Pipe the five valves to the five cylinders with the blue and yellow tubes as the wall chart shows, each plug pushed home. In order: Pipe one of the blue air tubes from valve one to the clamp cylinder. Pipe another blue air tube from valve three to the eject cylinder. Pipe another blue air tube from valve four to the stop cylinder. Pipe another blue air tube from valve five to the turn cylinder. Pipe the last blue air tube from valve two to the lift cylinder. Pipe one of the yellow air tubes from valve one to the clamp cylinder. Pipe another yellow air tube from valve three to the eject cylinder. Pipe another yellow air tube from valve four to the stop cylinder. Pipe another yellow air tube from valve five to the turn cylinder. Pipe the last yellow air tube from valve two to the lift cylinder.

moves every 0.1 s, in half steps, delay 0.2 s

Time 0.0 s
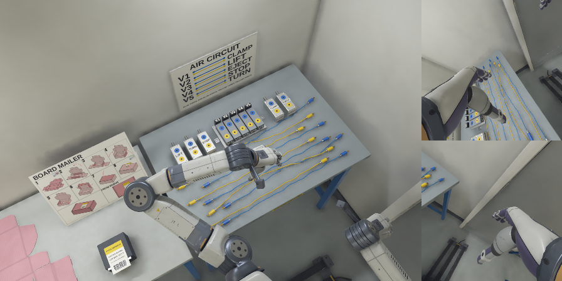C562 R620811321500600500588500548096t515488623i521606624m504606625r487607622l472604602e636778236 L538796371500600500413500452096t515512623i521394624m504394625r487393622l472396602e437765341

hold
B501500502
B502500507
B504500513
B506500520
B508500528
B510499535
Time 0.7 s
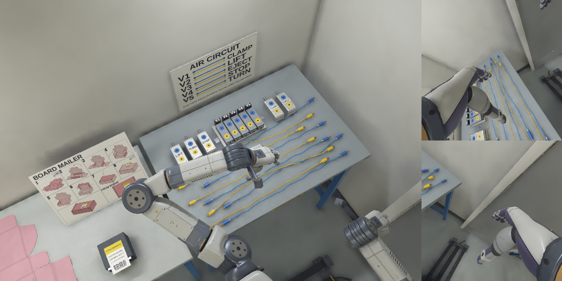C562 R618811324500600500586500551096t515488623i521606624m504606625r487607622l472604602e637778239 L535795372500600500414500449096t515512623i521394624m504394625r487393622l472396602e436765339

B513499540
B515499546
B517497551
B519496557
B521496561
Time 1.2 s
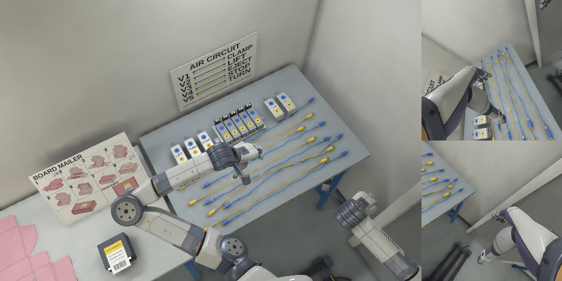C562 R610811342500600500578500563096t515488623i521606624m504606625r487607622l472604602e642778258 L521796376500600500423500437096t515512623i521394624m504394625r487393622l472396602e429765330

B523494565
B525492569
B526490573
B527487577
B527486578
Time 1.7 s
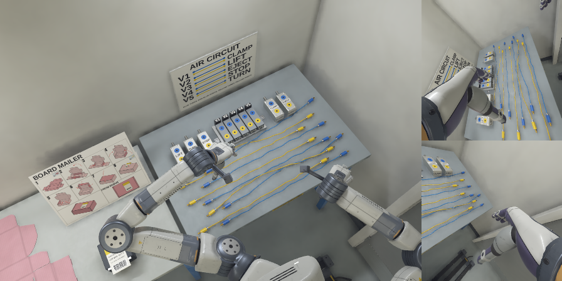C562 R593811368500600500557500582096t515488623i521606624m504606625r487607622l472604602e645778300 L497796376500600500443500418096t515512623i521394624m504394625r487393622l472396602e421765305

B528484580
B527481582
B526479583
B525478582
B524476583
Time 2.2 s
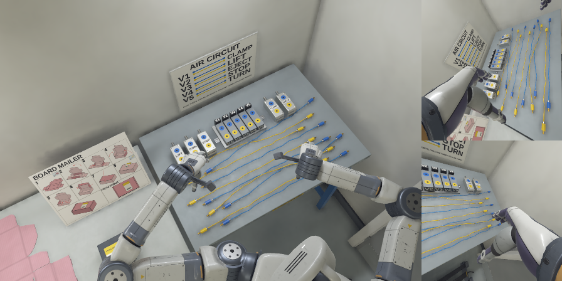C562 R569811388500600500529500596096t515488623i521606624m504606625r487607622l472604602e641778339 L476796366500600500471500404096t515512623i521394624m504394625r487393622l472396602e426765274

B522475582
B520475581
B517474579
B514474576
B513476572
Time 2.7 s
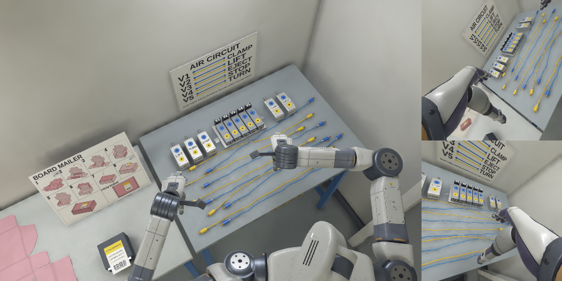C562 R545812395500600500498500600096t515488623i521606624m504606625r487607622l472604602e628778370 L462796345500600500502500400096t515512623i521394624m504394625r487393622l472396602e443765242

B511477568
B508478564
B506480561
B504482556
B503483551
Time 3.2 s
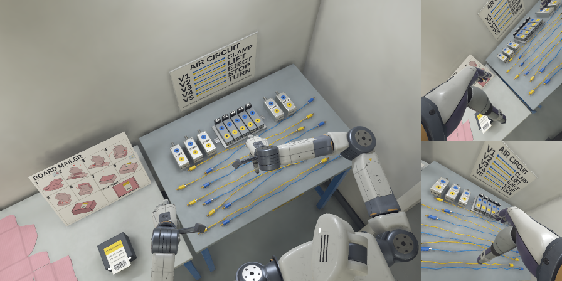C562 R526812391500600500474500597096t515488623i521606624m504606625r487607622l472604602e615778385 L458796324500600500526500403096t515512623i521394624m504394625r487393622l472396602e461765221

B503486544
B502488538
B501490532
B500492525
B500494519
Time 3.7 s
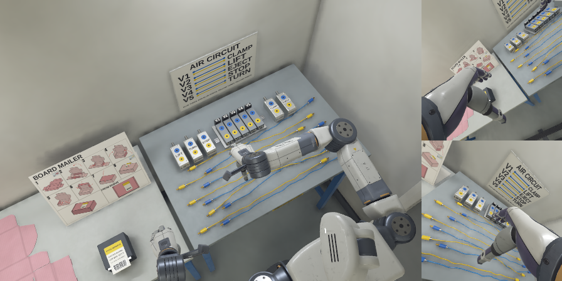C562 R513811383500600500457500590096t515488623i521606624m504606625r487607622l472604602e599778395 L459796304500600500543500410096t515512623i521394624m504394625r487393622l472396602e483765202

B501497512
B500499506
hold
hold
hold
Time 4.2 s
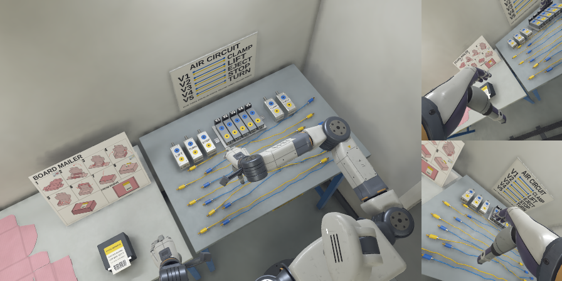C562 R510811380500600500453500588096t515488623i521606624m504606625r487607622l472604602e595778396 L459796299500600500547500412096t515512623i521394624m504394625r487393622l472396602e488765198

hold
hold
hold
hold
hold
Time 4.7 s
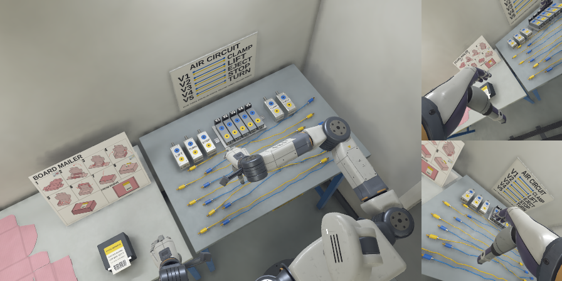C562 R510811380500600500453500588096t515488623i521606624m504606625r487607622l472604602e596778396 L459796299500600500547500412096t515512623i521394624m504394625r487393622l472396602e488765198

Li499500500m500504500
Li498500500m500524497r500516501l500505502
Li496500500m501550480r500543492l502529507
Li495500500m502554456r502562465l506558491
Lm502533457r503547448l507558463
Lm501512474l505532455
Ll501507468
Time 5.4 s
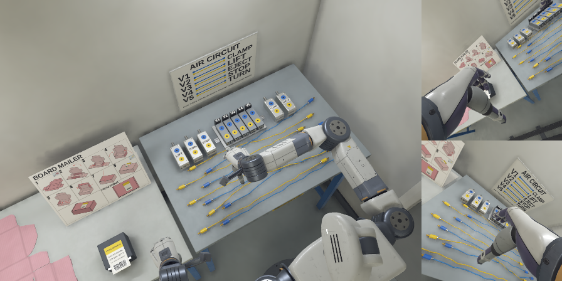C562 R510811380500600500453500588096t515488623i521606624m504606625r487607622l472604602e596778396 L459796299500600500547500412074t515512623i516395624m505451593r488451600l475444603e488765198

Lm500501495l500500490
Lr500499496l500500495
Ri499500500m500496500 Lr500500498l501500498
Ri497500500m500476497r500484501l500495502 Lr500500498
Ri496500500m501450480r500456492l502471507 Lr500500498l500499499
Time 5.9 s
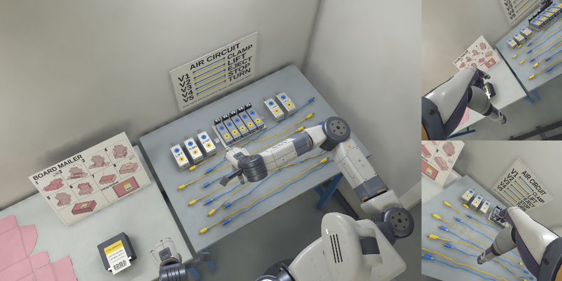C562 R510811380500600500453500588096t515488623i521606624m504606625r487607622l472604602e596778396 L459796299500600500547500412071t515512623i515396624m506456575r490460568l479462561e488765198

Ri495500500m502446456r502438465l506442491
Rm502466457r503453448l507442463 Lr500500499
Rm501488474l505468455
Rr501497481l501493468
Rm500499495l500500490
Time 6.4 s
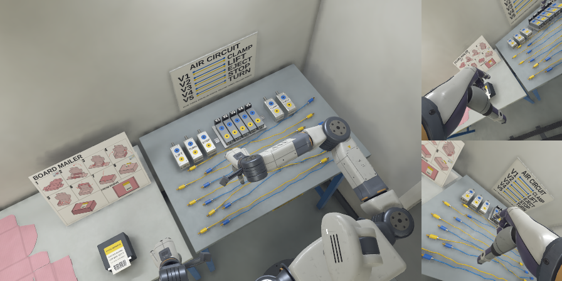C562 R510811380500600500453500588072t515488623i516605624m506546586r489542589l478545593e596778396 L459796299500600500547500412071t515512623i515396624m506456574r490460566l479461559e488765198

Rr500501495l500500495
Rr500501496l500501497
Rr500500498
Rr500500499
hold
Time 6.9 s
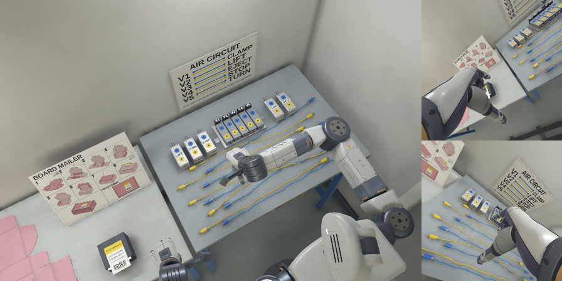C562 R510811380500600500453500588072t515488623i515605624m506544575r490540567l478538560e596778396 L459796299500600500547500412071t515512623i515396624m506456574r490460566l479461559e488765198

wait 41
R499502498498500501500
R498504494494500502500
R494508487489500505500e505508504
R491512480481500508500e505510504
R487516470474498511500e508508504
R485516462466500514500e509516506
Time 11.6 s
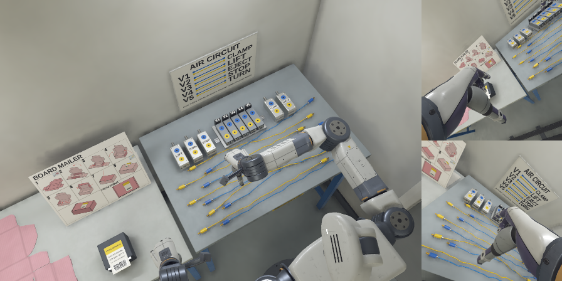C562 R509812378497600495453503588072t515488623i515605624m506544574r490540566l478539559e596779396 L459796299500600500547500412071t515512623i515396624m506456574r490460566l479461559e488764198

R482514454458502517500e513520508
R480510443451504520500e513526508
R478506437442506521500e516528509
R479496432434508522500e519530509
R479482432426510523500e522534511
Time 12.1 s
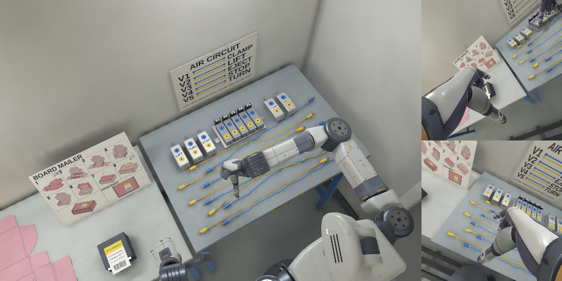C562 R504816365483591461452527584072t515488623i515605624m506544574r490540566l478539559e598783397 L459796299500600500547500412071t515512623i515396624m506456574r490460566l479461559e488764198

R478468430418516523500e524536510
R480452436410520522500e526542509
R482434447403524519500e527546508
R483418465395526517500e529546507
R484408487390530514500e533548506
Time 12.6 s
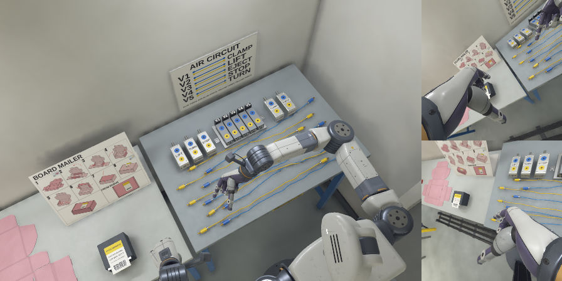C562 R498806346461541418452568556072t515488623i515605624m506544574r490540566l478539559e603791400 L459796299500600500547500412071t515512623i515396624m506456574r490460566l479461559e488765198

R486400515383532511500e535548505
R491396546376534508500e538550502
R495402579373536506500e539554500
R499416610367536503500e540552498
R506440640366536501500e541552496
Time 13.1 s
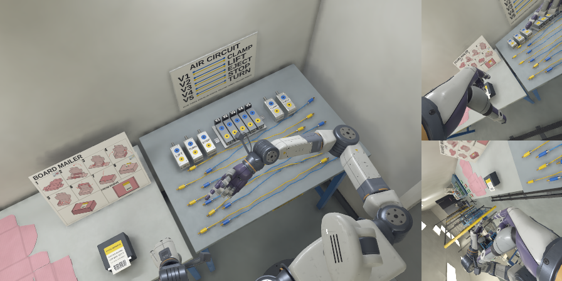C562 R493776352437449442450584480072t515488623i515605624m506544574r490540566l478539559e613805401 L459796299500600500547500412071t515512623i515396624m506456574r490460566l479461559e488764198

R513468664364538500500
R522500678365538499500
R535534686362538499500
R551564687364540500500
R565594684366544501500
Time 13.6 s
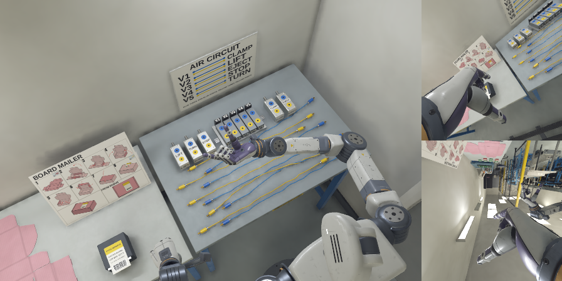C562 R497770396433438542433524429072t515488623i515605624m506544574r490540566l478539559e624816400 L459796299500600500547500412071t515512623i515396624m506456574r490460566l479461559e488764198

R584616676372548502500
R606630665376554504500
R630634651380558506500
R651628631388560508500
R666614611398560508500e567514485
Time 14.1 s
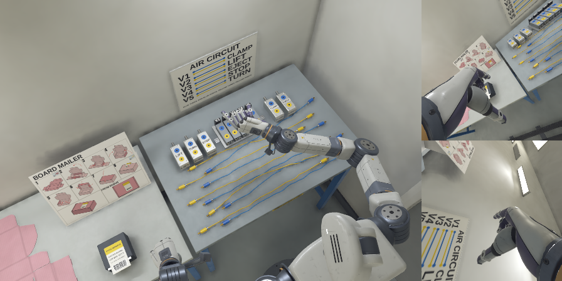C562 R518798438462511592413463468072t515488623i515605624m506544574r490540566l478539559e635823397 L459796299500600500547500412071t515512623i515396624m506456574r490460566l479461559e488764198

R673594586408558508500e569508483
R672572565416556510500e568498486
R666548545425550508500e564492487
R656532527435546509500
R642518510442540509500
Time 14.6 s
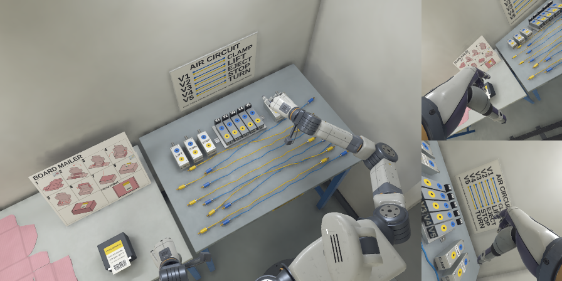C562 R561825459498578563420461545072t515488623i515605624m506544574r490540566l478539559e653826393 L459796299500600500547500412071t515512623i515396624m506456574r490460566l479461559e488765198

R628508501450536508500e554482487
R611500491455530509500e544486486
R595494485461524508500
R581492483467520506500
R563490482472516505500
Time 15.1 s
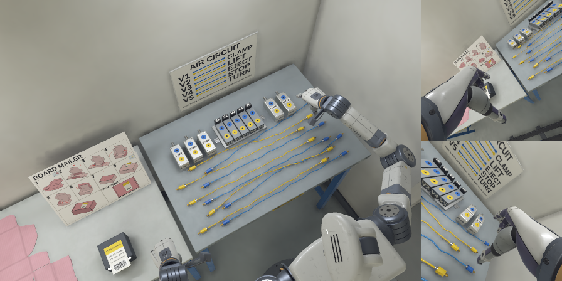C562 R596829458503598519444486582072t515488623i515605624m506544574r490540566l478539559e669822388 L459796299500600500547500412071t515512623i515396624m506456574r490460566l479461559e488765198

R550490484478512503500
R537490486483508504500
R526494489490506502500e509498496
R515496494
R504498499497500500500
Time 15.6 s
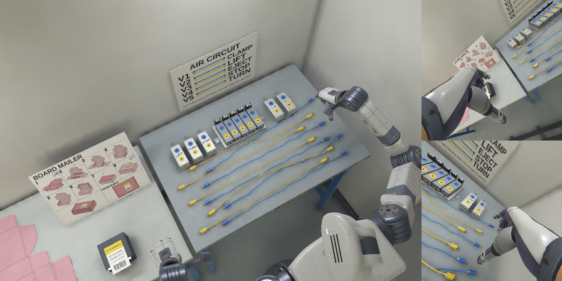C562 R607826454500600502452498588072t515488623i515605624m506544574r490540566l478539559e675819387 L459796299500600500547500412071t515512623i515396624m506456574r490460566l479461559e488765198

hold
hold
hold
hold
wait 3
L504508519t500492501i500508501
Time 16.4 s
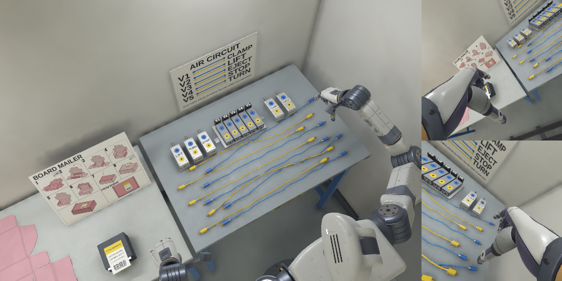C562 R608826453500600500453500588072t515488623i515605624m506544574r490540566l478539559e675819386 L459796299500600500547500412071t515512623i515396624m506456574r490460566l479461559e488765198

L508516543t500488501i500512501
L515526573t500486501i500511500
L517534593t500487500
L519538604t500487500i500508499
L520538601t500487500i500512500
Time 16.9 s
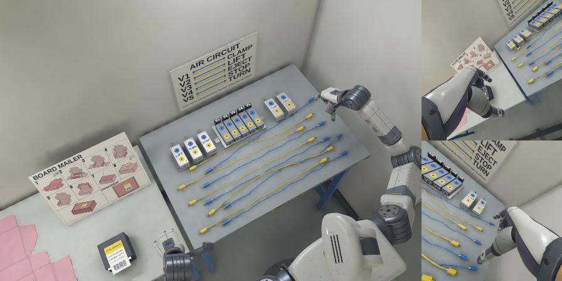C562 R608826453500600500453500588072t515488623i515605624m506544574r490540566l478539559e675819387 L462799309500600500547500412051t515499624i515410626m506456574r490460566l479461559e481764204

L516528579t500488500i500512500
L507520549t500490500i500512500e425630594
L504514534t500491500i500512500e443654603
L506512533t500492500i500510500e461632598
L509510538t500493500i500505500
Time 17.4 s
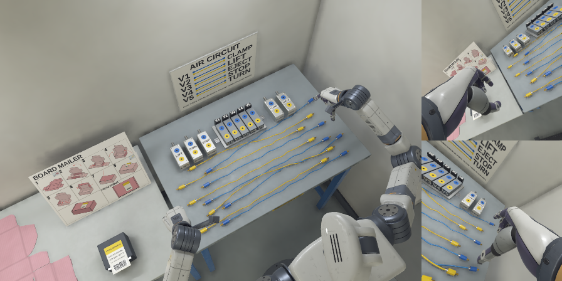C562 R608826453500600500453500588072t515488623i515605624m506544574r490540566l478539559e675819386 L465807328500600500547500412025t515481624i515426625m506456574r490460566l479461559e457782228

L511514544t500497500i500503500
L514524566t500500499
L518532588t500496499i500507499m500500499r500500499l500500499
L521536603t500499500i500501500m500501500r499500500l501500500
L520538605t500496500i500504499m500500499r500500499
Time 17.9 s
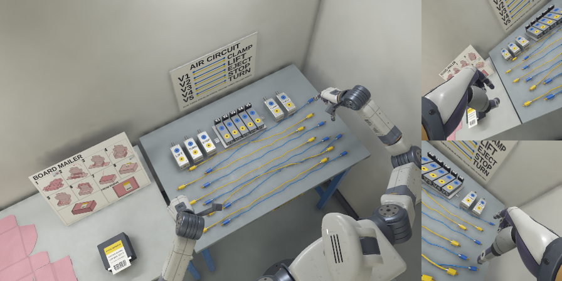C562 R608826453500600500453500588072t515488623i515605624m506544574r490540566l478539559e675819386 L468811341500600500547500412014t515474624i516434626m506456574r490460566l479461559e451805252

L520538605t500500501i500497500m500500501r500500501l500500501
L521538603
L521538603
L520538598
L516530582i499500500
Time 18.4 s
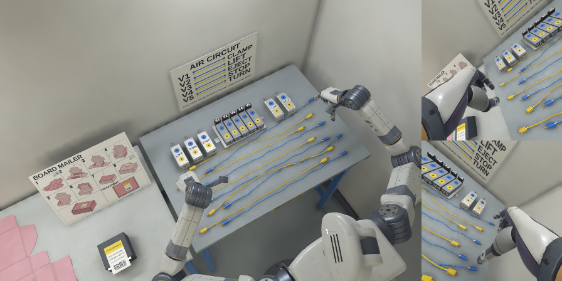C562 R608826453500600500453500588072t515488623i515605624m506544574r490540566l478539559e675819386 L473820367500600499547499412012t515472625i516435625m506456575r490460566l478461560e453816280

L511522558
L503510529
hold
hold
hold
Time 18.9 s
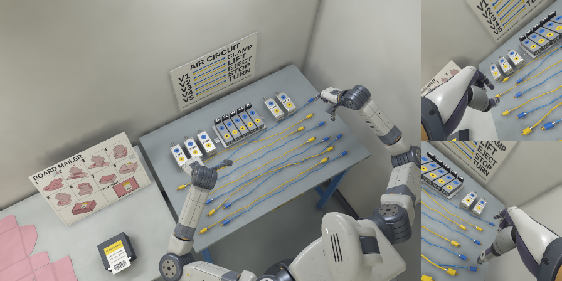C562 R608826453500600500453500588072t515488623i515605624m506544574r490540566l478539559e675819386 L476826383500600500547500412012t515472625i515434625m506456575r490460567l478461560e459819295

hold
hold
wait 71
R500492500e500494500 L500492500e499490498
R500476500e500478500 L500478500e499474498
R500460500e500462500 L500460500e500460500
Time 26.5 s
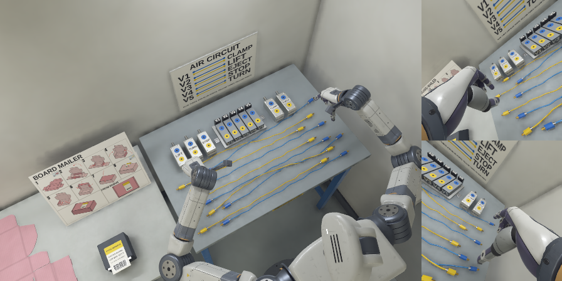C562 R608826453500600500453500588072t515488623i515605624m506544574r490540566l478539559e675819386 L476826382500600500547500412012t515472625i515434625m506456575r490460567l478461560e459819295

R499452498e500454500 L502452499e500454500
R499454498e500454500 L502454499e500454500
R500466500e502464499 L500466500e499464498
R500484500e502480499 L498484501e499480498
hold
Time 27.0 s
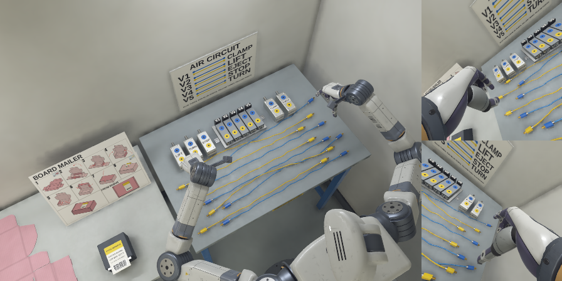C562 R608817453500600500453500588072t515488623i515605624m506544574r490540566l478539559e675810387 L476817382500600500547500412012t515472625i515434625m506456575r490460567l478461560e458810295

hold
hold
hold
hold
hold
hold
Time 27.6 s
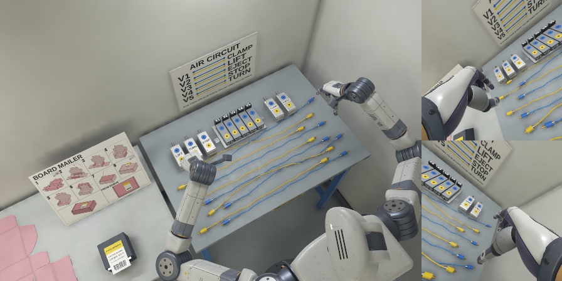C562 R608815453500600500453500588072t515488623i515605624m506544574r490540566l478539559e675808386 L476815382500600500547500412012t515472625i515434625m506456575r490460567l478461560e458808294

hold
R500512514503498498500t500510502i500484502 L503512508498498504500
R499528530504496495500t500512502i500483502 L507528517496498505500
R497550548506494491500t500513501i500485501 L512550531494496509500
R496566564508492487500t500510500i500489500 L514566541492496513500
R496574571510490486500t500509500i500489500 L515574546491496516500
R495576572510490486500t500510500i500489500 L514576544493494515500
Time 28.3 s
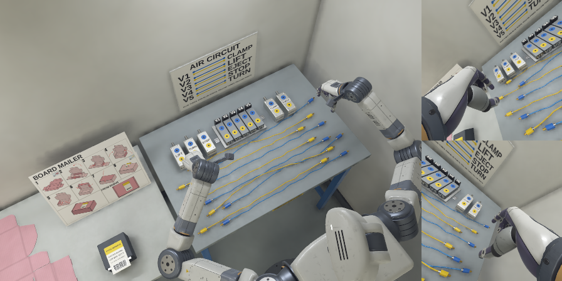C562 R608820458503600502450500587051t515500625i515589626m506544574r490540566l478539559e673809387 L477820385497600498548500412012t515472625i515434625m506456575r490460567l478461560e460809297

R496576571512490486500t500509500i500488500 L515576543493494515500
R495576569512490486500t500508500i500487500 L514576541490494514500
R495576569511490488500t500509500i500494500 L515576543490496514500
R495578569511490488500t500509499i500495499 L515578543493496515500
R497580568512490486500t500511499 L514580541493494515500
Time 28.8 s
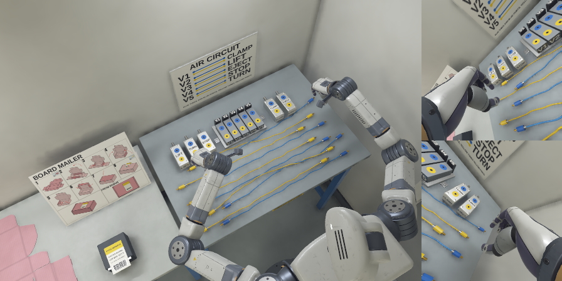C562 R608838476515598511443499582028t515514625i515571626m506543574r490540566l478539559e664813390 L480839396484598489552499415012t515472625i515434625m506456575r490460567l478461560e468815307

R498578563512490486500t500502499i500493499 L512578538493494515500
R497568551509490489500t501510498i502485497m500500498r500500498l501500498 L510566532494496512500e536508534
R498548536507494493500t500503500i500501500m500501500r500500501l501500500 L508548521496498508500
R498526518505496494500i499505501m500500501r500500501l500500501 L504526512499498506500
Rm500500501
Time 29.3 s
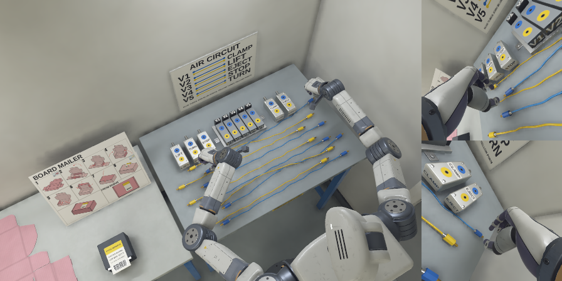C562 R607859494525595520436500576008t516527623i516557624m506543573r490540565l479539558e649815394 L483859406473594481556499417012t515472625i515434625m506456575r490460567l478461560e480819318

hold
hold
Ri500501500
R501502502
hold
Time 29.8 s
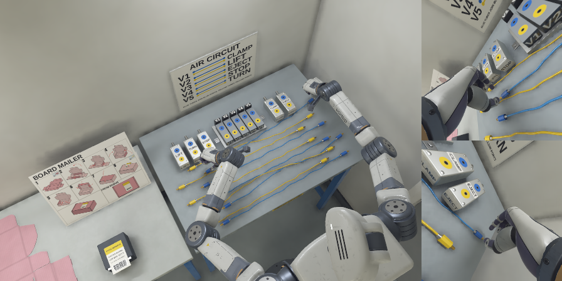C562 R607861495526594523435500576012t515527624i515565625m506544574r490540566l478539560e648815394 L483861407472594481557500418012t515472625i515434625m506456575r490460567l478461560e480820318

R500500500
Rt500501500
R499508498505502497500 L503506505496500505500
R499524498511502488500 L509516513491498511500
R497536500518502477500 L515526521485498518500
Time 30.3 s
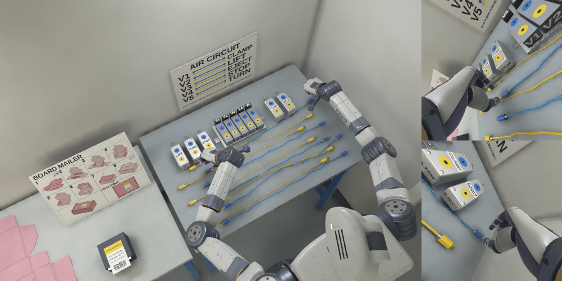C562 R607861495527593523435500576012t515528624i515565625m506544574r490540566l478539560e648816394 L483862407471593480557500418012t515472625i515434625m506456575r490460567l478461560e481820319

R496540498522502472500 L516532526483498521500
R495538496525502473500 L513534522481498525500
R495536496522500475500 L510530515482496527500
R496530498516500481500 L507524507484498523500
R499526498 L504524502490498517500
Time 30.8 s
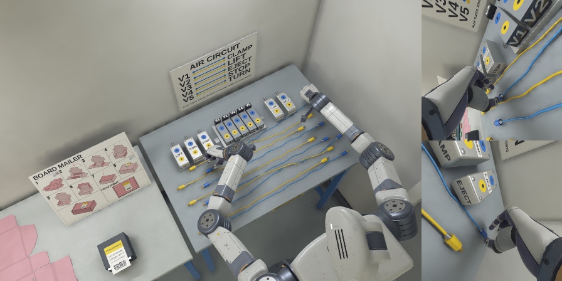C562 R607869495544582537436500577011t515528624i515565625m506544574r490540566l478539560e647820391 L486868412457584468559499419012t515472625i515434625m506456575r490460567l478461560e491819328

R499518498 L500522500494500509500
R500508500 L502520499498500504500
L502512496
L507508493
L509506489
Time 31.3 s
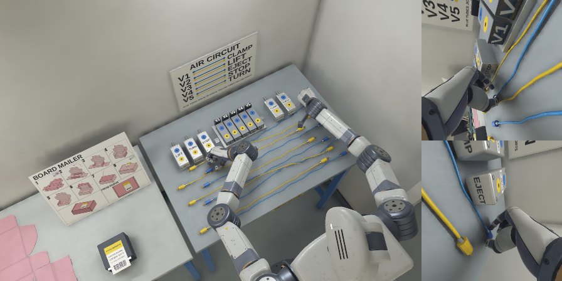C562 R607873495549577541436500577011t515528624i515565625m506544574r490540566l478539560e644823390 L486873412448577462560500420012t515472625i515434625m506456575r490460567l478461560e500819333

Rt500499501 L509506489t501502500
L502504489
L487502492
Rt501499500 L479502491t503504500
L475504488
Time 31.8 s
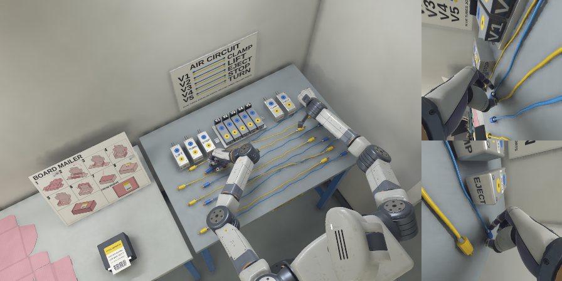C562 R607873495549577541436500577011t514528625i515566625m506544574r490540566l478539560e644823390 L487873409448577462559500420011t514471624i515434625m506456575r490460567l478461560e498820331

L481504487t502502500
hold
Ri499501500
Lt501501501
hold
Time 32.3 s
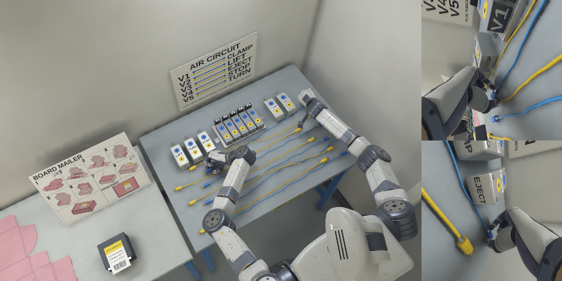C562 R607873495549577541436500577012t514528624i515566625m506544574r490540566l478539560e644823390 L484873407448577462560500420013t515473624i515434625m506456575r490460567l478461560e495821329

Rt502499500
hold
Ri500499500 Lt501501501
Ri500499500
Rt501504500i500495500 Lt500495500i500504500
L497502500t500494499
R498500501i501495500 L497500500t500493499i500504500
Rt500504500i501494500 Lt501494500i501504500
R498502501t500504500 L500500500i500504500
Rt500504500i501494500 Lt500501500i500503500
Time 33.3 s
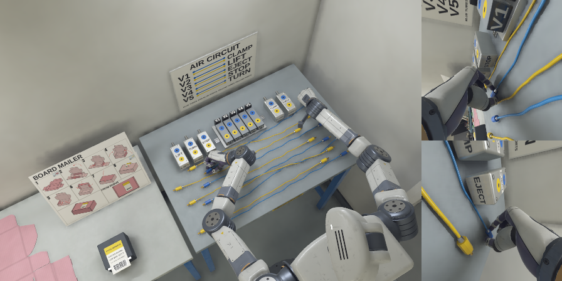C562 R607873495549577541436500577006t515531624i515561626m506544574r490540566l478539560e644823390 L484873407448577462560500420005t515467624i515438625m506456575r490460567l478461560e495821329

Rt501504499i501494498 L500502500t501493497i501508497m500500499r500500499l501500499
Rt502514495i503484493m500500498r500500498l501500498 Lt502483493i503516493m500500497r500500497l501500497
Rt503524490i505475488m500500497r500500497 Lt503475490i504522490
Rt503527488i505473487m500500497l501500497 Li504522490m500500497r500500497l501500497
Rm500500497r500500497 Lt503475489i504523489m500500497r500500497l501500497
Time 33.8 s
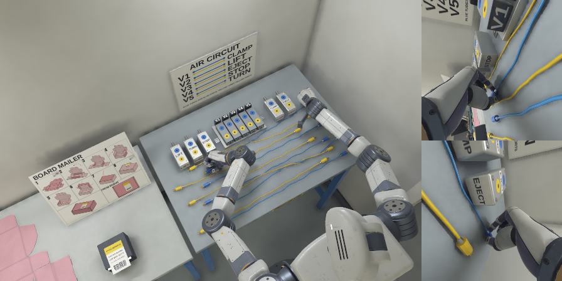C562 R607873495549577541436500577002t515533624i516558626m506544574r490540566l479539559e644823390 L484873407448577462560500420002t515465624i516441625m506456574r490460565l479461559e495821329

R501502502t502519493i504480492m500500497r500500497l501500497 Lt503475489i502524489m500500497r500500497
Rt502515495i503483494m500500497r500500497 Lt504475489m500500497r500500497l500500498
Rt502517494i501480492m500500497r500500497l500500498 Lt505475489m500500497r500500497l500500498
R499512498t504520492i498478489m500500497r500500497l500500498 L500504503m500500497l500500498
Rt506524490i503476488m500500497l500500498
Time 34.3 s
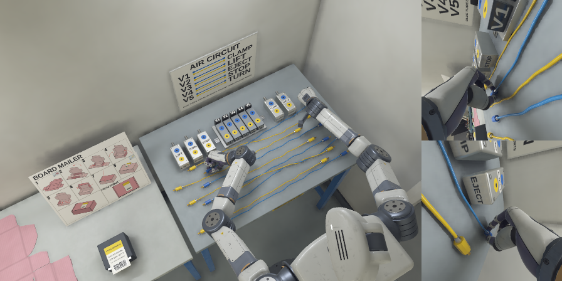C562 R607872495549577541436499577000t514535624i522557626m506544569r490540561l480539555e644823390 L484873407448577462560500420000t514463623i517441625m506456569r490460561l479461555e495821329

Rt505521492i503479491m500500497r500501498l500501498 Lm500500497r500499498l500499499
Rt506524491i503476489m500500497
Rt506527489i505474488m500501498r499501498l500501499
Rr499501499l500501499 Lt506475489m500499498r499499499l500499499
Rm500501499
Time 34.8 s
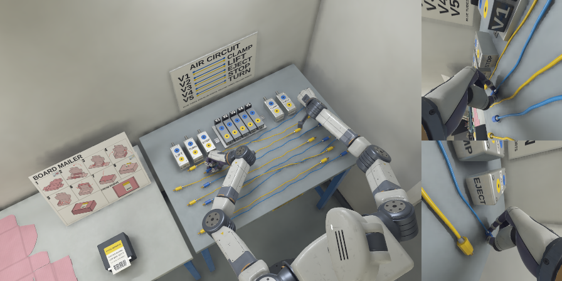C562 R607873495549577541436499577001t515534624i516557625m506544564r491541558l479540552e644823390 L484873407448577462560501420000t514463623i518441625m506456564r491460557l479460552e495821329

R498492501r500502499l500501499 L502496506
R493474500500502503500 L504476509502500499500r500498499l500499499
R484452499499504508500t504524490i504477489 L506452515507498495500e489476508
R480434497497508520500t503515495i503485494 L505434518516494489500
R482424495495512528500t502512496i501488495 L501426519523492484500
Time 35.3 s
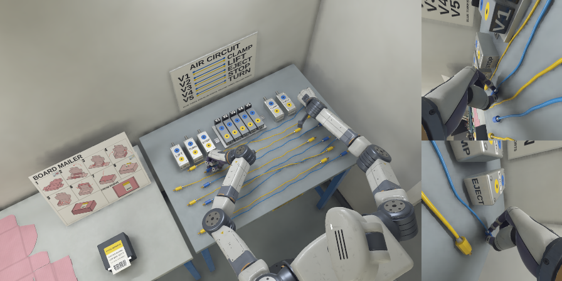C562 R606872495549577541437500577002t516534624i516557625m506545563r490542556l478542551e645823390 L484872408448577462560500420000t515463623i518441625m506455562r490459556l478459551e495820329

R485426496494516533500 L501428519526490482500
R487430499493516535500 L499428520528490480500
R488430501493516535500i502488496 L498432521528490480500
R488428501494516536500 L497432520529490479500
R488430496494516536500e509484509 L497432520531488481500
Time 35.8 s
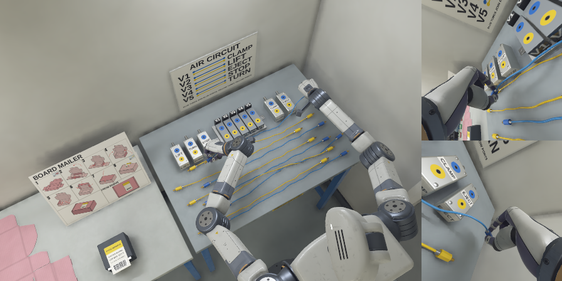C562 R602855494534588533446489584002t516534624i516558625m506545563r490543556l478542551e647819392 L485855413462589475565507425000t515463623i518441625m506455562r490457556l478458551e489815329

R489432498493516535500 L495430521531488481500t506475489i502525488e482482498
R488434501493516535500 L496432522528490480500
R486436505493516535500 L494436526528490480500
R482440505493516535500 L491442533528490480500
R478446511493516535500 L489446540531490481500
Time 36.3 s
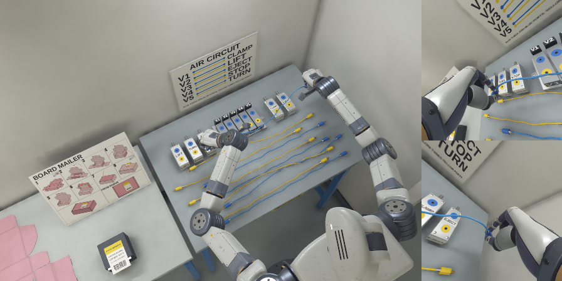C562 R598837493509597525464480591002t516534624i516558626m506545563r490543556l478542551e648816394 L485838420479598496574513434000t516463624i518441625m506455562r490457556l478458551e485811328

R475454517494516536500 L486454546531490481500
R472462522495516535500 L484464550529490482500
R471470528494516533500 L480472555528490480500
R467480530494516533500 L479478561529490479500
R466486531493516535500 L479484561531490481500
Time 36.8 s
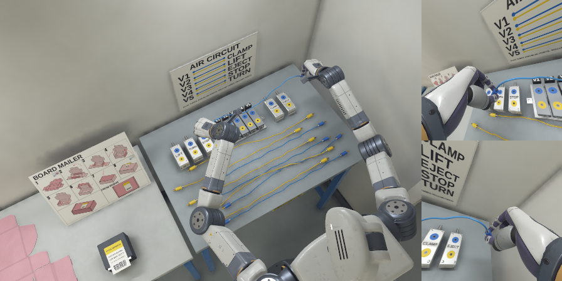C562 R591825496482596520483477596002t516534624i516558626m506545563r490543556l478542551e643812396 L483825431495598520582515444000t517464624i518441625m506455562r490457556l478458551e486809330

R460492530494516536500 L483492563531490481500
R456498528495518535500 L486500564531490481500
R452506522495518535500 L495508562531490481500
R446518513494516533500 L503518559531490481500
R445528505495516535500 L512530552531490481500e528508512
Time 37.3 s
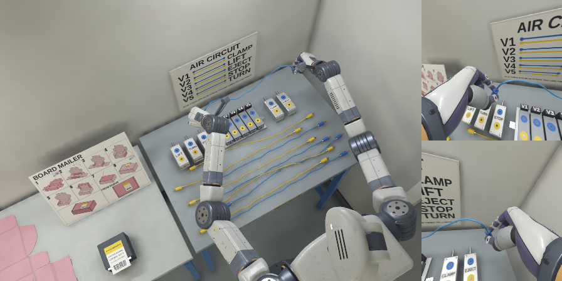C562 R581821504456588519504481598002t516534624i516558626m506545563r490543556l478542551e632809398 L479821447509589544588513455000t517464624i518441625m506455562r490457556l478458551e491806335

R445536495495516535500 L522538541531488481500e525518507
R449544482493516535500 L531544530529488482500
R450546474494516533500 L537548521529490482500
R460552460495514528500 L543552506524492486500
R470556443498508518500 L553558485516496491500t506475489
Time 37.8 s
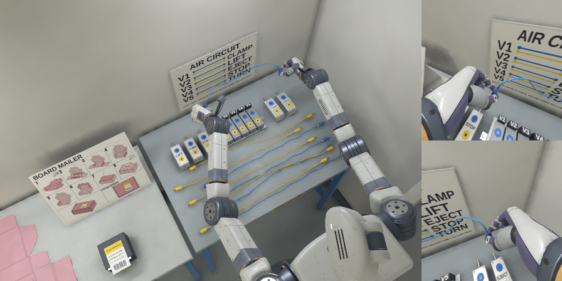C562 R565829504433570522524492597002t516534624i516558626m506545563r490543556l478542551e623818394 L484829461519571568594506467000t517464624i518441625m506455562r490457556l478458551e499811337

R485566433499504508500t501511496i502487495 L555566471509498496500
R496578435 L550578463503498498500
R503578452500500503500t501514495i503484494 L534578469
R503570476t501512497i502488496 L517570483
R500548493 L505548494t501475489
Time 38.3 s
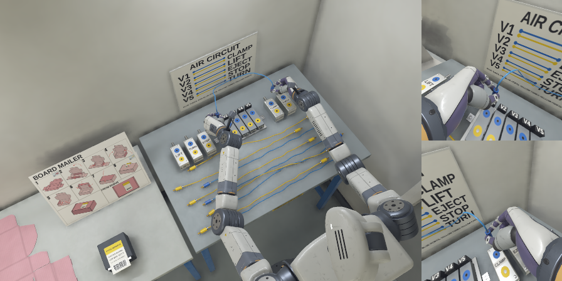C562 R560843491427563526530496595002t516534624i516557625m506545563r490543556l478542551e625833383 L495843457520563575596504471001t520464624i518441625m506455562r490457556l478458551e503824331

R499524498 L502524499
Rt501512496
L500498500
hold
R501500502
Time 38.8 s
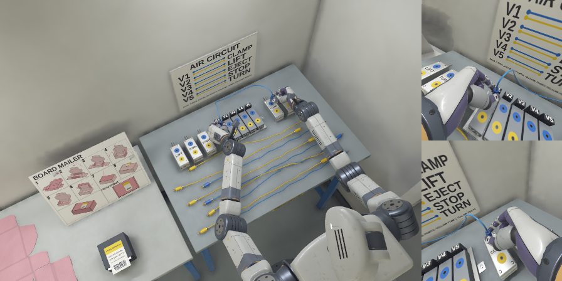C562 R560853488426562525530497595002t516534624i516558626m506545563r490543556l478542551e626838379 L497854454521563575596504471000t520464624i518441625m506455562r490457556l478458551e505829328

Lt500476489
hold
hold
hold
hold
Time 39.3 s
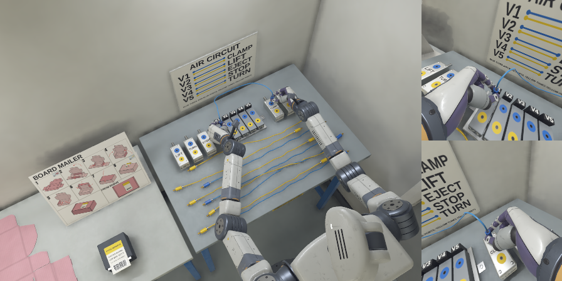C562 R560853488426562525530496595002t516534624i516558626m506545563r490543556l478542551e626837379 L497853454521563575596504471000t519463624i518441625m506455562r490457556l478458551e505829328

L500498500
hold
hold
hold
hold
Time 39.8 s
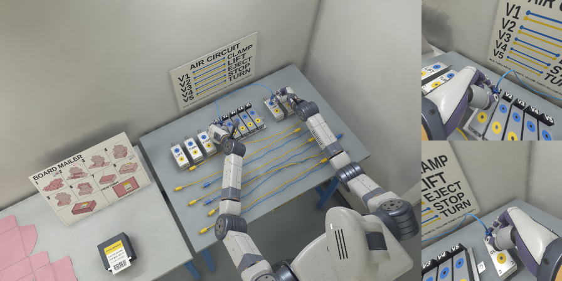C562 R560853488426562525530496595002t516534624i516558626m506545563r490543556l478542551e626837379 L497853454521563575596504471000t519463623i518441625m506455562r490457556l478458551e505829328

Lt500476490
hold
hold
hold
hold
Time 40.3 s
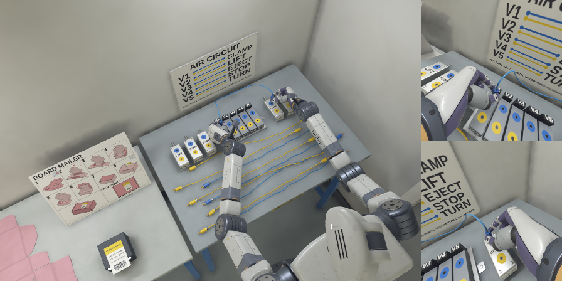C562 R560853488426562525530496595002t516534624i516558626m506545563r490543556l478542551e626837379 L497853454520563575596504471000t519464624i518441625m506455562r490457556l478458551e505829328

hold
hold
hold
hold
R500502500498500501500 L502504499
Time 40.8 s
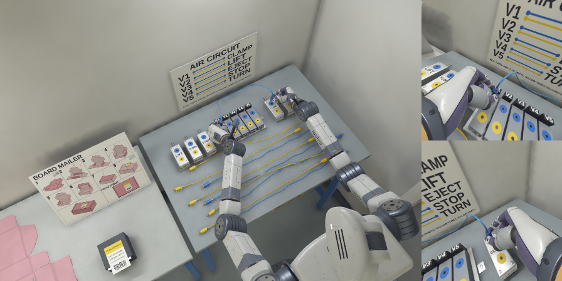C562 R560853488426562525530496595002t516534624i516558626m506545563r490543556l478542551e626837379 L497853454520563575596504471001t517464624i518441625m506455562r490457556l478458551e505829328

R500506500496500501500 L503508498498500501500
R500512500 L503512498e494498499
R500516500 L502516499e496498501
R499518498 L499516498e499500498
R499514498 L500512500e504502499
R500510500 L500510500
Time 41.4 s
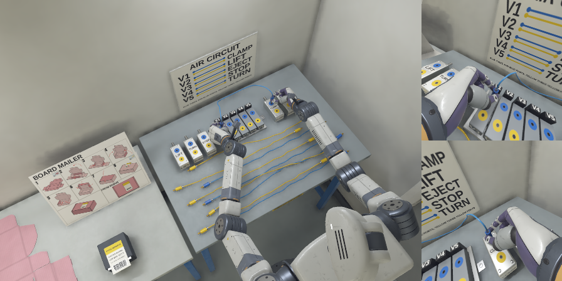C562 R560855488426563524530498595002t516534624i516558626m506545563r490543556l478542551e626837379 L498855454520563575596504471001t517464624i518441625m506455562r490457556l478458551e505829328

R501510502 L500510500
R500512500 L500512500
R500514500 L500512500
Rt500514495i503484494
Rt500517494i503481492
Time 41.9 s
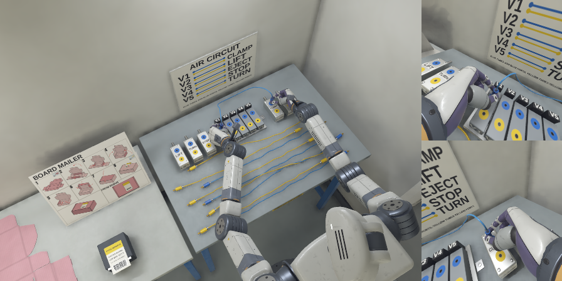C562 R560858488426562524530498595002t516534624i516558626m506545563r490543556l478542551e625838379 L498858454520563575596504471001t517464624i518441625m506455562r490457556l478458551e506829328

R498510501t501519493i504479491
Rt501522491i505476489
Rt501525490i505474488
Rt501526489i505473487
hold
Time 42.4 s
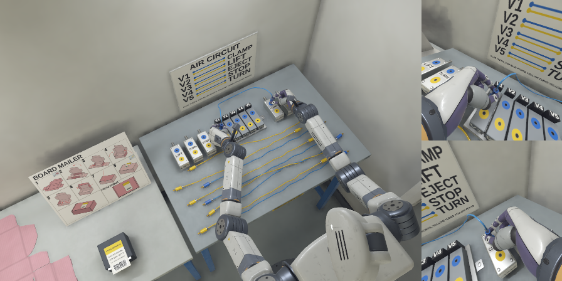C562 R560858488426562525530498595002t516535624i516557625m506545563r490543556l478542551e625838379 L498858454520563575596504471001t517464624i518441625m506455562r490457556l478458551e506829328

Rt502526489
hold
hold
R500512500t502527488i505471486 L500512503t502474488i503527486
R501516502t502528487i505471485 L498516504
R500522503 L500520503
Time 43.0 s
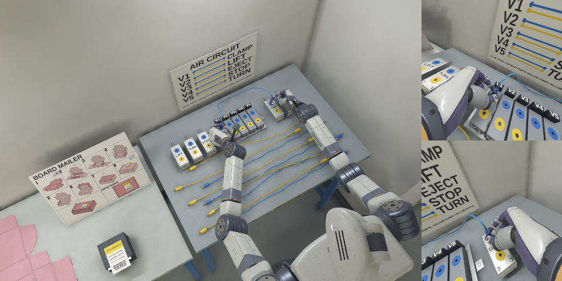C562 R560858488426562524530498595001t516535624i517557625m506545563r490543556l478542551e625838379 L498858454520563575596504471001t517464624i518441625m506455562r490457556l478458551e506830328

R498524501 L500524503
R497528500 L501528502
R497534500 L502532503e500496503
R497536500 L502532503e494496502
R497536500 L500534503e493498500
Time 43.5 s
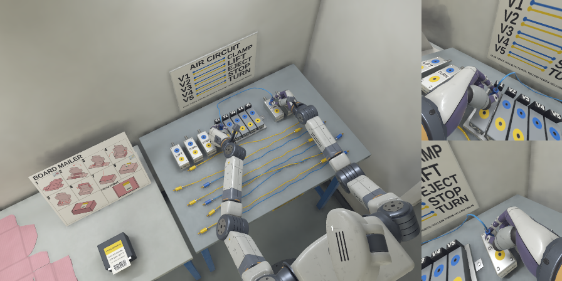C562 R560859488425561525530497595001t516535623i516558625m506545563r490543556l478542551e625838379 L498860454520562576596505471000t518463623i517441625m506455562r490457556l478458551e506829329

R497536502 L500534503494500499500
R497530502 L501528504t500475489
L500526503
R498528504
R500522503e507496503 L498518501
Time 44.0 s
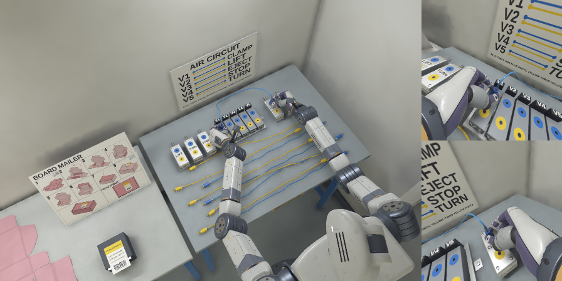C562 R560861488425561526530497595001t517535623i516557625m506545563r490543556l478542551e625838378 L498861454520562576595505471000t519463623i517441625m506455562r490457556l478458551e505828329

R500512503 L498510501
R500506503 L498504501
R500502500 L498500501
R500502500
hold
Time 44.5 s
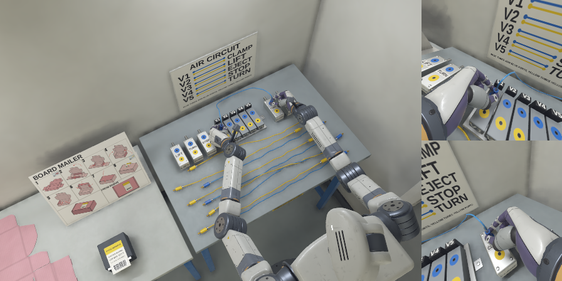C562 R560860488426562525530498595001t516535623i516557625m506545563r490543556l478542551e626837379 L498861454520563575596504471000t518463623i517441625m506455562r490457556l478458551e505828329

hold
L500502500t500474488i505528486
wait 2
R500502500t500515495i503484494 L499500498t500486495i503515494
R500500500t500499500i500499500 Lt501500500i501500500
Rt500498500i500502500 Lt500502500i500498500
Rt500496500i499504500 L500500500t500503500i499497500
Rt500497500i499504500
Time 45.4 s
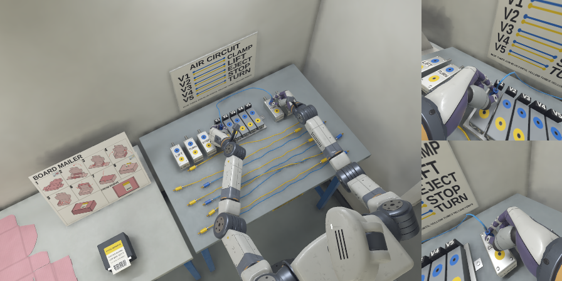C562 R560860488426563524530498595003t516533624i516558626m506545563r490543556l478542551e626838379 L498861454520564574596504471003t517465624i517440625m506455562r490457556l478458551e504828329

Ri499503500 Li500499500
Ri500503500m500500502r500498502l500499501 Lt500501500i500501500m500500501
Rm500499507r500498506l501498505 Lt499503500i499500500m500500502r500503503l500501501
Rm500499505r500500505l500499504 Li500499500m500501507r500502506l501502505
Rm500499507r500499503l500499503 Li500498500m500503507r500501505l500502504
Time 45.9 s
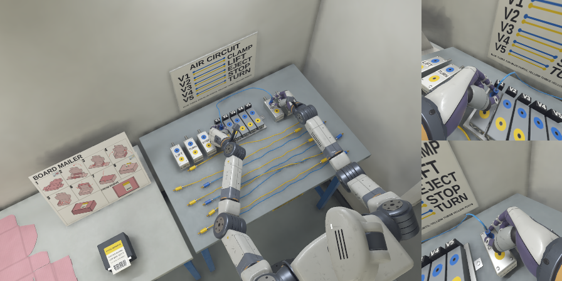C562 R560860488426563524530498595009t516530624i515563626m506545564r490541557l478541551e626838379 L497861454520564574596504471006t517468624i516438625m506455563r490457556l478458551e504828329

Rt499499501m500499505r500500502l500500502 Lt499501501m500501507r500500503l501502506
R509492499t499498501i499501500m500500505r500500502 L497492492t499502501i499498501m500500505r500500502
R524480493r500500502l500500502 L494480477m500499504r500500502l501500504
R542464487502498499500t500499500r500500502 L487464458498502501500r500500502l500500502
R559452480501496494500r500500502l500500502 L483448441495504503500r500500502
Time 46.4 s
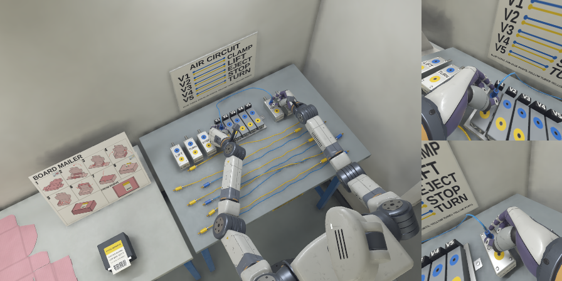C562 R561859488426563524530498595011t515528625i515565626m507543573r490541563l478540556e626838379 L497860453520564574596504471011t515471625i515434625m507457572r490460562l479461558e504828328

R562446481501492487500r500500502 L482444437489508508500r500500502
R553450482501486477500l501500501 L487450446482512515500r500500502e442488470
R546458485501484470500 L488458455477516519500
R544462486503482466500l501499501 L487460458474518518500
R546466485503482466500 L487464453472518520500
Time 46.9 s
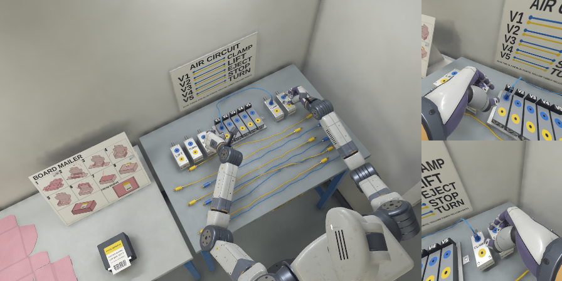C562 R576847483434572520522493597012t515528625i515566626m507544574r490541566l479540559e642837379 L493847438519573565593509463012t515472625i515434626m507457574r490460566l478461559e489829318

R546470482503482466500 L487470450472518520500
R547478479501482467500 L488478448473518521500
R547486479501482467500 L488484448473518521500
R547494479503482466500 L487492446472518520500
R544502479503482466500 L487502446472518520500
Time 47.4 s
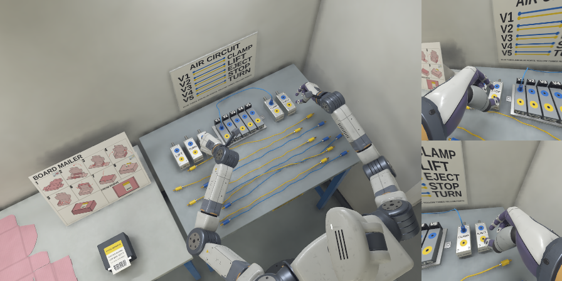C562 R588841478455588513503487599012t515528625i515566626m507544574r490541566l479539560e653830382 L490841425512589544584515447012t515472625i515434626m507457574r490460566l479461559e479823313

R533504481500484473500 L489504456479514515500e471480483
R516504489500492486500 L494502477489508508500
hold
R501502502
hold
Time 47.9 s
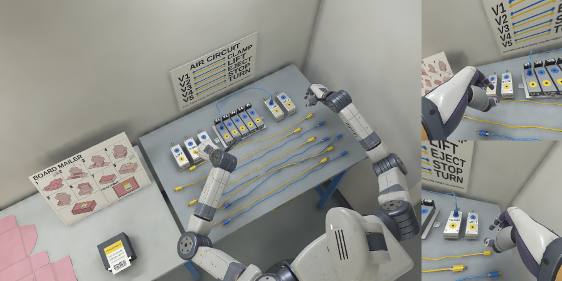C562 R595841474471595511491486599012t515528625i515566626m507544574r490541566l479539560e659827383 L487841416506595530576515437012t515472625i515434626m507457574r490460566l479461559e473820310

hold
L500500500
Re493506497
Re473522492
Re454536486
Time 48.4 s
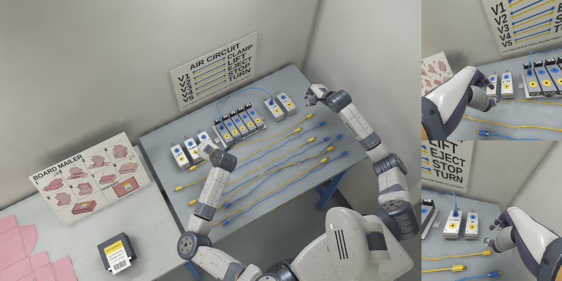C562 R596841474471595511491486599012t515528625i515566626m507544574r490541566l479539560e659827383 L487841416506595530576514437012t515472625i515434626m507457574r490460566l479461559e473820310

Re444540486
Re438538485
Re436532486
Re454520491
hold
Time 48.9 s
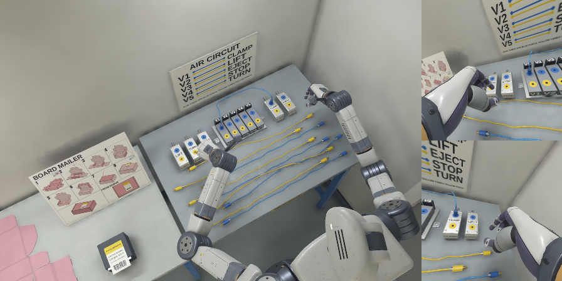C562 R596842474471595510491487599012t515528625i515566626m507544574r490541566l479539560e649835380 L487841416507595530576514437012t515472625i515434626m507457574r490460566l479461559e473820310

hold
hold
R515508490501492487500 L496508481489506508500
R528518480503486473500 L491518462480514517500
R534526476504482468500 L490526451475518520500
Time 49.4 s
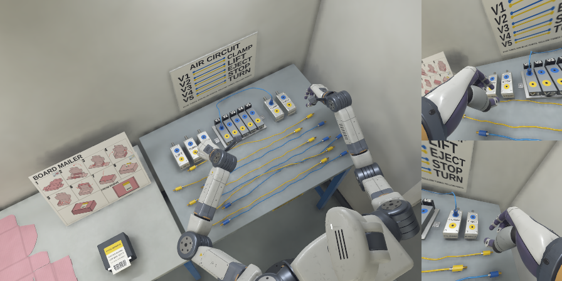C562 R596842474471595510491487599012t515528625i515566626m507544574r490541566l479539560e643837379 L487841416506596529576514437012t515472625i515434626m507457574r490460566l479461559e473820310

R533528474503482466500 L490530451475518520500
R532532475503482466500 L491534452472516520500
R531532478503482466500 L489534454472516520500
R530536477501482467500 L491534455473518521500
R530536477501482467500 L491536455473518521500
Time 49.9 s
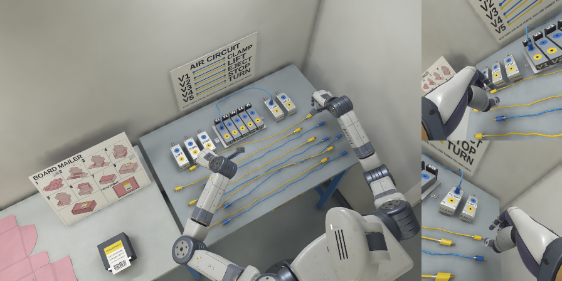C562 R606850468501599511471489595012t515528625i515566626m507544574r490541566l479539560e654837376 L484850402490599505562510423012t515472625i515434626m507457574r490460566l479461559e469818305

R530540477503484466500 L493540459472518520500
R527542479503484466500 L494542463474516518500
R518538485500486473500 L495538472480514517500
R512530489501488480500 L495530479485510513500e496496498
R507516495 L498516490490506507500
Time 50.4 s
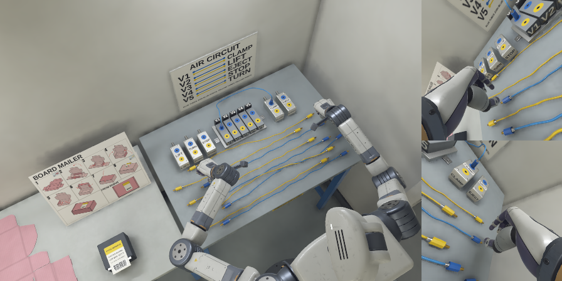C562 R613858463525596515457497590012t515528625i515566626m507544574r490541566l479539560e660837373 L481858392474596488550503414012t515472625i515434626m507457574r490460566l479461559e467818303

hold
hold
hold
hold
R499516498506500488500 L503516500495500511500
R496530498511500478500 L506532501489500522500
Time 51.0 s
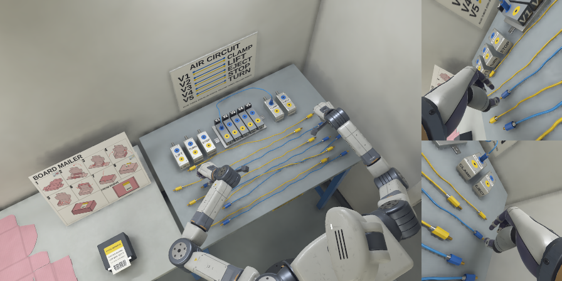C562 R615861462530594516453500588012t515528625i515566626m507544574r490541566l479539560e662837372 L481861390470594484547500412012t515472625i515434626m507457574r490460566l479461559e467817303

R495540496515500470500 L507540503485500530500
R496538498519500467500 L505538504481500533500
R495536496517498469500 L505536504483500531500
R496532498516498474500 L504532502487500526500
R497528500509500484500 L503528500491502516500
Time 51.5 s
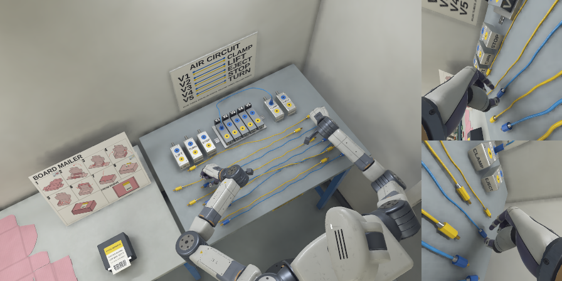C562 R615868462549583526453500588012t515528625i515566626m507544574r490541566l479539560e660840370 L481868390451583474547500412012t515472625i515434626m507457574r490460566l479461559e472819309

R499524498 L502524499
R499514498 L500516500
R500506500
R500504500 L499504498
hold
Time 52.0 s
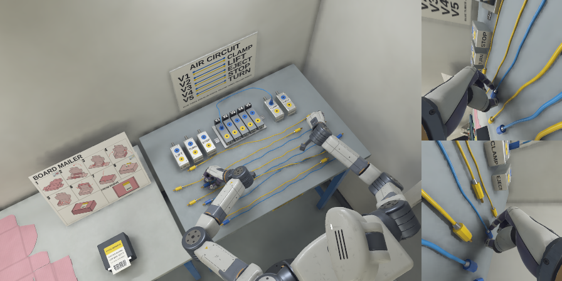C562 R614873461557577530453500588012t514528624i515566626m507544574r490541566l479539560e658842368 L481873390443577470546500411012t514472625i515434626m507457574r490460566l479461559e477822313

Ri500500499 Lt501501499i500500499
Rt501500500
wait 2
Rt502500500 Lt501498500i501502500
Rt501505500i500497501 L500502500t502490498i502510498m500500498r500500498l500499499
R501502502500500500500 Lt502481495i503519494m500500497r500500497l501500497
Rt501505500i501496500 L500502500t503475491i504525490m500500497l501499497
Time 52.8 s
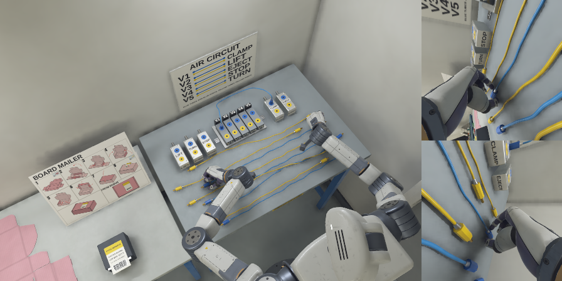C562 R614873461557577530453500588012t514528624i515566625m507544574r490541566l479539560e658842368 L481873390443577470546500411011t515471624i515434625m507457574r490460566l479461559e477822313

Rt501505500i501493500 Lt502482493i503517493m500500497r500500497
Rt500505500i501493500 L500502500t502486495i503514495m500500497r500500497l501500498
R502504499t500505500i501493500 Lt501494498i501507498m500500497l500500498
Rt500504499i501492498 Lt501493498i501508498m500500497r500500497l500500498
Rt502514494i503482493m500500498r500500498l500501498 Lt501490497i501511496m500500497l500500498
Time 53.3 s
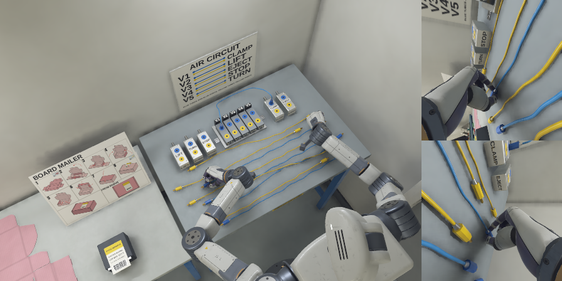C562 R614873462557577531453500588003t515535625i515561627m507544574r490541566l479539560e658842368 L481873390443577470546500411000t515464622i517441624m507456569r490460561l479460555e477822313

Rt503524489i505473487m500500497r500500497l500500497 Lt501487495i502514495m500500497r500499497l500499498
Rt504528487i506471486m500500497 Lt502484494i503516494m500500497l500499498
Rm500500497r500500497l501500497 Lt503481493i504518493m500499498
R500502500m500500497r500500497 L501500502t503479492i504521491m500499498r499499499l500499499
R495484503498500501500m500500497l501501498 L505484507502498499500l500499499
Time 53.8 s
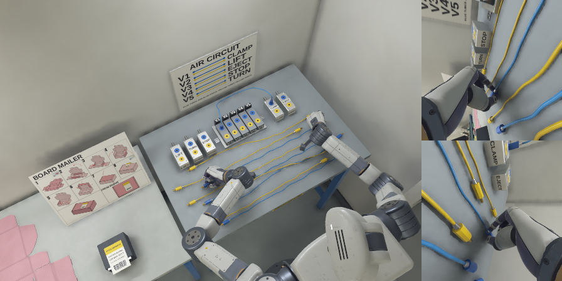C562 R614873462557576531453499588000t515536624i516558626m507544571r490541563l479539557e658842368 L481874390443577470546500411001t515464622i516441624m507456565r490459558l479459552e477822313

R489460508499502506500t503526489m500500497r500500497l500500498 L509464513504498495500t503478491i501522490r500499499e495482511
R482432515499506516500t502519493i504479491m500500497l500500498 L508434526512494489500t504481493i498519492r500499499
R479416519497510527500t501512496i502487495m500500497r500501497l500500498 L507414531520492483500t505489497i498511496
R478410525497512534500t502512496m500500497l500501498 L506410537526490477500t505492498i501508498r500499499
R479410529496514537500m500500497r499501498 L503412542527488476500
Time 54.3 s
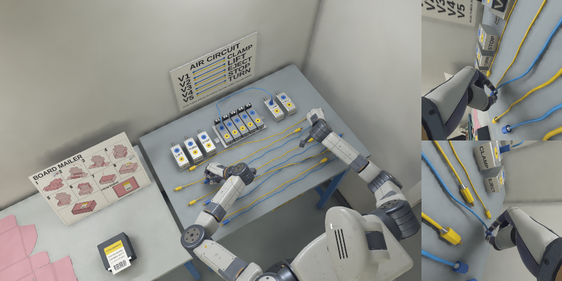C562 R612867463554579529454498589000t515536624i516558626m507544567r491540559l479540553e656841371 L483867393446579472548502412001t513464623i516441624m507455563r490458556l478458551e476819314

R480416531498514538500m500501498l500501499 L499416544529488475500
R481416533496514539500 L501416546529488475500t501490497i502511497e495474513
R481418533498514538500r500501499l500501499 L501418546529488475500e497472517
R480418534498514538500 L500418549529488475500
R476426539498514538500 L498424553529488475500
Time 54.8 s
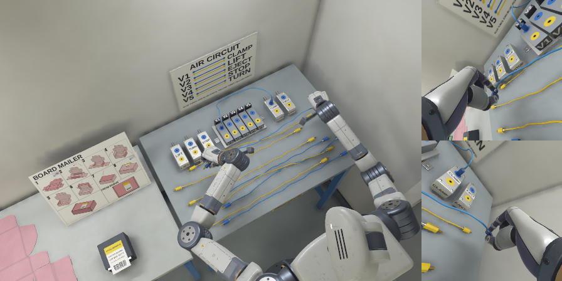C562 R606845470529593522467488594001t515535624i516559626m507545563r490542557l478541551e649836379 L484845404466593488558511419002t517465623i516441625m507455563r490457556l478458551e474813317

R472432547498514538500 L496432561529488475500
R467444555496514537500 L491444570530488477500
R465454561496514537500 L488454577530488477500
R462466568498514538500 L484468582530488474500t501486495i502513495
R459476570498514538500t502516495i503484494r500501500 L484476585529488475500t501483494i503516494
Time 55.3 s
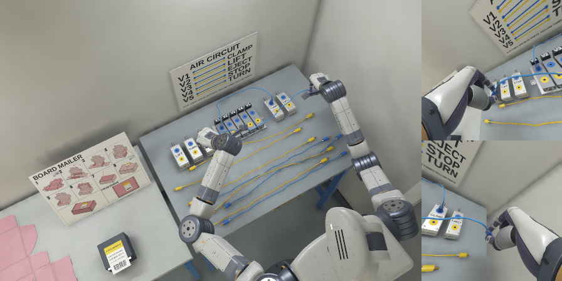C562 R599827480499598518484482597001t515535624i516559626m507545563r490542556l478542551e638828387 L484827419488599510569516429002t517465624i516441625m507455563r490457556l478458551e477808323

R458484573498514538500t502518494i503481493 L482484589530486477500t501481493i503519492e531484534
R457488571499514537500t503521492i504478491 L484490589530486477500t502478492i503521491
R458496569500514539500t503524490i504476489 L492496589532488475500t502476490i503524489
R458502561500514539500t504526489i505473488 L503504588532488475500t503475489
R460516548498514538500t504527488i504472487 L520514581530488477500i504525488
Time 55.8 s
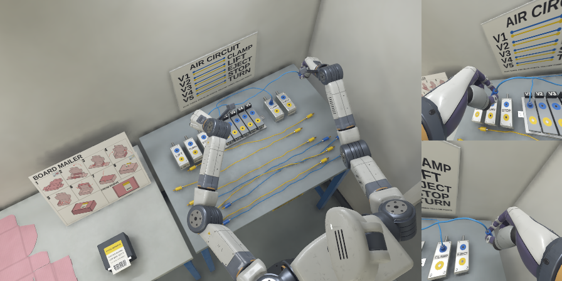C562 R586821500466593517503483599001t515536624i516559626m507545563r490543556l478542551e623813396 L481821444508593536581515443001t516464623i516441625m507455563r490457556l478458551e487804333

R465526534498516538500 L537524574530488477500
R469536519498516538500 L552536564532486475500
R476542507499516537500 L562544554530486477500e548508520
R479548495498514536500t505520492i504479491 L570548544528488478500e535502515
R484550484499512533500t504512496i502487495 L575548533527490479500e530504511
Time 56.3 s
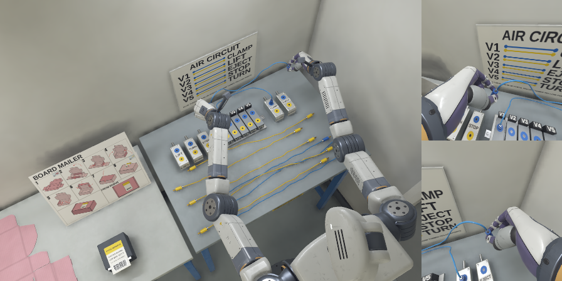C562 R577824509442579520519489598001t514536624i516558626m507545563r490543556l478542551e618810397 L488825462521579557588510454000t515464623i517441625m507455563r490457556l478458551e498803340

R493554466498508526500i500486495 L581554514520492483500e521512505
R503558452500506514500t504512496 L587558495511494492500t504479491i503522490e512516499
R513570445i500486495 L576570479505498497500t503487496i502514495e500518493
R515578448e537568452 L558578471t502491497i500511496e495520493
R512578465e539546468 L533578477i500511496e502514496
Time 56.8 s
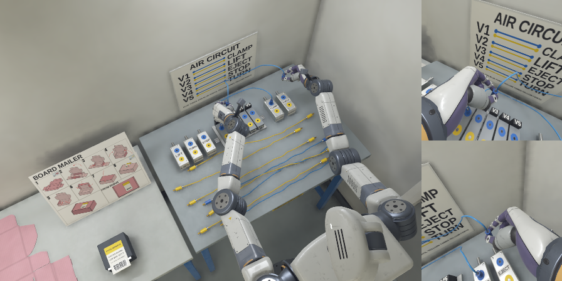C562 R573837503427563525529496596001t516536624i517559626m507545563r490543556l478542551e617825388 L507837469527563573593504462000t515464623i517441625m507455563r490457556l478458551e505805342

R506564484e523524484 L516564489e510508503
R500538497498498501500 L504536499t502488496i502512496
R500516500 L500514500t502489497i502510497
hold
hold
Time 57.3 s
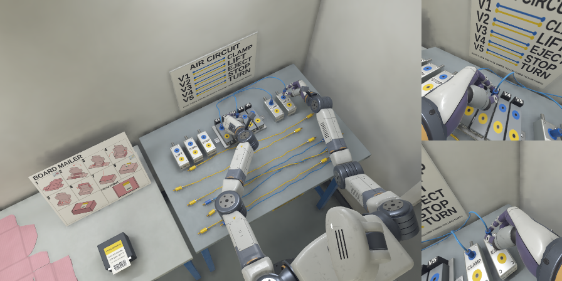C562 R575853496426563525529496595001t517536624i516559626m507545563r490543556l478542551e623836380 L516853465527562573593504462002t516465624i516441625m507455563r490457556l478458551e506808341

Li501511496
Rt500512496
hold
hold
hold
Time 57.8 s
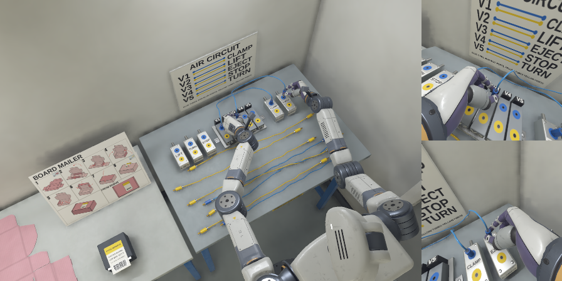C562 R575853496426563525529496596001t517536624i516559626m507545563r490543556l478542551e623835381 L516853465527562573593504462002t517465624i516441625m507455563r490457556l478458551e506808341

hold
hold
Lt500489496
hold
hold
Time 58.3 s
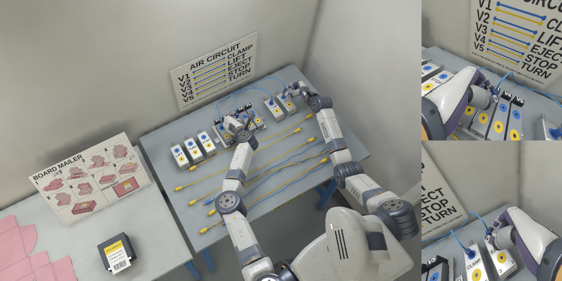C562 R575853496426563525529496596001t517536624i516559626m507545563r490543556l478542551e623835381 L516853464527562573593504462002t517465624i516441625m507455563r490457556l478458551e506808341

hold
hold
hold
hold
hold
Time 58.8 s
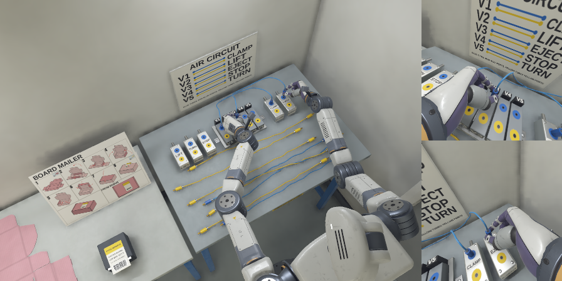C562 R575853496426563525529496596001t517536624i516559626m507545563r490543556l478542551e623835381 L516853464527562573593504462002t516465624i516441625m507455563r490457556l478458551e506808341

R500504497502500499500t499512496 L500504500499500498500
R500508497504500499500 L500508500500500497500
R500512497 L500512500
R500514500 L500516500
R500514500 L500516500
R500512500 L502512499
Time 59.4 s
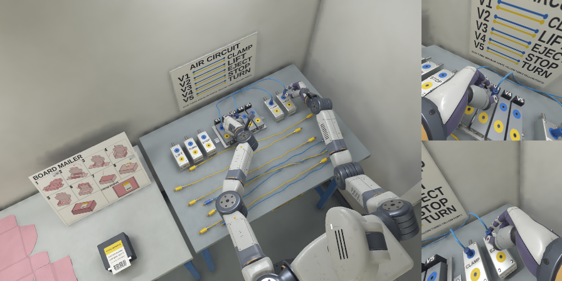C562 R575855496426563526529495596001t515536624i516559626m507545563r490543556l478542551e623836380 L516854465528562573593503462002t516465624i516441625m507455563r490457556l478458551e507809341

R500510500 L500510500
R500510500 L500510500
R500512500 L500514500
R500516500 L500516500t500487496i502514495
Rt501515495i503483494 Lt500484494i503517493
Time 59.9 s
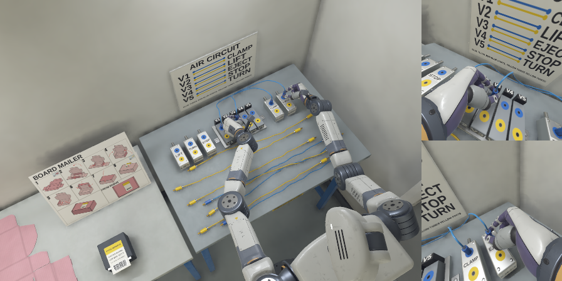C562 R575857496426562526529494595001t515536624i516559626m507545563r490543556l478542551e623836380 L516857464528562573593503462002t516464624i516441625m507455563r490457556l478458551e509810341

R498514501499500498500t501518494i503480492 Lt500482493i503519492
Rt501520492i504477490 Lt501479492i504522491
Rt502523491i505475489 Lt501476490i504524489
Rt502525489i505473487 Lt502475489i505525488
Rt502527488i503472486
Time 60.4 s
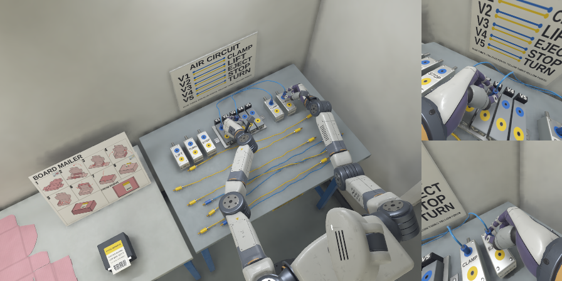C562 R575858496426562527529494595001t516536624i516559626m507545563r490543556l478542551e623837379 L516858464528562574593503462001t516464624i516441625m507455563r490457556l478458551e510811341

hold
hold
hold
R500508503i505470486 L498510501t502474489i505526488
R498512504t503528487i505469485 L498514501t502473488i505527487
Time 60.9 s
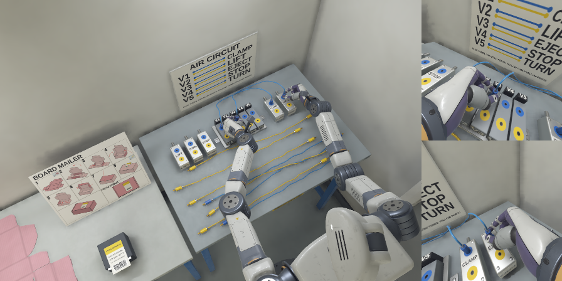C562 R575859496427562527529494595001t516536624i517559626m507545563r490543556l478542551e623837379 L516858464528562574593503462000t516464623i516441625m507455563r490457556l478458551e510811341

R497518502 L500520503
R498526501i506469484 L500526503
R497530502 L500530503
R496534501 L500534503
R496536501 L500536503
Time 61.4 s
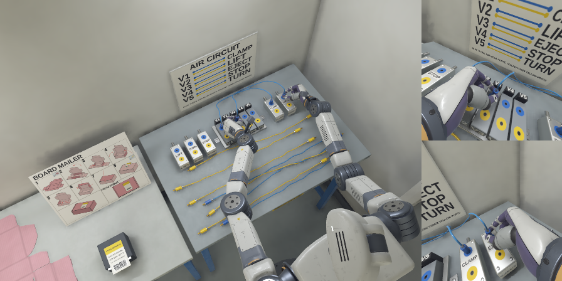C562 R575859496426562527529493595000t517537624i516559626m507545563r490543556l478542551e623836380 L516859464528561574592503462000t516464623i517441625m507455563r490457556l478458551e511811342

R496538501 L501530504
R496538501 L501530504
R495532503 L499530506
Rt500528487
R496530505
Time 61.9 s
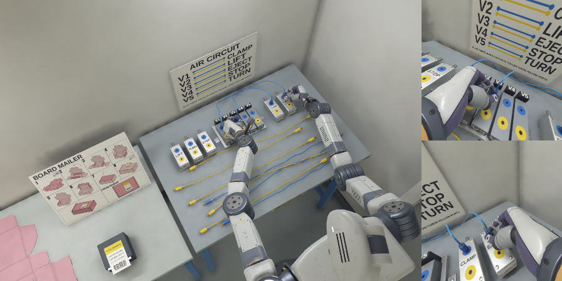C562 R575861496426561528530492595000t518537624i516559626m507545563r490543556l478542551e623836380 L516861464528561574593503462000t517463623i517441625m507455563r490457556l478458551e513812342

R496522505 L499522506
R497514502 L498514504
R497508502 L498508504
R497504502 L498504504
L498504504t502473488
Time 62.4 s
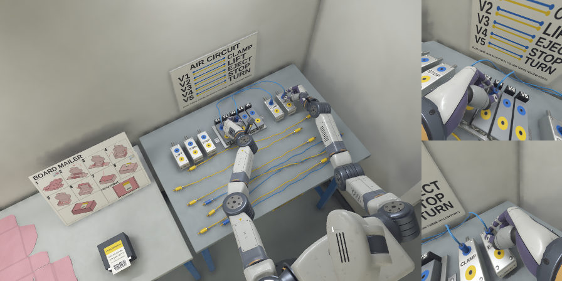C562 R575860496426562527530493595000t517537624i516559626m507545563r490543556l478542551e623836380 L516860464528561574592503462000t517464623i517441625m507455563r490457556l478458551e512812342

R498504501
hold
hold
Rt501525489i506471486
Rt501528487i506469484
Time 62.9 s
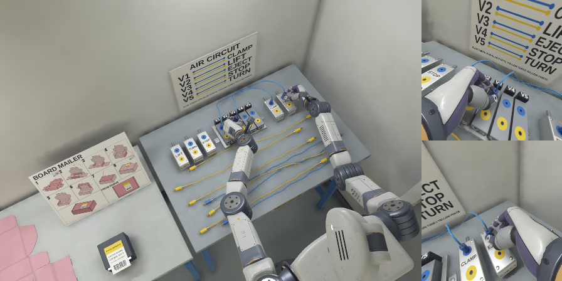C562 R575860496427563527529494595000t516537624i516559626m507545563r490543556l478542551e623837379 L516860464528562573593503462000t516464623i517441625m507455563r490457556l478458551e511812341

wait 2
Rt500515495i502483494 L500504503t502486495i502514495
R500502503t500499500i499500500 L500502503t499500500i500501500
Rt500498500i500502500 Lt500502500i500498500
Rt500496500i500504500 Lt500503500i500497500
Rt500495500i500505499m500500502r500499502l500499501
Rt499495500m500498506r500500504l501498505
Rt499497500m500499504r500499503l500499504
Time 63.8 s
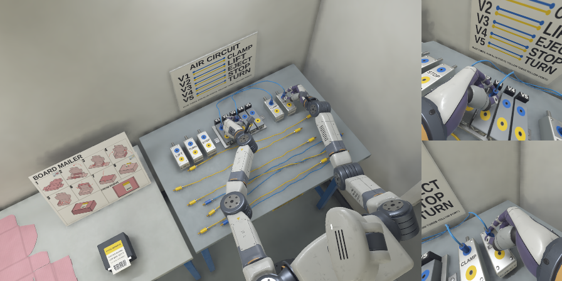C562 R575860496427563526529494595006t516533624i516562626m507545563r490543556l478542551e623836380 L516860465528562573593503462006t516467624i517439625m507455563r490457556l478458551e511812341

Ri499500500m500499507r500498506l501498504 Li500501500
Rl500499504
R500500500i500499500m499500505r500500503l501499504
Rr500500502
Rm500500502r500500502 Lt500507500i499494500m500501504r500501504l501502502
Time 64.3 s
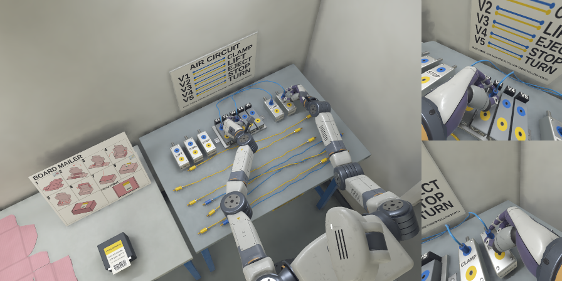C562 R575860496427563526529494595010t515529624i515565625m507543572r490540563l479539557e623836380 L516860465528562573593503462006t516468624i517439625m507455563r490457556l478458551e511811341

Lt499507500m500502507l501503503
Rm500500501l500500501 Li498494500m499501509r500502507l500501504
Li499497500l500501503
Lm500500502r500500503
Lt500501501m500500502r500500502l500500502
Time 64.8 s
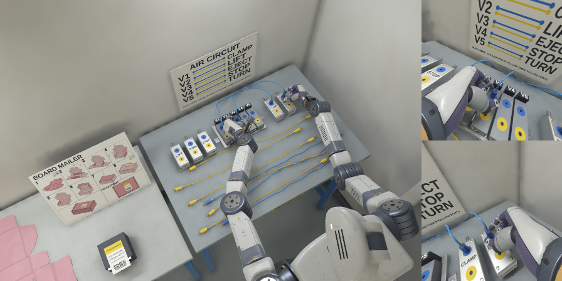C562 R575860496427563526529494595010t515529624i515565625m506543574r490541565l479539560e623836380 L516860465528562573593503462015t515474624i515432625m506457571r490459563l478461555e511811341

Lr500500502l500500502
hold
Lm500499501r500500502l500500502
R502498499 L498498497m500499501
R515488494 L494488485l501500502
R532474490 L487474468e431500478
R553454482 L479456449e402492461
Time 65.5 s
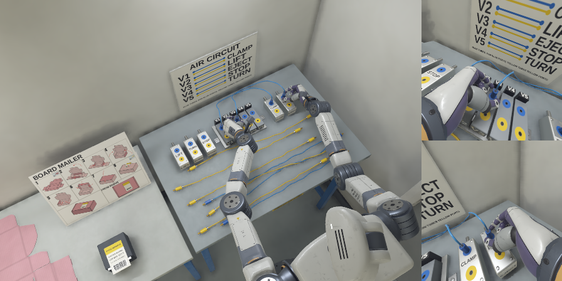C562 R575860496427563526529494595010t515529624i515565625m506543574r490541566l479539560e623837379 L516860464528562573593503462017t515475625i515431625m506457574r490459566l478461559e511812341

R566440476 L473442431e392488454
R575434472 L470436423e394486443
R575434472 L472434422e407480443
R576432473 L472432425
R570434475 L473434431
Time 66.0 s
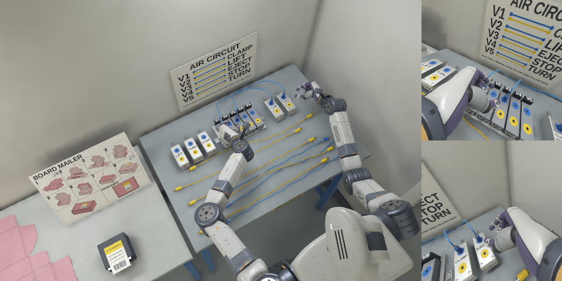C562 R592845490427563527530494595010t515529624i515565625m506543574r490541566l479539560e635841375 L509846447528562574593503463017t515475625i515431625m506457574r490459566l479461560e484809329

R555444481 L479442446
R535456488 L488454465
R517476496 L493474483
hold
R501500502 L498500501
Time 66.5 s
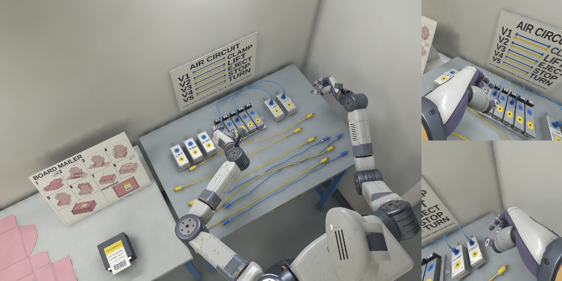C562 R604833485427563526529494595010t515529624i515565625m506543574r490541566l479539560e643841375 L505833435528562573593503462017t515475625i515431625m506457574r490459566l479461560e472805320

hold
hold
hold
B500504500
B500516500
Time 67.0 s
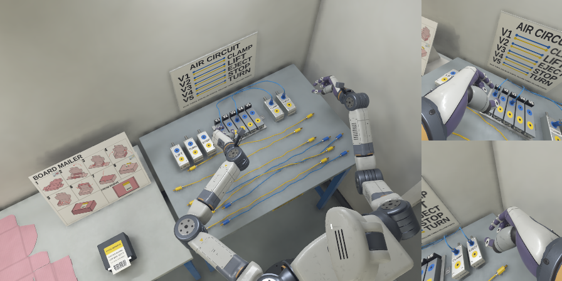C562 R605833485427563526529494595010t515529624i515565625m506543574r490541566l479539560e643841375 L504833435528562573593503462017t515475625i515431625m506457574r490459566l479461560e472805319

B500532500
B500545500
B500551500
B500551499
B500544499
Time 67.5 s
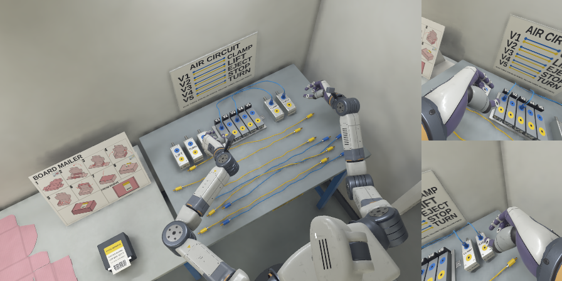C562 R591833478427563526529494595010t515529624i515565625m506543574r490541566l479539560e632841369 L491833428528562573593503462017t515475625i515431625m506457574r490459566l479461560e461805314

B500531500
B500515500
hold
hold
hold
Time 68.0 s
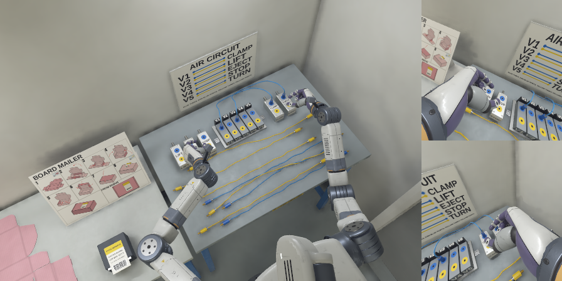C562 R575832470427563527529494595010t515529624i515565625m506543574r490541566l479539560e614841360 L475833420529562573592502462017t515475625i515431625m506457574r490459566l479461560e443805304

hold
hold
hold
hold
hold
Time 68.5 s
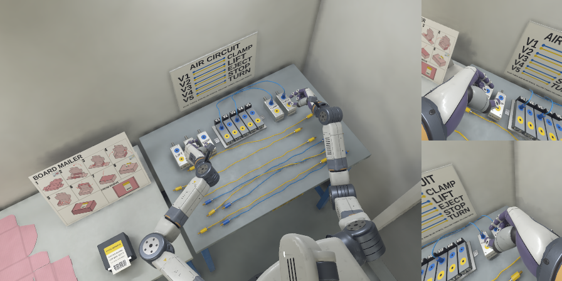C562 R576833470427563526529494595010t515529624i515565625m506543574r490541566l479539560e615841360 L476833420528562573593503462017t515475625i515431625m506457574r490459566l479461560e444805305

hold
hold
R508502494500496493500t500499500i499501500 L500504490495504503500t500497500i500501500
R518508487501492484500 L502508479490508510500t500496499i500502500
R531514481502488474500i500501500 L505512465481512518500t501490497i501509498m500500498r500500498l500500498
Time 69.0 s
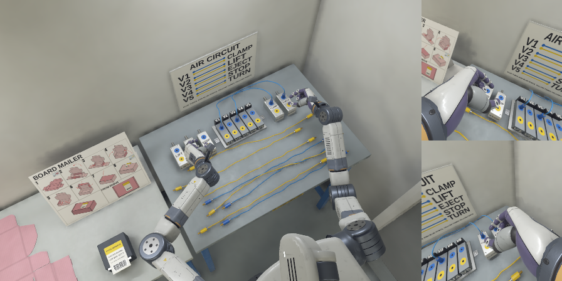C562 R576833470427563526529494595010t515529624i515565625m506543574r490541566l479539560e615841360 L476833420528562573592503462017t515475625i515431625m506457574r490459566l479461560e443805304

R533518474503484469500 L506516457476514522500t500497500i500502500m500500501r500501500l500500499
R539518472503482466500 L508518453472516522500t500493499i500506499m500500499r500500498l500500499
R538524471502482464500 L508522453472516522500t499505501i499496501m500500501r500500501l500500501e485474493
R538522471501480463500 L508522453473516524500t499504501i499498501e488472496
R538524471501480463500 L508524453471518525500e489472498
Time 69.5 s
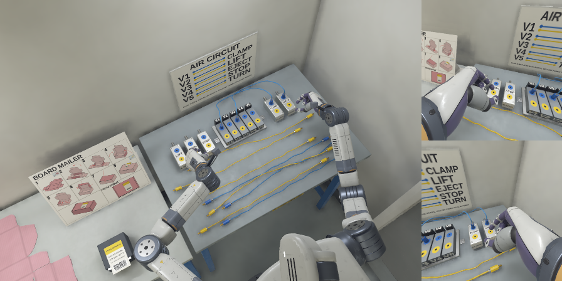C562 R585837464441579520515487598011t515528624i515566625m506544574r490541566l479539560e624840358 L478838410524578557587509451005t516467623i516437625m506457573r490460565l479461559e440801302

R539522472502482464500 L510524451470518523500e493476500
R537524472502482464500 L508524453472516522500e496480501
R537524472502482464500 L508524453473516524500e498480504
R537524472502482464500 L509524454473516524500
R538526471502482464500 L509524454471518525500
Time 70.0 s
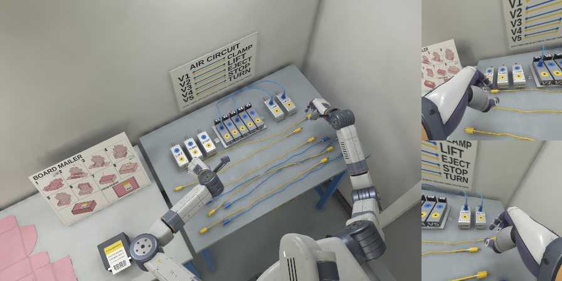C562 R595844457467593513494484599011t515528624i515566625m506544574r490541566l479539560e636837355 L479844397513593534576513436012t515472625i515434626m506457574r490460566l479461559e438795301

R537524472502480464500 L511526453470518523500
R537528472501480463500 L511526453473516524500
R535528470501482463500 L511528453473516524500
R535530470502482464500 L509530454473516524500
R534530471502482464500 L511530456472516522500e513488518
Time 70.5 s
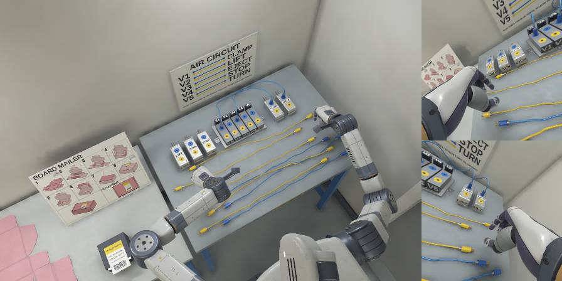C562 R607851449499599512472488595011t515528624i515566625m506544574r490541566l479539560e648834350 L481852383493599508561510422012t515472625i515434626m506457574r490460566l479461559e438791304

R534536471502482464500 L511534456470518523500
R532536475500482466500 L510534461473516524500
R525532480499484471500 L507532468478514521500
R517524486501488477500 L507524478483510514500
R509514491 L504514488490504507500
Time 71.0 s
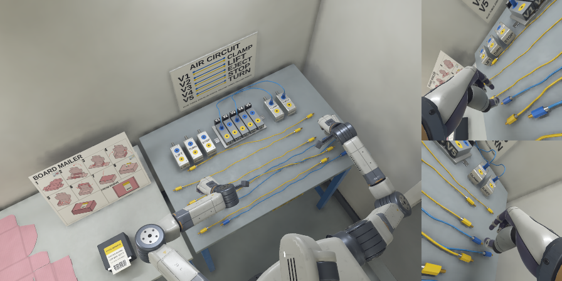C562 R616860442526595515455498589011t515528624i515566625m506544574r490541566l479539560e656830345 L482860372473595488548502413012t515472625i515434626m506457574r490460566l479461559e442790308

hold
hold
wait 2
R497516500505500489500 L501516502495500511500
R496530498511500478500 L501530502488500521500
R494538499515500470500 L504540502482500530500
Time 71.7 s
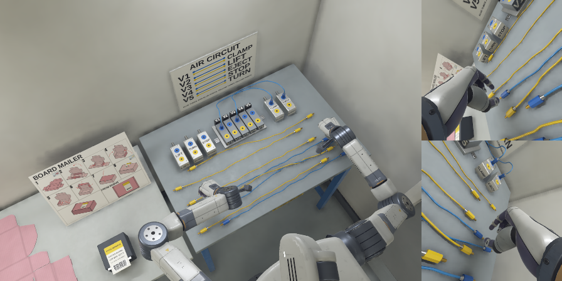C562 R617861441530594516453500588011t515528624i515566625m506544574r490541566l479539560e657830344 L483861370470594484547500412012t515472625i515434626m506457574r490460566l479461559e443791310

R494538499519500467500 L505538504483500534500e561514548
R494536499517500469500 L507536503484500533500
R496534498515500472500 L504532502487500526500
R499528498 L500528500491500516500
R499524498504500495500 L500524500
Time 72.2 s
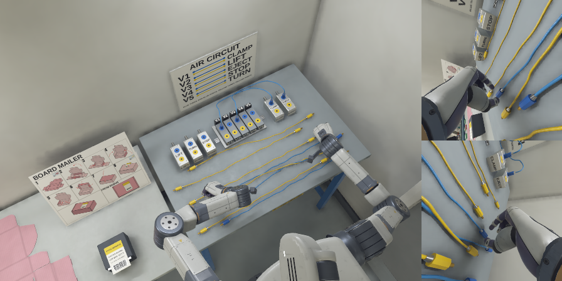C562 R617869441551582527453500588011t515528624i515566625m506544574r490541566l479539560e653835342 L483869370448581473547500412012t515472625i515434626m506457574r490460566l479461559e456795319

R500512500502500499500 L500514500
hold
Lt501500500
hold
hold
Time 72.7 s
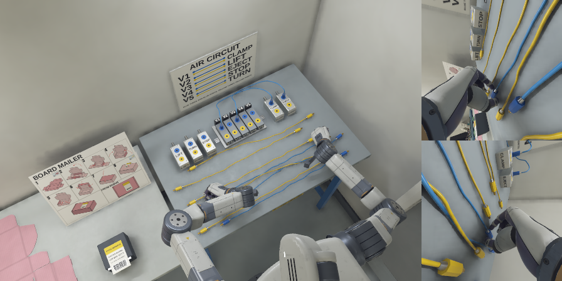C562 R617873441557577530453500588012t515528624i515566625m506544574r490541566l479539560e651837341 L483873370443576470547500412012t514472625i515434626m506457574r490460566l479461559e460798321

Rt500504500i500495500 L500502500t501494500i501507500
hold
Rt500504500i500495500 Lt501494500i501508500
Rt501504500i501494500 L500504500t500495500i501509499
Ri501493499 Lt500495500i501509499
R500504500t500503500i501493499 Lt500499500i501509499
Rt500499500i501497499 Lt501490496i502514495m500500499r500500499l500500499
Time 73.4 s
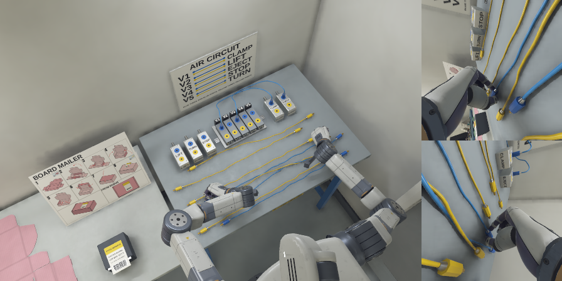C562 R617873441557577530453500588004t515533624i515561626m506544574r490541566l479539560e652837340 L483873370443576470547501412003t515466625i515439627m506457574r490460566l479461559e460798321

Rt501510497i502488496m500500499r500500499l500501499 Lt503479491i505524489m500500497r500500497l500500497
Rt502521492i504478491m500500497r500500497l501500497 Lt504471487i506530485l501500497
Rt503528488i505473487l501500497 Lm500500497r500500497
Ri505473487m500500497r500500497l501500497 Lm500500497r500500497l501499498
R497492500m500500497r500500497l501500497 L501494502m500500497l501499498
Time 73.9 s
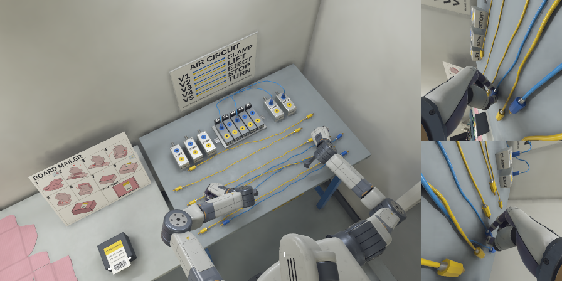C562 R617873441557576530453500588001t515535624i516558625m506544573r490541564l479539559e652837340 L482873370443576470547501412000t515464624i516442626m506456572r490460564l479461557e460798321

R490474502500500503500t504525489m500500497 L503474508500500497500m500500497r500500497l500500498
R480446509500504510500t503522491i504476489m500500497r500500497l500500498 L499446520507496493500t503476490i505526488m500500497r499500497l500500498
R470422516499508520500t502514496i502484494m500500497l500500498 L496424532517492486500t502484494i503518493m500500497l500500498e474454494
R463412524498512528500t502510497i502487496m500500497r499501497 L489414540523490481500t502487496i503515495m500500497r500499497l500499498e469448490
R459412532499514533500m500500497l500501498 L483412546527488479500m500500497
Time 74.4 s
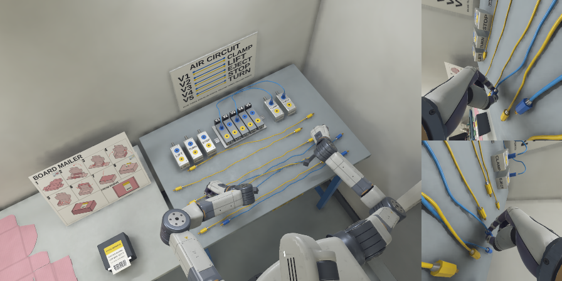C562 R615868442555578530454499589000t515536623i516558625m506544568r491540560l480539554e651836342 L483868372444578471548501412000t515464624i516442626m507456567r490460560l479460554e459795321

R458414537498514536500t502512496m500500497 L480414551527486479500i502515495m500499498r500499498l500499499
R457418540498514536500r500501498l500501499 L478420552527488479500m500499498r499499499l500499499
R455418541499514537500 L478420552528488478500
R455420541499514537500m500501499r500501499l500501499 L477420550528486478500e475468481
R454424542498514536500 L476424553528486478500r500499499
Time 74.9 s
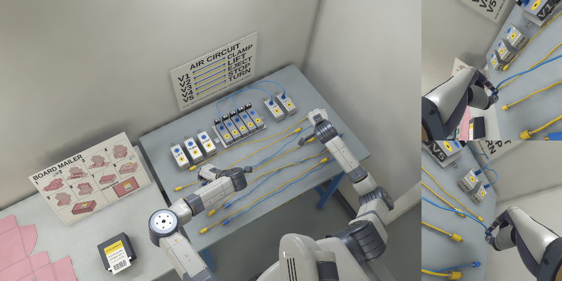C562 R604847449534591523466489593001t515535624i517558626m506544564r490541557l479540552e642835354 L480848384462591485557510419002t515465624i516442626m507455563r490459557l478459552e451785318

R453428548498514536500 L474428560530488477500
R449438553499516537500 L470438565530488477500
R445448558501514536500 L466448570528488478500t503484494i503515494
R443458565501514536500 L465460576528486478500t503481493i503518493e502496503
R442470570500514534500e432466538 L464472581529488479500t502484495i502515495
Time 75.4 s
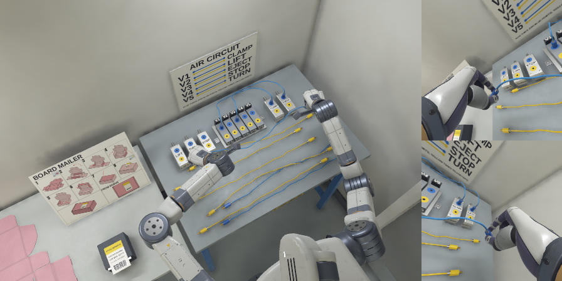C562 R591829461506598520483482597002t515535624i517558626m506545563r490542556l478541551e626830367 L474829399482598505569516429002t515465624i516442626m507455563r490458556l478459551e447780314

R440482571498516536500t503515495i502485494r500501500l500501500 L461480584529488479500t502482494i503518493e514510512
R440484574499516537500t503517494i502482493 L459482585531488478500t503479492i504521491
R437492571501514536500t504520492i503479491 L461494584530486477500t503477491i504524490
R437490571501514536500t504523491i504477490 L462492585529486479500t504474489i505526488
R432496567501516536500t504525489i504475488 L468498583529486479500t504472487i503529486
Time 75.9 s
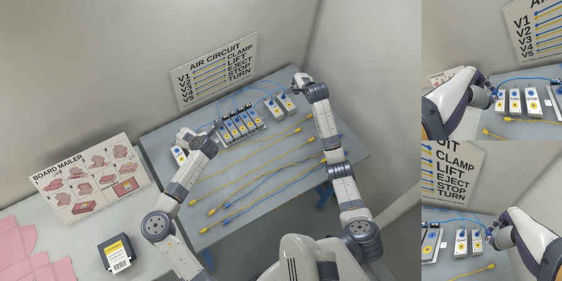C562 R574822480475595519504481598001t516535624i516558626m506545563r490543556l478542551e606819378 L465822422501595530580518443002t515465624i517442626m507455562r490457556l478459551e451782318

R427504556501516536500t504526489i504473487 L474502582529488479500
R419516535500516534500i505474487 L487514572530488477500i505528486e547520528
R414526514501516536500 L500526559531486478500t505473488e544524525
R413536495499516537500 L512536545531486478500
R416544478499514537500t503523490i504477489 L524544534529486479500
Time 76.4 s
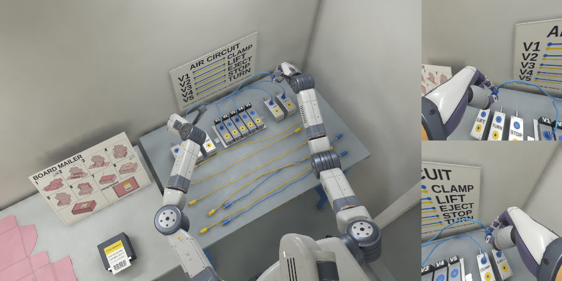C562 R554822493450583523521486597001t516535624i516558625m506545563r490543556l478542551e591811381 L459822443514584553589513457001t515464624i516442626m507455562r490457556l478459551e462787325

R421546465500514534500t502515494i502485494m500500499 L530548525528488480500
R426550457500514532500t501511496i501488496e483566458 L538550515525490480500t504476490i504525489
R437550444500510524500i502488496e510568459 L540550498520492483500t503484494i502517493r500499499
R452552428499506513500e535570459 L549552480511494492500t503487496i501514495
R469562421499502506500t502514495i503485494e549566458 L550562467506496498500i502514495
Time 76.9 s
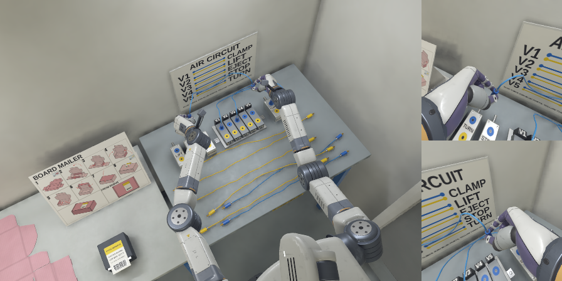C562 R535831488432567530535494593002t516535624i516558625m506545562r490543556l478542551e585822374 L465831451520568571594506468001t515464624i516442626m507455562r490457556l478459551e468796326

R485574430t502517494i503482493m500500501e542558456 L544574462
R494578450t502520493i503479491e526546460 L530578469
R497570475t502518494i503482493 L514570485
R497548492t501511497i502488496 L505550497
R500524500 L502524499
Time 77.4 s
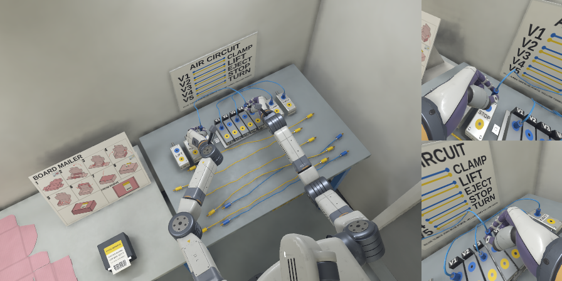C562 R527849471429563532538496592001t516535624i516558625m507545563r490543556l478542551e593839362 L476849444520563575596504471002t516465624i516442626m507455562r490457555l478459551e468809322

hold
Rt501512496
hold
hold
hold
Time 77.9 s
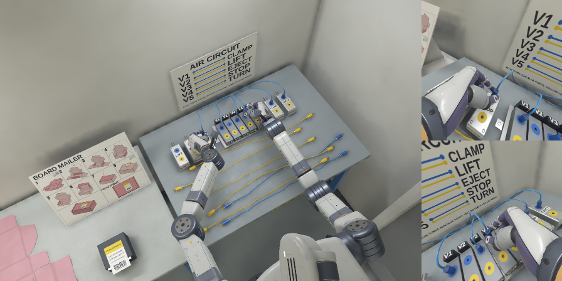C562 R527853470429563531538496593002t516534624i516558626m507545563r490543556l478542551e593839361 L476854443520563575596504471002t516465624i516442626m507455562r490457555l478459551e469810321

hold
hold
hold
hold
Lt500486495
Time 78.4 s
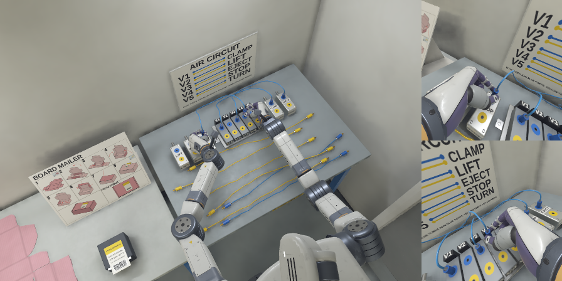C562 R527853470429563531538496593002t516535624i516558626m507545563r490543556l478542551e593839361 L476853443520563575596504471002t516465624i516442626m507455562r490457555l478459551e469810321

hold
hold
hold
hold
hold
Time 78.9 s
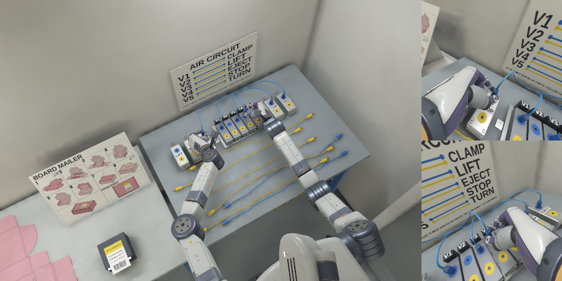C562 R527853470429563531538496593002t516535624i516558626m507545563r490543556l478542551e593839361 L476853443520563575596504471002t515465624i516442626m507455562r490457555l478459551e469810321

hold
hold
hold
Rt500512496
hold
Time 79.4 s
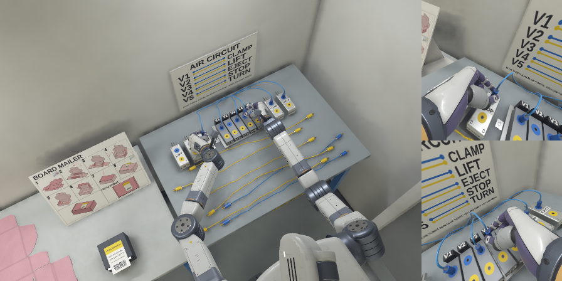C562 R527853470429563531538496593002t516535624i516558626m507545563r490543556l478542551e593839361 L476853443520563575596504471002t515465624i516442626m507455562r490457555l478459551e469810321

hold
hold
hold
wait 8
R500504500500500503500 L500504500505502497500
R503508500499500506500 L500510500507502493500
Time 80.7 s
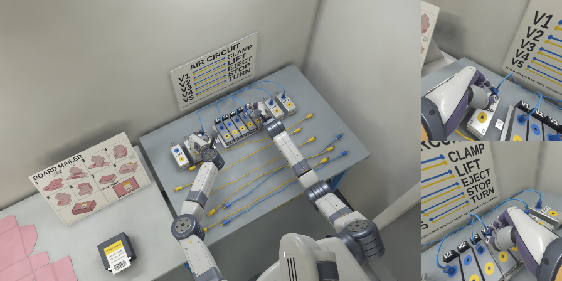C562 R527853470429563531538496593002t516535624i516558626m507545563r490543556l478542551e593839361 L476853443520563575596504471002t515465624i516442626m507455562r490457555l478459551e469810321

R503514500 L499516498508500494500
R501516502 L500518500e504504499
R500514500 L500518500e505500504
R500512500 L500512500e504502502
R500510500 L500510500
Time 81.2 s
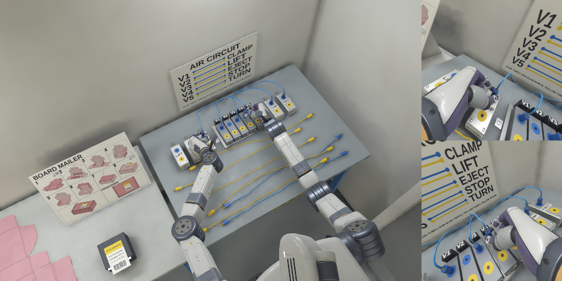C562 R527856470427561531538498593002t516535624i516558626m507545563r490543556l478542551e593840361 L476857443523558578596502471002t515465624i516442626m507455562r490457555l478459551e469812321

R499510498 L500510500
R500512500 L500512500
R500514500 L500514500t501484495i503515495
Rt500514495i503484494 L501514502t501482493i503518493
R498512501t500517494i503481493 Lt501479492i504521492
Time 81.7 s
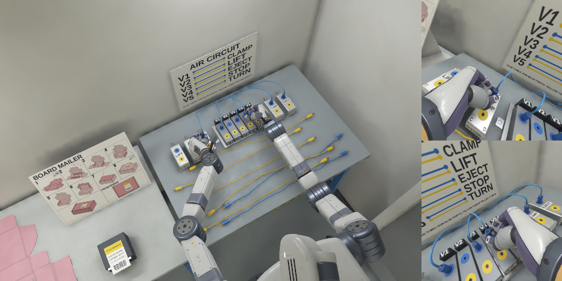C562 R527858470427561531538497593002t516535624i516558626m507545563r490543556l478542551e593840360 L476858443523558578596502471002t516465624i516442626m507455562r490457555l478459551e470813321

Rt501519493i504479491 Lt501477491i504524490
Rt501522491i504476489 Lt502475490i503527488
Rt501525490i503474488 Lt502472488i501529486
Rt501526489i498474487
Li506529486
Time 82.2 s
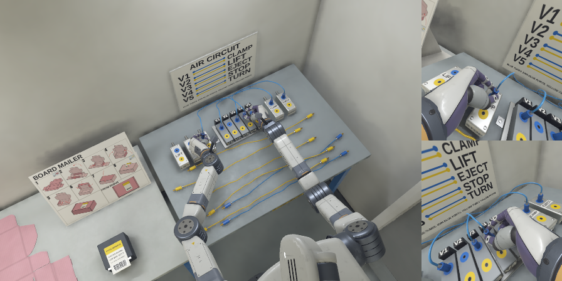C562 R527859470427561531538498593001t516535624i519558626m507545563r490543556l478542551e593840360 L476859443523558578596502471001t516464624i516442626m507455562r490457555l478459551e470813321

Rt504526489
hold
hold
R500508503t504528487i505472486 L501508502t503470486i506531485
R501512504 L501512502i506531484
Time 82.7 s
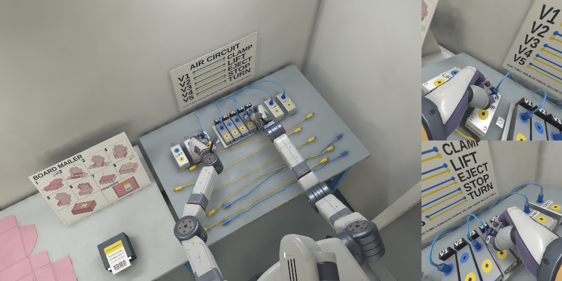C562 R527859470427561531538497593001t515535624i516558625m507545563r490543556l478542551e593840360 L476859443523558578596502471001t516464624i516442626m507455562r490457555l478459551e470813321

R501518504t504528487 L501518502
R500524503i505471485 L501524502
R498530501 L501530504497500500500
R497534502 L501534504
R498536501 L502534503
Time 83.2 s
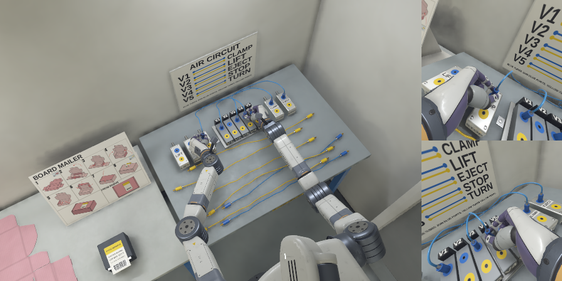C562 R527859470427560532538497593001t517536623i517558626m507545563r490543556l478542551e593840360 L476860443523558579596503471000t517463624i517442626m507455562r490457555l478459551e471814321

R498536501 L502530503
R497536502 Li506532483
L502532506
R496530505
R499528506 L499530506
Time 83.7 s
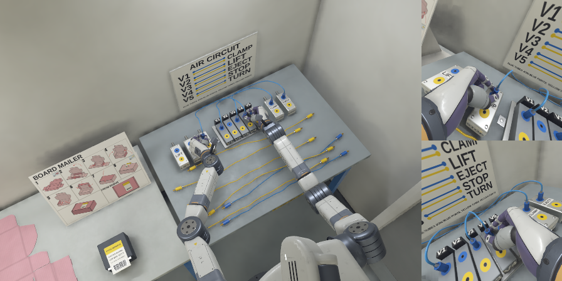C562 R527861470427560532538496592000t517536623i517558626m507545563r490543556l478542551e592840360 L476861443522558578595503470000t517464624i516442626m507455562r490457555l479459551e473814321

R499520506 L499524506
R499512506 L500514503
R498506504 L500508503
R500502503 L500504503
R500502503 L500504503
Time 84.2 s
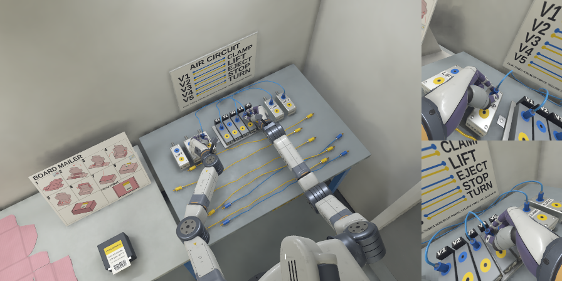C562 R527861470427561532538497593001t517536623i517558625m507545563r490543556l478542551e592840360 L476861443522558578595503470000t517464624i516442626m507455562r490457555l478459551e472814321

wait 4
R500502503t501514495i502484494 Lt502484495i503517494
R500500503t501500500i500499500 L500504503t501500500i500501500
Rt500498500i500502500 Lt500502500i500498500
Rt500497500i500504500 Lt500504500i500496500
Rt500497500i500504500 Lt499506499i499494499m500500502r500501502l500501502
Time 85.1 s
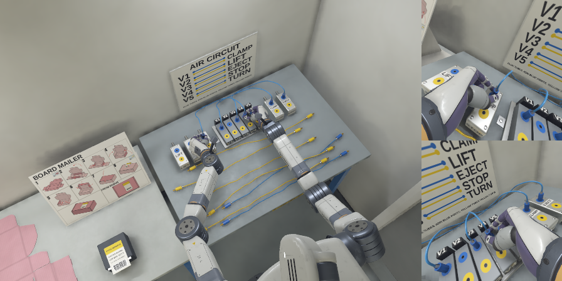C562 R527860470428561531538498593002t516534624i517558626m507545563r490543556l478542551e593840360 L476861443523559578596502471002t516465624i516441626m507455562r490457555l478459551e471814321

L500500500t499505500m500503504r500502506l501503503
Lt499502500i499498499m500500505r500501504l500502506
Ri499501500m500499503r500499502l500499502 Lm500500504r500503504
Rm500498504r500497504l500499503 Lt500499500i500501500m500500507r500501505l500500502
Rt499499500m500499507r500498506l501498506 Ll501500503
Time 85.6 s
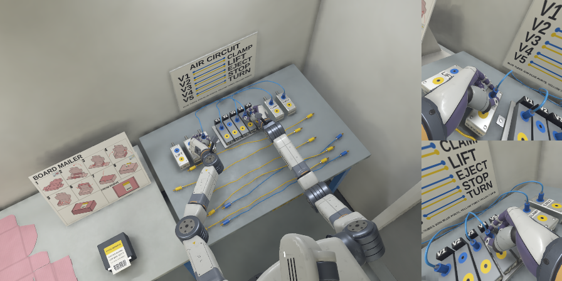C562 R527860471428561531538498593008t516531624i517563626m507545563r490543556l478542551e593840360 L476861443523559578596502471011t515472624i515435625m507457566r490459560l479461554e471814321

Rm500500506r500499503l501499504 Lm499500505r500499503l501500503
R509494496t499498501i499502500r500500502l500500503 L496494491t500501500i500499500r500500502l501500503
R525480490m500499503r500500502l500500502 L492482474l500499503
R546462482500498497500m500500502 L484464453498502501500l500500501e427488466
R564444472500494493500t500499500m500500502r500500502 L482448432495504503500t500501500
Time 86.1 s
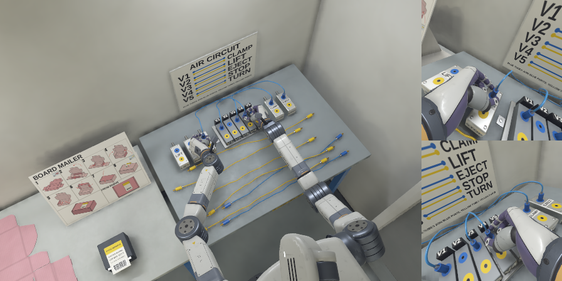C562 R528860470427561531538498593009t515529624i515564626m507544571r490540562l478540557e593841360 L476861443523559578596502471010t515471624i515435625m506457574r490460565l479461559e470814320

R576434466501490484500r500500502l501500501e586500501 L478436420487508509500l500500499
R578436465501484477500m500500501r500500502 L480436416480514517500
R579444466501480470500r500500502 L484442418475516520500
R582452467500480466500l500499501 L494454419472518520500e435444460
R587464464502480464500 L503464417471518521500e446444465
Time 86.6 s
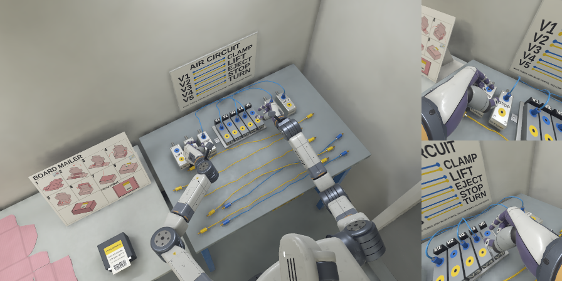C562 R545846463433570527530493595012t515528625i515566626m507543574r490540565l479540559e614841360 L471847424522568570593507465012t515472624i515434625m506457574r490460566l479461560e446806307

R590478461500478466500 L511476419472518522500e459454470
R592490460500478466500 L521490419472518522500e471464476
R593502459500478466500 L531502422471518521500e482472485
R591514458501478467500 L538510425471518521500e491480494
R588520458500480466500 L542518427471518521500e496482501
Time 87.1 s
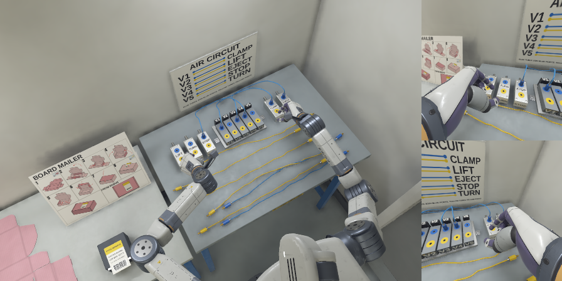C562 R566840454451585518512486598012t515528625i515566626m507543574r490540566l479539560e633835359 L472841405517584551586513451012t515472624i515434625m506457574r490460566l479461560e437796300

R588524458502480464500 L544520427472518522500e499482506
R589522460502480464500 L544522427472518522500e506486513
R588524458500478466500 L544522427472518522500e508488514
R588524458501480467500 L544522427471516521500e511488519
R588526458501480467500 L545522429471516521500
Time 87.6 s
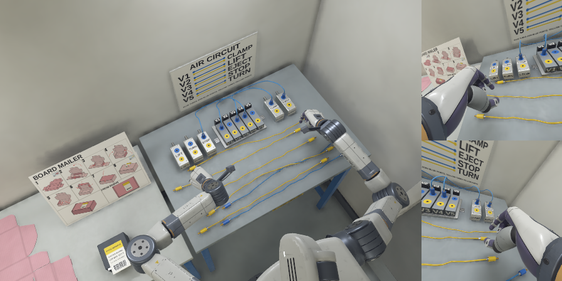C562 R589845443476596513490484598012t515528625i515566626m507543574r490540566l479539560e655826351 L481845385506596528575514435012t515472624i515434625m506457574r490460566l479461560e436792300

R588526458500480466500 L547524428469518522500
R588526458500480466500 L544526427472518522500
R587530456500480466500 L545528429472518522500e529502534
R585534457502480464500 L544534427472516522500e534506537
R583540459502480464500 L542538431472516522500e539512538
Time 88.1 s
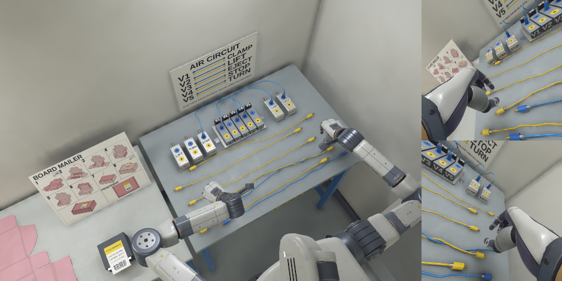C562 R614852431505599513467490594012t515528625i515566626m507543574r490540566l479539560e675809338 L493852364488599502561509421012t515472624i515434625m506457574r490460566l479461560e441791307

R574542463501482470500 L538540439474514518500
R558536471500486476500 L531534454479512515500e533510530
R536524482501490484500 L518524470485508510500e527498525
L508510487
hold
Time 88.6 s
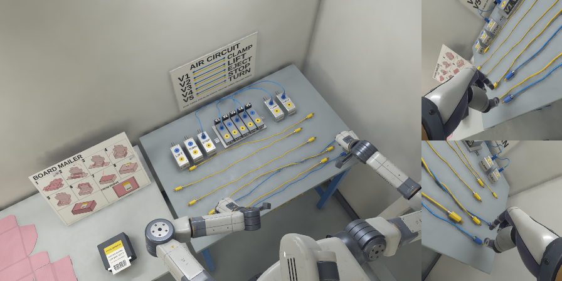C562 R632860423527595516452498588012t515528625i515566626m507543574r490540566l479539560e680807327 L501860349473595485551501414012t515472624i515434625m506457574r490460566l479461560e448794314

R500500500
hold
hold
hold
R497516500505502489500 L503512500496500508500e517490517
R497532500511502478500 L504522499491500516500e539484534
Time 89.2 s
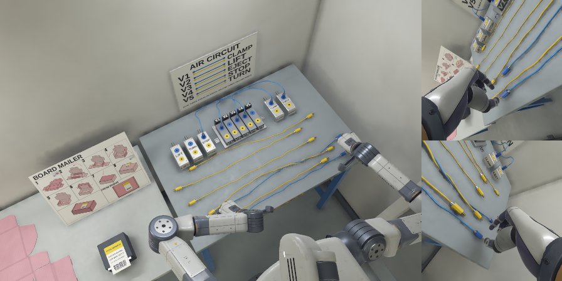C562 R634861422529594517450499587012t515528625i515566626m507543574r490540566l479539560e680808326 L502861347470594483549500413012t515472624i515434625m506457574r490460566l479461560e450793315

R497538500515502470500 L506530501487502524500e553494541
R497538500519502467500 L506532501486502525500
R494534499518502470500 L506528501485500528500
R493532497516502474500 L504524499485500528500
R496528498510500483500 L504522499488502521500
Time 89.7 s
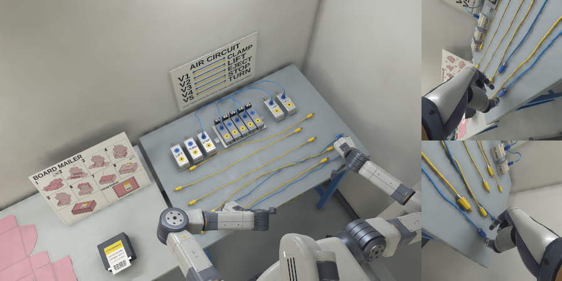C562 R635869422549583526452500588012t515528625i515566626m507543574r490540566l479539560e676815327 L502867347455586475548500413012t515472624i515434625m506457574r490460566l479461560e462794323

R499524498 L504520499492502513500
R500514500 L505514494496500508500
L507506485
L509504481
Ri500500499 L510502486
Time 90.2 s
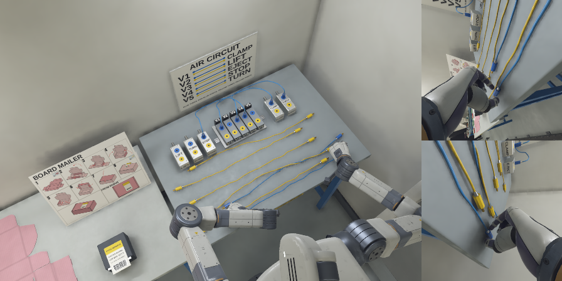C562 R634873422557576531452500588012t514527625i515566626m507543574r490540566l479539560e674820326 L503871346444577469548500412012t515472624i515434625m506457574r490460566l479461560e468797326

Rt501501500 L505504497
R502504499 L497506507
L496510508
Rt502501500 L497512507
L500510503
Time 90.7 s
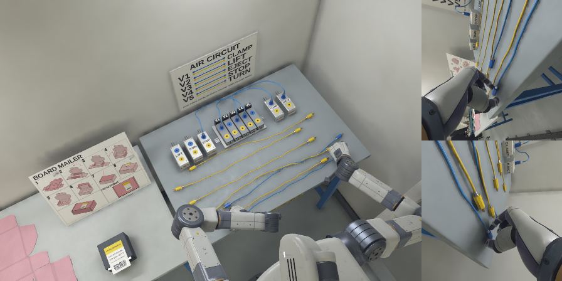C562 R634873422557576531452500588012t514528624i515566625m507543574r490540566l479539560e674820326 L504872344444577469548500412012t515472624i515434625m506457574r490460566l479461560e469799326

L500504503
Rt503500500 Lt501500500e501496502
hold
hold
R501502502t502505500i500497501 L500502503500494500500t501495500i500504500
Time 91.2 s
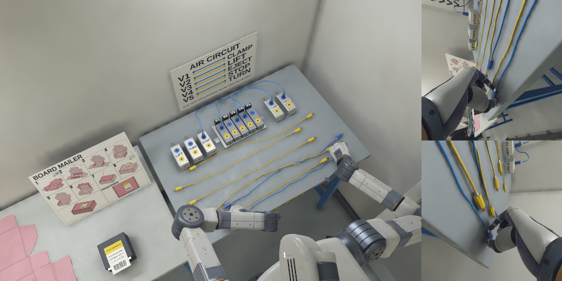C562 R634873422557576531452500588011t514528624i515566625m507543574r490540566l479539560e674820326 L503873345444577469548500412012t514472624i515435625m506457574r490460566l479461560e469799326

Rt501505500 L498500504500488500500
Ri501496500 L498502501i501504500
R500504500t500505500i501493500 L498504501t501496500i501505500
Lt501496500i501505500
Rt500504500i501493500 Lt500496500i500505500
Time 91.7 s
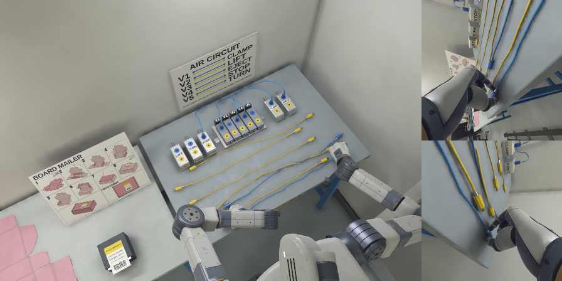C562 R634873422557576531452500588006t515533624i515563626m507543574r490540566l479539560e674820326 L503873345445576466553500415006t515468624i515438625m506457574r490460566l479461560e470800326

Rt500501500i501495499 L502504499499498498500t500496500i501507500
Rt501511496i502485495m500500499r500500499l500500499 Lt501495499i501507498
Rt503521492i505476490m500500497r500500497l501500497 Lt502485494i503517493m500500498r500499498l500500498
Rt504528487i506470485 Lt503475489i505527487m500500497r500500497
Rm500500497r500500497l501501497 Lt503473488i505528486r500500497l501500497
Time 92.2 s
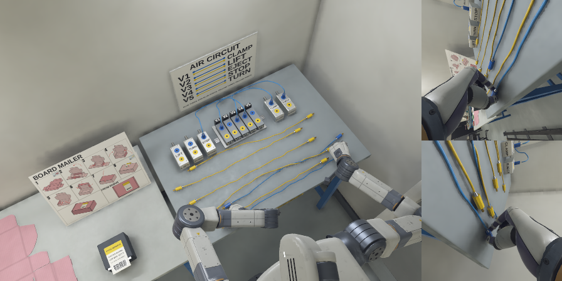C562 R634873422557576532452499588001t515535624i516559626m507543573r490540566l479539559e674820326 L503873345446577466554500416002t515465625i515440626m506457574r490460566l479461560e470800326

Rm500500497r500500497l501500497 Lm500500497r500500497
Ri504471486m500500497r500500497l500500498 Lm500500497r500500497l501499497
Rt507527488m500500497r500500497l500500498 L502506499t504474489m500500497r500500497
Lm500500497r500500497l500500498
R503504500m500500497r500501497l500501498 L502504499i504528487m500500497r500500497l500500498
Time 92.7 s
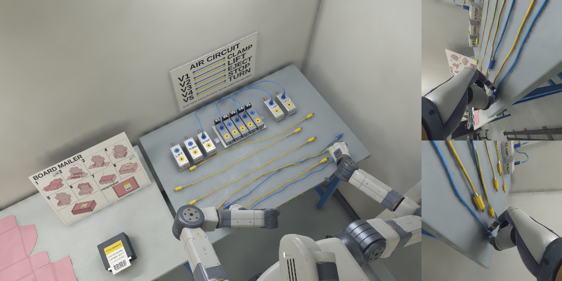C562 R634873422557576532452499588000t513536624i516558626m507543569r490540561l479539555e674820326 L503873345445576466554501416000t514464624i517442626m506456570r490460562l479460556e470800326

R497486502497502502500 L499486506500500497500
R487462506496502505500m500500497l500501498 L498462514502500496500t505473489m500500497r499499498l500499498e490458507
R471430521498504514500t506525490i504474488m500501498r499501498 L489432532510498490500t505476490i504525488e479422508
R456414531496506525500t505517494i502482493m500501498l500501499 L477412548519494482500t505484494i502517493m500500497r500499498l500499498e461410496
R445408543494510533500t505513496i501486495l500501499 L466408560526492477500t504488496i501513495m500499498r500499499
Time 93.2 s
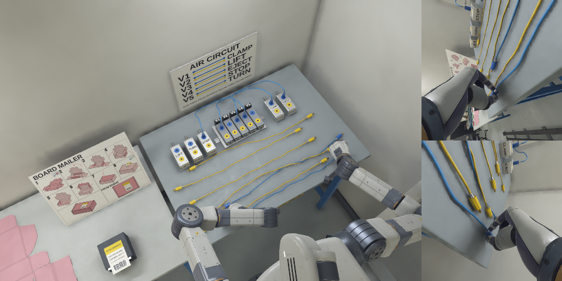C562 R633870422556577530453500588000t514536624i517558626m507543565r491541558l479540552e674818327 L503870346446577466554500416000t514464624i517442626m506456566r490460558l479460553e469797326

R439412552493510535500m500501499r500502499 L461414569527490476500l500499499
R438416558494510536500i502487495 L457418574527490476500i502512496r500498499
R438418561492510537500 L453418579527490476500
R436422559493512539500 L454422577527492476500e451456461
R436422562495512538500 L454422577529492475500
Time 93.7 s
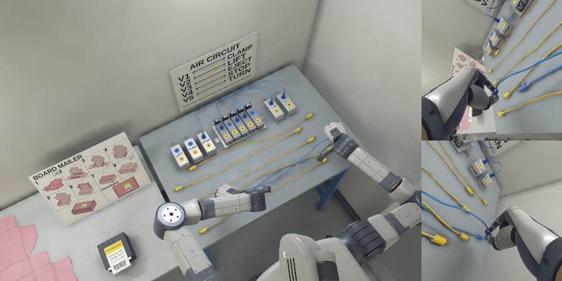C562 R619849433535591523460492591002t517535624i516558626m507545563r490543556l478542551e670816341 L496849362464591480560507420002t516465624i516442626m506455563r490458556l478458551e456779322

R434426563495510538500 L454428577529492475500t501487496i502513495
R434432566494510536500t500514496 L451432581529490475500t501484495i503516494
R430442571494510536500 L449444587530490477500t501481493i503518492
R429456577495510538500 L445456592530492477500t502478492i504521492
R427470581495512538500t501515495i503485495 L443472596529492475500t503476490i505523490
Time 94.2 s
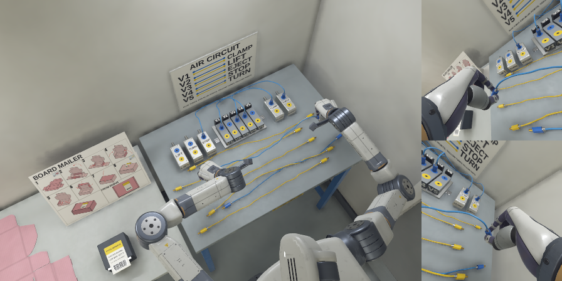C562 R602830448506599515473487595002t517535624i516559626m507545562r490543556l478542551e654818359 L485830383485599501568511428002t516465624i516442625m506455563r490457556l478458551e445771312

R427480583496512537500t501518493i503482493 L442482599529490475500t503473489i503526488
R426486586496512537500t502521492i504479492 L444488601532490475500t506473488i502527486
R428490585495510535500t502523490i504476490 L442492599530492477500i505527487e505524507
R428492585494512536500t502525489i504473488 L442492599530492477500
R428492585495512538500t503527488i502470486 L445492600529490475500
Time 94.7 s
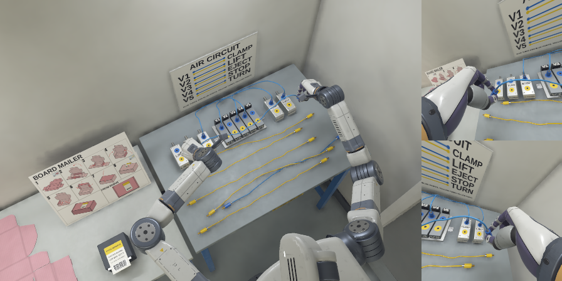C562 R582823469475596511487486598001t516536624i517559626m507545562r490543556l478542551e630817374 L472822408505597525576512436001t514464624i516442626m506455563r490457556l478458551e442776310

R424496583496512537500t505527488i504471486 L447496598530490474500
R419504576496512537500 L448504597532490475500e539532534
R413520556495512538500 L455520585530490477500e541534530
R408536535495514538500 L466536570530490477500e540542526
R410556504495514535500 L482556544529490475500e528554515
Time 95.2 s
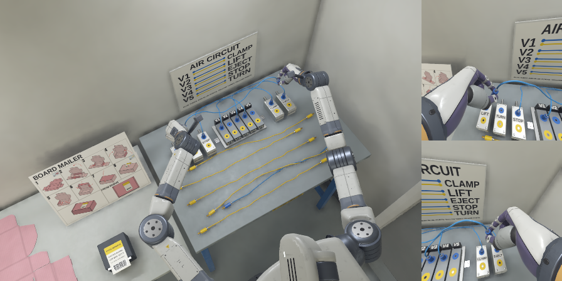C562 R561821489446584509499489599001t515536624i516559626m507545562r490543556l478542551e607807384 L458820434522584549583509446001t515464624i517442626m506455563r490457556l478458551e448783316

R415566479496512532500 L496566522528492478500
R434574451497510527500 L513574491522494482500
R456572433498506518500t504521492i504477491 L526574467515496490500
R480578426t504517494i503482493 L531578454508498494500t505479492i503521491
R496584432t504520492i504479491 L530584452503498498500t504487496i501513495e486556466
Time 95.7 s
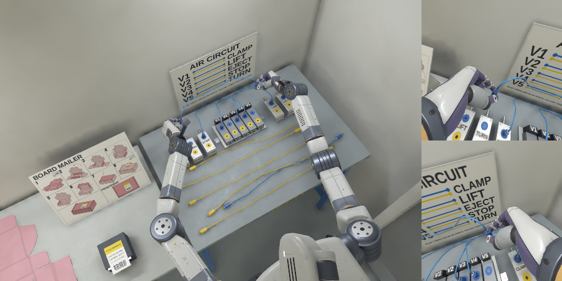C562 R539833489426566511511496599001t515536624i516559626m507545562r490543556l478542551e595814381 L454833444533566568588504453001t515464624i517442626m506455563r490457556l478458551e453796317

R503580456t503519493i504480492 L521580468i501512496
R503566480t502516494i502482493 L512566486t503487496
R500540497t502513496i499485495 L503542498t502487496
R500518500498500501500
Ri502486495
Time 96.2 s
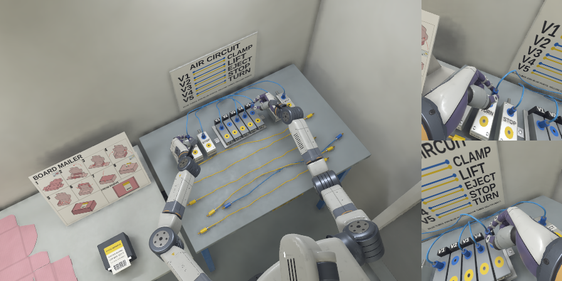C562 R537851476423563512512496599001t516536624i518559626m507545562r490543556l478542551e599832369 L460851435533563570589504455002t517465624i516441626m506455563r490457556l478458551e451809310

Lt500487495i502513495
hold
L500500500
hold
hold
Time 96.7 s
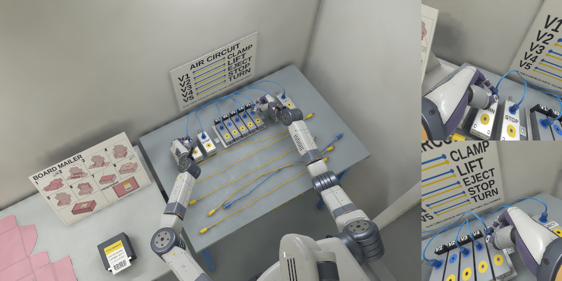C562 R537853476423563512512497599002t517535624i516559626m507545562r490543556l478542551e599833369 L460853435533563570589503455002t517465624i516441626m506455563r490457556l478458551e452810310

hold
hold
Lt499487496
hold
hold
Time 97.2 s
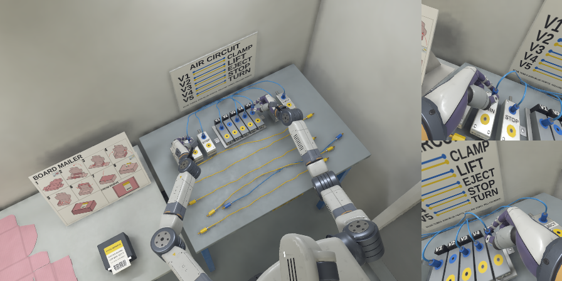C562 R537853476423563512512497599002t517535624i516559626m507545562r490543556l478542551e599833369 L460853435533563570589503455002t517465624i516441626m506455563r490457556l478458551e452810310

hold
hold
Rt500514495
hold
hold
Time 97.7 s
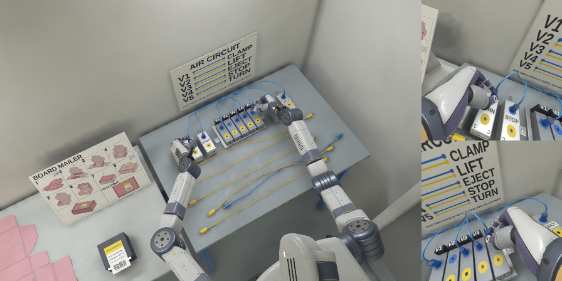C562 R537853476423563512512497599002t517535624i516559626m507545562r490543556l478542551e599833369 L460853435533563570589503455002t515465624i516441625m506455563r490457556l478458551e452810310

hold
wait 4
R500504497 L502504499
R500508497 L502506499499500498500
R500512497 L502512499
R500514500 L500516500
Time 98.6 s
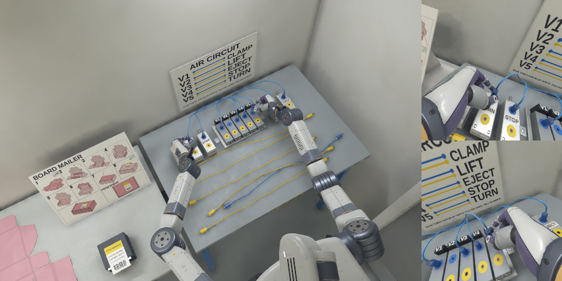C562 R537854476423563512512497599001t516536624i516559626m507545562r490543556l478542551e599833368 L460854435534563570589503455002t515465624i516441625m506455563r490457556l478458551e452810310

R500514500 L500516500
R500512500 L498512501
R500510500 L500512500
R500510500 L500512500
R500512500 L500512500
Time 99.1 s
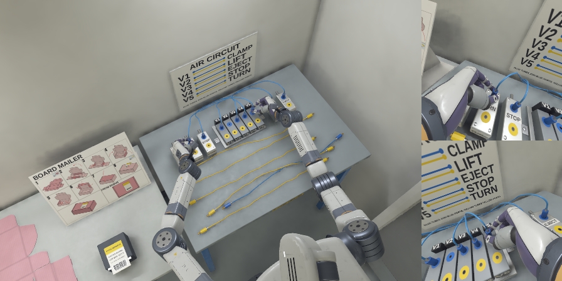C562 R537857476423563512512497599001t516536624i516559626m507545562r490543556l478542551e599833368 L461857435534563570589503454002t515465624i516441625m506455563r490457556l478458551e453812310

R500514500 L500514500t502486495i503514495
Rt501516494i503482493 Lt502483494i503517494
Rt501519493i503480492 Lt502480492i503520492
Rt501521492i504477491 Lt501478491i503522490
Rt502524490i505475489 Lt502475490i505525489
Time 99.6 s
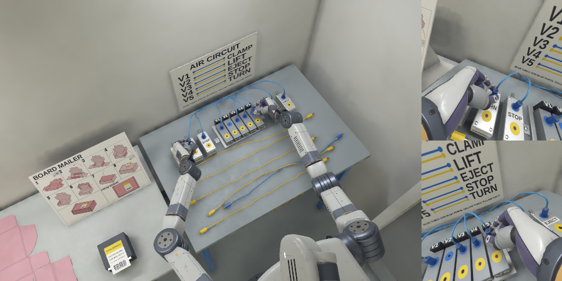C562 R537858475423562512513496599001t516536624i516559626m507545562r490543556l478542551e599833368 L460858435534562570589503455002t516465624i516441626m506455563r490457556l478458551e454813310

Rt502527488i505472487 Lt502473488i505528487
Rt502528487i506471486
Li505527487
Rt502527488
hold
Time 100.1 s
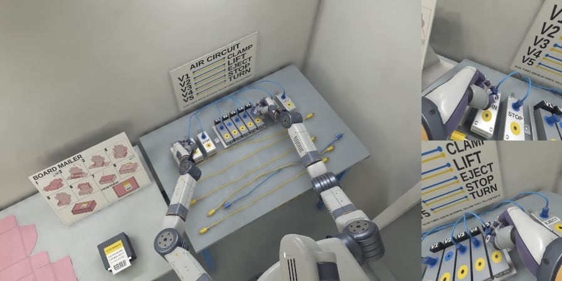C562 R537858476423562512513496599000t516537624i516559626m507545562r490543556l478542551e599833368 L460859435534563570589503455001t516464624i517442626m506455563r490457556l478458551e454813310

hold
R499512498t502529487i506469485 L501508502t503472487i506529485
R496516498t502529486i506469484 L501512502t503471487i506530485
R496522498i506468484 L501518502
R497526500 L501524502
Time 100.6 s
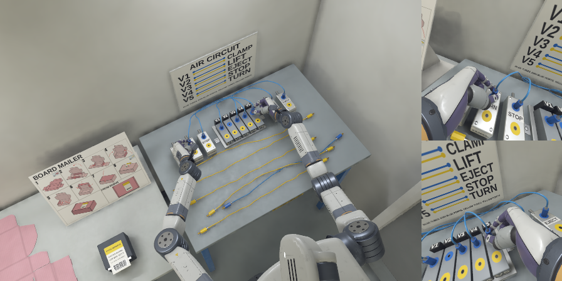C562 R537858475423562512513496599000t516537624i516559626m507545562r490543556l478542551e599833368 L460859435534563570589503455000t516464624i516442625m506455563r490457556l478458551e454813310

R497530500 L502528503
R497534500497500500500 L502532503
R497536500 L502534503
R497536500 L501536502
R497536500
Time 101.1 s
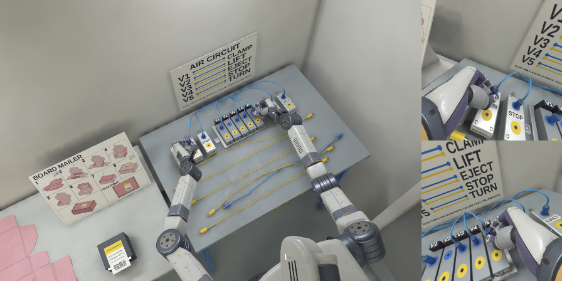C562 R537860475422561513513495599000t517537624i517559626m507545562r490543556l478542551e598833368 L461860435534562571589504455000t517464624i516442625m506455563r490457556l478458551e456814311

R496530501 L502528503
L501528504
R497528502
R497520502 L501520504e500496503
R497512502 L500512503
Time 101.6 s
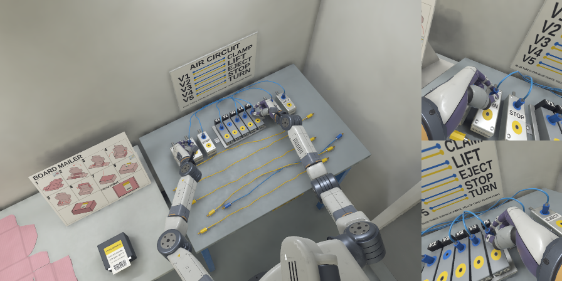C562 R537861475422561513513495599000t517537624i517559626m507545562r490543556l478542551e598834368 L461861435534562571589504455000t517464624i516442625m506455563r490457556l478458551e456815311

R498506501 L500506503
R498502501 L500502503
hold
hold
hold
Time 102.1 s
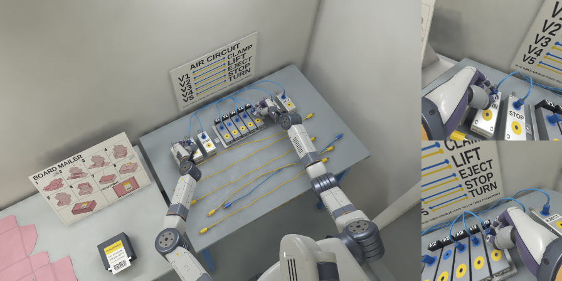C562 R537861475423562512513497599000t516537624i516559626m507545562r490543556l478542551e598834367 L461861435534563570589503455000t516464624i516442625m506455563r490457556l478458551e455813311

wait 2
R500502500t500515495i502483494 L501502502t502485495i503516494
R498500501t500499500i500499500 L501500502t501500500i500501500
Rt500498500i500502500 Lt500502500i500498500
Rt500496500i500504500 Lt500504500i499496500
Rt500494500i499506499m500500502r500499502l500499501 Lt500505500i499495500m500500502r500501502l500501501
R500500500t500494500m500497504r500496503l501497503 Li499495499m500503504r500502506l501503503
Rt500497500i499502499m500499505r500499505l501498505 Lt499502500i499498500m500500505r500501504l500501504
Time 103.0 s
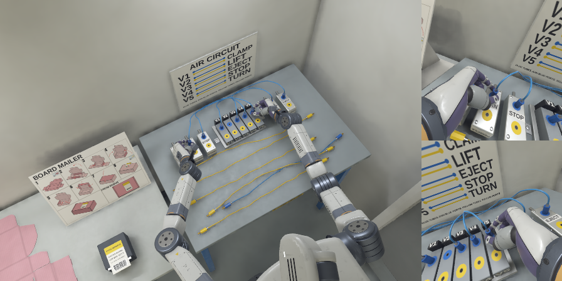C562 R536861475423562512513497599004t515534624i516562626m507545562r490543556l478542551e598834368 L461860435534563570589503455005t516467624i516439626m506455563r490457556l478458551e455813311

Ri500499500m499499508r500499504 Lm500500504r500503504l500501503
R500500500r500501505l500500502 Li500501500m500500507r500501505l500501505
Rm500500505r500499505l500501503 Lm500500506
Rm500500502 Lm500500505r500499503l501500504
R509492499t500499501i500501500m500500502r500500502l500500503 L494494492t500502500i500499500r500500502
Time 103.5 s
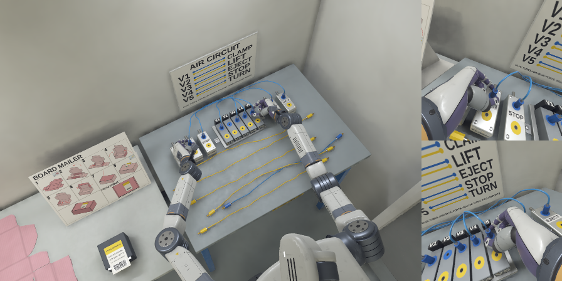C562 R536860475423562512513497599010t515529624i515565626m506543571r490541562l479539556e598834367 L461860435534563570589503455010t515471624i515435626m506457569r491460562l478461556e455813311

R527478496r500500501 L488480476
R549462493500498497500t500499500 L479460456498502501500
R565446488501496492500 L472444439495502503500e429462447
R575436489503494483500 L466436431487504509500
R578436486504490475500 L469436429479508515500
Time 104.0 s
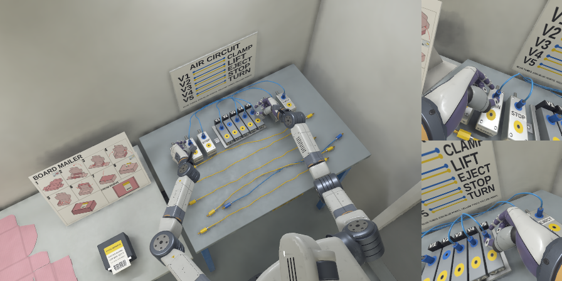C562 R543855474423563511512497599011t515528625i516566626m506543574r490540566l478539559e605835367 L458855429534564569589503454012t515472624i515434625m506457574r491460566l479461560e445810303

R576444483504486468500 L479442432472510520500
R577452478505484465500 L488450430470512523500
R577464470505484465500 L499464430470512523500
R580476464506484464500 L513478428469512522500e474448477
R578492458505484462500 L527490430469512522500e484456487
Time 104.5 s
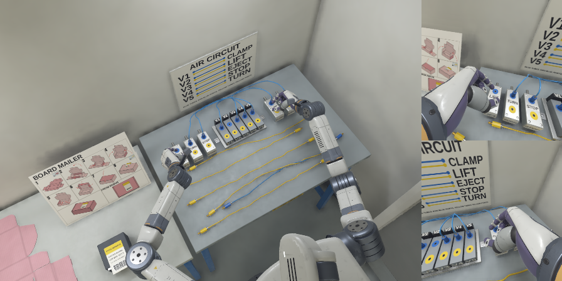C562 R561843470438578508502492600012t515528624i516566626m506543574r490540566l478539559e618832368 L452842413528578556586506449012t515473624i515434625m506457574r491460566l479461560e434797295

R576504452504484463500 L538504432469510522500e492468496
R573514447505484465500 L548514437469510522500e500478507
R569522445505484465500e578490465 L554524438470510523500e506486515
R566528444506484464500 L560526439470512523500e512490524
R566528444506486464500 L561528440469512522500e514490527
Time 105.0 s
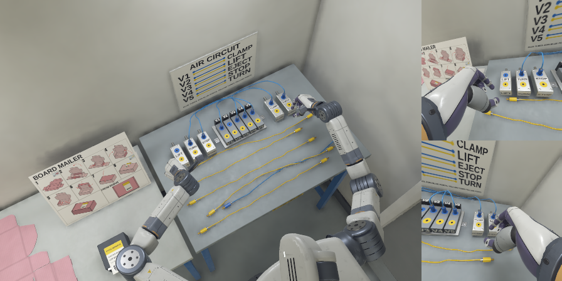C562 R581841459465593506486489598012t515528624i516566626m506543574r490540566l478539559e636829363 L458841395515593532579508440012t515473624i515434625m506457574r491460566l479461560e430788292

R566530444505486465500 L562530442469510522500e519492533
R567530443504486463500 L561532440470510523500e526498540
R566532441504484463500 L561534440470510523500e531502544
R565532442505484465500 L559534441469510522500e536504548
R563536444505484465500 L560538443469510522500e540510550
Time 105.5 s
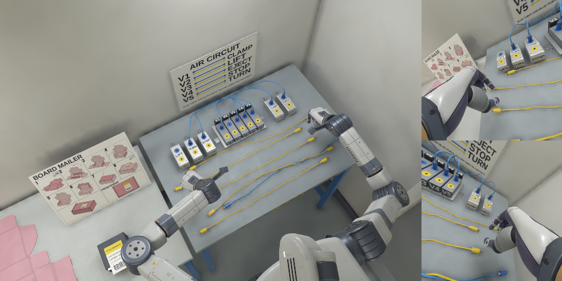C562 R601849443498600509469491595012t515528624i516566626m506543574r490540566l478539559e658824350 L473849377496600505571507430012t515473624i515434625m506457574r491460566l479461560e435786301

R561542445505486465500 L557542445470510523500e546518551
R554542452504488468500 L549542451473510521500e544518545
R541536464504490475500 L538536464479506515500e537516535
R526526477503492483500 L523526477487504509500
L510514490
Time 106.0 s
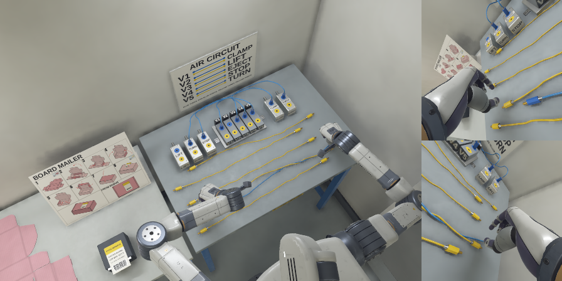C562 R616858431523596514456498590012t515528624i516566626m506543574r490540566l478539559e669818340 L485858363478596484565502424012t515473624i515434625m506457574r491460566l479461560e444789310

hold
L500500500
hold
hold
R500512497503500490500 L496514498491502509500
R499524496509500481500 L494528495484502519500
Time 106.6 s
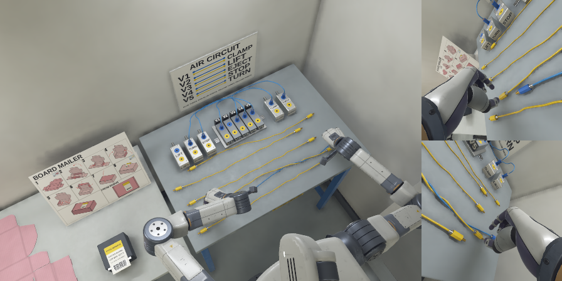C562 R619861428530594516453500588012t515528624i516566626m506543574r490540566l478539559e671817337 L488861360474594479563500423012t515473624i515434625m506457574r491460566l479461560e447791313

R497534495513500476500 L497538495478504528500
R497534495514500475500 L499538498477504531500
R497530495515500472500 L501536502478506528500
R497524495515502472500 L503534500482504523500
R498520497511500478500 L503528500489502515500
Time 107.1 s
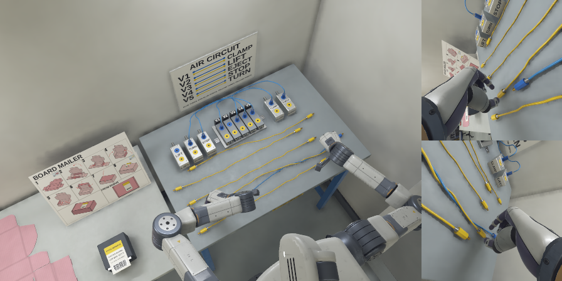C562 R620867427545586524453500588012t515528624i516566626m506543574r490540566l478539559e668823336 L487868359456583466561500421012t515473624i515434625m506457574r491460566l479461560e457795320

R499520496509500484500 L500524500e519508509
R503516490 L500514500
R509508484
R511500480
R509500484
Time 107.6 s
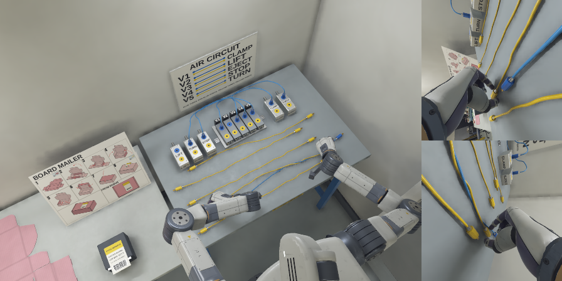C562 R620871426557577530454500589012t515528624i516566626m506543574r490540566l478539559e666826335 L487873359448576461560500420012t514473624i515435625m506457574r491460566l479461560e462797323

R501504494
R497508507 Lt501500500
R496512508
R497512507
R498508504
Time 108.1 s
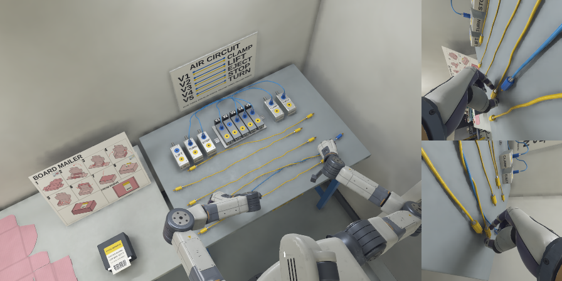C562 R621872424557577530454500589012t515528624i516566626m506543574r490540566l478539559e666826334 L487873359448576461560500420012t514472624i515434625m506457574r491460566l479461560e462797323

hold
R500504500i499501500 Lt502499501
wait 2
Li499500500
Lt502500500
hold
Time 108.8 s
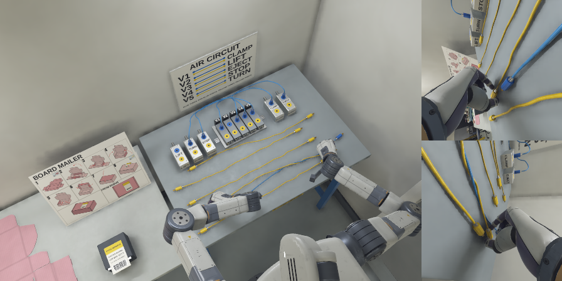C562 R621873425557577530454500589011t515528624i515565625m506543574r490540566l478539559e666827334 L487873359448576461560500420012t514472625i515434625m506457574r491460566l479461560e462797323

Ri500501500
R501502502500504500500t501504500i501495500 Lt501493500i501506500
R500502503500510500500
R500502503500516500500t500504500i500494500 Li501506500
R498504504500518500500t500504500i501494500 Lt501493500i501507500
R500504503499514498500i501494500 Lt501494500i501507500
Rt500504500i501493500 Lt501494498i501507498
Rt501505499i501493498 Lt502484493i503517493m500500498r499499498l500500498
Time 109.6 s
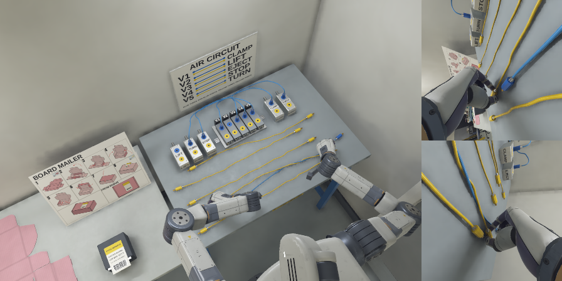C562 R621873425559576525462499592004t515532624i515560626m506543574r490540566l478539559e662831335 L487873359448576461560501420003t514466625i515439626m506457574r491460566l479461560e462797323

Rt502515495i503483493m500500498r500500498l501500498 Lt503474488i505526487m500500497r500500497
Rt503525490i505474487m500500497r500500497 Lt504471487i506529486m500500497r500500497l501500497
R500504500498500501500t503527488i505472486m500500497l501501497 Lm500500497r500500497
Rt503527488i505472486m500500497r500500497 Lm500500497r500500497l501500498
Ri505472486m500500497r500500497l500500498 Lm500500497r500500497l500500498
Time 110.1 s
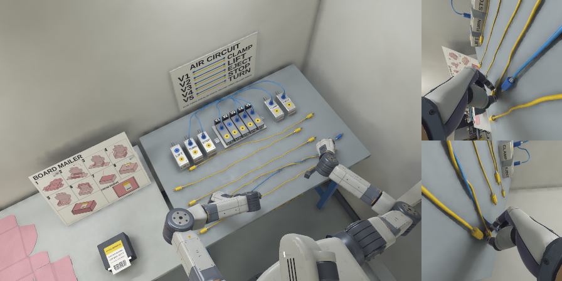C562 R621873425561576523465500594001t515534624i516557626m506543572r490540564l479539558e661832335 L487873359448576461560501420000t515463624i516441626m506456571r490460563l479461557e462797323

Rm500500497r500500497l500500498 Lm500500497r500500497l500500498
R499504498m500500497r500500497l500500498 L500500500
R499494498 L500486500m500500497r500499497l500499498
R499480498m500500497r500501497l500501498 L502466499t503476490i505525489m500500497l500499498
R495460503500494500500t504524490i505475488m500500497l500501498 L507442495t502484494i503517493m500500497l500499498
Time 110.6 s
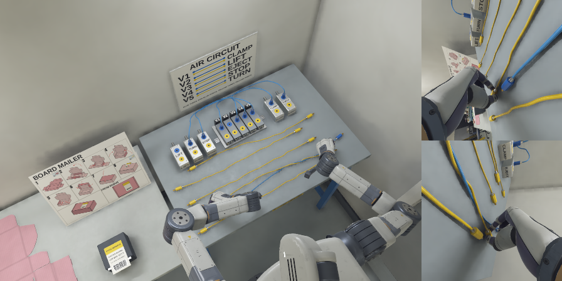C562 R621873425561576523465500594000t515535624i516557626m506544568r490540560l479540554e661832335 L487873359448576461560501420000t515463624i516441626m506456567r490460559l479461554e462797323

R492448510500488500500t503515495i503482493m500500497l500501498 L511430488500502500500t501487496i502514495m500500497r499499498l500499498e487458502
R482454527500482500500t502512496i502486495m500501498r499501498l500501498 L523438467500504500500m500499498e500448510
R474470543500476500500m500501498 L535458446r499499499l500499499e511444516
R468492552500474500500t502513496m500501499r499501499 L543488433500504500500t502483494i503516494r500498500e524458520
R468510552500474500500t503515496i503485495r500502500 L542516434t503480493i504519493e535480522
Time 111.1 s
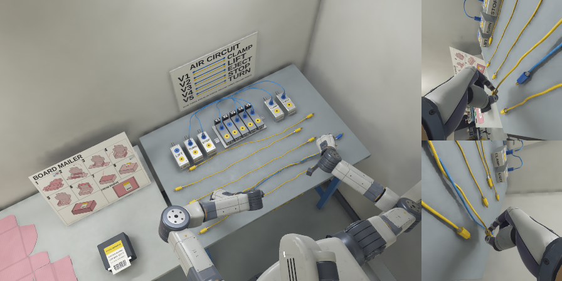C562 R619864428559576527458500591001t515534624i517557626m506544564r490541557l478542551e663828338 L489860356448577462559500419001t514464625i516441626m507456563r490459556l478459551e459789323

R478528538501480502500t503518494i503482493 L530546452497502500500t503478491i504522491r500499500e534510517
R489540522501484502500t503520493i504480492 L517564471t503480492i503520492e527532510
R497542510t503523491i504477489 L505560487t503483494i500517493
R498534501t502515495i501484494r500500499 L499546496t504487496i499514495
R499526498t504512496i496486494 L499532498
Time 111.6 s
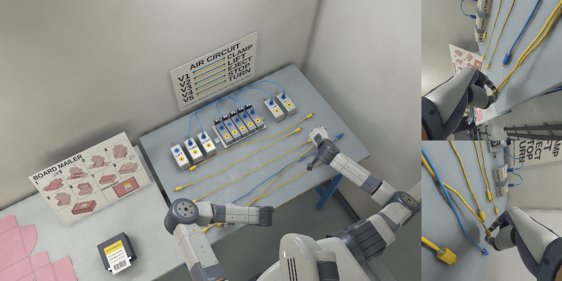C562 R612868439553576538442500581002t515534624i518557626m506545563r490543556l478542550e660827343 L497866343447576463557500418000t514463624i519441626m507455563r490457556l478458551e466787327

R500516500t506513496i499487495 L500520500i501514495
R500510500t506513496 L501510502
hold
Rt503516495i502486495 L500502500t503485495i503515495
Rt503518494i503483494 Lt503482493i503518493
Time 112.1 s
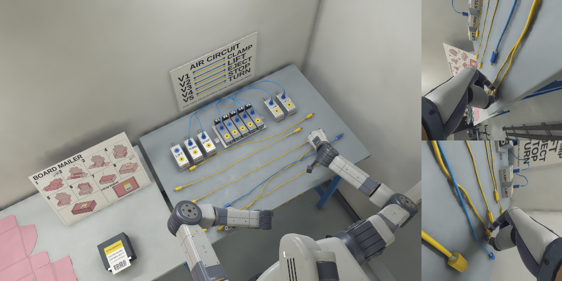C562 R612873439552576539441500580002t516533624i516557626m506545563r490543555l478542550e659830342 L497873342447576463557500418002t515464625i516441626m507455563r490457556l478458551e468792327

Rt504521492i504480492 Lt503479492i503520492
R501502502t502511497i502490497 Lt501489497i501511497
R500504500t499500500i498500500 L500500500t500501500i501500500
Rt500497500i494503499 L500500500500500500500t500503500i500498500
R501504502t501496500i498504499 Lt500504500i499496500
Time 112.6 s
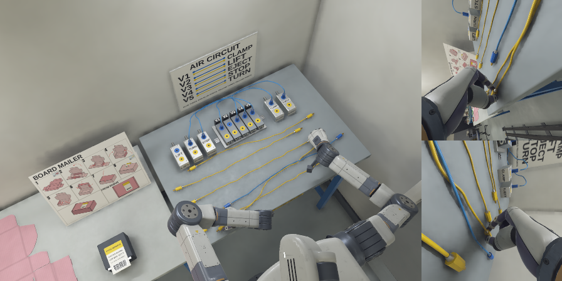C562 R612872439552576539441499580002t515534624i520557626m506545563r490543555l478542550e659829342 L497873342447577463557500418002t515464625i515440626m507455563r490457556l478458551e468792327

Rt501492500i499510499m500500502r500499502l500499501 Lt500508500i499491500m500500502r500501502l500501501
Rt500492500i499511500m500497504r500498506l501498505 Li499491500m500503504r500500504l501503503
Rt500493500i499509500m500500505r500499504l500498504 Lt500505500i500496500m500500505r500501504l500501504
Rt500496500i499501500m500500504r500497504l501499506 Lt500501500i500501500m500502506r500502506l500501503
Rt500501500i500498500m500500506r500499505 Lm500500507r500502505l500499504
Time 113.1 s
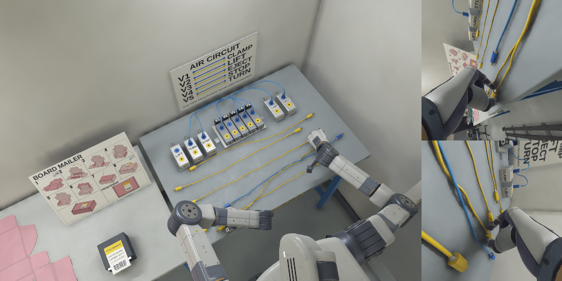C562 R612873439552576538441500580016t515525624i515568625m507543566r490541559l478540553e659829342 L497873342447577463557500418014t515473625i515431626m507457565r490458559l478460553e468792327

Rm500500502l501499504 Lr500501504l501501504
Rm500500502r500501503l500500502 Ll501501504
R500496500m500500504r500500502 L500496500t500499500i500501500m499499502r500500502
R503478500497500502500t500506499i500495499m500500503r500500501 L500478503503502498500
R508456501495500506500t500503500i500498500m500500503l500500501 L501456509505502494500
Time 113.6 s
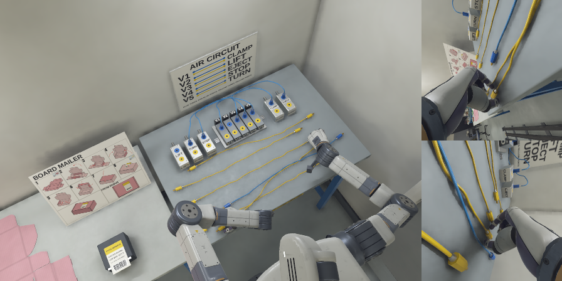C562 R612873439552576538441500580016t515524624i515567625m507543571r490540565l479539559e659829342 L497873342447577463557500418014t515473625i515433626m507457573r490460565l479461559e468792327

R529440507489500515500t501506499i501495499m499500500l501500500 L506438530510502483500e473448492
R552438512482500523500t500499500i500501500m499500501 L513436554514504475500
R575454520478500528500t500499500 L519454579519506472500
R587476522479500529500 L524476593519506472500
R575496520483500524500 L521496583516504474500
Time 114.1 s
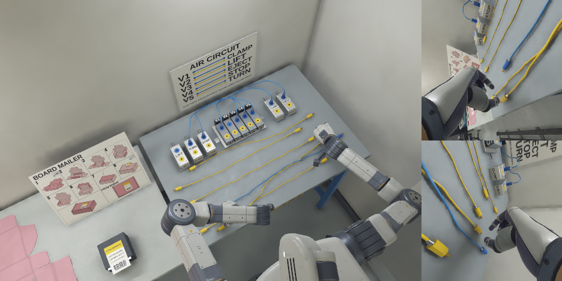C562 R619862440543585531441501580010t515529624i516564625m506543574r490540566l479539559e668815344 L499862350457585471555500416013t515473625i515433626m506456574r490460566l479461559e461781325

R558504516487500519500 L515506563513504481500
R530506508 L506510533
L501506512
R500500500498500501500 L501502502502500499500
hold
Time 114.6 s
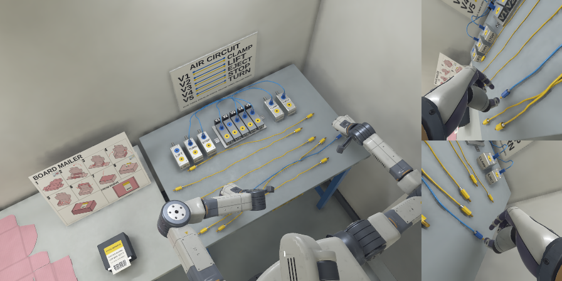C562 R633861444528594521440500580011t515528624i516565625m506543575r490540566l479539559e673806343 L504861366470594482552500415013t515473625i515433626m506456574r490460566l479461559e460782324

hold
hold
R499516498508500490500 L502516499494500509500
R499530498515500480500 L503530500487500519500e547512526
R498540497522500472500 L506538501481500528500e560526529
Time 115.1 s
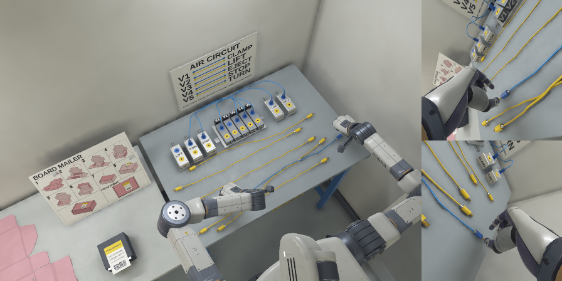C562 R633861444528594520440500580011t515528624i516565625m506543575r490540566l479539559e673807343 L504861366470594482552500415013t515473625i515433626m506456574r490460566l479461559e461783325

R499540498524498471500 L505536504480498534500e559552522
R496536498522498472500 L504536502480498531500e554564514
R495532496517498476500 L503534500486498525500e547560508
R496526498511500485500 L500530500491500516500e527546500
R499522498 L500524500e511536495
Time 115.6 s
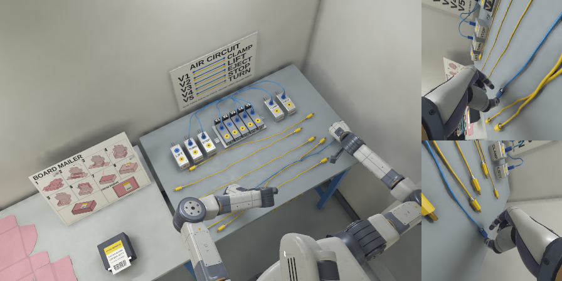C562 R633869444546582535440500580011t515528624i516565625m506543575r490540566l479539559e670816340 L504869366451581469553499415013t515473625i515433626m506456574r490460566l479461559e473791329

R500514500 L500514500
hold
hold
Rt501505499i501497499m500500499r500500499 Lt501500499i500501499
Rt501509498i501493498m500500497r500500497l500500497 Li500502499
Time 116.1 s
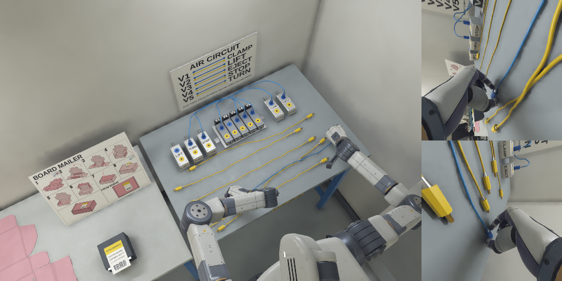C562 R633873443551577539440500580011t515528624i515565625m506543575r490540566l479539559e667822338 L504873366445576466553500415013t514472625i515433626m506456574r490460566l479461559e476799329

Rt501509498i501492498
Rm500500497r500500497 Lt502499500
Rt500500501i500500501m500500497r500500497l500500498 Lt502497500i501503500
Rt500499501m500500497l500500498 Lt501493499i501507499m500500498r500500498l500499498
Rt501505499i501495499m500500497r500501498l500501498 L500502500t502486496i502515496m500500497r500500497
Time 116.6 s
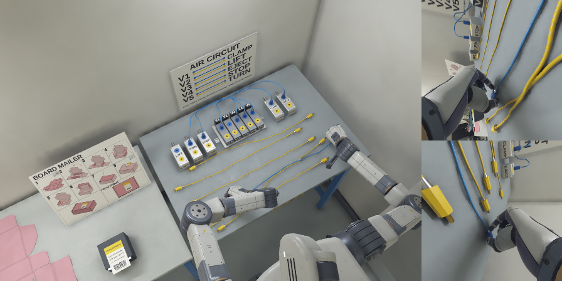C562 R633873443551577539440500580002t515534623i516560624m506543571r490540563l479540556e667822338 L504873366445576466553500415013t514473624i515433625m506456574r490460566l479461559e476799329

R501502502t502516494i502486495m500500497 Lt503477492i504523491m500500497r500500497l501500497e495510496
Rt503523491i504479491m500500497r500501498l500501498 Lt503477491i504523490m500500497r500500497l501500498
Rm500500497r499501498 Li504521491m500500497r500500497l501499498e495518493
Rt502522491i502477490r499501498l500501498 Lm500500497r500500497l500500498
Rt504521491m500501498r500501498l500501498 Lm500500497r500500497l500500498
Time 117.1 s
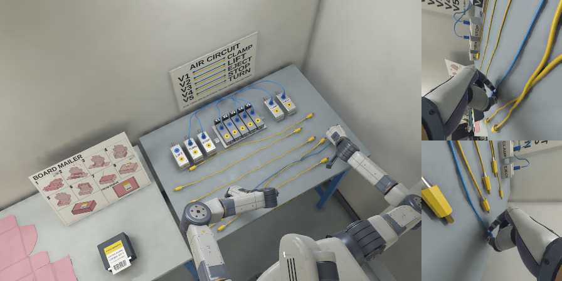C562 R633873444551576539440500580000t515536623i518559624m506544567r490541560l479541554e668822338 L504873366445576466553501415000t515464622i518441624m506456571r490460563l479461556e476800329

R501512502t507521491r500501498 Lt507480492i496520491m500500497l500500498
Rt509522491m500501498 Lt509480492m500500497r500499497l500499498
Lt511479491i498519491m501500497l500499498
Lt509481493i503517493r500499498l500499498
Lt506479491i504519492m500499498r500499498
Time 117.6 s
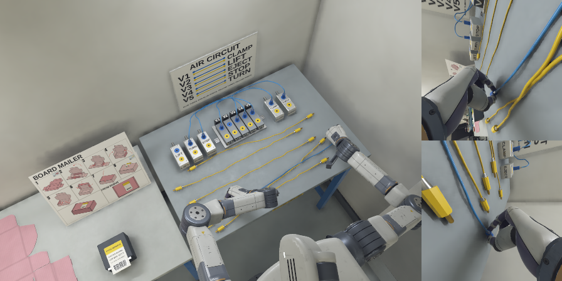C562 R633873443551577539440500580000t513536623i518558624m506545564r490542556l478542551e668822338 L504874365445577466553500415000t512464623i516442624m506456566r490460559l479460553e475801328

Lt505478491i504520491l500499499
R501502502 L501500502r499499499
R494484502498500501500 L500486507500500497500i500521490r499498499e488506494
R483460504499502506500t505520492i502482492r500501499 L495466513504500495500e480500492
R465430510500508514500t504512496i500490496 L480434524510496490500t505481492i496519491e464470494
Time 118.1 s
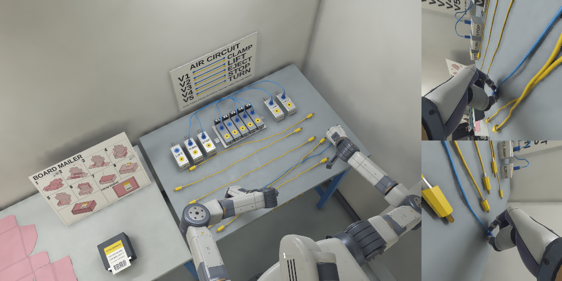C562 R633873443551577539440500580001t516536623i518558624m506545563r490542556l478542551e668821338 L504872366445576466553501415001t517464623i522442624m506455563r490458556l478458551e475801328

R448412512498514526500t503508497i499493497 L467412530518492485500t507491497i491511495e446448489
R435408519497516531500 L456408538526490482500t508495499i490507497e440444484
R430414525497516534500i501492498 L449416546528488480500e437452476
R426420530495518535500t500509498i501491498 L444420549529488479500i498506498e438460470
R426424530496518537500 L446422548528488478500t500488496i500508498e440462466
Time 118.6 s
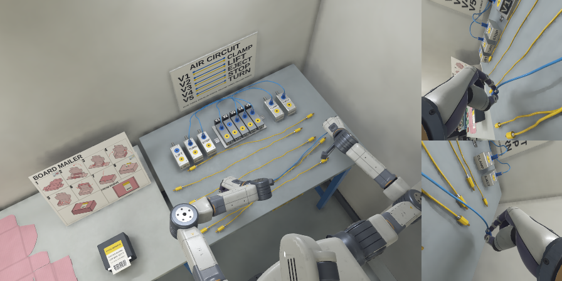C562 R623857446542584534447492584001t518535623i516560624m506545563r490543556l478542551e666820343 L499857372454585473557505418002t518465623i518441624m506455563r490457555l478458551e465794325

R425422528498518536500 L445422546529488479500e448466468
R425424528498518536500t500510497i502489496 L443424545528488480500t497490497e453468467
R423428532498518536500 L441428549528488480500e458476468
R420434536496518537500 L439434555529490479500i502511496e460476467
R417444541497518534500t499510497 L435446560529490479500
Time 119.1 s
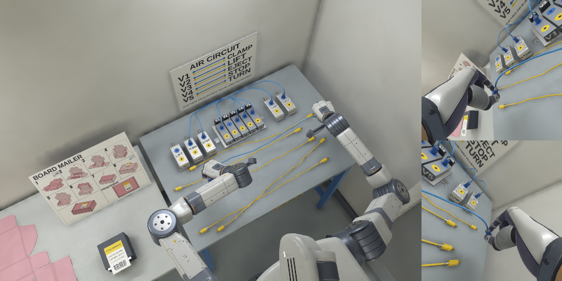C562 R603838453518594527465480592001t518536624i516560625m506545562r490543556l478542551e651824356 L485838385473596492567513427002t520464623i516440625m506455563r490457555l478458551e451784318

R415454545498518536500 L433454564529488479500t500489497i502513496
R412466552498518536500 L431466568527488479500t500486495i503515495e481514479
R410478556498518536500t500512496i502488496 L430476574529490479500t500483494i503517494
R410484560498518536500 L428486578529488479500t500480492i503520492
R410488560498518536500t501515495i502485495 L428490578529488479500t500478491i503522490
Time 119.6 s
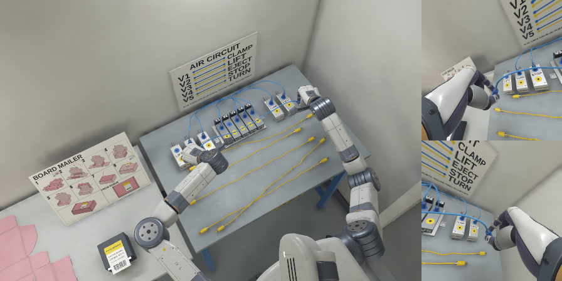C562 R579824465489597524489475596001t516535624i516559624m506545562r490543556l478542551e624825372 L468824403492598516578516439002t519464624i516441625m506455563r490457555l478458551e443783311

R410490560498518536500t502518493i503483493 L429492577529488479500t501475489i505524489e507516503
R409492559498518536500t502520492i503480492 L430492578531488481500i504525488e512512506
R407496553498518536500t503523490i504478490 L432496574531488481500i501526487e516512513
R405504545499520537500t503525489i505475488 L437504571529488479500t505475489i505525488
R400512528501520536500i505475489 L446512560529490479500
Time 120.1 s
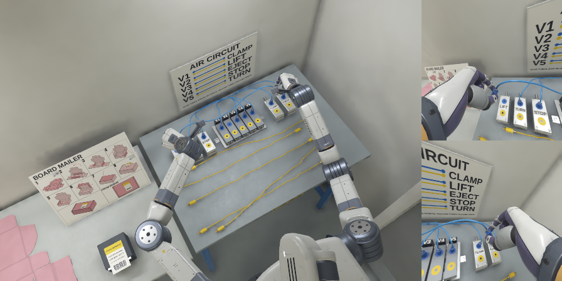C562 R555820480464590524512478597001t516536624i516559624m506545562r490543556l478542551e601819378 L451820424507592540586515451000t515464623i516441625m506455563r490457555l478458551e445787312

R398524511498520536500 L460524548531488481500
R400536490498518536500 L475536530531488481500
R406542473498518536500t502521491i504478490e463530475 L485544518529488479500
R408548459498518536500t501513496i503486495e480538472 L495550506529490479500
R415546452499516533500t500509497i501489496e485538469 L500554497526490482500t502482493i503518493
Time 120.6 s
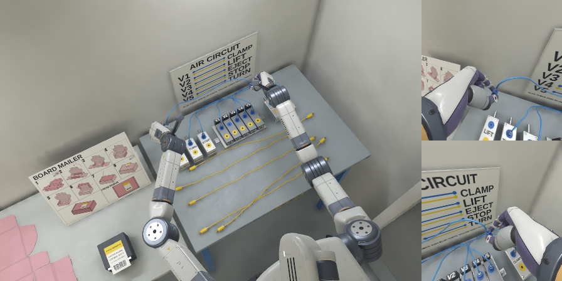C562 R531824485444577530531486594000t516536623i516559625m506545562r490543556l478542551e586818377 L440824436516579560592510462000t516464623i516441625m506455563r490457555l478458551e449792315

R427542434499512523500t501509497e500542468 L512556479518492487500t502490497i502511497
R443538418499508513500t502510497e520542473 L521560461511494492500
R467530418t503512496i502488496e542538483 L526572450i502512496
R484526428500500503500t503515495i502485495e540532484 L527580452t501489497
R496522456t503518493i503483493 L520578469
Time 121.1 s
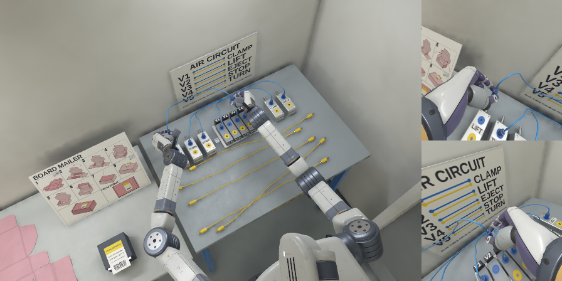C562 R511834471432564537544496590001t514535624i516559625m506545562r490543556l478542551e585828369 L441837434521564574595503471002t516464624i516441625m506455563r490457555l478458551e447805308

R499518481t503521492i503480491 L510564486
Rt503519493i503482492 L503540498
R500502500t502511497i502490497
L500500500
hold
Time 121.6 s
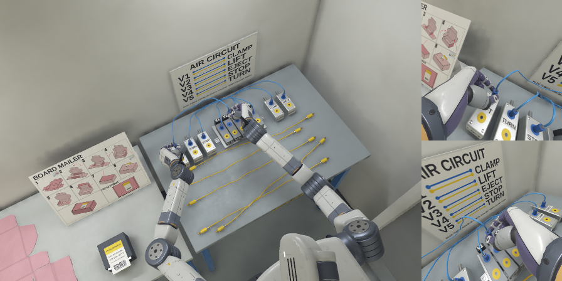C562 R508839461431563537544496590001t515535624i516558625m506545562r490543556l478542551e590833367 L445853427521563575596503471002t516465624i516441625m506455563r490457555l478458551e447815302

Ri502489496
hold
hold
hold
Lt500488496i502511496
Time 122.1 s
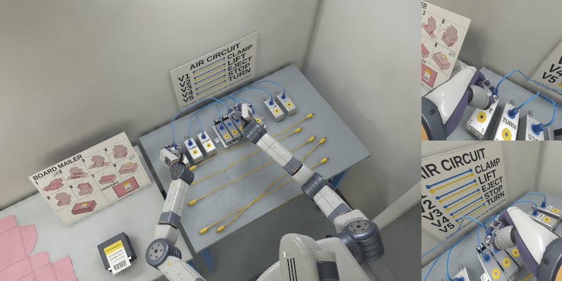C562 R509839461431563537544496590001t515535624i517559625m506545562r490543556l478542551e590833367 L445853427521563575596503471002t516465624i516441625m506455563r490457555l478458551e447815302

hold
hold
hold
hold
hold
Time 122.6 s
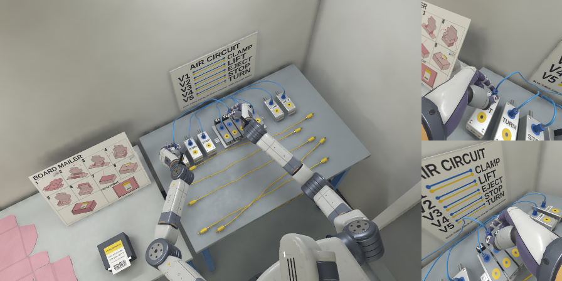C562 R509839461431563537544496590001t515535624i517559625m506545562r490543556l478542551e590833367 L445853427521563575596503471002t516465624i516441625m506455563r490457555l478458551e447815302

hold
R499504498500508500500
R498508497500516500500e490498500
R497512495500526500500e484494501 Le496494501
R498514497500532500500
R497516495500536500500
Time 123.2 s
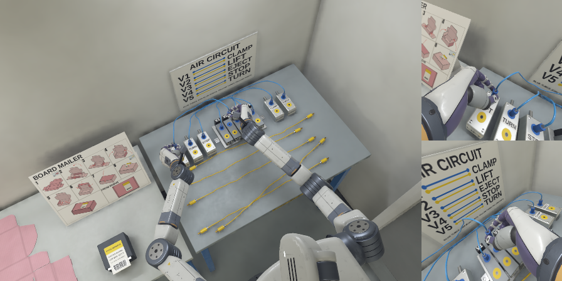C562 R509840461434563541551496586001t515535624i517559625m506545562r490543556l478542551e589833366 L445853427521563575596503471002t516465624i516441625m506455563r490457555l478458551e447815302

R495516496500538500500
R494516495500538500500t502514495i501486495
R495516496500538500500t502512496i501488496
R495516496500538500500t502511496i502489496
R495518496499536498500i502489496
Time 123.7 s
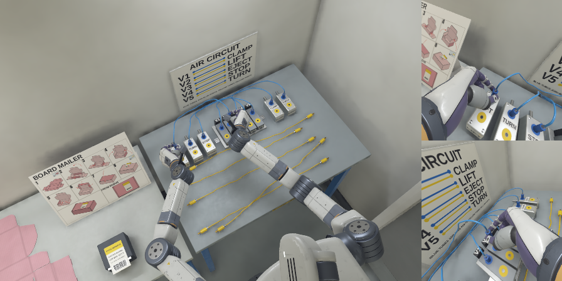C562 R508844460452563561577497564001t515535624i516559625m506545562r490543556l478542551e575831363 L445853427521563575596503471002t516465624i516441625m506455563r490457555l478458551e447814302

R495526496499528498500e461470500
R498536497500516500500e481478508
R503536500500508500500e495490506
R503530500
R500518500
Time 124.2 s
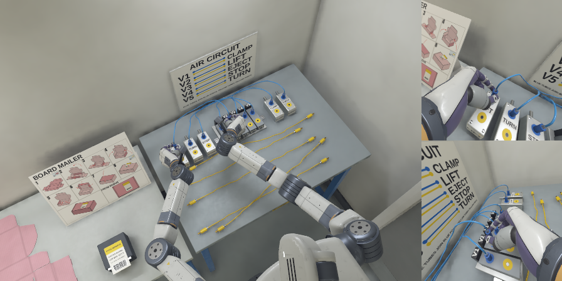C562 R508850460465563570588496547001t516535624i516559625m506545562r490543556l478542551e567826363 L445853427521563575596503471002t515465624i516441625m506455563r490457555l478458551e447814302

hold
hold
hold
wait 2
R500502497502500503500 L499504498497500500500
R500506497503500505500 L499506498495500496500
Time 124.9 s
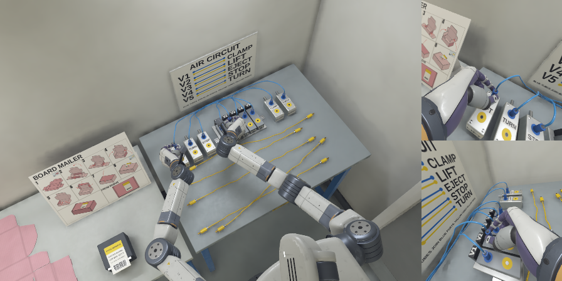C562 R508853460466563570588497547001t516535624i516559625m506545562r490543556l478542551e567826363 L445853427521563575596503471002t515465624i516441625m506455563r490457555l478458551e447814302

R500512497 L500512500
R500512500 L500514500
R500514500 L500516500
R498510501 L500512500
R499510498 L500510500
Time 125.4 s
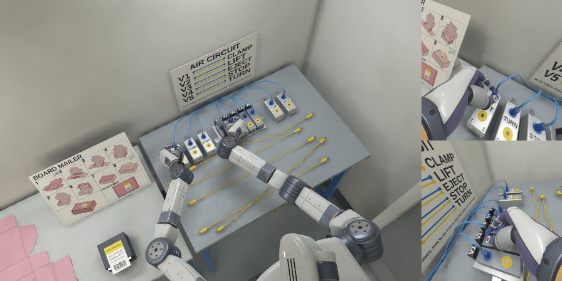C562 R508855460464561571588498547001t516535624i516559625m506545562r490543556l478542551e567827363 L445855427522564573596501471002t515465624i516441625m506455563r490457555l478458551e447814303

R500510500 L500510500
R500512500t500510497 L500512500
R500514500e502496503 L500516500t501487496i502513496
R498514501t500513496i502486495 Lt501484494i502515494
Rt500516494i502484493 Lt501482493i502518493
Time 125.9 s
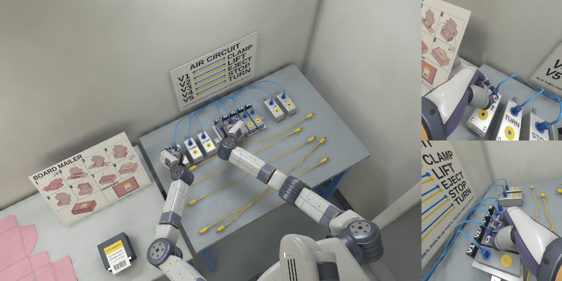C562 R508857459464561571588498547001t516535624i516559625m506545562r490543556l478542551e567827362 L445857427522564574596501471002t516464624i516441625m506455563r490457555l478458551e448816303

Rt501519493i503481492 Lt501479491i503521491
Rt501522492i504479491 Lt502477490i504523490
Rt502524490i505477490 Lt502475488i505526488
Rt502526489i505476489 Lt502475489
Rt502525489
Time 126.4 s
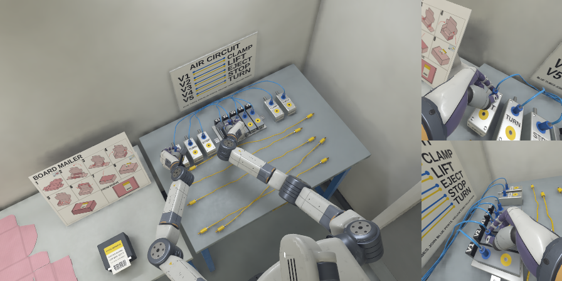C562 R508858459464561571588498547001t516535624i516558624m506545562r490543556l478542551e567827363 L445859427522564574596501471000t516463623i518441625m506455563r490457555l478458551e449816303

hold
hold
R500508503t501526488i505474487 L500510503t503474488i504528487
R500512503i505473487 L500514503t504473487i505528486
R500518503t501527488 L501520502
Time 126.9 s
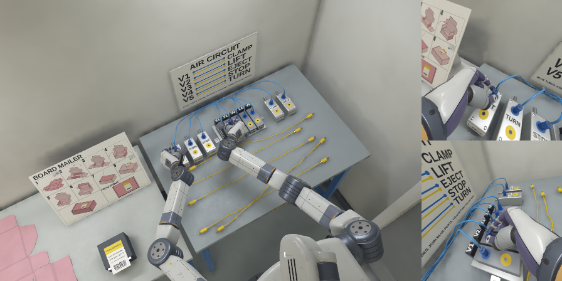C562 R508858459464561571588498547001t516536624i516558624m506545562r490543556l478542551e567827363 L445858427522564574596501471000t516463623i517441625m506455563r490457555l478458551e449816303

R500524503 L501524502t503473488
R498530504 L502530503
R498534504e497496502 L502534503
R498534504e501496504 L502536503
R501536504e502498503 L502538503
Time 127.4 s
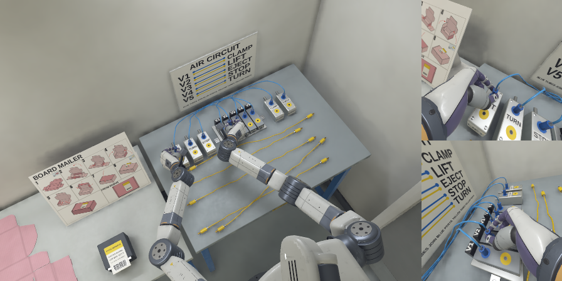C562 R508859459464560572588498547000t517536623i517559625m506545562r490543556l478542551e566826363 L445859426522563575596502471000t517463623i516441625m506455563r490457555l478458551e450817303

R499532506 L502532506
R499530506
R500530507 L499532506
R502528506t502527488 L499530506
R502522506 L498522504
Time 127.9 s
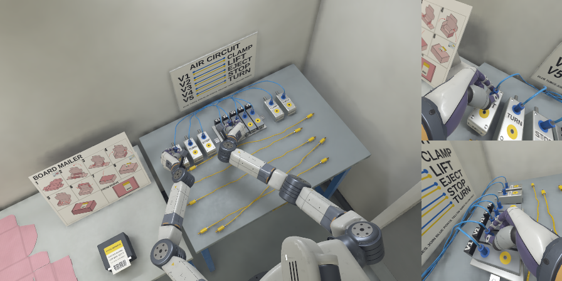C562 R508861459464559572588497547000t517536623i517559625m506545562r490543556l478542551e566825364 L445861426521563575596502471000t518463623i516441625m506455563r490457555l478458551e450818303

R501512504 L500514503494500499500
R501506504 L500508503
R501502504 L500504503
L500504503
L500504503
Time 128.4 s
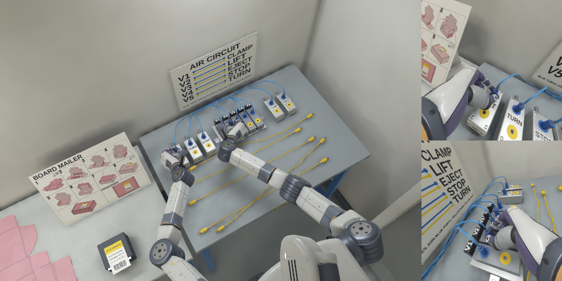C562 R508860459464560571588498547000t517536624i517559625m506545562r490543556l478542551e567826364 L445860427522564574596502471000t517464624i516442625m506455563r490457555l478458551e450817303

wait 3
R500502503t501514495i502486495 Lt501485495i502514495
Rt500501500i500499500 L500502503t501500500i500501500
Rt500498500i500502500 Lt500502500i500498500
R500502503t500497500i499503500 Lt500503500i500496500
L501502502
Le496494501
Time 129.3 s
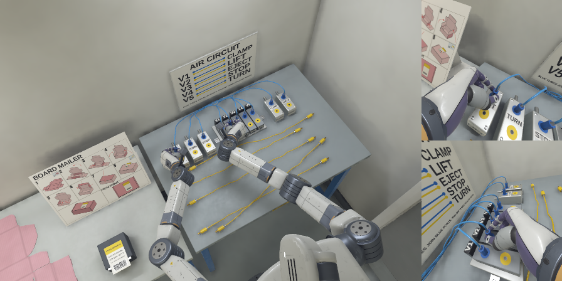C562 R508860459464561571588498547003t516534624i517560625m506545562r490543556l478542551e567826364 L445860427522564573596501471004t517466624i516440625m506455563r490457555l478458551e450817303

Ri500499500 Lt500502500i499500500m500500502r500501501l500501501
Lt499503500i499500500r500501502l500500503
Li500499500m500501507r500502506l500501504
Rt500498500i500501500m500500502r500499502l500499501 Li500499500m500501504r500501504l501503504
R500500500t499498500i499502500m500497504r500497503l500500503 Lt499500500m500501507r500501506l501502505
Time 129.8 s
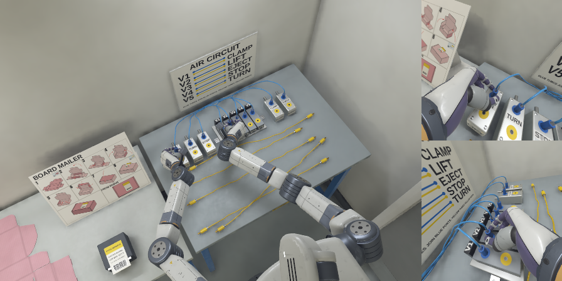C562 R508860460464561571588498547005t516532624i517561625m506545562r490543556l478542551e567826364 L445860427522565573596501471009t516470624i515437625m506455564r490458557l478458553e449816303

Rt499493500i499507500m500499507r500498506l500499504 Lt499500500m500500505r500501505l500500503
Rm500500504r500499504l501497504 Lm500500505l500500503
Rm500500503l501498505
Rm500501504r500500502 Lr500500501l501500501
Rr500500502 Ll501500501
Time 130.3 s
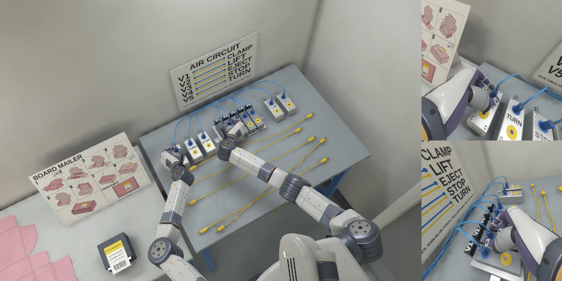C562 R508860460464561571588498547013t515527624i516567625m506543568r490540561l478540555e567826364 L445860427522565573596501471010t515471624i515436625m506457573r490460565l478460558e449816303

Rm500501503r500500502l500500502
Rm500500502r500500502
Rm500500502r500500502
Rr500500502
R502498499m500500501 L499498498
R508488487 L494488485
R515474470 L490472468
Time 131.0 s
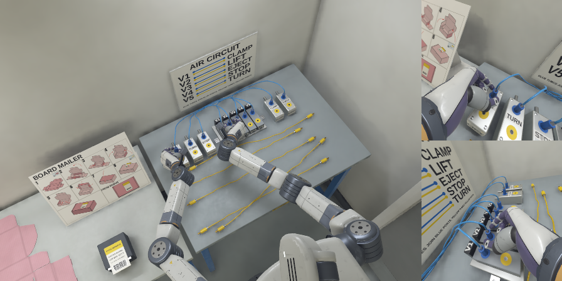C562 R508860460464561571588498547016t515525624i516569625m506544574r490540565l478539560e567826364 L445860427522565573596501471010t515471624i515436625m507457574r490460566l479461560e449816303

R525456448 L484454445
R534442434 L481440431
R539438426e563536492 L478434423e438470429
R537436428e554526494 L478432423e442464428
R535436429e544520493 L477432426e448462429
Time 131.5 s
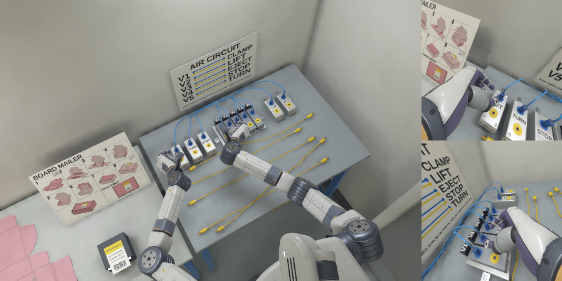C562 R513851449464561570588498547016t515525624i516569625m506544574r490540566l478539560e580835362 L442850415521564573596501471010t515471624i515436625m507457574r490460566l479461560e437813290

R533436433e535516495 L478432430
R526444447 L484440445
R517456466 L489454464
R509476484 L494474485
R503492498
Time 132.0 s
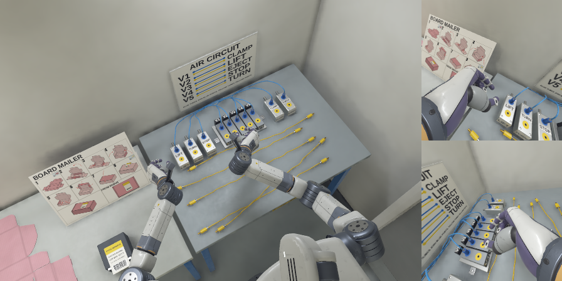C562 R521836433464561571588498547016t515525624i516569625m506544574r490540566l478539560e588838361 L437835400521564573596501471010t515471624i515436625m507457574r490460566l479461560e428806277

hold
L500500500
hold
hold
hold
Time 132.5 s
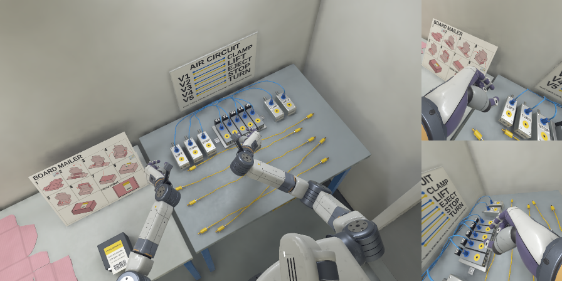C562 R522833432464561571588498547016t515525624i516569625m506544574r490540566l478539560e588838361 L437832398522565573596501471010t515471624i515436625m507457574r490460566l479461560e427804275

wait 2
B500499500
B500490500
B500475500
B500462500
B500455500
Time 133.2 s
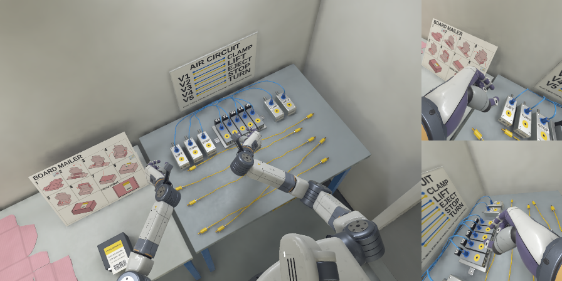C562 R523833432465561571588497547016t515525624i516569625m506544574r490540566l478539560e590838362 L437832398522564573596501471010t515471624i515436625m507457574r490460566l479461560e428804276

B500458500
B500469500
B500486501
hold
hold
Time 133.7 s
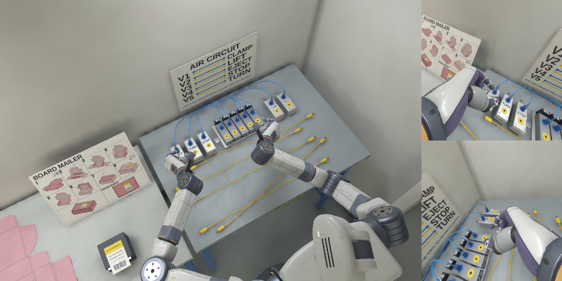C562 R544834443464561570588498547016t515525624i516569625m506544574r490540566l478539560e608838372 L458832409521565573596502471010t515471624i515436625m507457574r490460566l479461560e447804286

hold
R504500502
hold
hold
hold
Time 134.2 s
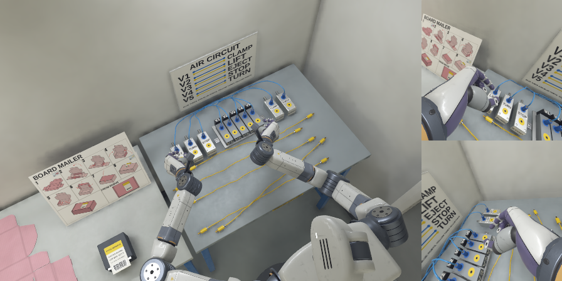C562 R542833442464561571588498547016t515525624i516569625m506544574r490540566l478539560e608838372 L456832408522564573596501471010t515471624i515436625m507457574r490460566l479461560e447804285

R504502502498496494500t500503500i500497500 L497502495497502502500t500502500i500498500
R515504504496490488500t500505499i500495499m500500499l500500499 L500504493492506506500
R527508510495482482500t500502500i500498500m500500501l501500500 L500508490486510512500
R532512511492476479500t500506499i500493499m500500499r500500499l501500499 L499514488483512514500
R535516512490474475500t499499501i499501501m500500501r500500501l501500500 L496516488482514515500
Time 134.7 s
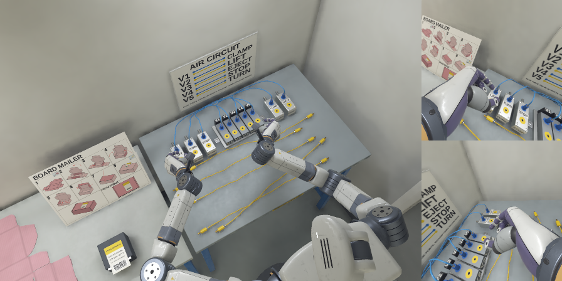C562 R543834442465563569587495549012t515527624i516566625m506544574r490540566l478539560e610838372 L456833407522567571595502469012t515472624i515434625m506457574r490460566l479461560e447803285

R535516512490474472500t500505499i500495499m500500499r500500499l500500499 L496518488480514517500
R535516512490474472500t500497501i500503501m500500501r500500501l500500501 L499518488480514517500
R534516513492474474500 L499518488480514517500
R535516515490474475500e556480517 L499516488480514517500
R536516514490472472500i499501500 L499518488480514517500
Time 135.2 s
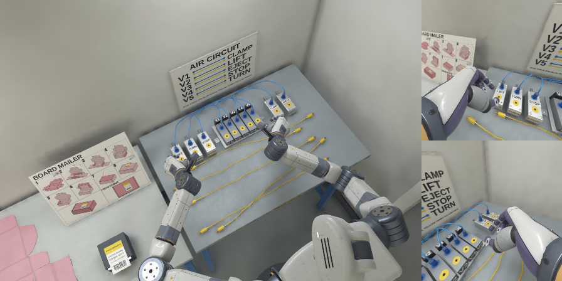C562 R552838445466576556571482568007t515531623i516562625m506543574r490540566l479539559e623837375 L456837404519580557590509457013t515473624i515434625m506457574r490460566l479461560e446800285

R534514513492472474500 L500516490480514514500
R532516511492474474500 L499518488479514515500
R534516513490474475500 L499516488480514517500e499482508
R534516513489474474500 L499518488480514517500
R534516513490474472500 L499518488480514517500
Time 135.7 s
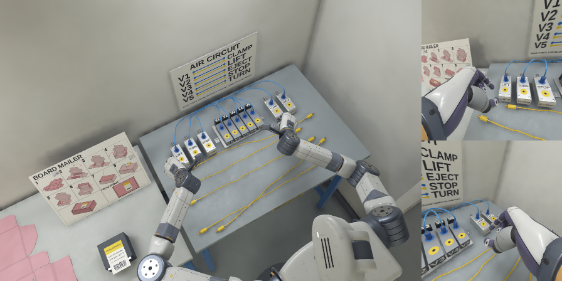C562 R561842448473587542549474584012t515528624i515565626m506543575r490540566l479539560e636832379 L455842400513591540583512445013t515473624i515434625m506457574r490460566l479461560e445797287

R532518511490474472500 L499518488480514517500
R532518511492474474500 L499518488482514515500
R532518511492474474500 L500518490482514515500
R532516511492474474500 L502520489480514517500
R534516513490474472500 L502520489480516517500
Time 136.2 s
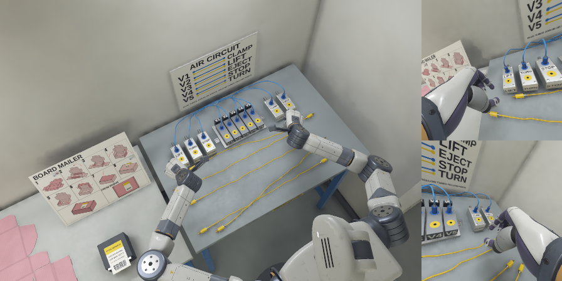C562 R569847450487595530522474594012t515528624i515566626m506543575r490540566l479539560e646826380 L455847396504597523573513433013t515473624i515434625m506457574r490460566l479461560e445794289

R532518514492474474500 L502520489479514515500
R531520513490474475500 L499520488479514515500
R529520509490474475500 L499520488482514515500
R531520510490474472500 L499522488482514515500e504492517
R529522509490474472500 L500524490480514517500e505492518
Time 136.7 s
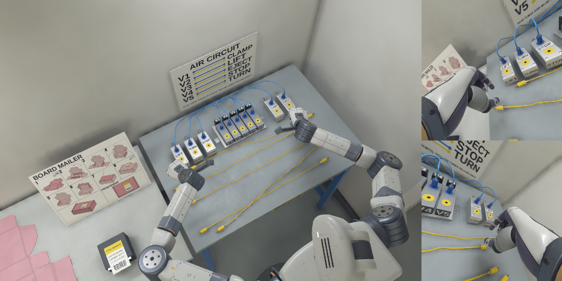C562 R579852453505598520492480598012t515528624i515566626m506543575r490540566l479539560e654820382 L454852393490599504561509421013t515473624i515434625m506457574r490460566l479461560e447793293

R529524509492474474500 L500526490480514517500e508496521
R527526510490474475500 L503526490480514517500
R526528509490474475500 L501526492482514515500
R520522508493478480500 L500522493485512513500
R513516505497484485500 L501518494490508510500
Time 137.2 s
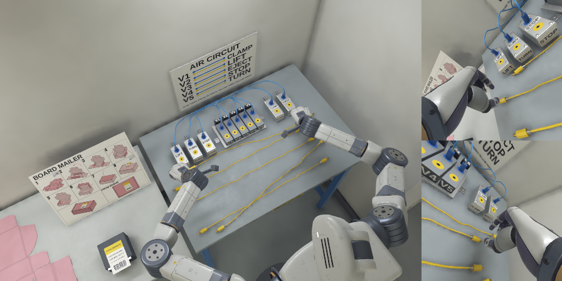C562 R586858455522596515469492595012t515528624i515566626m506543575r490540566l479539560e656817383 L454858390477597491551504414013t515473624i515434625m506457574r490460566l479461560e448792297

R507508503497492492500 L502510496493504505500
R503504500
hold
R499500498500500500500
hold
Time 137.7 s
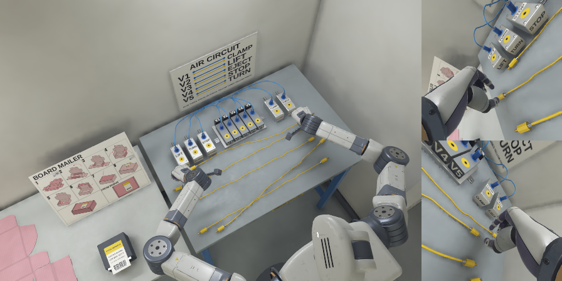C562 R590861456531594515457500590012t515528624i515566626m506543575r490540566l479539560e657815384 L454861388470594484545500411013t515473624i515434625m506457574r490460566l479461560e449793299

R500500500
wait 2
R492510496504498492500 L493510497497504510500
R481522491509496481500e477508506 L487520495493508517500
R475530488513496476500 L485530493490510524500
R478532489513496474500 L487532495490512527500
R484532491515496472500 L494532495488512528500
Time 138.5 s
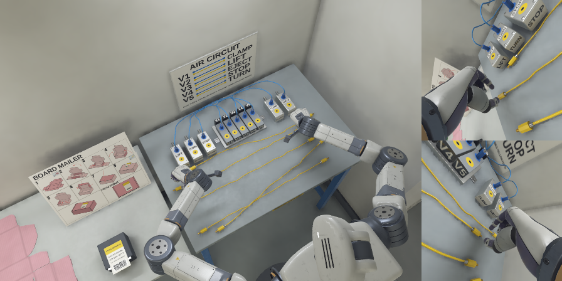C562 R588864455538591519456500590012t515528624i515566626m506543575r490540566l479539560e653817385 L452864387462591483542500409013t515473624i515434625m506457574r490460566l479461560e450794300

R491530494515496472500 L498528497488512528500
R496528498511496478500 L503526500490510524500e517510525
R496526498509496484500 L503526500493506517500e515508521
R499522498504498492500 L503524500497504510500
R502520499 L500520500
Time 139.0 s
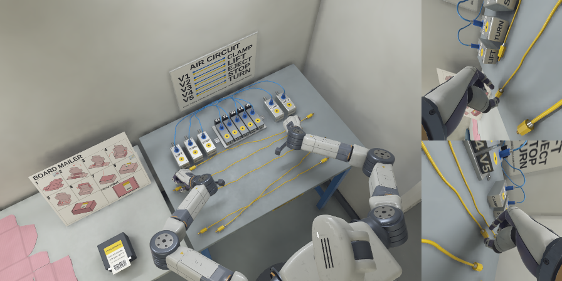C562 R585870454554579529453500588012t515528624i515566626m506543575r490540566l479539560e646820385 L450870386443579480534500406013t515473624i515434625m506457574r490460566l479461560e453797304

L500510500
R500504500 L500504500
Lt501497500i500502500
Lt501493499i501506499m500500497r500500497l500500498
Lt501491498i501507498l501500497
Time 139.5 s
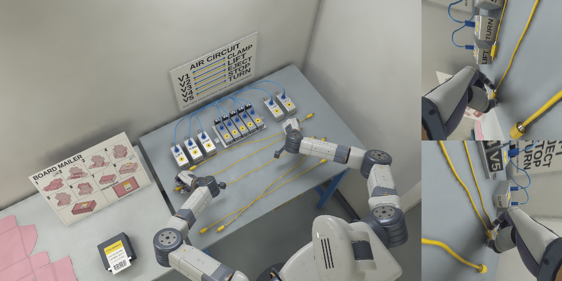C562 R585873454556576531452500588011t514528624i515566626m506543575r490540566l479539560e645822384 L450873387439577480532501405012t514472624i515434625m506457574r490460566l479461560e455798306

Lt501494499i501506499m500500497r500500497
Lt501500500i500501500m500500497r500500497l501499497
Lt500505501i499496501m500500497
Lm499500500r500499500l500499500
Rt501505500i501495500 Lt501497500i500503500m500500502l500500502
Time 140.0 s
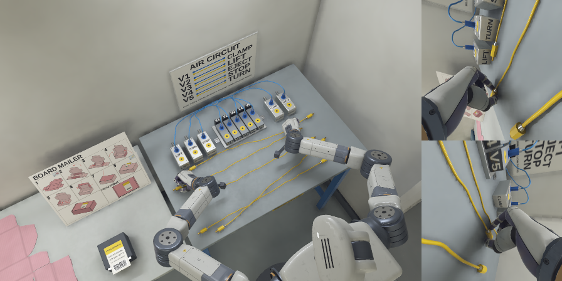C562 R585873454556576531452500588012t514528624i515565625m506543575r490540566l479539560e645822384 L450873387439577480532501405004t515466623i516439624m507457570r490460562l479461556e455798306

R500502500 L498502501t502485496i502514496m500500501r500499500l500500501
Rt501505500i501494500 Lt503475491i504523491m500499498r500499498l500500498
Rt500504500i501493500 L500502503t503476490i504523490m500500497r500500497
R500504500t500504500i501493500 Li504523490m500500497r500500497
Rt500504500i501492499 L501504502m500500497r500499497l500499498
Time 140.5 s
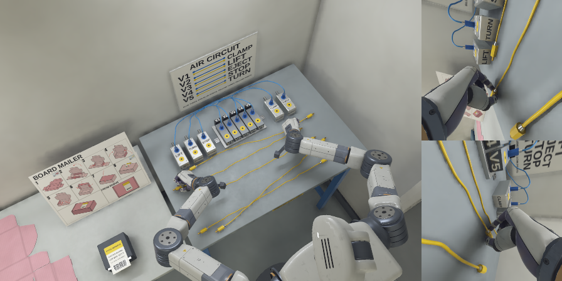C562 R585873454556576531452500588005t515532624i515562626m506543575r490540566l479539560e645822384 L450874387439577480532501405000t515464623i516441624m506456569r490459561l479460555e455798306

Rt500505498i501492497m500500499r500500499l500500499 Lt504478491m500500497r500499497l500499498
Rt501516494i503482492m500500497r500500497l500500498 Lt506478491m500500497l500499498
Rt503526489i505473487l500500497
Rt503528488i505472487m500500497r500500497l501500497 Lt507477491m500499498r499499499l500499498
Rm500500497r500500497
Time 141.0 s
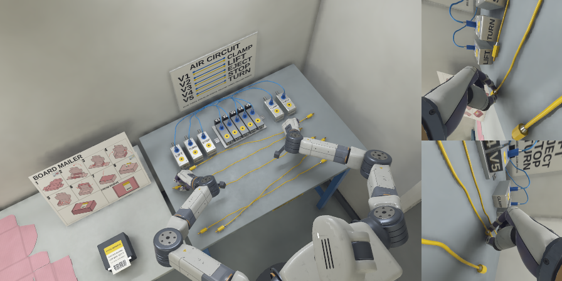C562 R585873454556576531452499588002t515534624i516558626m506544574r490540565l479539559e645822384 L450873387439576480533501405000t513463623i520442624m506456565r490458557l478459552e455798306

R500502500m500500497r500500497l501501498 L503506500t508477490
R495486503498500501500t504526489m500500497r500500497l500500498 L507490503
R490464507499502506500i505472486m500500497r500500497l500500498 L511466509501498494500
R488436514499506516500t505523491i504475489m500500497l500500498 L514436517511494488500t508481492i499520491
R488420514497510524500t504515495i502483494m500500497r500501497l500501498 L517420520519488482500t507489496i497513495r500499499e487466492
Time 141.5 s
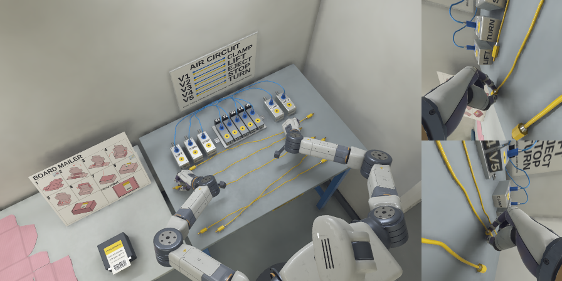C562 R585873454556577531452500588000t514535624i517558626m506544569r491540561l479540555e645822384 L450872387439577480532501405000t514463623i520441624m506455563r489457556l478458551e455798306

R490412514496512532500t503512496i502487495m500500497l500501498 L518414522524486478500t507492498i498509497e487464492
R490416514495512535500m500500497l500501498 L516416523526484477500t503491497i501507498
R493420517496514537500m500501498r499501499e516474509 L516420523526484474500t500491497
R495420518498514536500l500501499 L516422526526484474500t499489497i501510497
R495418518498514536500 L514420527526484474500
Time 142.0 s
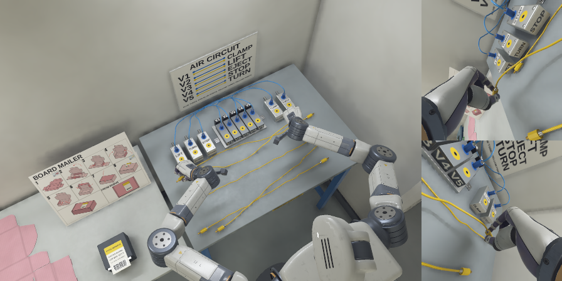C562 R581852457538589525461491592001t515534624i516558626m507544564r491541557l479541552e648815387 L455852393455589489543511410002t520464623i516440625m507455563r490456555l478458550e451790303

R493420517496512537500r500501499 L517420527527484476500
R492426523496514537500 L515424531527484476500
R489430530496514537500 L512430538527484476500t499490497e501486504
R482440540496514537500 L508440550528484473500e507484517
R476448549496512537500 L504448561528484473500e513490525
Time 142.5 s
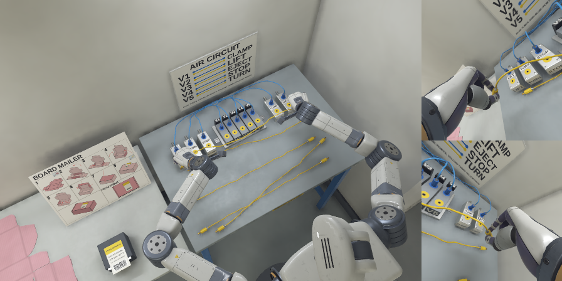C562 R579835462514597520475484595002t515534624i516558626m507545563r490542556l478542551e649812388 L460835400474596504557519420002t519464624i516440625m507455562r490456555l478458550e450787302

R471460557498512536500 L501460570527486476500
R470472562498514536500 L498472574527486476500t499490496i502511496
R468482566498514536500t502514496i502485495r500501500 L496482578527484476500t499489496i502513496
R468488566498514536500t502517494i503483493 L496488578527484476500t499486495i503516494
R468494562498514538500t503520493i504480492 L505494580529484475500t500483494i503518493
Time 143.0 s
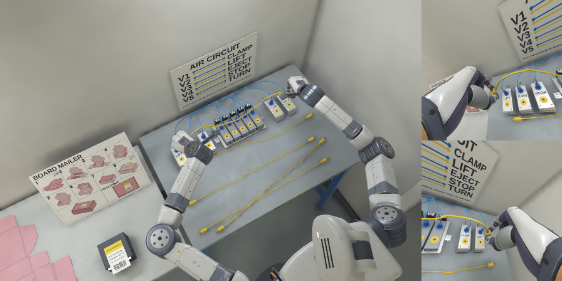C562 R571822476482597517494482598002t515534624i516558626m507545563r490542556l478542551e639809392 L462822418496596527573521435002t517464624i516440625m507455562r490456555l478458550e455786311

R469502556499514537500t503522491i504478490e463498506 L512502577529484475500t501480492i504520491
R474512547498514536500t504525490i504475489 L526510572529484475500t502478491i504523490
R479518537498514536500t505527488i502472486 L537518567527484476500t502475489i504525488e544524542
R484526526499514537500 L547528560527484476500t503475489e545530537
R487534516499514537500t506524490i505476489m500500499 L554532553528484478500t505479491i501521490e545534532
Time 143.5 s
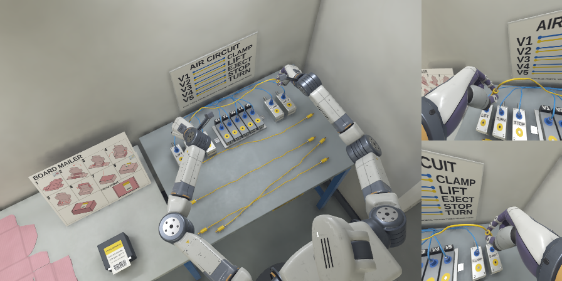C562 R563821489457589518509485598001t514535624i518557626m507545563r490543556l478542551e631809394 L464821436510588547584518449000t515464624i518441625m507455562r490456555l478458550e463791319

R490538510496514537500t504515495i503484494 L559538546529484475500t506477490i502523489
R492540503496512537500t503511496i502487495 L562538540527484476500t506479492i502521491
R499542491499512533500 L570544529524486478500t505487495i501513495m500499500
R507546478498510526500 L578546516520488483500t505490497i501510497
R518546456499506516500t501513496 L586546491514492488500t503490497
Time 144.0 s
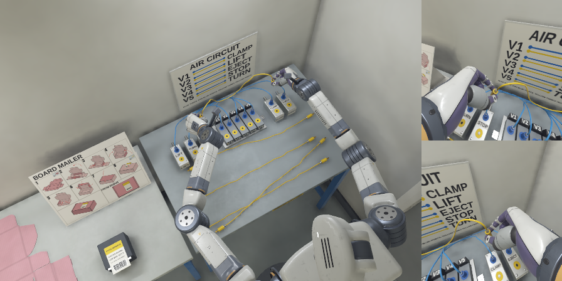C562 R559829493434572522524492597002t516535624i516558626m507545562r490543556l478542551e629816390 L478829450519571567593508465000t514464623i517441625m507455562r490456555l478458550e475800327

R528548436 L586548466e512542489
R531560429 L575560454
R528570439t502516495i503485495 L559570456t500488496i501512496
R518570463t502519493i503482493 L534570471t501485495i502515495
R507560485t501513496i502487496 L515558490t500489496i501511496
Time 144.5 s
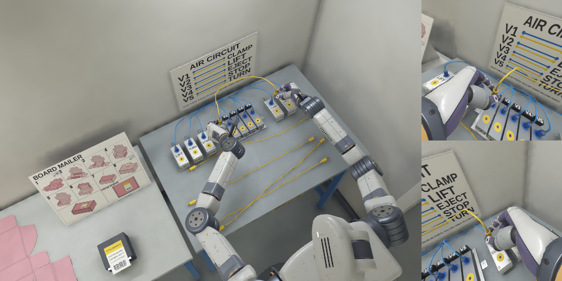C562 R563841482427563525529496595002t516534624i516557626m507545562r490543556l478542551e639830380 L498841447521562575596503471002t517465624i516441625m507455562r490456555l478458550e481812327

R500538497 L503536498
Li502511496
hold
hold
hold
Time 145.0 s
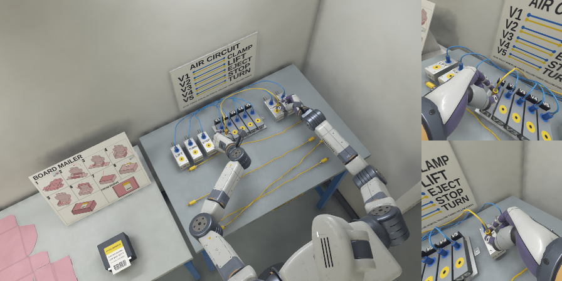C562 R566853477426563525529496596002t516534624i516558626m507545562r490543556l478542551e642836374 L503853443521563575596503471002t516464624i516441625m507455562r490456555l478458550e484819324

L498500501
hold
hold
hold
R502504499501500502500 L500504500
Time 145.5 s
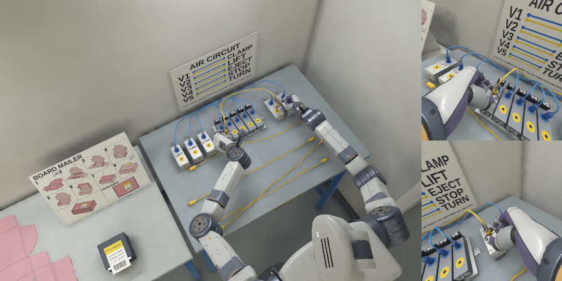C562 R566853477427563525529496596002t516534624i516558626m507545562r490543556l478542551e642836374 L503853443521563575596503471002t516464624i516441625m507455562r490456555l478458550e483819324

R503508500503500500500 L503508500498500501500e502496503
R501514502 L503516500e505498504
R500516500 L501518502e506502501
R499516498 L500518500
R500514500 L500514500t500490497
R500510500 L500512500
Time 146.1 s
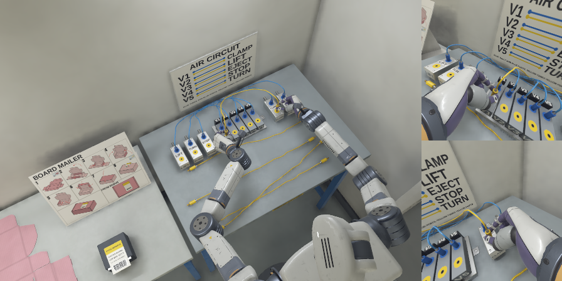C562 R566856477426563525529495596002t516534624i516558626m507545562r490543556l478542551e642837373 L503856443521563575596504471002t516464624i516441625m507455562r490456555l478458550e485819325

R500510500t500512496i502486495 L500510500
R500512500 L500512500
R500514500t500513496i503485494 L500514500t500488496i502512496
R500514500t500516495i503482493 Lt499485495i502514495
Rt501519493i504480491 Lt500482493i503517493
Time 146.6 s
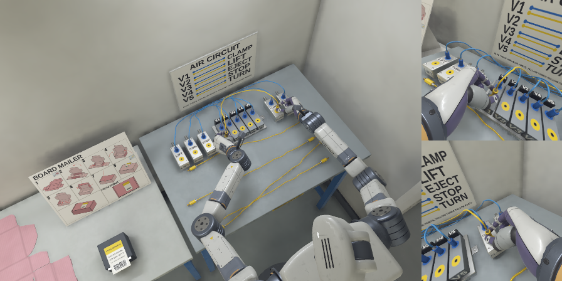C562 R566858477426562526529495596002t516534624i516558626m507545562r490543556l478542551e641837373 L503858443521563575596504471002t516465624i516441625m507455562r490456555l478458550e485820325

Rt501522491i504478490 Lt500480492i503520492
Rt501525490i503475489 Lt501478491i504522490
Rt502528488i502473487 L500508503t501475489i504525488
hold
hold
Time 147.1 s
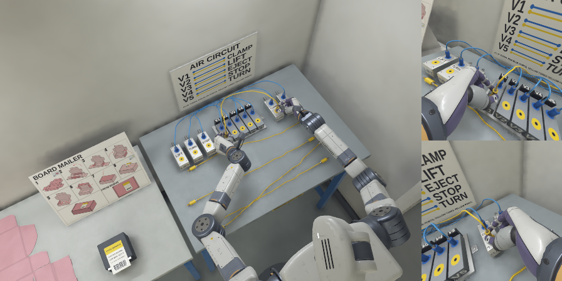C562 R566858477426562526529495596001t516535624i517557626m507545562r490543556l478542551e641837372 L503859443521563575596504471001t516464623i516441625m507455562r490456555l478458550e486820324

Rt503527489
hold
R498508501t503529487i506471485 L497506502t502474488i503527487
R500510503 L497508502
R500516503 L497514502
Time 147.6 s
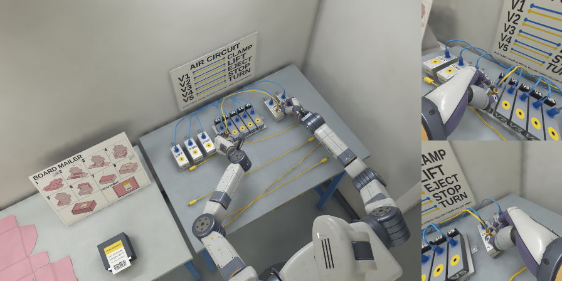C562 R566858477426562526529495596001t516535624i516557626m507545562r490543556l478542551e641837373 L504859443521563575595504470001t516463623i518441625m507454562r490456555l478458550e486820325

R498522501 L500520503
R497528502 L500526503
R497532502 L501530504
R496536501 L501534504
R497536500 L502534503
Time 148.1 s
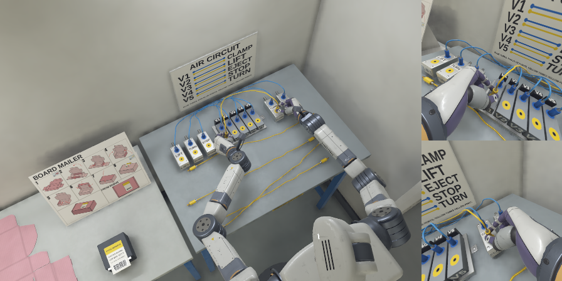C562 R566859477426562526529494595001t516535624i516557626m507545562r490543556l478542551e640837372 L503859443521562575595504471000t517463623i516441625m507454562r490456555l478458550e486821325

R498536501 L501532504t499474489
R497530502
R495532503496500498500 L499530506t501473488
R496532505
R498526504e504498502 L498524504
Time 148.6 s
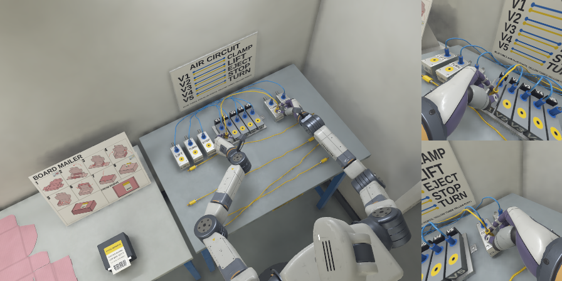C562 R566861477426561527529494595001t517535624i516558626m507545562r490543556l478542551e640838372 L503861443520562576595505471000t517463623i516441625m507454562r490456555l478458550e487822325

R498518504 L498516504
R498510504 L498510504
R498504504 L498504504
R500504503 L498502504e495492503
R500504503
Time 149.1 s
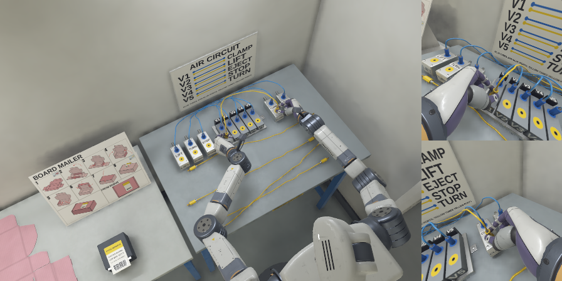C562 R566860477426562526529494595001t517535624i516557626m507545562r490543556l478542551e641837373 L503861443521563575595504470001t517463623i516441625m507454562r490456555l478458550e487821324

hold
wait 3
R500504503t500515495i503484494 L498502501t501486495i502514495
R500502503t501500500i500499500 Lt500499500i500501500
Rt500498500i500502500 Lt500502500i500498500
R498502501t500497500i499504500 Lt500503500i500497500
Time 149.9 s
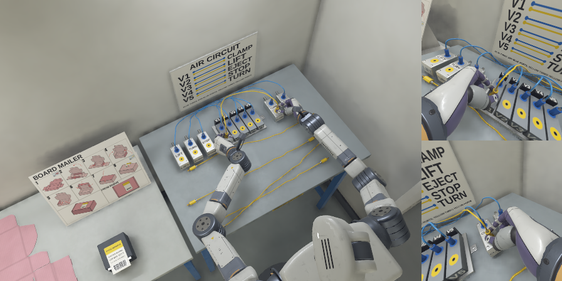C562 R566860477426562526529495596002t516534624i516557626m507545562r490543556l478542551e641837373 L503860443521563575596504471002t516464624i516441625m507454562r490456555l478458550e486820325

Rt500495499i499507499m500500502r500499502l500499501
Rt499495500m500499507r500500504l501497503 L500500503
Rt499498500i499503500m500499505r500498506l500498505 Li500501500
Rm500499507r500499503l500499503 L500498500
Rt500502500i500499500m500500505r500497504l500500502
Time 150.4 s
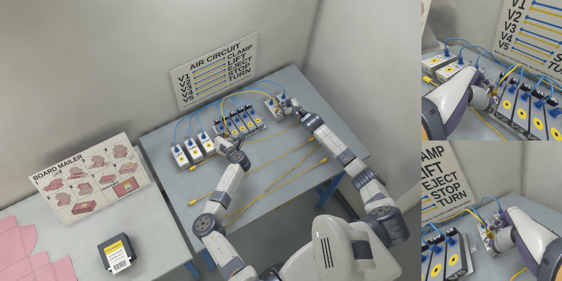C562 R566860477426562526529495596011t516528624i515565625m507544566r490543559l479539553e641837373 L503861444521563575596504471007t516468624i516438625m507454562r490456555l478458550e486820325

Rm499500505r500498503l500501503
Rr500499503
Rm500500502r500500502 Lt499507500i499494500m500501504r500502504l500500502
Rl501500501 Lm500500505r500501504l501502505
Rr500501501l501499502 Li499494500m500501505r501504505l501503506
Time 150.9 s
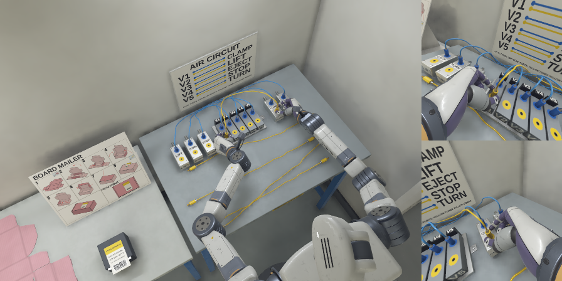C562 R566860477426562526529495596009t515530624i515564625m506543573r490540564l478540558e641837373 L503860444521563575596504471007t516468624i516438625m507455563r490456556l478458550e486820325

Rl500499501 Lm500503505r500501505l500501503
Rl500499501 Lm500502505r500500504l500500502
Lm500501504r500499503l500500502
Lr500500502
Lm500499502r500500502
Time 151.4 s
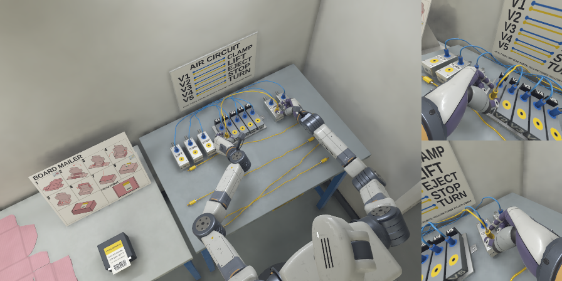C562 R566860477426562526529495596009t515530624i515564625m507543574r490540566l478539560e641837373 L503860444521563575596504471015t515474624i515431625m507458571r490459563l478460556e486820325

Ll501500501
R503498500t500498500i500501500 L499498498t499508500i500493500r500501501l501500501
R515486494 L496486483t499520500i500481500m499500501
R534472489 L490472465t500522500i500479500l500501501
R553456482501498494500 L485456447498502504500m500500501
R560448477500494490500 L485446440491506509500
R555448481502488482500 L487448446482510513500e443464474
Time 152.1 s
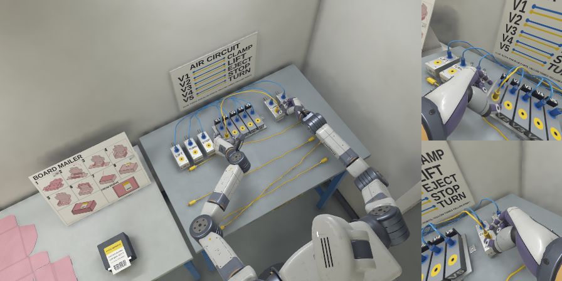C562 R569858476426562526529495595011t515528624i515565625m507543574r490540566l479539560e644837372 L502858441521563575596504471041t515491624i515414625m506457574r490460566l479461559e482820322

R543460485502486474500 L487458458477514516500e454458486
R524476493501490480500 L493476476484510511500e472470495
hold
L500500500498502501500
hold
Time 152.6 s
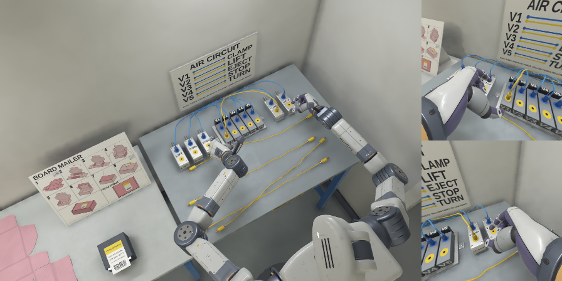C562 R581847472435573521521490597012t515528624i515565625m507543574r490540566l479539560e659829373 L499847428519574565592509463051t515498624i515409625m506457574r490460566l478461559e470814317

hold
Re495504496
Re481520491
Re467536484 L500500500
Re457544481
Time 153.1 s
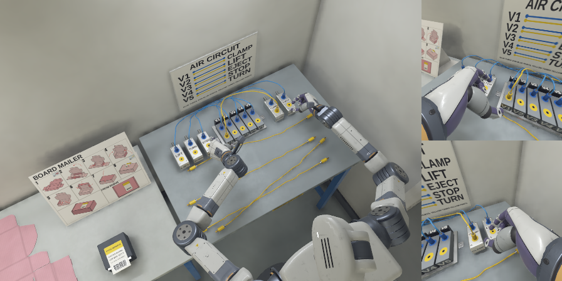C562 R581847472435573521520490597012t515528624i515565625m507543574r490540566l479539560e657830372 L499847428519574564592509462051t515498624i515409625m506457574r490460566l478461559e470813317

Re455542481
Re459534483
hold
hold
hold
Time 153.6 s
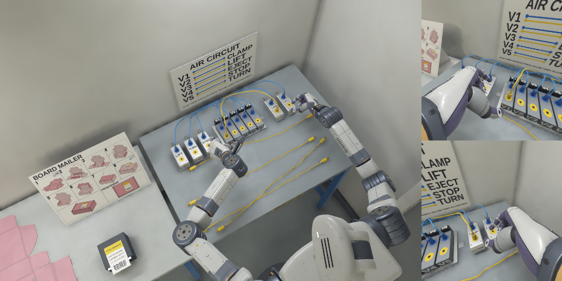C562 R581847472435573521520490597012t515528624i515565625m507543574r490540566l479539560e649838369 L499847428519574564592509462051t515498624i515409625m506457574r490460566l478461559e470813317

R517486496501492487500 L495486486489506508500
R530474491503484473500 L488472469478512518500
R538466488504482468500 L484466460472516522500
R536472489503482466500 L483472458472518522500
R536478492503482466500 L477476460471518521500
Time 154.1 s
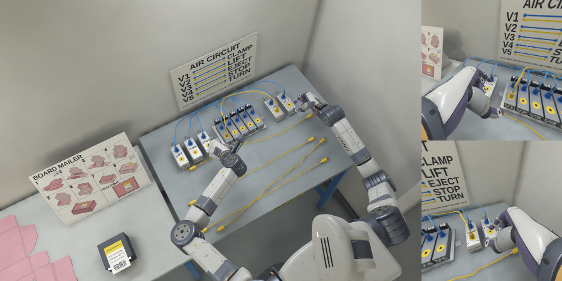C562 R584845471440578518515488598012t515528624i515565625m507543574r490540566l479539560e652836370 L497845425517579558590512458051t515498624i515409625m506457574r490460566l478461559e468810316

R534484496503480466500 L472484461471518521500e470454489
R529496497503480466500 L469490463472518522500
R527502500503482466500 L465498464472516522500
R521512502501482467500 L463508468472516522500
R516518506501482467500 L460516474472516522500
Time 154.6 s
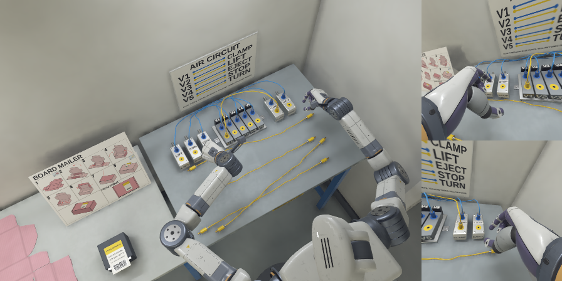C562 R593841469463592513494483598012t515528624i515565625m507543574r490540566l479539560e660827374 L491840414507593535580516442051t515498624i515409625m506457574r490460566l478461559e460800313

R510528508503482466500 L461522479471518521500
R509530509503482466500 L460524482471516521500
R509534509503482466500 L462528480472516522500
R506534508503482466500 L463530482472516522500e498486501
R506536508503482466500 L463532482472518522500e500486503
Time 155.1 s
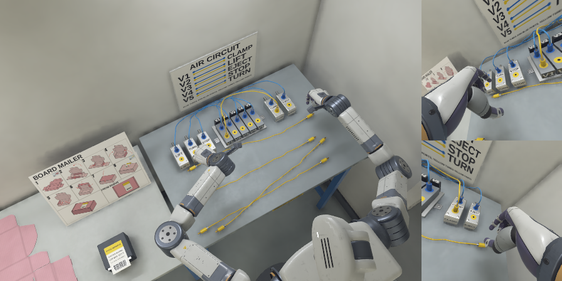C562 R599846470490599511474486596012t515528624i515565625m507543574r490540566l479539560e660822378 L481844407492599511567513427051t515498624i515409625m506457574r490460566l478461559e457795312

R505536507504482468500 L464532484473518521500e502488506
R505542507504482468500 L467538484472516522500
R502542506503482469500 L471540486473516521500
R503536505502484472500 L479536491478514518500
R502528503502488479500 L487528495483510514500
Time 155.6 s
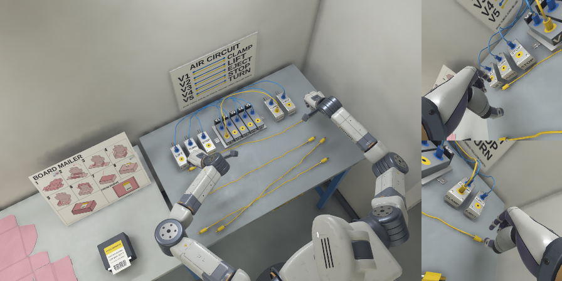C562 R601855472516598515456494590012t515528624i515565625m507543574r490540566l479539560e656821380 L471853401473596490553506416051t515498624i515409625m506457574r490460566l478461559e458792313

L495516496
R500506500 L499506498497502502500
R500500500500500500500
hold
hold
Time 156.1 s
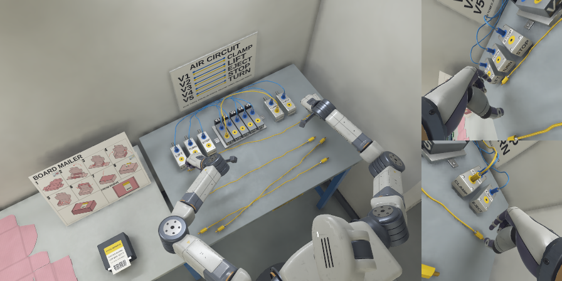C562 R602861473529594518448500586012t515528624i515565625m507543574r490540566l479539560e654821381 L467858400462591480547500411051t515498624i515409625m506457574r490460566l478461559e460793315

R497516500506500491500 L508508504496500508500
R497532500512500479500 L517516507491500516500
R496540498518498470500 L522524511489500522500
R497538500521498468500 L516528513487500524500
R496536498520498469500 L510530510487500524500
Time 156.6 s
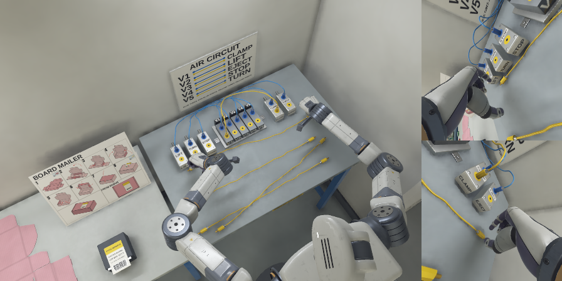C562 R602866473540588524448500586012t515528624i515565625m507543574r490540566l479539560e652823381 L469861401455586476547500412051t515498624i515409625m506457574r490460566l478461559e464795320

R498532497516498474500 L503530508489500520500
R498528497509498484500 L499532506495500513500
R499522498 L496532505e518512512
R500514500 L498532504
L500524503500500500500
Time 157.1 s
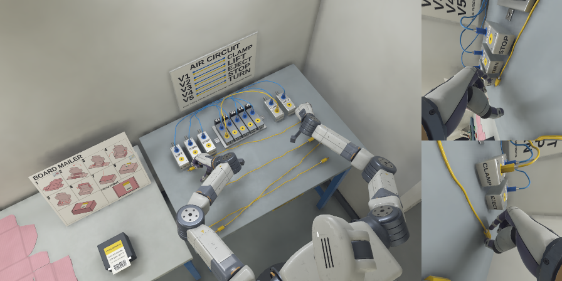C562 R602873473554577534447500585012t515528624i515565625m507543574r490540566l479539560e648827379 L470868402443577470547500412051t515498624i515409625m506457574r490460566l478461559e472799326

L502516496
Ri500501500 L503504493
Rt500500501 L507502485
L511500480
L513502476i502502501
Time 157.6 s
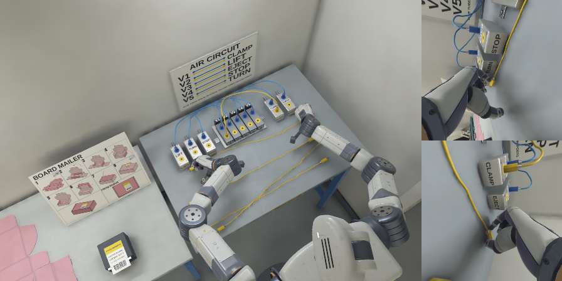C562 R602873473555576534447500585012t515528624i515565625m507543574r490540566l479539560e648827379 L470871402443577471547501412052t515498624i514407625m506457574r490460566l478461559e474801326

L511502478
Rt501500500 L507494485
L500488497i502504501
L489490520
L479496537i499500500
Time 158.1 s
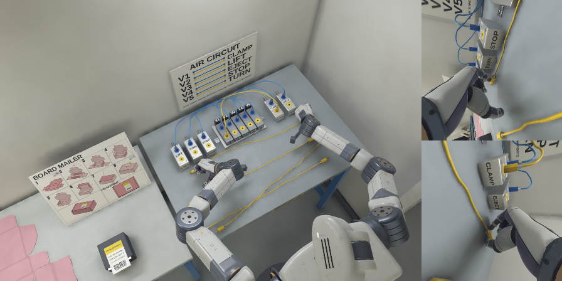C562 R602873473555576534447500585011t514528625i515566625m507543574r490540566l479539560e648827379 L473870397443577471546501411051t515498624i515408625m506457574r490460566l478461559e471800324

Rt502500500 L485508530
L495518513
L500522503
Ri499501501 L501518502e507506503
L501512502e504500502
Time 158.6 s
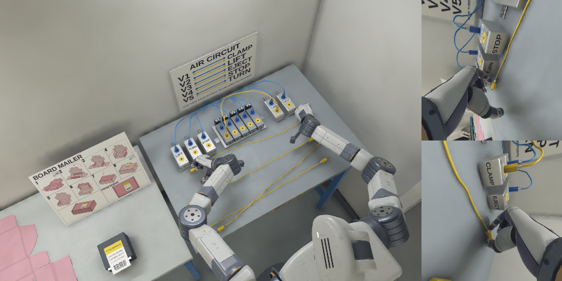C562 R602873473555576534447500585011t514528625i515566625m507543574r490540566l479539560e648827379 L470872402443577470547500412051t515498624i515409626m506457574r490460566l478461559e474802326

Le502496503
hold
hold
hold
Rt502500499 L498498501t500486501i500510500
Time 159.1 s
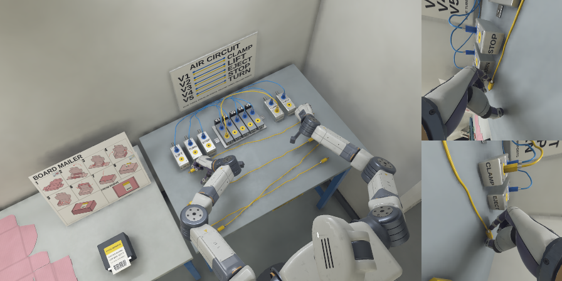C562 R602873473555576534447500585012t515528625i515566626m507543574r490540566l479539560e648827379 L470873402443577470547500412051t515498624i515409626m506457574r490460566l478461559e475801327

Rt503500499i500500499 L498494501
Lt500488500i500510500
Lt500491500i500511500
Rt501499501i500499500 L500500503t500492500i500512500
Rt501503500i501495499m500500499r500500499l500501499 Lt500492500i500512500
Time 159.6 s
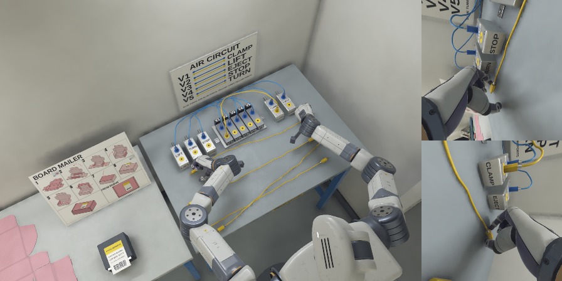C562 R602873473555576534447500585012t515528624i515566625m507543574r490540566l479539560e648827379 L470873403443577470547500412030t515483625i515421626m506457574r490460566l478461559e474801327

Rt501508499i502491498m500500497r500500497l501500497 Lt500496500
Rt501509498i501491498l501500497 Lt500496500
Rt501506499i501496499m500500497r500500497l501501497 Lt500498499i500504499
Rt500499501i499501501m500500497r500500497l501500497 L500502503t500493498i501507498m500500498r500500499l501500499
Rt500495501i499504501m500500497l500501498 Lt500498500i500500499m499500500r500499500l501500500
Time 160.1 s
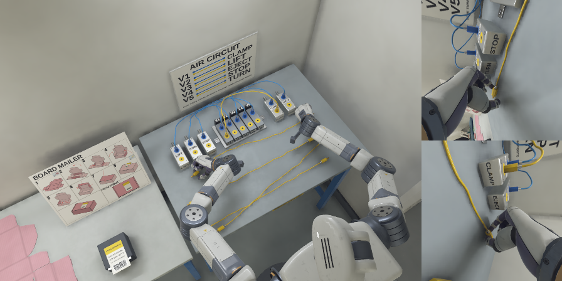C562 R602873473555576534447500585003t515533623i516559624m507543571r490540563l479539557e648827379 L470872403443577470547500412015t515475625i515433626m507457574r490460566l478461559e475801327

Rm499500500r499500500l500500501 Li500498500
Ri499505501m500500502r499500502l500500502 Lm500500501r500500501
Rm500500503r500500503l500500503 L498500501
Rm500500503r500500503 L498502501
Rl500500502 L500506503
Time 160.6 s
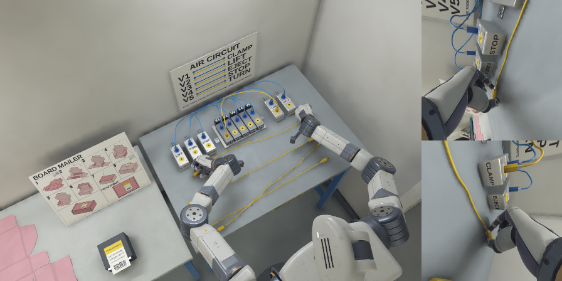C562 R602873473555576534447500585009t515529624i515563625m507543571r490540563l479540557e648827379 L470873403443577470547500412013t515473625i515434625m506457574r490460566l479461559e475801327

L500506503
Rm500500501
hold
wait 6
Rt501507499i501492499 L498502504500492500500t500494500i500503501
R501500502t502517496i503483495m500500498r500500498l500500498 L496500508500484500500
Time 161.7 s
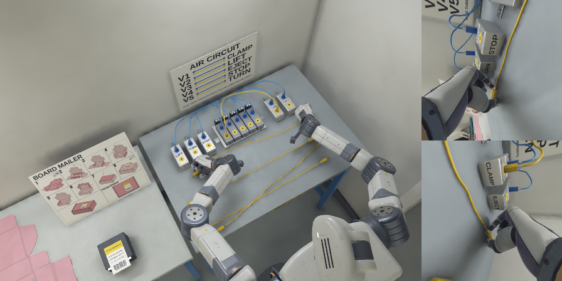C562 R602873473555576534447500585010t515529624i515563625m507543573r490540565l479540559e648827379 L469873403443577470547500412013t515473625i515434625m506457574r490460566l479461559e475802327

R501502502t503525491i505475490m500500497r500500497 L497502510500478500500t500494500i500504500
Rt502521492m500500497l501501497 L496502508500480500500t500495500i500507500
R499508498t502516494i500484493m500500497r500500497 L498502504500486500500t500495500
Rt506518493i494484492m500500497r500500497l501501498 Lt501495500i501506500
Rt511521492i495483492m500500497l500500498 Lt501493498i501507498r500500499
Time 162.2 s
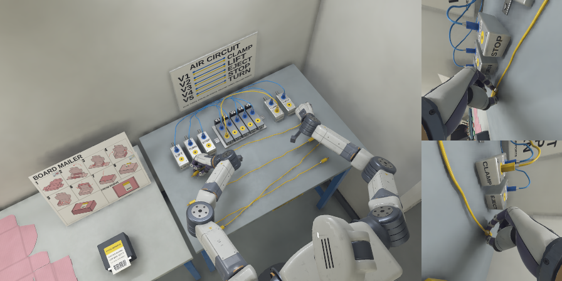C562 R602872474554576535447499585000t513536623i526555624m507543570r490540562l478540557e648827379 L469873404447577463557500418004t515467625i515438626m506457574r490460566l479461559e480803330

Rt512524490m500500497r500501497l500500498 Lt502483493i503517493m500500497r500500497l500499498
Rm500500497l500500498 Lt503473488i505526487l500500497
Rt508523491i503484493m500500497r500501498l500501498 Lt504472487i506527486m500500497r500500497
Rt506525489i504480491m500501498r500501498l500501498 Lt504472488i506528487m500500497r500500497l501500498
Rt506524490m500501498 Lm500500497r500500497l501499498
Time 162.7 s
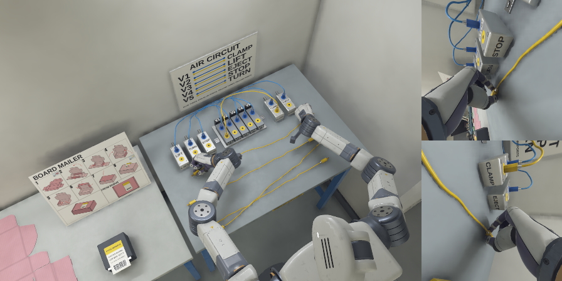C562 R602873473555576534447500585001t515534623i516557624m507543566r490541558l478541553e648827379 L469873405448577462560500420000t515464624i516441626m506457572r490460564l479461558e482803331

Rm500501499r500501499 Lm500500497r500500497l501499498
R496492501501502502500m500501499r499501499 L502492503m500500497r500500497l500500498
R490472502500502503500 L509472509502500499500
R486444505498504511500t504521492i503483493r500501499 L512444514508498494500m500500497r500499497l500500498
R486422508498508521500t501512496i501490497l500500499 L516422516516494489500
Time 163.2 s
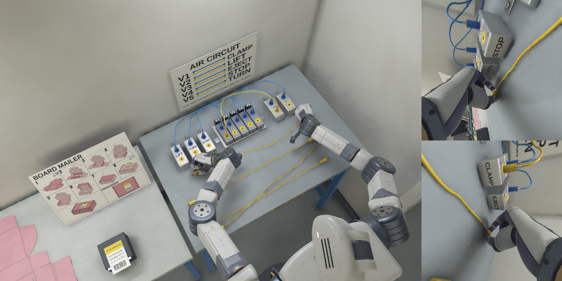C562 R602873473554577534447500585001t517534623i516557624m507545563r490542556l478542551e648827379 L469872405448577462560500420000t515464624i516442626m507456567r490460559l479460554e481803331

R487412506496512529500t500508497i501493497 L518410515525492483500m500500497l500499498e464454491
R491406509495514535500 L518408515529490479500e461454486
R496408508496514537500 L516410516529488479500m500499498r499499499l500499499e466462483
R497410507496514537500t499510497i501490497 L516412516529488479500e471470483
R499410508496514537500 L516412516529488479500e474470484
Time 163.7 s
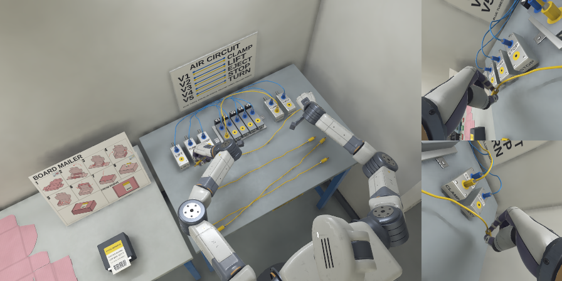C562 R598853475539588528456491589002t518535623i516559624m507545563r490543555l478542550e649823382 L474853409461588475565507424000t515464624i516442626m507456564r491459557l479459551e474794329

R499412508495516538500 L515412514531490478500r500498499l500499500e472466485
R495412511495516538500e497478517 L515412518531490478500e479472488
R491416516495514538500 L513416525529490479500e488476494
R488420528496514537500 L511424536529488479500
R482432540495514538500 L506432550531488478500
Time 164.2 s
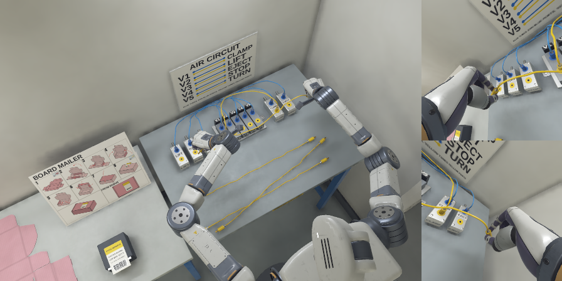C562 R596831476511597521472482594002t517535623i516559625m507545563r490543555l478542550e650818385 L478831414480598497573513433001t515464624i516442626m507455563r490457556l478458551e468786325

R474444553494514536500 L500446563531490478500
R466460563496514537500 L495462572531490481500
R461474569496516537500t500511497i502488496 L495474579531490481500
R460484572496516537500t500513496i502485495 L495484584532488480500
R462494568496516537500t501516494i503483493 L503496584532488480500e542506529
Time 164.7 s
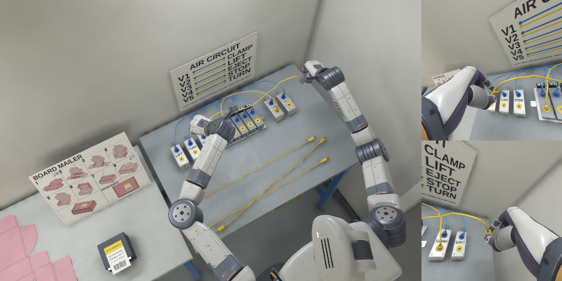C562 R589816488482597518490480598002t517535623i516559625m507545563r490543555l478542550e640811391 L480817430497598521582515445001t515464624i516442626m507455563r490457556l478458551e470784327

R463506562498516536500t502519493i504480492 L511506582532490480500
R466520553498516536500t502522491i504478490 L524518576532490480500
R470532541498516538500t502524490i503476488 L537532570532490480500
R475542527498516538500t503524490i501476488 L546544563532488480500
R481548518496516537500t505524490i502475488 L553550555532488480500
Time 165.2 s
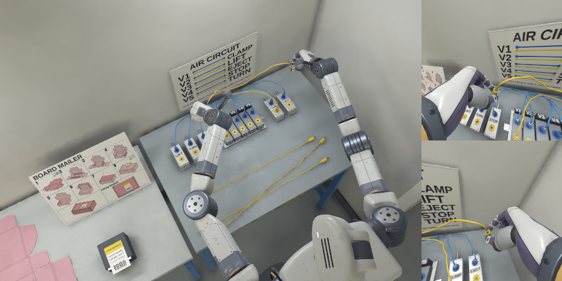C562 R578817504455587518509484598001t515535623i519558625m507545563r490543555l478542550e625803396 L483817451511588547589512456001t515464624i516442626m507455563r490457556l478458551e481786335

R484554509496514537500t506522492i502478491 L559554546532490480500e550528519
R487556502496514537500t506514495i502487495 L562556540532490480500e549518517
R494556487499514533500t504511497i501490497 L568554528529490482500e546518514
R503554469498512526500i502490496 L578554511520492486500
R517552444499506516500i502489496 L583552486511496492500
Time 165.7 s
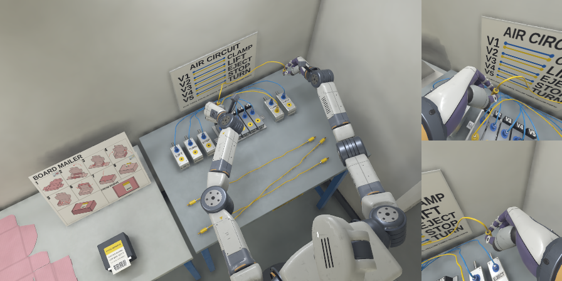C562 R573828507432569523525493597002t516535624i516558625m507545563r490543555l478542550e621809394 L497829464519569569594506468001t515464624i516442626m507455563r490457556l478458551e495793341

R531546422t501511497 L585548460
R538550415t501512496i502488496 L574552446
R534562420t501515494i502485494 L564562445
R526568443t501518493i503482493 L543570460
R514566471t502520492i504480491 L525568480500500500500
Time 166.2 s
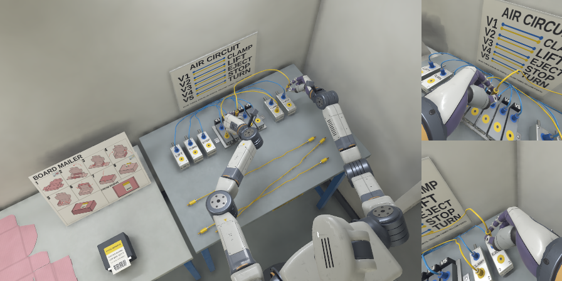C562 R579841491426563526530496595002t517534624i516558625m507545563r490543555l478542550e631831380 L517842457521563575595504470001t515464624i516442626m507455563r490457556l478458551e498802339

R503548490t501518493i503481492 L508550494
R499524498t500510497i500489496 L502524499
R499506498 L499506498
Ri502489496
hold
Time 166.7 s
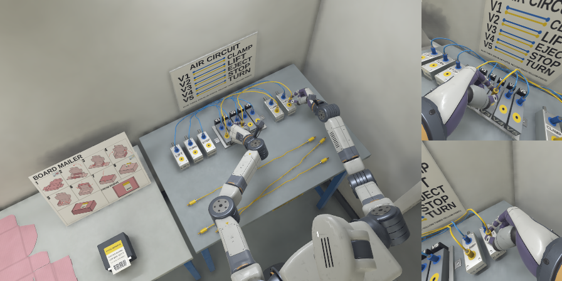C562 R581853485426563525529496596002t516535624i516558625m507545563r490543555l478542550e636839372 L521853453521563575595504470001t515464624i516442626m507455563r490457556l478458551e500810337

hold
hold
R498502501496500491500 L500504500501500494500
R498504501490500482500e499486516 L502508499500500490500
R498510501492502486500 L502514499
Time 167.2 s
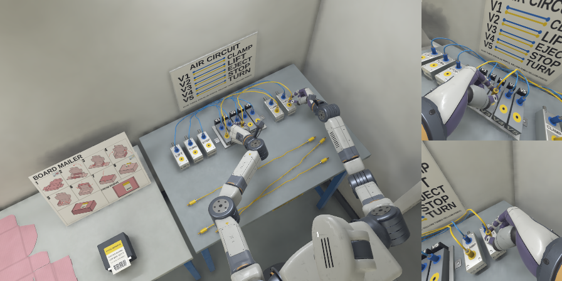C562 R581853485427564524529497596002t516534624i516558625m507545563r490543555l478542550e636839372 L522854453521562575596503470001t515464624i516442626m507455563r490457556l478458551e500810337

R500516500 L500518500
R499516498499500498500 L501518502
R502512499 L500514500
R500510500 L502510499
R500512500 L499510498
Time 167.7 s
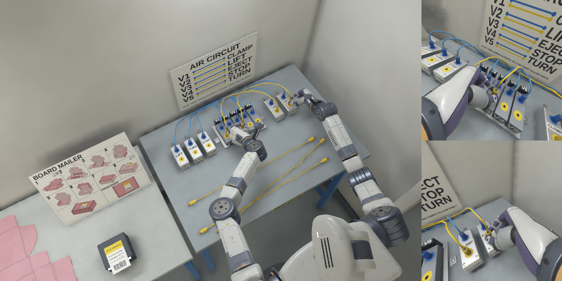C562 R581856485432570522529498596002t516534624i516558625m507545563r490543555l478542550e635838374 L522857453524562575596500470001t515464624i516442626m507455563r490457556l478458551e501812336

R499512498 L500510500
R500514500t501513496i502488496 L500510500
R500514500t501515495i502485495
Rt501518493i503482493
Rt501520492i504480491
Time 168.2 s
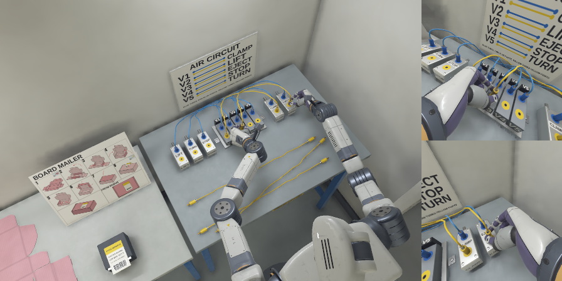C562 R581857485432569523530498595002t516534624i516558625m507545563r490543555l478542550e635838373 L522859453524562575596500470001t515464624i516442626m507455563r490457556l478458551e502813336

Rt502523491i504477490
Rt502525489i502474487
hold
Rt503524490
hold
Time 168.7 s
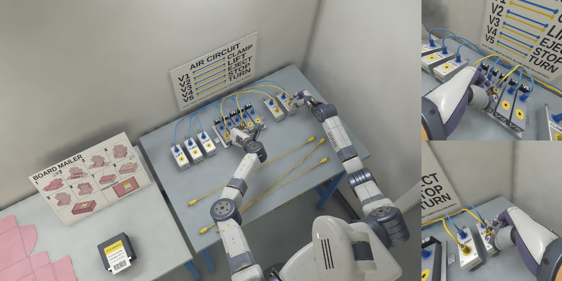C562 R581858485432570523529498596001t515536623i517558625m507545563r490543555l478542550e635838373 L522859453524562575596500470001t515464624i516442626m507455563r490457556l478458551e502813336

hold
R500510503t504526488i504473486 L500508503t505470486i506529485
R500514503t505527488 L501512504
R498518501 L502518503
R498526501i504472486 L502524503499500498500
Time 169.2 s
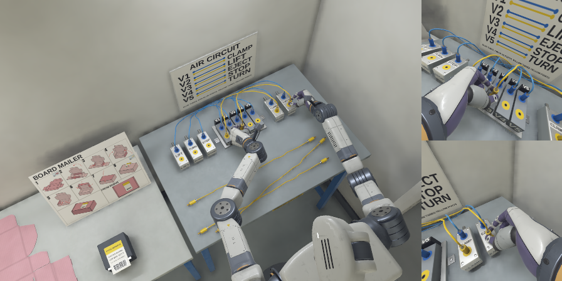C562 R581858485432569523530498596001t516536623i517558625m507545563r490543555l478542550e635838373 L522859453523562575596500470000t516464624i516442625m507455563r490457556l478458551e502813336

R498530501 L503526505e514502502
R497534500 L505530504e514502502
R497536500 L505532504t501470486i506530485
R498538501 L504532502
R497536502 L503530505
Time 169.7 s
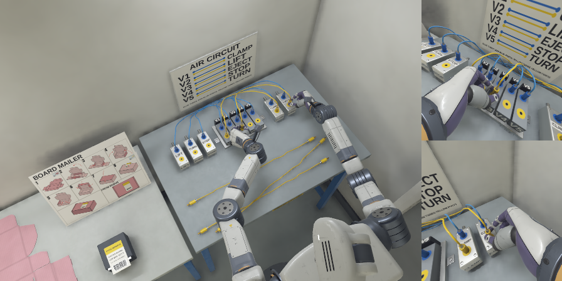C562 R581859485431569524530496595001t518536623i517558625m507545563r490543555l478542550e635838373 L522862453523561576596500471000t518464624i516441625m507455563r490457556l478458551e504814336

hold
R497532502t501527488 L502526506
R498530504
R498522504 L501518504
R498514504 L501510504
R497508502 L501504504
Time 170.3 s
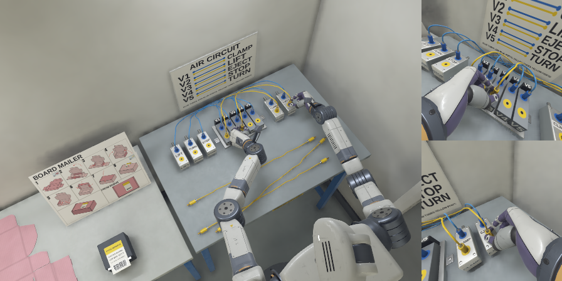C562 R581860485431569524530496595001t518535623i517558625m507545563r490543555l478542550e634838373 L522862453523561576596500471000t518464624i516442625m507455563r490457556l478458551e504814336

R498504501 L501500504
R498504501 L501500502
hold
hold
hold
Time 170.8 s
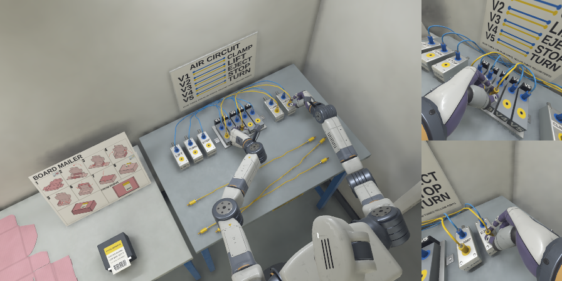C562 R581860485432570523530498595001t517535624i517557625m507545563r490543555l478542550e635838373 L522861453524562575596499471000t517464624i516442625m507455563r490457556l478458551e503814336

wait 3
L502502503
Lt504470486
hold
hold
R498504501t501514495i502485494 Lt502484494i503516494
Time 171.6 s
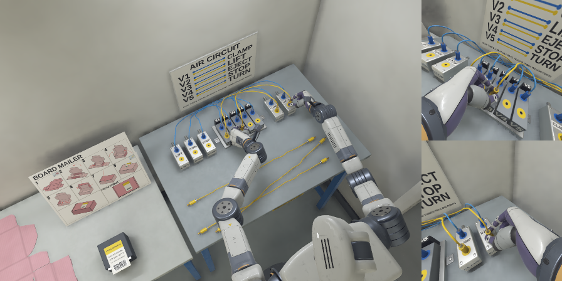C562 R581860485432570523530498595001t516535623i516558625m507545563r490543555l478542550e635838373 L522861453524562575596499471000t516464624i516441625m507455563r490457556l478458551e503813336

R498502501t501500500i500499500 L501500502t499500500i500501500
Rt500498500i500502500 Lt500502500i500498500
Rt500496500i500504500 Lt500504500i499496500
Lt500506499i499495499m500500502r500501502l500501501
Rt500498500 Lt499505500m500500504r500504503l501502505
Rt500499500i500501500m500500502r500499502l500500502 Li500498500m500501504r500501505l500501503
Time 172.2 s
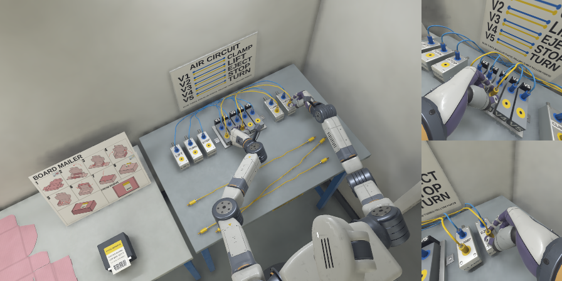C562 R581860485432570522529498596006t516532624i516561625m507545563r490543555l478542550e635838373 L522861453524562575596499470006t516467624i515438626m507455563r490457556l478458551e503813336

Rt499499500i499502500m500499507r500498506l500499503 Li500501500m500501507r500501503l501502504
Rm500499505r500498504l501498506 Li500501500m499500504r500499505l501502503
Rm500499507r500499507l501499503 Lt500499500m499499504
Rm499500505l501498503 Lm500500502r500499503l500500502
Rm499500505r500500504l501499503 Lm500500502r500500502
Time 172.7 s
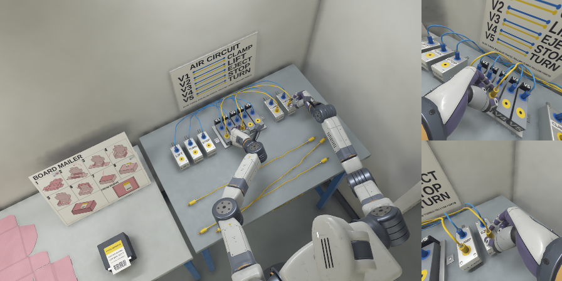C562 R581860485432570522529498596009t515530624i515564625m507544569r490541561l478540555e635838373 L522861453524562575596499470011t515471624i515435625m506456571r490459563l479462557e503813336

Rr500500502 Lm500500502l500500501
Rm500500502 L499498498m500500502l500500501
Rl500500502 Lr500501501
hold
hold
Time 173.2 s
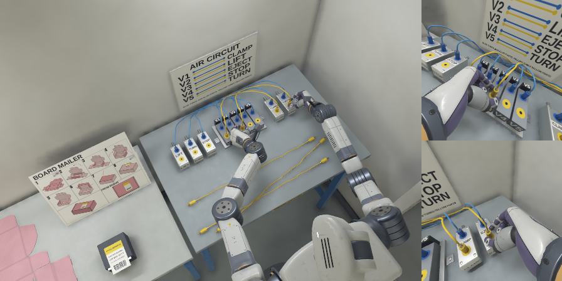C562 R581860485432570522529498596009t515530624i515564625m506544574r490541565l479539558e635838373 L522861453524562575596499471010t515470624i515435625m506456573r490459565l478461559e503813336

R514488495r500500501 L495488486
R530472491 L490474468
R548452486 L481454445
R558438479 L479442429e408486462
R564432477 L476436421e408480459
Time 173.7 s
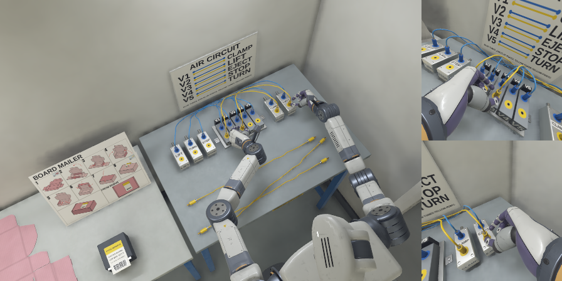C562 R586855484432570523530498595009t515530624i515564625m506544574r490541566l479539560e639838372 L520856448524562575596499471010t515470624i515435625m506456574r490460566l478461559e494813333

R567432477 L476436421e416480457
R567432480t500500501 L476436424e423480456
R562430481 L477436428e432478459
R547440484 L483444444e452480470
R532454490 L488456462e468484479
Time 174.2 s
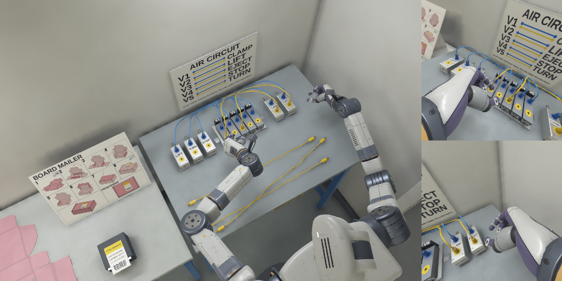C562 R601839479432570523530498595009t515530624i515564625m506544574r490541566l479539560e651836370 L515841430524561575596499471010t515470624i515435625m506456574r490460566l478461559e476809324

R515474497 L495476482e484488491
hold
L500500500
hold
hold
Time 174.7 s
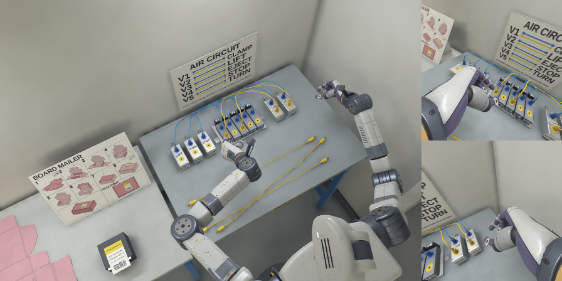C562 R607831477432570522530498596009t515530625i515564625m506544574r490541566l479539560e657833370 L512834423524562575596499471010t515470624i515435625m506456574r490460566l478461559e469806320

hold
hold
hold
B500505500
B500517500
B500533500
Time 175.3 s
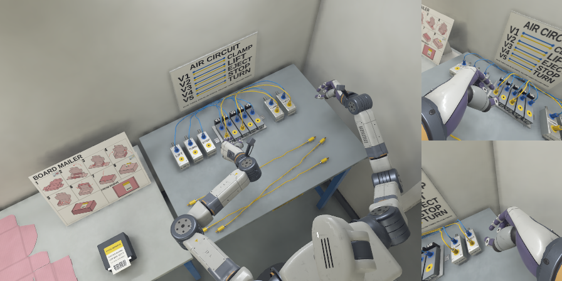C562 R607831477432570522529498596009t515530625i515564625m506544574r490541566l479539560e657833370 L512834423524562575596499471010t515470624i515435625m506456574r490460566l478461559e469806320

B500544500
B500546500
B500538500
B500523499
hold
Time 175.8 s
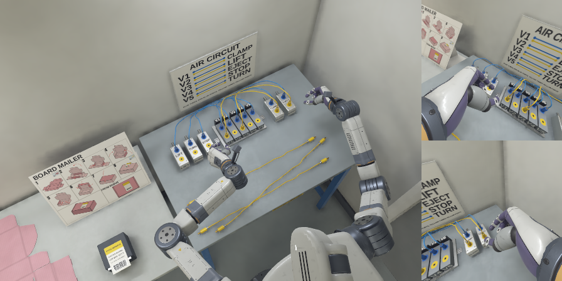C562 R591831468432570522529498596009t515530625i515564625m506544574r490541566l479539560e641833362 L496834415524562575596499471010t515470624i515435625m506456574r490460566l478461559e453806312

hold
hold
hold
L493500497
hold
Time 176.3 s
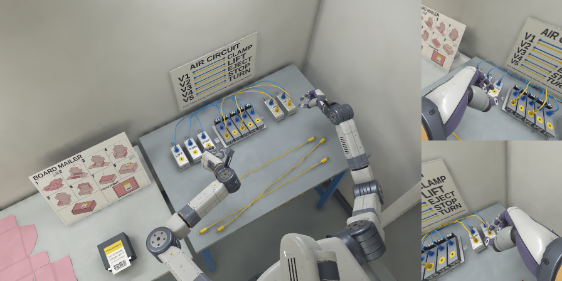C562 R587832466432570522530498595009t515530625i515564625m506544574r490541566l479539560e636833359 L493834413524562575595499470010t515470624i515435625m506456574r490460566l478461559e448806309

hold
hold
R502504496501496494500t500498500i500502501 L495502493495504503500t500502500i500499500
R503506490501492487500 L489506484490508510500
R506512484502488479500i500501500 L480510472483512514500
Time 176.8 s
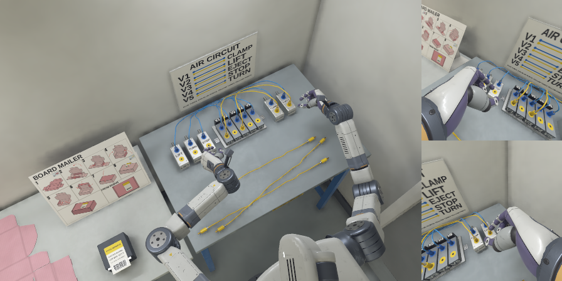C562 R587831466432570523530498595009t515530625i515564625m506544574r490541566l479539560e636833359 L492834413524562575595499470010t515470624i515435625m506456574r490460566l478461559e448806309

R509518481503484473500 L477514467477514519500
R509522479504480471500 L476516466473518521500
R511522478504480471500 L478518464473518521500e473470482
R508524477503480469500 L476520463473518521500e474468484
R508524477503480469500 L476520463474518523500
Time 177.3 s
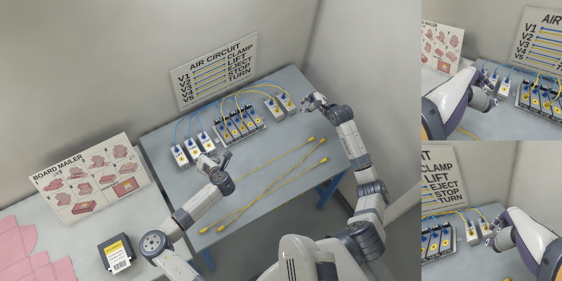C562 R589835462443581517518492598012t515528625i515566625m506544574r490541566l479539560e641831358 L488837406522575562592506460012t515472624i515434625m506456574r490460566l478461559e443802306

R508524477503480469500 L475520464474518523500
R511524478504480471500 L478520464475518520500
R511524478504480471500 L476520463473518521500
R508524477504480471500 L478520464473518521500
R508526477503482469500 L478520464473518521500e490476492
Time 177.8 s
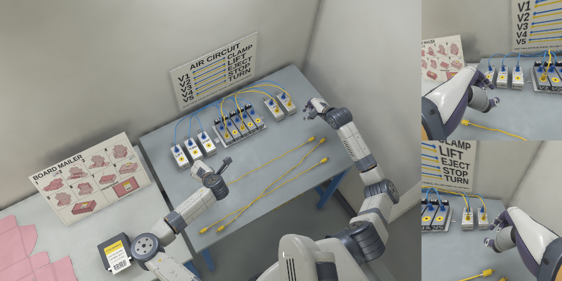C562 R592842456464593511498487599012t515528625i515566625m506544574r490541566l479539560e647828357 L481843396515590541582512445012t515472624i515434625m506456574r490460566l478461559e438796302

R508526477503482469500 L478522464473518521500e490476492
R508524477504480471500 L478524464473518521500e491478494
R508526477504480471500 L478524464473518521500e491480494
R508528477504480471500 L480522465474518523500
R508528477503480469500 L480524465474518523500
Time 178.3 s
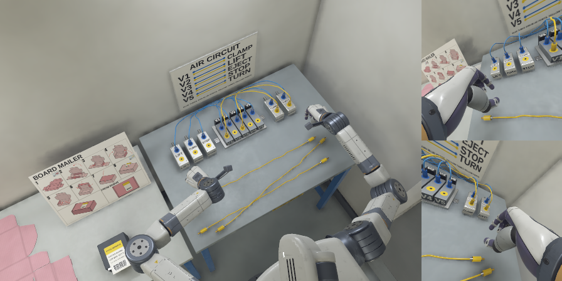C562 R595848450488599511478487597012t515528625i515566625m506544574r490541566l479539560e652824355 L475849386501598518570512429012t515472624i515434625m506456574r490460566l478461559e435790300

R508528477503480469500 L480528465473518521500
R507530478504482471500 L479528466475518520500
R507534478504482471500 L480530468475518520500
R505534479502482472500 L484532470475516520500
R506530484503484476500 L488528476478514518500
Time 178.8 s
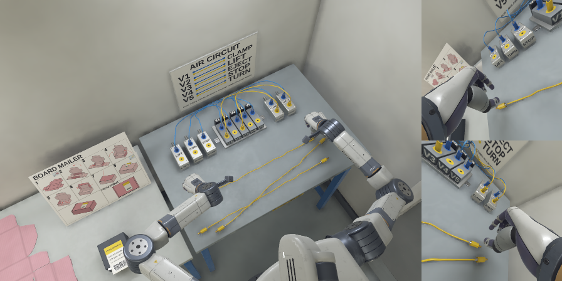C562 R598855444513598514459493591012t515528625i515566625m506544574r490541566l479539560e655822354 L469855376484599497556507417012t515472624i515434625m506456574r490460566l478461559e434787299

R505522489502488482500 L491522484485510513500
R501512494 L494512492493506507500
R500502497500498497500
hold
R500500500
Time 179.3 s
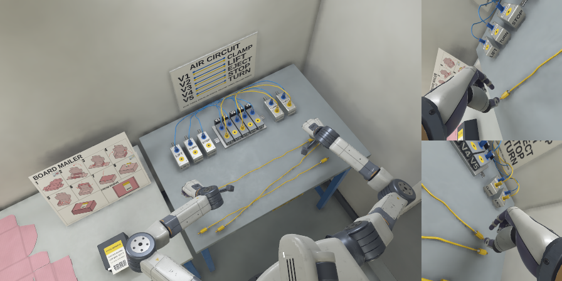C562 R600862441529594518448500585012t515528625i515566625m506544574r490541566l479539560e657822353 L466861370470594484546500411012t515472624i515434625m506456574r490460566l478461559e435788300

hold
hold
hold
R500514500506500488500 L503516500494500512500e516498523
R497528500512500479500 L506532501489500522500
R494538499517500471500 L508540504483500531500
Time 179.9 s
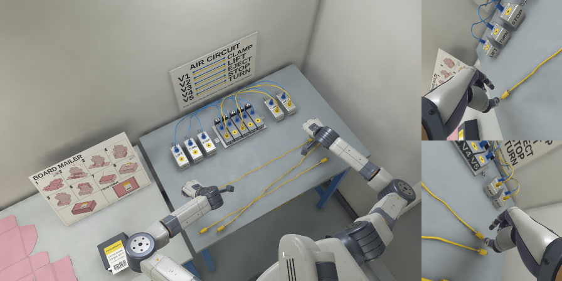C562 R600862441529594518448500585012t515528625i515566625m506544574r490541566l479539560e657822353 L465861370469594484546500411012t515472624i515434625m506456574r490460566l478461559e435788300

R494538499520500469500 L508540504481500533500
R496534498520500469500 L507536503483500531500
R498532497516500474500 L506532501487500526500
R498528497510500483500 L503528500491502516500
R499524498 L500522500
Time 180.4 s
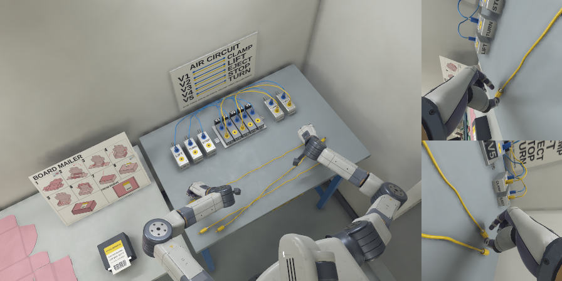C562 R600870441551580531448500585012t515528625i515566625m506544574r490541566l479539560e652828352 L466870370447580472546500411012t515472624i515434625m506456574r490460566l478461559e446792312

L499514498
hold
L500504500
hold
hold
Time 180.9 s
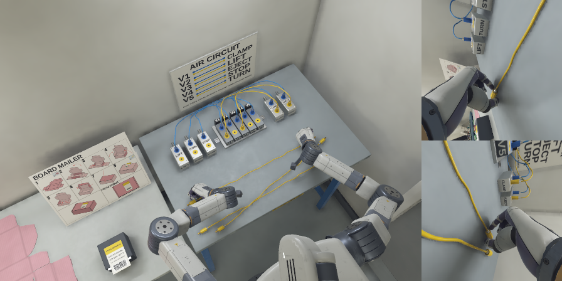C562 R599873441555576534448500585012t515528625i515566625m506544574r490541566l479539560e650831352 L466873370442576471545500411012t514472624i515434625m506456574r490460566l478461559e450795315

Rt501506500i500495500 L500502500t501495500i501504500
hold
Rt500506500i500495500 Li500505500
Rt501506500i501494500 L499504498t500496500i500506500
R501504502t501505500i501494500 Lt500496500i501506500
Ri501493500 Lt500496500i501507500
Rt501510496i502488496m500500499r500500499l500500499 Lt500496500i501508499
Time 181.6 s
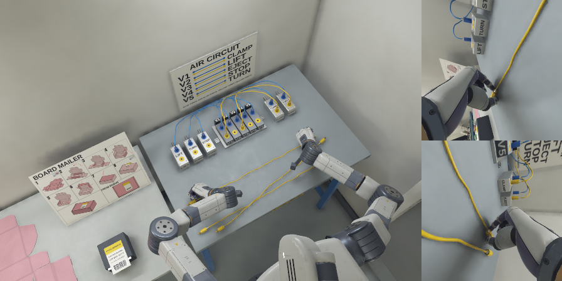C562 R599873441555576534448500585003t515534625i515562626m506544574r490541566l479539560e650831352 L466873370442576471545500411006t515468624i515438626m506456574r490460566l478461559e450795315

Rt502521492i504479491m500500497r500500497l501500497 Lt501495498i502509497
Rt504529486i506471485 Lt502484494i504518492m500500497r500500498l501499498
Rt503528487m500500497r500500497l501501497 Lt503474489i505527487r500500497
Rm500500497r500500497l501500497 Lt503473488i505528486m500500497l501499497
Rm500500497 L502506499i504528487m500500497r500500497
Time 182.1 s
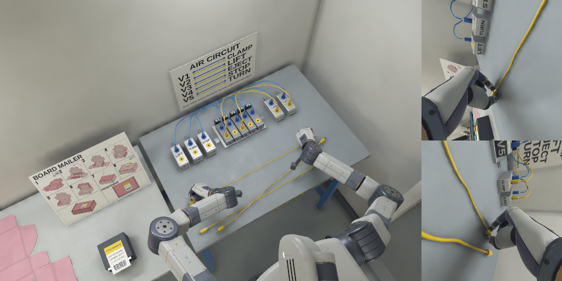C562 R599873441555576534448500585000t515537624i516559626m506544572r490541564l479539557e650831352 L466873370442576471545500411001t515464624i517441626m506456572r490460565l479461558e450795315

R497492500498500501500m500500497r500500497l500500498 L502494503499498498500m500500497r500500497l500500498
R491472501498500504500 L506474508500498497500m500500497r500500497l500500498e501482504
R483442507500504510500t503525490i505474489m500500497r499500497l500500498 L505444518508496494500t503478491i504525489m500500497r500500497l500500498e490462500
R475418510498510521500t502516494i503482493m500500497l500501498 L504418527518492487500t502486495i502517493m500500497l500499498e479454491
R470406513497514531500t502513496i503486495m500500497r500501497 L499408530525488483500t502490496i502514495m500500497r500499497l500499498e475458486
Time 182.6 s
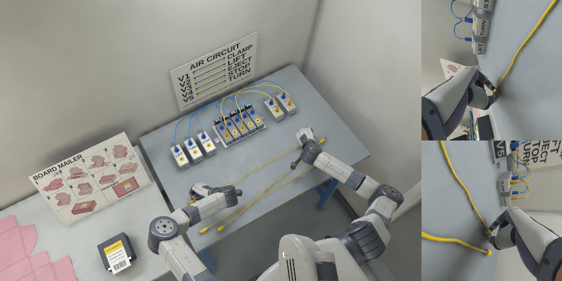C562 R599871441554577533448500585000t515537624i516559626m506544568r491540560l479539554e650830352 L467871371443577470546500411000t515463624i517441626m507456568r490460561l479460555e450794315

R469404519498514536500m500500497r500501498l500501499 L497404534528486478500m500500497l500499498e471456479
R470406523498516536500r500501499l500501499 L493406535530484477500t502488496l500499498
R472408527496516537500i501486495m500501498r500501499 L493408535529484479500i502513495m500499498r499499499
R472406527496516537500 L493408535529484479500
R472408527498516538500 L492408537531486478500e481468484
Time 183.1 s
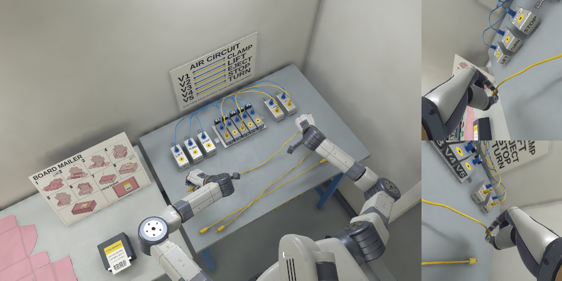C562 R591850445537589527459489590001t515536624i517559626m506544564r490541557l479541552e646827358 L467850379458589483555510417002t515465624i517441626m507456564r490459557l478459552e444783311

R471412528498516536500r499501499l500501500 L490412541531486478500i501512496r500499499
R468416535496516537500 L488416545530486477500
R461424545498516538500 L482426554528484478500
R455438554498516538500 L475438566529484479500
R449456563498516536500 L472454576531484478500e507500510
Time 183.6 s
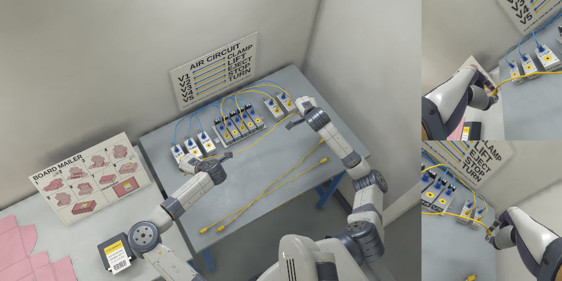C562 R583827452509597522477481595001t515535625i516559626m506545562r490542556l478542551e636825367 L466828390477597503568518429002t515465624i516441626m507455563r490458556l478458551e439776307

R447468571498516536500 L470470582531486478500t502486496i502514495r500499500e509506513
R445478575499516537500t503516495i503485495 L468480586531486478500t503483495i503517494e515510518
R444488576499516537500t503519493i503482493 L466490587531486478500t503481493i503520492e521518519
R442490577499518537500t504522492i504480492 L464490589531484478500t503478491i504522490
R441494576499518537500t504524490i504477490 L467494589532484480500t503476490i505525489
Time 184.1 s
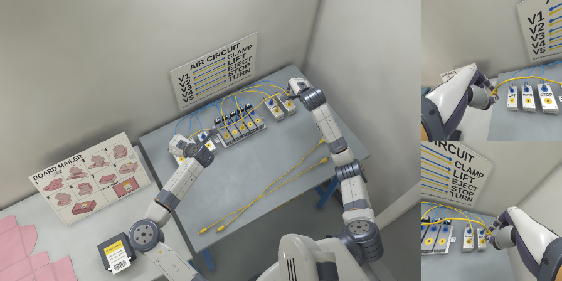C562 R569816468480596520497479598001t515536625i516559626m506545562r489543556l478542551e618820376 L459816409494596526581520444002t515465624i516441626m507455563r490457556l478458551e442777310

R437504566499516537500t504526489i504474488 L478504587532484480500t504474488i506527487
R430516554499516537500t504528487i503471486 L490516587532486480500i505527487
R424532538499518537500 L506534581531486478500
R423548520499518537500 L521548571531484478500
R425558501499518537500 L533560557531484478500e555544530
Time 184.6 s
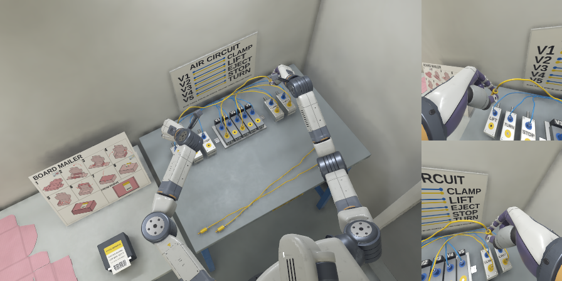C562 R552815485453586522516484597000t515537624i516559626m506545562r489543556l478542551e600813381 L453815433507586550591516461001t516464624i516442625m507455563r490457556l478458551e451783318

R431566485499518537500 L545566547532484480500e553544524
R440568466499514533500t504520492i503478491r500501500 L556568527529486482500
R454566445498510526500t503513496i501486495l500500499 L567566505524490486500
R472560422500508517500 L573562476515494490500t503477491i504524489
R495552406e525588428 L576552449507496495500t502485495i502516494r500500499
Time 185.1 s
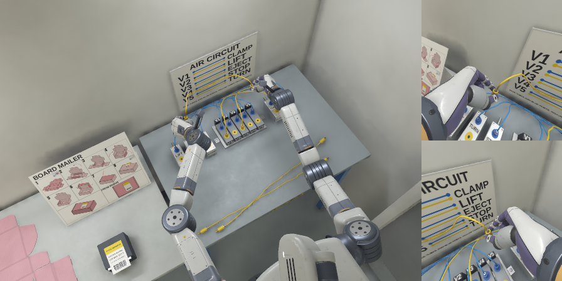C562 R532830484432567530535494594001t515537624i517559626m506545562r490543556l478542551e588827372 L463830447513567573597506477001t516464624i517441626m507455563r490457556l478458551e465796325

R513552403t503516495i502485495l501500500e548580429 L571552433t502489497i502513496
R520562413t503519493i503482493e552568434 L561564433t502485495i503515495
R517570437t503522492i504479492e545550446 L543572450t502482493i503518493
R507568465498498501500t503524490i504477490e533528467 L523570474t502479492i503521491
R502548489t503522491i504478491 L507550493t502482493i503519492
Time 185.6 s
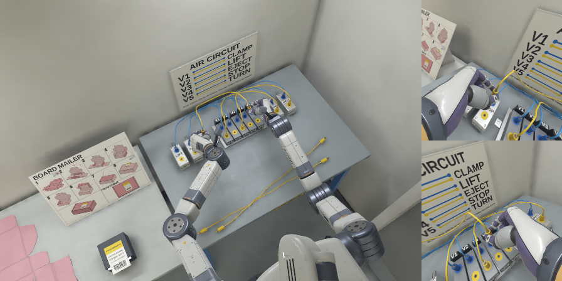C562 R532843464429563532538496592001t516536625i516559626m506545562r490543556l478542550e595843357 L479843436514563577598504480002t516465624i516441626m507455563r490457556l478458551e462806320

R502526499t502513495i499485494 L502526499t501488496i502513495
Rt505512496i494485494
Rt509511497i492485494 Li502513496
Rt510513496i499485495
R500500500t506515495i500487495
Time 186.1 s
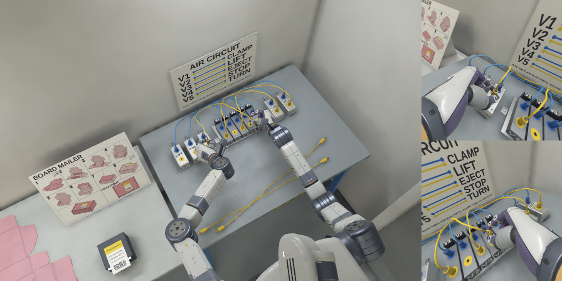C562 R533853460428562531538497593000t512537624i520559626m506545562r490543556l478542550e600847353 L482854432514563576598504479002t516465624i516441626m507455563r490457556l478458551e463811318

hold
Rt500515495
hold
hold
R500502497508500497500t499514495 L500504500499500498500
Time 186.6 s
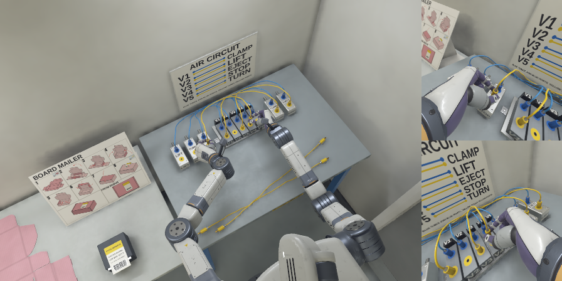C562 R533853459428563531538497593001t519536625i516559626m506545562r490543556l478542550e600847353 L482853432514563576598503479002t516464624i516441626m507455562r490457556l478458551e463811318

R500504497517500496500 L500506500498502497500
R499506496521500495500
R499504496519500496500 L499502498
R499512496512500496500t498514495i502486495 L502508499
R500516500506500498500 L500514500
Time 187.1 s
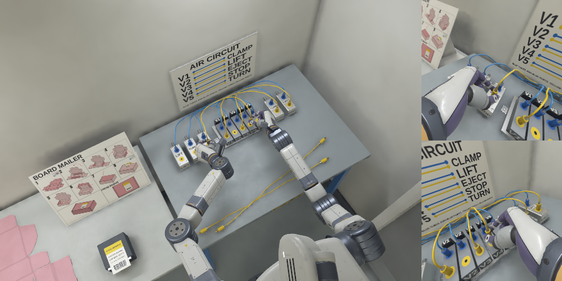C562 R533853459430561537537488592001t518536624i516559626m506545562r490543556l478542550e600849350 L482854432515564576598502479002t516464624i516441626m507455562r490457556l478458551e463811318

R500518500 L500514500
R500514500 L500512500
R500512500 L502512499
R500514500 L500512500
R500518500t501517495i503483494 L500514500
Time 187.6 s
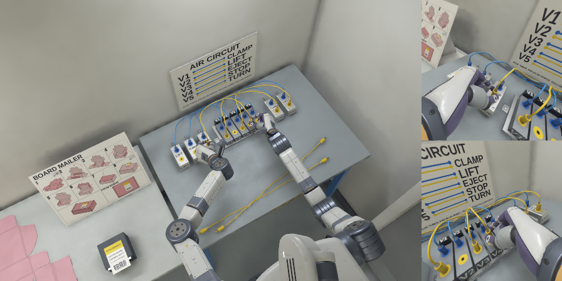C562 R533856459431560540537482591001t516536624i516559626m506545562r490543556l478542550e600850348 L482857432515564576598502479002t516464624i516441626m507455562r490457556l478458551e464812318

R500520500t501519493i504480492 L501514502t500487495i502515494
R501520502t501521492i504477491 L501514502t500484494i502518493
Rt501524490i504474489 Lt501481493i503520492
Rt500526488i502472486 Lt501478492i504522491
Rt499528488i502471486 Lt502476490i505525489
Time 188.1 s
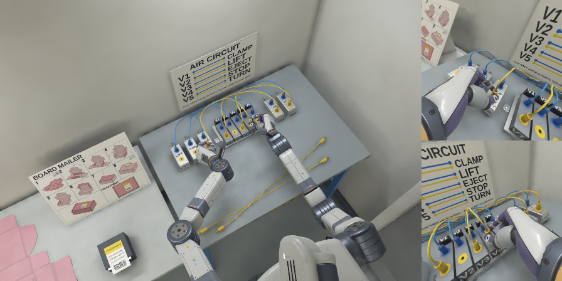C562 R533857459431559541537481591001t519537624i520559626m506545562r490543556l478542550e599850347 L482858432515563576598502479002t516465624i516441626m507455562r490457556l478458551e464814317

Rt500527488 Lt502474488i505527487
hold
hold
Lt502474489
R500512500t500525489i505472487
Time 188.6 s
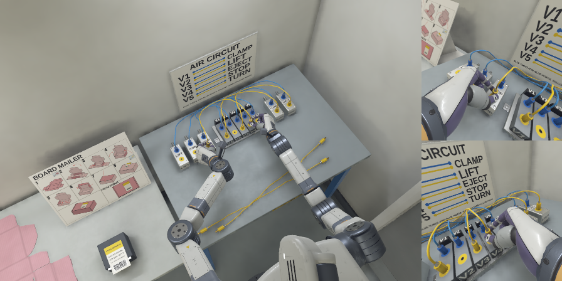C562 R533857459431559541537481591000t518537624i516559626m506545562r490543556l478542550e600850347 L482859432515563576598502479001t516464624i516441626m507455562r490457556l478458551e464814317

R500502500t499524490i504473488
R498492501
R500484503t500523490i504474488
R500482503t501520492i503477490
Rt503512496i501485494
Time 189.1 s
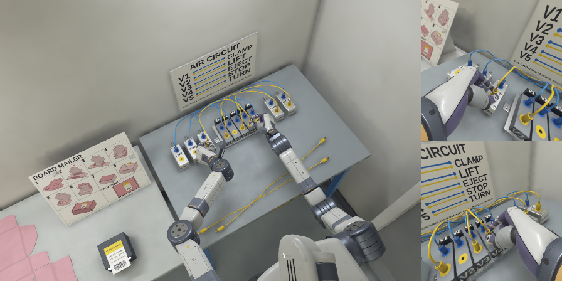C562 R533856459431560540537482591000t514537624i517559626m506545562r490543556l478542550e600850347 L482859432515563576598502479001t516464624i516441626m507455562r490457556l478458551e464814317

Rt504510497i501487496
Rt504511497i502488496
hold
hold
hold
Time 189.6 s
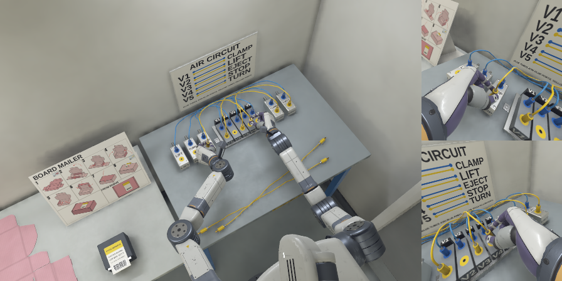C562 R533854459431560540537482591002t514535625i516559626m506545562r490543556l478542550e600850348 L482859432515563576598502479001t516464624i516441626m507455562r490457556l478458551e464814317

hold
R500500503
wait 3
R500504503491500509500
R501504504483498517500
R502504506478498521500
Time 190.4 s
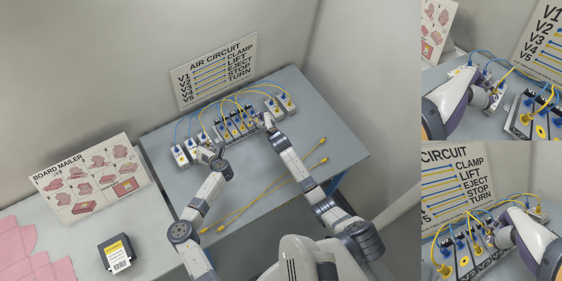C562 R533854459431560540537482591002t514535625i516559626m506545562r490543556l478542550e600850348 L482859432515563576598502479001t516464624i516441626m507455562r490457556l478458551e464814317

R501504504479500519500
R500508503485500513500
R500510503 Lt501474489
R501510502
R500510500
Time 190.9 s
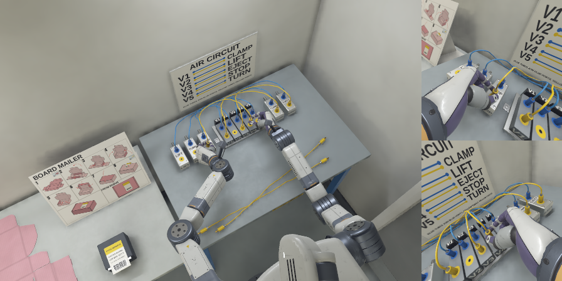C562 R533855459422555531538502593002t514535625i516559626m506545562r490543556l478542550e600848351 L482859432515563576598502479001t516464624i516442626m507455562r490457556l478458551e464814317

R500512500
R500512500
R500512500
hold
R500508503t502514496
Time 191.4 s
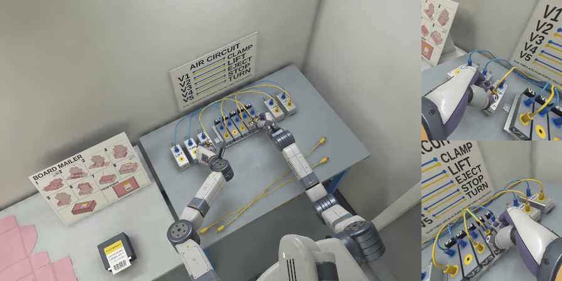C562 R533857459422555530538502593002t515535625i516559626m506545562r490543556l478542550e600848350 L482859432515563576598502479001t516464624i516442626m507455562r490457556l478458551e464814317

Rt502516495i502486495
Rt502518494i503483494
Rt502520493i503481493
Rt502522491i504479491
Rt502523490i504476490
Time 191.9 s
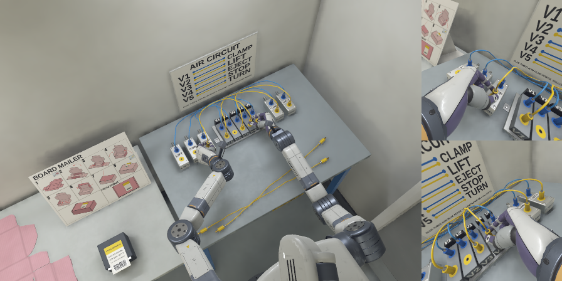C562 R533858460422555531538502593001t516536625i516559626m506545562r490543556l478542550e600848350 L482859432515563576598502479001t516464624i516441626m507455562r490457556l478458551e464814317

hold
hold
hold
R498506501t502529487i501470485e506500501 L500508503t501472487i506529485
R498510501t503530486i502469484 L501512504i506530485e505494507
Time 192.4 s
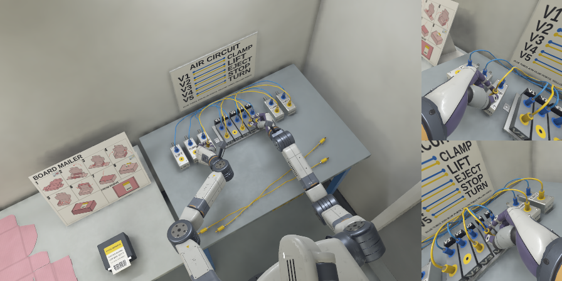C562 R533858459422555530538502593001t517537624i520559626m506545562r490543556l478542550e600849350 L482859432515563576598502479001t516464624i516442626m507455562r490457556l478458551e464814317

R498518501 L501518504e507498507
R498526501 L501524504
R497532500 L502530503
R494534499 L502534503
R494536499 L502534503
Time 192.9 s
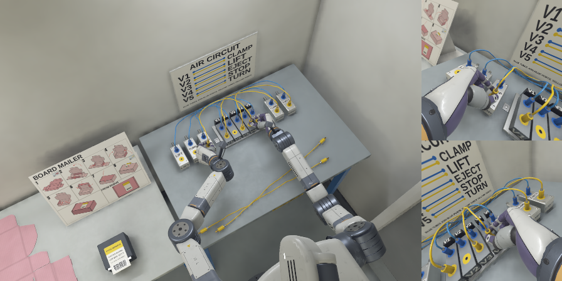C562 R533859459422554531538501593000t517537624i516559626m506545562r490543556l478542550e601849350 L482859432515563576598502479000t516464624i516442625m507455562r490457556l478458551e465813318

R497536500 L502530503
R496536501 L501530504
R495530503 L501530504t502472487
hold
R498528504 L499530506
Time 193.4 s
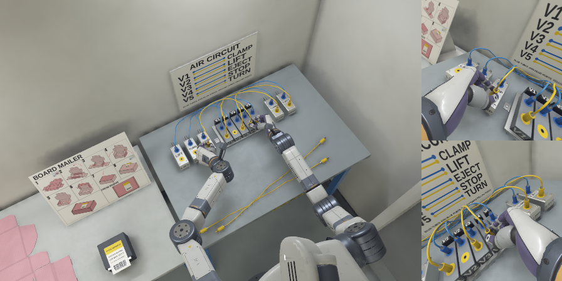C562 R533861459422553532538500593000t517537624i516559626m506545562r490543556l478542550e601849350 L482861432515562577598503479000t517463624i516441626m507455563r490457556l478458551e466814318

R498520504t502530486 L499522506
R498512504 L501514504
R498506504 L501508504
R497502502 L500504503
R498502501 L500504503
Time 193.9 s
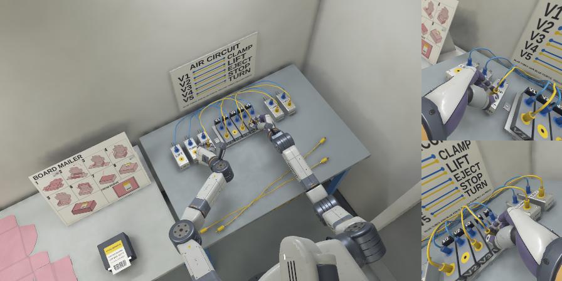C562 R533860459422554531538501593000t516537624i516559626m506545562r490543556l478542550e601849350 L482860432515563576598502479000t517464624i516442625m507455563r490457556l478458551e465814318

L500504503
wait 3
R500502503t501516494i503483494 L500504503t501485495i502516494
R500500503t501500500i500499500 L500502503t501500500i500501500
Rt500498500i500502500 Lt500502500i500498500
Rt500496500i499504500 Lt500504500i500496500
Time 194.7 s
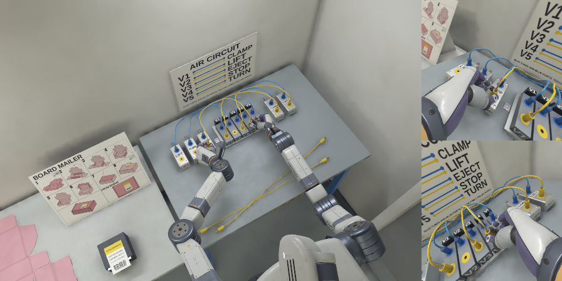C562 R533860459422555531538502593001t515536624i516559626m506545562r490543556l478542550e601849350 L482860432515563576598502479002t516464624i516441626m507455562r490457556l478458551e465814318

Rt500494499i499506499m500500502r500499502l500499501 Lt500505500i500495500m500500502r500501502l500501501
Rm500497504r500498506l501498505 Lt499505500i499496500m500503504r500502506l501503503
Rt500497500i500502500m500499505r500499504l500498504 Lt499502500m500500505r500501504l501502505
Ri500499500m500499508r500497504l501498506 Lm500502505r500503504
Rr500498504 Lm500500507r500501505l500500502
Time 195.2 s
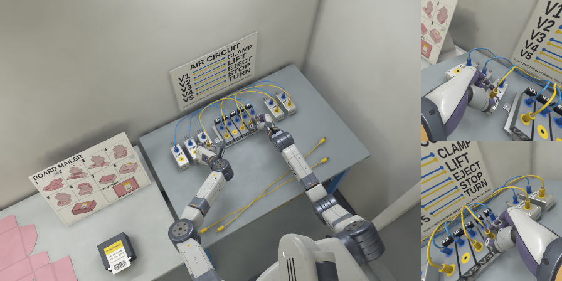C562 R533860459422555530538502593010t515529624i515566625m507543565r490542560l478540553e601849350 L482861433515564576598502479010t516471624i515436626m507457565r490459559l479461553e465814318

Rt500501500m500500505r500499505l501500504 Ll500500502
Rl500500502 Lm499499504r500499503
R509494496t500499500i500501500m500500502 L499492491t500502500i500499499r500500502l500500502
R526482489 L496478473i500499500
R548466481500498497500 L491460452498500501500m500500501l500500502e446480475
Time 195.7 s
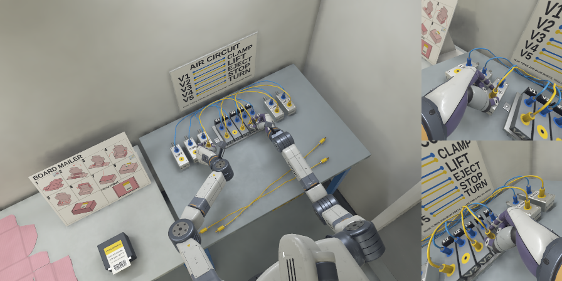C562 R533860459422555530538502593009t515529624i515565625m507543573r490540566l479539559e601849350 L482860432515564576598502479010t515471624i515435626m506457573r490460565l479461557e465814318

R565452474501494492500 L487446436493502505500e431472465
R571448472503488483500 L486440432487508506500e431466465
R568450475506482477500 L488444435481512511500e438460468
R561456479507478471500 L489450439476516514500e447454474
R561462479506476467500 L494458439473516517500e457454477
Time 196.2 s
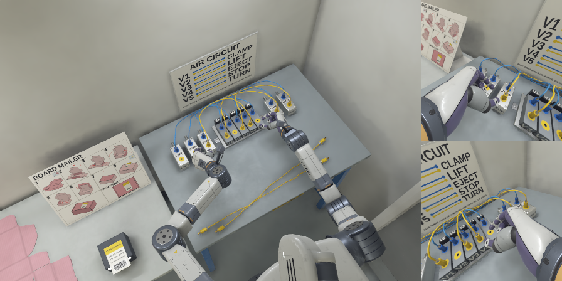C562 R549849453426562527531496595011t515528624i515566625m507543574r490540566l478539559e618848350 L479848417515570570597505474013t515473624i515434626m506457574r490460566l478461559e449807310

R562468481506476467500 L497464436473516517500e461458476
R564474480506478467500 L503470432474516518500e464458476
R565482481506478467500 L507480429474518518500e471466479
R563488482506476467500 L511490429473518517500e473468480
R561500486504476468500 L514502429473516517500e482478485
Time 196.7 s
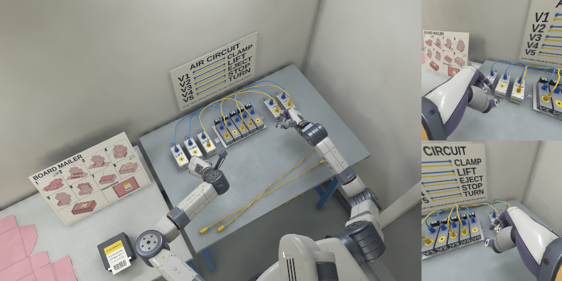C562 R565842448443580518510485598011t515528624i515566625m507543574r490540566l478539559e638837353 L479840400512585551591512459013t515473624i515434626m506457574r490460566l478461559e440797304

R558506489504476468500 L519510430473516517500e490482492
R556512490506476467500 L523516432473516517500e492484496
R554516489506476467500 L525522434473516517500e497490500
R552520490506478467500 L526524436474516516500e498490501
R550520492506478467500 L526526436474516516500
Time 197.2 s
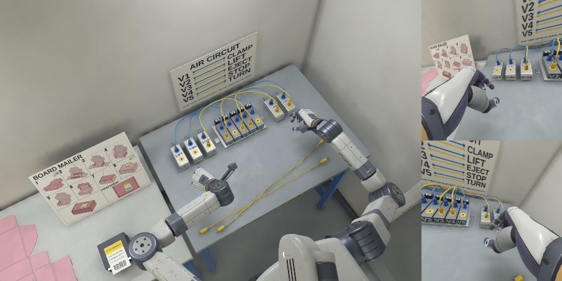C562 R580844444465593512484481597011t515528624i515566625m507543574r490540566l478539559e653826353 L483842382504595530582514444013t515473624i515434626m506457574r490460566l478461559e437792302

R550522492506478467500 L526524436473516517500
R552520490507476468500 L527526434473516517500
R552520490507476468500 L527526434475516517500
R551522489506476467500 L527528434475516517500e514500517
R549524490506478467500 L526528436473516517500e513498518
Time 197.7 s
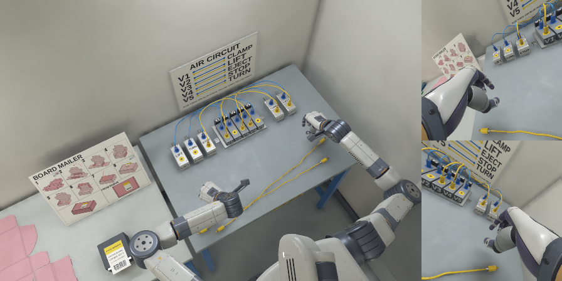C562 R594850442490599513460484590011t515528624i515566625m507543574r490540566l478539559e662816351 L489849365493599509571511431013t515473624i515434626m506457574r490460566l478461559e438792304

R549528490506478467500 L525530438473516517500e517504520
R549532490506478467500 L526534440473516517500e524500527
R546536489507478468500 L525538441474516516500e534482537
R540536491507480471500 L522536448476514514500e534468542
R531532493504484478500 L516530460482510513500e529478534
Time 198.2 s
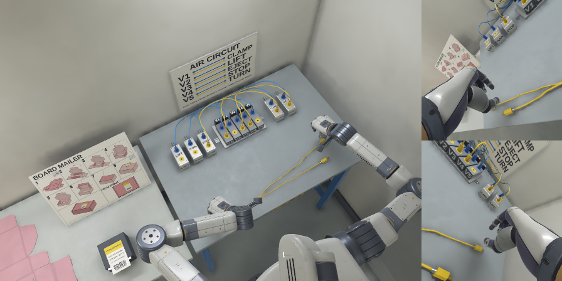C562 R607857439516597519440494580011t515528624i515566625m507543574r490540566l478539559e669808349 L495857348478597489559504420013t515473624i515434626m506457574r490460566l478461559e443791310

R519520496501490484500 L510520476489508508500e518494519
R509510499 L505512489e509498509
R500502500500498497500 L500504497e500502500
hold
hold
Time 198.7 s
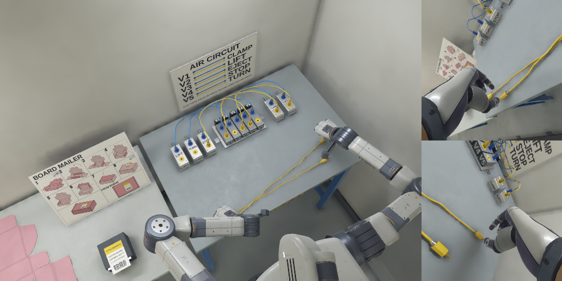C562 R612861439526594523433500574011t515528624i515566625m507543574r490540566l478539559e670806348 L497861342471594482554500416013t515473624i515434626m506457574r490460566l478461559e448788314

hold
R500500500
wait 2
R500498497
hold
R500500500
hold
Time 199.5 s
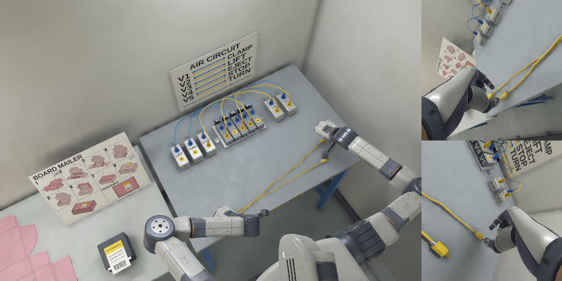C562 R612861438526594523433500574011t515528624i515566625m507543574r490540566l478539559e670806348 L497861342471594482555500416013t515473624i515434626m506457574r490460566l478461559e448789314

hold
R499516498509500491500 L499514498492500510500e522490521
R498530497517500483500 L498530497485500520500e545488539
R497542495522500475500 L500538500482500530500e561500548
R497538500525502473500 L501536502480502531500e566518542
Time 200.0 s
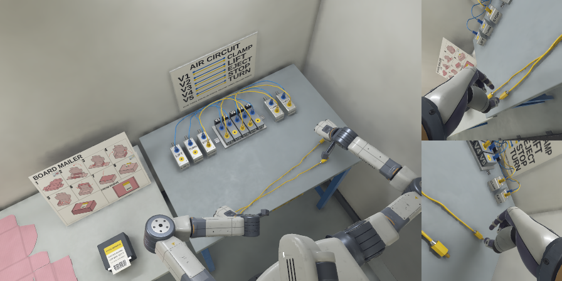C562 R612862438527593525433500574011t515528624i515566625m507543574r490540566l478539559e670807348 L497862342469593480555500416013t515473624i515434626m506457574r490460566l478461559e449788315

R496536498525502473500 L503534500480502531500
R495532496521500478500 L503532500483502524500
R498526497512500486500 L503530500490500514500
R500522500 L500524500
R500514500502500499500 L500514500
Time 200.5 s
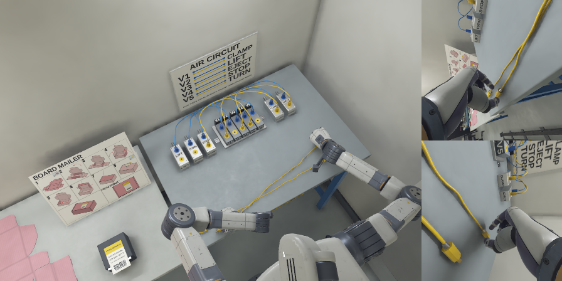C562 R612871438546579541433500575011t515528624i515566625m507543574r490540566l478539559e665819345 L496871341448578467554500416013t515473624i515434626m506457574r490460566l478461559e463792325

hold
hold
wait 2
Rt501505500i501496500 Lt501496501i501506500
R501502502 L500502500
Ri501495500 Lt501495500i501507499
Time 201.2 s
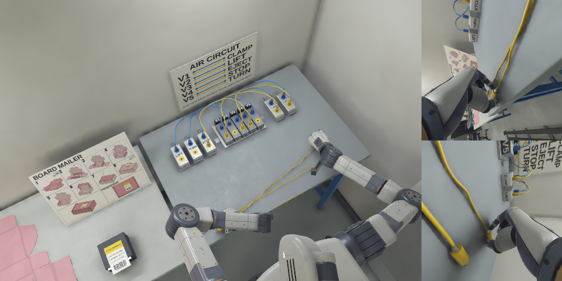C562 R612873438548577543433500575011t514528624i515566625m507543574r490540566l478539559e664821344 L496873341446577465554500416013t515472624i515434626m506457574r490460566l478461559e465794325

Rt500504500i500494500 L500504500t501493499i501508499
R500504500t500504500i500494500 Li501507499
Rt500504500i501494500 Lt501495500i501506500
Rt501500500i500497499 Lt500497499i501507498
Rt501510496i502487495m500500499r500500499l501500499 Lt501486495i503517493m500500497r500499498l501500498
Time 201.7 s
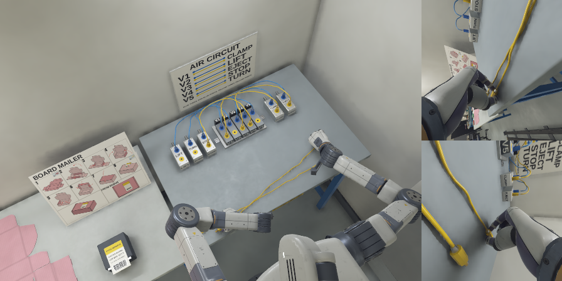C562 R612873438548576543433499575003t515534625i515561626m507543574r490540566l478539559e664821344 L496873341446577466554501416003t515466624i515439626m506457574r490460566l478461559e465794326

Rt502520492i504477490m500500497r500500497l501501497 Lt503477490i505526488r500500497
Rt503528488i505472487 Lt503474488i505528486m500500497l501499497
Rm500500497r500500497l501500497 Lt503474489m500500497r500500497
Rm500500497r500500497l500500498 Lm500500497r500500497l500500498
R497492500m500500497l500500498 L501494502m500500497r500500497l500500498
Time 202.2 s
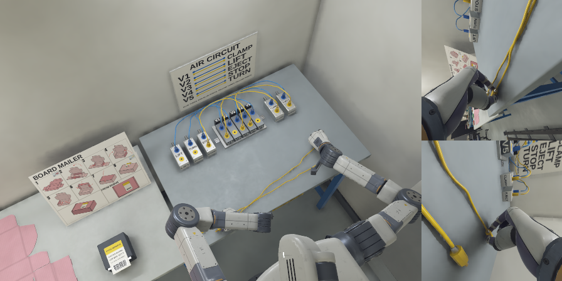C562 R612873438548576543433499575000t515535624i516558625m507543572r490540563l479540557e664821344 L496873341446577466554501416000t515464624i516441625m506456572r490460564l479461557e465794326

R491472501497502502500m500500497r500500497l500500498 L500472510500500497500t504475489m500500497r500500497l500500498
R480442509497504510500t504523491i504476489m500500497l500501498 L494442523507498493500t504478491i503525489m500500497r500500497l500499498e478456496
R470414516495508521500t503515495i501484494m500500497r500501497l500501498 L486414536515496487500t503486495i501517494m500500497l500499498e459434487
R465400520491510529500t503511497i502488496m500500497l500501498 L478402549522492479500t503489497i500513496m500500497r499499498l500499498e450426477
R461398525489512532500t503512496m500500497r500501498 L471402560526492477500i501513495m500500497l500499498
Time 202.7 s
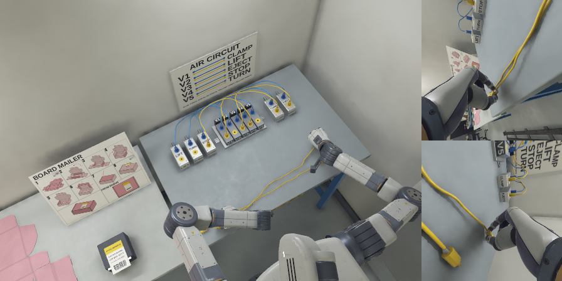C562 R609866439545579541435498576000t514535624i516558625m507543567r490540559l478540553e664819347 L496866344448579468555501416000t514464624i517442626m506456566r491460559l479460553e461786325

R459402529488514535500m500501498r500501499l500501499 L466404566527492476500t503488496m500499498r500499499e446418462
R460408530489516537500r500501499l500501499 L464408567527492476500r500499499e455414461
R463408531489516537500 L465406569527490476500e457424457
R465410530490514534500 L467408565527490476500
R461412532490514534500t501512496m500501499r500502499 L464412567527492476500i502512496r500498499
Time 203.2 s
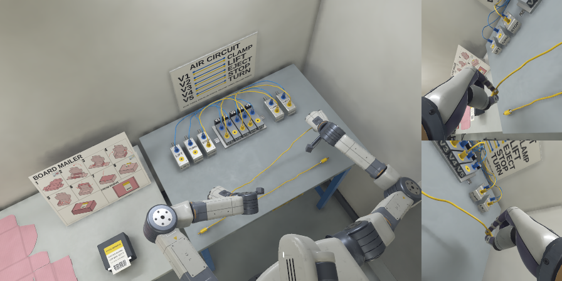C562 R600844445526592530445488583001t516535624i516559626m507544563r490541557l478542551e659817354 L490844359465592482561507421002t515466624i516442625m506455563r490459557l478458551e450770317

R458418537491514536500 L460420572527492476500
R452428543491514536500 L456428580530492477500
R451442552490514534500 L453444587530492477500t501486495i502514495
R448458558490514534500 L449458594529490475500t502483494i503516494
R446474565491516536500 L447474598527490476500t502480493i503519492
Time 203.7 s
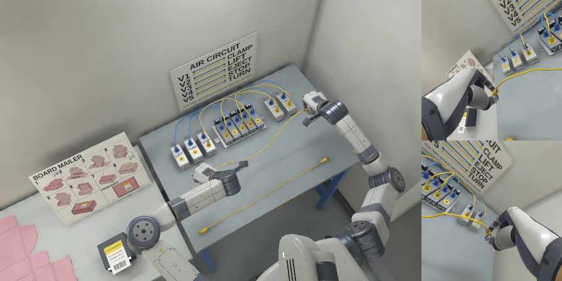C562 R589823453500598520461481590002t515535624i516559626m507545563r490543556l478542551e647817365 L481823377486599503569512428002t516466624i516442625m506455563r490457556l478458551e441762307

R443484569491516536500t502513496i502486495 L446484601528492478500t503478492i504522491
R443488572491514536500t502516494i502483493 L445490602530492477500t503475490i505524489e499532506
R445490571491514536500t503519493i503481492 L445492602530492477500t503473488i505527487e504528509
R446492570491516536500t503522492i504478491 L446494601529492475500e510528515
R443494569491516536500t503524490i504476489 L448494603529490475500e518534522
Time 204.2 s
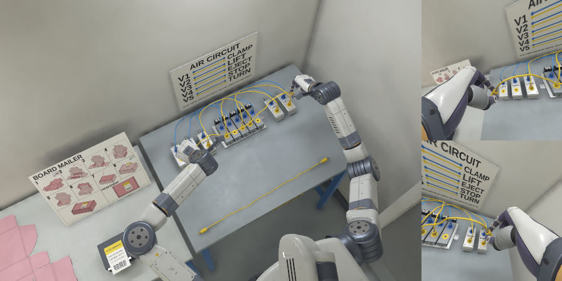C562 R572816471469594512480481596002t515535624i516558625m507545562r490543556l478542551e624814378 L468816406508596528577512438001t515465624i516442625m506455563r490457556l478458551e439769306

R441496569491516536500t504527488i505474487 L448500603530490477500e526540533
R434510563490516534500 L452512599530490477500e531540537
R426530554490516534500 L461532594530490477500
R419554535491516536500 L472554578530490477500
R422572514493516535500 L487574558528492478500
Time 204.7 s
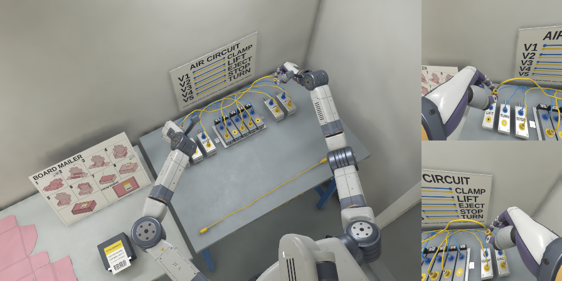C562 R558814486445583509496486599001t515536624i516558625m507545562r490543556l478542551e609807383 L456814429522584549583510446001t515464624i517442626m506455563r490457556l478458551e444776312

R434584485493514532500 L503586529527492479500t505474489
R450584457494512526500 L524588496522492482500
R475574430495508518500t503519493i504480492 L540580462515494487500e480562468
R500560410t502511497i502488496 L549562434t504477491i503524489
R518554404500502503500t502512496i501486495 L553556422503500498500t503485495i502516494m500500499
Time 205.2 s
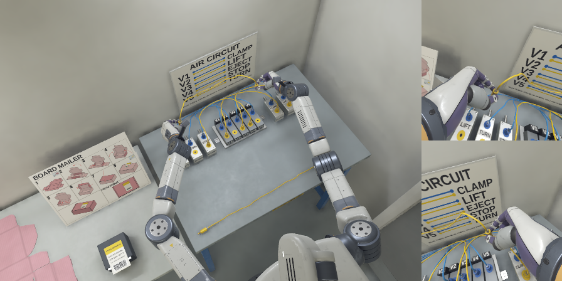C562 R539831487425566511510495599001t515536624i516558625m507545562r490543556l478542551e598816380 L454831442532566567588504453001t515464624i517442626m506455563r490457556l478458551e450793315

R524564412t502516494i500483493 L548564425t503487496i501514495
R520570437t503519492i503481492 L535572446t504484494i501517493e489546466
R511568468t503522491i504479491 L519570472t503481493i502520492e502536482
R505550489t503520493i504480492 L508552490t502488496i501512496e508524497
R502524499t502511497i501488496 Le504510499
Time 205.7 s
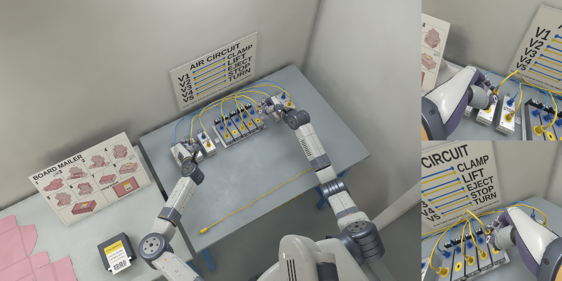C562 R542848465423563513513496599001t516535624i516558625m507545562r490543556l478542551e609840361 L466848425533563570589504455002t516465624i516442626m506455562r490457556l478458551e443807303

Ri498487495
L500498500i502513495
R500500500t503512496i501488496 L500500500
hold
hold
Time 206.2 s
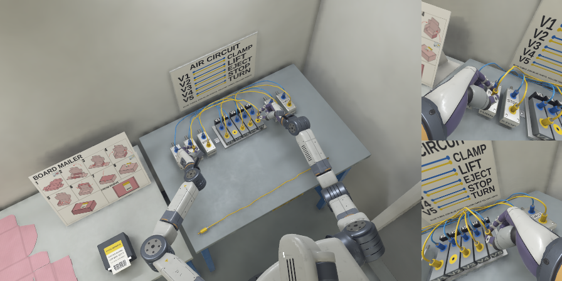C562 R542853465423563512513496599002t516535624i516558625m507545562r490543556l478542551e609841360 L466853424534563570589503454002t517465624i516441626m506455562r490457556l478458551e444808303

hold
hold
R502504499500500503500 L500502500500500503500
R502508499498500504500 L500508500499500506500
R502514499 L500514500t500488496m500500501
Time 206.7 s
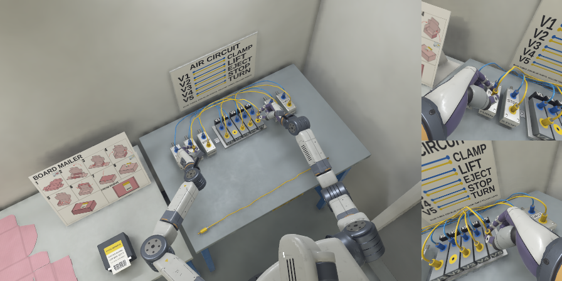C562 R542853465423563512513496599002t517535624i517559626m507545562r490543556l478542551e609841360 L466853424534563570589503454002t517465624i516442625m506455562r490457556l478458551e444808303

R502516499 L500518500
R499516498 L500516500
R499512498t500512496 L500512500
R500510500 L500510500
R500512500 L500510500
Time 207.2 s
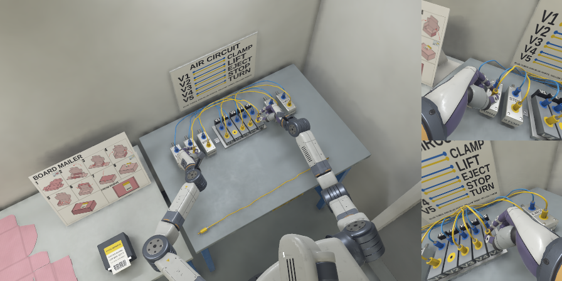C562 R543856465422562511513498599002t517535624i517559626m507545562r490543556l478542551e609841359 L466857424532564570589505454002t516465624i516441625m506455563r490457556l478458551e445810303

R500512500 L500512500
R500512500 L500514500t500487496i503515495
R500512500t501514495i502484494 L500514500t500484494i503517493
R498510501t501517494i502481493 Lt500481493i503520492
Rt501520492i502479491 Lt500479492i503523491
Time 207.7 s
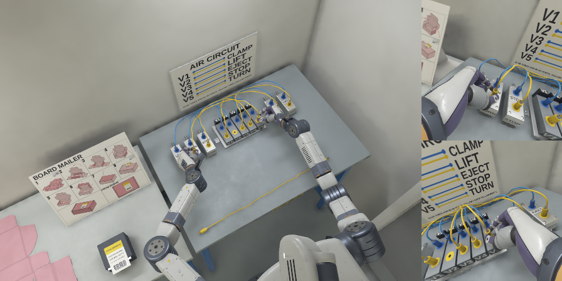C562 R543858464422561512513497599001t517535624i517559626m507545562r490543556l478542551e609842359 L466858424532564570589506454002t517465624i516442625m506455563r490457556l478458551e446812303

Rt501522491i503477490 Lt501476490i505525489
Rt502525489i505474488 Lt501474489i505527487
Rt502526489i506473487
hold
Ri505473487
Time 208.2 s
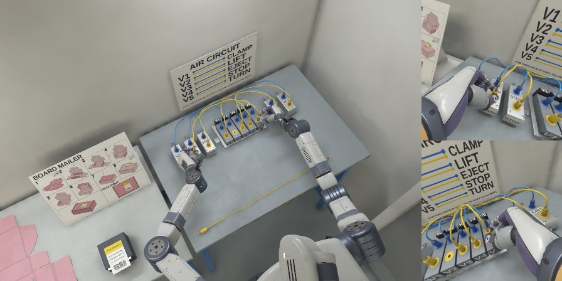C562 R543858465422561512513497599001t517536624i517559626m507545562r490543556l478542551e609842359 L466859424532564570589505454001t516465624i516442626m506455563r490457556l478458551e446812303

hold
R497510500t502528487i506472486 L500508503t503471487i506528486
R497512500i506471486 L500510503i506529485
R497518500i506471485 L500516503
R497524500t501528487 L500522503
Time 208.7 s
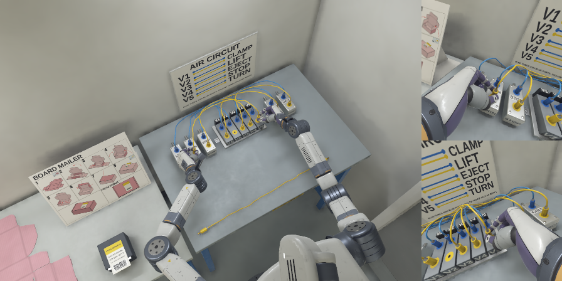C562 R543858465422561512513497599001t517536624i516558625m507545562r490543556l478542551e609842359 L466859424532564570589506454001t516465624i516442625m506455563r490457556l478458551e446812303

R496526498 L502528503
R494530499 L502532503
R494534499 L501534502
R497536500 L501536502
R497536500 L502530503t500472487
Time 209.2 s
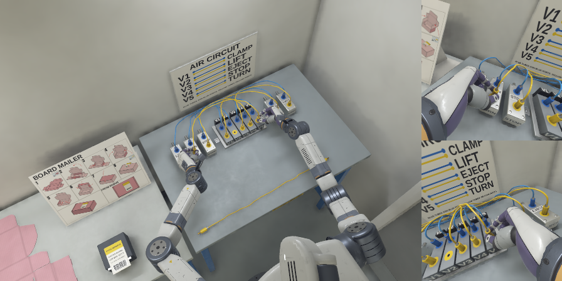C562 R543860464422561513513496599000t517536624i516559625m507545562r490543556l478542551e609842359 L466860424532563571589506455001t517464624i516442625m506455563r490457556l478458551e447813304

R496530501 L502530503t501471487
L501530504
R497530502 L499530506
R498524504t500527488 L499526506
R497516502 L501518504
R497510502 L501510504
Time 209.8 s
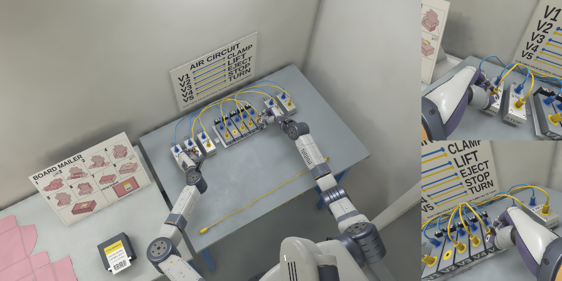C562 R543861464421560513513496599000t517537624i516559625m507545562r490543556l478542551e608842358 L466861424532563571589506454001t518464624i516442625m506455563r490457556l478458551e448814304

R498504501 L500504503e496490505
R498502501 L500502503
L500504503
hold
hold
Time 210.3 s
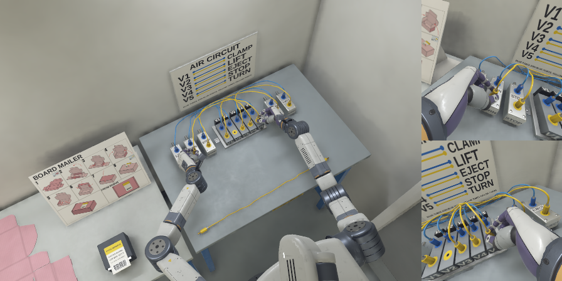C562 R542860464422562512513497599001t516536624i516558625m507545562r490543556l478542551e609842359 L466861424532564570589506454001t517465624i516443625m506455563r490457556l478458551e446812304

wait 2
R500502500t500514495i503484494 L500504503t501485495i503515494
R500500500t501500500i500499500 L500502503t500501500i500501500
Rt500498500i500502500 Lt500502500i500498500
Rt500496500i499504500 Lt500504500i499496500
Rt500496500 Lt500504500i499494500m500500502r500501502l500501501
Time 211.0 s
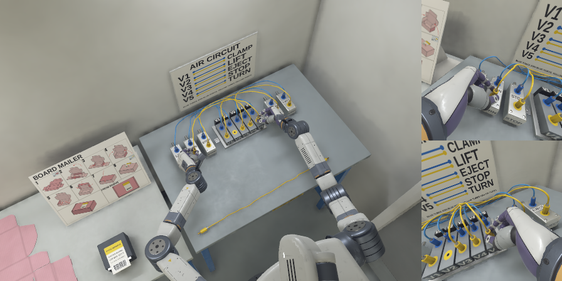C562 R542860464422562512513497599003t516535624i516560626m507545562r490543556l478542551e609842359 L466861424532564570589505454004t517467624i516442626m506455563r490457556l478458551e446812304

Lt499504500i499495500m500500504r500503503l501503503
Rt500498500m500499504r500498504l500499503 Lt499502500m500501504r500501505l500502505
Ri500501500m500500505 Lt499500500m500501507r500501503
Rt499499500m499499507r500498507l501498506 Lm500500504r500500502l500500503
Rm499500504r500500504l501499503 Li500501500m500499504r500500502
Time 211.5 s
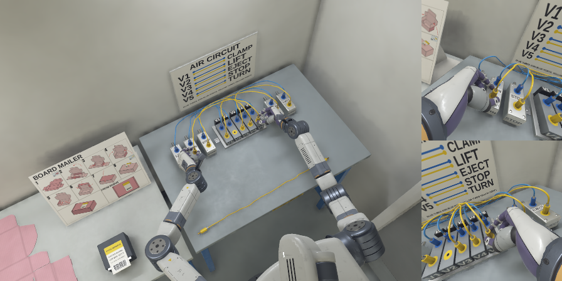C562 R542860464422562511513498599008t516531624i515564626m507545564r490542558l478541552e609842359 L466861425532564570589505454011t516471624i515435626m507456567r490459560l478461555e447812304

Rr500500504l500500503 Lm500500502r500500502l501500502
R509492499t500498501i500501500m500500502l500500502 L496492491t500501500i500499500m500500502r500500502
R527480496m500500502r500500502 L490478475m500500502r500500502l500500502
R549462493500498497500t500498500m500500502e546494499 L480458458498502501500r500500502l500500502
R566446490503496493500m500500502r500499501l501500501 L473444441493504505500r500500502
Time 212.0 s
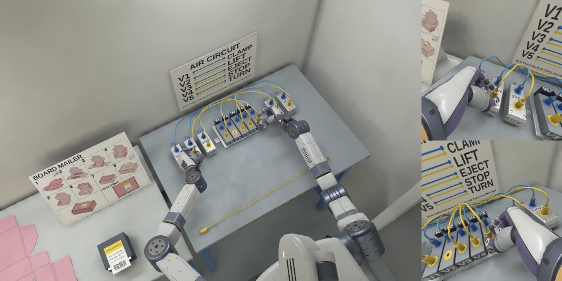C562 R544859464422562511513498599011t515529624i515565626m506544570r490541564l478540558e609842359 L466860423532564570589505454011t515471624i515435626m507456572r490459563l479461558e446812303

R575436489504492485500m500500502 L469436431488506511500m499500501
R574438487504488475500m500500502r500499501 L472438432480510517500r500501501e446428457
R570446485506486467500m500500502l500499501 L477444433475512520500e454420466
R571454479506484464500 L485452430472514522500
R571466469506484464500 L495466423470514523500
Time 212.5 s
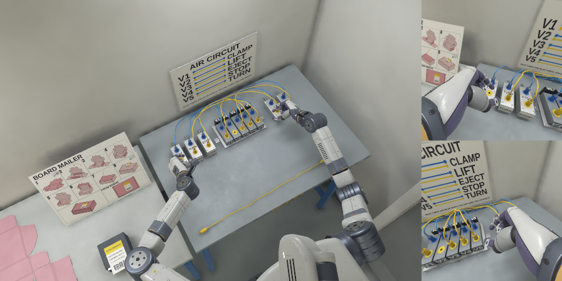C562 R562845461433573509505492600012t515528624i515566626m506544573r490540566l479539559e626837360 L458845406528575560585509449012t515472624i515434626m506456574r490460566l479461560e431797291

R572476459506484464500 L501476418471514525500
R566490451506484464500 L512490416471514525500
R560502446505484462500 L520504417470514523500e486466476
R553514443505484462500 L527516420470514523500e492470489
R551522440506484464500 L532522424470514523500e498480497
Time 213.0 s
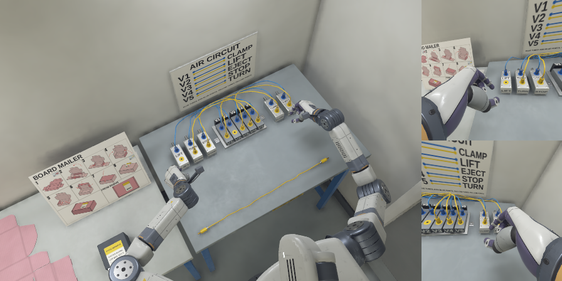C562 R579840452455589506490488599012t515528624i515566626m506544574r490540566l479539560e641831358 L458840388518590540577512438012t515472624i515434626m506456574r490460566l479461560e426788283

R548528439505484465500 L536528426470514523500e501488504
R547528438505482465500 L538530425470514523500e502488510
R544530437506484464500 L538532425473514524500e506496515
R547528438506484464500 L539532426473514524500e507494520
R546532436506484464500 L539534426470514523500
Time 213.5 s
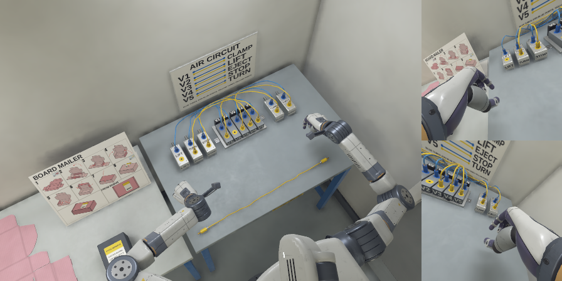C562 R592847436484599507472489595012t515528624i515566626m506544574r490540566l479539560e656825350 L466846367502599516567511427012t515472624i515434626m506456574r490460566l479461560e425783282

R544534437506484464500 L537534428470512523500
R544538440505484462500 L538538429470512523500
R544542440505484462500 L537544430471514525500
R536542448504486468500 L531544439474512523500e524516544
R527536462504490475500 L522536455480508517500e524516537
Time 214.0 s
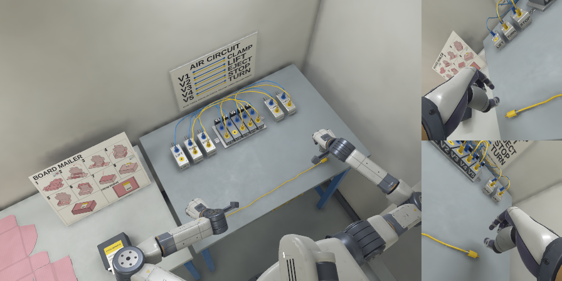C562 R605855421515598513457495590012t515528624i515566626m506544574r490540566l479539560e669818339 L474855348481598493557505418012t515472624i515434626m506456574r490460566l479461560e428784289

R517524476503494483500 L515524472487506509500e517510525
R508512490 L508512487
L500504497
R500502500
hold
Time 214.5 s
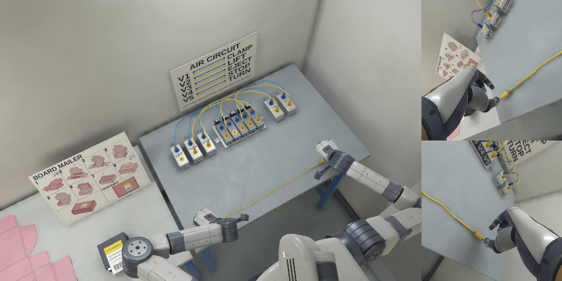C562 R610861414529594517451499587012t515528624i515566626m506544574r490540566l479539560e674815333 L478861339471594483551500414012t515472624i515434626m506456574r490460566l479461560e432787296

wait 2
R499516498505500489500 L501514502494500512500
R498530497511500478500 L502530503486500522500
R495538496515500470500 L505540504482500530500
R495538496519500467500 L505538504480498531500
R495536496518502470500 L504534502482500530500
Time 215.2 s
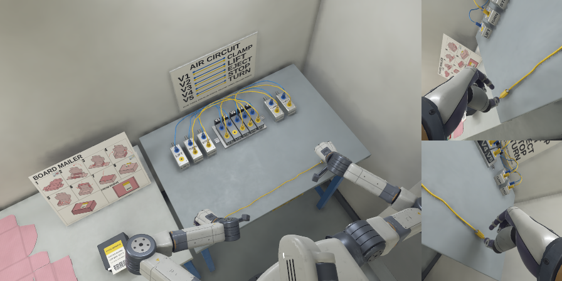C562 R610864413536591520451500587012t515528624i515566626m506544574r490540566l479539560e672817334 L478864339464591479551500414012t515472624i515434626m506456574r490460566l479461560e435789301

R497532495516502474500 L504532502484500526500e548524544
R496526498510500483500 L503530500491500516500e534520527
R498522501 L503524500e518514512
R500514500 L500514500
L500506500500500500500
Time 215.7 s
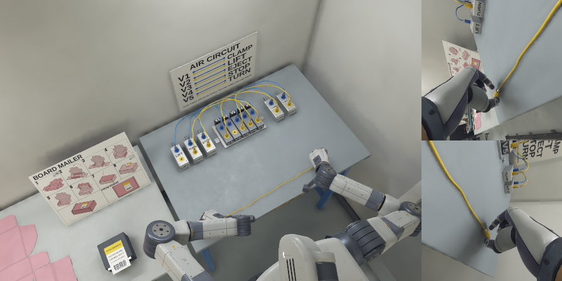C562 R610872413556577531451500587012t515528624i515566626m506544574r490540566l479539560e665827333 L478872339445577467552500414012t515472624i515434626m506456574r490460566l479461560e447796312

R500504497
R500504500 Lt500501500
Ri500499499
hold
Lt501501501
hold
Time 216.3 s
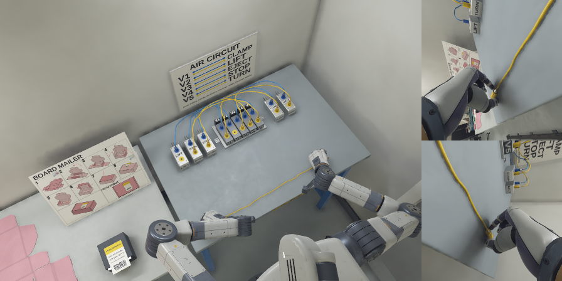C562 R610873413556576532451500587012t514528624i515566625m506544574r490540566l479539560e665828333 L478873339444576467552500414012t514472624i515434625m506456574r490460566l479461560e448797313

Rt501501500 Li500501500
Rt501508498i501493498m500500499r500500499l500501499 L499502498t501495500i501506500
R500500500t502518495i503484495m500500497r500500497l501500497 Lt501494500
Rt503526491i504476491l501500497 Lt501494500i501507500
R500502500t502518494i503483494m500500497r500500497l501500497 Lt501494500i501507500
Rt501509497i501490497m500500497r500500497l501500497 Lt500494499i501508499
Rt501506498i501494498m500500497 Lt500494499i501509499
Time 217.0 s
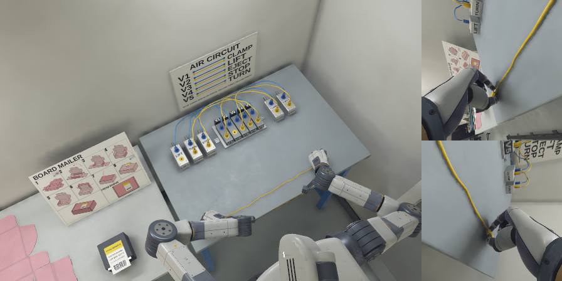C562 R610874413556576531451500587001t515536622i516559623m506544571r491540563l479539557e665828333 L478873340444576467552501414005t515467625i515438626m506456574r490460566l479461560e448797313

Rt501509497i501491497m500500497r500500497l500500498 Lt501490496i502514495m500500499r500500499l500500499
Rt502512496i502489496m500500497r499500497l500500498 Lt502480492i504523490m501500497r500500497l501500497
Rt502515495i502486495m500500497 Lt504471487i506531485
Rt502518493i503484493m500500497r500501498l500501498 L500504500i506529486m500500497r500500497l501499497
Rt503520492i504481492m500500497 Lm500500497r500500497l501500497
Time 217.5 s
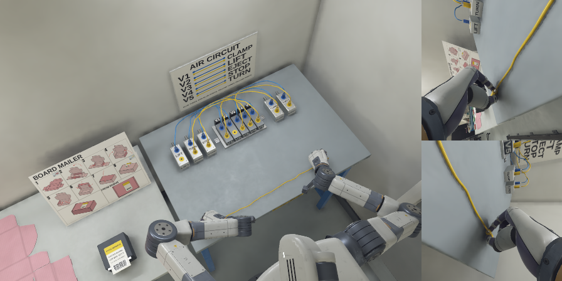C562 R610874413556576531451500587001t515535623i516559624m507544566r490540558l479539553e665828333 L478873339444576467552501414000t515464624i516441626m507456572r491460563l479461557e448797313

R498498501t503521491i504480491 L500500500m500500497l500500498
R492482503500500503500t503522491i503478491m500501498r499501499l500501499 L499482506500500497500m500500497r500500497l500500498
R483464504499502506500 L498458514504498495500
R473430514500506514500t505518493i498481492r499501499 L492428530511496492500t503479492i504522491m500500497r499499497l500499498e480440497
R462408522500512524500t506510497i501489496r500501499l500501499 L484410540520492486500t502487496i503514495m500500497l500499498e474416491
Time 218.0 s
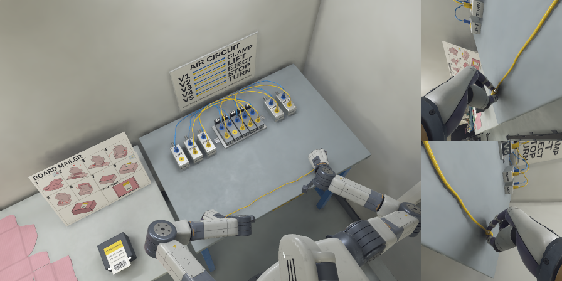C562 R609870414555577531452499588001t513536622i517558624m507545563r490541557l478541551e665828334 L478870341446577467552501415000t515464624i516441626m506456568r491460559l479460554e447794312

R454402532499514530500t505507498i501493497r500502499 L477404548523490481500m500500497e467416477
R449404538499514533500 L472406554527488479500m500500497r500499499l500499498e459432463
R448408544500514534500t501508498 L470408558527488479500t502486495m500499498
R448408544498516536500t500509498i501491498 L468408559528488480500
R449408546498516536500 L468408559528488480500i501514495r500498499
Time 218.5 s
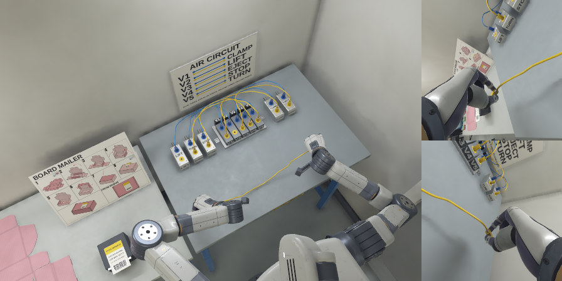C562 R598850420540588526462490592002t517535623i516559624m507545562r490543556l478542550e658830342 L474850352459589479559508419002t515465625i517441626m507455564r490459557l478459551e440779308

R448412544500516534500 L468412559528488480500e476462463
R446416548501516536500t501510497i502490497e428494561 L466416563528488478500e478466464
R442420553501516536500 L464420567528490478500e484472470
R439432560500514534500 L460434572529490479500e487496478
R434446566500514534500 L457446581529488479500t503486495e491510487
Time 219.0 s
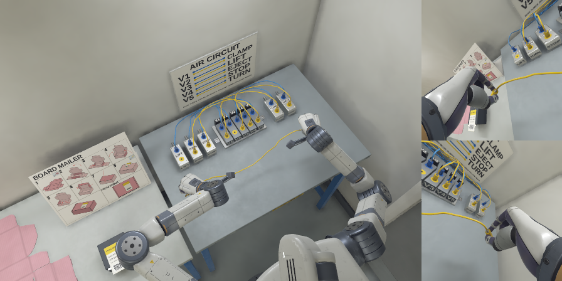C562 R584828432514597522480481596002t516535624i516559625m507545562r490543556l478542550e641832357 L467828368477597498569514429002t515465624i516441626m507455563r490457556l478459551e433769298

R432462574500516534500t501512497i502488496 L452464588528488480500t503483494i502517494
R431474580501516533500t501515495i502485494l500500501 L448474593528490480500t503480493i503520492
R431484583502516535500t501517494i502482493 L449484594528490480500t503478492i504522491
R428490582501516536500t502520492i503480491 L448490597529488479500t504475490i505525489e509520516
R431492583501516536500t502522491i504478490 L450492596529488479500t504473488i505528487e513520522
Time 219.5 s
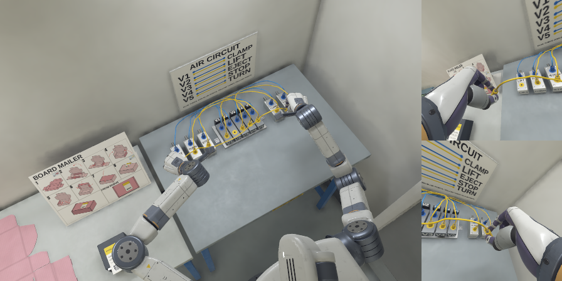C562 R566817450487597521499479598001t516535624i516559625m507545562r490543556l478542551e620829370 L456817390494598519578517440002t515464624i516441626m507455563r490457556l478459551e431771296

R429492584502516535500t503525489i505475488 L448492597529488479500t504472487i506529486e518524529
R428494582502516535500 L450494596529488479500e521528534
R425498577502516535500t505524490 L452500595531488481500e526524538
R419510566501516536500t506524490 L456512590531488481500
R416524551501516536500 L464524581528488480500
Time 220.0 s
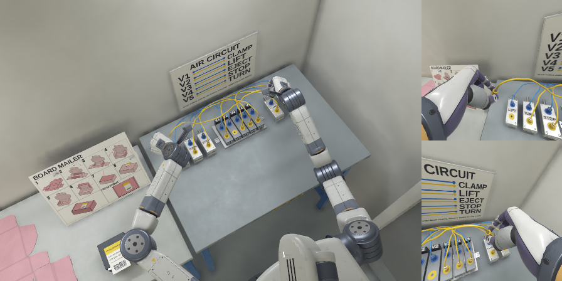C562 R547814471462589524518481597001t513536623i516558624m507545562r490543556l478542551e600823376 L443814415509590542587514452001t515463624i516441626m507455563r490457556l478459551e435776302

R412542528501516536500 L477542565529488479500
R409556506502518535500e463514482 L490556549529488479500
R414564485501518533500e489524481 L500568532529488482500
R422568469501516533500t505522491i504479491e505532479 L510570518529488482500
R436564447500512527500t505519493i503481493e517542476 L523572494523492484500
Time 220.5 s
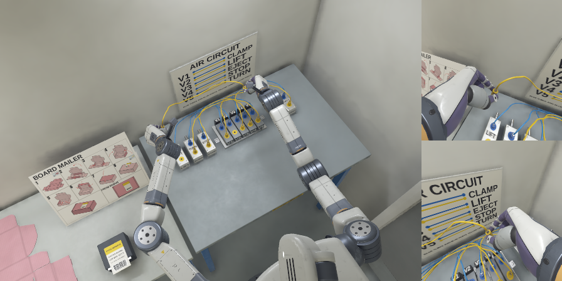C562 R524822479440574531536489593001t514536624i516558624m507545562r490543556l478542551e585820375 L437822433518575564593508464000t516463624i516441626m507455563r490457556l478459551e443786310

R453556426499508520500t504511496i502489496l500500499e522554465 L534566469516494489500t503476490i505526488
R479538407t503510497i502490497 L544556440t502484495i503518493m500500499l500499500
R502524398t502511496i502488496l501500500 L549548424t502488496i503515495
R515516406t501514495i502485494 L546556423t502486495i503516494
R518516424t502517494i503482493 L541568437t502482493i503518493e485538457
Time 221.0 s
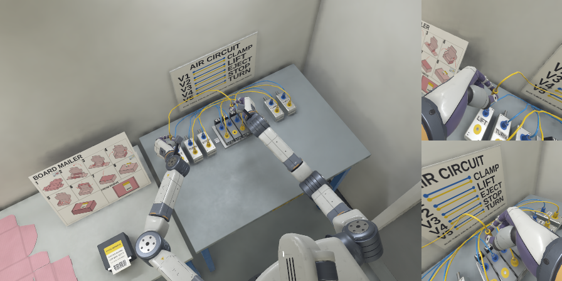C562 R512835460431563536544496590002t516535624i516559625m507545562r490543556l478542550e590835365 L445839425520563575596504471002t515465624i516441626m507455562r490457556l478458551e440801302

R511518456t502520492i504480491 L525570463t502479492i503521491e497532475
R505516482t502522491i504478490 L511560485t502481493i503519492e505526489
Rt502520492i503479491 L502538496t502486496i503514495
R502504499t501512496i499487495
Rt502509497i497489496 Li502514495
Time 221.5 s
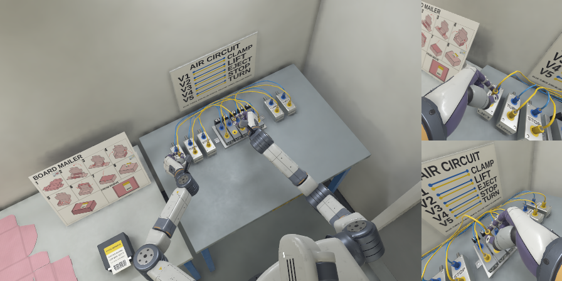C562 R514839450431563536544496590001t515536623i520558625m507545562r490543556l478542551e594842359 L451853416521563575596504471002t515464624i516441626m507455562r490457556l478458551e439809296

Rt504509497i498489496
Rt504511497i502490497
Rt502511497
hold
hold
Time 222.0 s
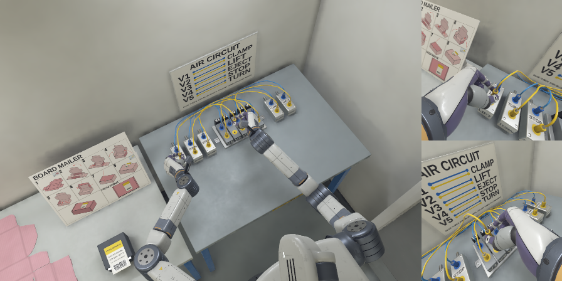C562 R514839449431563536544496590002t517535624i516559625m507545562r490543556l478542551e594842359 L451853416521563575595504471002t516465625i516441626m507455562r490457556l478458551e439809296

hold
R500502500500508500500
R499506498500516500500e484502494
R497512495500526500500e478500496
R494514495500532500500e476496500
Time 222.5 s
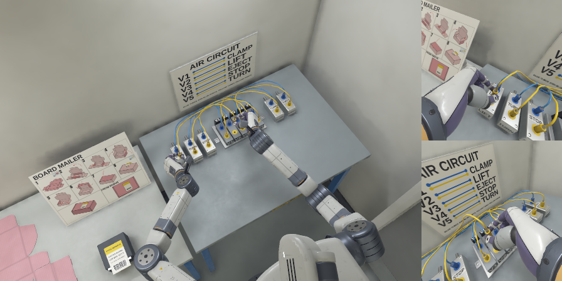C562 R515839450432563538547497588002t517535624i517559625m507545562r490543556l478542551e594842358 L451853416521563575595504471002t516465625i516441626m507455562r490457556l478458551e439809296

R495516496500536500500t500510497i501488496e471490503
R495516496500538500500e469486507
R495516496500538500500e466482511
R497516495500538500500e464480511
R495516496500538500500e455480505
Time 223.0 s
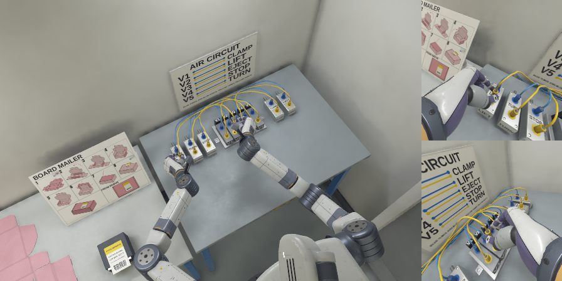C562 R514843449446563556570497571002t516535624i516559625m507545562r490543556l478542551e588841358 L451853416521563575595504471002t516465625i516441626m507455562r490457556l478458551e439809296

R496518498500536500500
R496526498500528500500
R498536497500518500500
R499536498
R500530500
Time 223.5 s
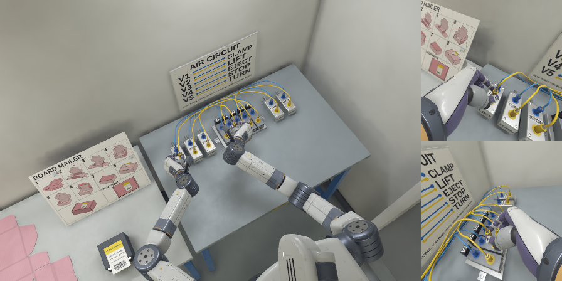C562 R514848449464562569587497548002t516535624i516559625m507545562r490543556l478542551e577837359 L451853416521563575596504471002t516465625i516441626m507455562r490457556l478458551e439809296

R503518500
hold
R500500500 L500500500
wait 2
Lt501485495m500500501
hold
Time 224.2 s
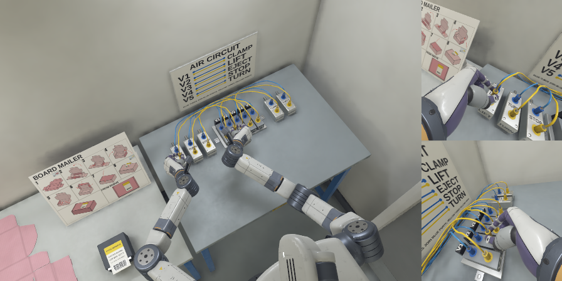C562 R514853449465563570588497547002t516535624i516559625m507545562r490543556l478542551e576837358 L451853416521563575595504471002t516465625i516441626m507455562r490457556l478458551e439809296

hold
R499504498500500503500 L502502499499500498500
R500508497501500504500 L502506499497500495500
R500512497501500504500 L500512500
R502514499 L500516500
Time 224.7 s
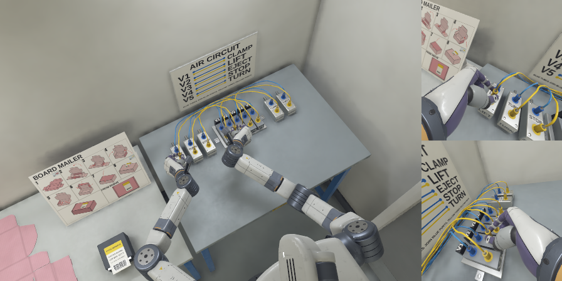C562 R514853449465562570588498547002t516535624i516559625m507545562r490543556l478542551e576837357 L451853416521563574596503471002t515465625i516441626m507455563r490457556l478458551e439809296

R500514500 L500516500
R500512500 L500512500
R500510500 L500510500
R500512500 L500510500
R500512500 L499512498
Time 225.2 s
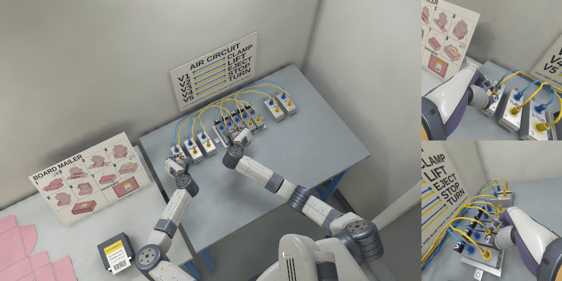C562 R514857448464562570588499547002t516535624i516559625m507545562r490543556l478542551e576838356 L451857416522564574596501470002t515465625i516441626m507455563r490457556l478458551e439811296

R500514500t500512496i502487495 L499514498
Rt500515495i503485494 L498514501498500501500t501483494i503517494
R498512501t500517493i503482492 Lt501480492i504520492
Rt500520492i503480491 Lt501477491i504522491
Rt501523491i504478490 Lt501475489i504525489
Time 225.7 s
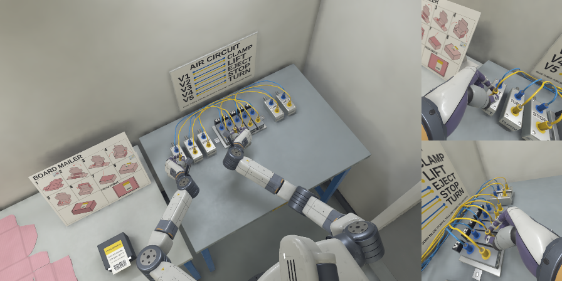C562 R514858448463561570588499547001t516535624i516558625m507545562r490543556l478542551e576839356 L451858416522564574596502470002t516464624i517441626m507455563r490457556l478458551e440812296

Rt502526489i505476488 Lt501473488i502528487
Ri505476489 Lt502472487i504529486
hold
Rt501525489
hold
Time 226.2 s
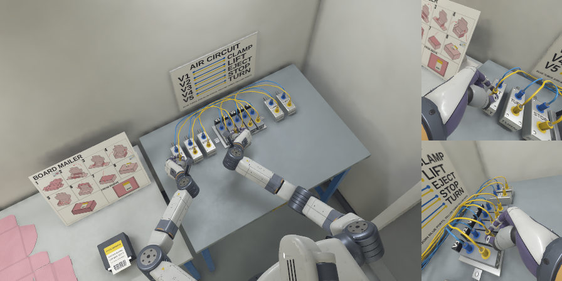C562 R514858448463561570588499547001t516535624i516558624m507545562r490543556l478542551e576839356 L451859416522564574596502470000t516463624i516441626m507455563r490457556l478458551e440812296

Rt501527488i505474487 Lt502471486i506531485
R500510503t502527488 L501510502
R500514503i505473486 L501514502i506532484
R500520503 L501520502
R498526504 L501526502
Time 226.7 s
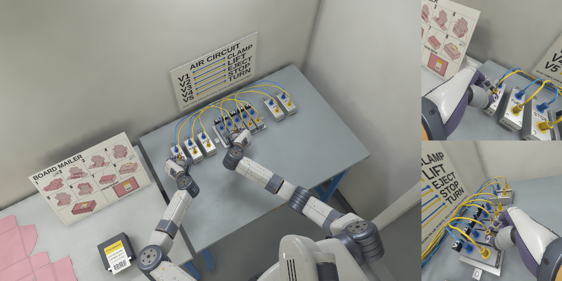C562 R514859448463561570588499547001t516536624i517558625m507545562r490543556l478542551e576839356 L451859416522564574596502471000t516463624i516441626m507455563r490457556l478458551e440812296

R498530504 L501530504
R498532504 L501534504e506506505
R498534504 L502534503
R498534504 L501530504
R496528505 L501528504
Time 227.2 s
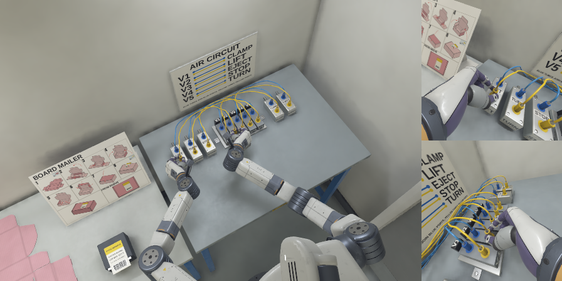C562 R514860448463560571588499547001t517536624i518558624m507545562r490543556l478542551e576839356 L451861416521563575596503471000t517463624i517441626m507455563r490457556l478458551e441813297

R497528507 L499530506
R499528506
R499524506 L498524504
R499516506 L498516504
R499508506 L498510504
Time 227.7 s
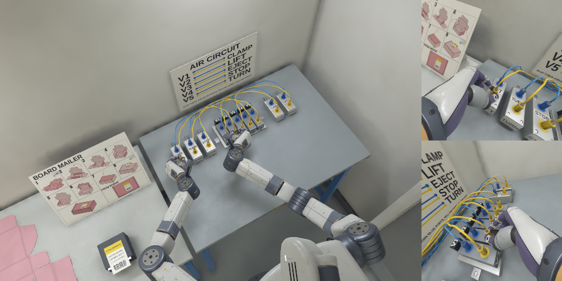C562 R514861448463560571588499547001t517536624i518558624m507545562r490543556l478542551e576839355 L451861416521563575596503471000t517463624i517441626m507455563r490457556l478458551e441813297

R500504503 L500504503
R500502503 L500502503t502471487
R500502503
hold
hold
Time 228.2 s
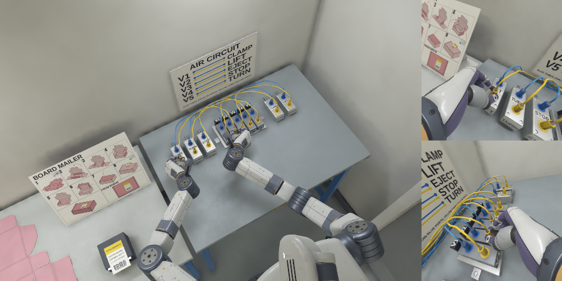C562 R514860448464561570588499547001t516536624i517558624m507545562r490543556l478542551e576839355 L451860416521564574596502471000t516463624i517441626m507455563r490457556l478458551e441813296

Lt503470486
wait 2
R500502503t500514495i502486494 L500502503t501484495i502517494
R500500503t501500500i500499500 L500500503t500501500i500501500
Rt500498500i500502500 Lt500502500i500498500
Rt500497500i500503500 Lt500504500i500496500
Lt500505499i499494499m500500502r500501502l500501501
Lt500505500m500502507r500503503l501503503
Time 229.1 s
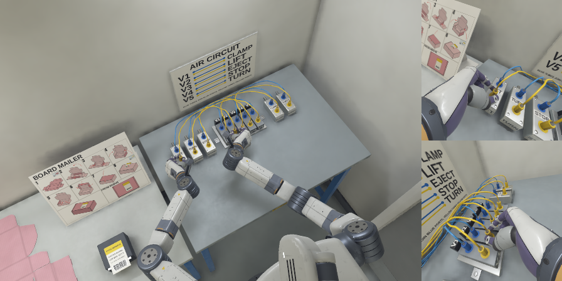C562 R514860448464562570588499547004t516533624i517560625m507545562r490543556l478542551e576839356 L451860416522564574596502471005t515466624i516439626m507455563r490457556l478458551e441812296

Ri500499500 Lt500503500i499498499m500501504r500501505l501503504
Lm500501507r500501503l501502506
Li500501500m500500505r500500502
Rt500498500i499501500m500499503r500499502l500499501 Lm500500505r500500502l500500503
Ri499502500m500499505 Lr500500502l500500502
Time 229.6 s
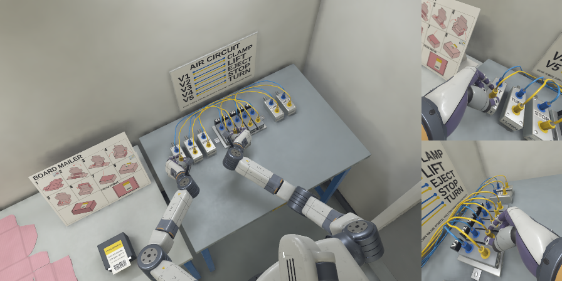C562 R514860449464562570588499547006t516532624i517560625m507545562r490543556l478542551e576839356 L451860416522564574596502470011t515471624i515435625m507457571r490459561l479461557e441812296

Rt500494500i499507500m500500506r500497504l501498505 Lr500500502
Ri499507501m500500502r500498506l500499504 Lr500500502l500500502
Rt499496501m500498504r500500504l500499503 Lm499500501r500500502
Rm500498504r500500502l500500502 Lr500500502
Ri499501500m499500505r500500502
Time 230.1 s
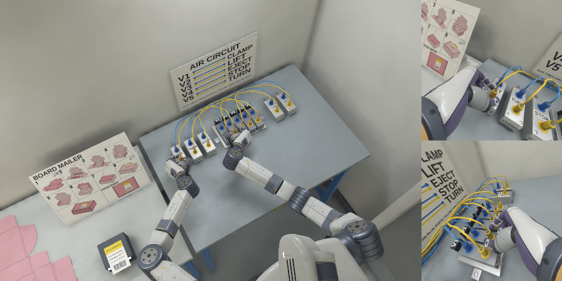C562 R514860449464561570588499547014t516526624i516567625m507544568r490540562l478540555e576839356 L451860416522564574596502470011t515471624i515435625m507456574r490459564l478461559e441812296

Rl501500502 Lr500501501
Rr500500502
Rm500500501r500500502l500500502
Rm500500501r500500502l500500502
R500498497t500495500i500505500 L498498497t500506500i500494500
R507488485t500484500i500515500e514506500 L496488483t500518500i500482500
R515474470e528514495 L491472467t500518500i500482500
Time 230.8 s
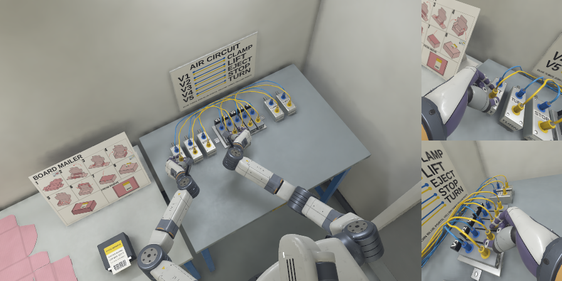C562 R514860449464562570588499547016t515525625i515569626m506543574r490540566l478540559e576839356 L451860416522564574596502470011t515471624i516435625m506456574r490460566l478461560e441812296

R528458449 L485454447
R534444434t500494499 L480440433e450464440
R538438429 L479434424t500502500e450460432
R538436429t500500499 L479434424e455462429
R537436430 L482434425e459460428
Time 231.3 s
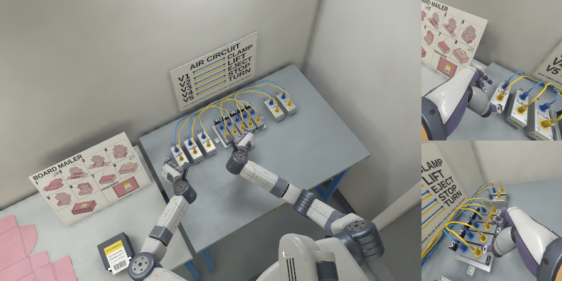C562 R519850438463561570588499547039t515509624i515584626m506544574r490540566l478540559e584845352 L448850405521564574596502471039t515490624i516416625m506456574r490460566l478461560e431806284

R538434432 L485432427e465460429
R538430432t500500501 L492426430e471458435
R534428437 L501426436e477460443
R526440450 L508438448
R519454467 L512456465
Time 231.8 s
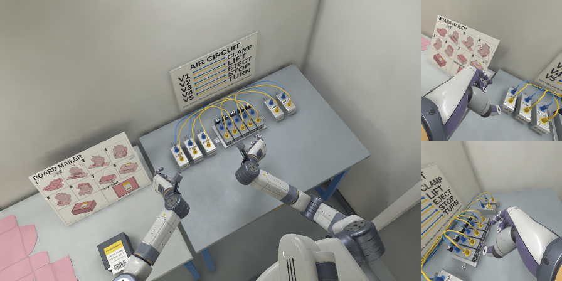C562 R528833420463561570588499547039t515509624i515584626m506544574r490540566l478540559e590847350 L444833386521564574596502471040t515491624i516416625m506456574r490460566l478461560e422796267

R510474483 L509474484
hold
hold
hold
hold
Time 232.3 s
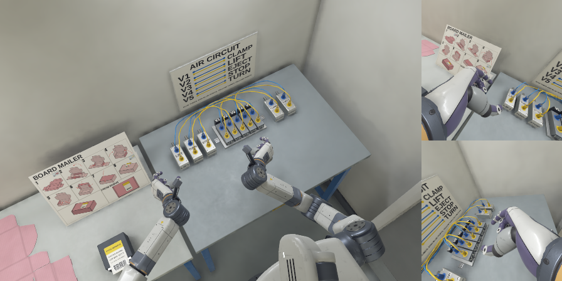C562 R532825414464561570588499547039t515509625i515584626m506544574r490540566l478540559e590847350 L446825380521564574596502471040t515491624i516416625m506456574r490460566l478461560e421793264

hold
hold
hold
hold
hold
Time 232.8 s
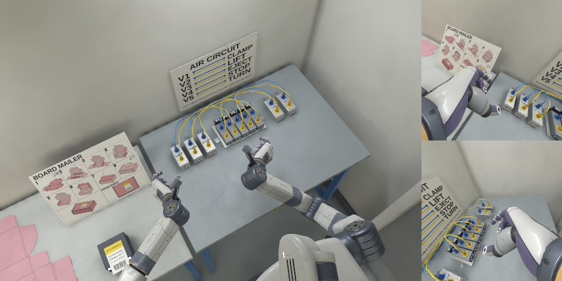C562 R532826414464561570588499547039t515509625i515584626m506544574r490540566l478540559e590847350 L446825380522564574596502470040t515491624i516416625m506456574r490460566l478461560e421793264

hold
hold
hold
hold
hold
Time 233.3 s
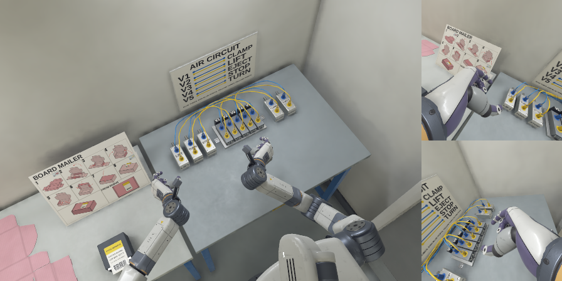C562 R532826414464562570588499547039t515509625i515584626m506544574r490540566l478540559e589847350 L446825380522564574596502470040t515491624i516416625m506456574r490460566l478461560e421793264

done
